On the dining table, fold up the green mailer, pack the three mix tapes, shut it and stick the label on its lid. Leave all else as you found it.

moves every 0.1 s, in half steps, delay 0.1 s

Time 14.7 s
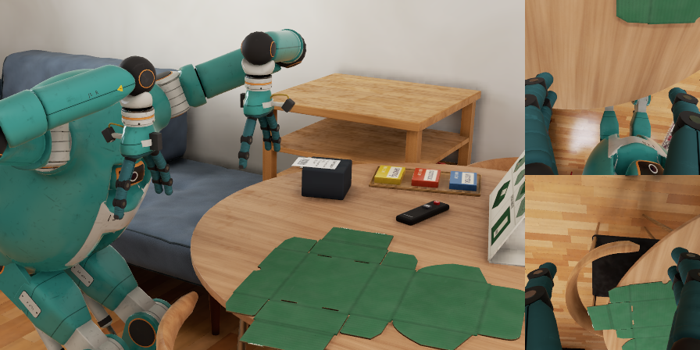C518 R441625602500600499544501590126t500425646i512574647m488574647e384582558 L497624675500600501456501410126t500575645i512426647m488426647e514577747

hold
R500496500 L500496500
R500484500e503496497 L500484500e506508495
R498470501e506488498 L500468500e508504491
R500458500e509482498 L500458500499500498500e505494491
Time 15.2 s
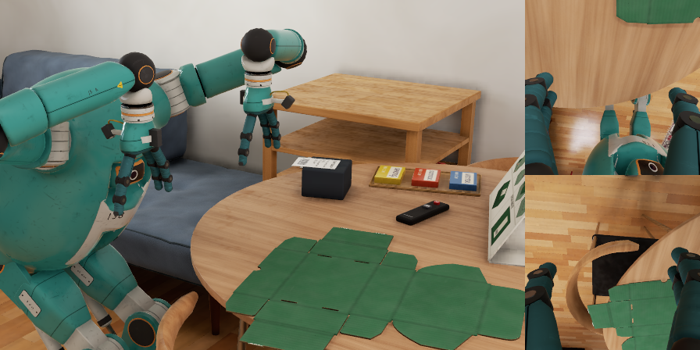C518 R441623602500600499544501590126t500425646i512574647m488574647e385582558 L497622675500600501456501410126t500575645i512426647m488426647e514578746

R500454500499500498500e509480498 L498454501e502486490
R500454500e507476499 L500454500e501480492
R500462500e504474499 L500460500e498476494
R500462500e504474499 L500462500e499474496
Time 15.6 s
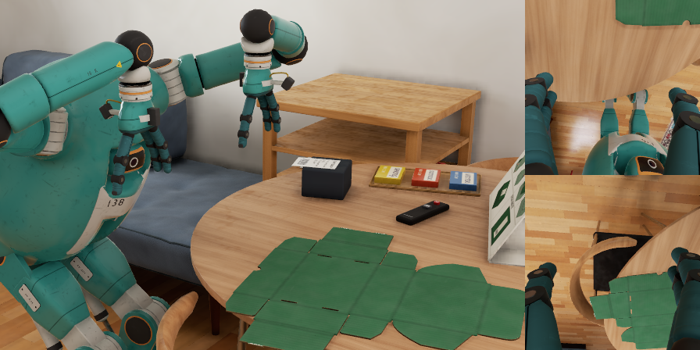C518 R441612602501600498544501590126t500425646i512574647m488574647e386576558 L497611675501600500456501410126t500575645i512426647m488426647e514573744

R500458500e503470500 L500458500e496470495
R500462500e501470502 L500462500e496470498
R498468501e501474502 L500468500e499474498
R500464500e501472502 L500466500e497472497
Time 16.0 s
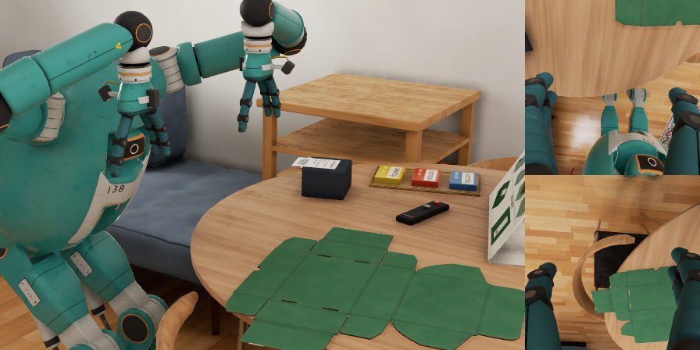C518 R441604602501600498544501590126t500425646i512574647m488574647e387569558 L497602675501600500456501410126t500575645i512426647m488426647e514567744

R500464500e501472502 L500464500e496472498
R500468500e500476500 L500468500e496472498
R500468500e500474500 L500466500e496472498
R500466500e501474502 L500466500e492470499
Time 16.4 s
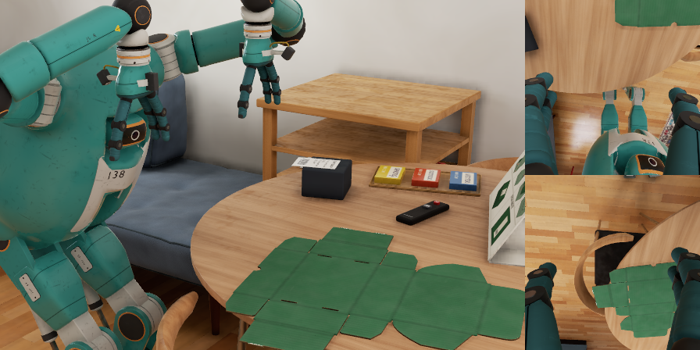C518 R441597602501600498544501590126t500425646i512574647m488574647e387565558 L497596675501600500456501410126t500575645i512426647m488426647e513563743

R501474502e501476502 L502474499e493474501
R503488500501500502500e501488502 Le494490499
R502500499e504504499 L502502499501500502500
hold
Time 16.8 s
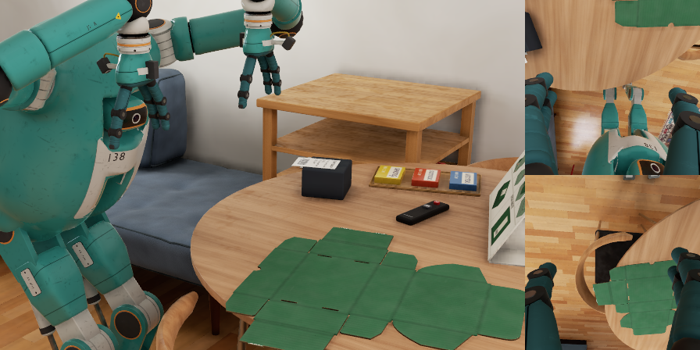C518 R442592602500600499544501590126t500425646i512574647m488574647e388560559 L497591675501600500456501410126t500575645i512426647m488426647e511558743

hold
hold
hold
E507507
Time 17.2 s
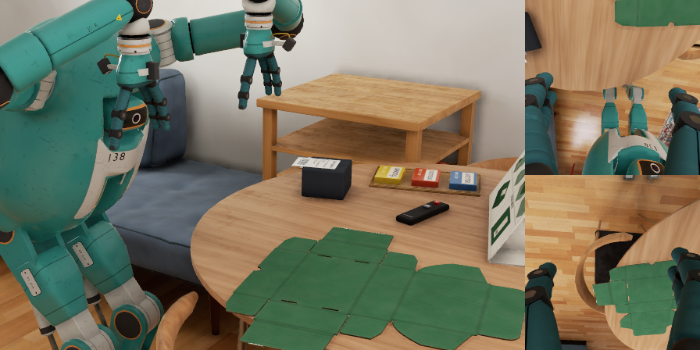C518 R441593602500600499544501590126t500425646i512574647m488574647e388561558 L497592675500600501456501410126t500575645i512426647m488426647e512559743

E529530
E559561
E584587
E593596
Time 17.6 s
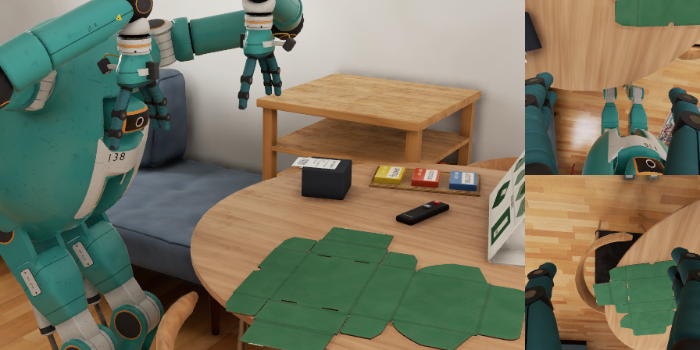C518 R441593602500600499544501590126t500425646i512574647m488574647e388561559 L497592675500600501456501410126t500575645i512426647m488426647e512559743

E580583
E551553
hold
hold
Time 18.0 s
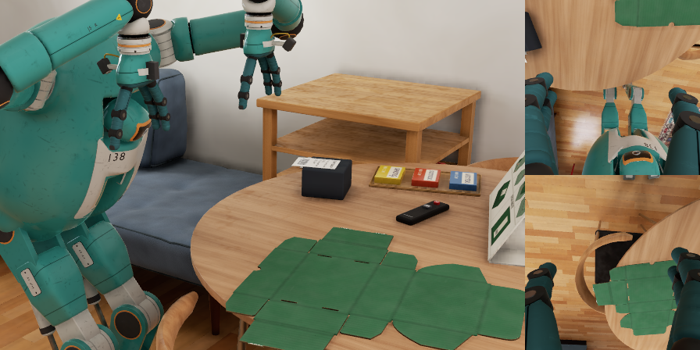C518 R441593602500600499544501590126t500425646i512574647m488574647e388561559 L497592675500600501456501410126t500575645i512426647m488426647e512559743

hold
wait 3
E503499
E521493
E551483
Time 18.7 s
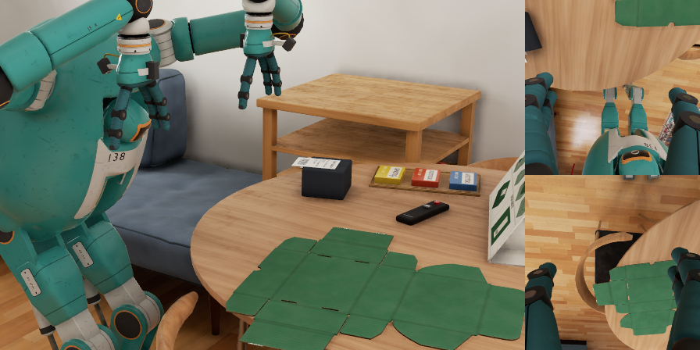C518 R441593602500600499544501590126t500425646i512574647m488574647e388561559 L497592675500600501456501410126t500575645i512426647m488426647e512559743

E582474
E601468
E599469
E576476
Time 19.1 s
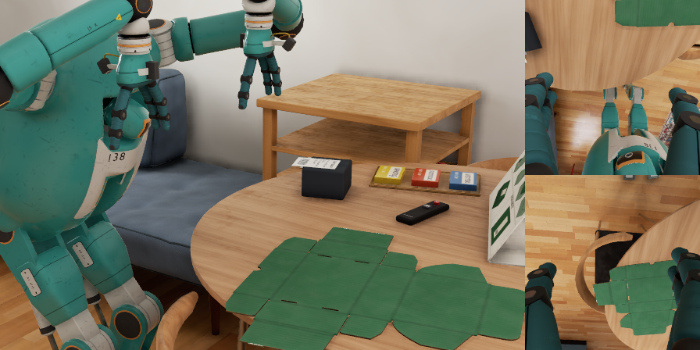C518 R441593602500600499544501590126t500425646i512574647m488574647e388561559 L497592675500600501456501410126t500575645i512426647m488426647e512559743

hold
hold
hold
hold
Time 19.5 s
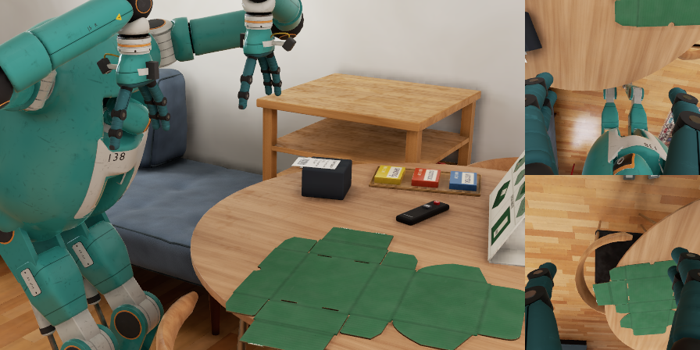C518 R441593602500600499544501590126t500425646i512574647m488574647e388561559 L497592675500600501456501410126t500575645i512426647m488426647e512559743

hold
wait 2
E494502
E474507
E442515
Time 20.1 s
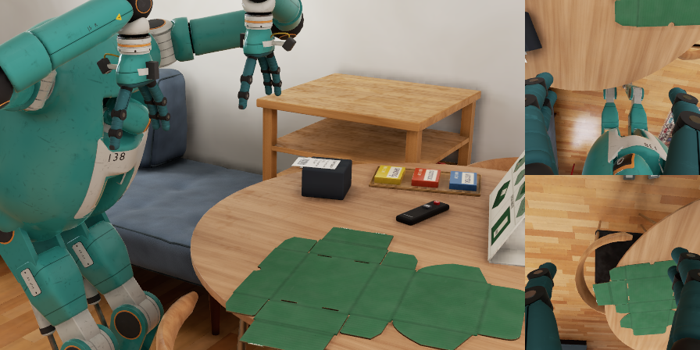C518 R441593602500600499544501590126t500425646i512574647m488574647e388561559 L497592675500600501456501410126t500575645i512426647m488426647e512559743

E408524
E382531
E368534
E369534
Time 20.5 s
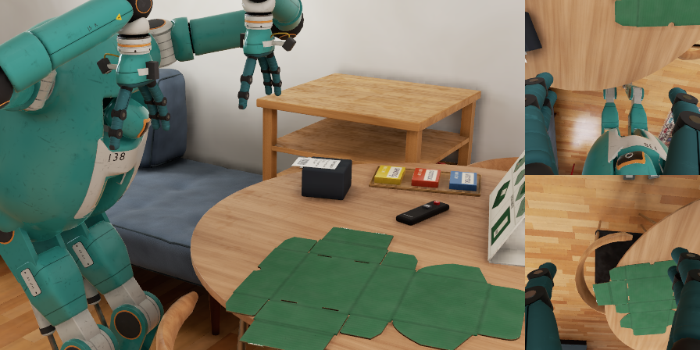C518 R441593602500600499544501590126t500425646i512574647m488574647e388561559 L497592675500600501456501410126t500575645i512426647m488426647e512559743

E384530
E412523
E448513
hold
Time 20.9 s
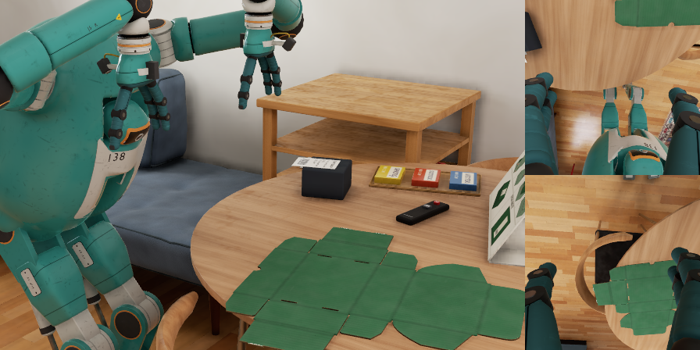C518 R441593602500600499544501590126t500425646i512574647m488574647e388561559 L497592675500600501456501410126t500575645i512426647m488426647e512559743

hold
hold
hold
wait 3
R508500502503504498500
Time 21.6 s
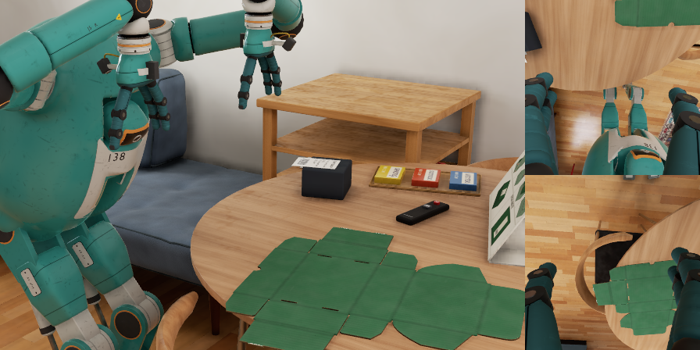C518 R441593602500600499544501590126t500425646i512574647m488574647e388561559 L497592675500600501456501410126t500575645i512426647m488426647e512559743

R528500503508514494500
R555502506517528489500e519518499
R579502507525542483500e526530499
R603502506533554480500e534540501
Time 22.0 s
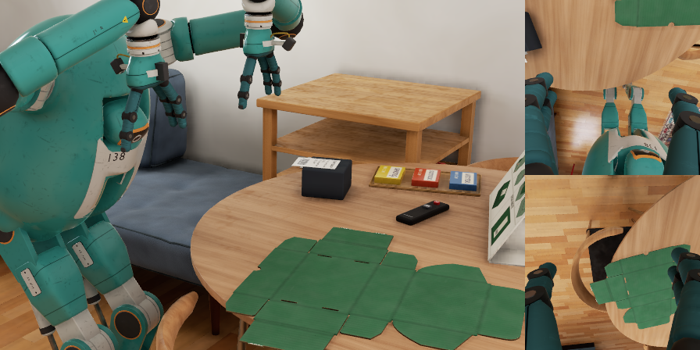C518 R453593603509599509561487579126t500425646i512574647m488574647e392565558 L497592675500600501456501410126t500575645i512426647m488426647e512559743

R623502499540566480500e541546504
R639506488547578480500e541552506
R650512476554588483500e543562510
R653522459559594487500e539570512
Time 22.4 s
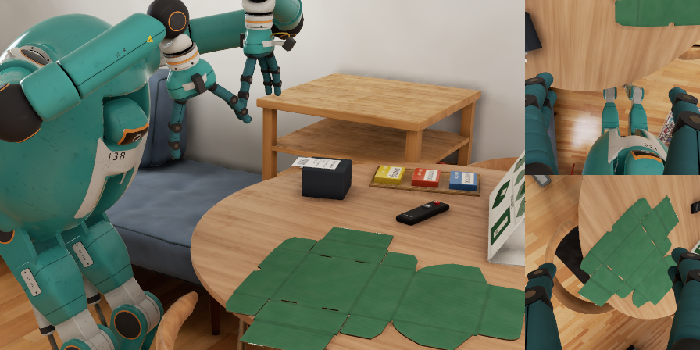C518 R482594602534589530587459525126t500425646i512574647m488574647e402576560 L497592675500600501456501410126t500575645i512426647m488426647e512559743

R649536443564596491500e537576516
R641552427564596495500e533578521
R624568416564592498500e527578525
R603584413562588502500e521576527
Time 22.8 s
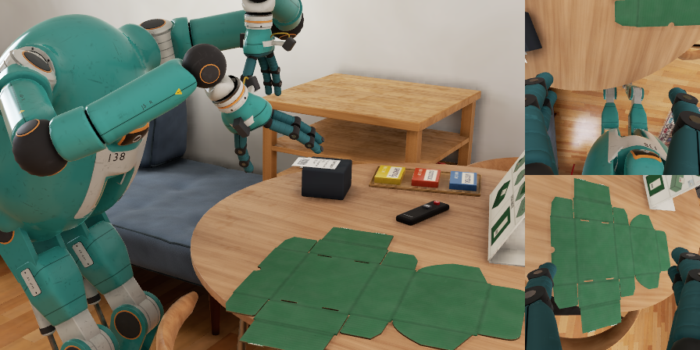C518 R513605587560572535575463445126t500425646i512574647m488574647e410592565 L497591675500600501456501410126t500575645i512426647m488426647e512559743

R580596415555580504500e515570526
R558598422548570504500e511564527
R540592434539558505500e507554524
R526578449529546504500
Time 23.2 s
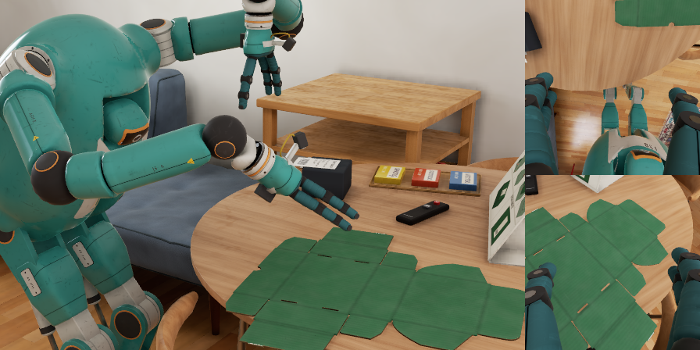C518 R526622572573563526540491409126t500425646i512574647m488574647e413603569 L497591675500600501456501410126t500575645i512426647m488426647e512559743

R514560464521534503500
R508532480512520499500
hold
R500504500
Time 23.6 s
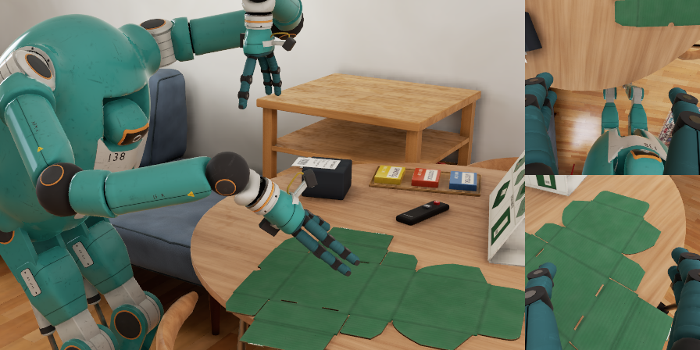C518 R529633565577561518520504402126t500425646i512574647m488574647e413610572 L497592675500600501456501410126t500575645i512426647m488426647e512559743

hold
R500500500
hold
L500502500
L495504496498498504500
L491508490496494508500
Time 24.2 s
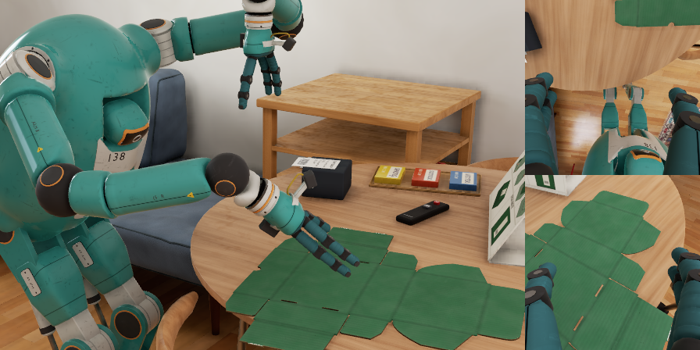C518 R529633565577561518520504402126t500425646i512574647m488574647e413610572 L497592674500600501457501410126t500575645i512426647m488426647e512559743

L487512485492492510500
L484516480490490514500e502512506
L478520474486488519500e502514506
L474520469487484523500e503518508
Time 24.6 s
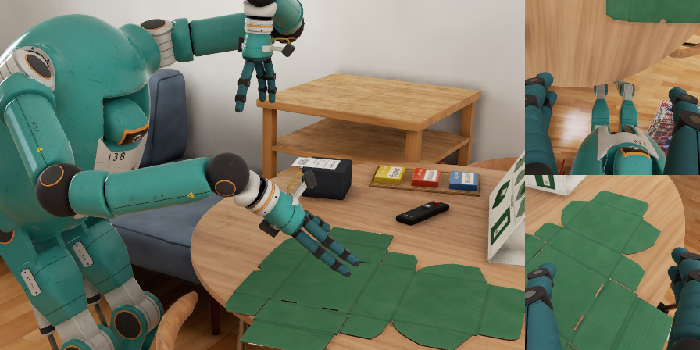C518 R529633565577561518520504402126t500425646i512574647m488574647e413610572 L493595670491599494463491408126t500575645i512426647m488426647e512562744

L469520465485480527500e503524505
L468518459482476531500e503528508
L466518457483472536500e502532511
L466512453482468541500e502534513
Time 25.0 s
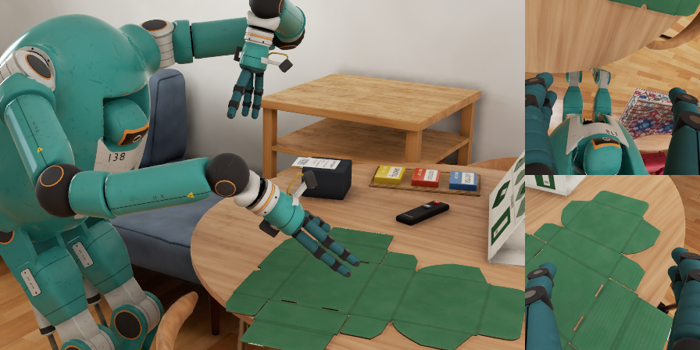C518 R529633565577561518520504402126t500425646i512574647m488574647e413610572 L487599663475595482479476405126t500575645i512426647m488426647e513566744

L465508449483466546500e502538513
L469504446483462550500e501540512
L475498445484458554500e499542513
L484492444487454559500e498544516
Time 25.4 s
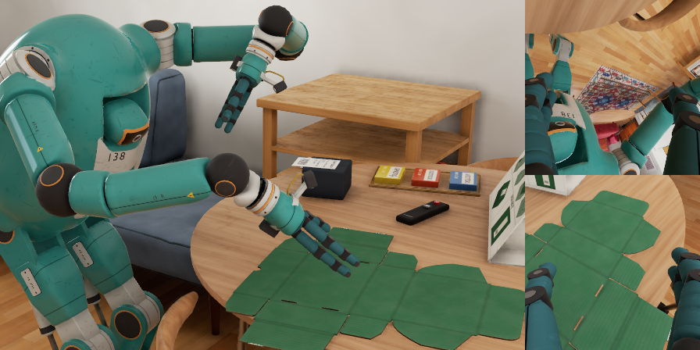C518 R529633565577561518520504402126t500425646i512574647m488574647e413610572 L478600650451576458520463409126t500575645i512426647m488426647e513576747

L494486444488452564500e497546517
L505484443488450568500e495548521
L522482447489448570500e493550522
L539484450492446573500e490550521
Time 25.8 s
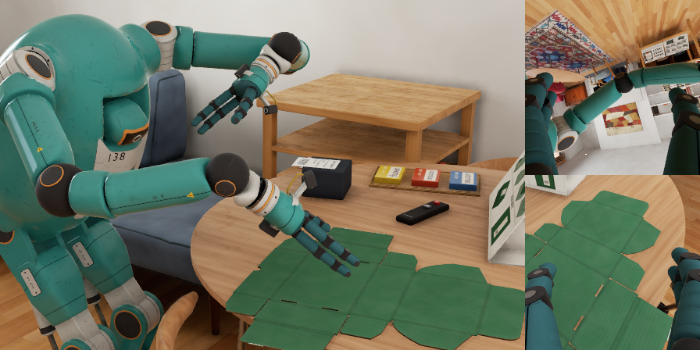C518 R529633565577561518520504402126t500425646i512574647m488574647e413610572 L477597637442545432566477429126t500575645i512426647m488426647e512586751

L555488456494444577500
L572494464493442579500
L589504474493442579500
L601514485492442580500
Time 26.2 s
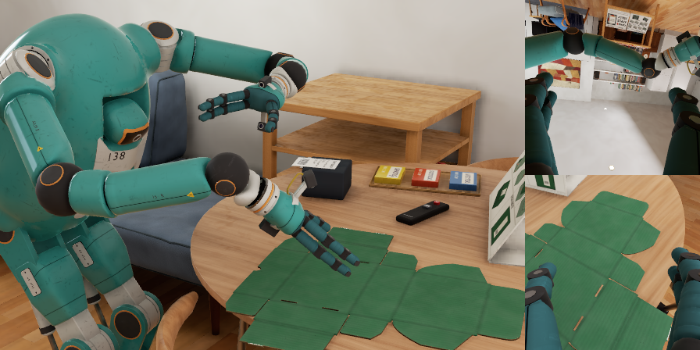C518 R529633565577561518520504402126t500425646i512574647m488574647e413610572 L488594628457515411590516459126t500575645i512426647m488426647e510594754

L613522496491440583500
L623530507491440586500
L630536518486440587500
L637540528483438589500
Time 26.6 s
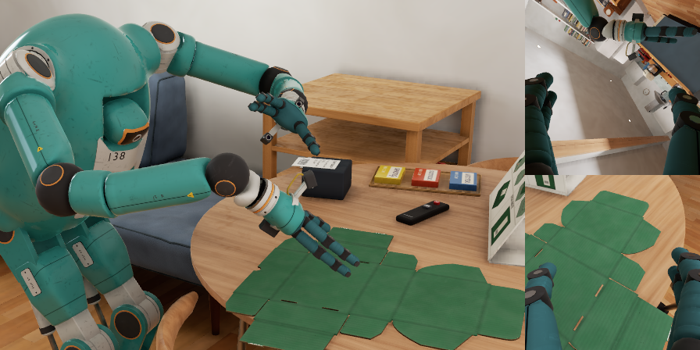C518 R529633565577561518520504402126t500425646i512574647m488574647e413610572 L517599627504493400567574497126t500575645i512426647m488426647e505607760

L640540536478438592500e484538498
L636540541473440596500e487534487
L624542541471442597500e489532476
L604540536469448593500e490528468
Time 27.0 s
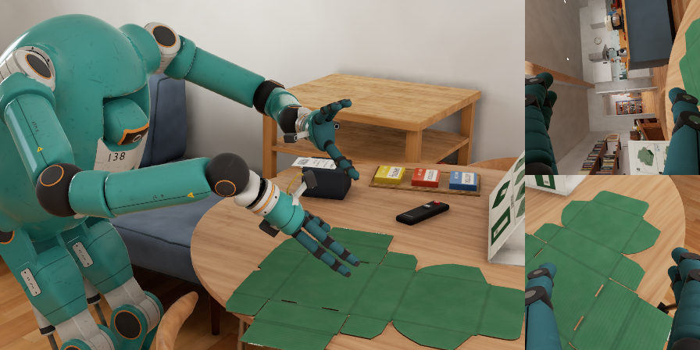C518 R529633565577561518520504402126t500425646i512574647m488574647e413610572 L544607634547495412511599501126t500575645i512426647m488426647e502613759

L578538527469456586500e491524462
L556538518472464579500e493520461
L537538509474470576500e495516460
L521538503475476570500e495514460
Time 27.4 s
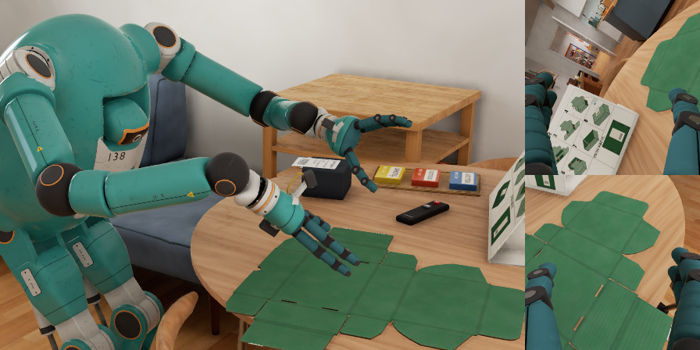C518 R529633565577561518520504402126t500425646i512574647m488574647e413610572 L564618642571522433447579469126t500575645i512426647m488426647e500619750

L508534497479480565500e495510465
L496534493481484561500e495510467
L486530490482488556500e494508470
L483528490486490551500e494506473
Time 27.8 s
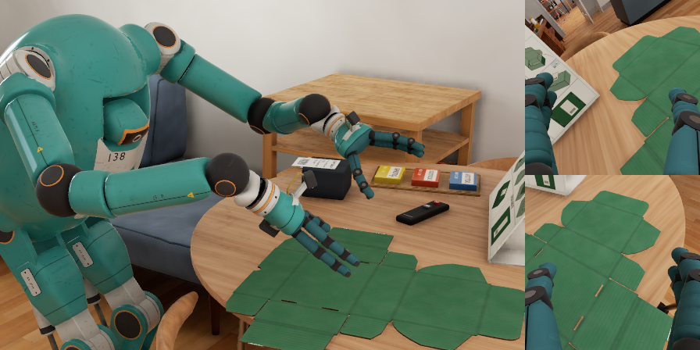C518 R529633565577561518520504402126t500425646i512574647m488574647e413610572 L565626641564545437423539450126t500575645i512426647m488426647e499621743

L481522489489492544500
L478520488490494538500
L479514490491496533500
L483510492493498526500
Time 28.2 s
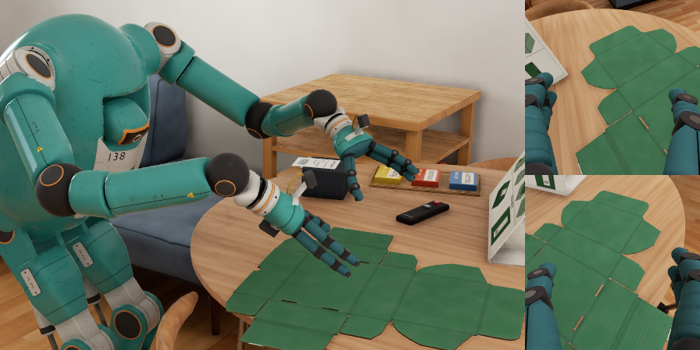C518 R529633565577561518520504402126t500425646i512574647m488574647e413610572 L561631639552556436418511443126t500575645i512426647m488426647e498622739

L487506495496500519500
L491504494498500511500
L496502498499500506500
hold
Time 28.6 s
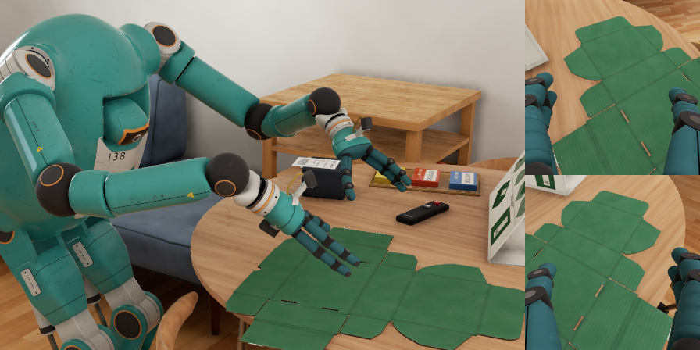C518 R529633565577561518520504402126t500425646i512574647m488574647e413610572 L557633637544561434418496442126t500575645i512426647m488426647e498622737

hold
hold
R503542505 L501542494
R506584508 L500586490
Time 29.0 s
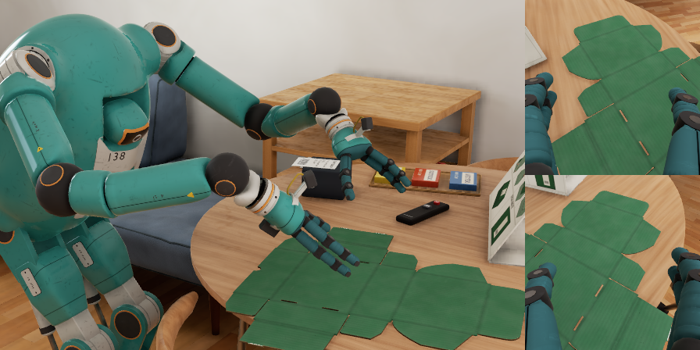C518 R529634565577561518520504402126t500425646i512574647m488574647e413611573 L558633637543561434418496443126t500575645i512426647m488426647e497623737

R508604509 L499604488
R508598509 L500598490
R506590508 L500590493
R503578505 L499578496
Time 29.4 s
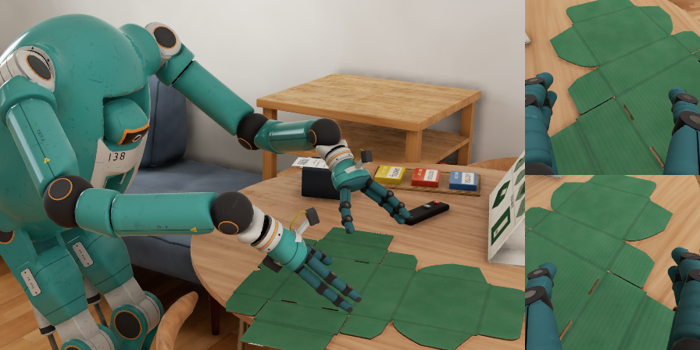C518 R531655567577561519520504402126t500425646i512574647m488574647e415619580 L557655635543562434418496443126t500575645i512426647m488426647e491630735

R502558503 L501558497500498500500
R501538502 L500538500
R500518500 L500518500
hold
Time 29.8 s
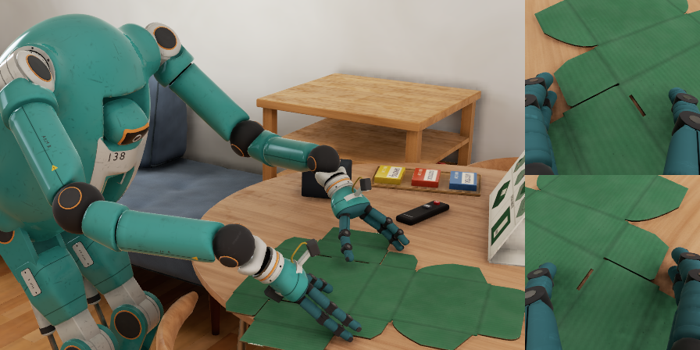C518 R531665568577561518520503402126t500425646i512574647m488574647e417622583 L557666635544561434418496442126t500575645i512426647m488426647e489632734

R497514499 L500508500
hold
R496512501 L498508501499500503500
R487506509 L484504501
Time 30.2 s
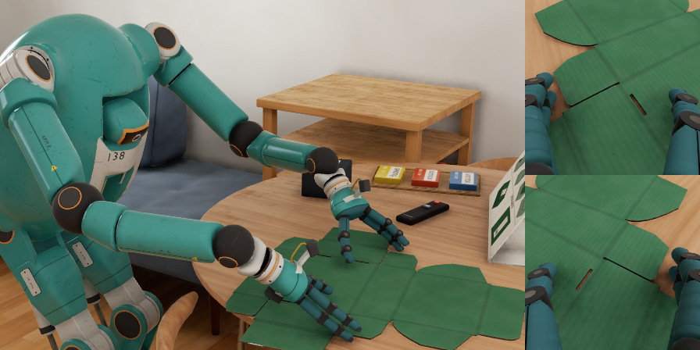C518 R531665568578561517521502402126t500425646i512574647m488575646e417622583 L557666634544561434418497442126t500575645i512426647m488426646e489632734

R474502522 L466502506e488516522
R458500541505500504500m500497501 L447502529499496503500e477530545
R448500555504496502500m500496502 L435502554m500503501
R444502560m500495502 L433504565499494503500m500503501
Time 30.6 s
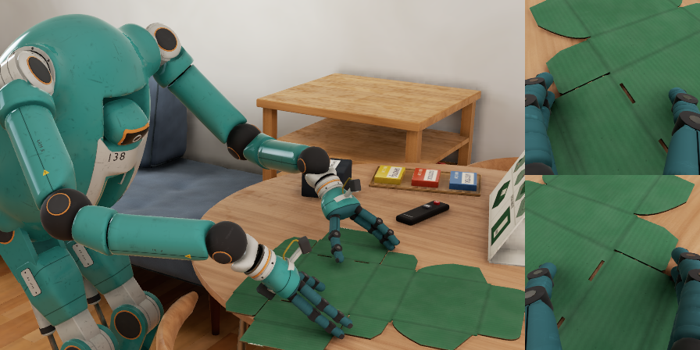C518 R526665573577561518521502402126t500425646i512574647m488577645e410625581 L551666637545561435419497442126t500575645i512426647m488424646e486636739

R444502560504496502500 L432504563499494503500m500504501
R444502560504494502500m500495502e443512490 L430504564499494503500m500503501
R444502560e444510492 L431504566
R445504561501494502500 L431506566499494503500m500502501
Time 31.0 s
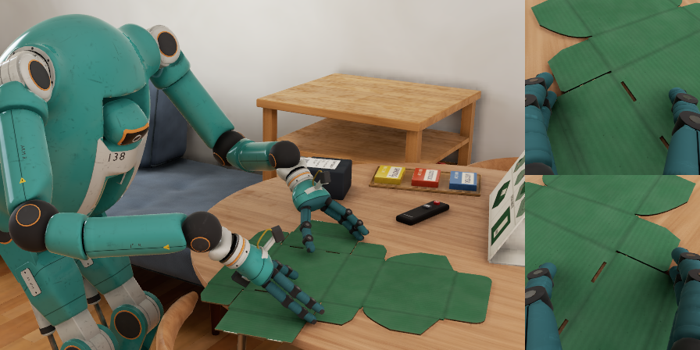C518 R515665585576561521524503403126t500425646i512574647m488575646e396629579 L536666650547561436421497439126t500575645i512426647m488426646e475644753

R445504561501494502500 L431506566e446516563
R443504562504494502500m500496501 L431506566501496504500m500502501e447512567
R445504561504494502500 L432506568499496503500e441508566
R446504563 L433506569e436504572
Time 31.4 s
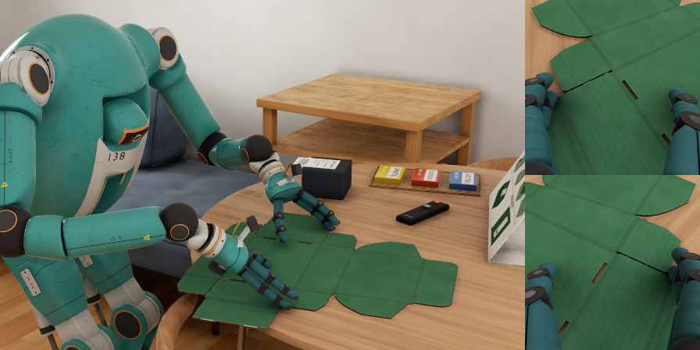C518 R502665600575561524528503404126t500425646i512574647m488575646e383633579 L520666666549561437423497437126t500575645i512426647m488426647e461649771

R448504566501496502500 L436506572497498502500e434494578
R452504569501496502500m500496502 L439506575496502501500m500501501
R452504569502494503500 L441506576496504501500
R453504570 L443506577493504500500
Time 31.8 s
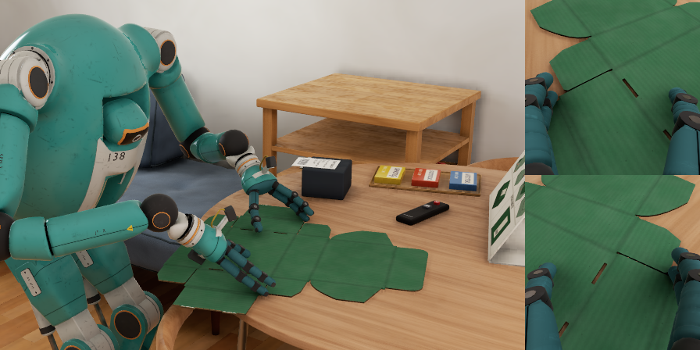C518 R491665614575561526531502405126t500425646i512574647m488575646e375637583 L507666681550558436422498437126t500575645i512426647m488426647e447646788

R456504571504496502500 L445506576493504500500e433450594
R457504572504496502500 L443506577493506500500
R457504572502496503500m500494502 L446506577493506500500
R458504570502496503500 L450506572493506500500
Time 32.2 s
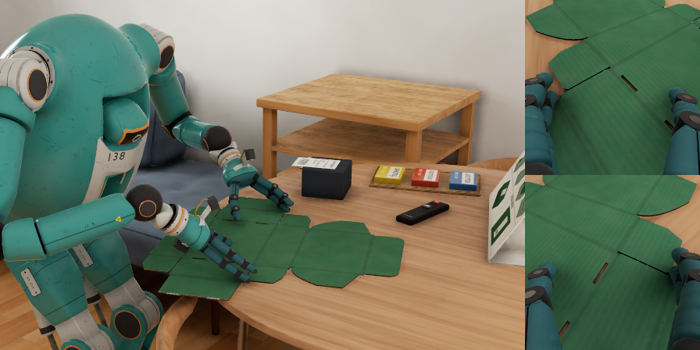C518 R482665628574561528534503406126t500425646i512574647m488575646e369642590 L495665697549554431419497441126t500575645i512426647m488426647e432633807

R462506565503496501500 L456506563494506502500
R470506552503496501500 L464506551494504502500m500501500
R481500532 L476502533497502502500
R502476499504496502500m500493503 L504480502499502503500
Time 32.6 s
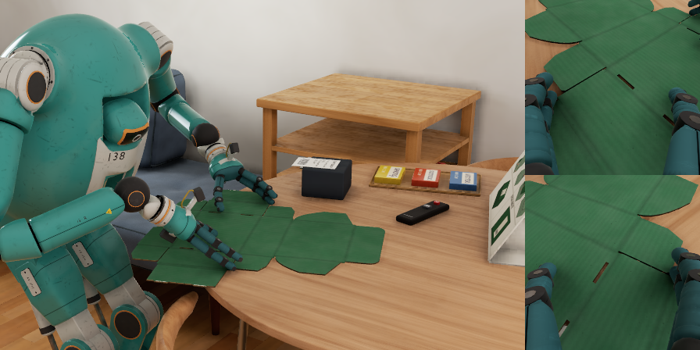C518 R475665640573561530536502407126t500425646i512574647m488575646e365646595 L486665709547550427417497445126t500575645i512426647m488426647e424621817

R521454464502494499500 L528460469499506503500
R528464431501490494500m500499500 L518466434501510497500e574532474
R523488409502486492500m500504499 L494486412502514496500m500499500e562556453
R521496402500486490500m500505498 L482496406502516496500e552566438
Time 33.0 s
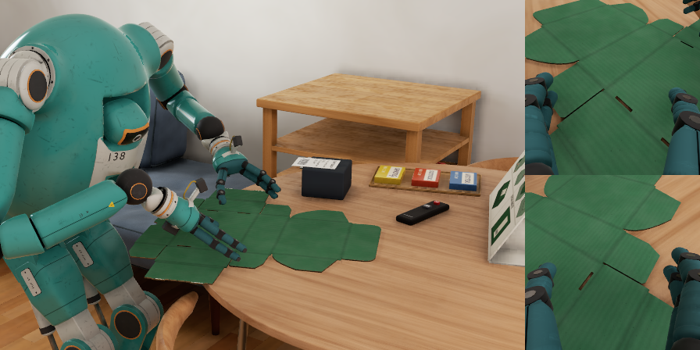C518 R479659630573559535541502409126t500425646i512574647m488569648e368636582 L489660700543550425414498449126t500575645i512426647m488427647e437627812

R521498399500486490500 L479496405502518496500
R521500402500486490500 L472498408503518493500
R521500399499486488500 L462498412503518493500
R519500400499486488500 L453496416504518495500
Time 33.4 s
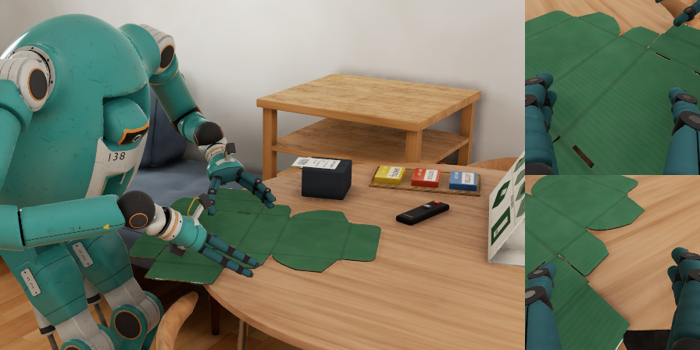C518 R483658609572554542551499414126t500425646i512574647m488574647e368622571 L483659679535549420408503461126t500575646i512426647m488426647e445641796

R521500402500486490500 L450496418504520495500e526540427
R520500404500484490500 L448496419502520496500e525536426
R520500404498484489500 L450498425502518496500e520532429
R522502403498486489500 L469498454e512520453
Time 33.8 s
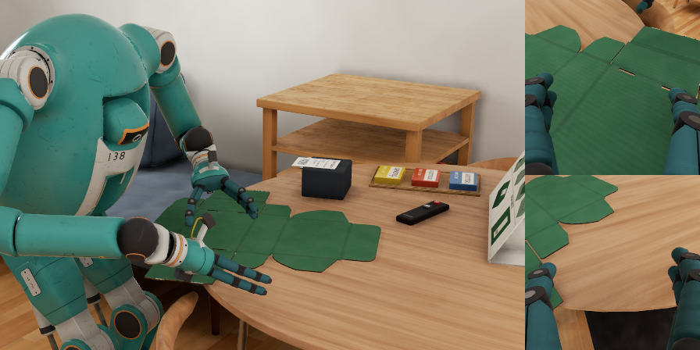C518 R488658587571549551560495420126t500425646i512574647m488574647e375624571 L472658661525550417404507475126t500575646i512426647m488426647e449649780

R521500409498488489500 L489498483
R512502446500492493500
R503502483
hold
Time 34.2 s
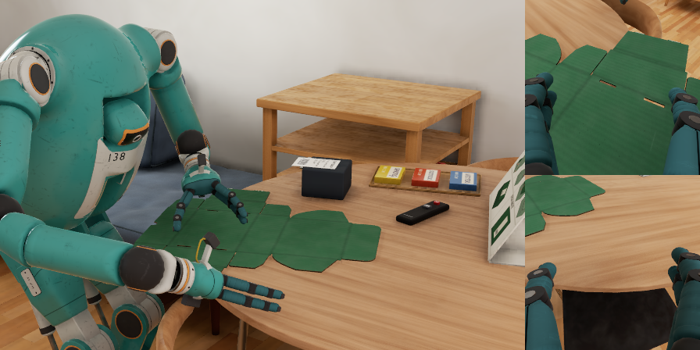C518 R491658572570545556566491425126t500425646i512574647m488574647e384624572 L469658657524550417403508477126t500575646i512426647m488426647e450650777

hold
hold
hold
R500500500 B499499504
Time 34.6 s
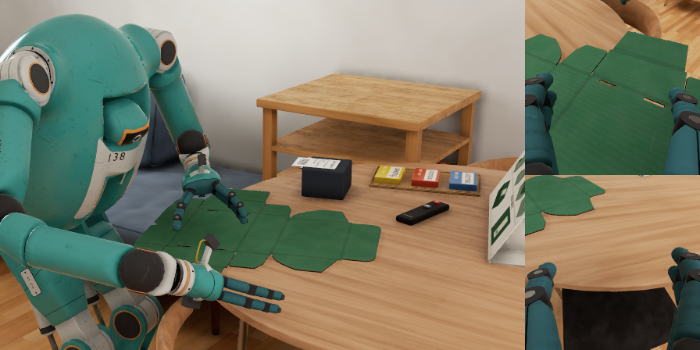C518 R491658572570545556566491425126t500425646i512574647m488574647e384624572 L469658657524550417403508477126t500575646i512426647m488426647e450650777

B497495514
B494490528
B492485543
B490481555
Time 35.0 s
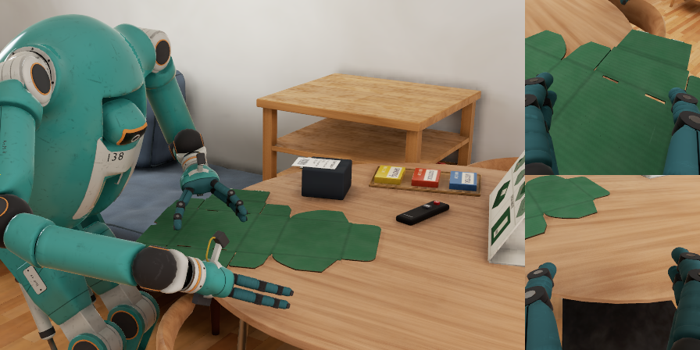C518 R497658578565545561572491431126t500425646i512574647m488574647e390624569 L469658661530550419405508470126t500575646i512426647m488426647e440650779

B488478564
B487476570
B486475571
B487476569
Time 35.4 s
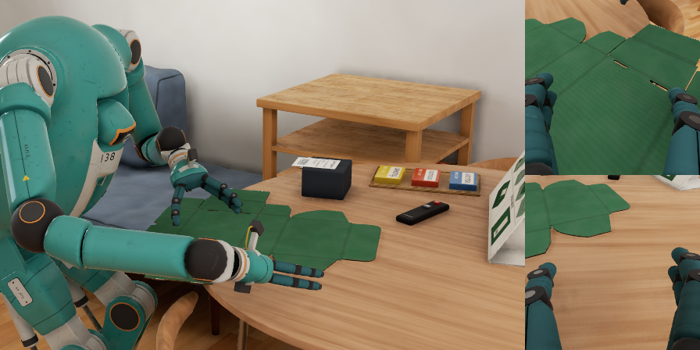C518 R510658595551545573584491447126t500425646i512574647m488574647e408624565 L465658671546550427413508451126t500575646i512426647m488426647e413650781

B488478564
B490481556
B492485544
B494489531
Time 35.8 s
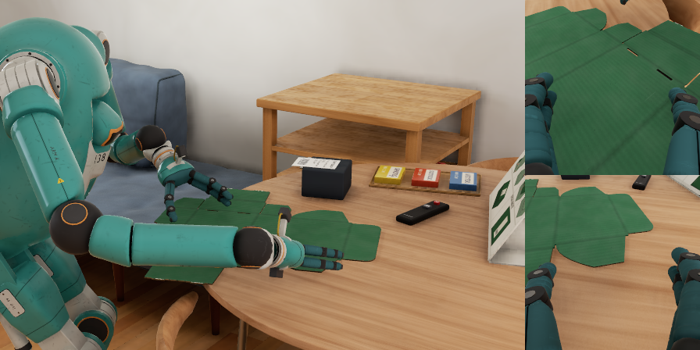C518 R519658612538545581592491462126t500425646i512574647m488574647e423624564 L461658679558550436423508437126t500575646i512426647m488426647e391650778

B497495516
hold
hold
hold
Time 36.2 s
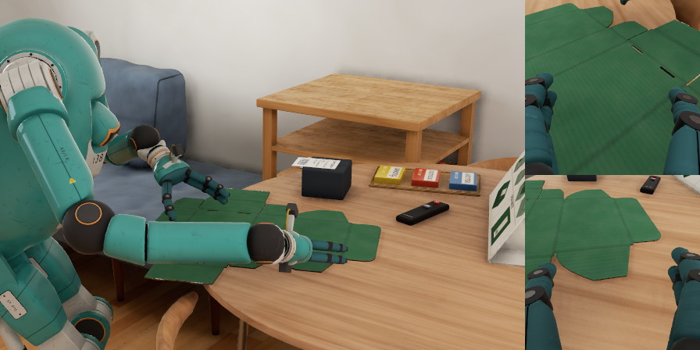C518 R520658615536545582593491465126t500425646i512574647m488574647e425624565 L461658680560550437425508435126t500575646i512426647m488426647e387650777

hold
hold
hold
R500502498 L500504498
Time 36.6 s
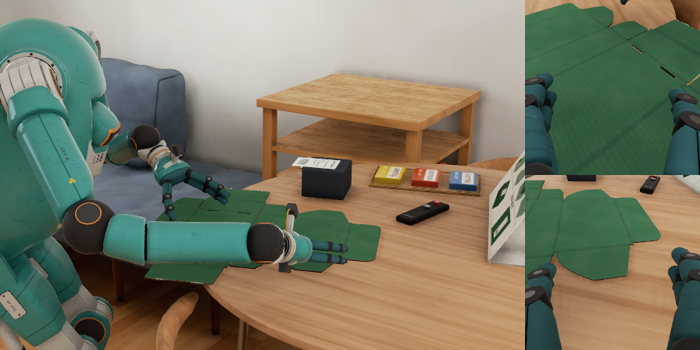C518 R520658615536545582593491465126t500425646i512574647m488574647e425624565 L461658680560550437425508435126t500575646i512426647m488426647e388650777

R497506490500502500500 L503524490500502500500
R494510483500504500500 L506546481500504500500
R494508487 L504546485
L502532496
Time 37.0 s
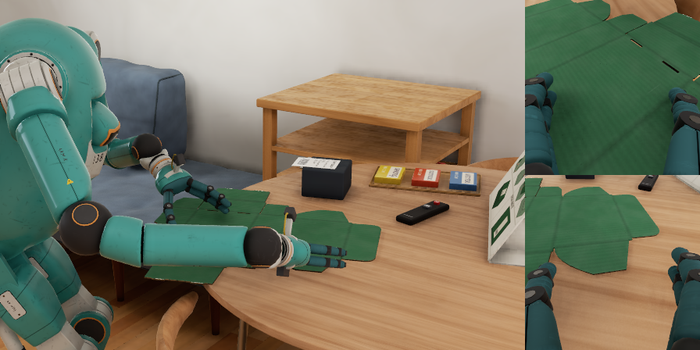C518 R519660612537545581592491463126t500425646i512574647m488574647e424624564 L462665677559550436424508436126t500575646i512426647m488426647e387651776

R500500500 L500514500
hold
L500506500
hold
R500504502 L500506502502500498500
R502522514 L498506502498500486500
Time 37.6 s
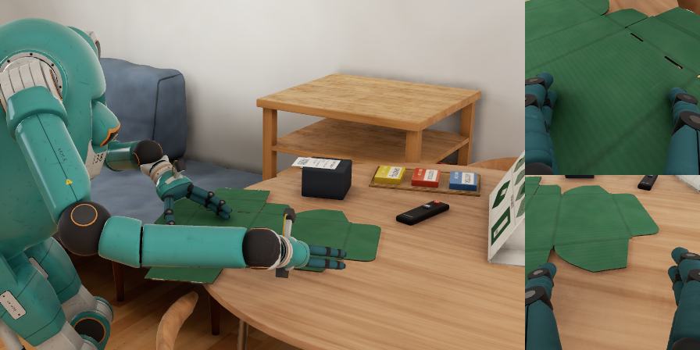C518 R519660612537545581592491463126t500425646i512574647m488574647e424624564 L462666677559550436424508436126t500575645i512426647m488425647e386651776

R503536526 L494504503495500474500m500501499
R502526522 L494502503495500468500
R501510508 L494502503497500468500
L496502502498500478500m500499500
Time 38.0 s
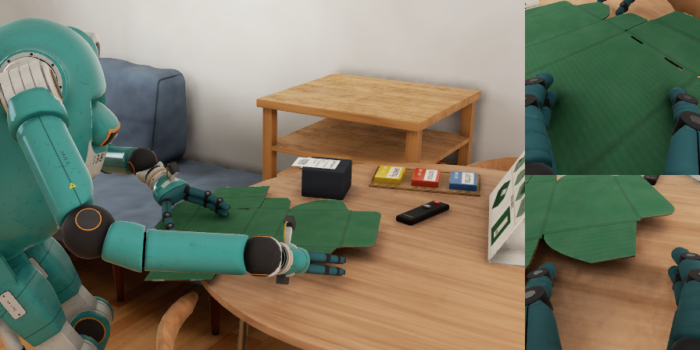C518 R519665616537545581592491463126t500425646i512574647m488574647e424627567 L461666677566535434426519436126t500576645i512426647m488427646e376651775

R500502502 L498502502
R502500522 Lt500499500
R505500542
R506500552
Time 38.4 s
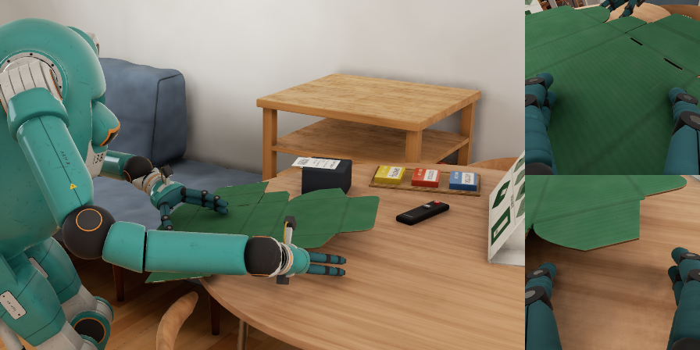C518 R520666619537545581592491463126t500425646i512574647m488574647e425628568 L460666677568530433427523436126t500576645i512426647m488426646e374651775

R506498554 Lt500499501
R506498554
R507500547 Lt500498501
R503500530
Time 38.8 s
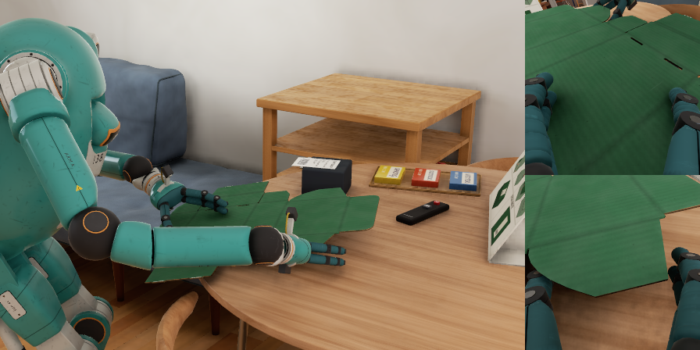C518 R521665629537545581592490463126t500425646i512574647m488574647e426629571 L460666678568530434427523435126t500576645i512426647m488426646e374651775

hold
hold
hold
hold
L509496493498486504500e482514462
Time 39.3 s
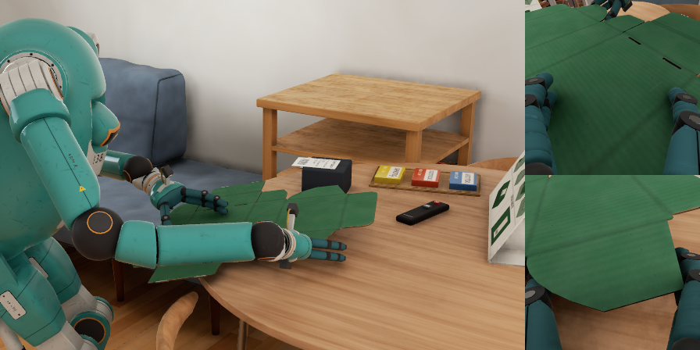C518 R521665633537545581592490463126t500425646i512574647m488574647e427630572 L460666678568530433427523436126t500575646i512426647m488426646e374651775

L519492488495472511500
L523488485494468515500
L523488485496468515500t500501500
L523490487494468515500
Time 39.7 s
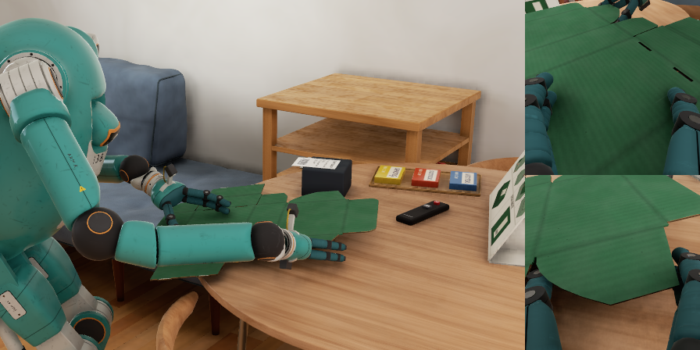C518 R521665633537545581592490463126t500425646i512574647m488574647e427630572 L464664675577534446439515422126t500574646i512426647m488426646e366656756

R502500502502500502500 L521496488493470513500
R507496505515496504500 L513518493497482508500
R509492507527492509500 L506538497
R501488508533494510500 L500534502500498502500
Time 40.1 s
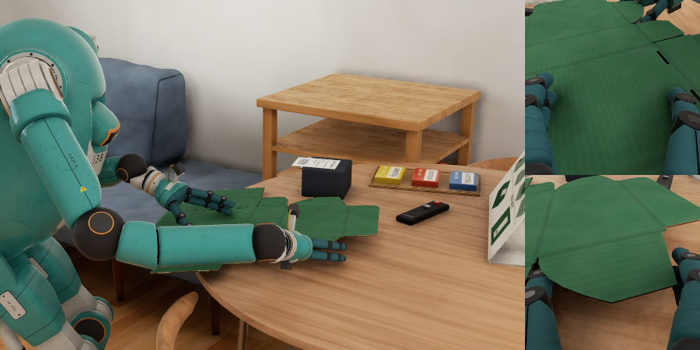C518 R522665634535540585593495464126t500425646i512574647m488574647e430631576 L468665673582538458452508413126t500575646i512426647m488425646e361656742

R489482507534498514500 Le499500506
R477480513531498523500 Lt500500499
R471478525525496529500t500498499 Lm500502501
R460476541517494528500e485502488 Lt500501499
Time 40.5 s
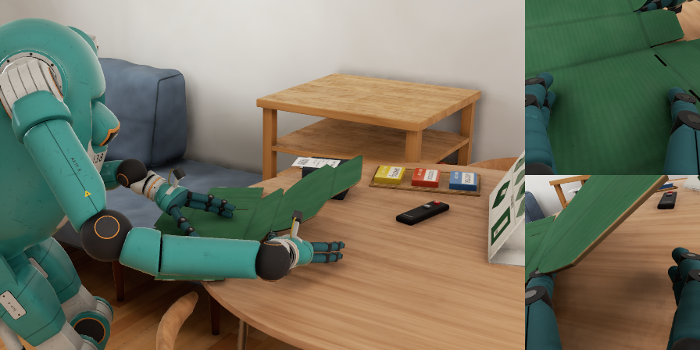C518 R519662635530524592594512467126t500427646i512574647m488574647e429634578 L468666673583537458452508412126t500575646i512426647m488425646e361656742

R453476551509492523500t500496498
R450478558504490516500t500495498 Lm500503502
R448484558501490506500
R441490551495490494500t500495498 Lm500503501
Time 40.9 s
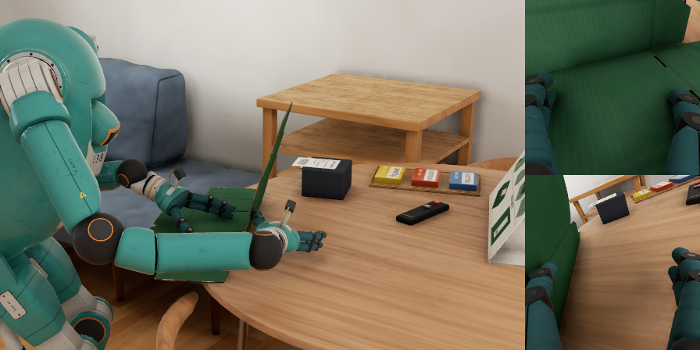C518 R510657646521520596592530474126t500427646i512574647m488574647e426634576 L469666673583538458452507412126t500575645i512426647m488425646e361656742

R436498543488490485500 Lm500503501
R440510537486490479500
R447516532485490477500t500496498
R468512520490494485500 Lt500500501m500504501
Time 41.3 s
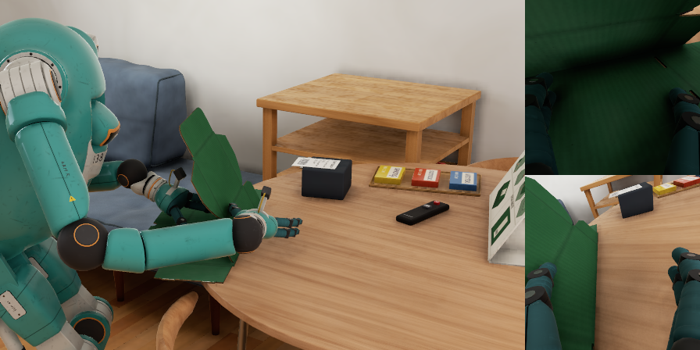C518 R497656655516525596596520479126t500425645i512574647m488574647e419636573 L469666673583538458453507412126t500575645i512426647m488425646e361656742

R492504505498498496500
R519498488505504508500
R541492473510508517500t500497499
R554490464512510519500
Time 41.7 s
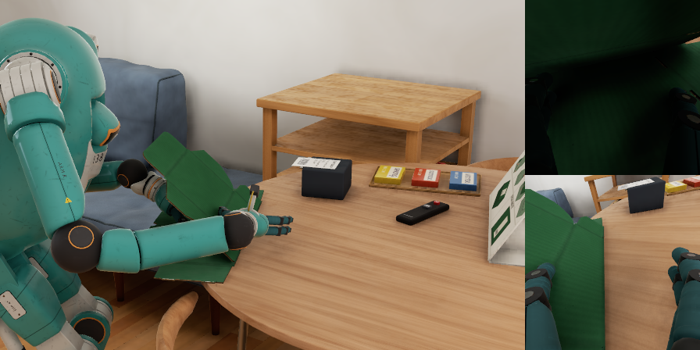C518 R496657656515526595596518480126t500423644i512574647m488574647e419636573 L469666673583538458453507412126t500575646i512426647m488426646e361656742

R560496459512510517500t500499500
R559506453507510511500t500500501 Lm500504502
R555512448503510506500t500501501
R540514441494510501500t500502501 Lt500500499
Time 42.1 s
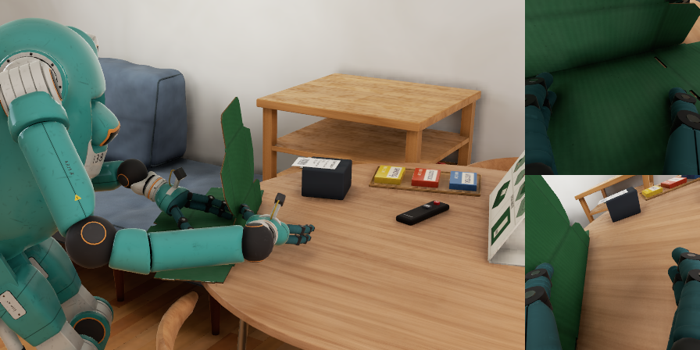C518 R507656648519521596592529475126t500422645i512574647m488574647e424635576 L469666673583538458453507412126t500575646i512426647m488426646e361656742

R528514443485510496500t500502500e506478477
R534514462487502489500
R541514487493492487500 Lt500499500
R530510501497492490500
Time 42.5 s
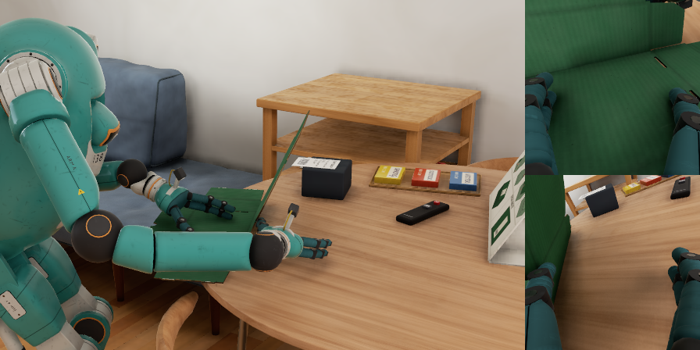C518 R515659637525527593592524469126t500425645i512574647m488574647e428631574 L468666673583538458453507412126t500575645i512426647m488425646e361656742

Lm500505502
hold
R500500500
R499500494498502500500t500505500i500496500m500496500 L498514502504504504500t500494501i500504500m500507501
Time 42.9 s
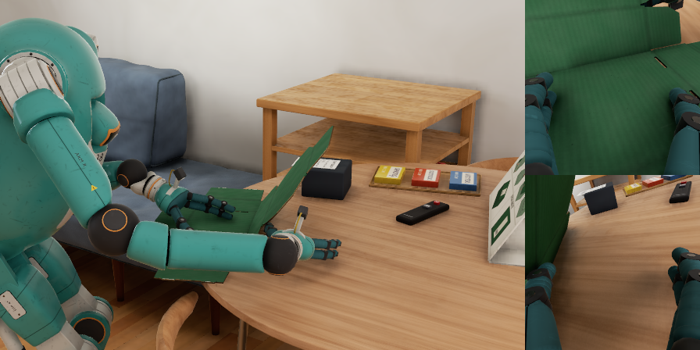C518 R519660637522527594594520472126t500424645i512574647m488574647e433630578 L469666673583538458453507412126t500575645i512426647m488425647e361656742

R487498457496502498500t500513500i500488500m500488500 L503492506511514507500t500486501i500512500m500513500
R475494416493502495500t500512500i500488500m500488500 L505472510517526512500i500512500
R467492399491502495500t500510500i500489500m500489500 L507468509519534512500t500489500i500511499m500511499
R461492402491504495500t500507500i500489500m500489500 L507482509519534512500t500494500i500511500m500511500
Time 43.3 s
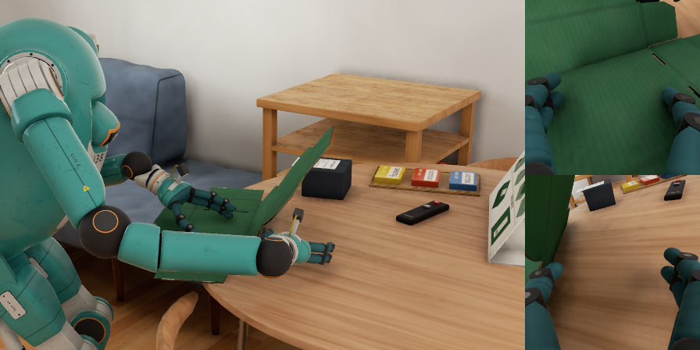C518 R516660628524530592594518470111t500436646i512563647m488563647e429629573 L469664674577544454445510417110t500564646i512437647m488437647e370658749

R440494428493504493500t500506500i500489500m500489500 L507494509517532512500t500495500i500511500m500511500
R417498455497506490500t500505500i500489500m500489500e402496446 L507496509517532512500t500495500i500505500m500505500
R402500487501508490500t500506500i500489500m500489500 L507494509517532512500t500494500i500504500m500504500
R394500508503508490500t500507500i500489500m500489500 L509494509518530514500t500498500i500505500m500505500
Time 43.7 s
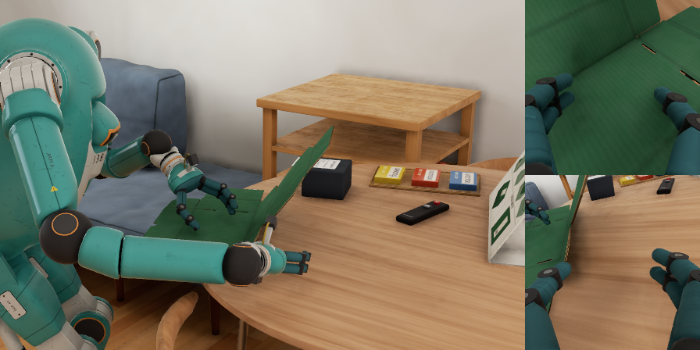C518 R500659611530533590593510465088t500444646i512549647m488549647e406627559 L470662677557559443423514437091t500556646i512448647m488448647e396654765

R391502518505508489500t500508500i500489500m500489500 L511498507522522516500t500484501i500517500m500517500e591474518
R394502520505508489500t500509500i500488500m500489500 L513500507528510517500t500497500i500500499m500501500e586478495
R394502520505508491500t500509500i500488500m500488500 L513500507530506517500t500491499i500504500m500504500
R396500521505508491500t500509500i500488500m500488500 L513500507530504517500t500505499i500492500m500492500
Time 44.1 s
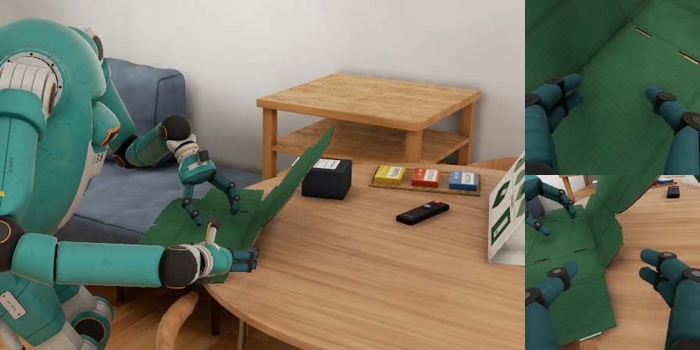C518 R477658615538528588591503459064t500454646i512535647m488536647e379628557 L473662679542575449414514451074t500547647i512456647m488456647e414649765

R399504533505508491500t500509500i500487500m500487500 L513500507532504517500
R405506549505506493500t500512500i500487500m500487500e399498529 L513500507532506517500
R410506560506504495500t500512500i500494500m500494500e413496534 L515500506532506517500
R415506568508502495500t500512500i500494500m500494500e420500539 L515500506532504517500
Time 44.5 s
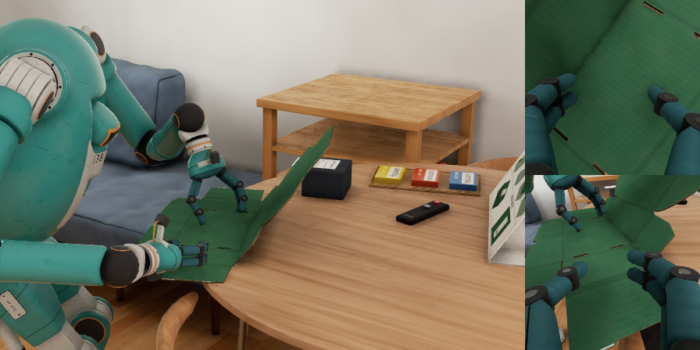C518 R458659623544523587589500455041t500464646i512522647m488523647e361628561 L475662680532588464411514457082t500550646i512451647m488451647e425645760

R417508569508502497500t500513500e425500546 L513500507532504517500e565460471
R419508569508502497500t500504499i500496499m500496499e425498550 L511502505530506517500e566450479
R419506569508502497500t500512495i500488496m500488496 L515500506530504515500e564444479
R417508571506502497500t500503499i500498499m500498499 L513502507530512515500e562440481
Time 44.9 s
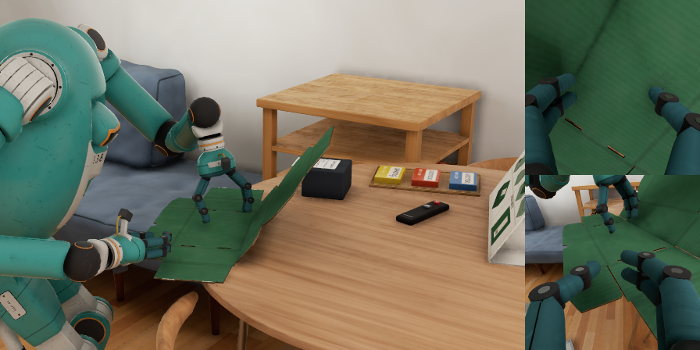C518 R440659637547517587588500453022t500478646i512517647m488517647e343628571 L477662682519597485408513464083t500551646i512450647m488450647e439636754

R419508569506502495500t500510497i500494498m500494498 L508498501525548507500e570416510
R421512569508504495500t500498503i500505502m500505502 L502498500518586500500e570394537
R431530566508504497500t500500501i500501500m500500501 L500500502512604499500e550412535
R450554558506504497500t500497502i500505501m500505501 L498500502512608501500
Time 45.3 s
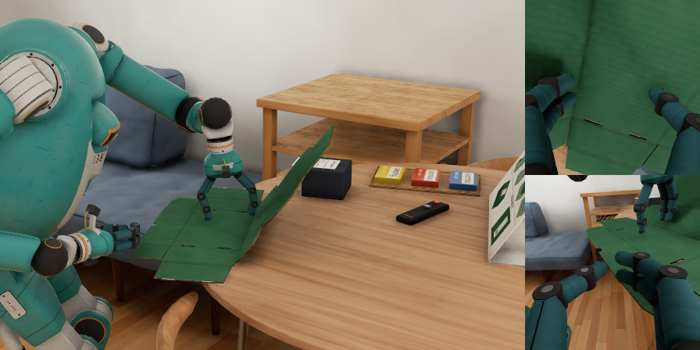C518 R420662655550510586586500449011t500484644i512513646m488513646e325624590 L479662683513599499401513509084t500551646i512450647m488450647e456614757

R486576542506504497500i500503501 L498502500512608499500
R525580527506506497500 L500500498512608499500
R566554515502506500500 L500500500512608499500
R587522509500506500500 L500500500512608499500e515460504
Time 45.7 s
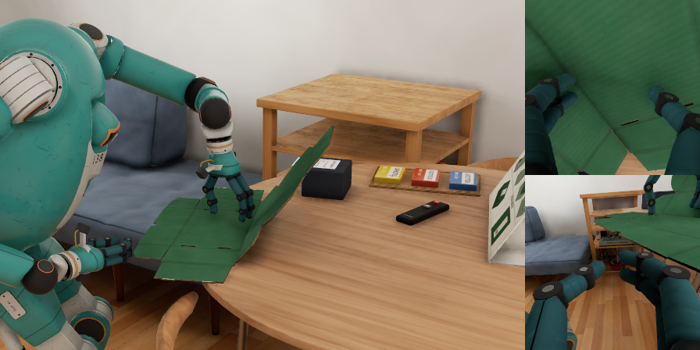C518 R418675662554505584584500446016t500483645i512516646m488516646e327631600 L479662684512599499432510573084t500551646i512450647m488450647e459608758

R561506503 L500500498512608499500
R522502500 L500504500512600499500e508480499
L498524500508562499500
R498494500 L500540500
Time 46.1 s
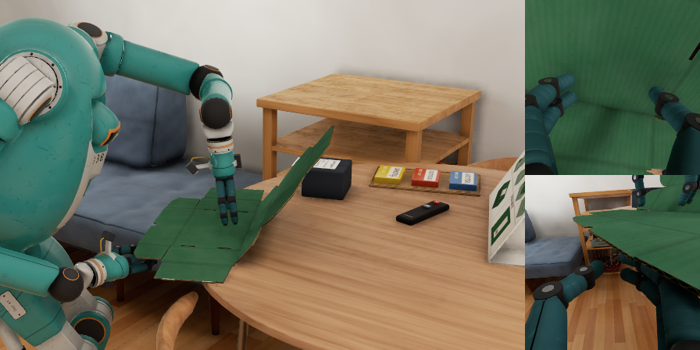C518 R431678663556505583583500444016t500483645i512516647m488516646e335639600 L479663684512599498510500599084t500551646i512450647m488450647e461602759

R496470500498500502500 L500532500500504500500
R496444500496500504500
R504432500494500505500
R518430498494500503500
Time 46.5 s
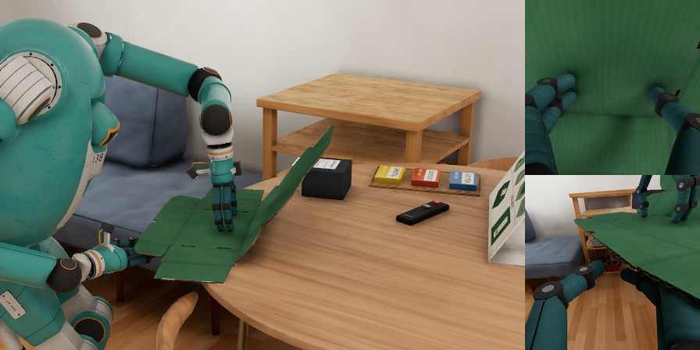C518 R430671663556508582583501444017t500483645i512517647m488516646e333635595 L479666683512599497515501599084t500551645i512451646m488450647e461603759

R536436496494500503500 L498522504i500499502
R552446494492500503500
R563458491492496503500 Li500499502
R571472488492492503500
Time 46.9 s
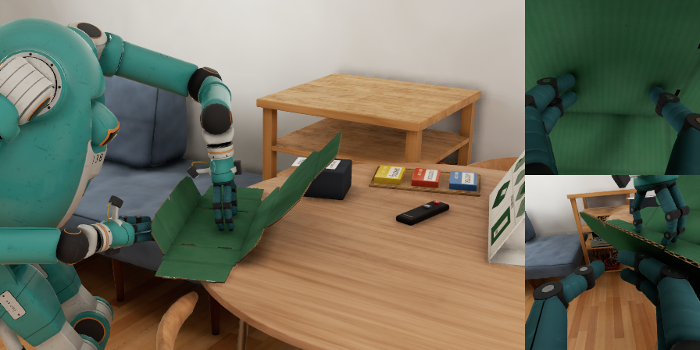C518 R438658663555513582583501444015t500483645i512512646m488516646e343636581 L479666683512599497514501599084t500551645i512450646m488450647e461603759

R575490486490488503500i500505501
R573502486490486503500
R551506490494490503500i500501500m500506502
R515504494m500508503 Li500499502
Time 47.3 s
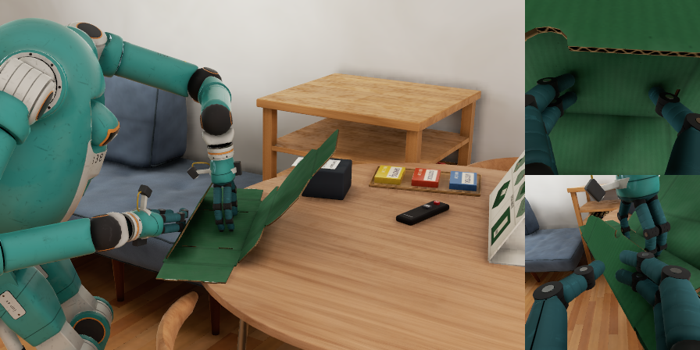C518 R452656660547519586588500452014t500483645i512517647m488511644e362639572 L479666683512599497514502599084t500551645i512450646m488450647e461603759

R466504498502508498500m500509503
R429508496508516495500m500509503
R410518486510514495500m500506502
R415524477508510495500
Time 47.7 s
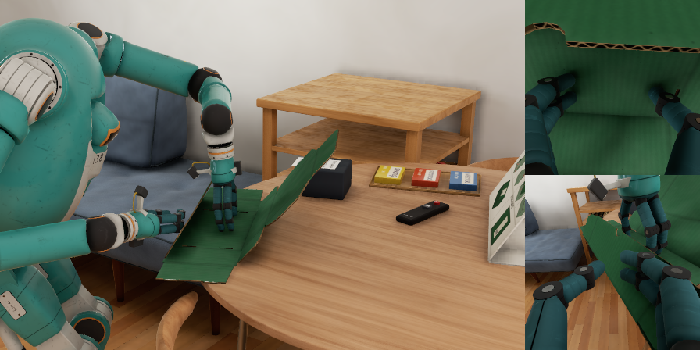C518 R445656660552517584585500448017t500483645i512517647m488517647e350636575 L479666683512599496514502599084t500551645i512450647m488450647e461603759

R450516483506506495500m500501500
R485506494m500497499 Li500499501
hold
Rm500497499
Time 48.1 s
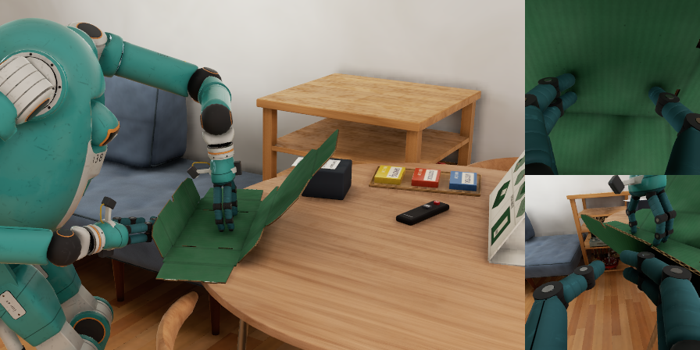C518 R433659657556511582583500444018t500483645i512516647m488519648e333631585 L479666683512599496514502599083t500551646i512450647m488450647e461603759

Rm500498499
hold
R501502494496494498500 L496520502
R502506484489484491500 L496522502
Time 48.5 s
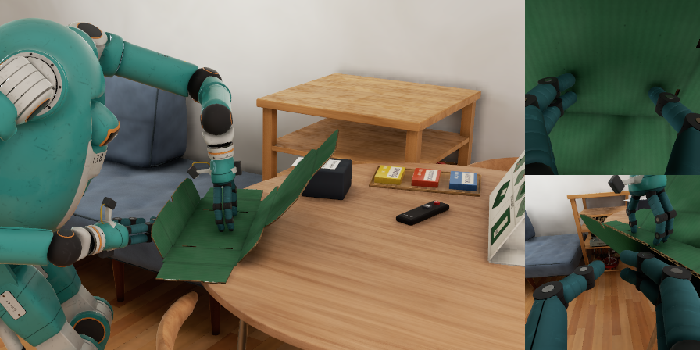C518 R433659657556512582583500444017t500483645i512516647m488516647e334631585 L479666683512599496514502599083t500551646i512450647m488450647e461603759

R503508475485478488500 Li500499500
R503510474482476486500
R501510474482476486500
R503508474482476486500
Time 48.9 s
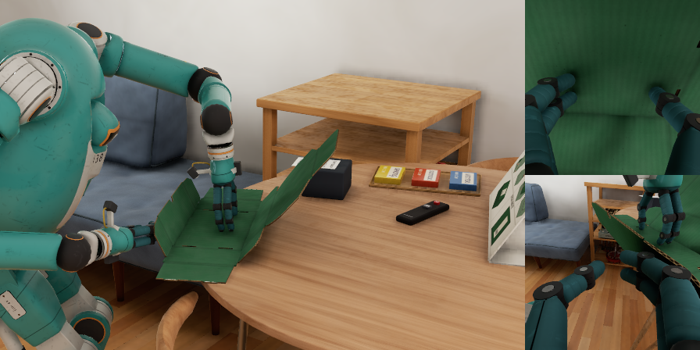C518 R433662652543517589590486459016t500483645i512516647m488516646e340630577 L479666683512599497514502599084t500551645i512450646m488450647e461603759

R503508474483474488500
R503508475483474488500
R503508475482476486500
R503510475482476486500 Li500498502
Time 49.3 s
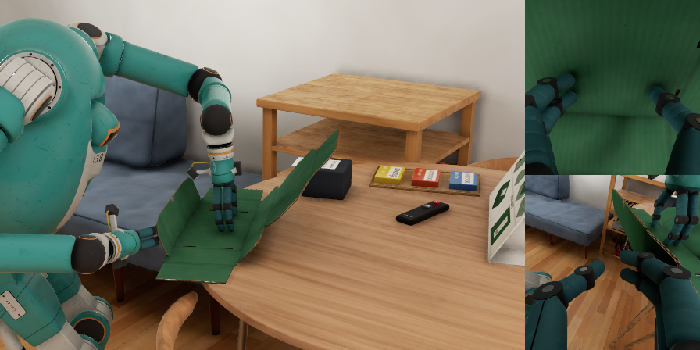C518 R432664645526527593594470482016t500483645i512516647m488516646e350628567 L479666683512599497514501599084t500551645i512450646m488450647e461603759

R504508467485478488500
R509506453487484491500
R530494461493490495500i500499500
R565474487
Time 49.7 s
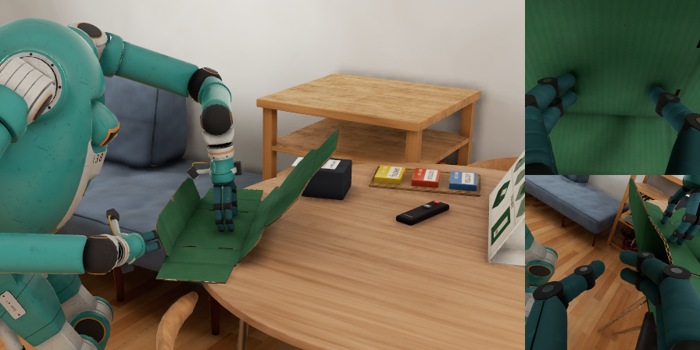C518 R434665638517534593593463496016t500483645i512516647m488516646e355626562 L479666683512599496514502599084t500551645i512450647m488450647e461603759

R574468514500498500500
R552480531
R520496538i500502501
R496506541
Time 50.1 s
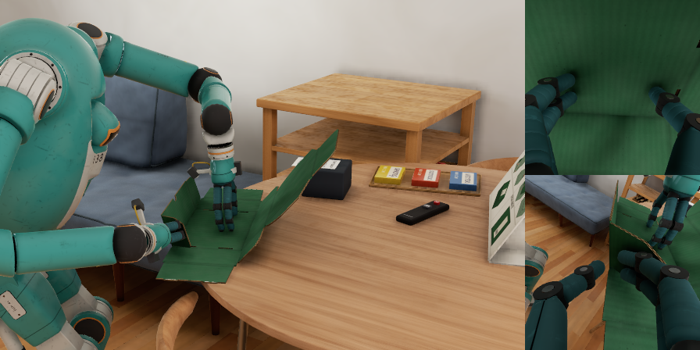C518 R446660641516534593593463498015t500483645i512514646m488516646e368629559 L479666683512599496514502599084t500551645i512450647m488450647e461603759

R488508540i500503501
R494506541i500504501 Lt500499500
R507502546501502506500
R513500549502504514500i500504501
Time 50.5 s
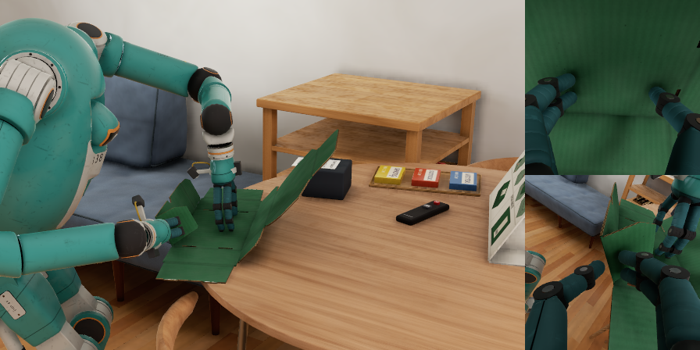C518 R445661651516534593593464497017t500482645i512516647m488516646e370633562 L479666683512599496514502599084t500551645i512450647m488450647e461603759

R518498550502506520500
R520496550502508522500t500501500
R514498515502506516500i500499500
R501500454501502508500t500502500i500498500
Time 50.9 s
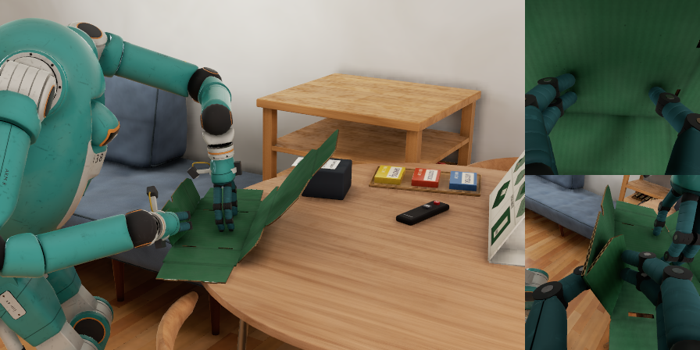C518 R448661660516534593597476492019t500481646i512518647m488517646e377636564 L479666683512599496514502599084t500551645i512450647m488450647e461603759

R490502411m500499500 Li500498501
R489500399502500500500t500504499
R510500406503506506500
R541500419506512515500t500501500e508480483 Lt500500501
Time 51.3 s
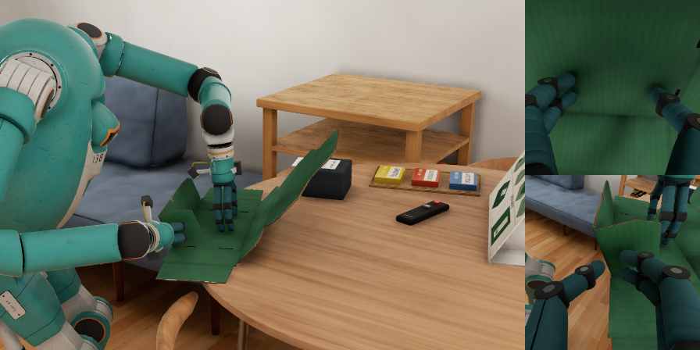C518 R446661641516534593597479491016t500483646i512517647m488516647e371630559 L479666683512599496514502599084t500551645i512450647m488450647e461603759

R565500429509516523500t500499500
R573500432509518525500
R574502438507520527500
R577502449507520527500
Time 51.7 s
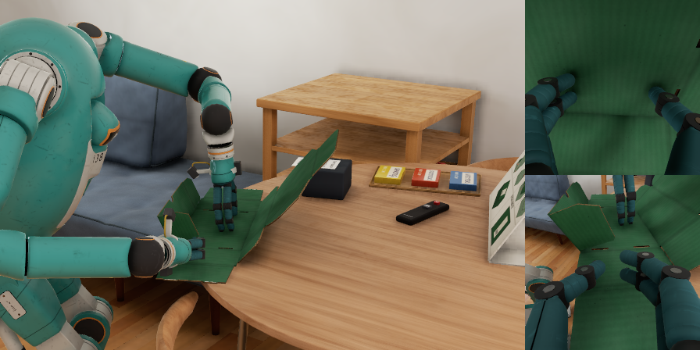C518 R462661624523533592597499476016t500483646i512516647m488516647e378627556 L479666683512599497514502599083t500551646i512450647m488450647e461603759

R579504465509520527500
R582506479509520527500
R585506487507520527500
R583506489507520527500
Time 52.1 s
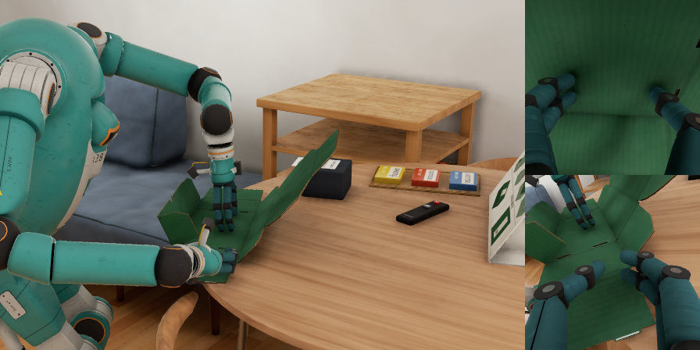C518 R478661619529532590592518464016t500483645i512516647m488516647e387628556 L479666683512599497514502599083t500551646i512450647m488450647e461603759

R583506491507522527500
R584506495507522527500
R570506516506516521500e555498510
R546504555504510514500 Lt500500499
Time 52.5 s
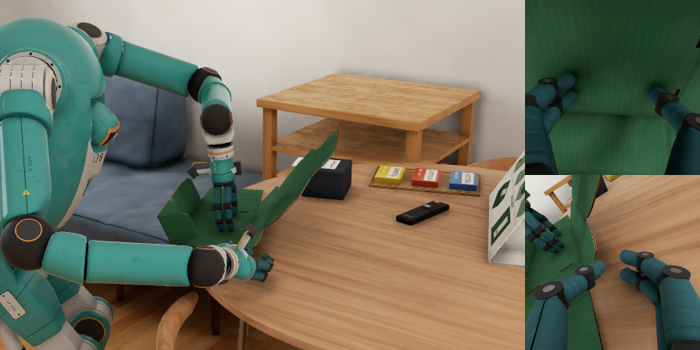C518 R496663617536534587579538452016t500483645i512516647m488516647e401628558 L479666683512599497514502599083t500551646i512450647m488450647e461603759

R502498572
R444490560500502502500
R427488546 Li500498500
R454488541 Lt500500501
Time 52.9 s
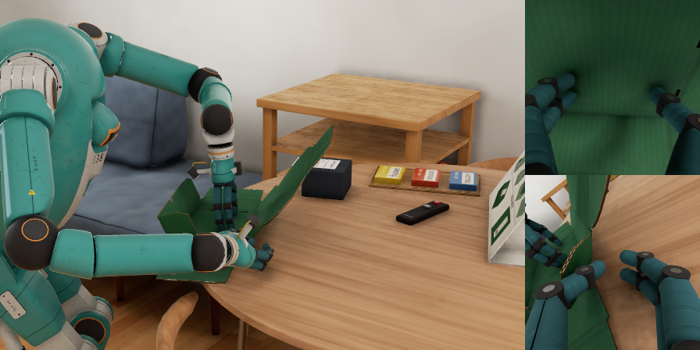C518 R492662630537534586576542450015t500484645i512516647m488516647e402628558 L479666683512599496515502599084t500551645i512450646m488450647e461603759

R490498541
R514512537t500499500 Li500498501
R519514526500500500500
R510508515t500497501
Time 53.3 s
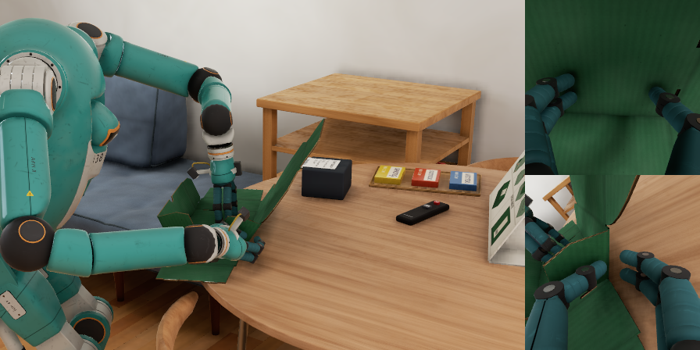C518 R490662638538534586576542450013t500485644i512516647m488516647e401630559 L479666683512599497514501599084t500551645i512450646m488450647e461603759

Rt500496502
R502502502t500495502 Li500498502
hold
R503502506t500491502i500504500m500504500
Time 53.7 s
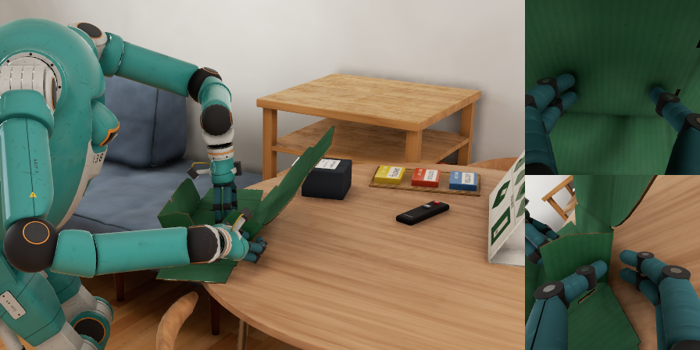C518 R491662639538534586576542450014t500485645i512516647m488516647e402630559 L479666683512599497514501599084t500551645i512450646m488450647e461603759

R504502520t500490502
R502500536498498496500t500489502
R497498549492494485500
R492494553487490473500
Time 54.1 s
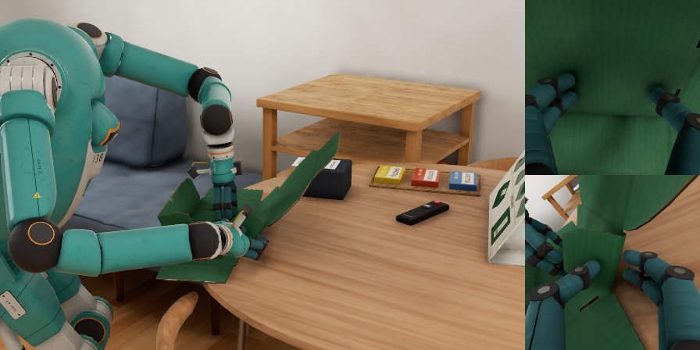C518 R491662644538534586578539450027t500476646i512520647m488520647e403630560 L479666683512599496514502599084t500551645i512450646m488450647e461603759

R488492554486488467500t500499500i500498499
R487494550486488467500t500502499i500497499m500499500e513504507
R491500531487488469500t500507498i500494498m500496499 Li500497502
R493504511485488473500t500511497i500491498m500494498
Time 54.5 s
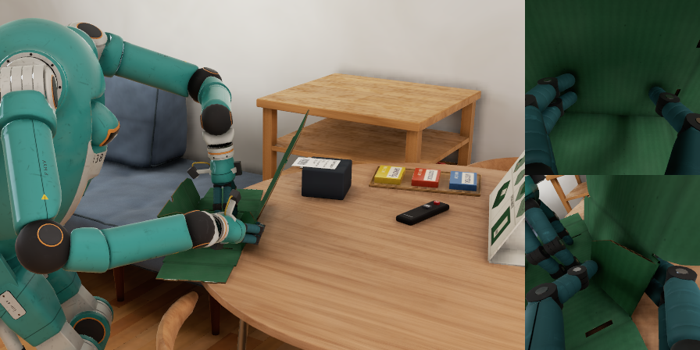C518 R488661655538534586589511456027t500476646i512521647m488519646e406632562 L479666683512599496514502599084t500551645i512450647m488450647e461604759

R492506505487488473500t500512496i500489497m500492497
R494508503487490473500t500507498m500494498 Li500497501
R494510503487490475500t500502500i500495499m500496500
R494508503487488473500t500499501i500498500m500499501
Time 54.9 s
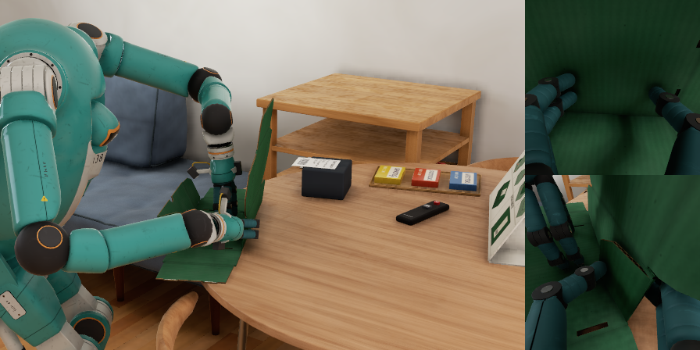C518 R487662656538535586593489464012t500485643i512515645m488514645e405633563 L479666683512599496515502599084t500551646i512450647m488450647e461604759

R494508503487488473500t500498501
R494508503487490473500t500497501i500499500
R494508505487490473500m500501500
R494510505487490477500t500498501
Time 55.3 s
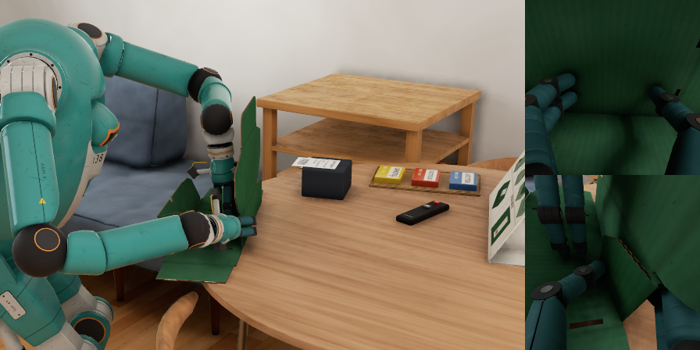C518 R485663657538535586591467474017t500482644i512518647m488514646e403635564 L479666683512599496515502599084t500551646i512450647m488450647e461604759

R496522502493494487500
R498532500i500497499m500501500 Li500497500
R500524500i500497499
hold
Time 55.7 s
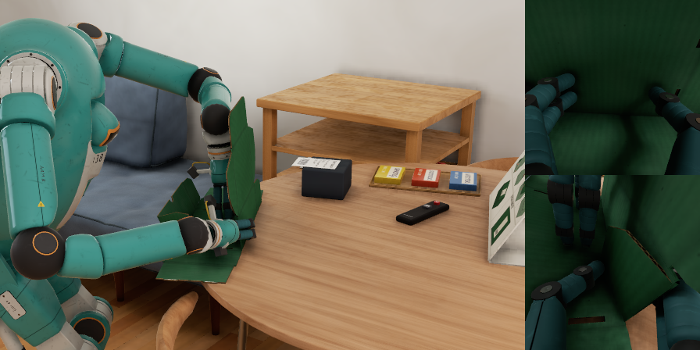C518 R485666657538535586589460477018t500483644i512520647m488516646e402636566 L479666683512599496514502599084t500551646i512450647m488450647e461603759

Rt500498501i500496499
Rt500497501 L496522502
Rm500500501 L495514507t500495500i500505501m500504500
Rt500496501i500497499m500502500 L488486521t500488500i500513501m500511500
R502512498t500494501i500500499m500504500 L482460542502498502500i500513501m500512500
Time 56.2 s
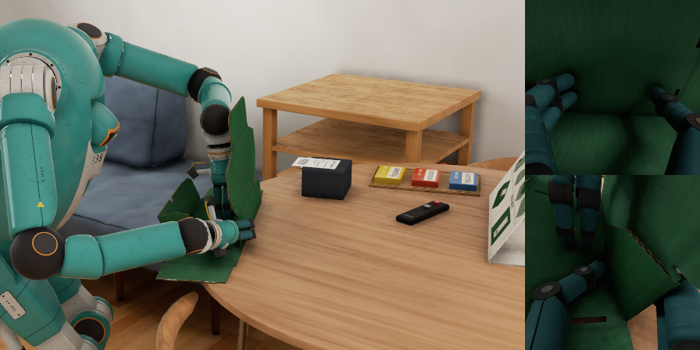C518 R485666657537535586589461477018t500483644i512521647m488517647e402637566 L479666684512599497515501599080t500548646i512450646m488452647e461603761

Rt500493501i500502499m500505500 L490456570496494504500t500492500i500512500m500512500
R502512498t500492501m500505500 L494476591491490509500t500496500i500512500m500512500
Rt500491502m500503500 L496490593485486514500t500490500i500512500m500512500
Rt500490503 L499494583482484518500t500489500i500513500m500512500
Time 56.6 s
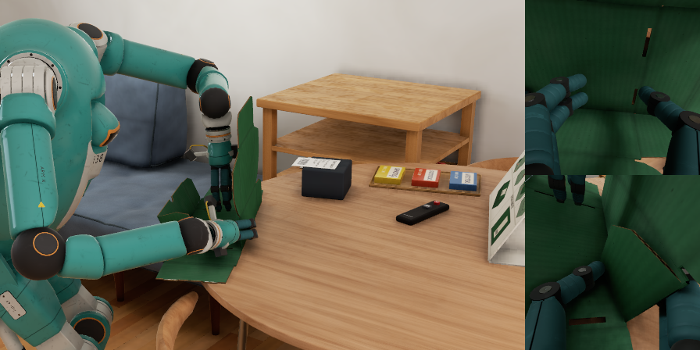C518 R485666657537535586589461477023t500482643i512524647m488522647e402637566 L476659697509599494510505599057t500539646i512465647m488465647e457599774

Rt500489503 L501496564480482520500t500488500i500513500m500513500
Rt500488503 L503498548478480521500t500488500i500512500m500512500
Rt500487503 L504498540478478521500t500489500i500506500m500506500
Rt500486503 L504498536478480521500t500494500i500504500m500504500
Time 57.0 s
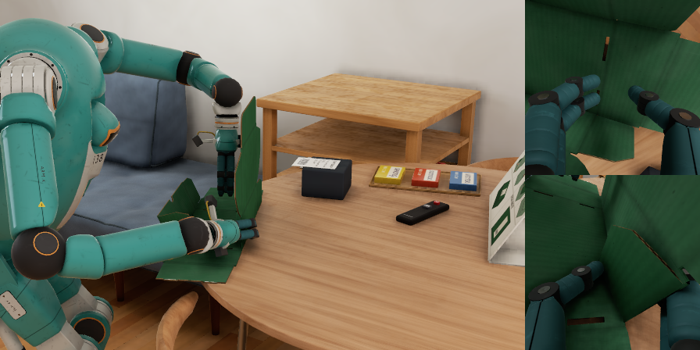C518 R485666657537535586589461477025t500481644i512524646m488523647e402636566 L476658713495597478493522597024t500523646i512481647m488481647e443598794

Rt500486504 L506500534478480521500t500499499i500503499m500502499
Rt500485504i500499500 L506500534478480521500t500489495i500510496m500510496
Rt500484504 L504500534478480519500t500498500i500501500m500501500
L502500534478478519500
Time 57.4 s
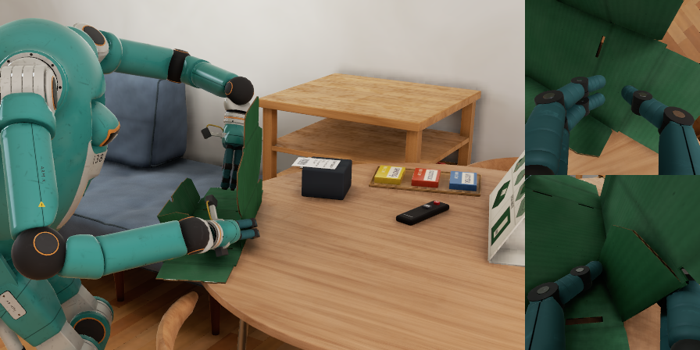C518 R485666657538535586589461477026t500479644i512523646m488523647e402636566 L477657720486591460474535590009t500514643i512488645m488488645e436598801

Rt500484503 L500502532478480521500
Rt500483503 L497502528478480521500
Rt500482503 L489504527478480521500i500499500
L478508522478480521500
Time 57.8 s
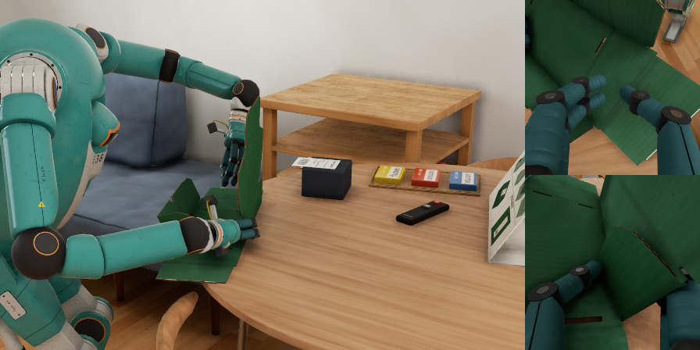C518 R485666657538535586589461477027t500479645i512523646m488523647e402636566 L476657726481580444454544577015t500517645i512485647m488485647e428599806

Rt500482503i500499500 L468512518478480521500e454504525
Rt500481503 L457514515478480519500e450504526
L453516513478480521500e446506524
Rt500480503 L451518509476480521500
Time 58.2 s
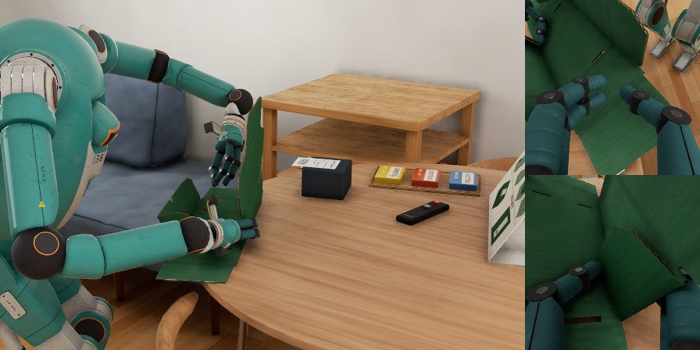C518 R486666657538535586589461477028t500478645i512523646m488523647e402636566 L469659730480568430439547564015t500517645i512484647m488485647e420600810

L451516509476480521500
L451516509478480521500
Rt500482503 L453516511478480521500
L451518511478480519500
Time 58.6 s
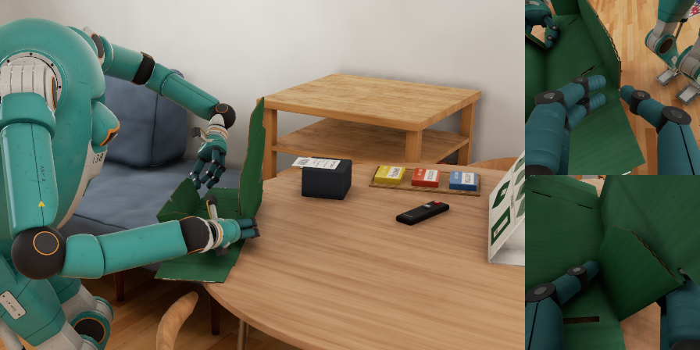C518 R485665657538535586589461477030t500476645i512523646m488523647e402636566 L457663732483550415421545542015t500517645i512484647m488485647e405603815

L451518511478478519500
Rt500483503 L456514499480480518500
Rt500484503 L471508459487490511500e483518496
L496500426e517522488
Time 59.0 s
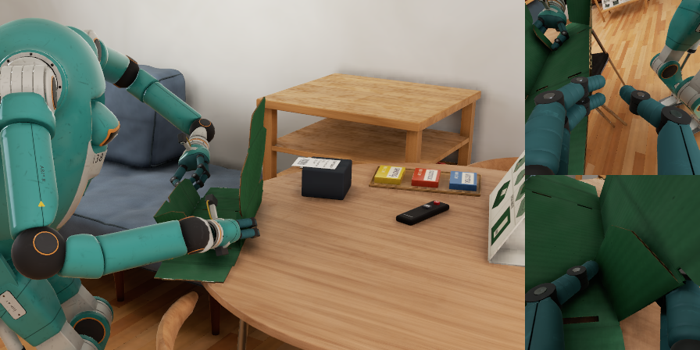C518 R485665657538535586589461477030t500475645i512523646m488523647e402636566 L448665733490536407411539524016t500517645i512484647m488485647e396606816

L537480430
Rt500485503 L563466449i500499500
Rt500486503 L552474458
L524492459
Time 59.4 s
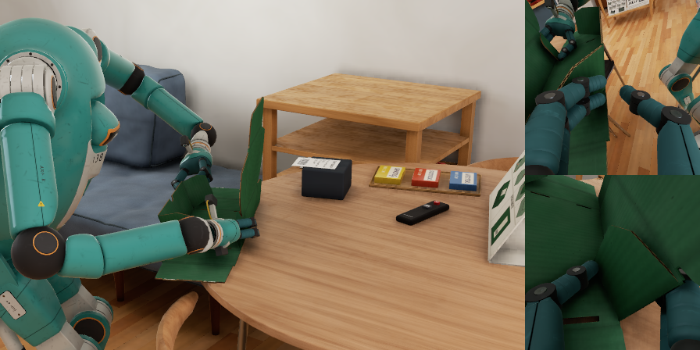C518 R485665657538535586589461477030t500475645i512523646m488523647e402636566 L455661718491534406411539523015t500517645i512485646m488485647e406611812

Ri500500501 L494504464
Rt500487503 L478508466i500497501
L482508464i500497501
Rt500487503 L492504461500498504500i500497501
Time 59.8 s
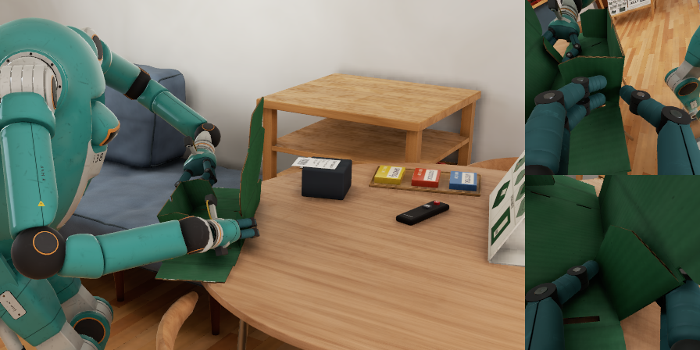C518 R485665657537535586589461477030t500476645i512523647m488523647e402636566 L454661710491534406411539523015t500517645i512485646m488485647e407614810

Rt500487503i500499499 L499500454501496512500e527506489
L503498449502494518500
Rt500488502 L506498447502492520500
L507496451502494520500
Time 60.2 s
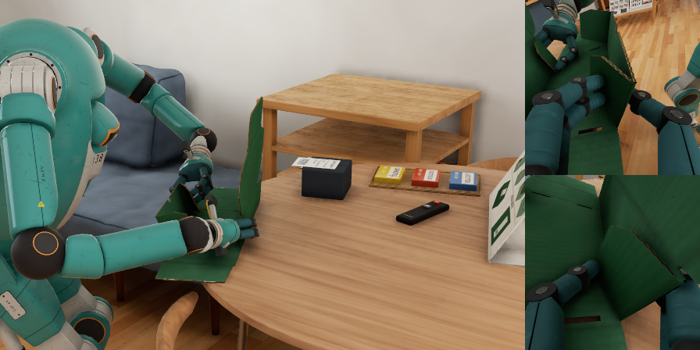C518 R485666657537535586589461477029t500476646i512523647m488523647e402636566 L453661702491534406407532521018t500519646i512482647m488484647e411615808

L505498471501496512500t500498499i500501500
Lt500497499
Li500502500
hold
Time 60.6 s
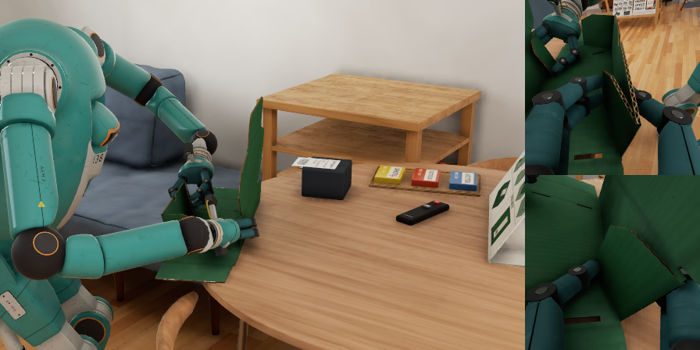C518 R485666657537535586589461477029t500476645i512523647m488523647e402636566 L454661695491534406404523518018t500518646i512482647m488484647e415616805

Rt500488502 L503502510
L509502545t500497500i500502500
Rt500489502 L513502583t500496499
L517500601i500502499e467464530
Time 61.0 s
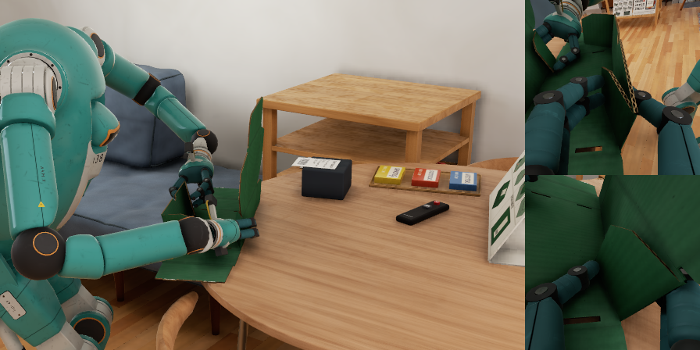C518 R485666657537535586589461477030t500476645i512523647m488523647e402636566 L455661702491534406404523518018t500519646i512483647m488484647e411614808

L525498596500498500500
L547496577500490500500
L567498561500484500500t500501500i500499500
Ri500499500 L578496552500480500500
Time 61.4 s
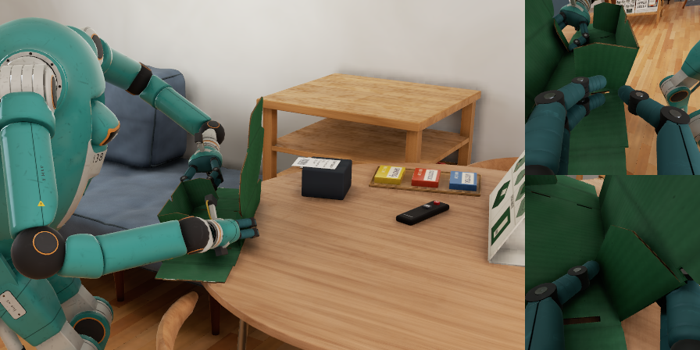C518 R485666657537535586589461477029t500476645i512523647m488523647e402636566 L460661719494534406404523514013t500515645i512485646m488484647e407609812

L579496546500478500500t500502501e501516494
L584498533500476500500e509520489
Rt500490503 L588500516500474500500e521516486
L593498500500472500500e530514481
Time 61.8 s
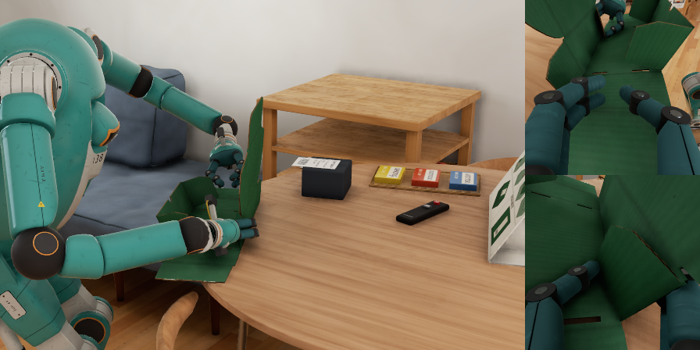C518 R485666657537535586589461477029t500477645i512523647m488523647e402636566 L478660729509534406403523499015t500517646i512484646m488484647e409612810

L591502488500472500500e532518476
L591504482500472498500e535518474
L582504473500474500500
L548502446500482500500
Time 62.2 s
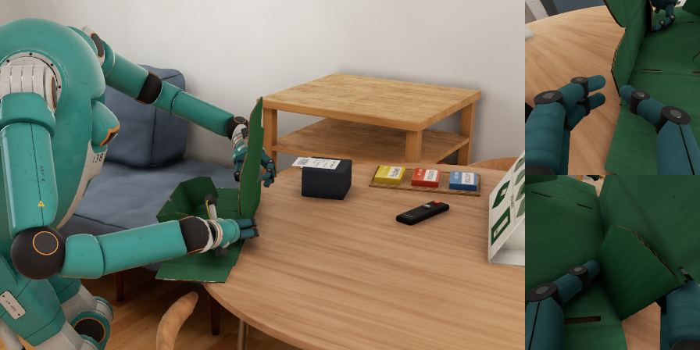C518 R485666657537535586589461477029t500477645i512523647m488523647e402636566 L498660727528534410405523479016t500517646i512484646m488484647e416615805

L512500428502494500500
L478500446502512500500
Rt500489502i500498500 L459500472500526500500t500501500
L452500487500530500500t500501500
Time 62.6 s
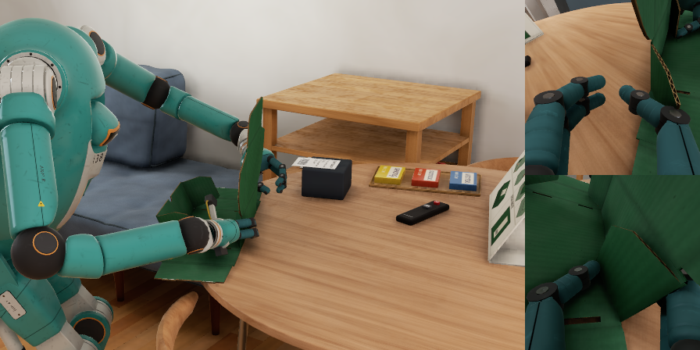C518 R485666657537535586589461477029t500477645i512523647m488523647e402636566 L502660716531534411406524476015t500516646i512484646m488484647e421617801

L455500489500528500500e506494499
L463504478500518500500t500501500e504496500
L476506466
L492506461t500502500
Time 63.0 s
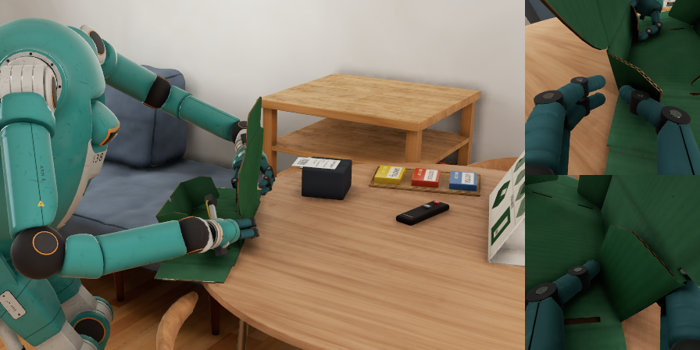C518 R485666657537535586589461477028t500477645i512522647m488523647e402636566 L492660711514534407403524494014t500516645i512484646m488484647e422617800

L508502461t500503501
L512500460
Ri500499499 L504500447
Ri500500499 L489500419
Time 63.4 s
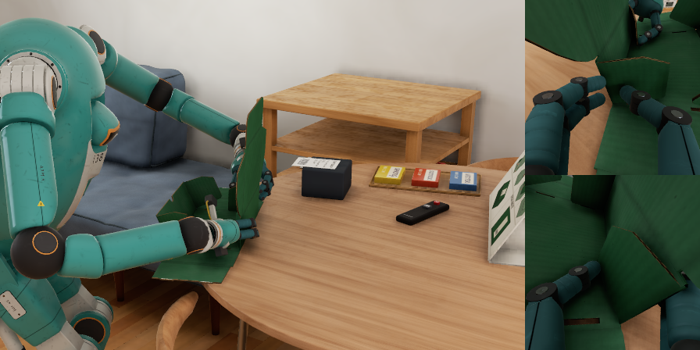C518 R485666657537535586589461477028t500478644i512523647m488523647e402636566 L493661706515534407403524494016t500517645i512484645m488484647e424618798

L481500414i500501502
Rt500488503i500501500 L485500477i500504501e506498497
Rt500487503 L497498549t500503501i500507500e486488520
Ri500501501 L510500587i500509499e475486529
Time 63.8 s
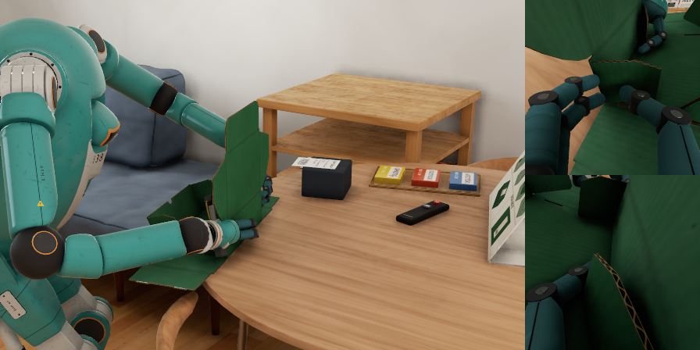C518 R485666656537535586589461477028t500478645i512522646m488523647e402636565 L492661696514534407403523493019t500517645i512477648m488484647e427620795

L509502600t500501500i500503499e469488530
L482506595497502494500t500499500i500500499e451494534
Rt500487503 L455510585495504489500e435498535
L444514581494504487500e429502532
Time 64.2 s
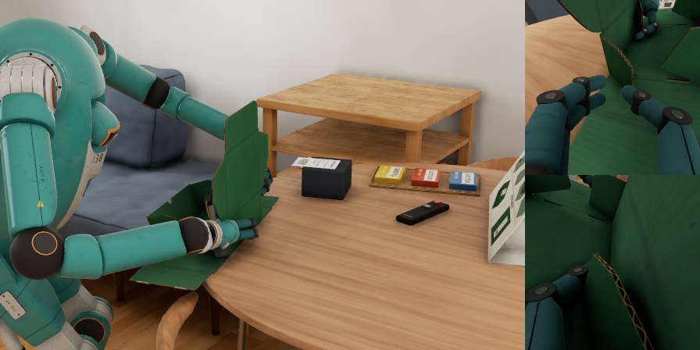C518 R485666656537535586589461477029t500477645i512523647m488523647e402636566 L489661718514533407404526495016t500518646i512485647m488484647e416617804

L444512581494504487500e426512524
L444512581493506487500e428514518
L444512581493506487500e431516510
Rt500487504 L444512581494504487500e437508509
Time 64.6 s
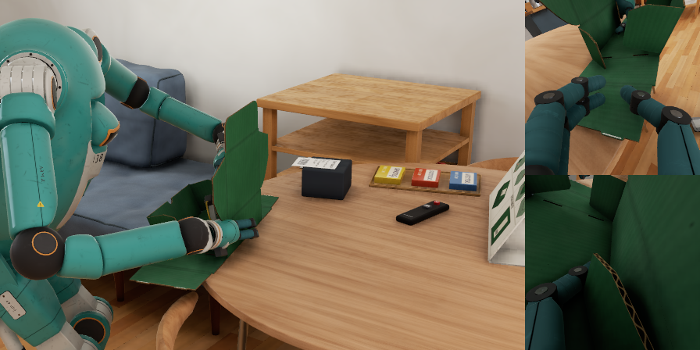C518 R485666656537535586589461477029t500477645i512523647m488523647e402636566 L476663735514527405407536497016t500518646i512484646m488484647e400619809

L442514581495504489500e440510505
L444514581495506489500e448512502
L450512572495506489500e460506500
L470508541e480500502
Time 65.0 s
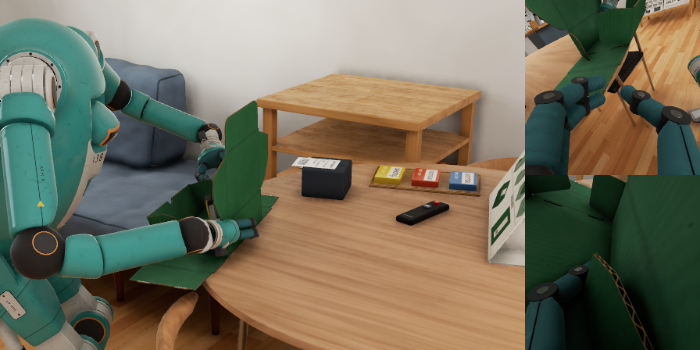C518 R485666657537535586589461477029t500477646i512523647m488523647e402636566 L465665751513523404410543498016t500518646i512484646m488484647e390621809

hold
Rt500487502
hold
L502500500
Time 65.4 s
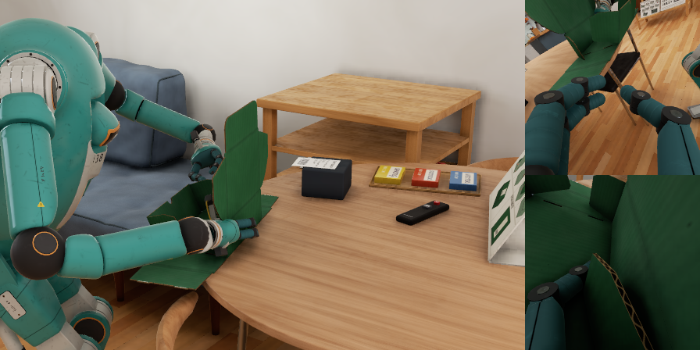C518 R485666657537535586589461477029t500477646i512523647m488523647e402636566 L461666756512521403411546499016t500518646i512484646m488484647e387621810

hold
Rt500487502
L504502500
hold
hold
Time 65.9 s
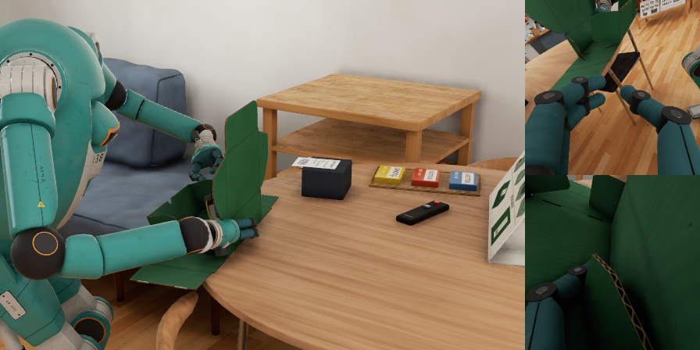C518 R485666657537534586589461477029t500477645i512523647m488523647e402636566 L462666756512521403411546499016t500518646i512484646m488484647e388621810

Rt500490502i500499500m500499500 L506500495
Rt500499500i500498499 L529496467503502506500
Rt500507498i500493498m500494498 L552492438505504510500
Rt500514495i500488496m500488496 L564488425505504511500
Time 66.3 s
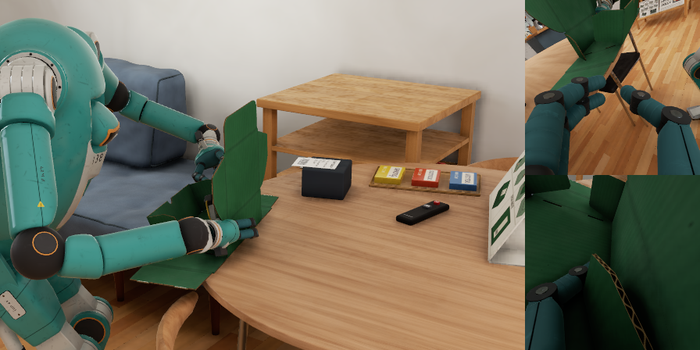C518 R485666657537535586589461477027t500478644i512522646m488522646e402636566 L466666751511523403410543500016t500518646i512484646m488484647e390621809

Rt500517494i500487496m500487496 L564488423507504513500
Rt500509497i500492498m500493498 L564488421507504513500
Rt500500501i500495500m500499501 L564490423507504513500e580500473
Rt500495503i500497500m500503502 L564490423507504513500
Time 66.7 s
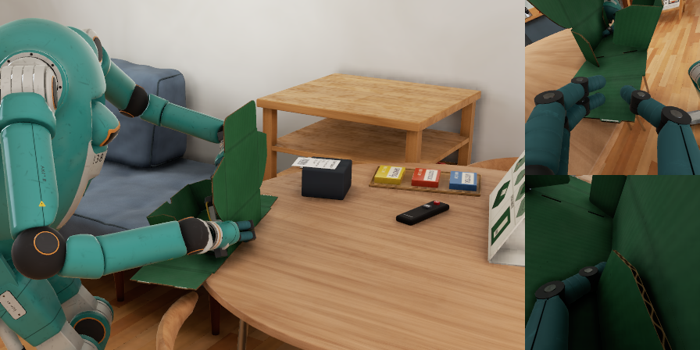C518 R485667657538536585589461477005t500491641i512515645m488511643e402636566 L481663732504528404406533506016t500518646i512484646m488484647e409624803

Rt500494503i500498500m500503502 L564488423507504513500
Rt500494503 L562490421507504513500
Rt500494503i500499500m500502501 L558492419507504511500
Rm500502501 L545496415
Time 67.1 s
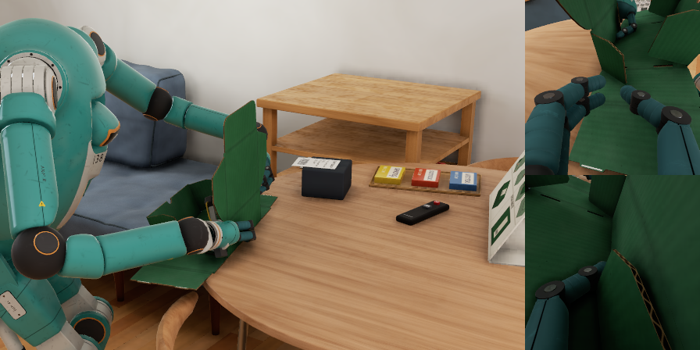C518 R485667657538536585589461477007t500490642i512515645m488513645e402636565 L493661717498533406404525511016t500518646i512484646m488484647e423624795

Rt500494503m500502501 L529502412502500502500
R500506500 L503504431e519506474
Ri500500501 L485504453
L488504465
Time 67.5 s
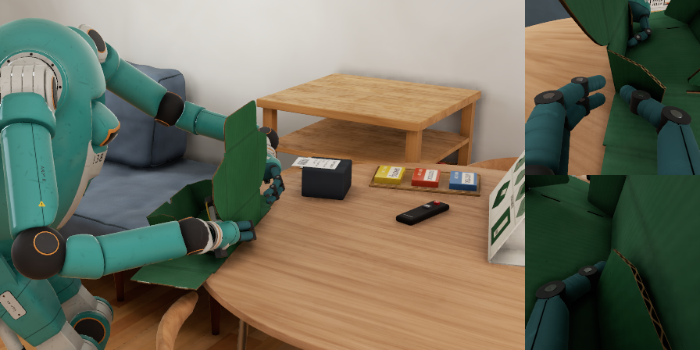C518 R485667657538536585589461477009t500489642i512515646m488515646e402636566 L497661700497534406403523512016t500517646i512484646m488484647e432625786

Rt500494503 L498504462
L502500460
R500504500 L497500454
R500494500 L483500435500500502500
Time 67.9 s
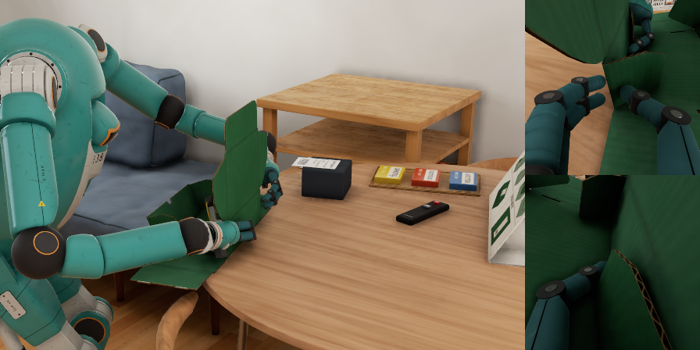C518 R485667657537536585589461478009t500489643i512516647m488515646e402636566 L496661691497534406403523512016t500517646i512484646m488484647e434627782

R500484502 L470500425
R501484512500498498500t500496502 L475500458500496500500
R505492524500494498500 L489502505500492500500t500499499e486500520
R505498530500492500500 L497502530500492500500e483496528
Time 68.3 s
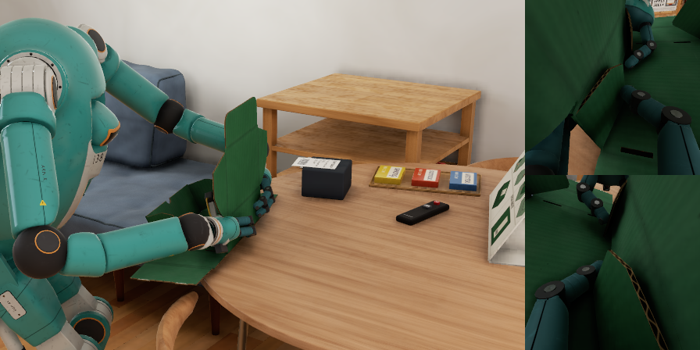C518 R485665658536536586589460479013t500485645i512516647m488515646e403635565 L491661681498535406403522510016t500518646i512484646m488484647e433629780

R503500530500492500500 L498502532500492500500e481498526
R503498528500492500500 L497500530500492500500e478498522
R503502526498492500500 L495500527500494500500e480498520
R504514516 L498502516e487498511
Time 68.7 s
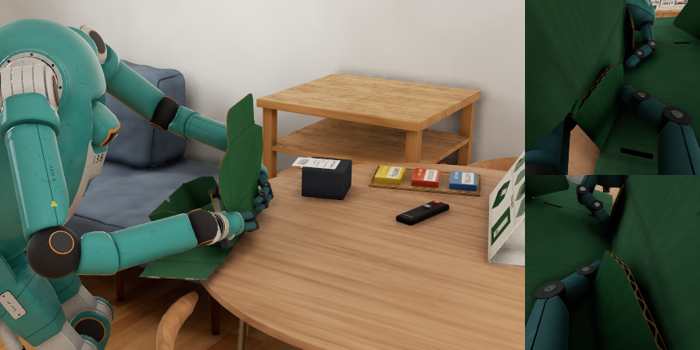C518 R486664665530536588591461485014t500485645i512516647m488515646e409637569 L491661689504535406403522504016t500517645i512484646m488484647e428628787

R501524506 L501502512498498500500t500500501e495500507
R500518500 L511500541
R500510498 L519500580500500500500
L523500598
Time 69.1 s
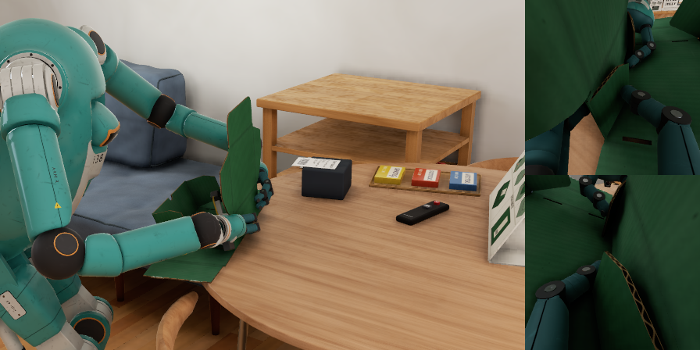C518 R486667666530535589591461485013t500486645i512517647m488515646e409638571 L493661698505534406403522503017t500518646i512484647m488484647e426627790

L517502597500500498500
L490506590497502494500
L463510587495504490500e452492537
L453512586493506489500
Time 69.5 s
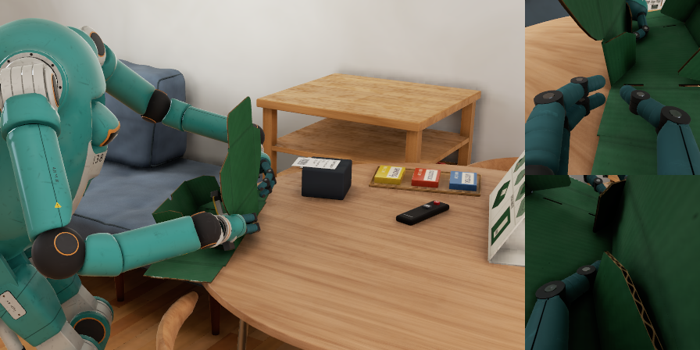C518 R486667666530535589591461485013t500486645i512517647m488515646e409638571 L492662716505533406403525503016t500517646i512484647m488484647e422626795

L451512586493506487500
L451512584493504487500
L451510584493504487500
L451512586493506487500e458490523
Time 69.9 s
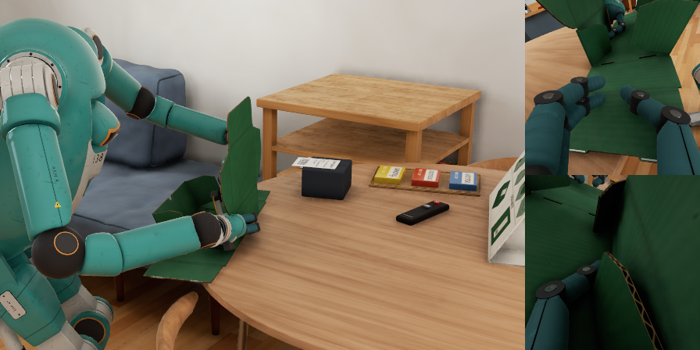C518 R486667666530535589591461485013t500486645i512517647m488515646e409638571 L480664738505527404407536505016t500517646i512484646m488484647e407625803

L451512584493506487500
L451512584494504487500
L454512579495504489500
L473508549495504494500
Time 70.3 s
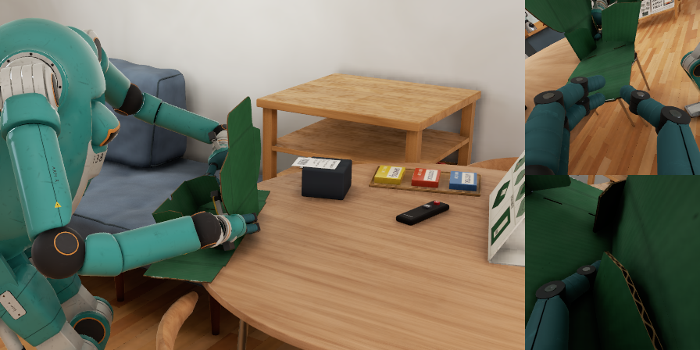C518 R486667666530535589591461485013t500486645i512517647m488515646e409638571 L469667756504522402411545506016t500517646i512484646m488484647e399623807

L492502515498502498500
L502500500
hold
L502508500498500500500t500503500i500497500m500496500
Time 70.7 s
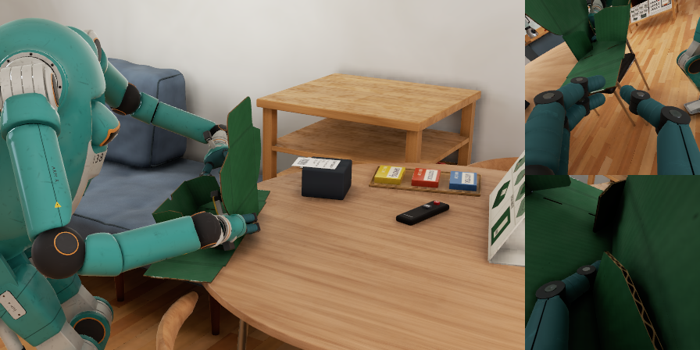C518 R486667666530535589591461485013t500486645i512517647m488515646e409638571 L468667758504521402412546506016t500517646i512484646m488484647e399623807

R500512498t500499500i500499500 L500538500491500495500t500512500i500488500m500488500
Ri500501500m500501500 L498570496483500490500t500520500i500480500m500480500
Rt500497500i500502500m500503500 L496580482479502488500t500524500i500476500m500476500
Rt500495501i500504500m500504500 L494570464480502486500t500517499i500482500
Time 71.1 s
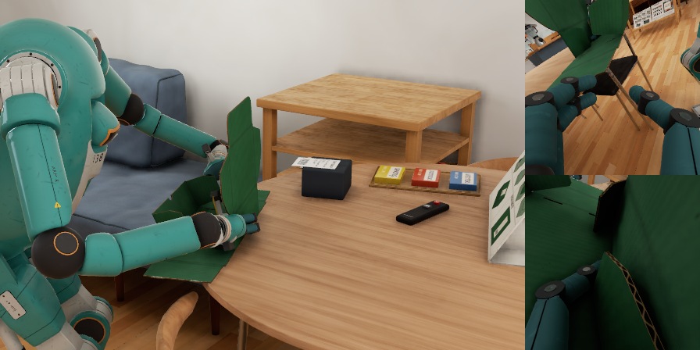C518 R486667666530535589591461485013t500486644i512518647m488516646e409638571 L467677757504512401414551502044t500532646i512470647m488470647e402629801

Rt500494501i500505500m500505500 L490538443490502483500e504530465
Rt500485501i500508499m500508500 L488504429498502482500e469514495
Rt500483501 L492462447502504486500e460494522
Rt500481502i500504500 L499430470507506487500
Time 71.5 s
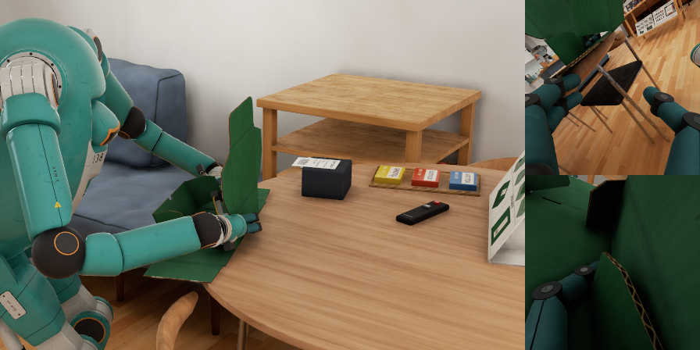C518 R486666666530535589591461484024t500483643i512525646m488524646e409639571 L465680744503505400422562501071t500545645i512457647m488457647e401636794

Rt500481503 L499414474511506487500
Rt500480503 L494414460510504485500
Rt500479504m500501501 L486420449509502491500
R494516499496498500500t500478504 L483426439510500497500
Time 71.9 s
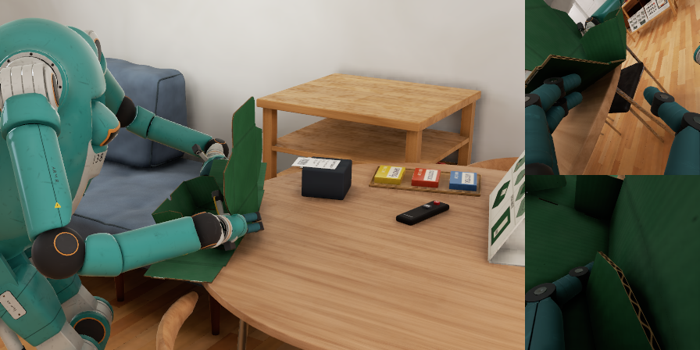C518 R487666666531534589591461484029t500479642i512527647m488525646e409639571 L464664737501511401428569508071t500545645i512457647m488457647e396631801

Rt500477504 L482438430508500499500e486474524
Rt500477504 L482450428506500499500i500498500
Rt500476504 L487470455
Rt500475504 L494490485
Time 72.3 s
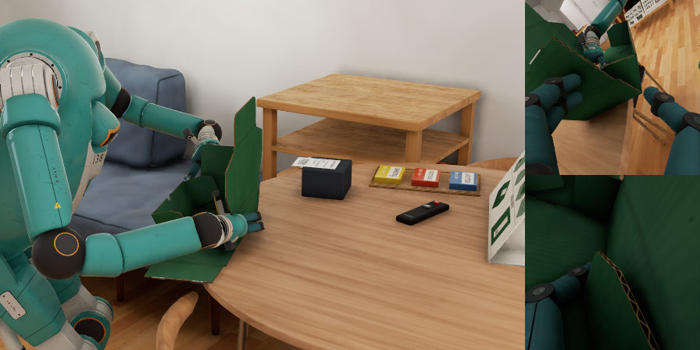C518 R487666666531534589591461484032t500477643i512527647m488526647e409639571 L460652723501518402428569512071t500545645i512456647m488457647e392625806

Rt500474504
hold
Rt500476503
Rt500476503
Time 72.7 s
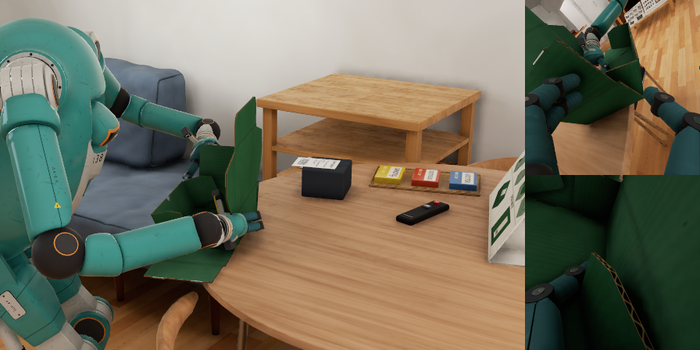C518 R487665666530534589591461484036t500473645i512527647m488526647e409639571 L460652723501517401428569511071t500545645i512456646m488457647e391625806

hold
Rt500478502
R494522501 L494500487502500502500
R494518501t500479502 L481502454506498501500
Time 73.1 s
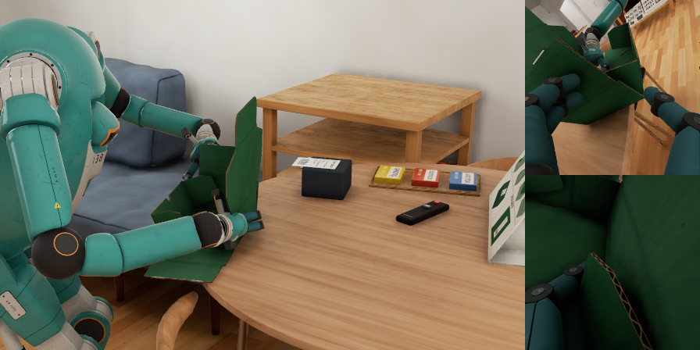C518 R487665666530534589591461484037t500472645i512527647m488526647e409639571 L460652722501517401428569511071t500545645i512456646m488457647e391625806

R494516501t500480502 L475502434510496501500
Rt500481502 L483498433510496501500i500501500
L502498447508498499500i500502500
Rt500482502 L526502463506500499500
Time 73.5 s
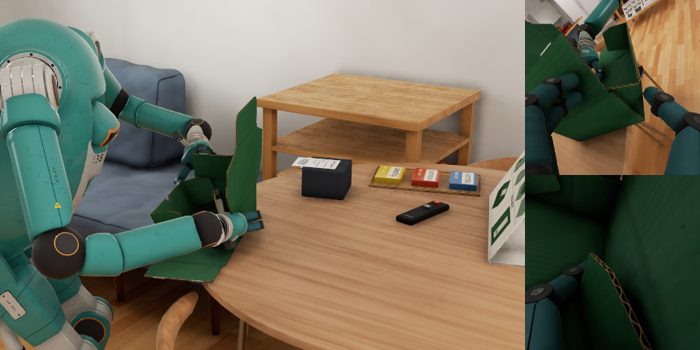C518 R487665666530534589591461484038t500472646i512527647m488526647e409638571 L457651709504524403428568514073t500545645i512455646m488456646e393626806

Rt500483502 L535508470512502501500
L523512475525502503500
Rt500484502 L508514481534502502500e558448520
Rt500485502 L503514490538500500500m500503500
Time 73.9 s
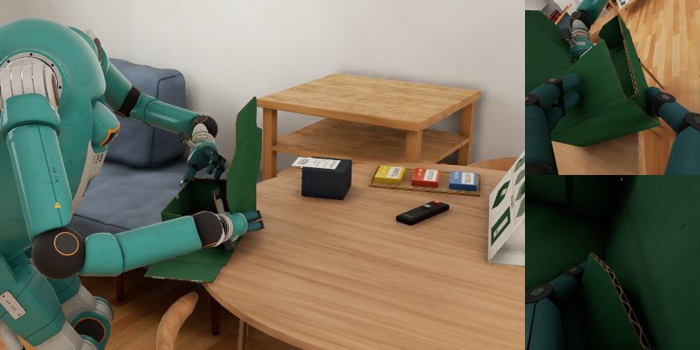C518 R487665666530534589591461484038t500472646i512527647m488526647e409638571 L461653704502538408427564525075t500546645i512456647m488453646e404621806

L504512496538502500500m500502500
Rt500486502 L502510500538502498500t500495500i500503500m500504500
Rt500487501 L500508504538506496500t500492500i500506500m500507500
L499506508536510494500t500493500
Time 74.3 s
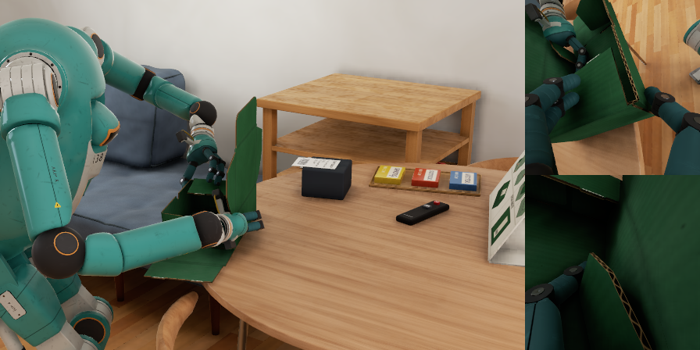C518 R487665666530534589591461484037t500472645i512527647m488526647e409638571 L461655703502562421430557543071t500544645i512458647m488453646e414611808

L499504510533514492500
Rt500488502 L499502512533518490500t500498500i500501500m500506500
L501502510527516491500t500499500i500499500m500505500
Lt500501500
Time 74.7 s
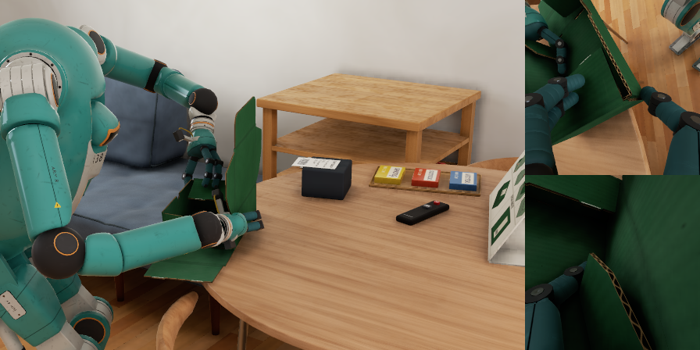C518 R487665666530534589591461484037t500472645i512527647m488526647e409638571 L460655705500577436438550560067t500541645i512461647m488452646e421607807

Rt500489502 Lt500501500
L498504502i500499500m500505500
Lt500504500i500496500
Rt500489502 L502504502502506500500t500492500i500508500m500501501
R496514498 L510504501505518491500t500488500i500512500
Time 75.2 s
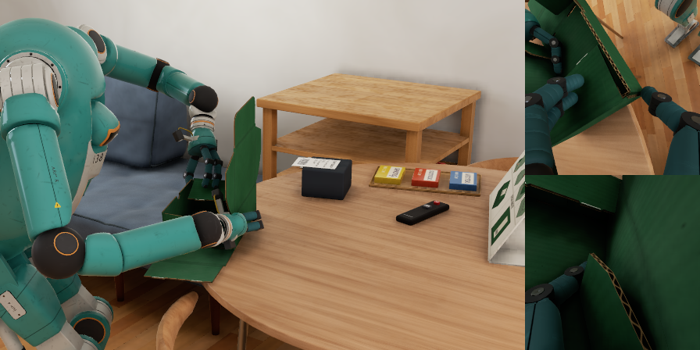C518 R487665666530534589591461484036t500473645i512527647m488526647e409638571 L460656706499579438440549563070t500542645i512460647m488451646e423606806

Rt500490502 L516504500508528485500t500488500i500512500
L520504498508532483500t500496499i500501499m500506500
L520504496508532483500t500498499i500500499m500507500
R496512500 L520506498508530483500t500499499m500504500
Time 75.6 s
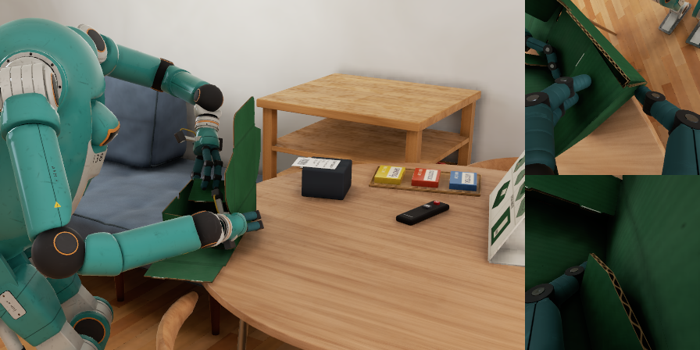C518 R487665666530534589591461484036t500473645i512527647m488526647e409638571 L463656706496582444461551577056t500534645i512467646m488454647e428605803

Rt500490502 L520506498506530483500t500495499i500505500m500506500
L520506498504532483500
L520508496504534485500
L521510494504534485500
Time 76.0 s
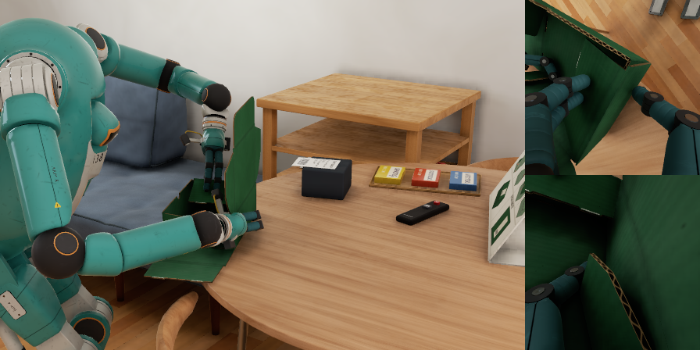C518 R486665666530534589591461484036t500473645i512527647m488526647e409638571 L467657706494585448483551585050t500530644i512468646m488459646e432605801

Rt500491502 L522510496504532485500
L516508496505526487500
hold
hold
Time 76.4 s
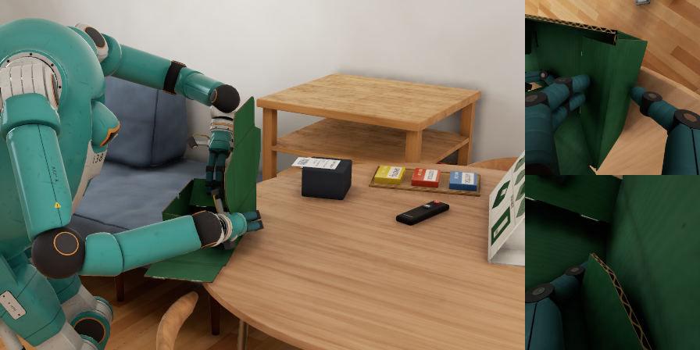C518 R486665666530534589591461484036t500473645i512527647m488526647e409638571 L470658705491588453510548587048t500529644i512468646m488461647e437606796

R500500500500500500500 L500500500500500500500
hold
Rt500492501 Lt500497501i500507500m500503500
Rt500494501 Lt500497501
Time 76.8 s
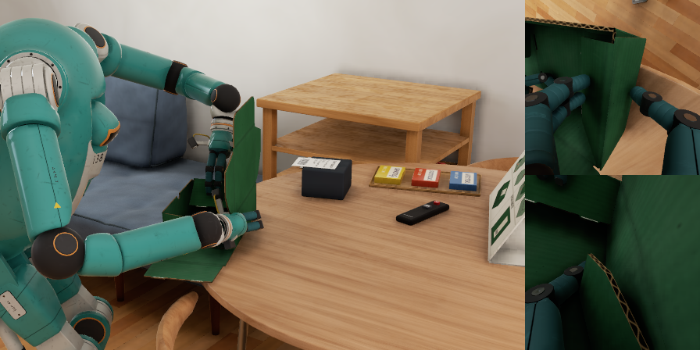C518 R487665666530533589591462484039t500470646i512527647m488526647e409639571 L470658705491588453510548587047t500529644i512468646m488461647e437605797

Lt500497500i500507499m500503500
Rt500496501 Li500507499m500502500
Rt500497500
R498508500 L504504500500504498500
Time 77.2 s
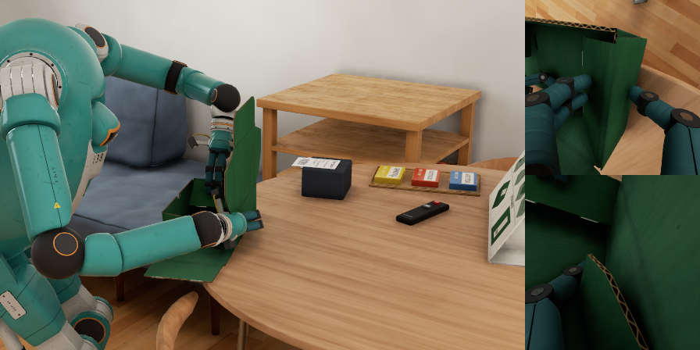C518 R486665666530533589591461484039t500470646i512527647m488526647e409639571 L470658705491588453510548587042t500526645i512469646m488464647e437605796

R496514500494500499500t500498500 L510508499502510496500
R496516498 L514516496510512495500
R498516498 L515530492523506493500
Rt500497501 L513536489533502492500t500497499i500508499m500503499
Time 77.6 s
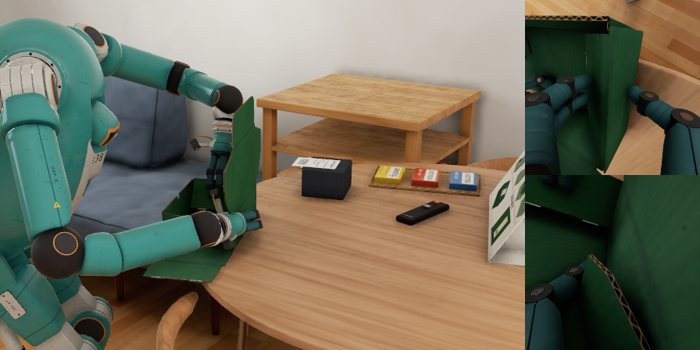C518 R486665666529534589591461485037t500472645i512527647m488526647e409638571 L472661704492592461518540590041t500526644i512471646m488464647e441606792

L511528489535500492500t500496499i500508499m500504499
L509518489535498492500t500495499i500508499m500505499
Rt500497501 L509516489535498492500t500494499i500507499m500504500
L507514491528500495500t500492499i500507499m500504500
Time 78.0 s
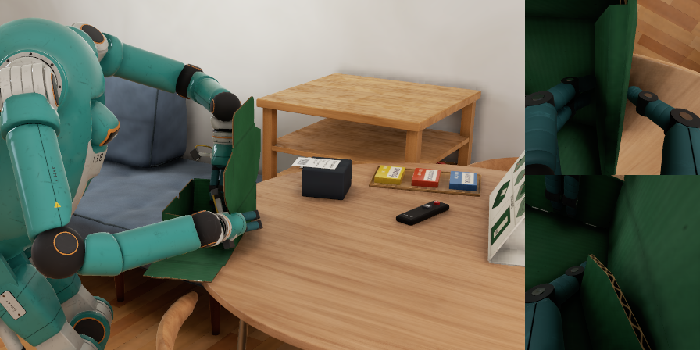C518 R486665666529534589591462485036t500473645i512527647m488526647e409638571 L474665703497599484519517597035t500524644i512476646m488468646e448606784

L503508494514502498500t500491498i500506499m500504500
Lt500490497i500506499m500505499
Lt500489497i500507499m500505499
L501502494498500500500t500493499i500505500m500501500
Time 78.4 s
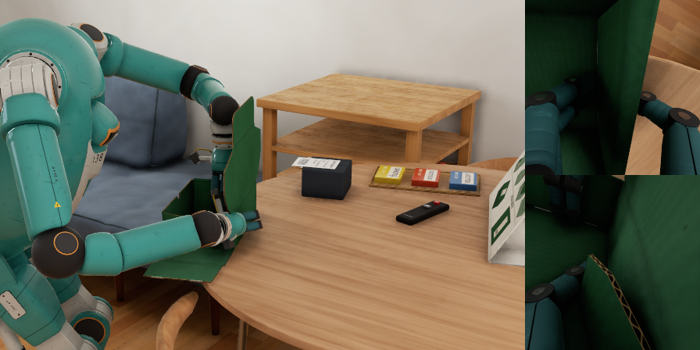C518 R486665666529534589591462485036t500473645i512527647m488526647e409638571 L475667703499600494520506598029t500522644i512478646m488474645e452605777

Lt500495500i500503500m500498501
Lt500497500i500502500m500496501
L501504494500500500500t500488497i500506499m500502500
L501502494504500500500t500483494i500510497m500507498
L501500494506502499500t500481493i500512497m500509498
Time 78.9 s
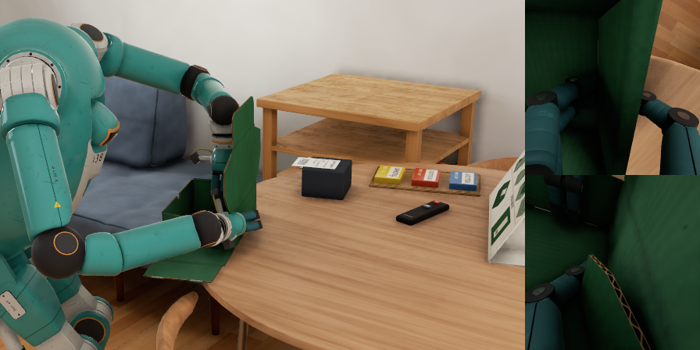C518 R486665666529534589591462485036t500473645i512527647m488526647e409638571 L475666703499600495519505598029t500523645i512479646m488473646e453605776

L501500494508502499500t500481492i500513496m500508498
Rt500497500 L499498494506500497500t500480492i500514496
L502498496t500480492i500515496
L502498500t500479491m500505499
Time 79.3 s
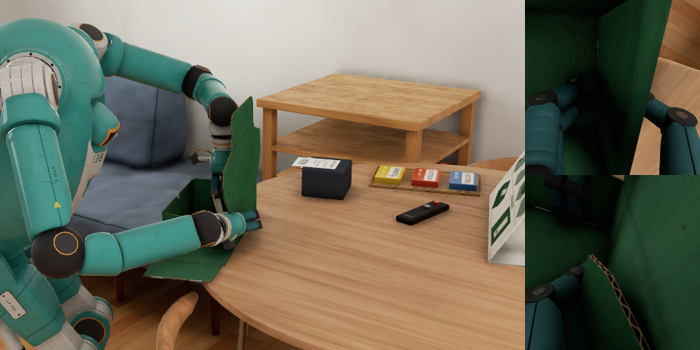C518 R486665666529534589591462485036t500473645i512527647m488526647e409638571 L475666703500600500519500598025t500522645i512479646m488479644e454605775

L502498502t500478491i500515496m500506499
L502498502t500477490i500517495m500508498
L500498504i500519495m500509498
L500496504t500477490i500520494m500510497
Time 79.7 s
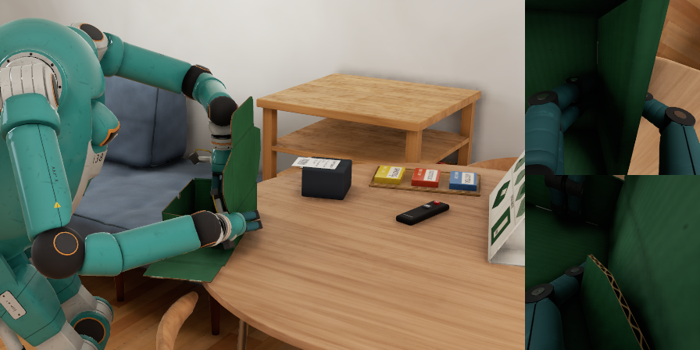C518 R486665666529534589591462485036t500473645i512527647m488526647e409638571 L475666703500600500519500598023t500519645i512479646m488478645e454605775

L501496506
Lt500476489i500521493m500512497
Rt500496502 Lt500477488i500521492m500512496
Lt500476487i500521492m500511496
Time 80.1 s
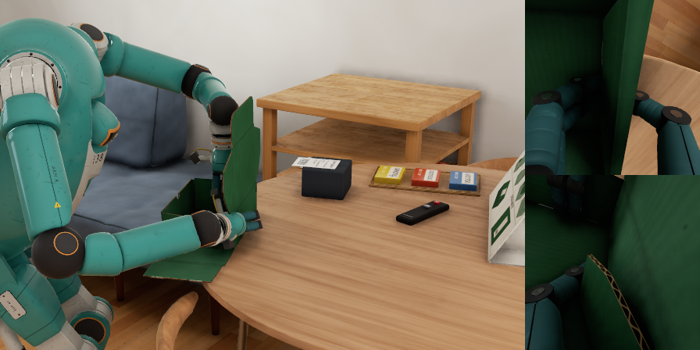C518 R486665666529534589591462485036t500473645i512527647m488526647e409638571 L475666705500600500519500598014t500514644i512484646m488483644e453604776

Lt500476487m500510496
Lt500476487i500516494m500508498
L501494494t500475486i500516494m500507498
Li500517493m500508497
Lt500473484i500519492m500510496
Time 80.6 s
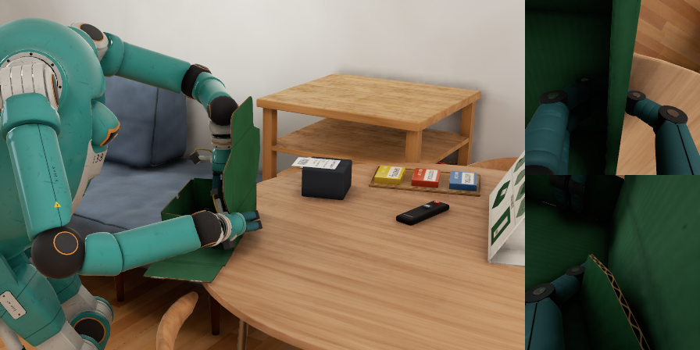C518 R486665666529535589591462485035t500474645i512527647m488526647e409638571 L475666705500600500519500598003t500511644i512491645m488490643e453604777

L499494494m500511496
Lt500472483i500520491
Rt500495501
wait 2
L502498498t500482491i500512495m500507497
Rt500495501 L502502500t500497499i500502500m500501500
L502502502t500501500i500499500m500499500
L502498502t500502500i500498500m500498500
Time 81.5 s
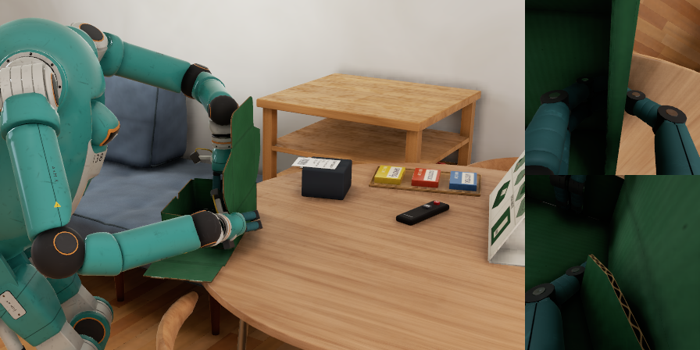C518 R486665666529535589591462485036t500474645i512527647m488526647e409638571 L475666705501600500519500598006t500512645i512489646m488489643e453604777

L500470502t500503500i500497500m500497500
L500436500t500507500i500492500m500493501
L500420500t500512500i500486500m500485502
Rt500494502 L500422504t500511500i500488500m500488502
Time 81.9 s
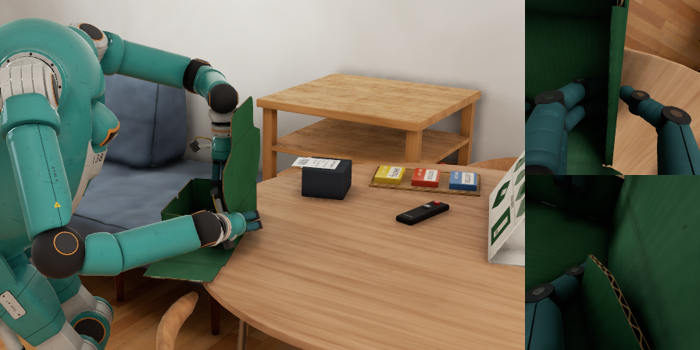C518 R486665666529534589591462485036t500473645i512527647m488526647e409638571 L475655705501600500519500598021t500519645i512481646m488481644e455599778

L507440523t500507501m500493502
L510462539
Rt500494501 L507492531t500502501
L503516512t500501500
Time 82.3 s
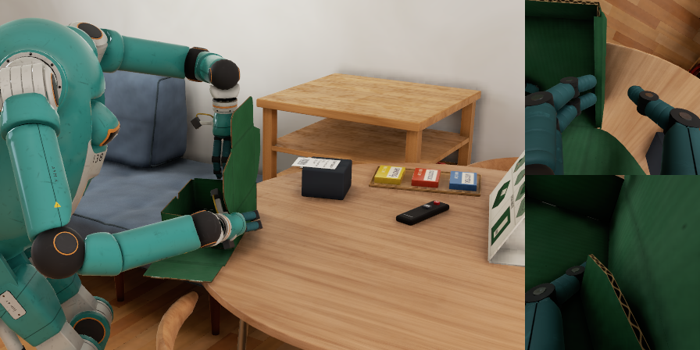C518 R486665666529535589591462485036t500473646i512527647m488526647e409638571 L477646711501600500519500598035t500526646i512474646m488474646e454594781

L502528502
L502530500i500499501
L502530502502500502500m500497502
Li500496503
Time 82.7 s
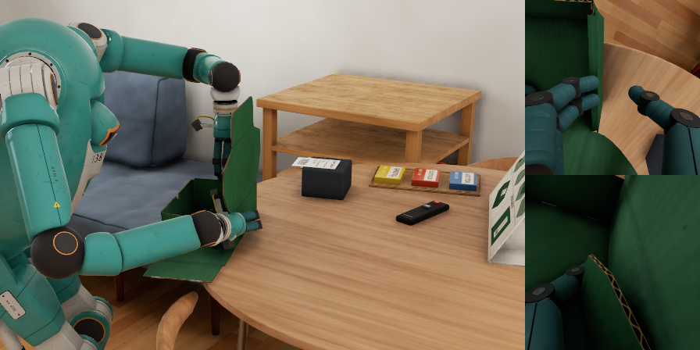C518 R486665666529534589591461485036t500473645i512527647m488526647e409638571 L477648711501600498520501598032t500527645i512478644m488478644e453594783

Li500494504m500493503
Li500492505m500491504
R502512498 Li500491505m500490504
R499500494 Li500489505m500489504
R496488484496504498500 L498524502i500488505m500488504
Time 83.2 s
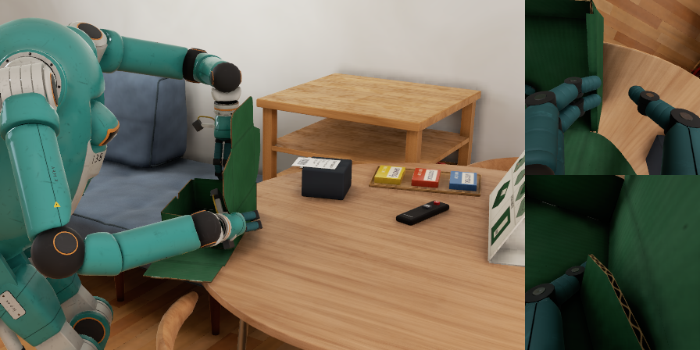C518 R486665666529535589591462485036t500473645i512527647m488526647e409638570 L477648711500600498520502598031t500527645i512479645m488479645e453595783

R490486461498516500500t500494501 Li500487505m500487505
R485486439500528502500 Li500486504m500487504
R483490433505528511500t500501500 Li500486504m500487504
R487488433512522521500t500503500 Li500485504m500487504
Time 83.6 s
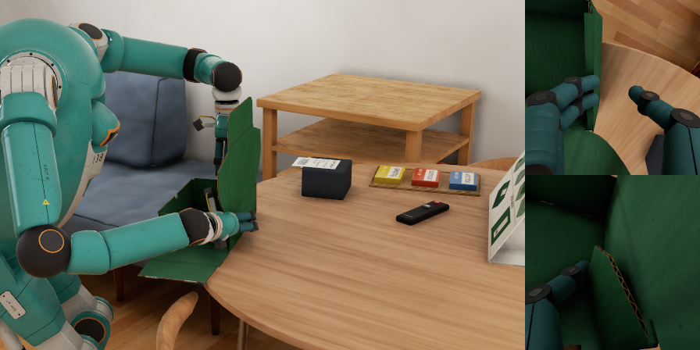C518 R483663657540536584589463473043t500467647i512527647m488526647e399633562 L477648712501600498520502598033t500527645i512478646m488477646e453594783

R490490431517516524500t500504499 Lm500486504
R492492426517512524500t500504499 Li500484503m500486503
R485494415510508515500t500504499 Li500484503m500486503
R472494411505504506500t500503500 Li500483503m500485503
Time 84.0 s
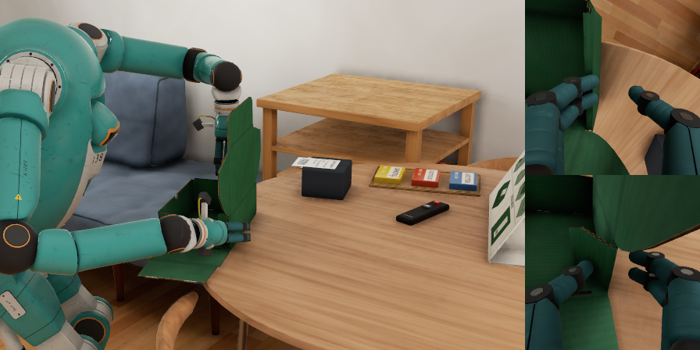C518 R481661644544534583590481461039t500470646i512527647m488526647e392630558 L477648712501600498520502598034t500527645i512477646m488476647e453594783

R450496431506504501500t500502500 Li500483503
R428496464508506501500 Li500482503
R413498497512510501500e397492513 Lm500485503
R408500520516512500500e391500530 Li500482503
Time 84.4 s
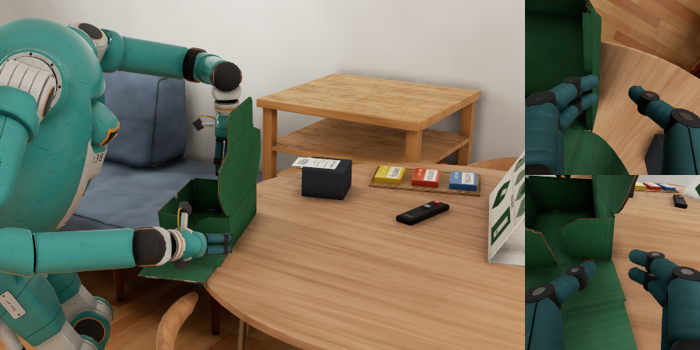C518 R470659630546532583589486456036t500473646i512527647m488526647e375626556 L477648712501600498520502598034t500527645i512476646m488475647e453594784

R405502531516512500500e386504545 Li500481503m500485503
R405502535516512500500e386500557 Lm500484503
R403502535518512500500e383494569
R405504535518512502500e388488579 Li500480502m500484502
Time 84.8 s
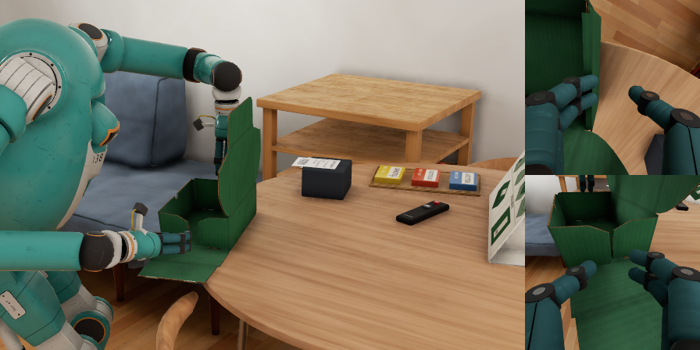C518 R449659635554523581584492447036t500473646i512527647m488526647e350626565 L477648712501600498520502598035t500527645i512476647m488475647e453594784

R412504540516510502500 L500514496i500498499m500499499
R422500555514510500500 Li500511498m500510498
R460502575 Li500514498m500512498
R500502593 L500498500
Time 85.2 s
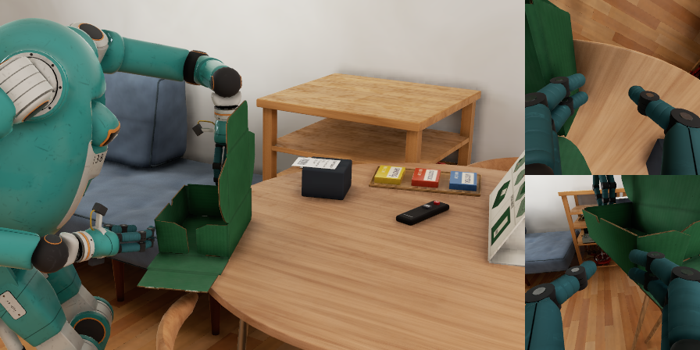C518 R429658647561513578579500438036t500473646i512527647m488526647e326623585 L477651711500600500520500598043t500527645i512466648m488468648e453596782

R519502601 L506484497i500505499
R522502592 L508472497500502500500
R522498554 L506480497
R522494516498498502500 L502496496m500501500
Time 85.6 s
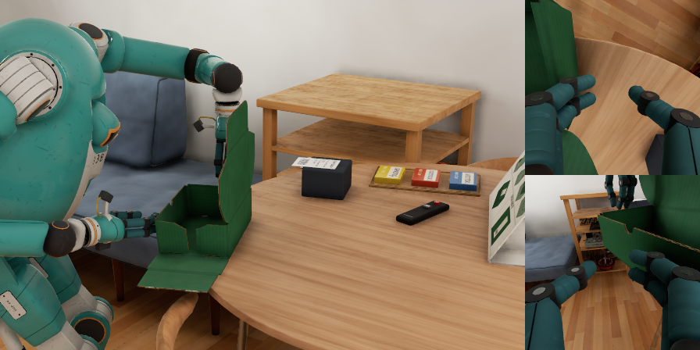C518 R432658665561512578579499438036t500473646i512527647m488526647e333631586 L478647711500600500520500598037t500527645i512473647m488473647e454594782

R522492496498498504500 L500510496
R521492494498500502500 L500518498
R514494496 L500520500
L500518500
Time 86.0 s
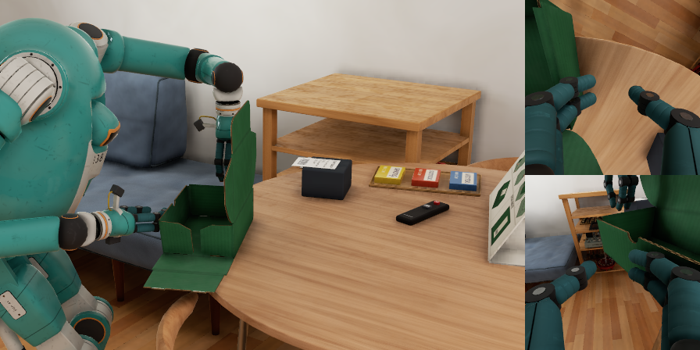C518 R437657667561514578579500439036t500473646i512526647m488526647e341634580 L478648710500600500520500598036t500527645i512473647m488474647e454595781

L500510500
hold
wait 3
L498502500
hold
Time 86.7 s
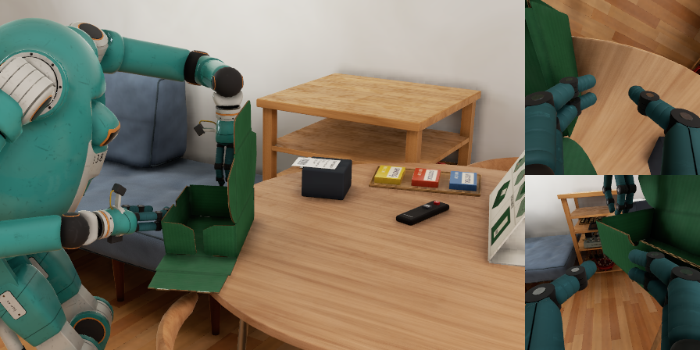C518 R437656666561514578579500439036t500473646i512526647m488526647e342634579 L478650710500600500520500598036t500527645i512473647m488474647e454596781

hold
hold
R488500503 L488472481500498500500t500509500i500492500m500492500
R475500507 L478452462500494500500t500517500i500484500m500483500e523478471
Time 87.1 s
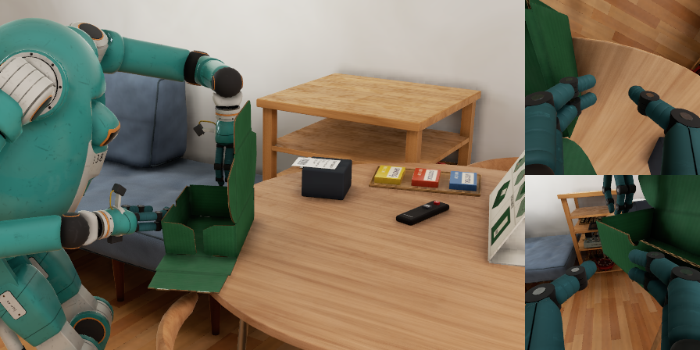C518 R437656666561514578579500439036t500473646i512526647m488526647e342634579 L477650710500600500520500598037t500528645i512473647m488474647e454596781

R467500508 L470480447500492500500t500522500i500478500m500478500
R471500507 L470530445500492500500
R482502516 L482570468500494500500
R492502523e506506501 L496588498
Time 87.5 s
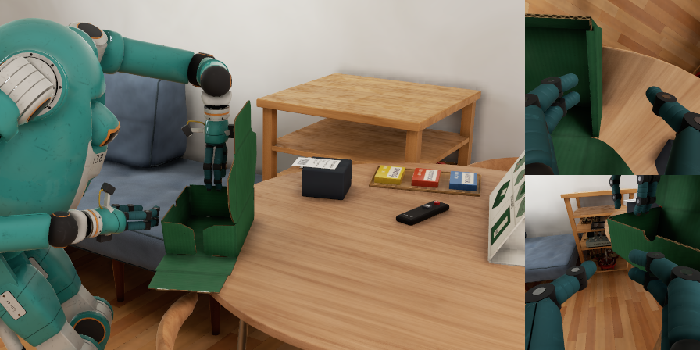C518 R430656669561514578579500438036t500473646i512526647m488526647e335631583 L471652699500600500514500599081t500550646i512451647m488452647e458599772

R499502526 L502560522500502500500
R499502526 L506522534500504500500
R497502526502502500500 L508502537498504500500
R497502526 L506500538498504500500
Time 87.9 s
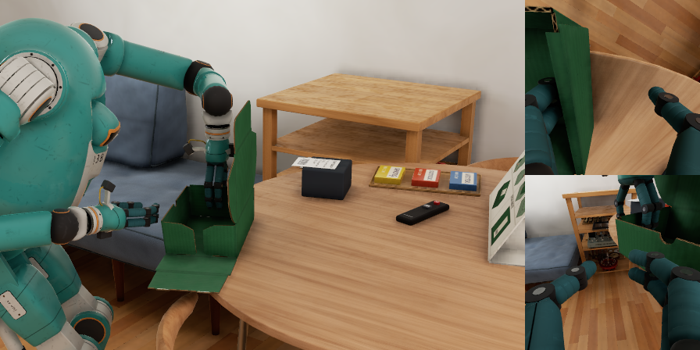C518 R430657675562513578578500438036t500473646i512526647m488526647e337633584 L472660705500600500516500599083t500551645i512450647m488451647e454601778

R499502526 L506500538500504500500
R499502526 L506500538500504500500
R497502526 L508498537500504500500
R497502525 L506500538500504500500
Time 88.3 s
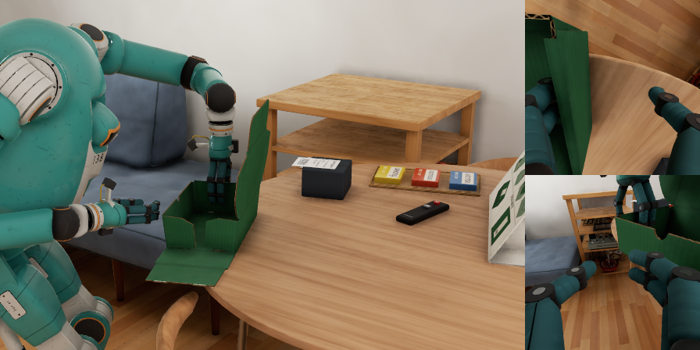C518 R430657680562513578578500438036t500473646i512526647m488526647e336635589 L474660712500600500519500598083t500551645i512450647m488450647e451600783

R500502514 L506500536500504500500
L506500534500504500500
L504500522
hold
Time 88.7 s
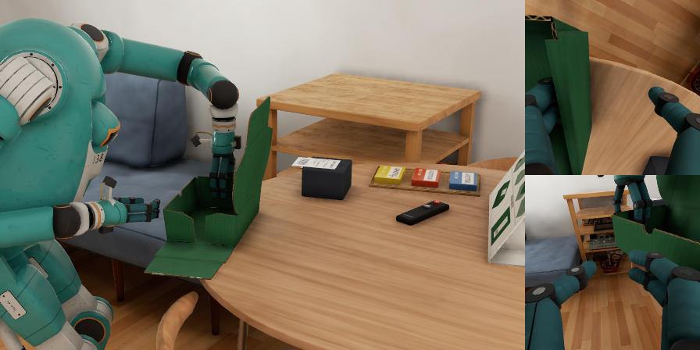C518 R430657682562513578578500438036t500473646i512526647m488526647e335636593 L475660720500600500522500598083t500551645i512450647m488450647e447598789

hold
hold
R503500492 L500492496
R506500483500502498500 L499480492
R510500479 L509458491500502500500
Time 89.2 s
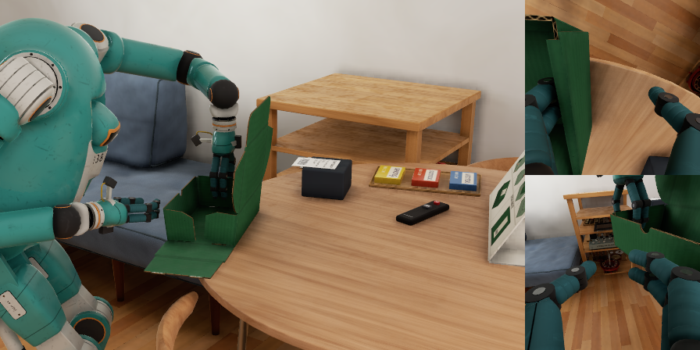C518 R430657682562513578578500438036t500473646i512526647m488526647e335636593 L475659720500600500522500598083t500551645i512450647m488450647e447597790

R510500481 L517438494
R508500481 L523438508
R508500481 L522450520
R508500481e505496487 L512480517
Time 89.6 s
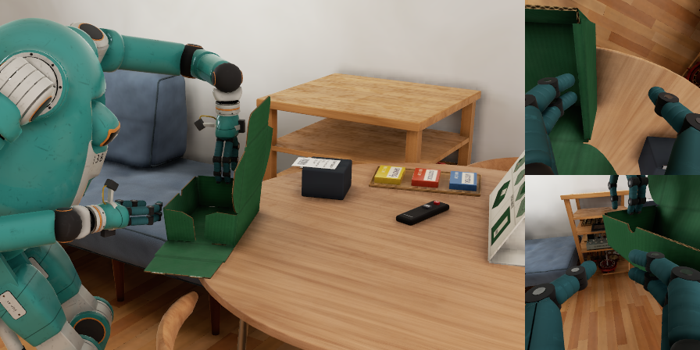C518 R432657677562512577578500437036t500473646i512526647m488526647e338636587 L478648719500600500523500597083t500551645i512450647m488450647e450592789

R508500483e501496492 L505506506
R505500489e501498494 L500518500
Re502500498 L500518500
R506496497500500502500 L500520500
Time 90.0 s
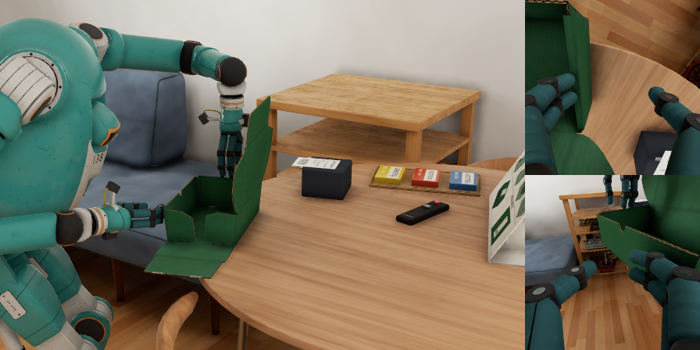C518 R433657674562512577578500437036t500473646i512526647m488526647e339635584 L480647721500600500522500597083t500551645i512450647m488450647e449591790

R512494497 L500520500
R516494498 L500518502
R514496498498500500500
R508496499
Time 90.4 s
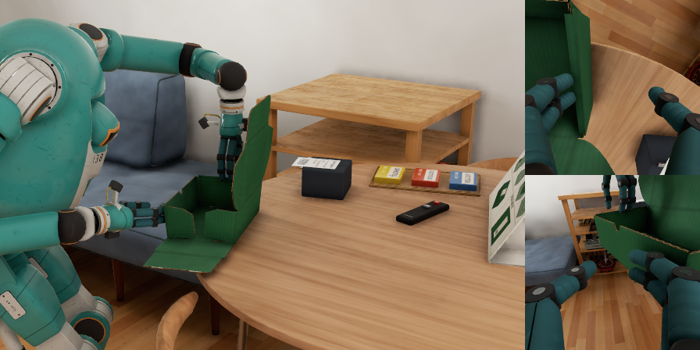C518 R436656673562513577578500437036t500473646i512526647m488526647e340636586 L480650721500600499523501597084t500551645i512449646m488450647e449592790

hold
hold
hold
L500496500
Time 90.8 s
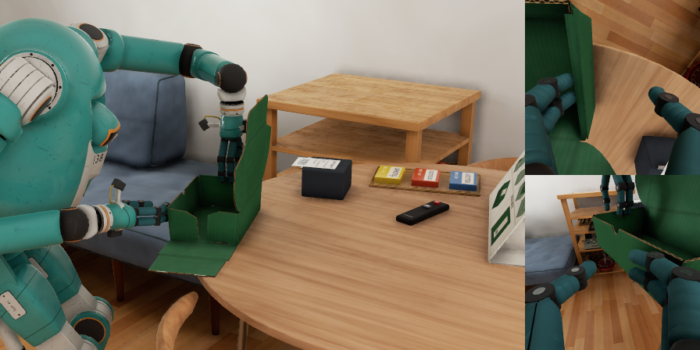C518 R436656673562514577578500437036t500473646i512526647m488526647e340637586 L480650721500600500522500597084t500551645i512450647m488450647e449592790

L502478496
L504462496500498500500
L505472510
L504492522
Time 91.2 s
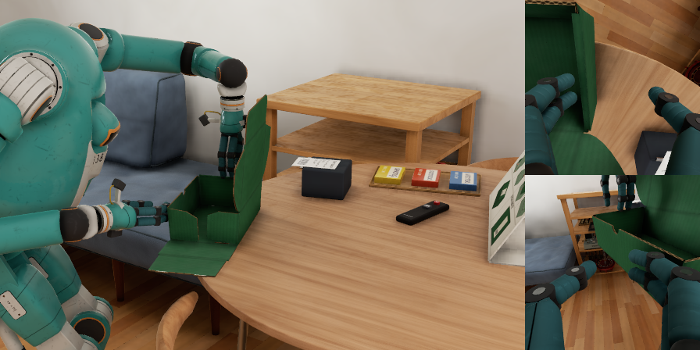C518 R436656673562514577578500437036t500473646i512526647m488526647e340637586 L480645721500600500522500598084t500551645i512450647m488450647e449590790

L504506518
L501510506
hold
hold
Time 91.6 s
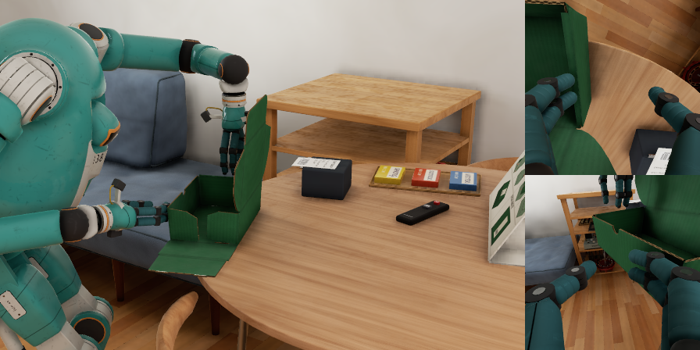C518 R436656673562514577578500437036t500473646i512526647m488526647e340637586 L481646724500600500522500598084t500551645i512450647m488450647e448590791

hold
L502508500
L502514500e500498500
R504500500 L500514502
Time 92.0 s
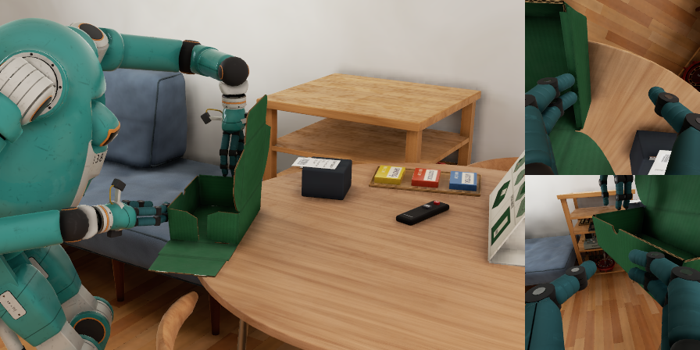C518 R436656673562514577578500437036t500473646i512526647m488526647e340636586 L481647724500600499522501598083t500551645i512450647m488450647e448590791

L500514502
R506500497 L500518502
R506500497 L500520502
hold
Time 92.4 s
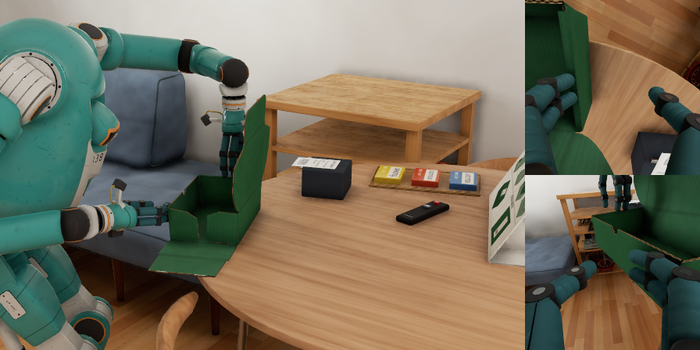C518 R437656673562514577578500437036t500473646i512526647m488526647e340637586 L481648723500600498522502598084t500551645i512450646m488450646e447590792

L500518504
Li500501501m500500501
Lm500500501
L500516502
hold
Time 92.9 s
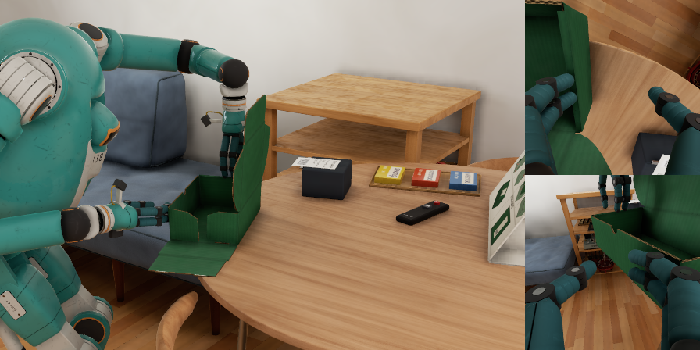C518 R437656673562514577578500437036t500473646i512526647m488526647e340637586 L481648724500600497522503597084t500551645i512450646m488450646e447590792

Li500502502
hold
R504500502
Lm500500501
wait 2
L500520502m500500501
R500500496 L500522502
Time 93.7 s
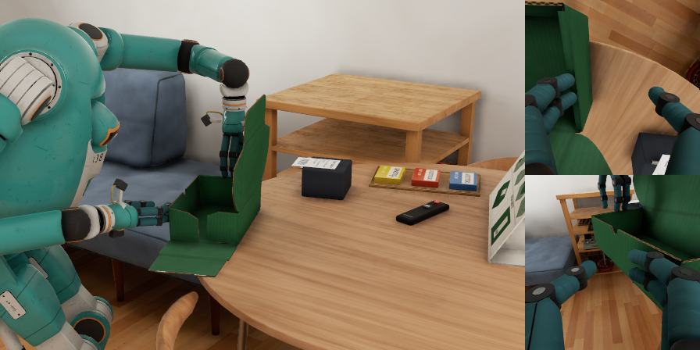C518 R437656673562514577578500437036t500473646i512526647m488526647e340637587 L481648723500600497522503597084t500551645i512450646m488450646e447590792

R483500474i500501500e494474462
R466502447e466450464
R464502429 L499504492508498499500i500502501
R475500414500502500500 L497476474508498497500
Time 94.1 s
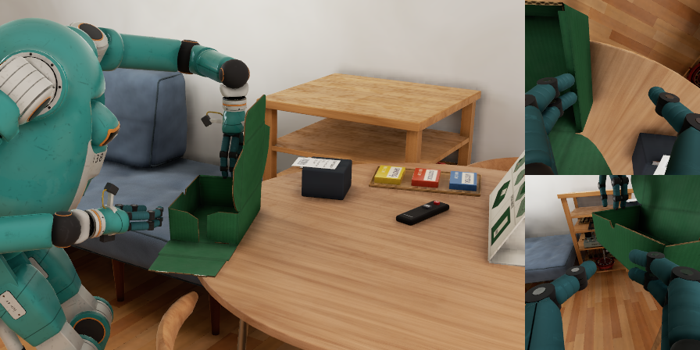C518 R431656663562514577578500437036t500473646i512527647m488526647e334628581 L481648723500600497522503598082t500551645i512451647m488451647e447590792

R484498405 L494466446505498493500i500501501
R485498401 L491476418503500490500i500499500
R485502401500500498500 L487496401501500488500i500499499m500500499
R489504403497498494500 L489502397499500488500
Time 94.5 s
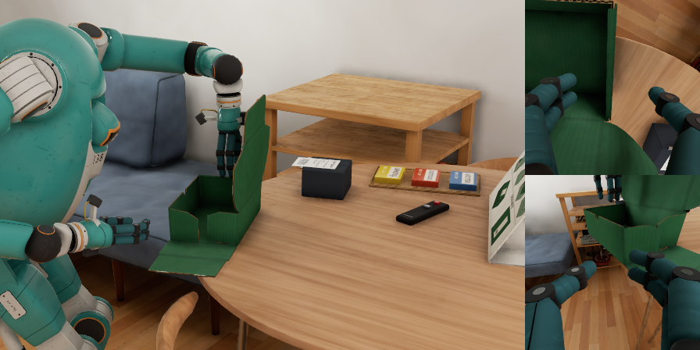C518 R428656645562514577578500437036t500473646i512527647m488526647e326621582 L480644710505600498521500598083t500551646i512451647m488450647e453590784

R498508412493492489500e504490481 L492518412499500490500
R510516424486488483500e523506473 L499546434499500494500i500499500
R517522438482484480500e533518472 L506574459498500496500
R521522449479482478500e537522474 L510592483
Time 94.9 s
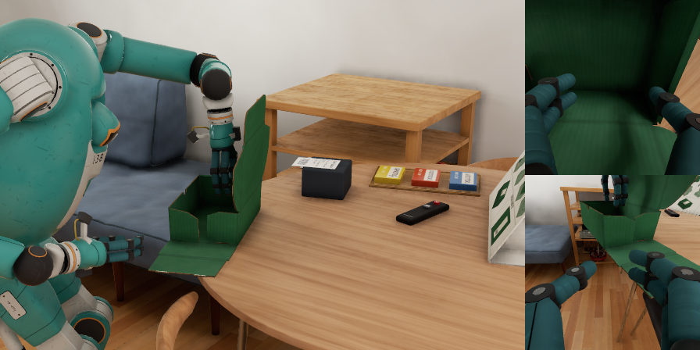C518 R429659626558515580581487443036t500473646i512527647m488526647e326618579 L479650692511599498521499598084t500551646i512450647m488450646e460595769

R519520456479484478500e540520476 L510592495
R519520456479484476500e540518476 L506574499
R519522456481482478500 L500548500
R519522456479482478500 L498524502
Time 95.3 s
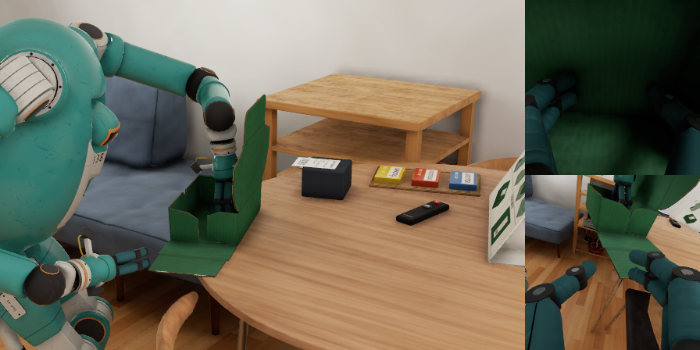C518 R432663616550518585584465458036t500473646i512527647m488526647e335622573 L480666691512599496522501598084t500551645i512450646m488450646e458605766

R516516466484488484500
R510508485493494493500
hold
hold
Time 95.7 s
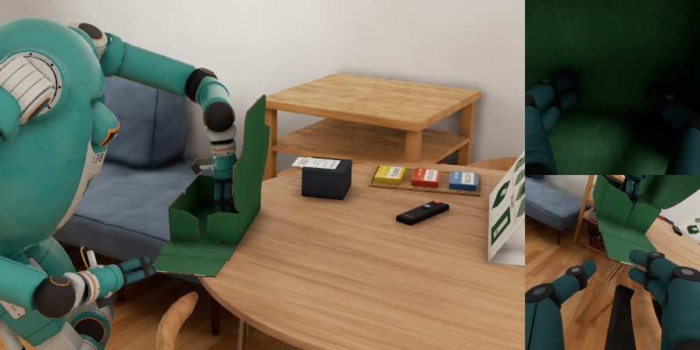C518 R435666611545520587583454468036t500473646i512527647m488526647e341625570 L480666690512599496522501598084t500551645i512451646m488450646e458605766

Li500499502
Lt500499501
R500522502504500496500
R497562506511500487500
R500580522514500478500i500499500 Li500498502
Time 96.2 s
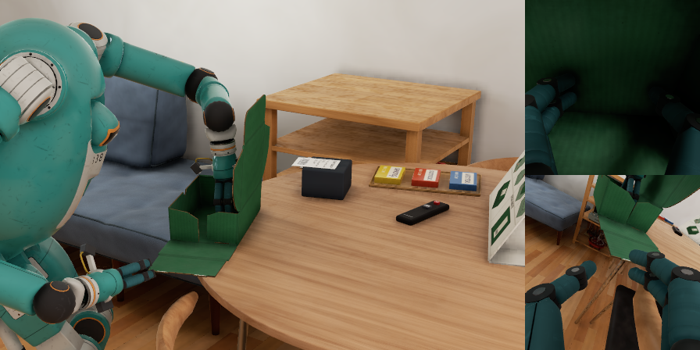C518 R434672611545515588581452467036t500473646i512527647m488526647e343630574 L480666690512599496522501598084t500551646i512451646m488450646e458605766

R509572543509500475500
R516544559501498476500
R521508564493496477500e513524527
R520474550483494478500
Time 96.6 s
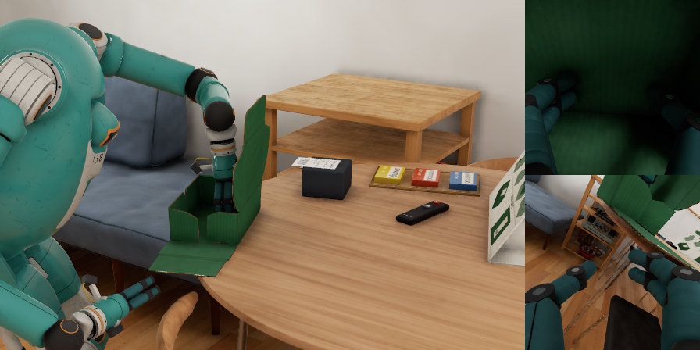C518 R437681622546504589571438466036t500473646i512526647m488526647e348641584 L480666691512599496522502598084t500551646i512451646m488450646e458605766

R517448524479494476500 Lt500499500
R519440508477492474500
R523442508477488474500i500501500
R530444513477486476500 Li500497502
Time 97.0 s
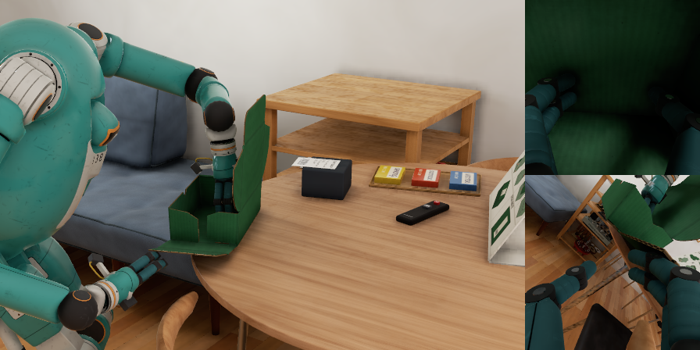C518 R440671626542510590561423480036t500473646i512525647m488526647e347639582 L480666691512599496522502598084t500551645i512451646m488450646e458605766

R536448516477486476500
R538452520479486474500
R541452524481484474500i500502500
R541456528479484476500
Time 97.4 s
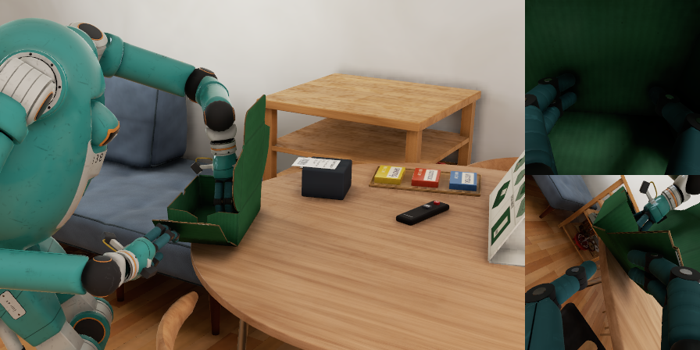C518 R447660630534517592546411500035t500473646i512525646m488526647e353638576 L480666691512599495522502598083t500551645i512450647m488450646e458605767

R540458534477484476500
R538458538477482476500i500503501 Li500497501
R537458542479482478500i500503501
R537466544478484478500i500504501
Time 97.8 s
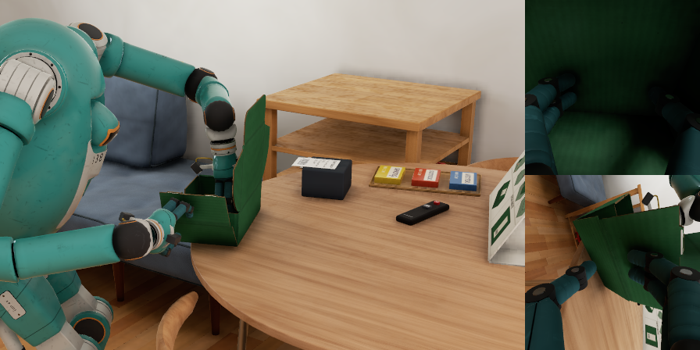C518 R456650639525529593525406522036t500473646i512525646m488526647e370638568 L480666691512599495522502598083t500551645i512450647m488450646e458605767

R535478546474484481500
R531488545472486487500
R527496541473490491500
R520504536475494497500 Li500497501
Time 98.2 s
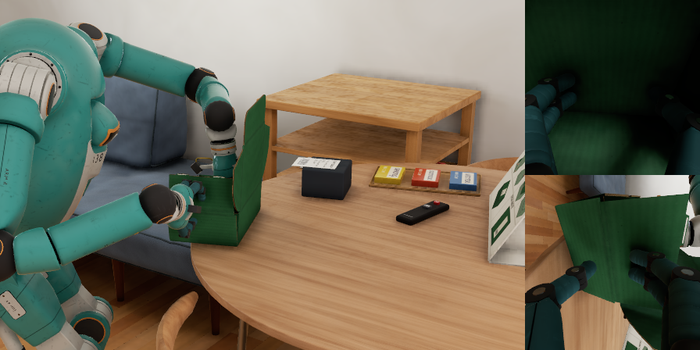C518 R463647648519544588511410543037t500473646i512528647m488526647e386637564 L480666691512599495522502598083t500551645i512450647m488450646e458605767

R513514529478498502500i500501500
R507522523478500504500
R504528522476500505500i500499500
R504532518473500507500i500498500 Li500496501
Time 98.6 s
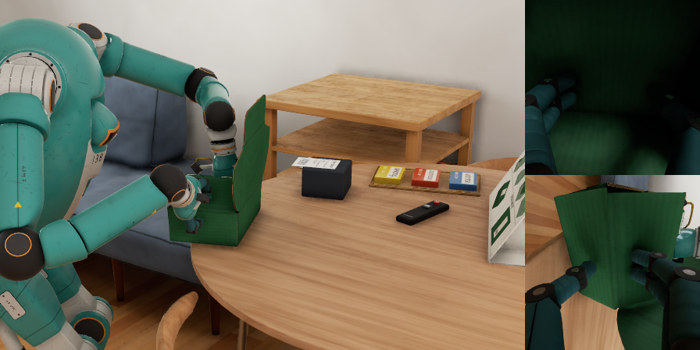C518 R465651653518558579512419557039t500473646i512529647m488529647e396636564 L480666691512599495522502598083t500551645i512450647m488450646e458605767

R502532514469500509500i500497500
R501530512465498510500m500496499
R501528512463498510500i500497500m500496499 Lt500500501
R503526512461500510500i500496499
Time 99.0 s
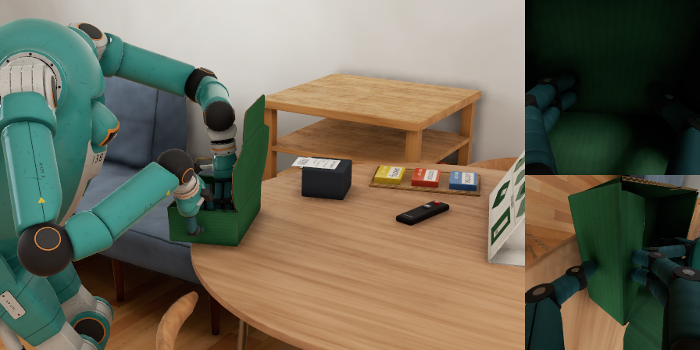C518 R465656655514576563516435574039t500473646i512529647m488529647e409634565 L480666691512599495522502598083t500551645i512450647m488450646e458605767

R503526510461500510500m500495499
R503524510461500510500e573498542
R501524510461500510500i500496500m500495500e570500549
R501522510461500510500i500496500m500495500
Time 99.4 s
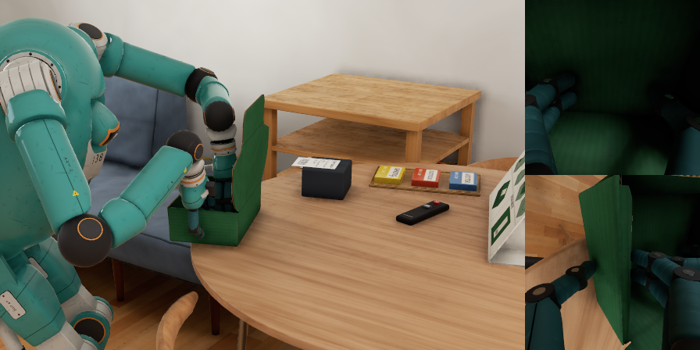C518 R465661657510591540520459589037t500473646i512527646m488527646e425633574 L480666691512599496522501598083t500551646i512450647m488450646e458605766

R501520508463500510500
R503518508463498510500e568484551
R503518510463498510500e573466546
R503514508471500507500m500498500e560464534 Lt500501500
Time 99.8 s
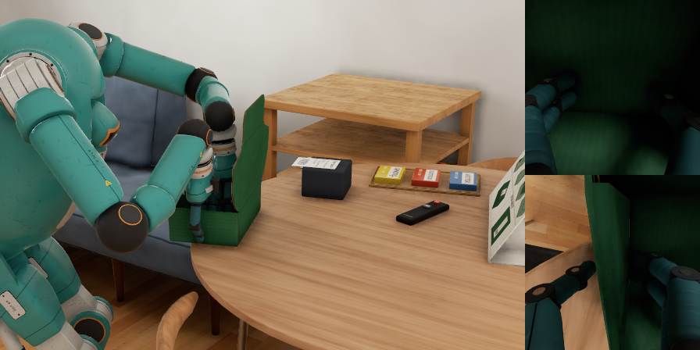C518 R466665658503599513521487597035t500472646i512524646m488524646e440628584 L480666691512599496522501598083t500551646i512450647m488450646e458605766

Rm500499500
hold
R500502498500500500500t500501499i500501500
Rm500501500
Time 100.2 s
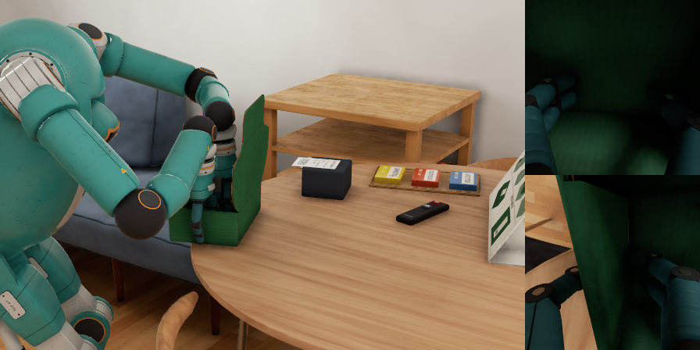C518 R466665658502600507522493597035t500472646i512524646m488524646e444626586 L480666691512599496522502598083t500551646i512450647m488450646e458605766

Rt500502499
R502502502498500502500t500512497i500491498m500491498
R502500502494500503500t500523492i500481494m500481494e517488506 Lt500501499
R502500502492500503500t500532486i500474490m500474490e523480508
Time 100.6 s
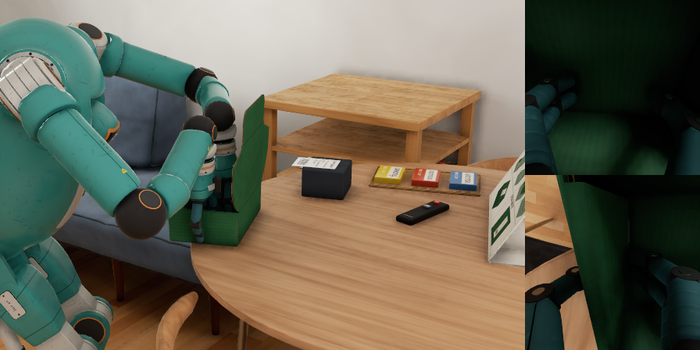C518 R465665658501600505522494597030t500475645i512522646m488522646e444626586 L480666691512599496522502598084t500551646i512450647m488450646e458605766

R503496506492500501500i500481492m500480492e523480512
R503494506494498501500t500531485i500482493m500481493e519480510
R503492506t500530485i500485495e514482500 Lt500500501i500495501
R503490506502500500500t500528486m500487495e512480497
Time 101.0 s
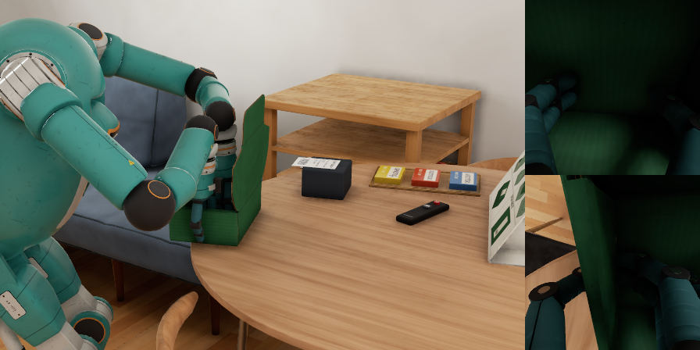C518 R465666657500600499521501598004t500486642i512507641m488507641e448621587 L480666691512599495522502598084t500553645i512453646m488450646e457605767

R502490504t500525487i500490497m500489497e511480495 Lt500498501i500492501
R504490502t500525487i500489496m500488496e511480493 Li500491501
R502490502t500525486i500487495m500487494e511480493 Lt500498501
R502490500t500526486i500486495m500485494e509480493 Li500491501
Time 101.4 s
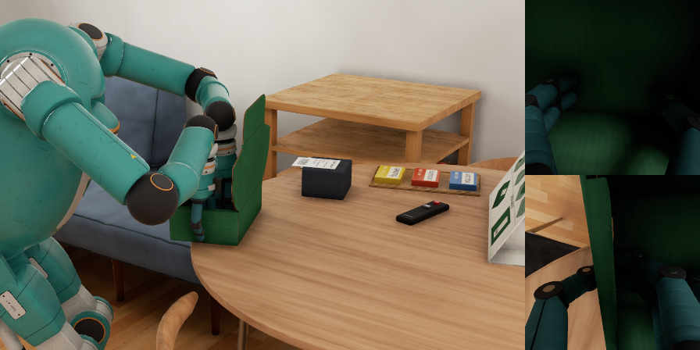C518 R465666656500600500522500598003t500487643i512508643m488508643e450618585 L480666691512599495522502598083t500552645i512452646m488450646e458605767

R502492498i500485494e509480493 Lt500498501i500490501
R502492498t500526485i500484493m500483493e508484495 Lt500498500
Li500490501
Rt500527484i500482492m500481491 Li500489500
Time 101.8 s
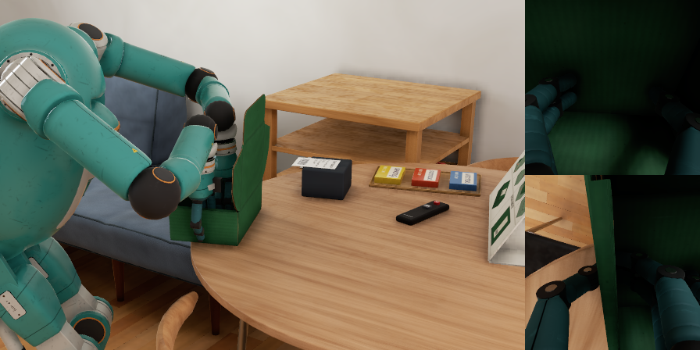C518 R465665656500600500521500598003t500488644i512508644m488508644e451615584 L481666691512599496522502598083t500551646i512452646m488450646e458605767

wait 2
R500498498t500515493i500491496m500490496
R500502496t500500499i500500499m500499500 Li500489501
Rt500499500i500502500m500501500
R500496496t500498500i500502500m500503500
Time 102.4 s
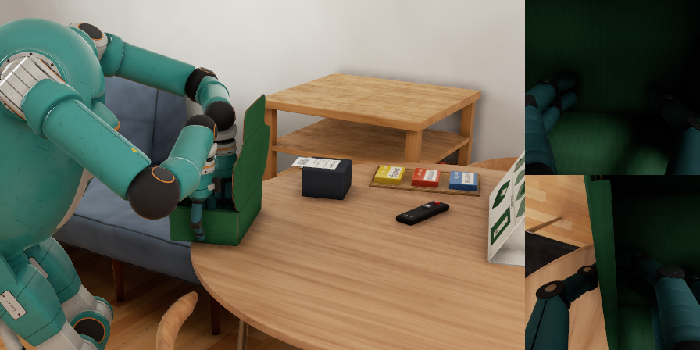C518 R465665656500600501521499598007t500486644i512510645m488510645e451615583 L481666691512599496522502598083t500550645i512451646m488450646e458605767

R500460498t500497500i500503500m500503500e518466498
R502422498t500491500i500510500m500510500e536432496
R502402498t500483501i500521501m500521500e540412496
R499410494t500480501i500523501m500523501e531410493 Li500488500
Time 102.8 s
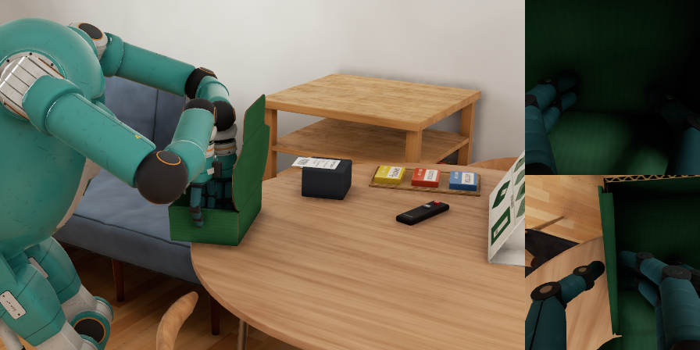C518 R465651656500600500522500598026t500477645i512520645m488520646e456603582 L481666691512599495522502598083t500550645i512451647m488450646e458605767

R494444466i500517501e504424465
R487488441e474458443 Lt500500501
R493514454
R500526484
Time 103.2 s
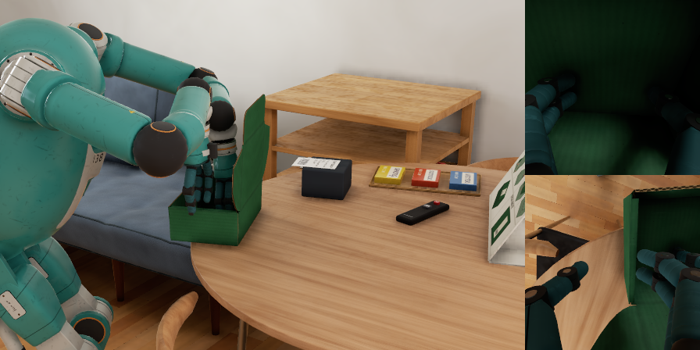C518 R463645647500600500522500598056t500463645i512536646m488536646e454593574 L481666691512599496522501598083t500550646i512451646m488450646e458605767

R502528500 Lt500501500
R502522502
R502520498m500502501 Li500487500
Ri500503502m500503502
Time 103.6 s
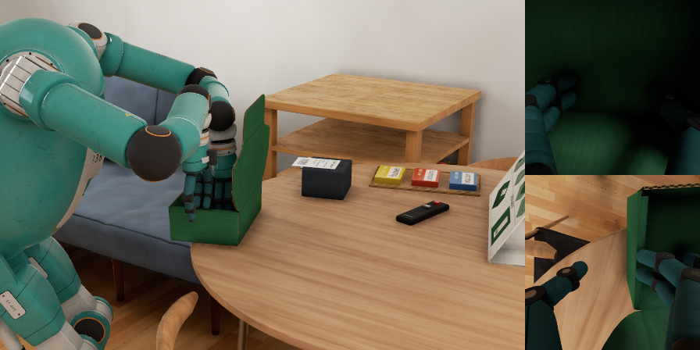C518 R463647648501600502521498598055t500463645i512535645m488534645e453594573 L481666691512599496522502598083t500550646i512451646m488450646e458605767

Rm500504502
hold
Ri500504502m500505502
hold
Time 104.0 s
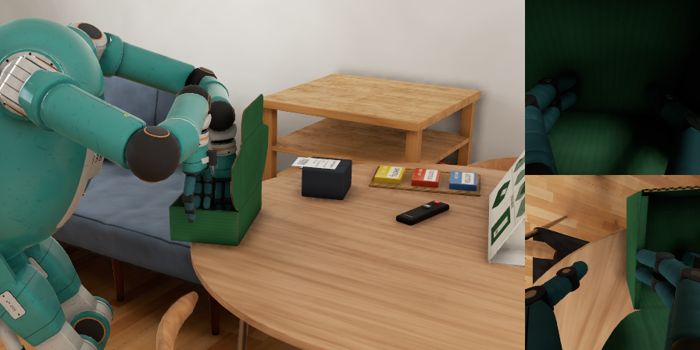C518 R463647647501600503521497598055t500463645i512535646m488535646e453594573 L481666691512599496522502598083t500550646i512451646m488450646e458605767

R502520496i500505502m500506502 L496522500t500493500i500504501m500508500
R502522498 L496516500t500488500i500511500m500513500
Rm500506502 L494492501i500512500m500512500
R502522498i500505503m500507503 L490450505t500489500i500512500m500512500
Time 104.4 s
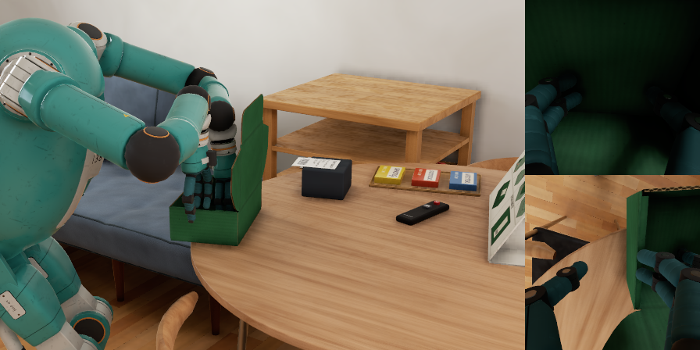C518 R463647647501600503521497598055t500463645i512535646m488535646e453594572 L480666691512599496521501598072t500546646i512453646m488459646e458605767

R502510502i500506503 L495406511t500493500i500512500m500512500
R505486511492502501500 L494390515t500489500i500512500m500511500
R513472531492500497500m500507502 L500408534496502504500t500489500i500510500m500505500
R522478554493500493500i500500499m500499499 L511442567487500511500t500495500i500505500m500503500
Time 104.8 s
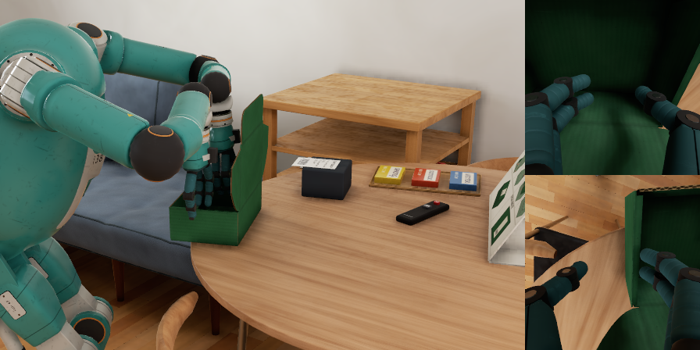C518 R465644650502600501521499598061t500463645i512541649m488541649e456593577 L479645695511599496522502598042t500531646i512471647m488472646e459594771

R526492570495500490500i500497498m500496498 L519470597482498516500t500496499i500503500m500504500
R528498575497500488500 L524484608478498519500t500485495i500511497m500513497
R528506569497500490500i500498499 L527488604476500517500t500495499i500503499m500503499e432480594
R527520563499502492500 L529484595471500515500t500502501i500499501m500497501
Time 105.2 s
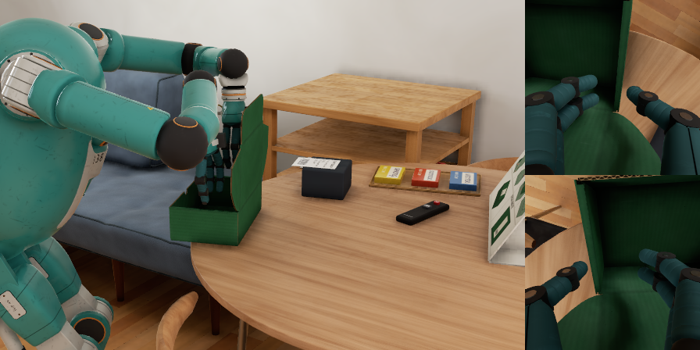C518 R470643664509600498521500598058t500463645i512538647m488537647e463594589 L483640714500598482520517597026t500521643i512477645m488479645e450591788

R524536556499502494500 L531480585467500514500
R521554546 L532478571463500510500i500497501m500496501
R516566536 L535476559463500508500
R509572527 L539478548462500506500t500501500
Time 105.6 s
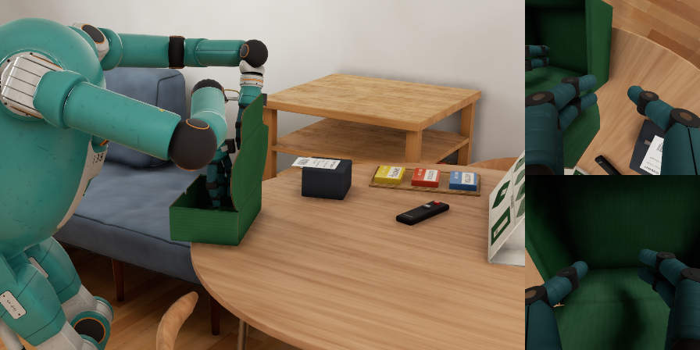C518 R476654676511599497522501597057t500462645i512537647m488537647e466600604 L490635732492589455516546587035t500526645i512474647m488474647e436589803

R504566520 L548484533462500506500
R503550510 L561492509462498506500
R502536502 L573498490462496506500
R500530500 L580502479462496506500
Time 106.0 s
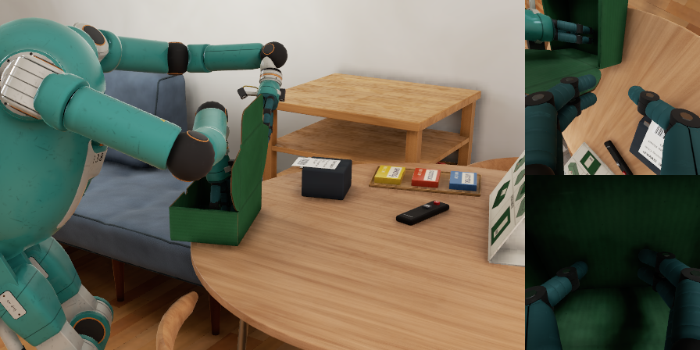C518 R477665679512599497522500598057t500462645i512537647m488537647e464606606 L503632735488572431512570571036t500527645i512474647m488474647e439595799

R498526498 L566504461466498506500
R498520496 L531504430478498504500e531522456
L492504428490498503500
Rt500499501i500502502 L460504468496498500500
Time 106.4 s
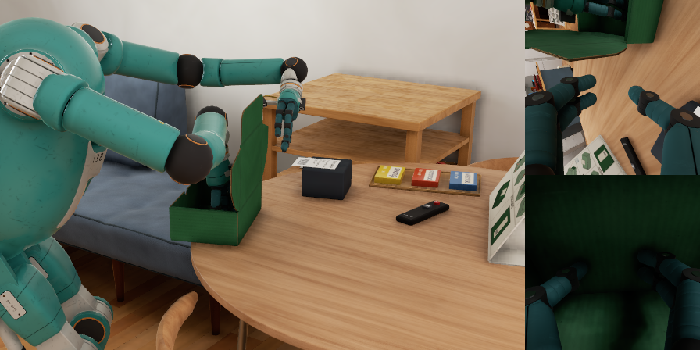C518 R477666679512599498522499598057t500462645i512536645m488537647e464606606 L511632724487558420509581557036t500527645i512474647m488474647e446600789

L442508502
L436510507
L437514493
Ri500503502 L439516478e461504532
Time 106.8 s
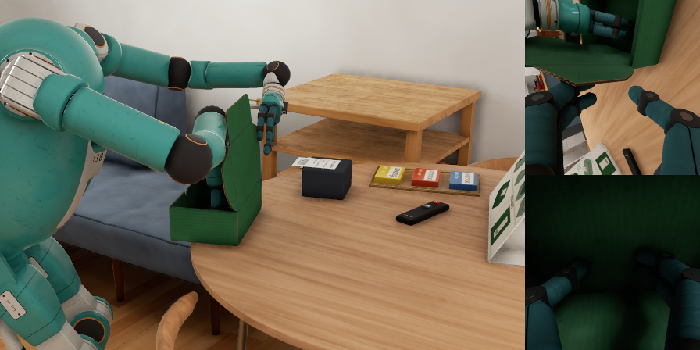C518 R477666679512599498522499598057t500462645i512535646m488537647e464606606 L497633722488557419509582557036t500527645i512474646m488474647e436603798

L444518464500498502500
Ri500504503 L452520451500494502500
L461518442500490500500
Ri500505503 L471514437500488500500
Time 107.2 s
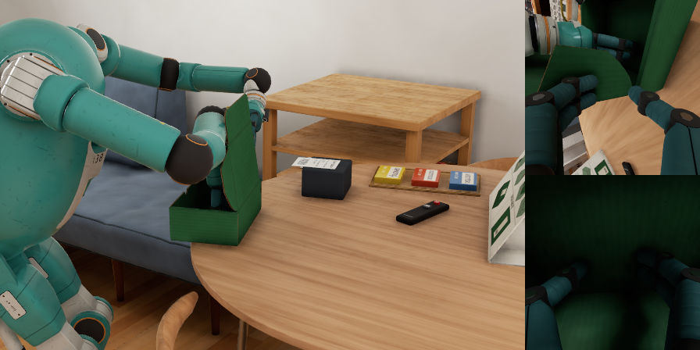C518 R477666679512599498522499598057t500462645i512535646m488537647e464607606 L488636714491557419506582557033t500527645i512475646m488478645e431604802

L482512432500492500500m500494502
L503508433500494500500m500493502
Ri500506502 L518504446m500494502
Ri500506502 L527502469m500494501
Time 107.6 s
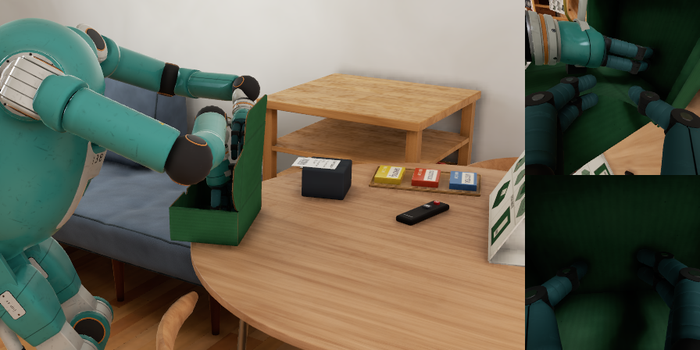C518 R477666679512599499522498598057t500462646i512535647m488537647e464607606 L486638699496557418503582557036t500527645i512474647m488475647e434608798

Ri500507502 L531502487
L531502491
L525502491
Ri500508502 L514502496m500498501
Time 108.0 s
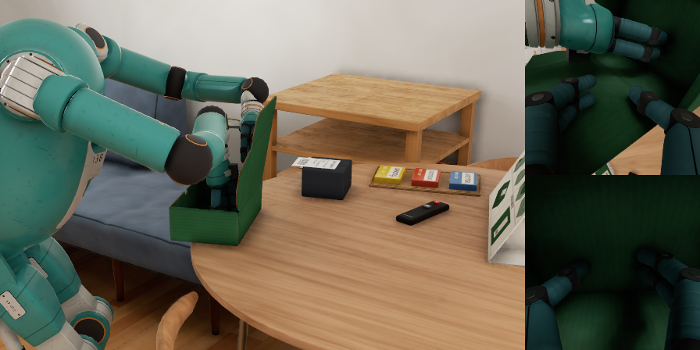C518 R477666679512599499522498598057t500462646i512535647m488537647e464607606 L491639697496557418503582557037t500527645i512474647m488473647e437609794

Rt500498501
Lm500499501
L489498511
Ri500509502 L464492536e464482542
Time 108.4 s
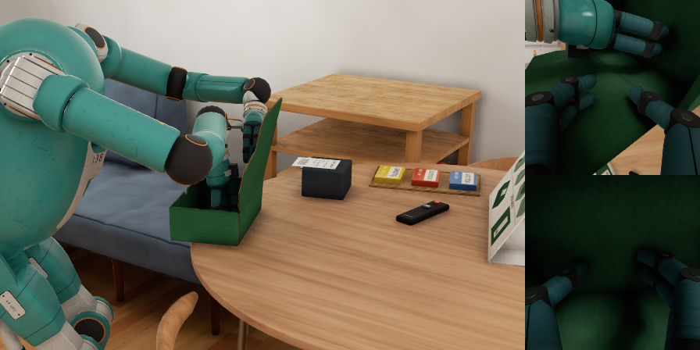C518 R477666679512599499522499598057t500463646i512536647m488537647e464607606 L491638697496557418503582557037t500527645i512474647m488472647e437609794

Rt500498500 L454486561e448472558
L475480583m500503499
Rt500497500 L494474593m500505498
Ri500509502 L502468594m500506498
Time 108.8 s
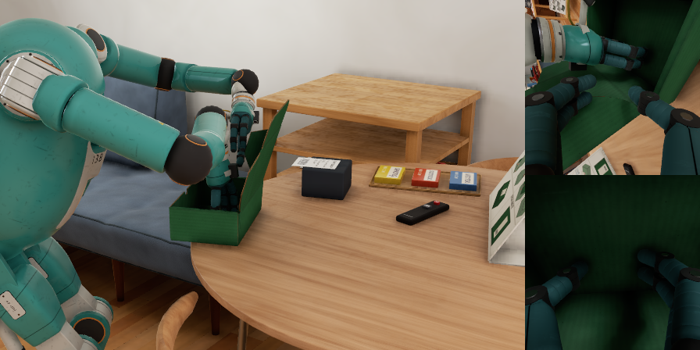C518 R477666679512599499522498598057t500463646i512536647m488537647e464607606 L484635711496557418504582557038t500527645i512474647m488469648e429605803

L502472576m500505498
Ri500510502 L500486538
Lm500501500
Rt500497501 L502500502m500499501
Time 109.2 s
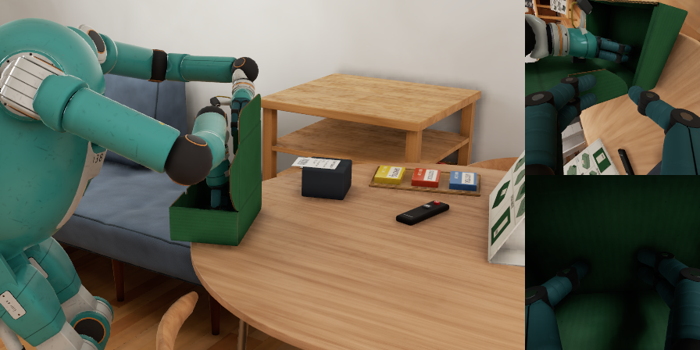C518 R477666679512599499522498598057t500463645i512536647m488537647e464607606 L484630723496557418503582557035t500527645i512474647m488475646e422600809

hold
Rt500496500i500511501
Rt500496500
L504502502
Ri500511502
Rt500495501 L504502500
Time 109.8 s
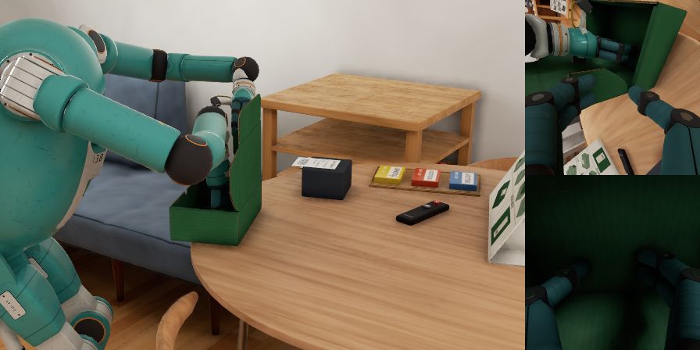C518 R477666679512599499522499598057t500463645i512536646m488537647e464607606 L485630724496557418503582557036t500527645i512474647m488473647e422600809

hold
Ri500512502
R498516496t500492501i500515502m500503500 L502502502t500504500i500496500m500497500
R491482495t500482500i500526500m500511500 L506504513506498501500t500512500i500488500m500488500
R485440492t500475499i500533498m500515500 L511506527512494501500t500520500i500480500m500480500
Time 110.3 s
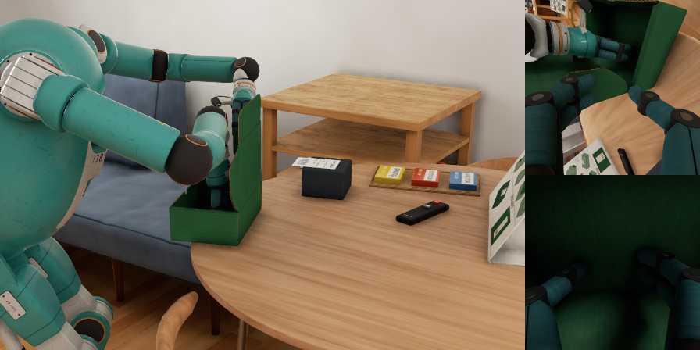C518 R477666679512599499522499598059t500461645i512537646m488538647e464607606 L485630724496557418503582557038t500528645i512473647m488473647e423600809

R485406494498498498500t500488499i500516498e518448496 L512504533514494500500t500525500i500475500m500475500e497472508
R479402494t500499500i500497500e518442498 L512506533514494500500t500525500i500473500m500473500e499474506
R460422506498496502500i500490501e519438510 L514506533514492500500t500527500i500473500m500478500e499478506
R438450519498494504500i500491501e517450526 L514508533514492502500i500480500m500483500
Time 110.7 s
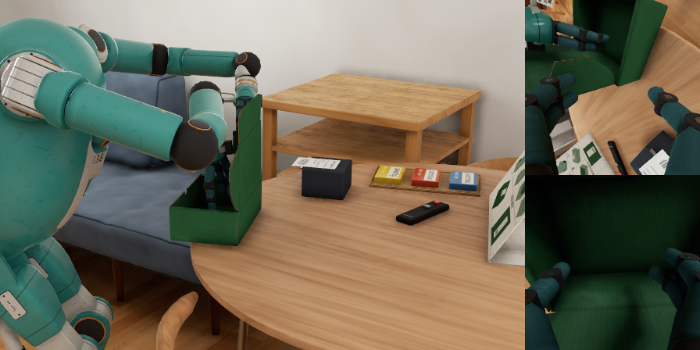C518 R472647678512599498521500598095t500444645i512560646m488552647e468594606 L488632731500566425500575566099t500558646i512442647m488442648e422594811

R421476531498492504500i500495500m500501500e517460540 L512508535514494502500i500488499m500487499
R412494538499492506500e512478553 L512508535514494500500t500506499
R410508540499490506500e507504560 L512508533514494500500t500503500
R416520537501490506500 L514506533514494500500
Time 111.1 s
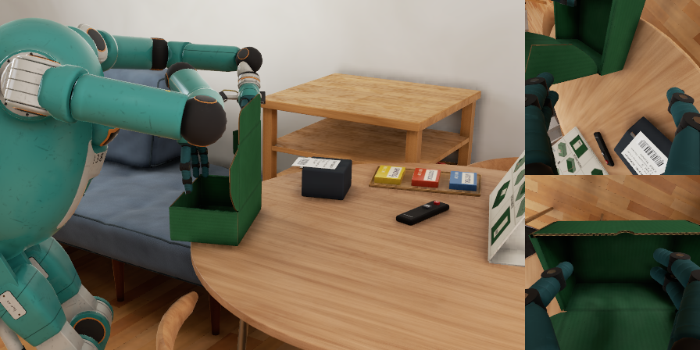C518 R457642684510599498516501599090t500445646i512553647m488553647e470589613 L490633738502573431496569572126t500574646i512426647m488427647e422591811

R448552524 L512508533514494502500
R485580510500498502500 L510506533514492500500
R516588498 L508508533514492500500
R537576492 L506508536514494500500
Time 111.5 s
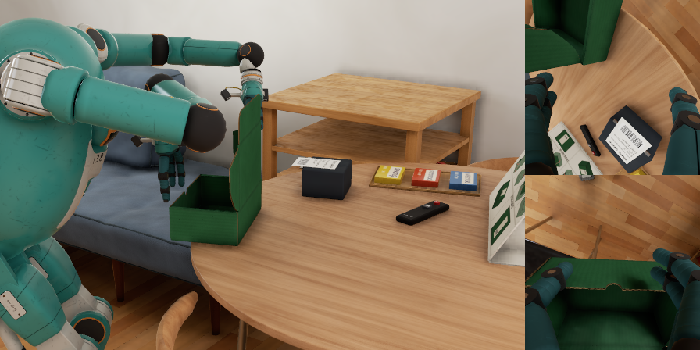C518 R445653689507600498511501599090t500445646i512553647m488553647e469597621 L493635745505579439491561579126t500576646i512426647m488426647e422588812

R557548490502506500500 L502506536514494500500
R572516492502512500500 L500506536516494502500
R578502492500514500500 L498506534516494502500
R579500489500514500500 L498506534514494500500
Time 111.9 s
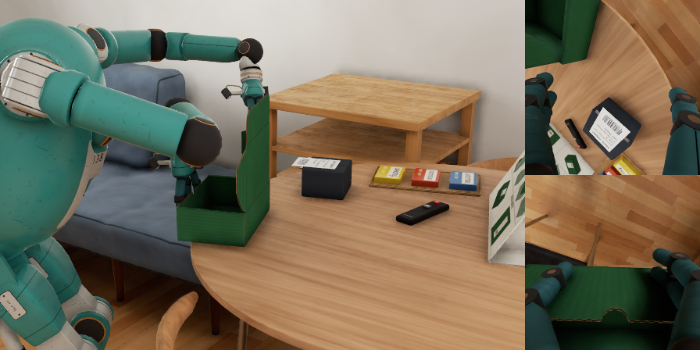C518 R457663687507600498515501599090t500445646i512553647m488553647e468601616 L494636754507586449487552585126t500576646i512426647m488426647e421585813

R577500488502514500500 L494506535514494500500
R577498486502514500500 L490506535514492500500
R577500484500514500500 L488506534514492500500
R576500482500512500500 L485506532514494502500
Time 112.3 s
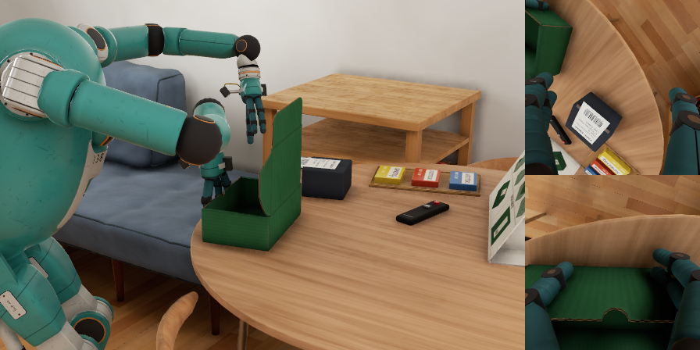C518 R474663684506600498526501597090t500445646i512553647m488553647e468598612 L492637762509591459482542589126t500576646i512426647m488426647e418581815

R567500483500512500500 L485506532514494502500
R550498482500510500500 L483506532514494500500
R506488479502502500500 L483504532514494500500
R463474472506494499500 L483504530514494502500
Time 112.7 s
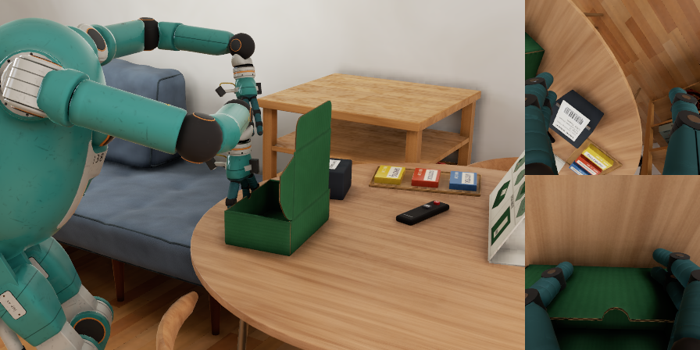C518 R488663680505600497534501594090t500445646i512553647m488553647e468597610 L489639769510595469478532592126t500576646i512426647m488426647e414577816

R454466449510488499500 L483504532514494502500
R467464423512486499500 L483504530514494500500
R474464412512484501500 L483504532514492500500
R476464410512484503500 L483506532514494500500
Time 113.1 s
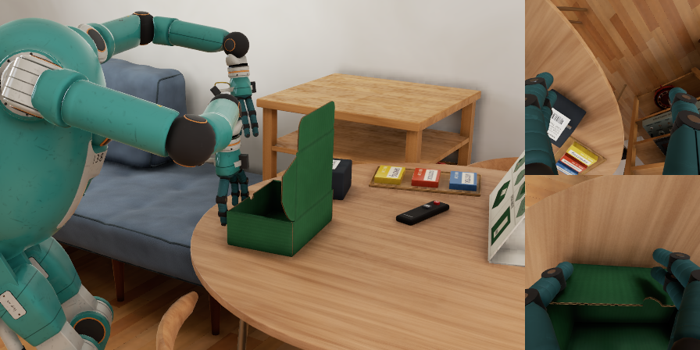C518 R480655667506600505525493596090t500445646i512553647m488553647e463593588 L485639777511598481472521594126t500576646i512426647m488426647e410572817

R476464410512484503500 L483506532514494500500
R476464410512484501500 L483504530514494502500
R478464410512484501500 L483504532514494502500
R478466410512484503500 L481506532514494500500
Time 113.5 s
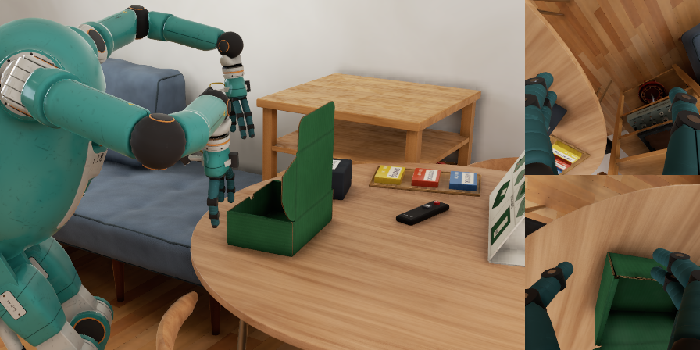C518 R475648650505599514515485598090t500445646i512553647m488553647e453587570 L482640783510599491468512594126t500576646i512426647m488426647e408570818

R478466410512484503500 L481506532514492500500
R476464410512484501500e404432428 L483504530514494500500
R478464410512484501500e399424439 L490502519510496501500
R478464412512484501500
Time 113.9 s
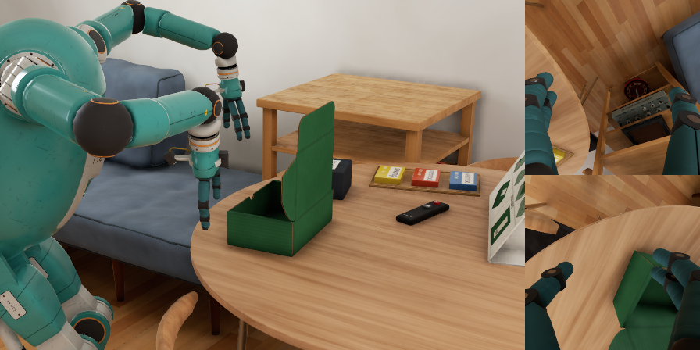C518 R470640631502597524503476597090t500445646i512553647m488553647e433575552 L478641791510599502464502593126t500576646i512426647m488426647e405566818

R478464410512484503500
R478466414512484501500
R488478445508490499500 L500500500
R496492480
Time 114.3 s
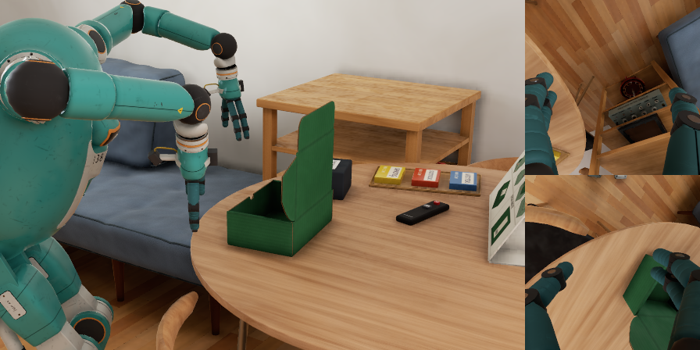C518 R464632611498594533492467594090t500445646i512553647m488553647e412558545 L477641791510599504463500593126t500576646i512426647m488426647e405566818

hold
R500502500500500502500
R500500500
hold
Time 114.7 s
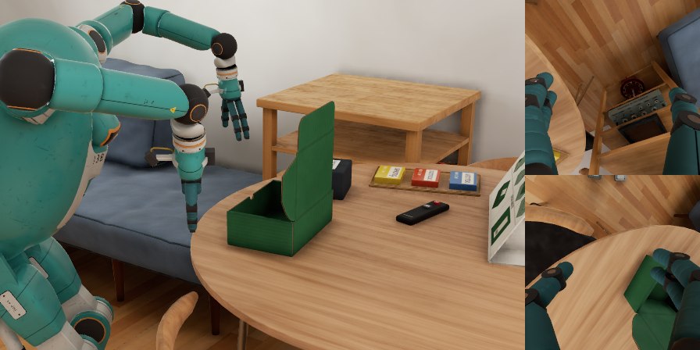C518 R464631609497594534491466594090t500445646i512553647m488553647e409556545 L478642792510599504463500593126t500576646i512426647m488426647e405566818

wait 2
R500502500
hold
R498502500 L498500500
hold
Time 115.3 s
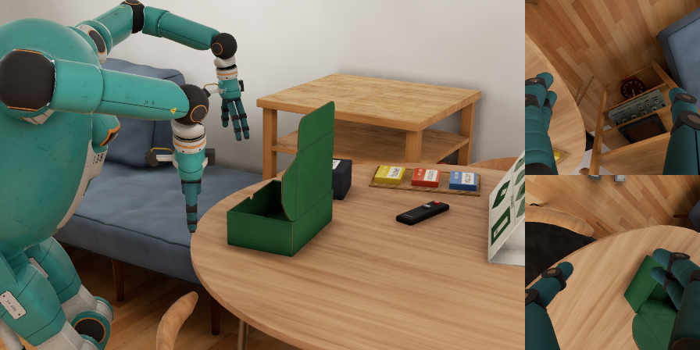C518 R464632609497594534491466593090t500445646i512553647m488553647e409556545 L477641791510599504463500593126t500576646i512426647m488426647e405566818

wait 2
B500501499
B502503496
L500500500 B504507492
B506511487
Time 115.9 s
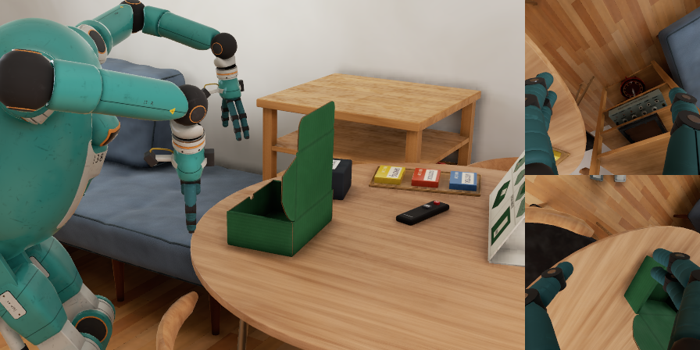C518 R463632609497594534491466594090t500445646i512553647m488553647e409556545 L478641791510599504464500593126t500576646i512426647m488426647e405566819

B508515483
B510518479
B512521475
B514525470
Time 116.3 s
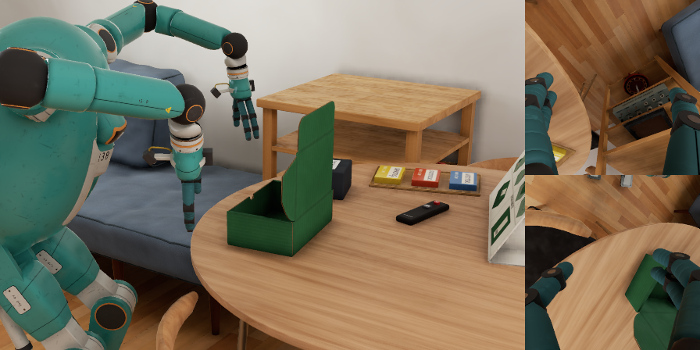C518 R463632611499594534496466594090t500445646i512553647m488553647e405556550 L486641792510599503468500595126t500576646i512426647m488426647e415566823

B516528467
B517530465
B518532462
B519533460
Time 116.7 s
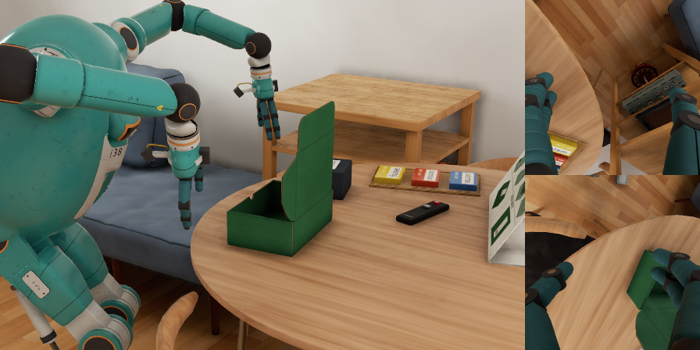C518 R462632614502594534505466594090t500445646i512553647m488553647e399556559 L504641792510599502478500597126t500576646i512426647m488426647e436566830

B521535457
B521536456
B522537455
B522537456
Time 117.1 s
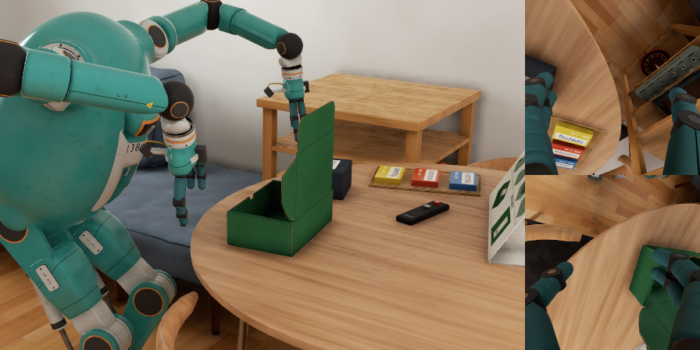C518 R462632618506594534517466592090t500445646i512553647m488553647e392556571 L526641789511599501491500600126t500576646i512426647m488426647e463566835

B522538455
B521537455
B521536457
B520535458
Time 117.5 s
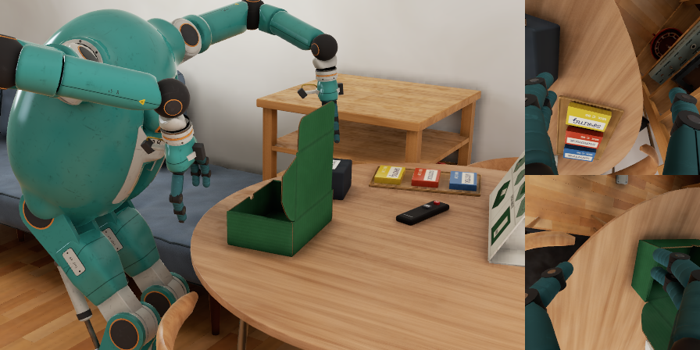C518 R462632623511594532531466589090t500445646i512553647m488553647e385556589 L551642783510599499506500600126t500576646i512426647m488426647e500566837

B519533460
B518531463
R499500498 B517529465
B515526468
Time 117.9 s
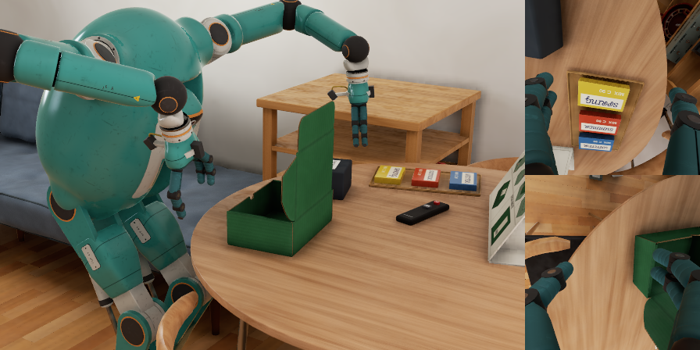C518 R463632627515594531541466584090t500445646i512553647m488553647e383556602 L570641775510599498518500598126t500576646i512426647m488426647e525566835

B513524472
B511521476
B509517480
B508513484
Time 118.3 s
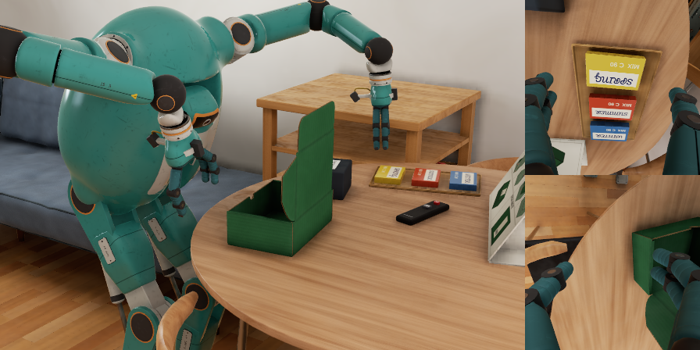C518 R464632629518594529548466581090t500445646i512553647m488553647e382556611 L583642768510599497526500597126t500576646i512426647m488426647e542566832

B506509489
B503506493
hold
hold
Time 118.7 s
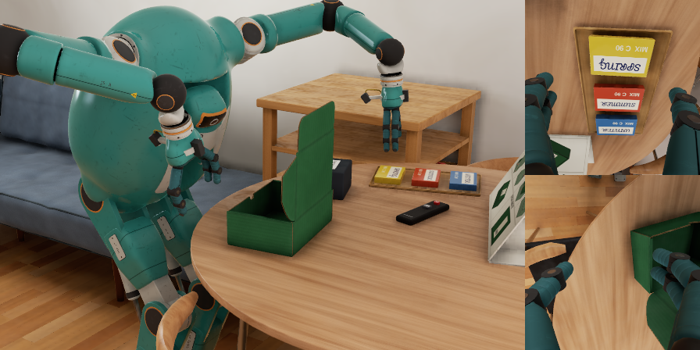C518 R464632630518594529551466579090t500445646i512553647m488553647e382556613 L588642765510599497529500596126t500576646i512426647m488426647e547566831

hold
hold
hold
hold
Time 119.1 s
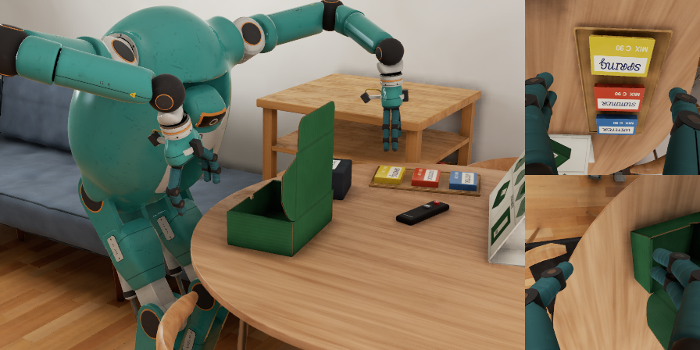C518 R464632630518594529551466579090t500445646i512553647m488553647e382556613 L587641765510599497529500596126t500576646i512426647m488426647e547566831

hold
hold
E510500
E534500
E562500
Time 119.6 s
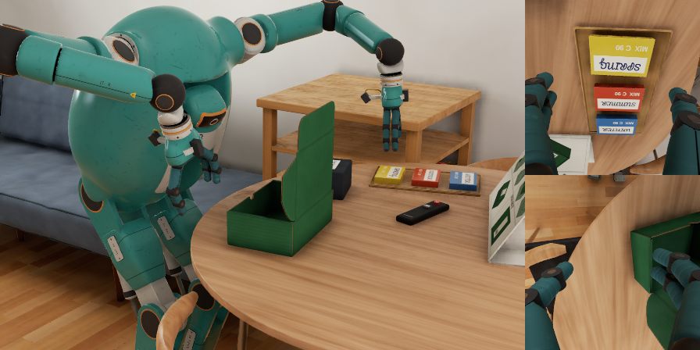C518 R464632630518594529551466579090t500445646i512553647m488553647e382556613 L587641765510599497529500596126t500576646i512426647m488426647e547566831

E579500
E575500
E550500
hold
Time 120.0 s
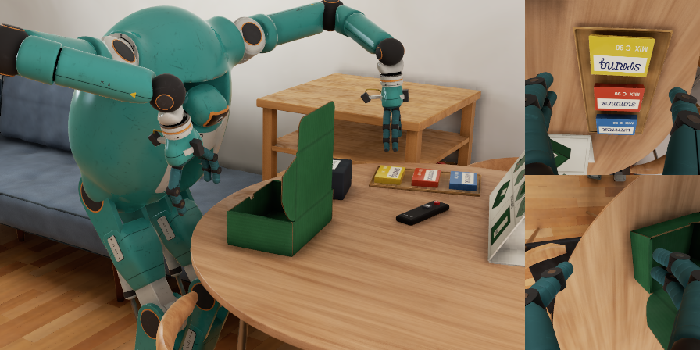C518 R464632630518594529551466579090t500445646i512553647m488553647e382556613 L587641765510599497529500596126t500576646i512426647m488426647e547566831

hold
hold
hold
hold
hold
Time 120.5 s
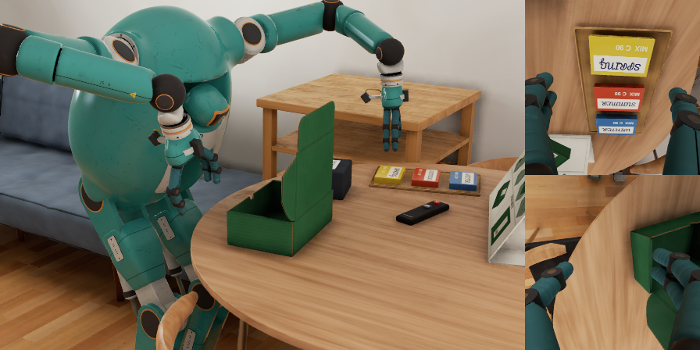C518 R464632630518594529551466579090t500445646i512553647m488553647e382556613 L587641765510599497529500596126t500576646i512426647m488426647e547566831

L498542510
L494584518
L494598518
L497588514
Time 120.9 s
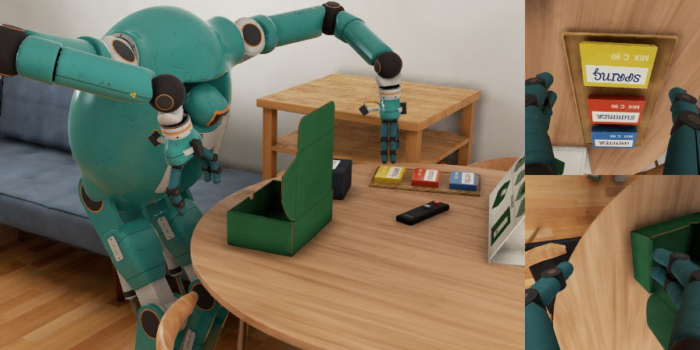C518 R464632630518594529551466579090t500445646i512553647m488553647e382556613 L586653767510599497529500596126t500576646i512426647m488426647e547569831

L499566507
L499542503
L498520501
L500506500
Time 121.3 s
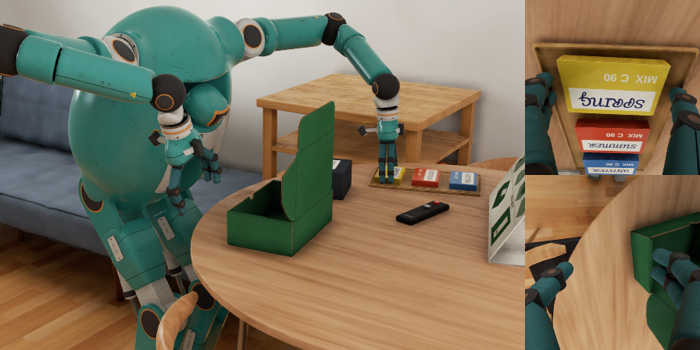C518 R464632630518594529551466579090t500445646i512553647m488553647e382556613 L586666769510599497529500596126t500576646i512426647m488426647e548577831

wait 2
Lt500495500i500505500m500504500
Lt500488500i500513500m500512500
Lt500488500m500512500
Lt500490499i500512500m500511499
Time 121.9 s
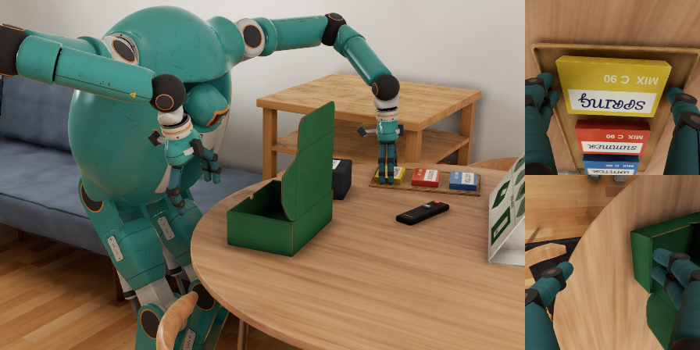C518 R464632630518594529551466579090t500445646i512553647m488553647e382556613 L586666769510599497529500596122t500570646i512430646m488432647e548577831

Lt500493500i500505500m500504500
L500500500t500502500i500501500m500500501
Lt500498502i500505501m500505501
Lt500491503i500510502m500511502
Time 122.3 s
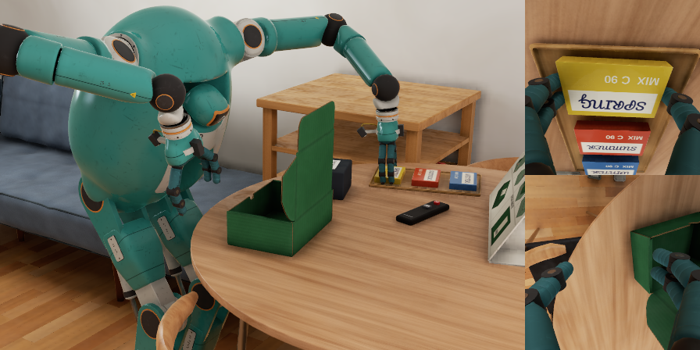C518 R464632630518594529551466579090t500445646i512553647m488553647e382556613 L586666769510599497529500596108t500565646i512439646m488439647e548577831

Lt500484503i500513502m500514501
hold
Lt500482502i500514501m500515501
hold
Li500514501
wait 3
L500494500
L500454500
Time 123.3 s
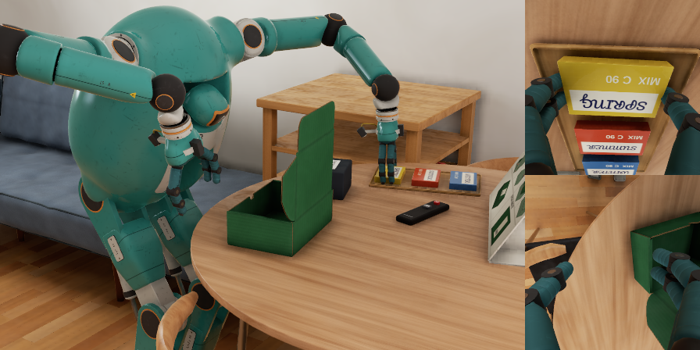C518 R464632630518594529551466579090t500445646i512553647m488553647e382556613 L586666769510599497529500596105t500563647i512441647m488441647e548577831

L497412499
L485396491
L469406478500502500500
L445438462501504502500
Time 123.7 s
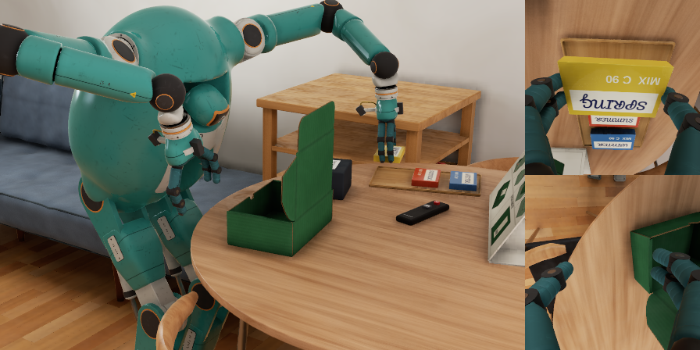C518 R464632630518594529551466579090t500445646i512553647m488553647e382556613 L583646767511599497529500596105t500563647i512441647m488441647e545565833

L424472447501506502500
L415494440500506500500
L413500436500506500500
L411502437500506500500e533554460
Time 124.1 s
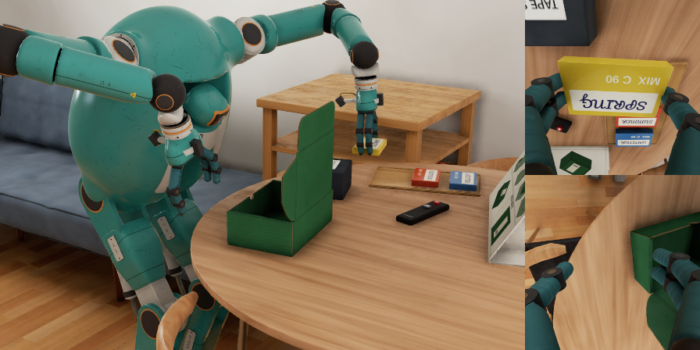C518 R464632630518594529551466579090t500445646i512553647m488553647e382556613 L567642756510599497533500595105t500563647i512441647m488441647e547567831

L411504437500506500500e537558448
L414502438500506500500
L413502436501506502500
L413502436501504502500
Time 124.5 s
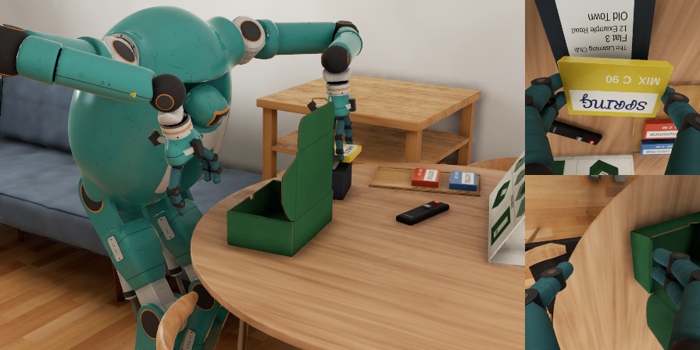C518 R464632630518594529551466579090t500445646i512553647m488553647e382556613 L546643740510599496537500593105t500563647i512441647m488441647e557585815

L413502436500506500500
L413502436498506501500
L415502436499506503500e516524376
L420502427e513494365
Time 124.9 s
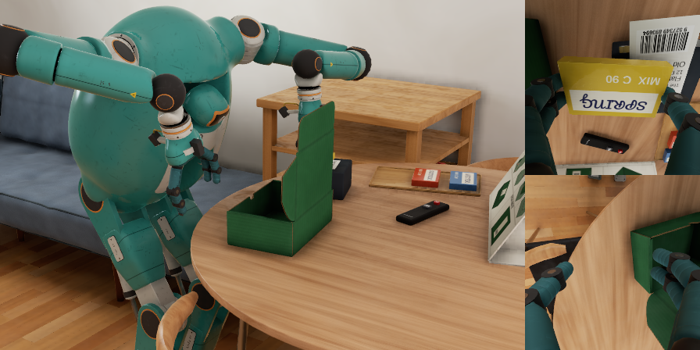C518 R464632630518594529551466579090t500445646i512553647m488553647e382556613 L526643726509599495541500591105t500563647i512441647m488441647e563596790

L428500420500502500500e505482361
L440500412e492484367
L448500405501502502500e484480377
L453500403e475476387
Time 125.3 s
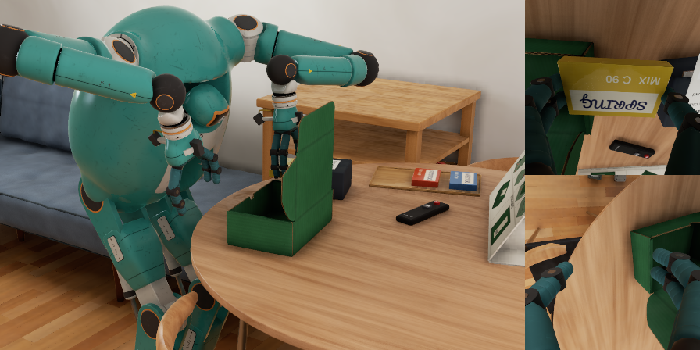C518 R464632630518594529551466579090t500445646i512553647m488553647e382556613 L514643709510599496542499591105t500563647i512441647m488441647e563593767

L457498401498500501500e466484397
L459502400
L463508401
L483532412
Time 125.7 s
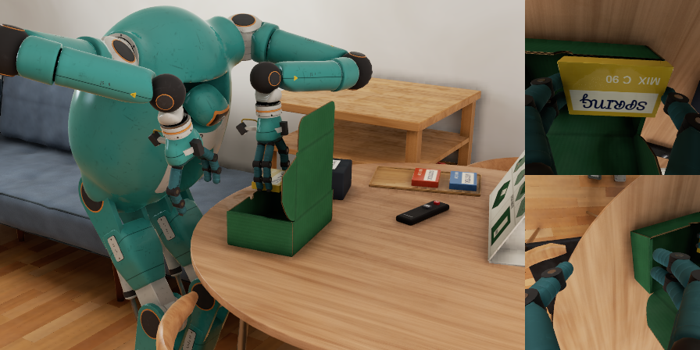C518 R464632630518594529551466579090t500445646i512553647m488553647e382556613 L504644685510599496542499591105t500563647i512441647m488441647e553591738

L506558426
L529580449
L540588471
L530574488
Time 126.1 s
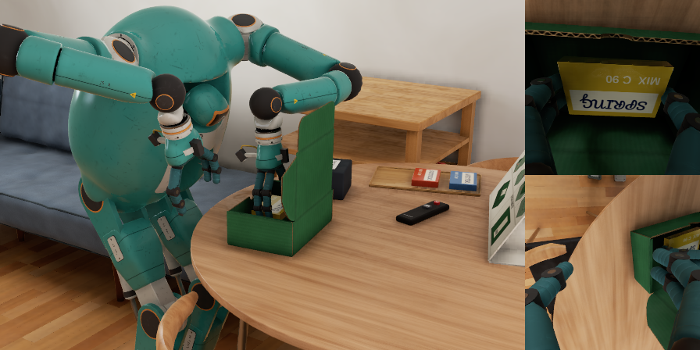C518 R464632630518594529551466579090t500445646i512553647m488553647e382556613 L508660673510599496542499591105t500563647i512441647m488441647e548598734

L514550496498500501500
L503524501
hold
hold
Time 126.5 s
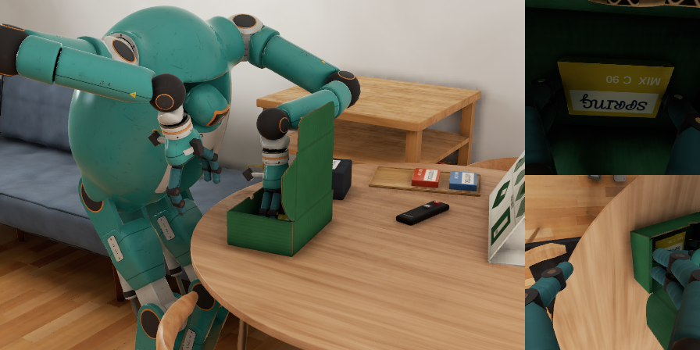C518 R464632630518594529551466579090t500445646i512553647m488553647e382556613 L509666672510599495543500591105t500563646i512441647m488442647e547601736

Lt500487501i500511501m500511501
Lt500496501i500504501m500504501
Lt500501500i500499500m500499500
L501502502t500502500i500498500m500498500
Lt500502500i500496500m500497500
Lt500503500i500496500m500496500
Lt500507501i500485500m500488500
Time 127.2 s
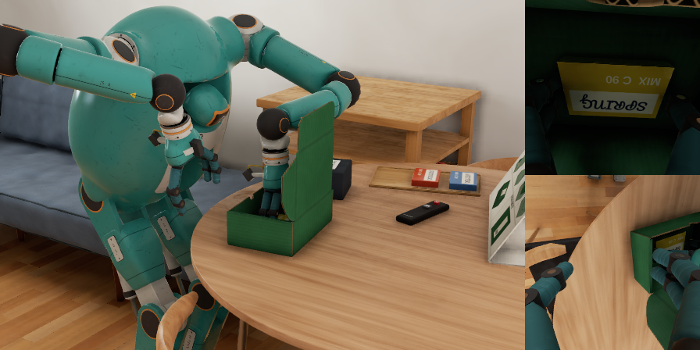C518 R464632630518594529551466579090t500445646i512553647m488553647e382556613 L509666672509599495543500591111t500567646i512439647m488438647e547601736

Lt500507500i500485499m500489500
Lt500505499i500489498
Li500499500m500498500
Li500502501
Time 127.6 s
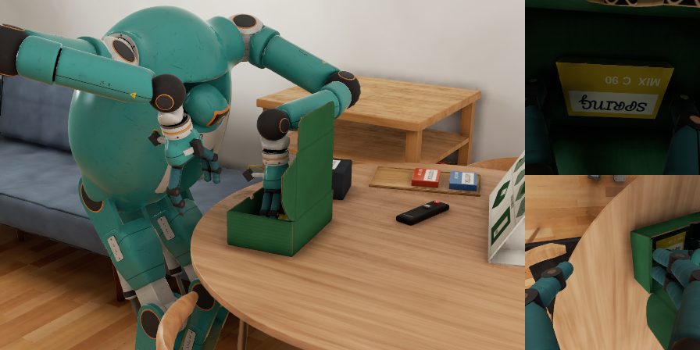C518 R464632630518594529551466579090t500445646i512553647m488553647e382556613 L509666672509599495542500591126t500574646i512423646m488427647e547601736

Lt500501500
hold
L500498500i500501500
L498492501
L490456506
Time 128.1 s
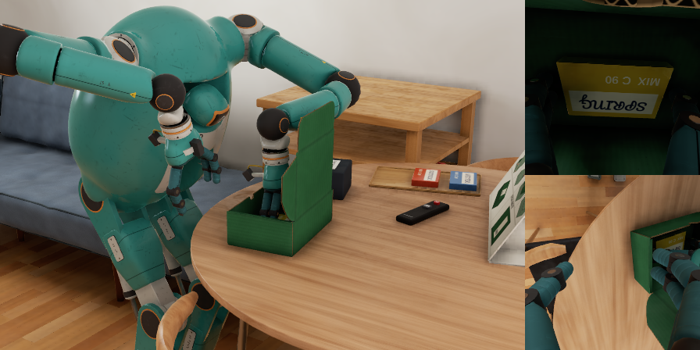C518 R464632630518594529551466579090t500445646i512553647m488553647e382556613 L509666672509599496542500591126t500575646i512426647m488426647e547601736

L477420512e509456490
L467406525
L467416540
L488442566
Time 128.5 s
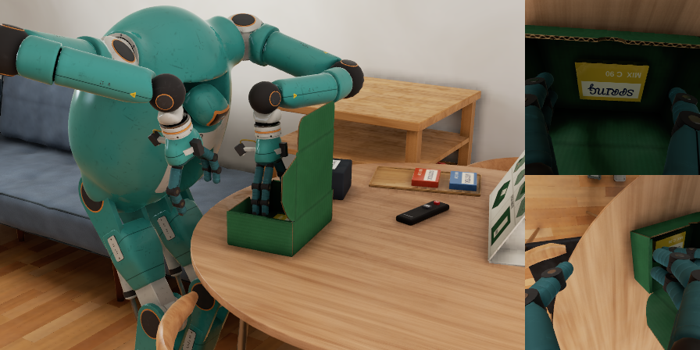C518 R464632630518594529551466579090t500445646i512553647m488553647e382556613 L503648678509599495542501591126t500575646i512426647m488426647e550592735

L516468586
L534488597
L541498600502500499500
L542502597
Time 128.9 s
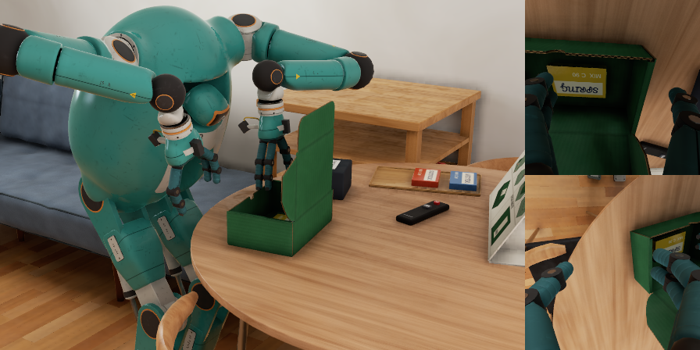C518 R464632630519594529551466579090t500445646i512553647m488553647e382556613 L508643695509599495542501591126t500575646i512426647m488426647e556591746

L545502598
L552500593
L559500586502498499500
L571500572502496499500
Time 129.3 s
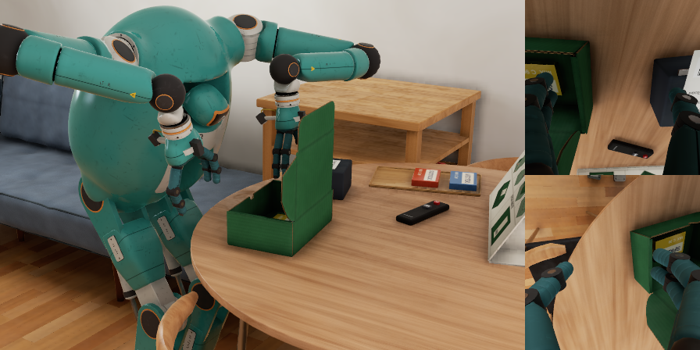C518 R464632630519594529551466579090t500445646i512553647m488553647e382556613 L520643718510599495542500591126t500575646i512426647m488426647e565587777

L583500559501496502500
L592498550501496502500e489452615
L595498547500494500500
L596498544
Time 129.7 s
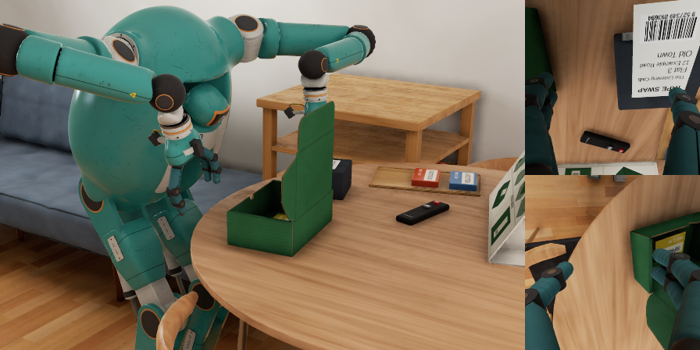C518 R464632630519594529551466579090t500445646i512553647m488553647e382556613 L540643730509599496539501592126t500575646i512426647m488426647e563578802

L596498544502496499500
L596498543500494500500
L596498543500494500500
L596498543499494498500
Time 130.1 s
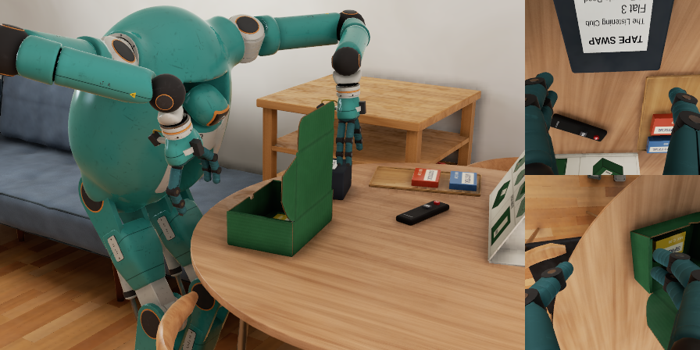C518 R464632630519594529551466579090t500445646i512553647m488553647e382556613 L558643739509600496536500593126t500575646i512426647m488426647e558573813

L596498544499494498500
L596498544500496500500
L598496544500496500500
L596498544499494498500
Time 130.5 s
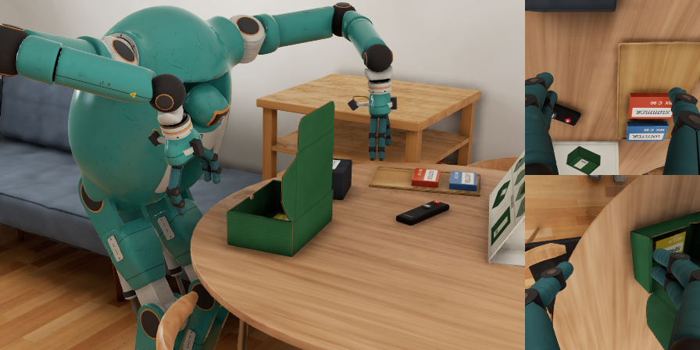C518 R464632630519594529551466579090t500445646i512553647m488553647e382556613 L582642750509600496532500595126t500575646i512426647m488426647e554568821

L595500545499494498500
L596502543500496500500e504500494
L595510541500496500500
L574538532501496497500
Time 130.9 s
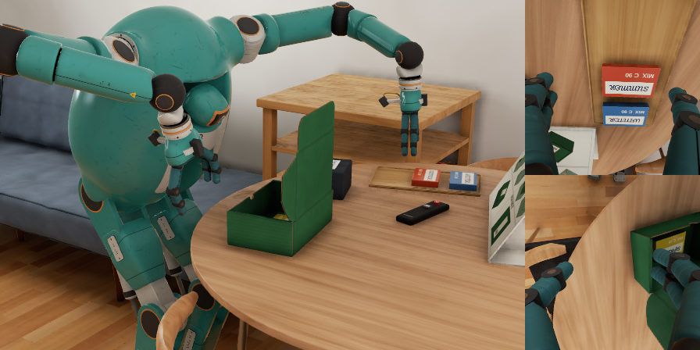C518 R464632630518594529551466579090t500445646i512553647m488553647e382556613 L603643760509600497528501596126t500575646i512426647m488426647e554569821

L550568522501496497500
L526576511
L508566503
L500538500
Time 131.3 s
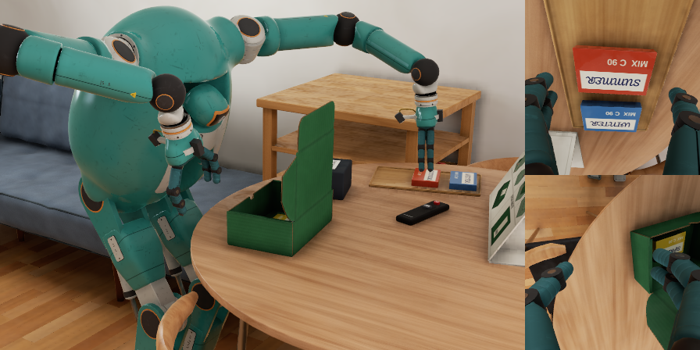C518 R464632630518594529551466579090t500445646i512553647m488553647e382556613 L610658763510599497527500596126t500575646i512426647m488426647e557576817

hold
hold
hold
L498512501t500496500i500504500m500504500
L499524503t500488500i500512500m500512500
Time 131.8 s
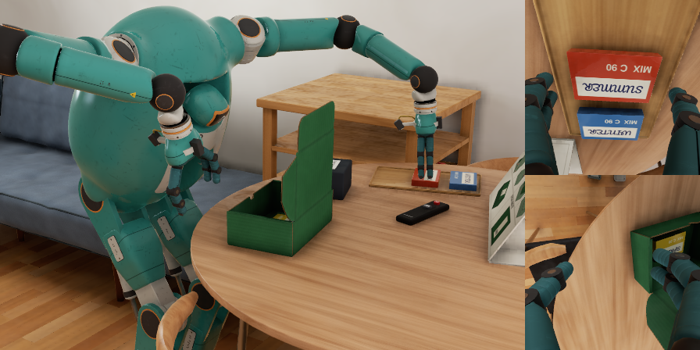C518 R464632630518594529551466579090t500445646i512553647m488553647e382556613 L610659763510599497527500596126t500575646i512426647m488426647e557577817

L499532503i500511500
L500530500t500490499i500511499m500510499
L500520500t500493499i500504499m500503499
L500506500500502500500t500500501i500499500m500499500
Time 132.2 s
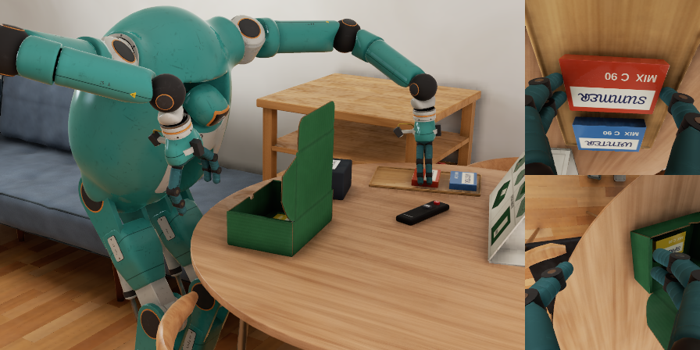C518 R464632630518594529551466579090t500445646i512553647m488553647e382556613 L610666763510599497527500596107t500563645i512439646m488439647e557580816

Lt500498502i500504501m500504501
Lt500491503i500511502m500511502
Lt500485503i500514502m500514502
Lm500512502
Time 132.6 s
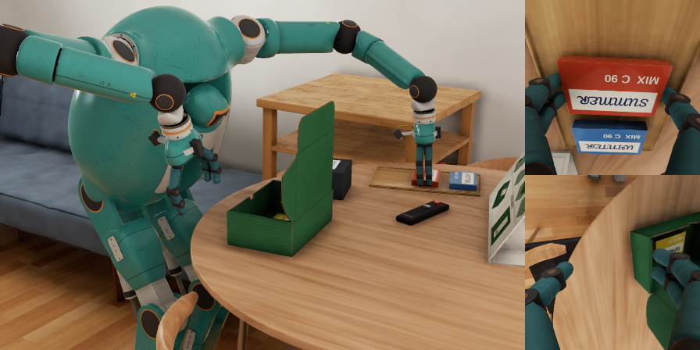C518 R464632630518594529551466579090t500445646i512553647m488553647e382556613 L610666763510599497528500596106t500563646i512440647m488440647e557580816

Lt500482501i500515501m500515501
L500494500
L500456500
L497410499m500514501
L482394494
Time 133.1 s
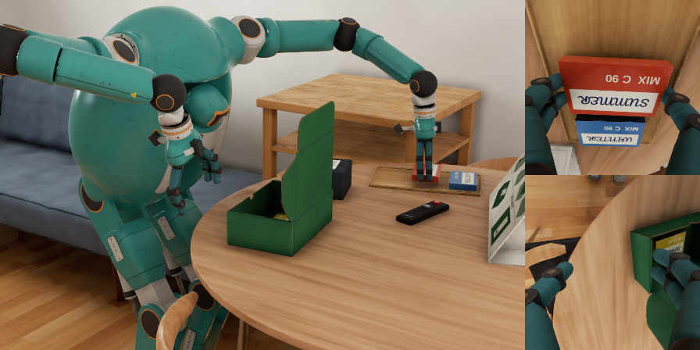C518 R464632630518594529551466579090t500445646i512553647m488553647e382556613 L610659763510599497528500596104t500563646i512441647m488441647e557578817

L463408485500502500500e489450515
L437440472501504502500
L414472460501504502500
L401494454500504500500
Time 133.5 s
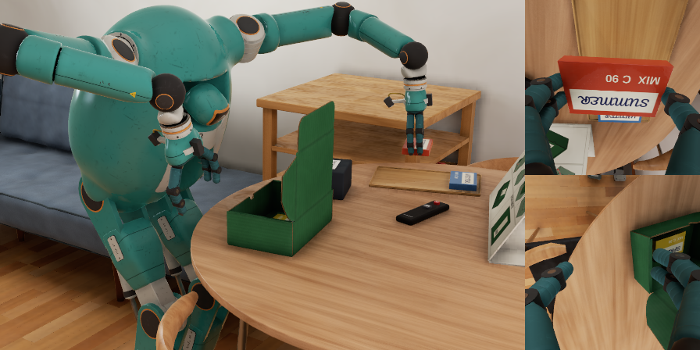C518 R464632630518594529551466579090t500445646i512553647m488553647e382556613 L599643758510599497529500596104t500563646i512441647m488441647e554568821

L401498454500504500500
L399502455501506502500
L400502453501506502500
L400504453501506502500
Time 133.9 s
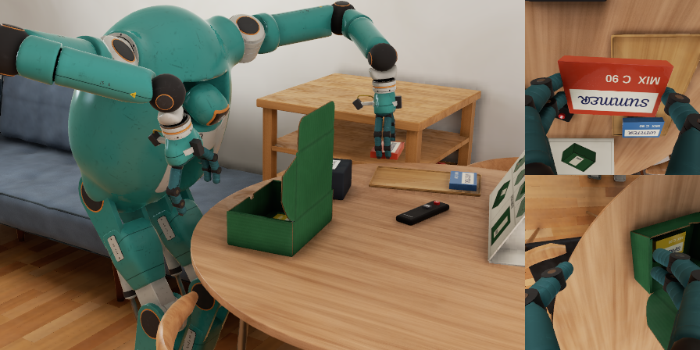C518 R464632630518594529551466579090t500445646i512553647m488553647e382556613 L575642747510599497533500594104t500563646i512441647m488441647e554568821

L403502454
L401502454500504500500e523518460
L400502453500506500500
L400502453501506502500
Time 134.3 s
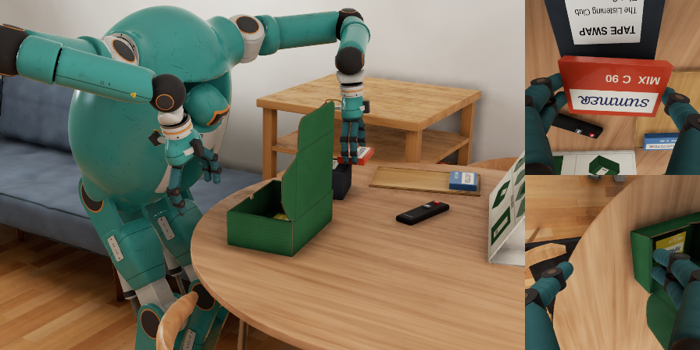C518 R464632630518594529551466579090t500445646i512553647m488553647e382557613 L553643736510599496537499593104t500563646i512441647m488441647e559573811

L403500454498506501500
L401502454500506500500
L403502454501504502500
L406502446501504502500
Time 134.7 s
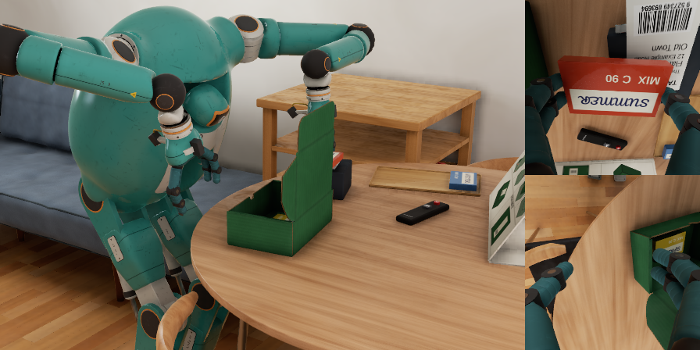C518 R464632630518594529551466579090t500445646i512553647m488553647e382556613 L531643726510599496540500592104t500563646i512441647m488441647e564582792

L413502436500504500500
L425500423
L438500413e480518374
L447500403499502503500e473510381
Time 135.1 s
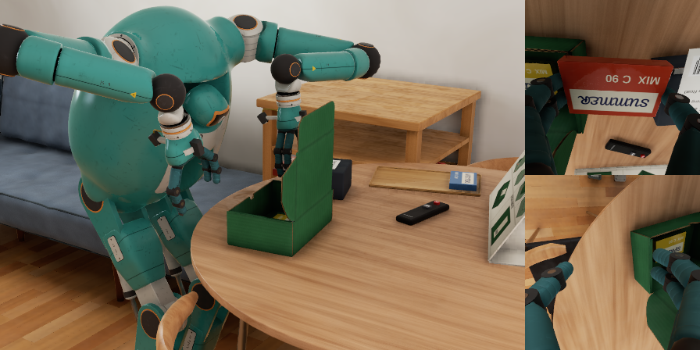C518 R464632630518594529551466579090t500445646i512553647m488553647e382556613 L515643710510599496542499591104t500563646i512441647m488441647e563589764

L453500398
L456500399
L459500400
L473516403
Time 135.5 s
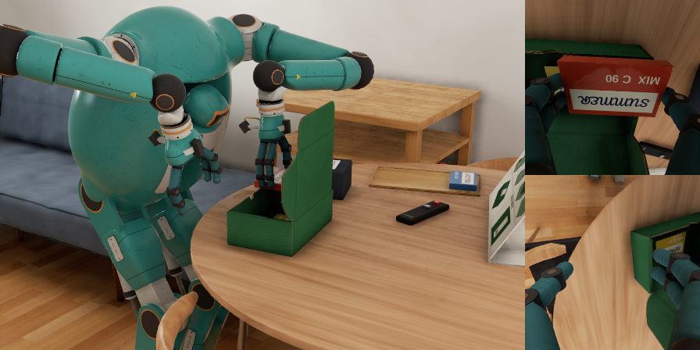C518 R464632630518594529551466579090t500445646i512553647m488553647e382556613 L505644688509600496543500590104t500563646i512441647m488441647e554591741

L493536410
L521562435
L541578459498500501500
L534570482
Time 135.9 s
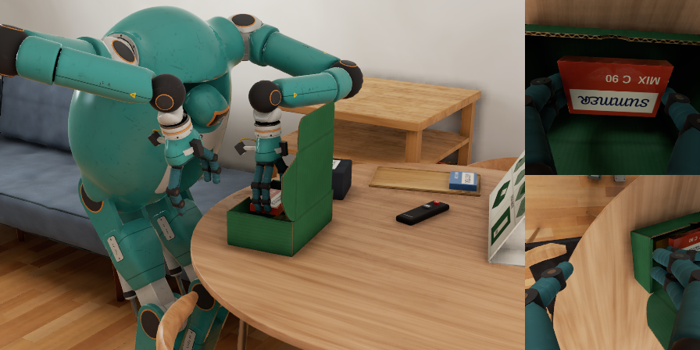C518 R464632630518594529551466579090t500445646i512553647m488553647e382556613 L507656673509600496543499591104t500563646i512441647m488441647e548596734

L516548496
L504524500
L503508501
hold
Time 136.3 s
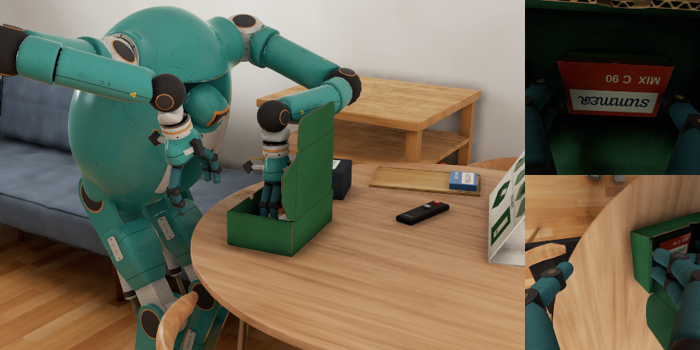C518 R464632630518594529551466579090t500445646i512553647m488553647e382556613 L509662672509599495543501590104t500563646i512441647m488441647e548599735

hold
R519490494513508501500t500507500i500491500m500492500 Lt500491502i500507501m500507501
R537480489529516501500t500511500i500488500m500488500 Lt500501500i500501500m500501500
R544478486535518501500t500510500i500488500m500488500 Lt500502500i500499500m500499500
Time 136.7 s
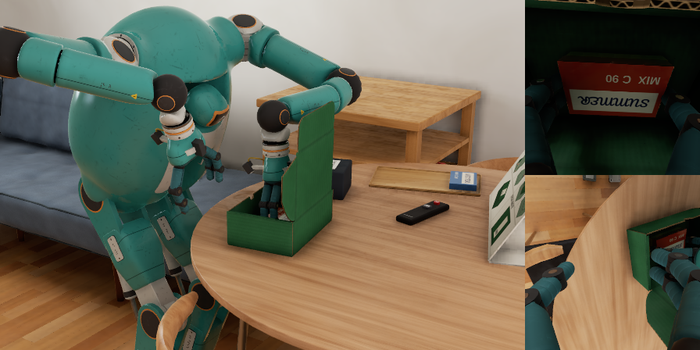C518 R467630629519592534554461574083t500449646i512549647m488549647e382557613 L509662672509599495543501590105t500564646i512441646m488441647e548599735

R542478487533518501500t500507500i500495500m500495500 L501502502t500502500i500497500m500497500
R543476489533518501500t500505500i500495500m500495500 L501500502t500503500i500496500m500496500
R543478489532518500500t500505500i500497500 L499492503t500506500i500492500m500492500
R543480489532520500500i500491499m500491499 L486456508t500507500i500489500m500489500
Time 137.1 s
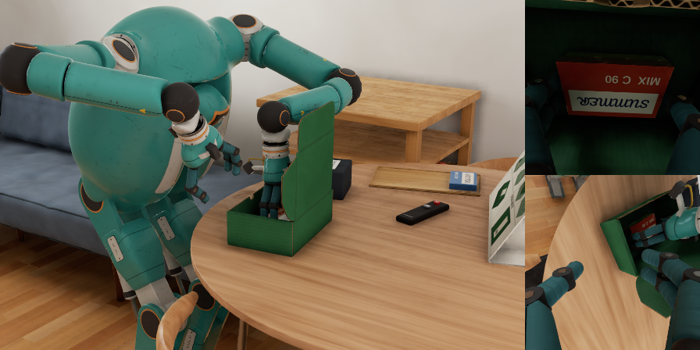C518 R477624627526579555564443551063t500459646i512539647m488539647e390566608 L509662672509599495543500590116t500569645i512435646m488435647e548599735

R541480489533520501500i500499500m500499500 L472422516t500507500i500491500m500491500e506458489
R540478488533518501500 L468416537t500504500i500495500m500495500
R540478488533518501500 L473432561
R541478489533520501500m500501500 L500460582
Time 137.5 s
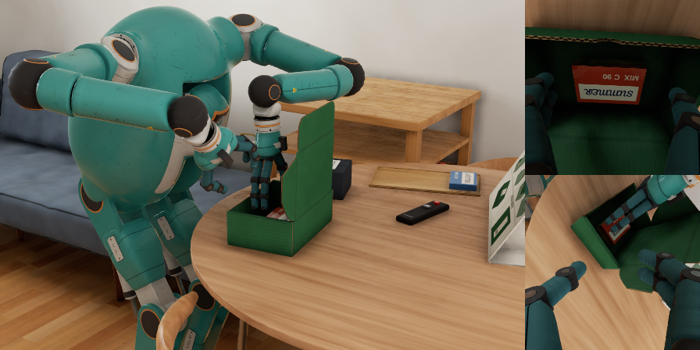C518 R486619624534564569571434526059t500461646i512537647m488538647e396572606 L503645680509599495543501590126t500575645i512426646m488426647e551591736

R541480489533518501500 L526486595502500499500
R541480489535518501500 L540498602
R541480489534520499500 L544500601
R541480489532520500500e517544499 L546502600
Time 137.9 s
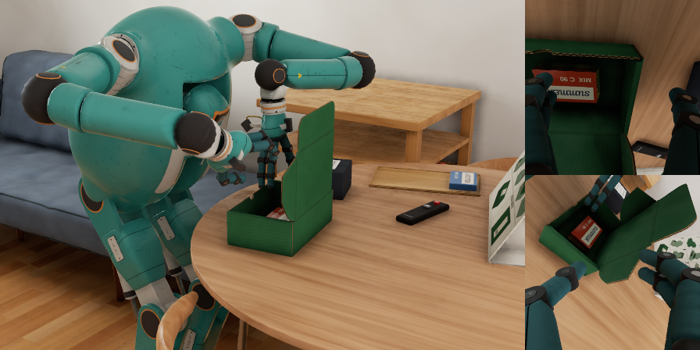C518 R496615622545545577573432498060t500461646i512538647m488538647e401578605 L511643701509599495543501590126t500576645i512426646m488426647e560591755

R537480491530518500500e516554502 L549502597
R524490495520510500500e510536502 L562500587502498499500
Re503510501 L574500573
R500500500 L587500557500496500500
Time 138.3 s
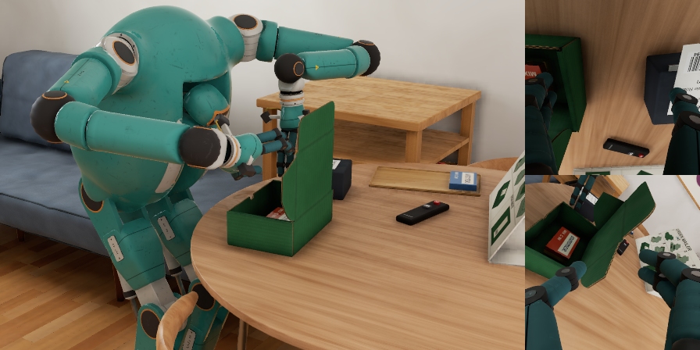C518 R501612621551534579572433482060t500461646i512538647m488538647e404586605 L522643718510599495542500591126t500576645i512426646m488426647e564588775

R498498501500500500500 L597498542500496500500
R500500500 L603498535502496499500
L604498532500496500500
L604498531500496500500
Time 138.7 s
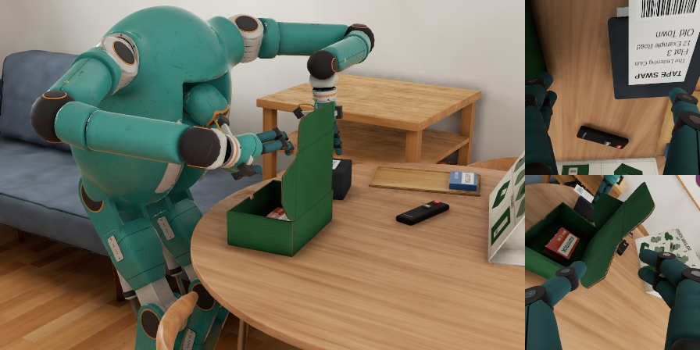C518 R501612621551534579572433482060t500461646i512538647m488538647e404586605 L546643729509599496539500592126t500576645i512426646m488426647e562578803

L604498531500494500500e483468548
L604498531
L604498531499496498500
L604498533499496498500
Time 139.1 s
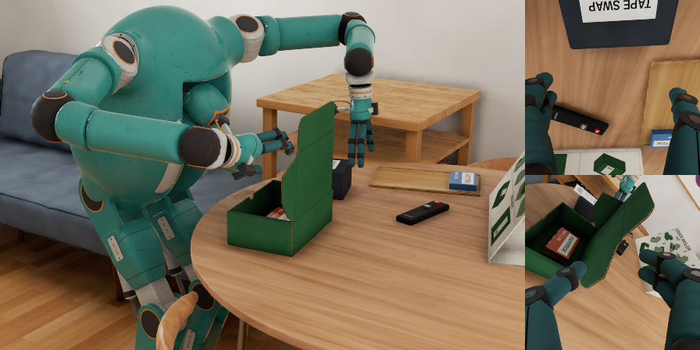C518 R501612621551534579572433482060t500461646i512538647m488538647e404586605 L569643736509599496536500593126t500576645i512426646m488426647e559573812

L603498533500496500500
L604498531500496500500
L604498531499496498500
L604498531499496498500
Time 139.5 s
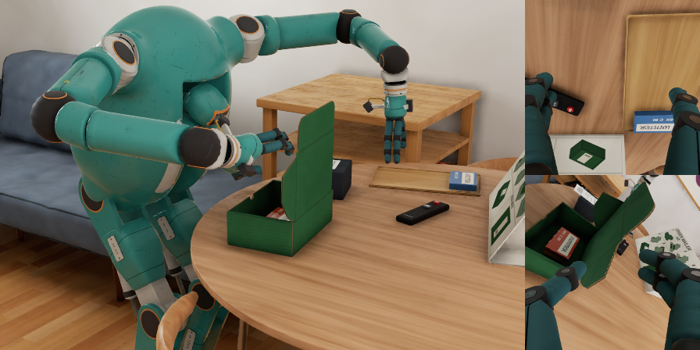C518 R501612621551534579572433482060t500461646i512538647m488538647e404586605 L589642742509600496534500594126t500576645i512426646m488426647e558572814

L602498531500494500500
L604498531
L604498531501496497500e514508466
L604502533501496497500
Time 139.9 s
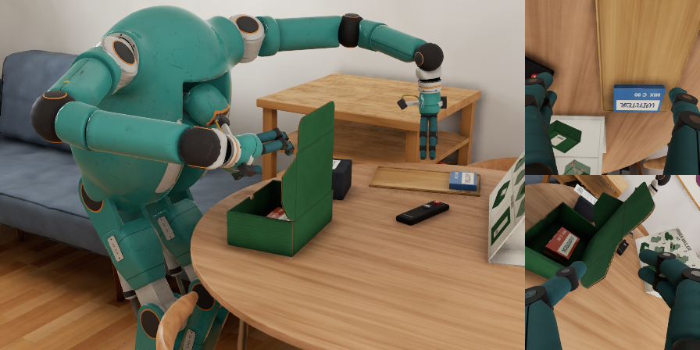C518 R501612621551534579572433482060t500461646i512538647m488538647e404586605 L611642749509600497531501595126t500576645i512426646m488426647e560575811

L601510530499496498500
L582538525499496498500
L559566517
L532578509501498497500
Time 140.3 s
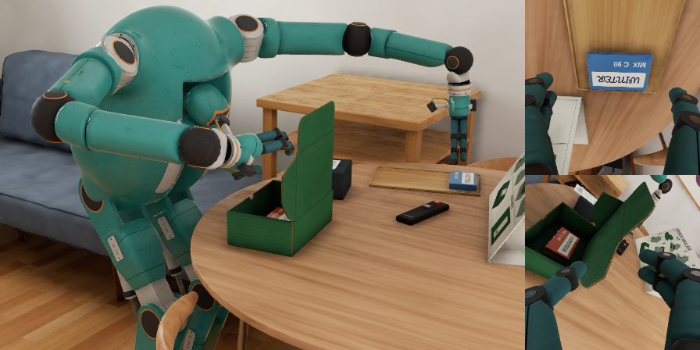C518 R501612621551534579572433482060t500461646i512538647m488538647e404586605 L632650756509600497528501596126t500576645i512426646m488426647e564582797

L512570502
L502542499
L499514498
hold
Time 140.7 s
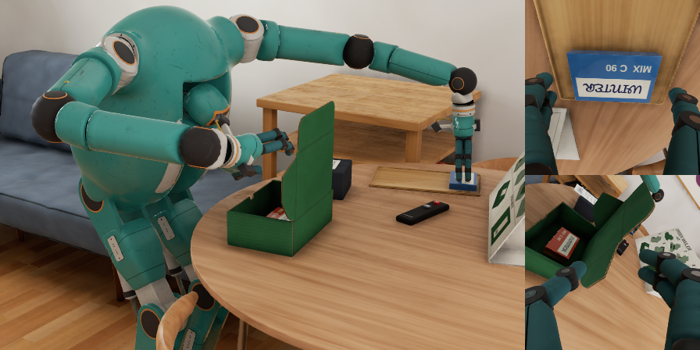C518 R501612621551534579572433482060t500461646i512538647m488538647e404586605 L633659756510599497527500596126t500576645i512426646m488426647e564587794

hold
L501512502500498500500t500495500i500505500m500504500
L502526504t500488500i500513500m500512500
L501532502500498500500t500488500i500512500m500511500
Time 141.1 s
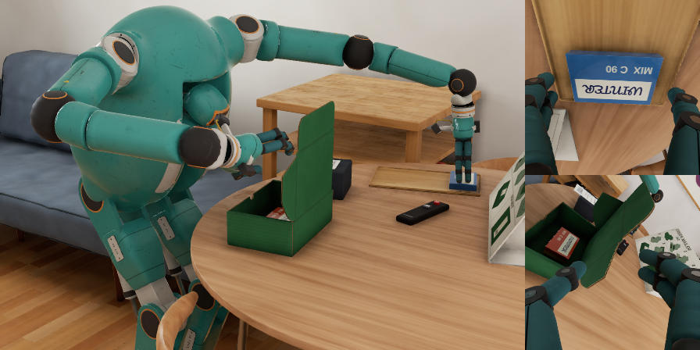C518 R501612621551534579572433482060t500461646i512538647m488538647e404586605 L633662757510599497526500596120t500570646i512432647m488432647e563588794

L500530500t500490500i500511500m500511500
L500518500t500493500i500501500m500504500
Lt500505500i500501500m500499500
Lt500498502i500506501m500503501
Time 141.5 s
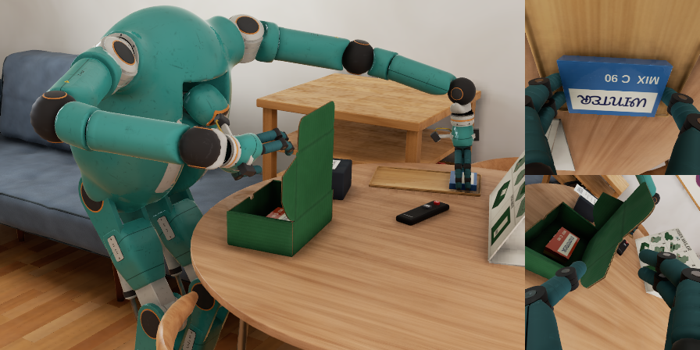C518 R501612621551534579572433482060t500461646i512538647m488538647e404586605 L633666757510599497526500597107t500563645i512438646m488439647e563590793

Lt500490503i500512502m500510502
Lt500481502i500517501m500516501
hold
Li500516501
L500494500t500482502i500515501
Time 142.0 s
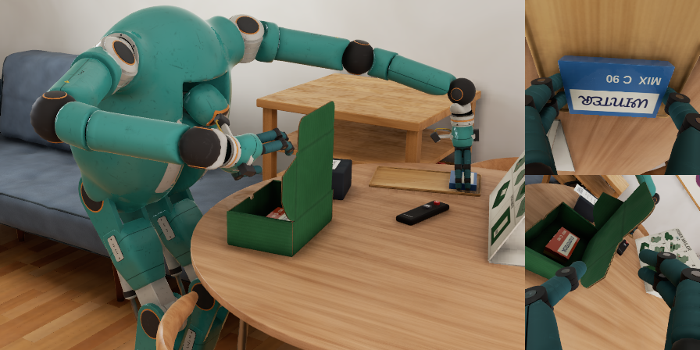C518 R501612621551534579572433482060t500461646i512538647m488538647e404586605 L633666757510599497526500597105t500564646i512442647m488442647e563590793

L500456500
L497412499e504450524
L485396495e499440535
L466408490500502500500e495448541
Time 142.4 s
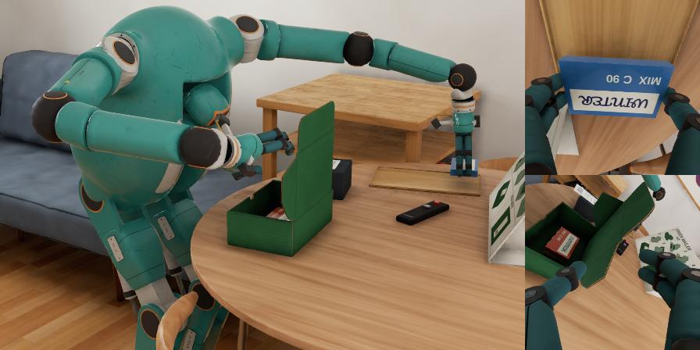C518 R501612621551534579572433482060t500461646i512538647m488538647e404586605 L632651756510599497526500597105t500564646i512442647m488442647e563582798

L438436482500504500500e489458552
L413468473501504502500
L399492470501504502500
L400498468500504500500
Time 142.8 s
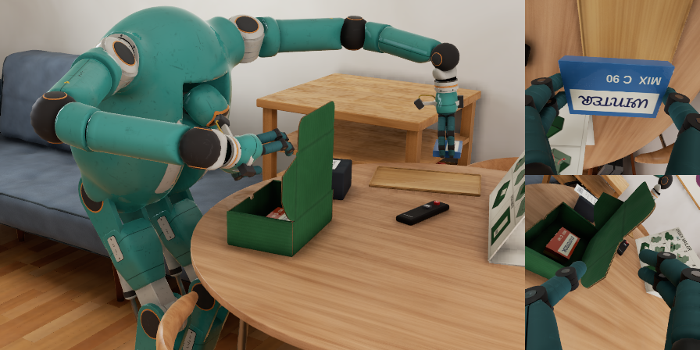C518 R501612621551534579572433482060t500461646i512538647m488538647e404586605 L618642752511599497528500596105t500564646i512442647m488442647e561576806

L398502469501504502500
L397502467499504503500
L398502469499506503500
L398504469501506502500
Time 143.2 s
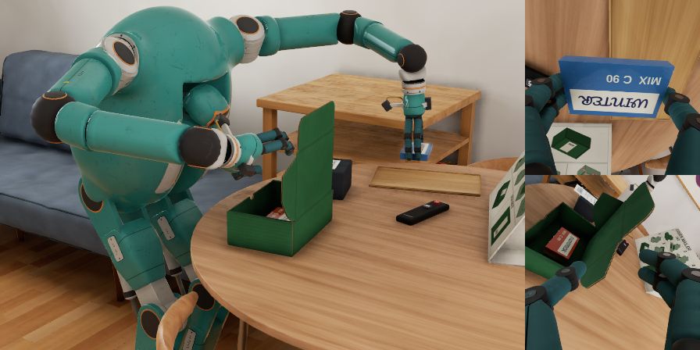C518 R501612621551534579572433482060t500461646i512538647m488538647e404586605 L593642744511599497532500595105t500564646i512442647m488442647e558572814

L397502467501504502500
L400502468501504502500e504498490
L400502468501504502500
L400502468500504500500
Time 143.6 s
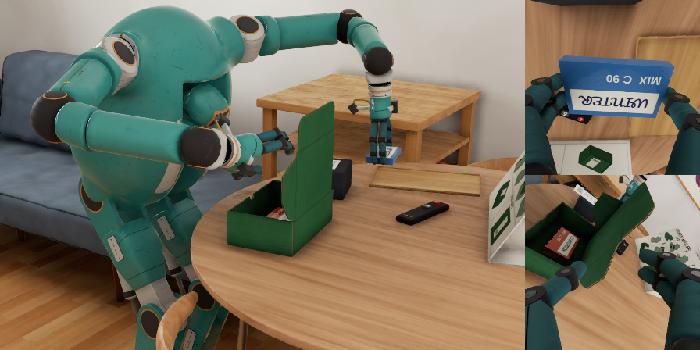C518 R501611621551534579572433482060t500461646i512538647m488538647e404586605 L574643738510599497534499594105t500564646i512442647m488442647e558572814

L398502469498506501500
L400502468
L400502468501504502500
L400502468501504502500
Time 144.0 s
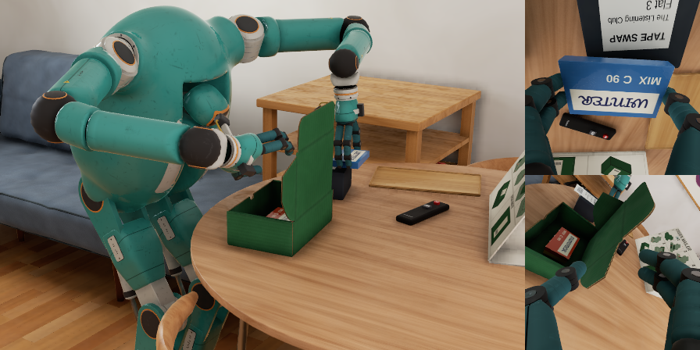C518 R501612621551534579572433482060t500461646i512538647m488538647e404586605 L551643730510599496537500593105t500564646i512442647m488442647e561576807

L401502470501506502500
L400502468500506500500e514530414
L403502460500504500500e509534397
L409500449501504502500e501534383
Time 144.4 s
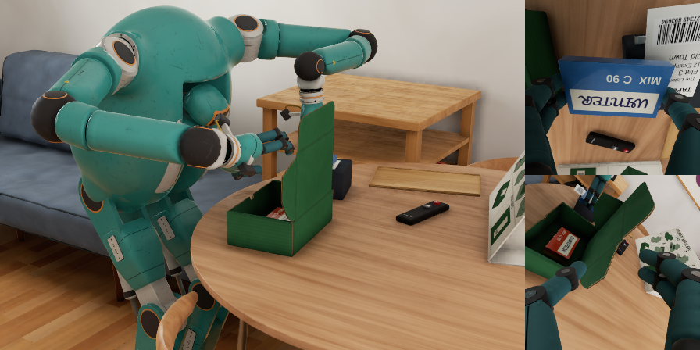C518 R501612621551534579572433482060t500461646i512538647m488538647e404586605 L527643722510599495541500591105t500564646i512442647m488442647e565585785

L422500433e492530376
L438500418
L450500410
L454500404
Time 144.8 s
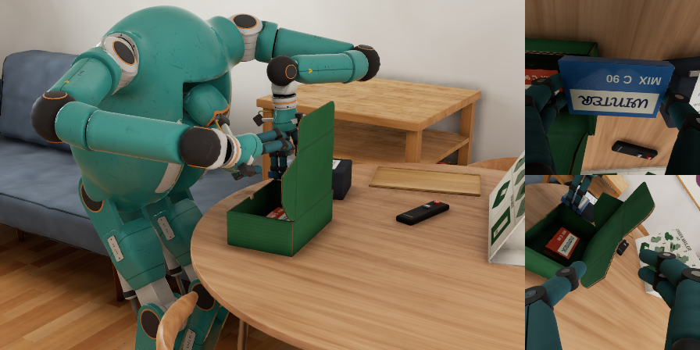C518 R501612621551534579572433482060t500461646i512538647m488538647e404586605 L512644705509599496542500591105t500564646i512442647m488442647e561590759

L456498404
L459500402
L468508401
L485520407
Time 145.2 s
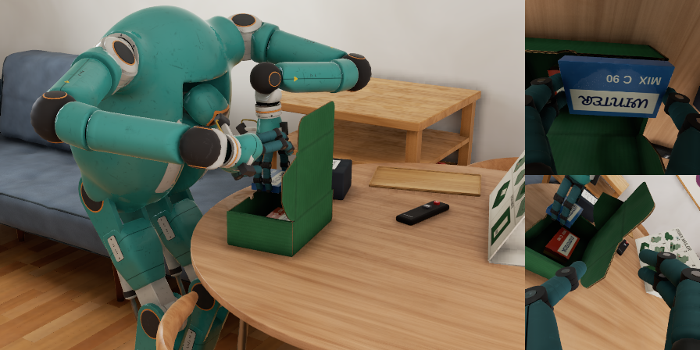C518 R501612621551534579572433482060t500461646i512538647m488538647e404586605 L504644683509600497542499591105t500564646i512442647m488442647e552591738

L518542428
L543562452
L538560478
L517542493
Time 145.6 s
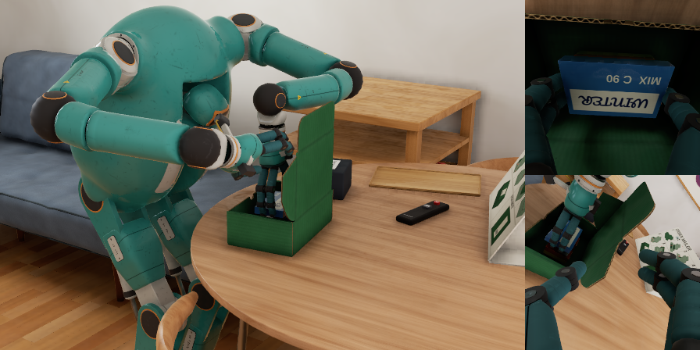C518 R501612621551534579572433482060t500461646i512538647m488538647e404586605 L509654672509599497542499591105t500564646i512442647m488442647e548594734

L504522500
hold
L501504502
hold
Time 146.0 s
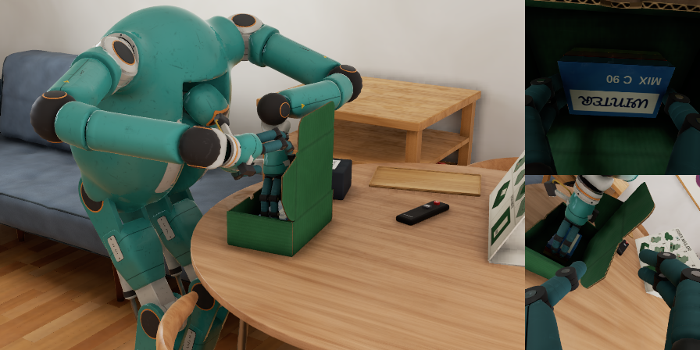C518 R501612621551534579572433482060t500461646i512538647m488538647e404586605 L510658672509599495542500591105t500564646i512442647m488442647e548597735

R505502502 Lt500486502i500511501m500510501
R536502518e524526501 Lt500495501i500504501m500503501
R565504536500502500500e547554504 Lt500501500i500499500m500499500
R572504554e550560510 Lt500502500i500498500m500498500
R562500567e541540509 Lt500503500i500497500m500497500
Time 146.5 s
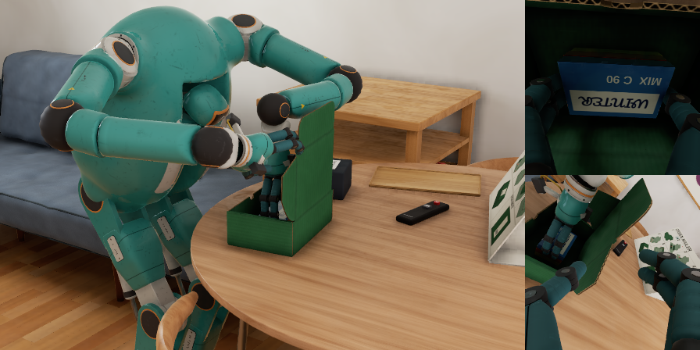C518 R509612625551534579572433482060t500461646i512538647m488538647e409592605 L510658672509599495542500591107t500565646i512441647m488441647e549598735

R549500577 Lt500503500i500496500m500496500
R538500577 L494504502499500498500t500507500i500487500m500488500
R522500547 L479520511496500491500t500507500i500489500m500488500
R507500517 L462542518494502485500i500492500
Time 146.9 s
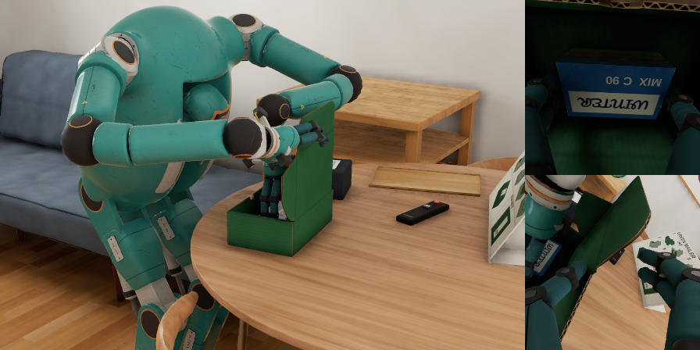C518 R520612641552534579572433482060t500461646i512538647m488538647e417598607 L509658672510599495542500591119t500570646i512434647m488434647e548598735

L471552514495502489500e485524491
R499500498499500498500 L489548505e491520499
R499498503491496489500 L500530500e496512502
R496500506485492478500 Lm500503501
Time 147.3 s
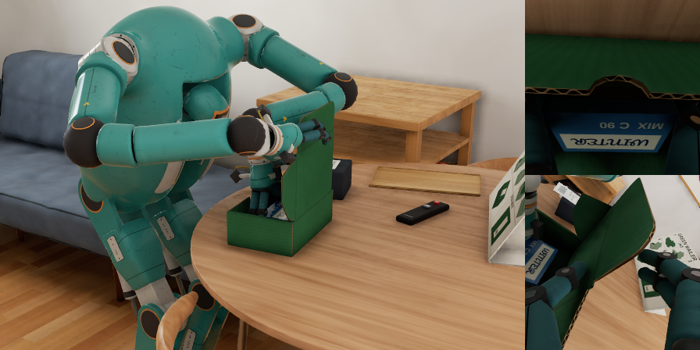C518 R521612643552534578571432483060t500461646i512538647m488538647e417598607 L504667674517598491543501590126t500577645i512425646m488423646e546602734

R493500505482492473500 L501520502504500498500t500497501
R493498503481492471500 Li500502501m500505502
R492498506480490472500 Lt500496502m500505502
R493498505480490472500e490506502 Lt500495502m500505502
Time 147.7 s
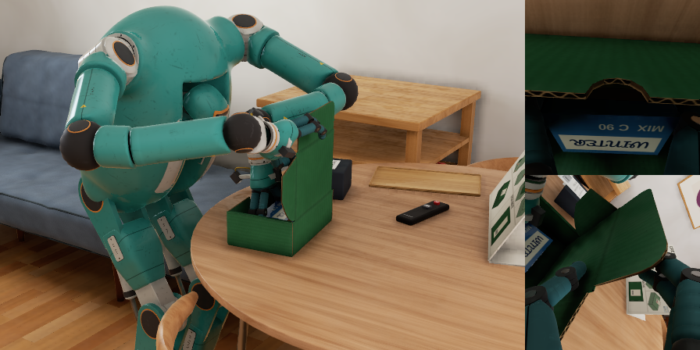C518 R519612645554534577556417498060t500461646i512538647m488538647e415601608 L504667674517598490543502590126t500578644i512425646m488424646e546602734

R492498506481490471500e487502501 Lt500494503i500502501m500506502
R490496502481490471500 Li500503501
R487496501480488472500 Lt500493503m500505502
R489498500480488472500
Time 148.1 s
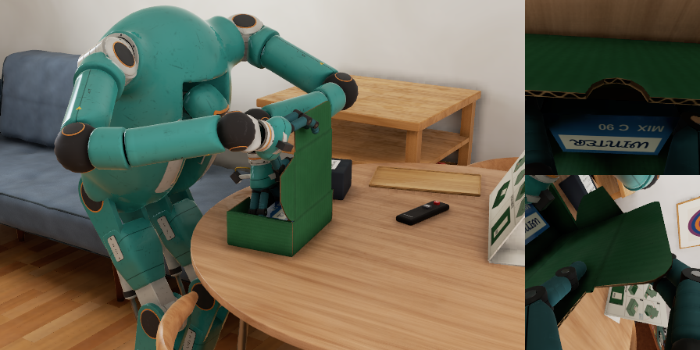C518 R518611646555534576539409512060t500461646i512538647m488538647e412602608 L504667674517598490543502590126t500578644i512425646m488426646e546602734

R489500500480488472500 Lt500492503
R488502498480488472500
R490504498479488470500t500501499 Li500504502m500505503
R490506498476488469500 Lt500491504i500505502
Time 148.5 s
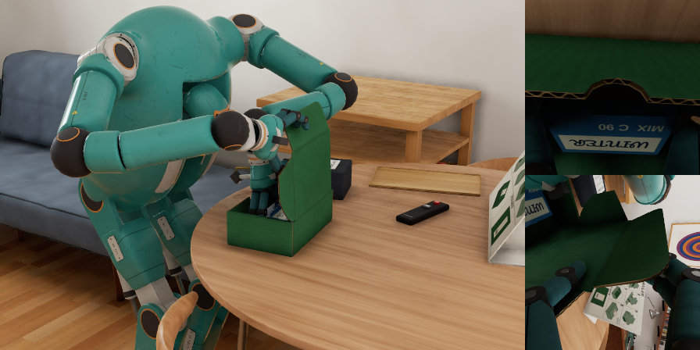C518 R514612648554534577516406530060t500461646i512538647m488538647e410606609 L504667674517598490543501590126t500577644i512424646m488425646e546602734

R490508498476488469500e489510505 Lm500506503
R490512496476488469500e489510505 Li500505502
R490522496476488469500e488518507 Lt500490504m500508503
R488534498480488472500t500497500i500499500e488524512 Li500506503m500509504
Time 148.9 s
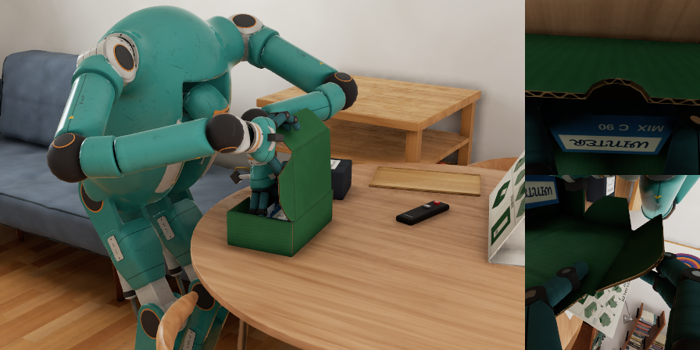C518 R512613648555534577496410543058t500464645i512539647m488538647e408608610 L504667674517598490543502590126t500577645i512425646m488423646e546602734

R490550498487492484500t500494501i500497500 Lt500489504
R491570499495496498500t500492501 Lm500509504
R494572502506502510500t500494501i500491500 Li500507503
R502556499513508521500t500499500i500489499 Lt500489504m500510503
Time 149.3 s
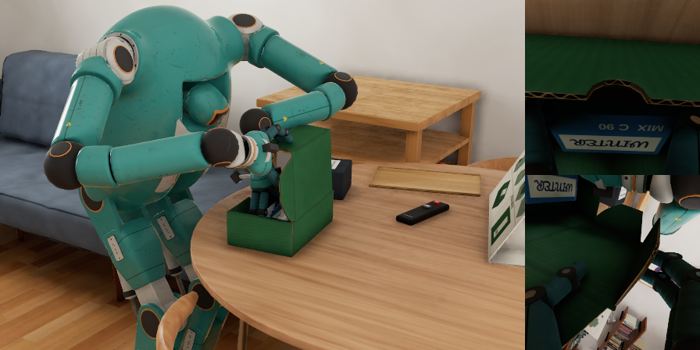C518 R510622649555534577483415550063t500461645i512545647m488538647e405613613 L504667674517598490544502590126t500577645i512425646m488424646e546602734

R502544499510506518500t500501500i500489499 Lm500511503
R502532499m500491500 Li500507502m500510503
R502522499i500494499m500488500 Lt500488504m500508503
Ri500496500m500486500 Lt500488505i500508502
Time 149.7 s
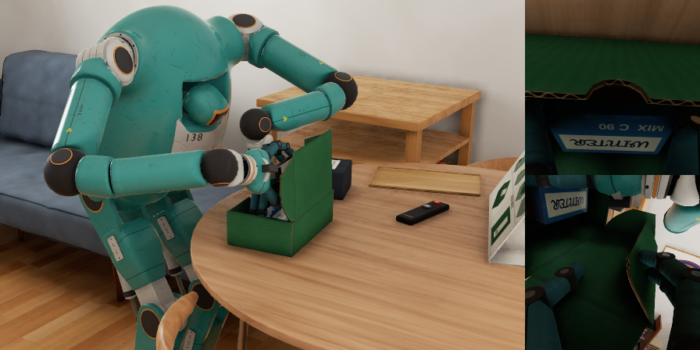C518 R510630649555534577493411544063t500460645i512536646m488546646e405616615 L504667674517598490544501590126t500576645i512425646m488428647e546602734

Ri500498500m500486500 Li500508503m500506503
Ri500501500m500485499 Lt500487505i500509503
Ri500504500m500486499
Ri500505501m500486499
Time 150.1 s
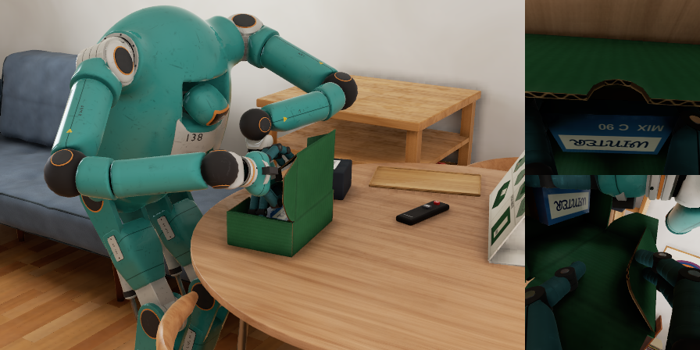C518 R510631649554534577493411545060t500460645i512534646m488542647e405616615 L504667674517598490544501590126t500576645i512424646m488425646e546602734

Rm500486499 Lt500487505i500510504
hold
Ri500501500 Lt500486505m500509504
Rm500490498 Li500511504
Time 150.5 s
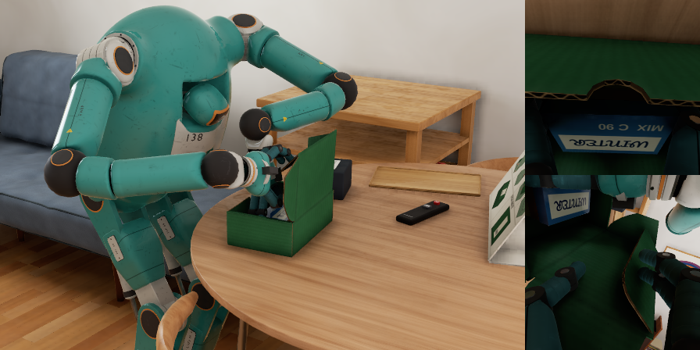C518 R510631649554534577493411545060t500460645i512538647m488537647e405616615 L504667674517598490544501590126t500576645i512424646m488425646e546602734

hold
R494498485t500507500i500493500m500496499 L501520502m500510504
R472480459t500512500i500488500m500499500e475476491 L504520498i500512504m500511504
R457472433t500501500i500499500m500498500e465468489 L506520498m500511505
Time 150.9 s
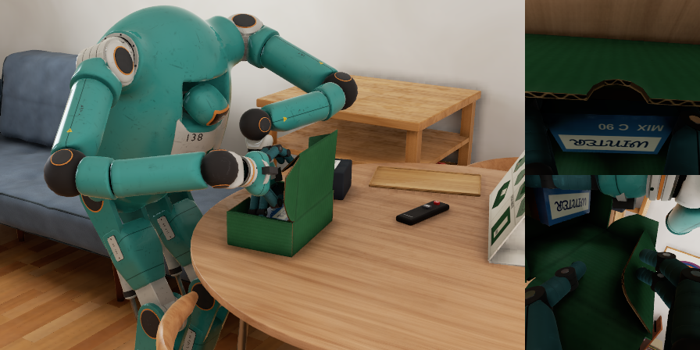C518 R509630648554534577493411545057t500462645i512537647m488535646e405616614 L504667674517598490544501590126t500576645i512424646m488424646e546602734

R457486416t500507498i500496498m500490499e471474493 L506520498t500485505i500512505
R461504412502500499500t500517494i500489496m500480496e483486496 Lm500511504
R464510409t500524493i500481495m500477495e491490495 L506520500504500498500
R475512413500500504500t500520493i500482496m500481495e508488492 L506520500504500498500m500513505
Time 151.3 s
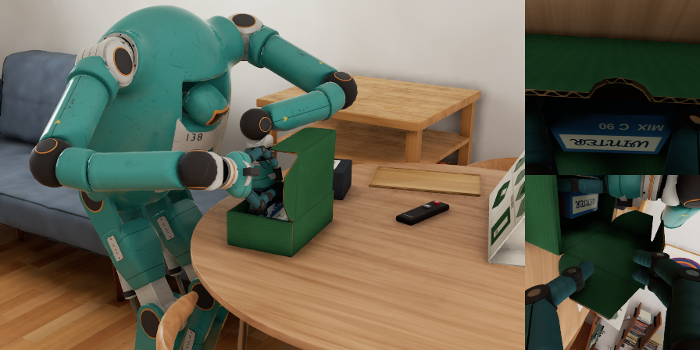C518 R499627630555534576493411545028t500478642i512525644m488523644e398610612 L504667674517598490544502590126t500576645i512426647m488425646e546602734

R495512420497502514500t500490505i500504503m500507503e531480487 Li500512504m500511504
R520514433497502523500i500510504e552476485 Lt500485505
R541514453495504530500e569476484 Li500512503
R554512469494504533500e577474488 Lm500511504
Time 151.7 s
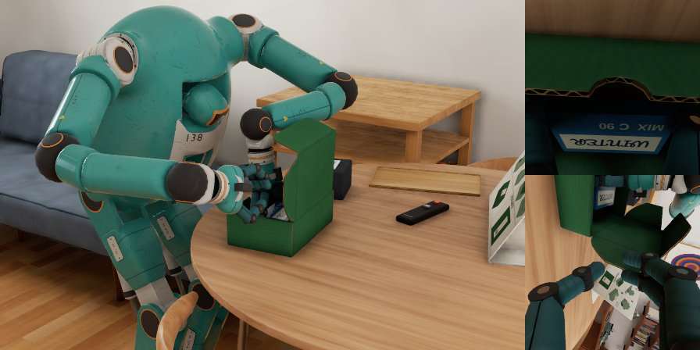C518 R498629615552540575502411546026t500478644i512521646m488521645e405607610 L504667674516598490544502590126t500576645i512426647m488426647e546602734

R559510480494504533500
R558512500493504531500
R554508536496504521500 Lm500510504
R533506558498502512500 Lt500484506
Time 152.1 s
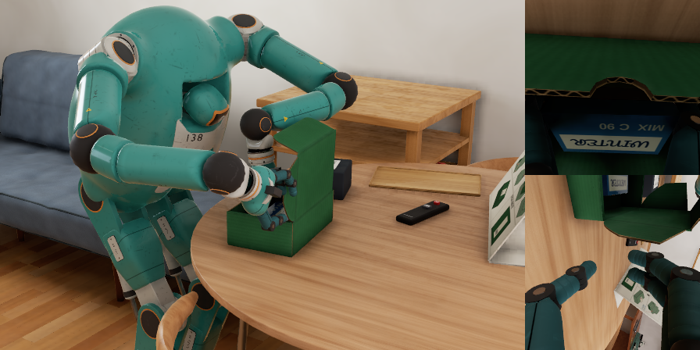C518 R509632611543554572524416549036t500473646i512525646m488526646e422602608 L504667674516598490544501590126t500576645i512426646m488427647e546602734

R488506548
R455508534
R447510535e428500498 Li500512504m500511504
R455514543500500500500e435496499
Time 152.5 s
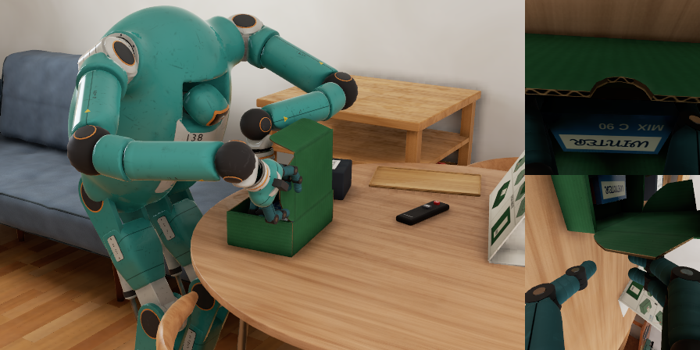C518 R509633621541557571529418550036t500473646i512526646m488526646e417603608 L504667674517598490544501590126t500576645i512426646m488425646e546601734

R466516553
R477518559500502500500
R493518561500506500500 Lt500484505
R505518565500510500500i500501501
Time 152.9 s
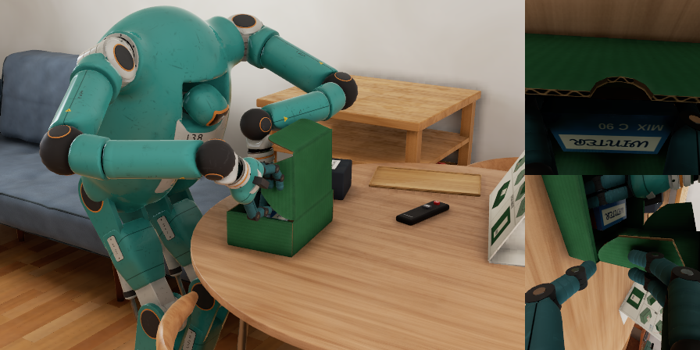C518 R501636634543558570530418549035t500473646i512525646m488526646e403604609 L504667674517598490544501590126t500575645i512426646m488425646e546602734

R516514565501512502500i500502501 Lm500512504
R526510558503510501500 Li500512505
R540508550502506499500 Lt500484505m500511504
R548506532500504500500m500504502 L504520500
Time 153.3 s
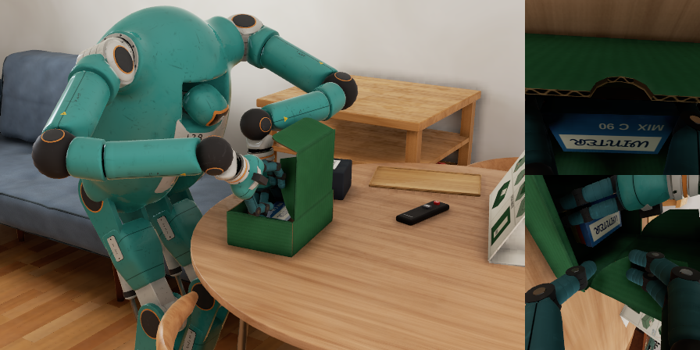C518 R505639648548557567533418546035t500473646i512526647m488523646e404607610 L504667674517598490544501590126t500575645i512426647m488427647e546602734

R543504510 Lt500484505
R534504494m500504501e532500500 Lm500509504
R530502488 Li500512504
R525502487m500503500
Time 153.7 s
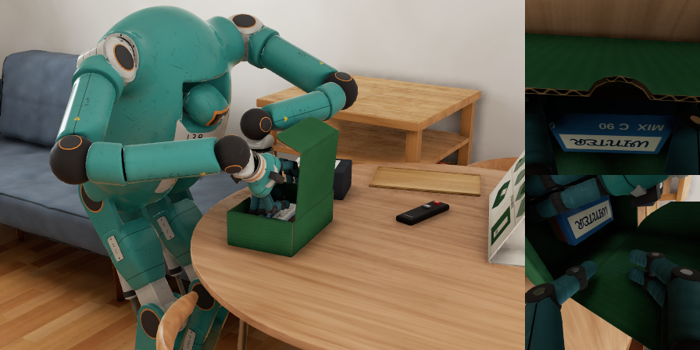C518 R512639650548557566534418546036t500473646i512526647m488526647e410608610 L504667674516598490544501590126t500575645i512426647m488426647e546601734

R515502494
hold
Li500512503
R488500496 Lm500511504
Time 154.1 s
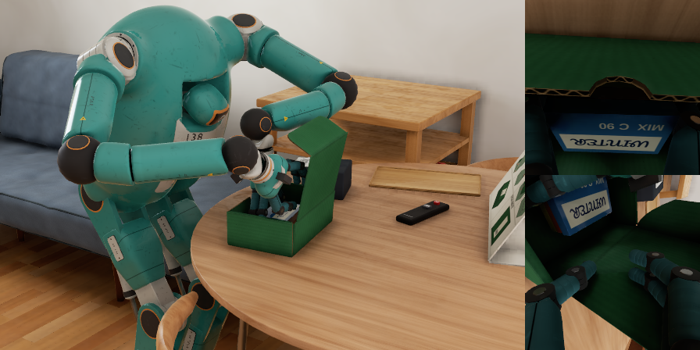C518 R515639649548557566534418546036t500473646i512526647m488526647e413608610 L504667674517598490544502590126t500575645i512426647m488425646e546601734

R452494494
R427488480 L505508502
R427482454 L505474502m500511504
R436474435m500499500 L503440501t500486505
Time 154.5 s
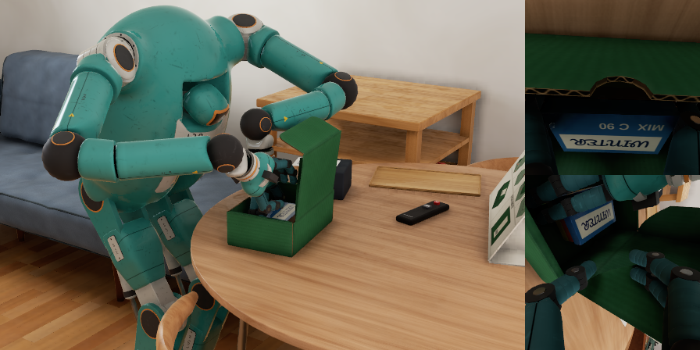C518 R506638647549558566534418546037t500473646i512526647m488528647e404605610 L504667674517598491544501590126t500573646i512427647m488426647e546601734

R440468429e446454496 L498418501503500501500i500503501
R449472441m500498500 L488420507504500505500t500492503i500500501
R474484469 L477424512506500510500t500493503i500498500m500513505
R492496492 L475436513505502513500t500494503i500498500
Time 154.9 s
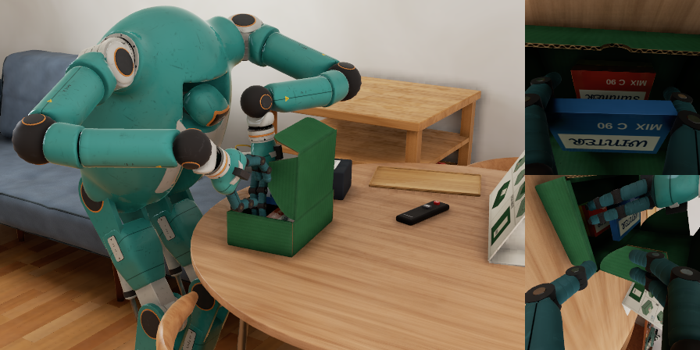C518 R493631633548558566534418546037t500473646i512526647m488527647e392596609 L503650675514599493544500590124t500570647i512433649m488424646e548592732

L486468508t500495502i500497499m500514505
Lt500494502i500497499
Lt500494502i500497499
R500502500499500498500 Lt500495502i500497499m500514505
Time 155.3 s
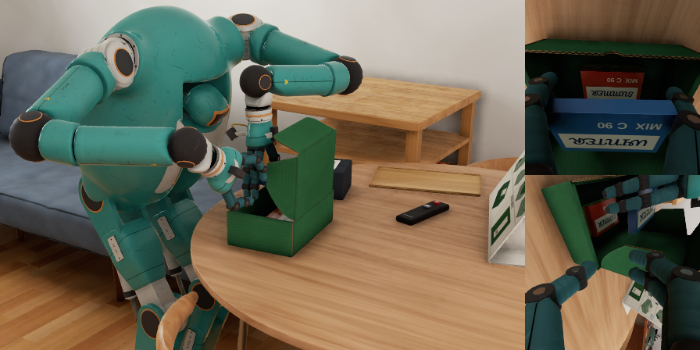C518 R493631633548558566534418546036t500473646i512526647m488526647e392596609 L500643676510599495545501590126t500572647i512430648m488425646e548591732

Lt500496502i500497499
Li500497499
L504510498499498498500t500496502i500498499
L510536494497498493500t500495502
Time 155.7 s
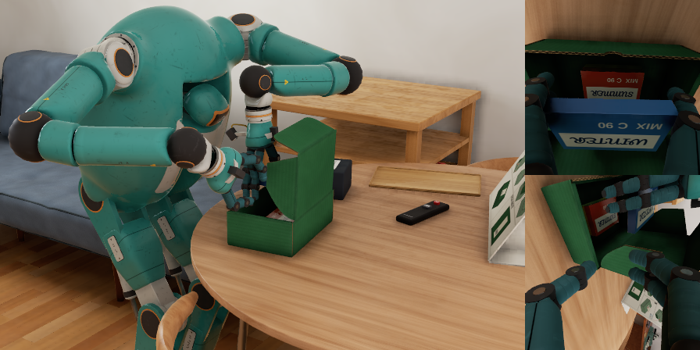C518 R493631633549557566534418547036t500473646i512526647m488526647e391596609 L500643676510599495544500590126t500574646i512426647m488426646e548591732

L514558492495500489500t500495502i500500499
L514568492495500487500m500513505
L511564495494500492500t500495502
L506558498
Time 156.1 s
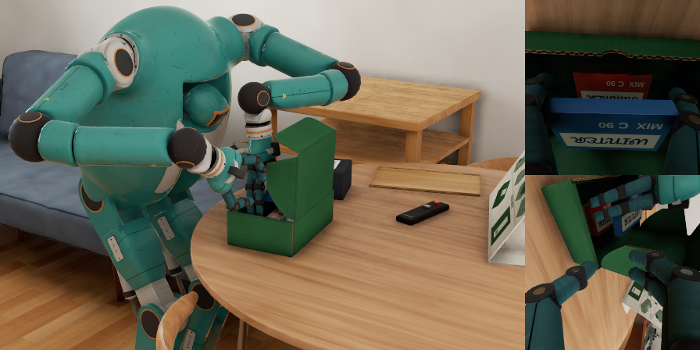C518 R493631633549557566534418546036t500473646i512526647m488526647e391596609 L503656675518598492544500590126t500575646i512426646m488427647e546597732

L502550499499500498500t500495502i500500501
L500538500
L500522500m500512504
L500510500i500501500e500498500
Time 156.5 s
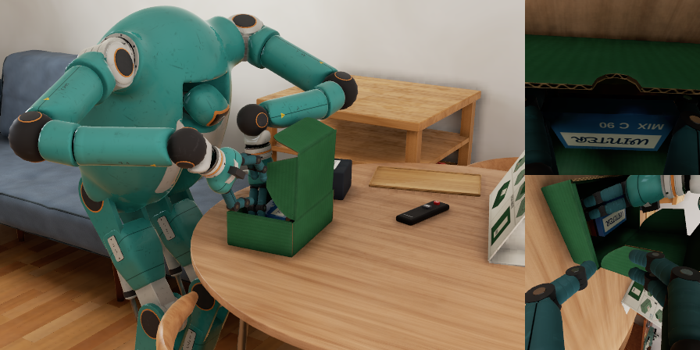C518 R493631633549557566534418546036t500473646i512526647m488526647e391596609 L504665675519598491544500590126t500576645i512425647m488427647e545602733

Lm500511504
hold
Lm500510504
Lt500501500i500499500m500498499
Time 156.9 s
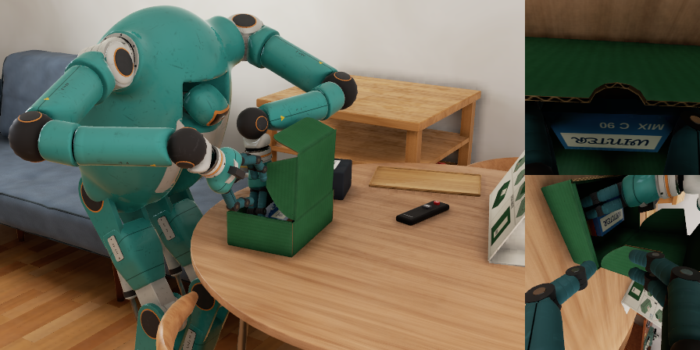C518 R493631633549557566534418546036t500473646i512526647m488526647e391596609 L504666674519598491544500590126t500576645i512426646m488427647e545601733

Lt500506497i500493497m500492496
Lt500515490i500483491m500483491
Lt500523483i500476485m500477485
Lt500520484i500479485m500479485
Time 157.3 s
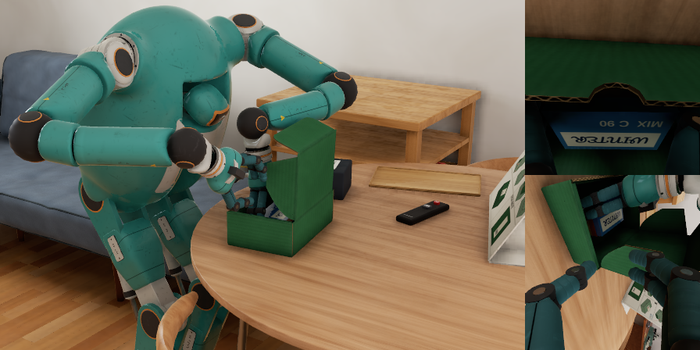C518 R493631633549557566534418546036t500473646i512526647m488526647e391596609 L504666674519598491544500590126t500582642i512419643m488419643e545601733

hold
hold
hold
Lt500502498
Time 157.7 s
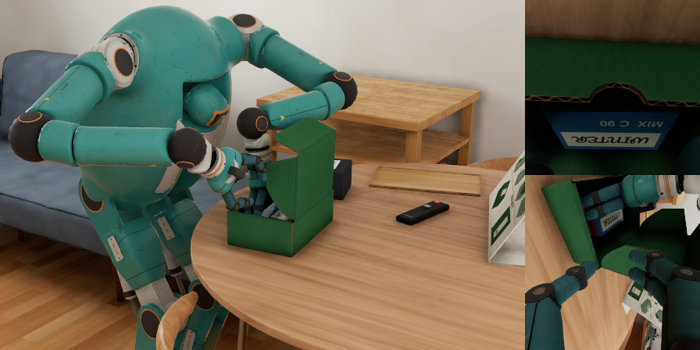C518 R493631633549557566534418546036t500473646i512526647m488526647e391596609 L504666674519598491544500590126t500601627i512399630m488400630e545601733

Lt500496503i500506503m500506503
Lt500495504
Li500506503m500506503
Lt500495504i500503501m500503501
Lt500497502i500503502m500503502
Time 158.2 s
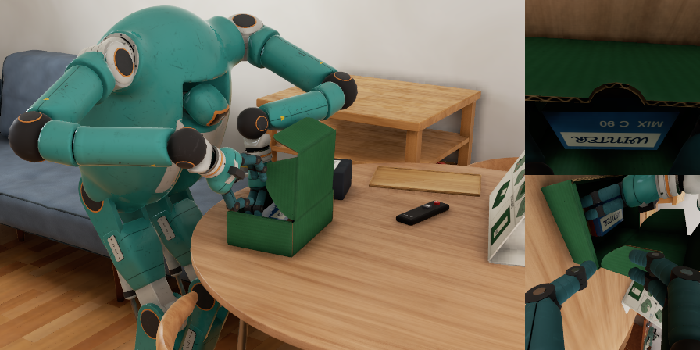C518 R493631633549557566534418546036t500473646i512526647m488526647e391596609 L504666674519598491544500590126t500596631i512407634m488407634e545601733

Lt500499501i500500501m500500501
Lt500499501i500502502m500502502
Lt500494504i500506503m500506503
L498482501t500499501i500500499m500500499
L494440502
L491406504502500506500i500496498m500496498
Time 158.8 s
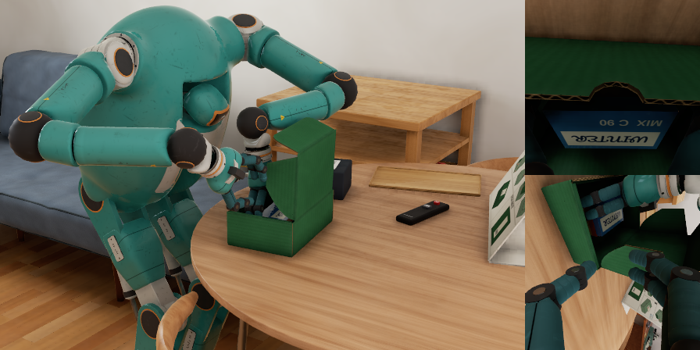C518 R493631633549557566534418546036t500473646i512526647m488526647e391596609 L503663675519598491544500590126t500592634i512411636m488411636e546598732

L484398509506500515500
L482414510509500516500
L489454505506500510500
hold
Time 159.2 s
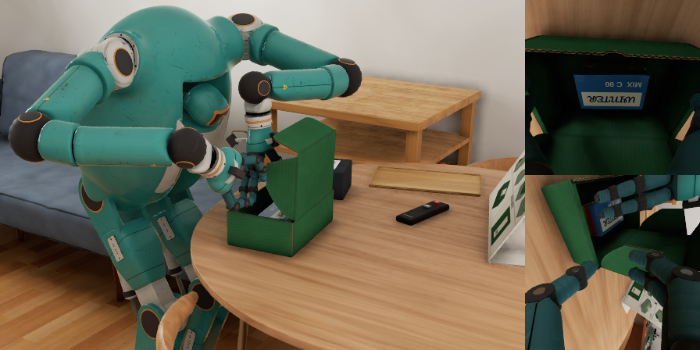C518 R493631633549557566534418546036t500473646i512526647m488526647e391596609 L500643676510599495544500590126t500593633i512408635m488408635e548591731

hold
hold
L500500500i500501500
Lt500496503i500504503m500504503
Lt500490507i500510507m500510507
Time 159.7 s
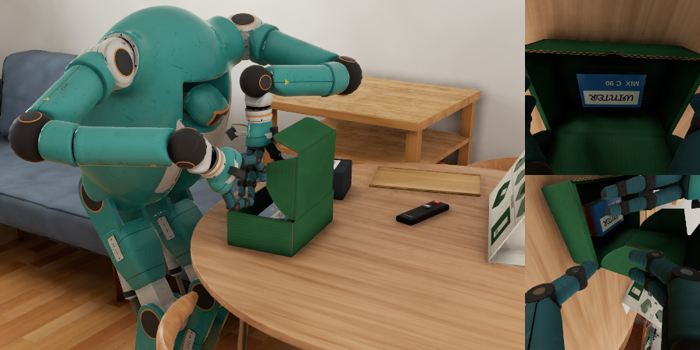C518 R493631633549557566534418546036t500473646i512526647m488526647e391596609 L500643676509599495544500590126t500592634i512409635m488409635e548591731

Lt500484511i500513509m500514509
Lt500485510i500514509m500514509
Lt500490506i500510506
Lt500496502
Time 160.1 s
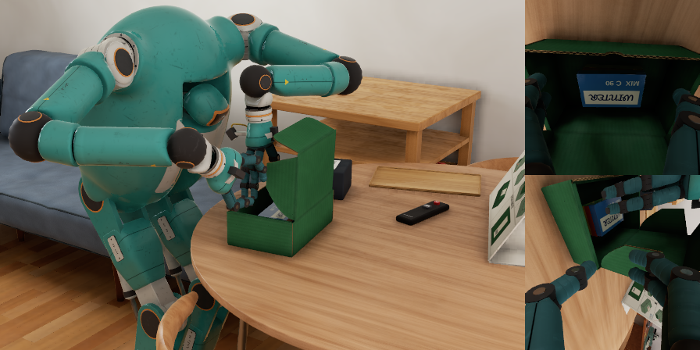C518 R493631633549557566534418546036t500473646i512526647m488526647e391596609 L500643676509599495544500590126t500577645i512422644m488422645e548591731

hold
hold
R516482496495492489500t500494500i500506500m500506500 L521498541t500494500i500507500m500507500
R529464492488484477500t500488500i500512500m500512500 L543496582t500488500i500512500m500513500
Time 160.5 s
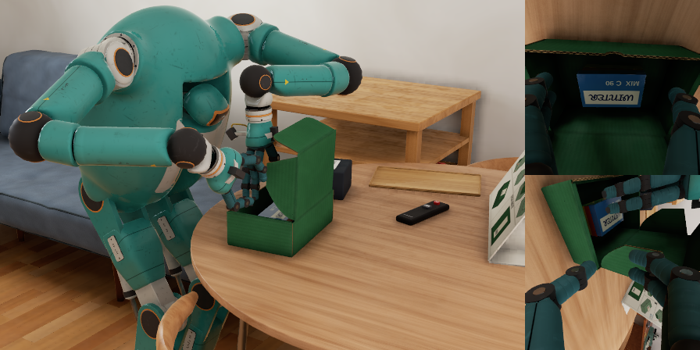C518 R494630632549557566530418548039t500471646i512528647m488527647e393597609 L501643679509599495544500590126t500573646i512428647m488427647e550591734

R536458492484480472500 L549496597t500489500i500511500
R536458492486480471500 L547496597t500491499i500511499m500511499e547490593
R533458491487480473500 L546496596t500494500i500511500m500511500
R533458491486480471500 L550494594t500495500i500511500m500512500
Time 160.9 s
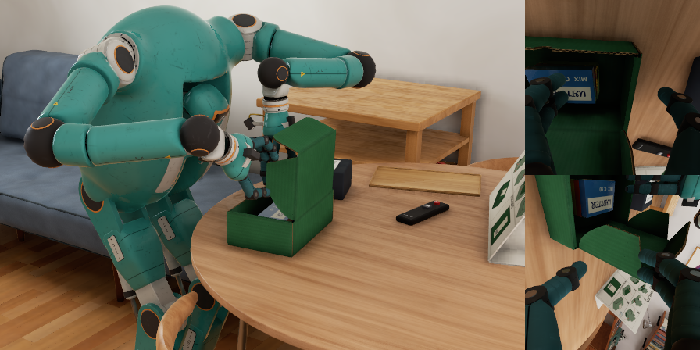C518 R501620630550554568504420560059t500461646i512538647m488538647e401600608 L512642700509599495544501590099t500560646i512443647m488443646e560590755

R536458494486480471500 L555494592502500499500t500494500i500512500m500512500
R537458500487482473500 L561494585t500493500i500512500m500512500
R544466527489486479500 L570494564497496499500t500492500i500512500m500512500
R550476557491490484500e543504499 L576494542491492499500t500492500i500512500m500512500
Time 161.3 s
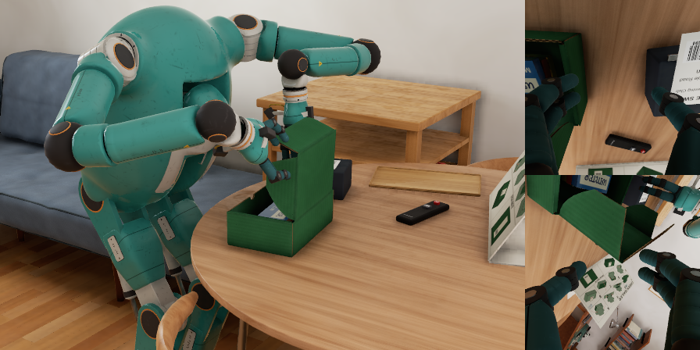C518 R509612630551551570483427566060t500461646i512538647m488538647e408601608 L523640717509599495544501590080t500553646i512456647m488456647e565587775

R551488581e541504500 L568496524482486499500t500491500i500512500m500512500
R542498585 L556496509475480497500t500491500i500511500m500511500
R516518558501502502500 L546496502472478496500t500491500i500505500m500505500
R489534526 L545496499471478497500t500490500i500504500m500504500
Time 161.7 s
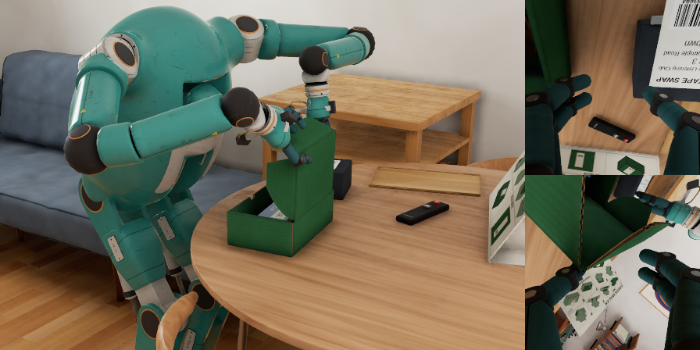C518 R518612647551550570477430567060t500461646i512538647m488538647e417603608 L539639721513597479531516594054t500541646i512470647m488470647e563581801

R483540507498496496500 L544498497469478498500t500488500
R491538504494492490500 L547498498469476498500t500498499i500503499m500503499
R498544501496498495500i500497500 L549498497471476497500t500494499i500507499m500506499
R498548501500502500500 L549498497471476497500t500497499i500501500m500501500
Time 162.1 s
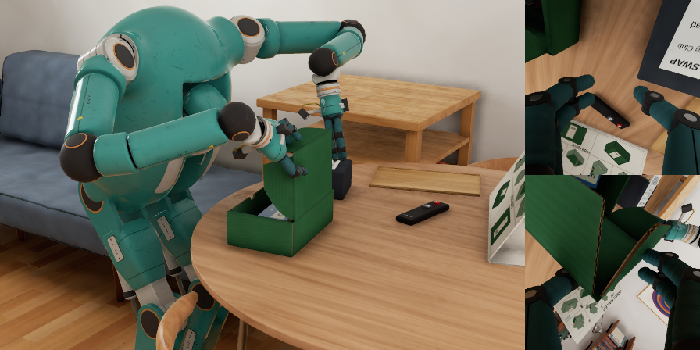C518 R516619648551550570472432568061t500461646i512541647m488538647e414607610 L548639720519591463517535592044t500534646i512472646m488473646e559579812

R485540506496498491500i500495500 L547498498469478498500t500491498i500504499m500504499
R470528512487490479500i500495499m500498500 L547498498469478498500t500498501i500497501m500497501
R465522515482488473500t500502500i500498500m500498500e454512508 L547496498471476497500t500500501
R465520515481486471500t500506499i500496499m500494499 L547498498471476497500
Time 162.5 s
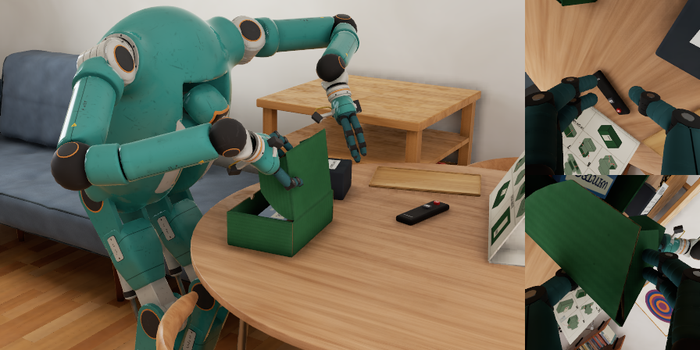C518 R511626651554548570461441571063t500461646i512540647m488543647e407612612 L560638720530579446500557582038t500528645i512473647m488473647e553576824

R465522515481486471500t500511498i500493499m500491499 L547498498469478498500
R467522514481488471500t500511498i500491499m500489499 L546498501469478498500
R469524513481488471500t500508499i500493500m500491500 L545494503471476497500e487506521
R469526515481488471500t500505500i500496500m500493500 L544494508471476497500
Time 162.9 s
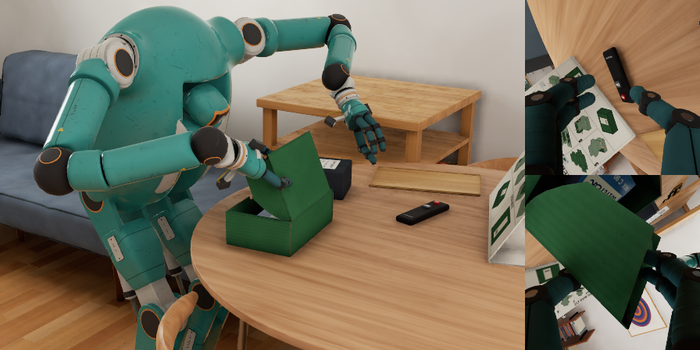C518 R505629653557545569444460573055t500466645i512537646m488540646e400615615 L569637719539566436490572569039t500529646i512472647m488472647e550577828

R471528514481488471500t500502500i500499500m500495500 L541492515471476497500
R471530514481488471500t500500501m500496500 L536490524471476497500
R475534513480488474500t500499500i500501500m500497500 L526486532468478496500
R479536511480488474500m500498500e471522525 L516486539468478496500
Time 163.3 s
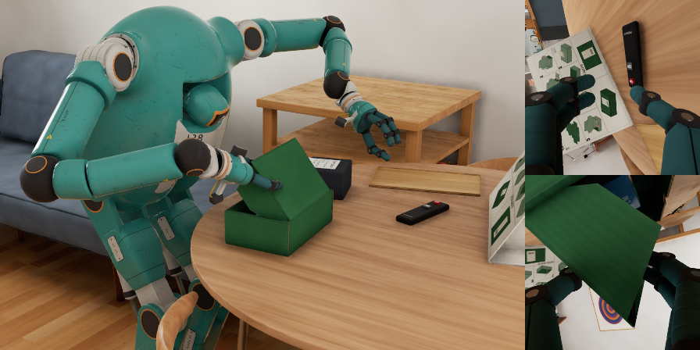C518 R498635657561542568430488570057t500465645i512538647m488540647e390622621 L578634725554548431480587545039t500529646i512472647m488472647e545579835

R482536510480488474500e474522526 L509486542469476498500
R484538509480488474500t500500501i500499500e477526529 L507486538471478499500
R488538507480490472500i500499500e481528532 L504490524482486499500
R489536505480490474500m500498499
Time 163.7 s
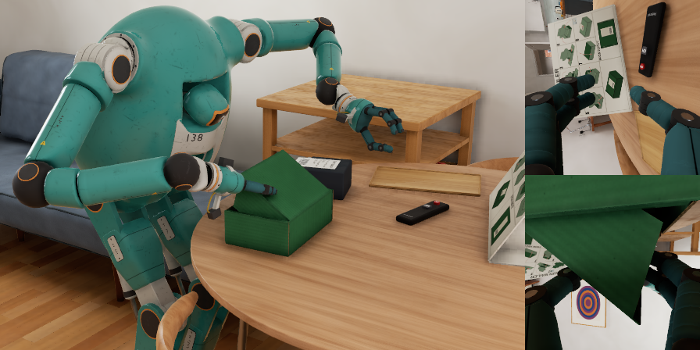C518 R495642659564539567424514564060t500463646i512540647m488541647e384627627 L579631733564535432476594525039t500529646i512472647m488472647e539581841

R494524502489494485500t500501500
R498512501 L502502499
Rt500502500i500496500m500496500
R502504499t500504499i500495499m500495500
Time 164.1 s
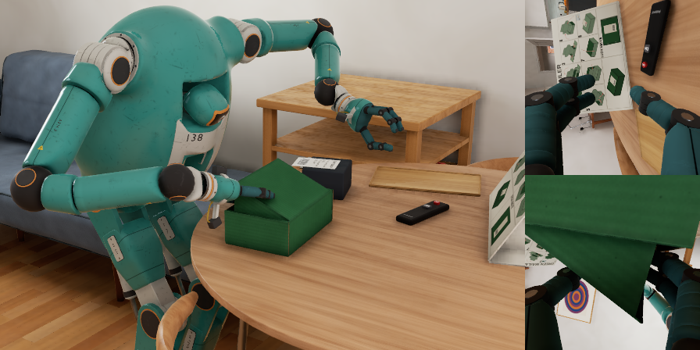C518 R494644659565537567424523561062t500462646i512541647m488541646e383630630 L579631733565534432476594525039t500529646i512472647m488472647e539582841

R502504499i500496500m500496500
R498502505505504507500t500501500i500499500m500499500
R492500512510508513500t500499500i500501500m500501500
R489500515511510517500t500498500i500503500m500503500
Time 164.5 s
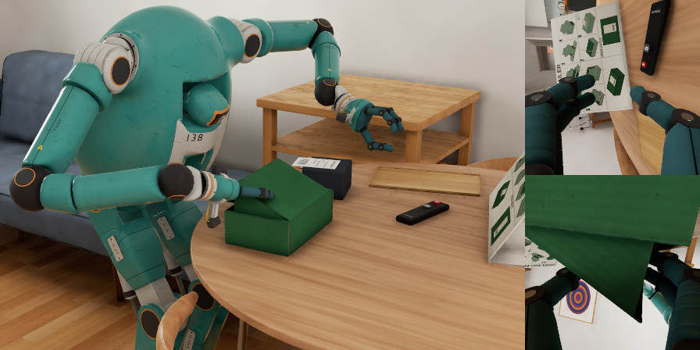C518 R493644660565538566425519564065t500459646i512541647m488542647e381629630 L580631733565534432476594525039t500529646i512472647m488472647e539582841

R490500517511510517500t500499500i500504500m500504500
R492500516514512522500t500499500i500504500m500505500
R491502515516512528500t500492500i500508500m500509500
R493504514516512528500t500491500i500507500m500507500
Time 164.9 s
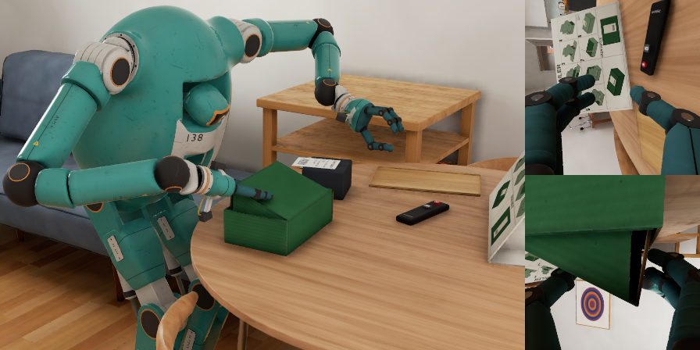C518 R491644663565542563430501571078t500453646i512548647m488548647e379626629 L580631733565534432476594525039t500529646i512472647m488472647e539582841

R493504514516514528500t500493500i500503500m500502500
R494504511514514529500t500495500i500499500
R496506510513512527500
R497510508511510521500t500500499
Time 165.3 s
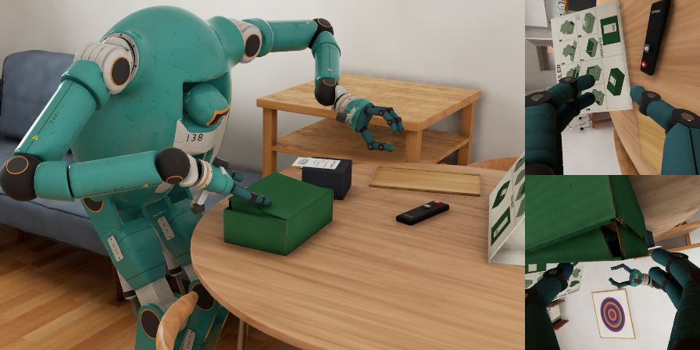C518 R490644666563548561439482577089t500444646i512551647m488550647e379622626 L580631733565534432476594525039t500529646i512472647m488472647e539582841

R496514506509508516500t500503500
R497518503t500504500
R498516501t500504500
R497518503502500506500t500504500
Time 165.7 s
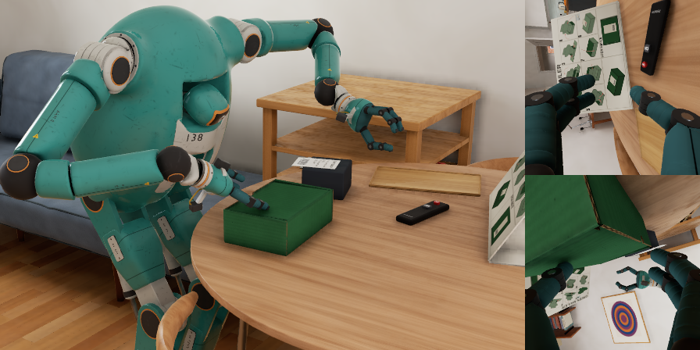C518 R490645666563549560443478579087t500446645i512550647m488550647e379622625 L579631733565534432476594525039t500529646i512472647m488472647e539582841

R496510502t500504501
R491480495t500504501
R487448484t500505501
R484426472t500502500
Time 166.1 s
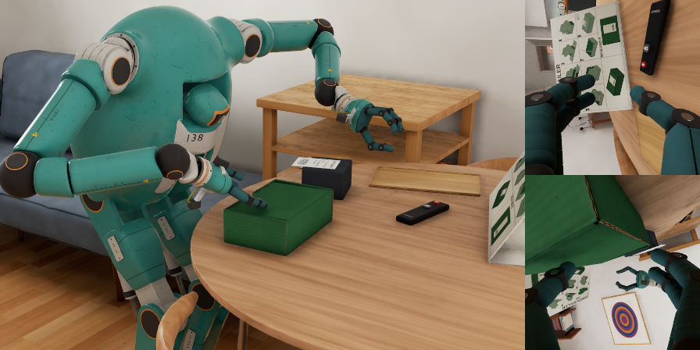C518 R489640664562550560443476579083t500450646i512550647m488550647e379618623 L580631733565534432476594525039t500529646i512472647m488472647e539582841

R480432467t500499500
R486460478e489470489
Re496488495
hold
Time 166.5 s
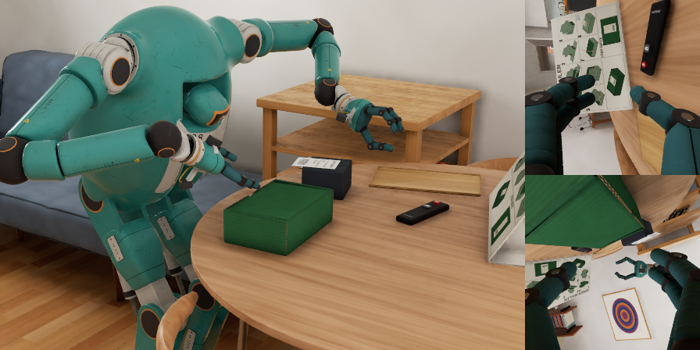C518 R486631660562550561444475579084t500449646i512550647m488550647e376612621 L580631733565534432476594525039t500529646i512472647m488472647e539582841

hold
hold
B499498502
B497494506
B495489511
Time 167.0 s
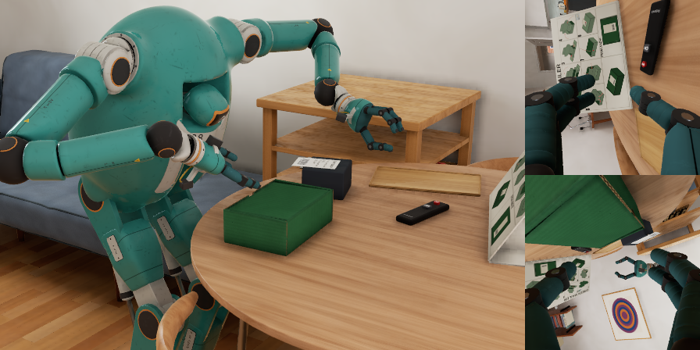C518 R486631660561550561443475578084t500449646i512550647m488550647e376612620 L579632733565534432476594524039t500529646i512472647m488472647e537582841

B493485515
B491482519
B489478522
B487474526
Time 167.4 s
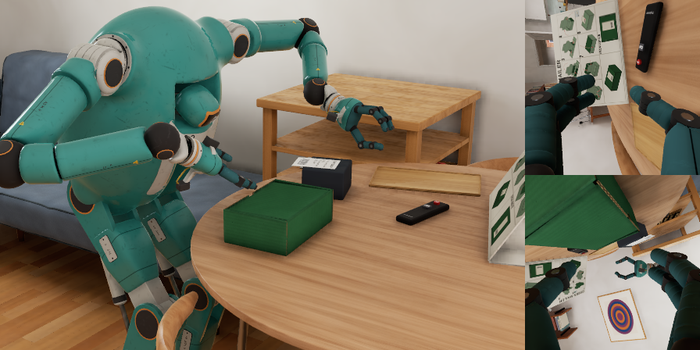C518 R483631659558550564439475575084t500449646i512550647m488550647e376612613 L572632737569534436475594523039t500529646i512472647m488472647e524582843

B486471529
B485469532
B485467534
B484464536
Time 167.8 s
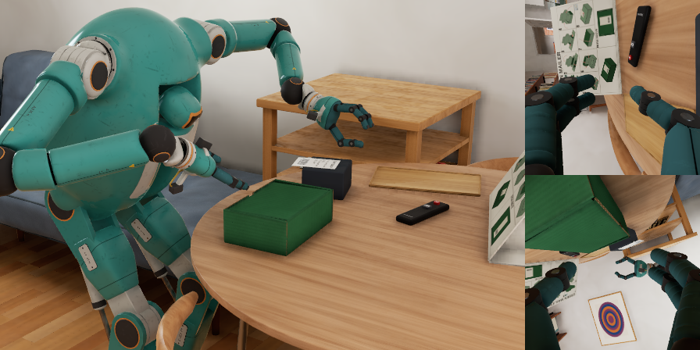C518 R478631657552550569433475569084t500449646i512550647m488550647e375612604 L560631742574534442473594521039t500529646i512472647m488472647e507582844

B483463537
R500500498 B482462539
B482462539
B482461539
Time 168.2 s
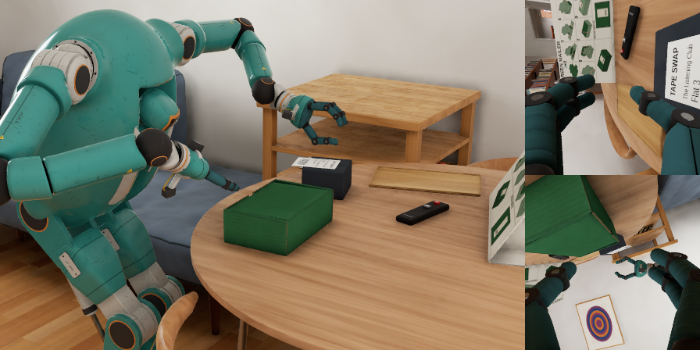C518 R472631653544550575425475561084t500449646i512550647m488550647e376612589 L544631748580534451471594518039t500529646i512472647m488472647e480582842

B482462538
B483463538
B484464537
B484466534
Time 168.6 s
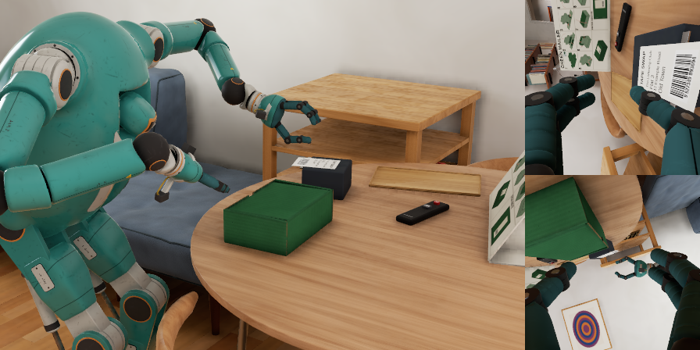C518 R466631649534550580418475551084t500449646i512550647m488550647e380612571 L525631752586534462469594514039t500529646i512472647m488472647e446582836

B485469531
B486472529
B488475526
B490478523
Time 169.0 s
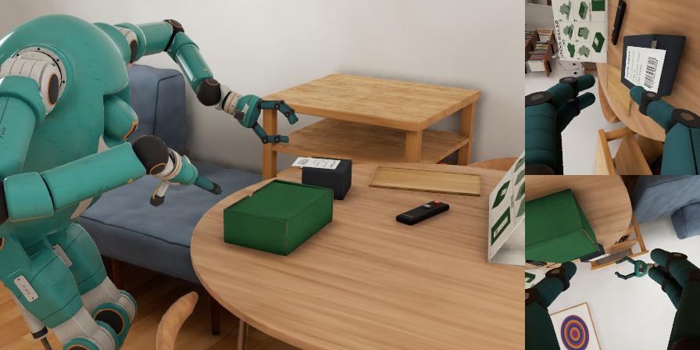C518 R462631645527550582414475543084t500449646i512550647m488550647e383612560 L511631753589534469468594511039t500529646i512472647m488472647e425582830

B491482519
B493486515
B495490510
B497494506
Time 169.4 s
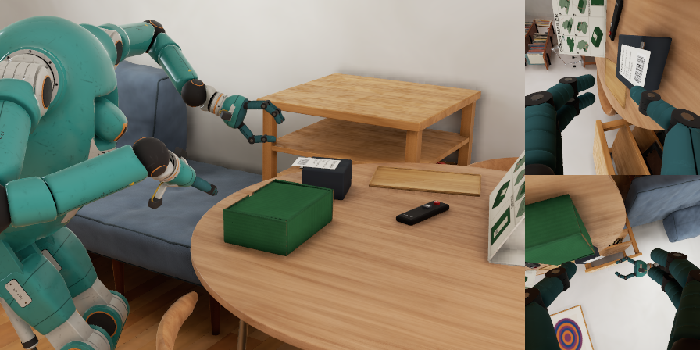C518 R460631643523550583412475539084t500449646i512550647m488550647e385612555 L505631753590534473467594509039t500529646i512472647m488472647e416582827

hold
hold
L518542499497500490500t500498500i500503500m500502500
L535584495493500479500t500495500i500506500m500506500
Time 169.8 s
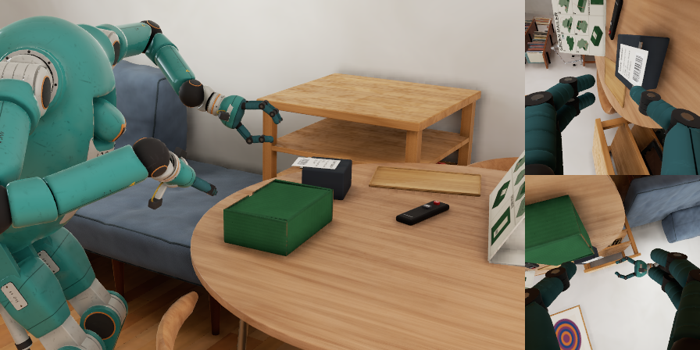C518 R460631643522550584411475539084t500449646i512550647m488550647e386612554 L506634753591531474470595509039t500529646i512473647m488472647e413588826

L546598488493502477500t500495500e474672458
L553586485495502479500t500495500i500506500m500506500e487640448
L553552483t500495500i500506500m500506500e508588455
L544520486t500495500i500506500m500506500e524536473
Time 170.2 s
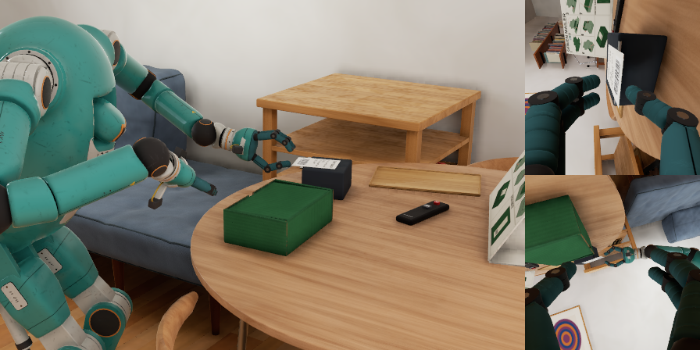C518 R460631643522550584411475539084t500449646i512550647m488550647e386612554 L516652750594518472483598505025t500522646i512480647m488480647e410618816

L527500492t500495500i500506500m500506500e522508489
L508502497500500500500t500495500i500506500m500506500e508502497
Lt500495500i500506500m500506500e502498500
Lt500495500i500506500m500506500
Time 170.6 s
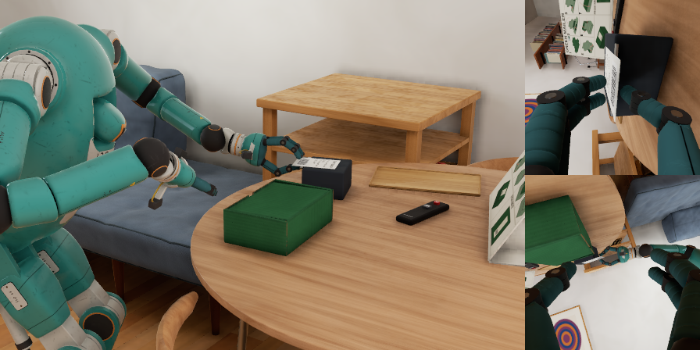C518 R460631643522550584411475539084t500449646i512550647m488550647e386612554 L520652749594517472483598505012t500516646i512487647m488486647e413619815

Lt500495500i500506500m500506500
Lt500495500i500506500m500506500
Lt500495500i500506500m500506500
Lt500495500i500504499
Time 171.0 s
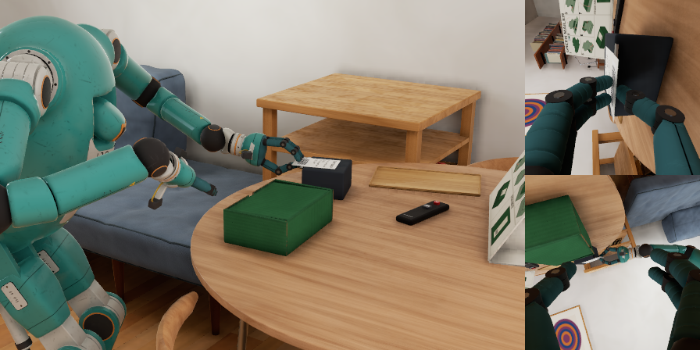C518 R460631643522550584411475539084t500449646i512550647m488550647e385612554 L520652749594517472483598505001t500511646i512493647m488492647e413619815

Li500502499m500502499
Lt500494497i500506497m500505497
Lt500489494i500510495m500510495
L500496500t500485491i500514493m500513493
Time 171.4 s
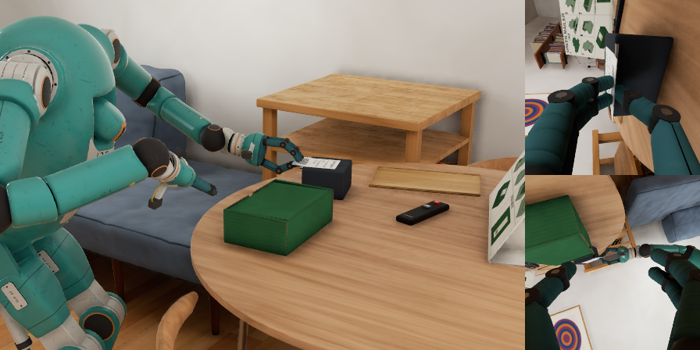C518 R460631643522550584411475539084t500449646i512550647m488550647e385612554 L520652749594517472483598505000t500508646i512494647m488494647e413619815

L494474501t500486492m500513494
L488448502502500502500
L483434504503500508500t500486493i500513494
L488432502504500515500e534396533
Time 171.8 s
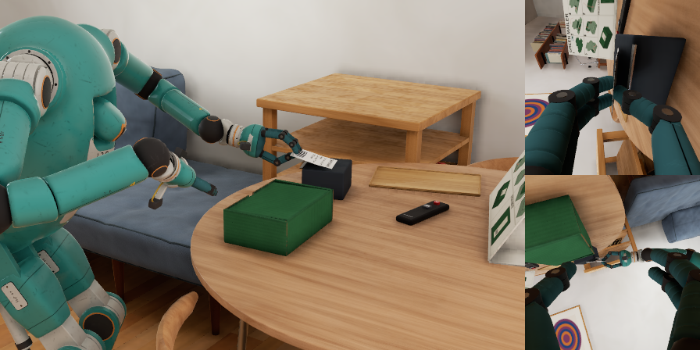C518 R460631643522550584411475539084t500449646i512550647m488550647e385612554 L518642749594520472481598506000t500508645i512496646m488495646e415609819

L488432502505500521500
L488440502507500523500
L492462501506500515500
hold
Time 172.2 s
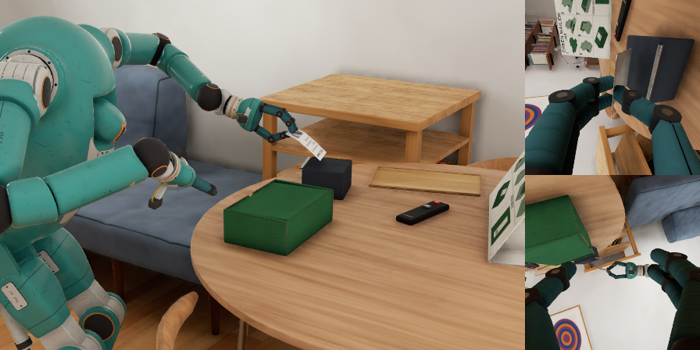C518 R460631643522550584411475539084t500449646i512550647m488550647e386612554 L516631750591533473468594510000t500508645i512496646m488495646e421590823

hold
hold
R512500500495512507500t500504500i500496500m500496500 L493478463503504510500
R524502501490524517500t500512500i500489500m500488500 L484460425505506519500
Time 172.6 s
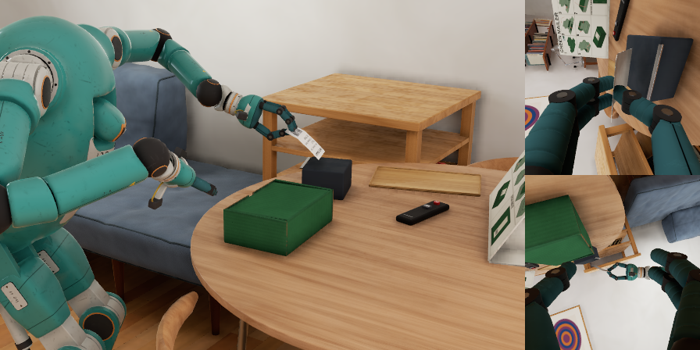C518 R461631643523551583412474540084t500449646i512550647m488550647e386612554 L515630749590535474466594510000t500508645i512496646m488495646e421587823

R528504500489526521500i500489500m500488500 L481468404506508515500
R530502500489528521500i500488500m500488500 L480488398503510508500e566550461
R530502502487528520500t500504500i500488500m500488500 L482496397500510502500e567564451
R528502502487528520500t500510500i500488500m500488500 L484496399500508500500
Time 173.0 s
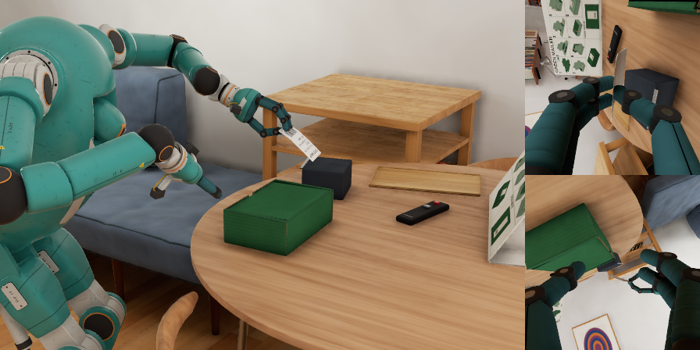C518 R468632643532563571429466562057t500461646i512536647m488535647e395604551 L511624725584544468459590516000t500508645i512496646m488495646e438594814

R528502500487528520500t500511500i500488500m500488500 L482496397500508500500
R528502500489528521500t500512500i500488500m500489500 L482496395500510500500
R528502502489528521500t500511500i500494500m500495500 L482498397498510500500e558552417
R530502502487528520500t500506500i500495500m500496500 L480500398498508498500e553548412
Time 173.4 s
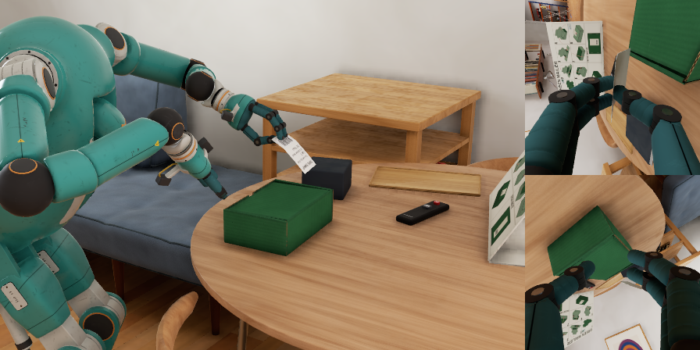C518 R474633643535573559447463576033t500473646i512523647m488523647e403602553 L508624705582544463460590518000t500508645i512496646m488495646e448605802

R530502500487528520500t500501500i500498500m500499500 L476506400495508491500e536554414
R530502502489528521500t500504499i500495499m500495499 L469516403492508487500e517562420
R528502502489526521500t500501500i500499500m500499500 L464530410489508480500e494572430
R528502502487526520500t500505499i500497499m500497499 L465542418487508476500e474576442
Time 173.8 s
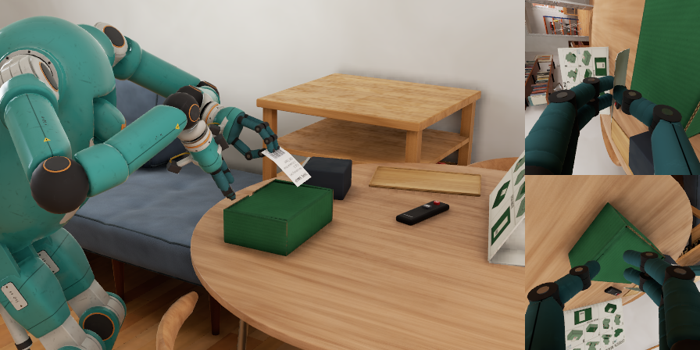C518 R480634642534582545470464588024t500478645i512519647m488520646e416602557 L502626683583536457468593516000t500508645i512496646m488495646e457617784

R530502502487528520500t500501500i500501500m500501500 L479554449487506476500e458568470
R532502502487528520500 L491560479489502480500e454550496
R530502502487528520500t500499500 L497554495497502494500
R530502502487526520500 L498538502505502509500
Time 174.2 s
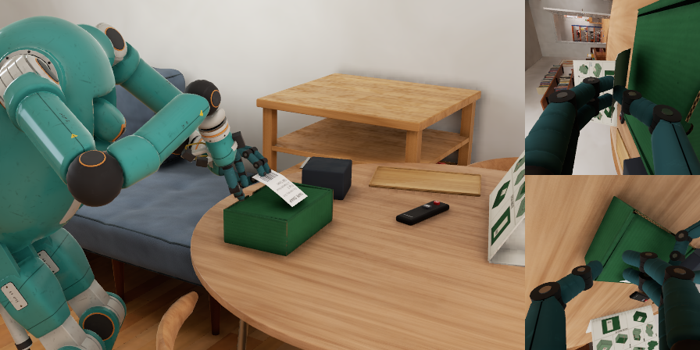C518 R488634642528592528498471596022t500480645i512519646m488520646e432601567 L497638673585520452483598510000t500508645i512496646m488495646e448632776

R532504500489526521500 L495530505511500522500
R532504500489528521500 L493524505514500526500
R530504502487528520500 L491522505515500524500
R532502502487528518500 L494520503510500518500
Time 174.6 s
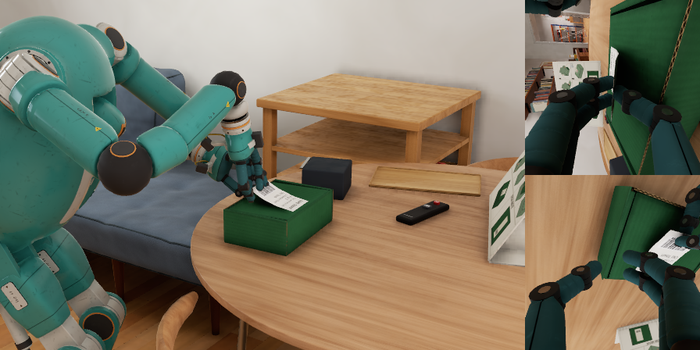C518 R494635642519597517519480596023t500479645i512520646m488520646e440600573 L496644674581536454469593518000t500508645i512496646m488495646e450631776

R532502500487526518500 L498514502505500509500
R530504500487526520500e540480544 L498510502503500505500
R532504502487528520500e541468542
R533502507487526518500e539460540
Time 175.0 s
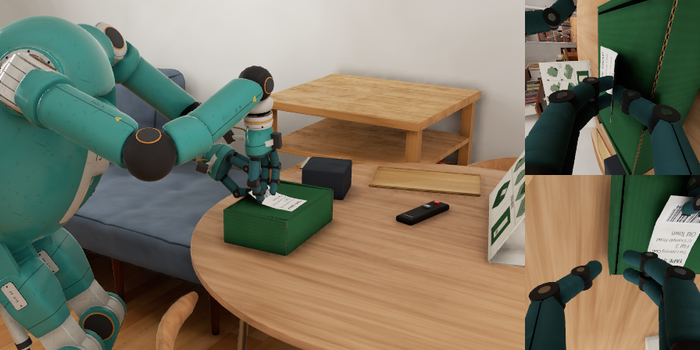C518 R501636642504600503543495590023t500479645i512520646m488520646e452595585 L495645674579542455463591521000t500507645i512495647m488495647e452629775

R527504526492516511500e535468541
R524504548e528484546
R522504560
R522504562
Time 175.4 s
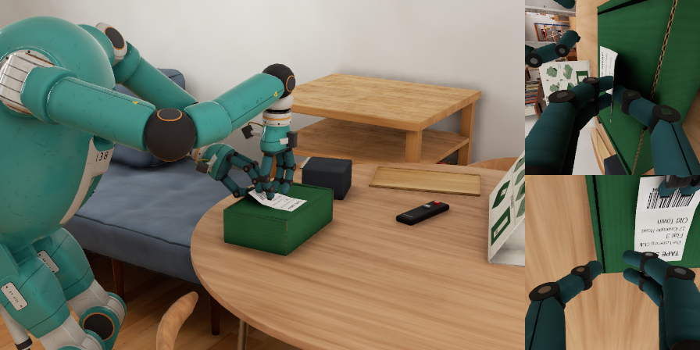C518 R507637650499600500549500587023t500479645i512520646m488520646e458591596 L495645674579542455463591521000t500507645i512495647m488495647e452629775

R517508563502500500500
R514514559502500502500
R507530551505500509500
R496540540509500511500
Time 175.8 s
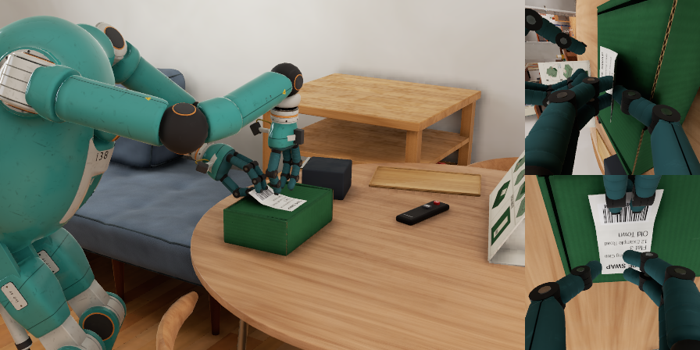C518 R509641663496600502550501587023t500479645i512520646m488520646e462592608 L495645674579543455463591521000t500507645i512495647m488495647e452629775

R495538522505500509500
R499528508
R500524502
R500522500
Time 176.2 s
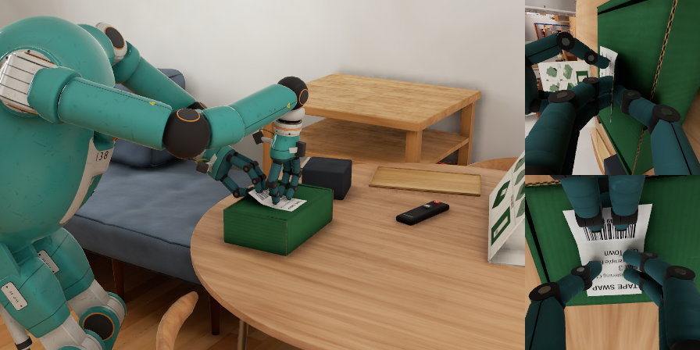C518 R509647666492600504549501587023t500479645i512519646m488519646e462595611 L495645674579543455463590521000t500507645i512495647m488495647e452629775

R500520498500500500500
Rt500500501m500501501
Rt500501500i500499500m500500501
Rt500504499i500497499m500498500 Lm500514493
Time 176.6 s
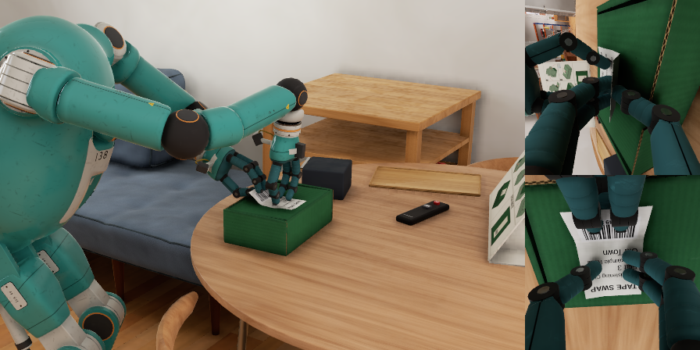C518 R509647666493600504549500587023t500479645i512519646m488519646e462596611 L495645674579543456463590521000t500507645i512495647m488495647e452629775

Rt500507498i500494498m500495499 Lt500491495i500511495m500511495
R501520496 Lt500497499i500504499m500504499
R501520496t500506499 L500506500t500501500i500499500m500499500
Rt500503500i500499500 L502504500t500502500i500498500m500498500
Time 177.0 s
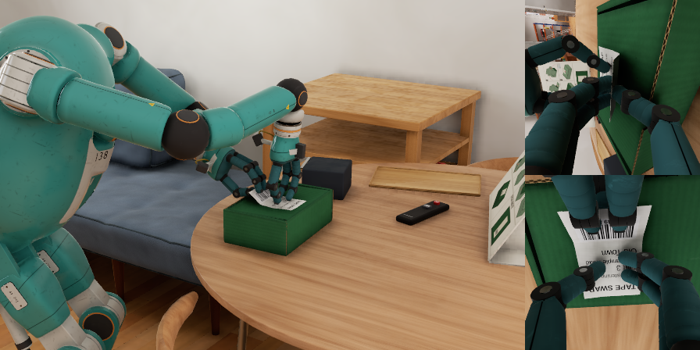C518 R509648667493600504549500587013t500485643i512514644m488517644e462596611 L495645674579543455463590521000t500507645i512494648m488494647e452629775

Rt500500501i500501501m500499501 L502500498t500504499i500497499m500497499
Rt500498501i500502501m500500501 L504496499t500505500i500496500m500496500
Rt500497501i500502501m500501502 L504490499t500511500i500491499m500491499e508492499
Rt500496502i500503501 L502488500t500512501m500493500
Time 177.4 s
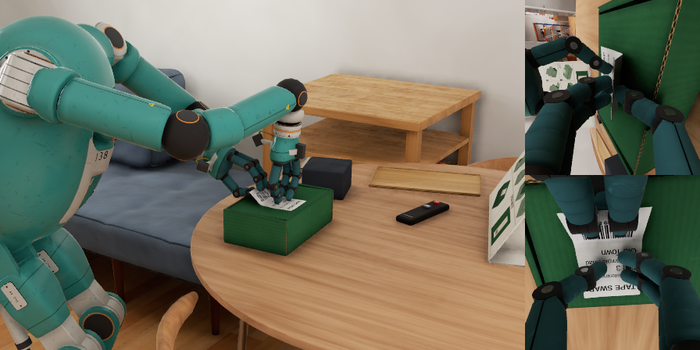C518 R509648667493600504549499587013t500485643i512514645m488517644e462596611 L496645674579543456463590521003t500511645i512490647m488490647e452629774

Rt500496502m500502502 L498488502t500510500
Rt500496502i500503501 L494492503t500506500i500498500
Rt500495502m500503502 L491496507
L487498508t500498499
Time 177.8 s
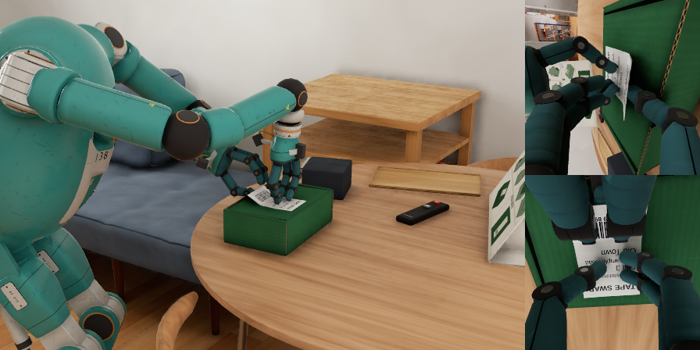C518 R509648667493600505549499587014t500485643i512516645m488516644e462596611 L495643674579542455463591521024t500526646i512484646m488485647e453628775

L482500510t500496498
L481500509t500494498
L478500511t500493498
Ri500502501 L476498511t500492498
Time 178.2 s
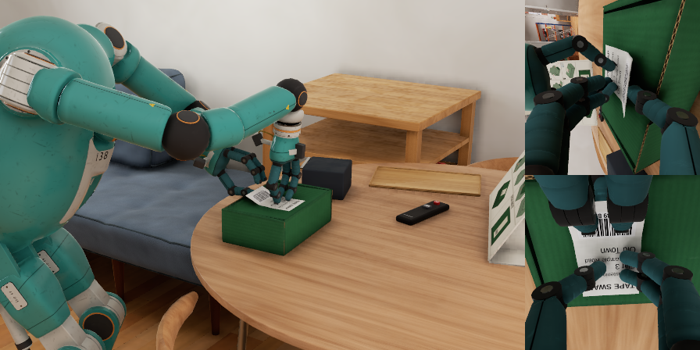C518 R509648667493600505549499587014t500484643i512516646m488515644e462596611 L493643676579542456464591521023t500524647i512484646m488484647e452629776

L476496511t500492497
R501518492 L483496508t500491497
L489496505t500491497
Lt500492497
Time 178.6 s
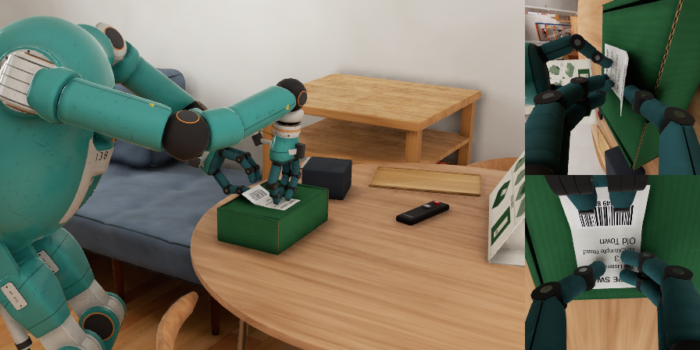C518 R509648667493600504549500587015t500484644i512517646m488515644e462596611 L491643677579542456463591521019t500521646i512484646m488484647e451629777

hold
Lt500493497
R501522492
R501524492 L494496501
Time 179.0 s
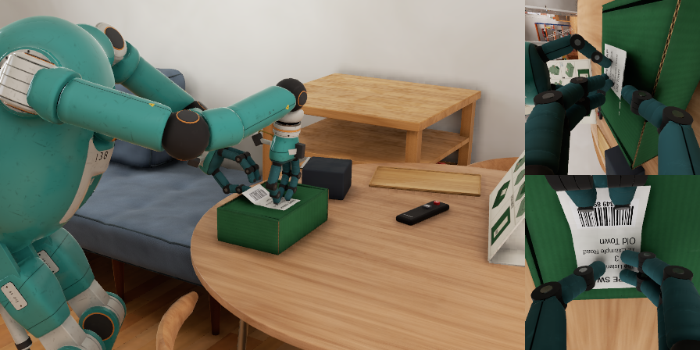C518 R509648667493600504549500587015t500484644i512517646m488515644e462596611 L490642677579542455463591521014t500515644i512484646m488484647e450629777

L495500503t500500501
L495502505t500503502
L495500505
L495500503t500502501
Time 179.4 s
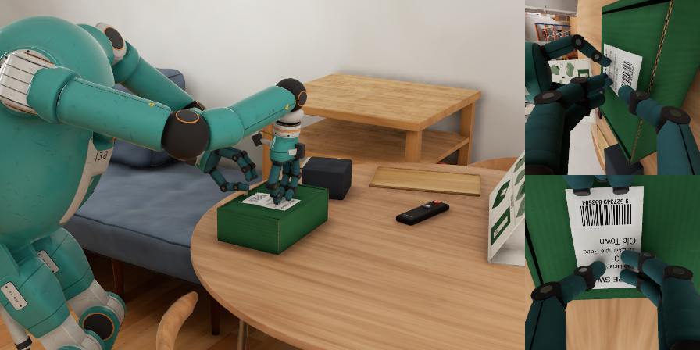C518 R509648667493600504549499587015t500484643i512517646m488515644e462596611 L488642678579542455463591521014t500516645i512484646m488484647e450630778

L495500503
L495502505e501496506
L495500505
L495500503
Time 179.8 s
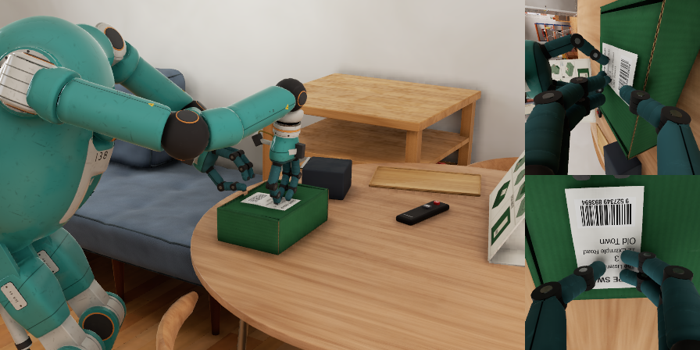C518 R509648667493600504549499587015t500484643i512517646m488515644e462596611 L487642679579542455463591521015t500517646i512484646m488484647e450629779

hold
L500502500
hold
hold
hold
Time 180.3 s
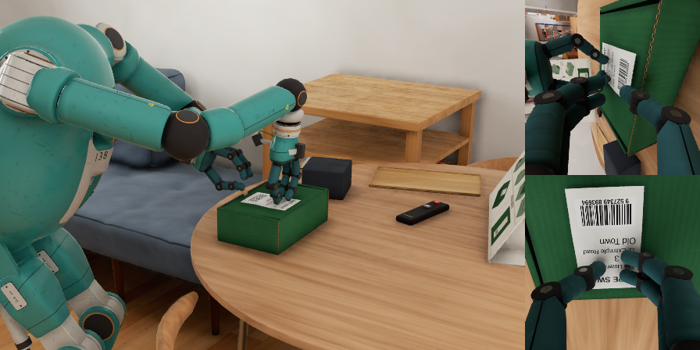C518 R509648667493600504549499587015t500484643i512517646m488515644e462596611 L486642680579542455463591521015t500517646i512484646m488484647e449630779

hold
L504502499
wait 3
R491520495496506497500 L525496538500490500500
R483516492495512493500 L550490578500478500500e491474551
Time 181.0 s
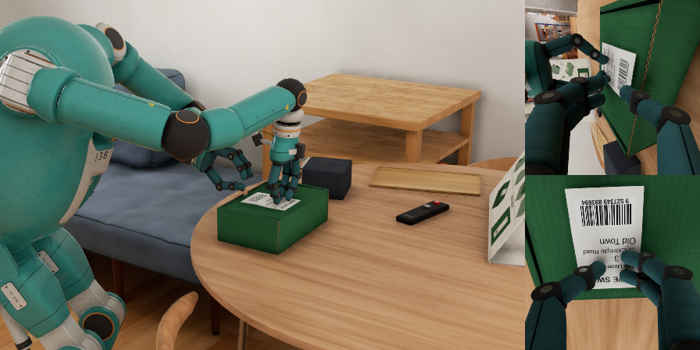C518 R509648667494600504550499587015t500484643i512517646m488516644e462596611 L487642680579542456463591520015t500517646i512484646m488484647e449630779

R488516486 L564484588500472500500e495468548
R501516480i500501500 L572476579500470500500e504472531
R510516473498502502500 L579472570500466500500e512476514
R510516473 L584470564500464500500e518478501
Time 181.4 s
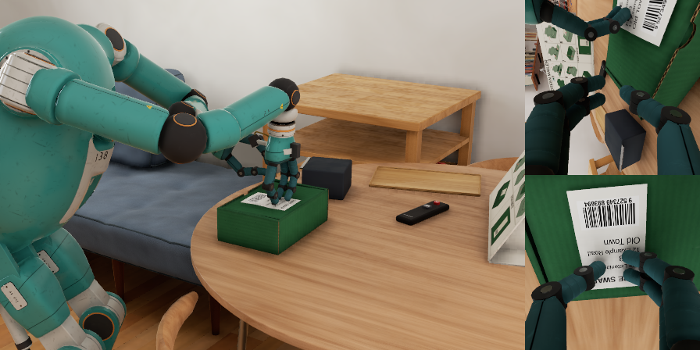C518 R508647665498600503553498585018t500484644i512519646m488520645e461597608 L501638699587542474459591512015t500517646i512484646m488484647e448624788

R489516494 L584468562500464500500e521478495
R462518515497500504500 L580470560500466500500e521480491
R444518528t500497501i500499500 L550482535500478500500
R437518534 L515494510
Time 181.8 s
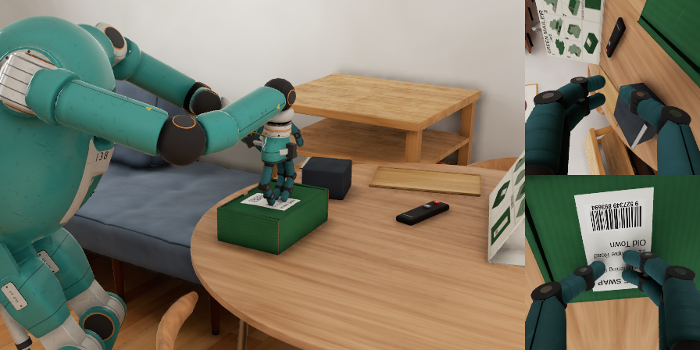C518 R504648666498600502554499584018t500483644i512519646m488518645e461597606 L519631713591542496458591501015t500517646i512484646m488484647e453619788

R437518534m500501501
R445518535 L500500500
R473516537
R502516533
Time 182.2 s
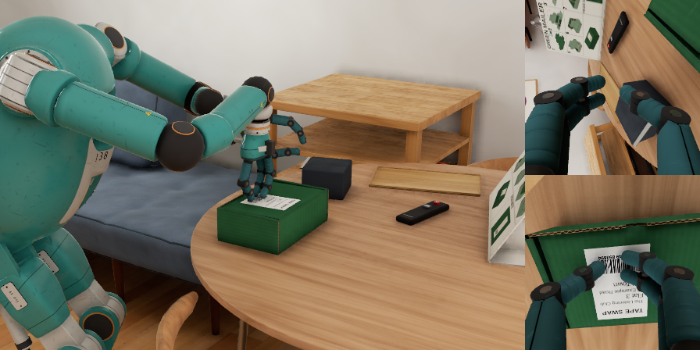C518 R494648674498600502554499584017t500482644i512518646m488516645e460600608 L519631713591542497458591501015t500517646i512484646m488484647e453618787

R529514508e508492517
R549514483t500503500m500502501
R560514464t500506499i500497499m500499500
R560514458t500504500i500496499m500500501
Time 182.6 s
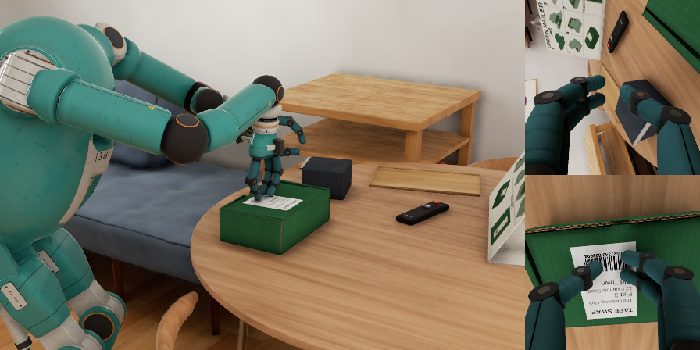C518 R500648674497600502553500585019t500481644i512518646m488516645e462598611 L519631713591542498458591501015t500517646i512484646m488484647e453619787

R560512458
R552504461t500501500i500499500m500500501
R521470465499500496500i500501500m500501501
R487434466497500494500t500499501i500503501m500502501
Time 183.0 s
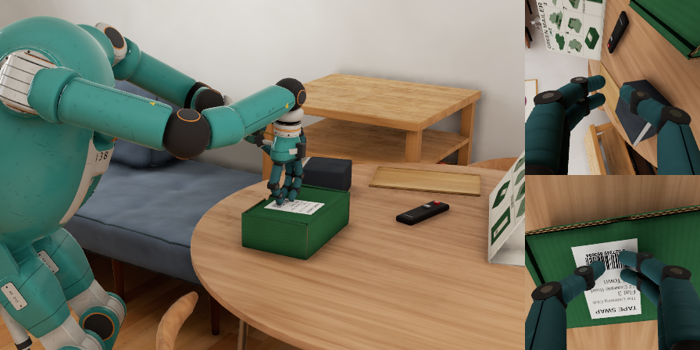C518 R511647666497600502554500584015t500483644i512515645m488516645e463595611 L519631713591542498458591501015t500517646i512484646m488484647e453619787

R454432451497500495500t500496501i500505501m500503501
R435456432t500496501m500503501e472474409
R428474423e464468400
R428476421e455474405
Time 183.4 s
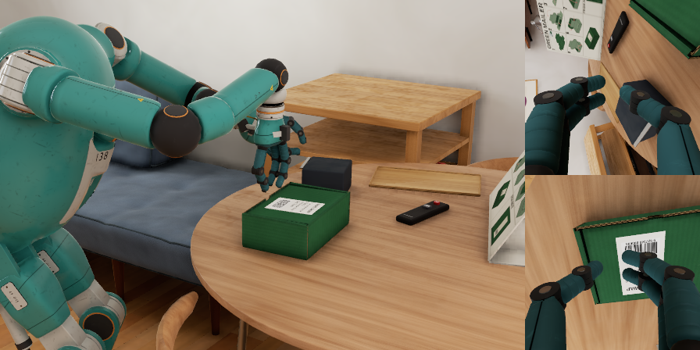C518 R501635654501600500554500584022t500480645i512519646m488519646e459590597 L519631713591542497458591501015t500517646i512484646m488484647e453619787

R426478423
R426478423
R426478421
R431478428
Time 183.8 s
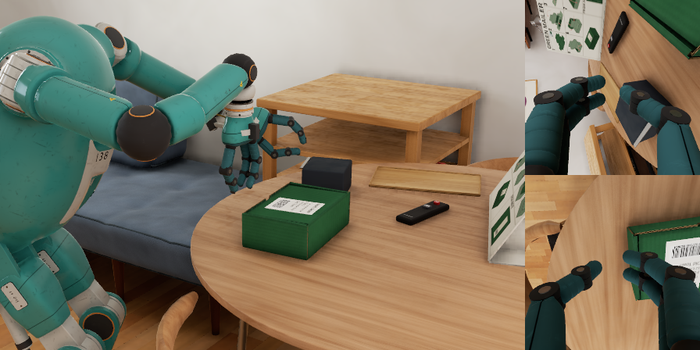C518 R485630637501600500553500585023t500479645i512520646m488520647e448586577 L519631713591542497458591501015t500517646i512484646m488484647e453619787

R458488456
R486496486
hold
R502502500500500500500
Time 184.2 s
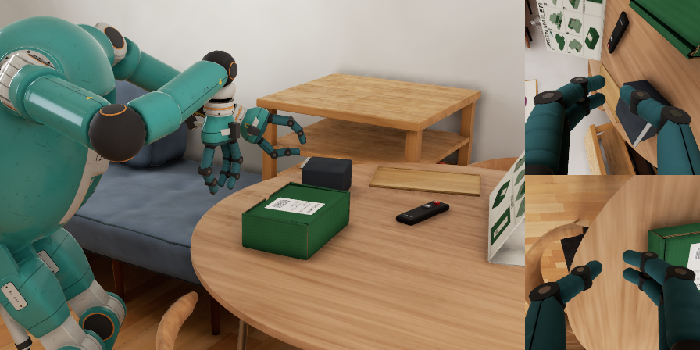C518 R477627630500600500554500584023t500479645i512520646m488520647e439583567 L519631713591542497458591501015t500517646i512484646m488484647e453619787

hold
hold
hold
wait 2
L498500502
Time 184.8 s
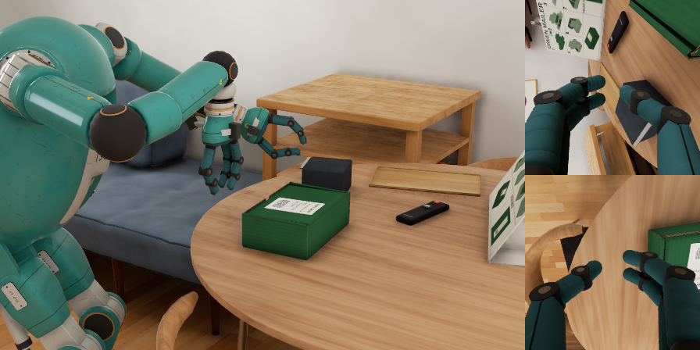C518 R477627629500600500554500584023t500479645i512520646m488520647e439583567 L519631713591542497458591501015t500517646i512484646m488484647e453619787

hold
hold
hold
R495494491t500491500i500509500m500509500 L507496505t500508500i500492500m500491500
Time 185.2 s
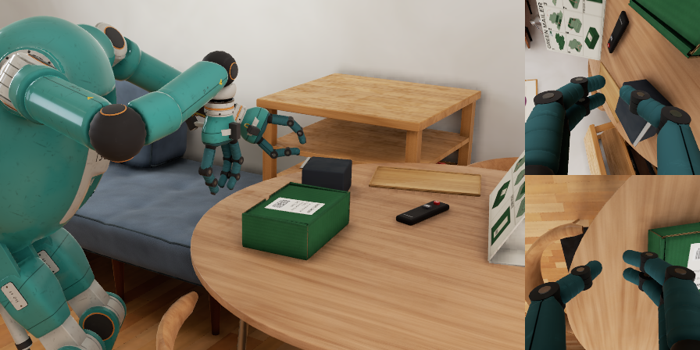C518 R477627629500600500554500584023t500479645i512520646m488520647e439583567 L519631713591542497458591501015t500517646i512484646m488484647e453619788

R490486482t500487500i500514500m500513500 L513490510t500514500i500486500m500486500
R489484480i500512500 L514488512
R489486480 L514488512
R491486481m500503500 L516488514
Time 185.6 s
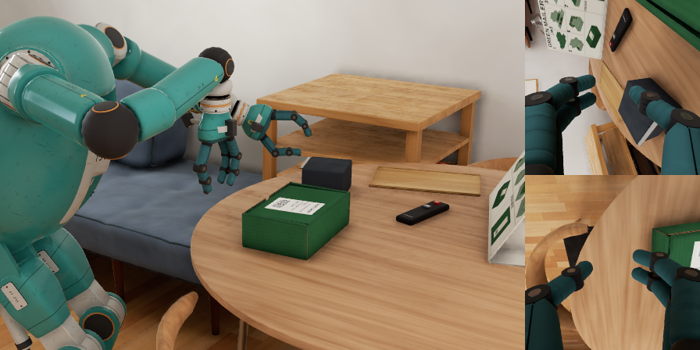C518 R475625626500600500554500584047t500467645i512532647m488531647e436581565 L522629715591542498458591501040t500529646i512472646m488472647e453617789

R491486481t500499500 L516490512
R494490487 L509494507m500499500
hold
L500500500
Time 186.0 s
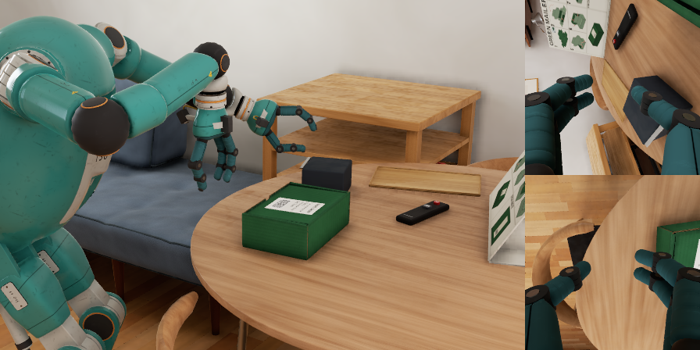C518 R474622623500600500554500584049t500466645i512533646m488533647e433579562 L524627718591542498458591501043t500531646i512470646m488470647e453615791

hold
hold
hold
hold
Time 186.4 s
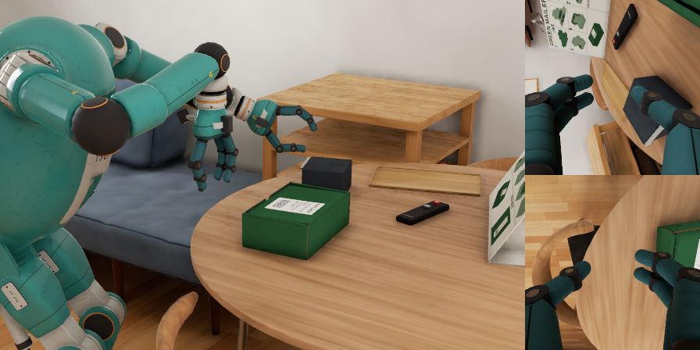C518 R474622623500600500554500584049t500466645i512533646m488533647e433579562 L524627718591542498458591501043t500531646i512470646m488470647e453615791

hold
hold
hold
hold
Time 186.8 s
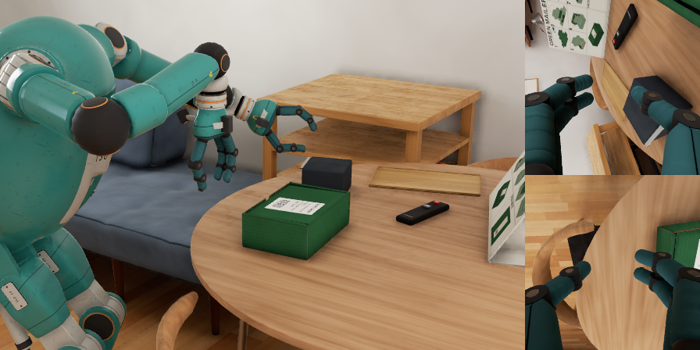C518 R474622623500600500554500584049t500466645i512533646m488533647e433579562 L524627718591542498458591501043t500531646i512470646m488470647e453615791

done
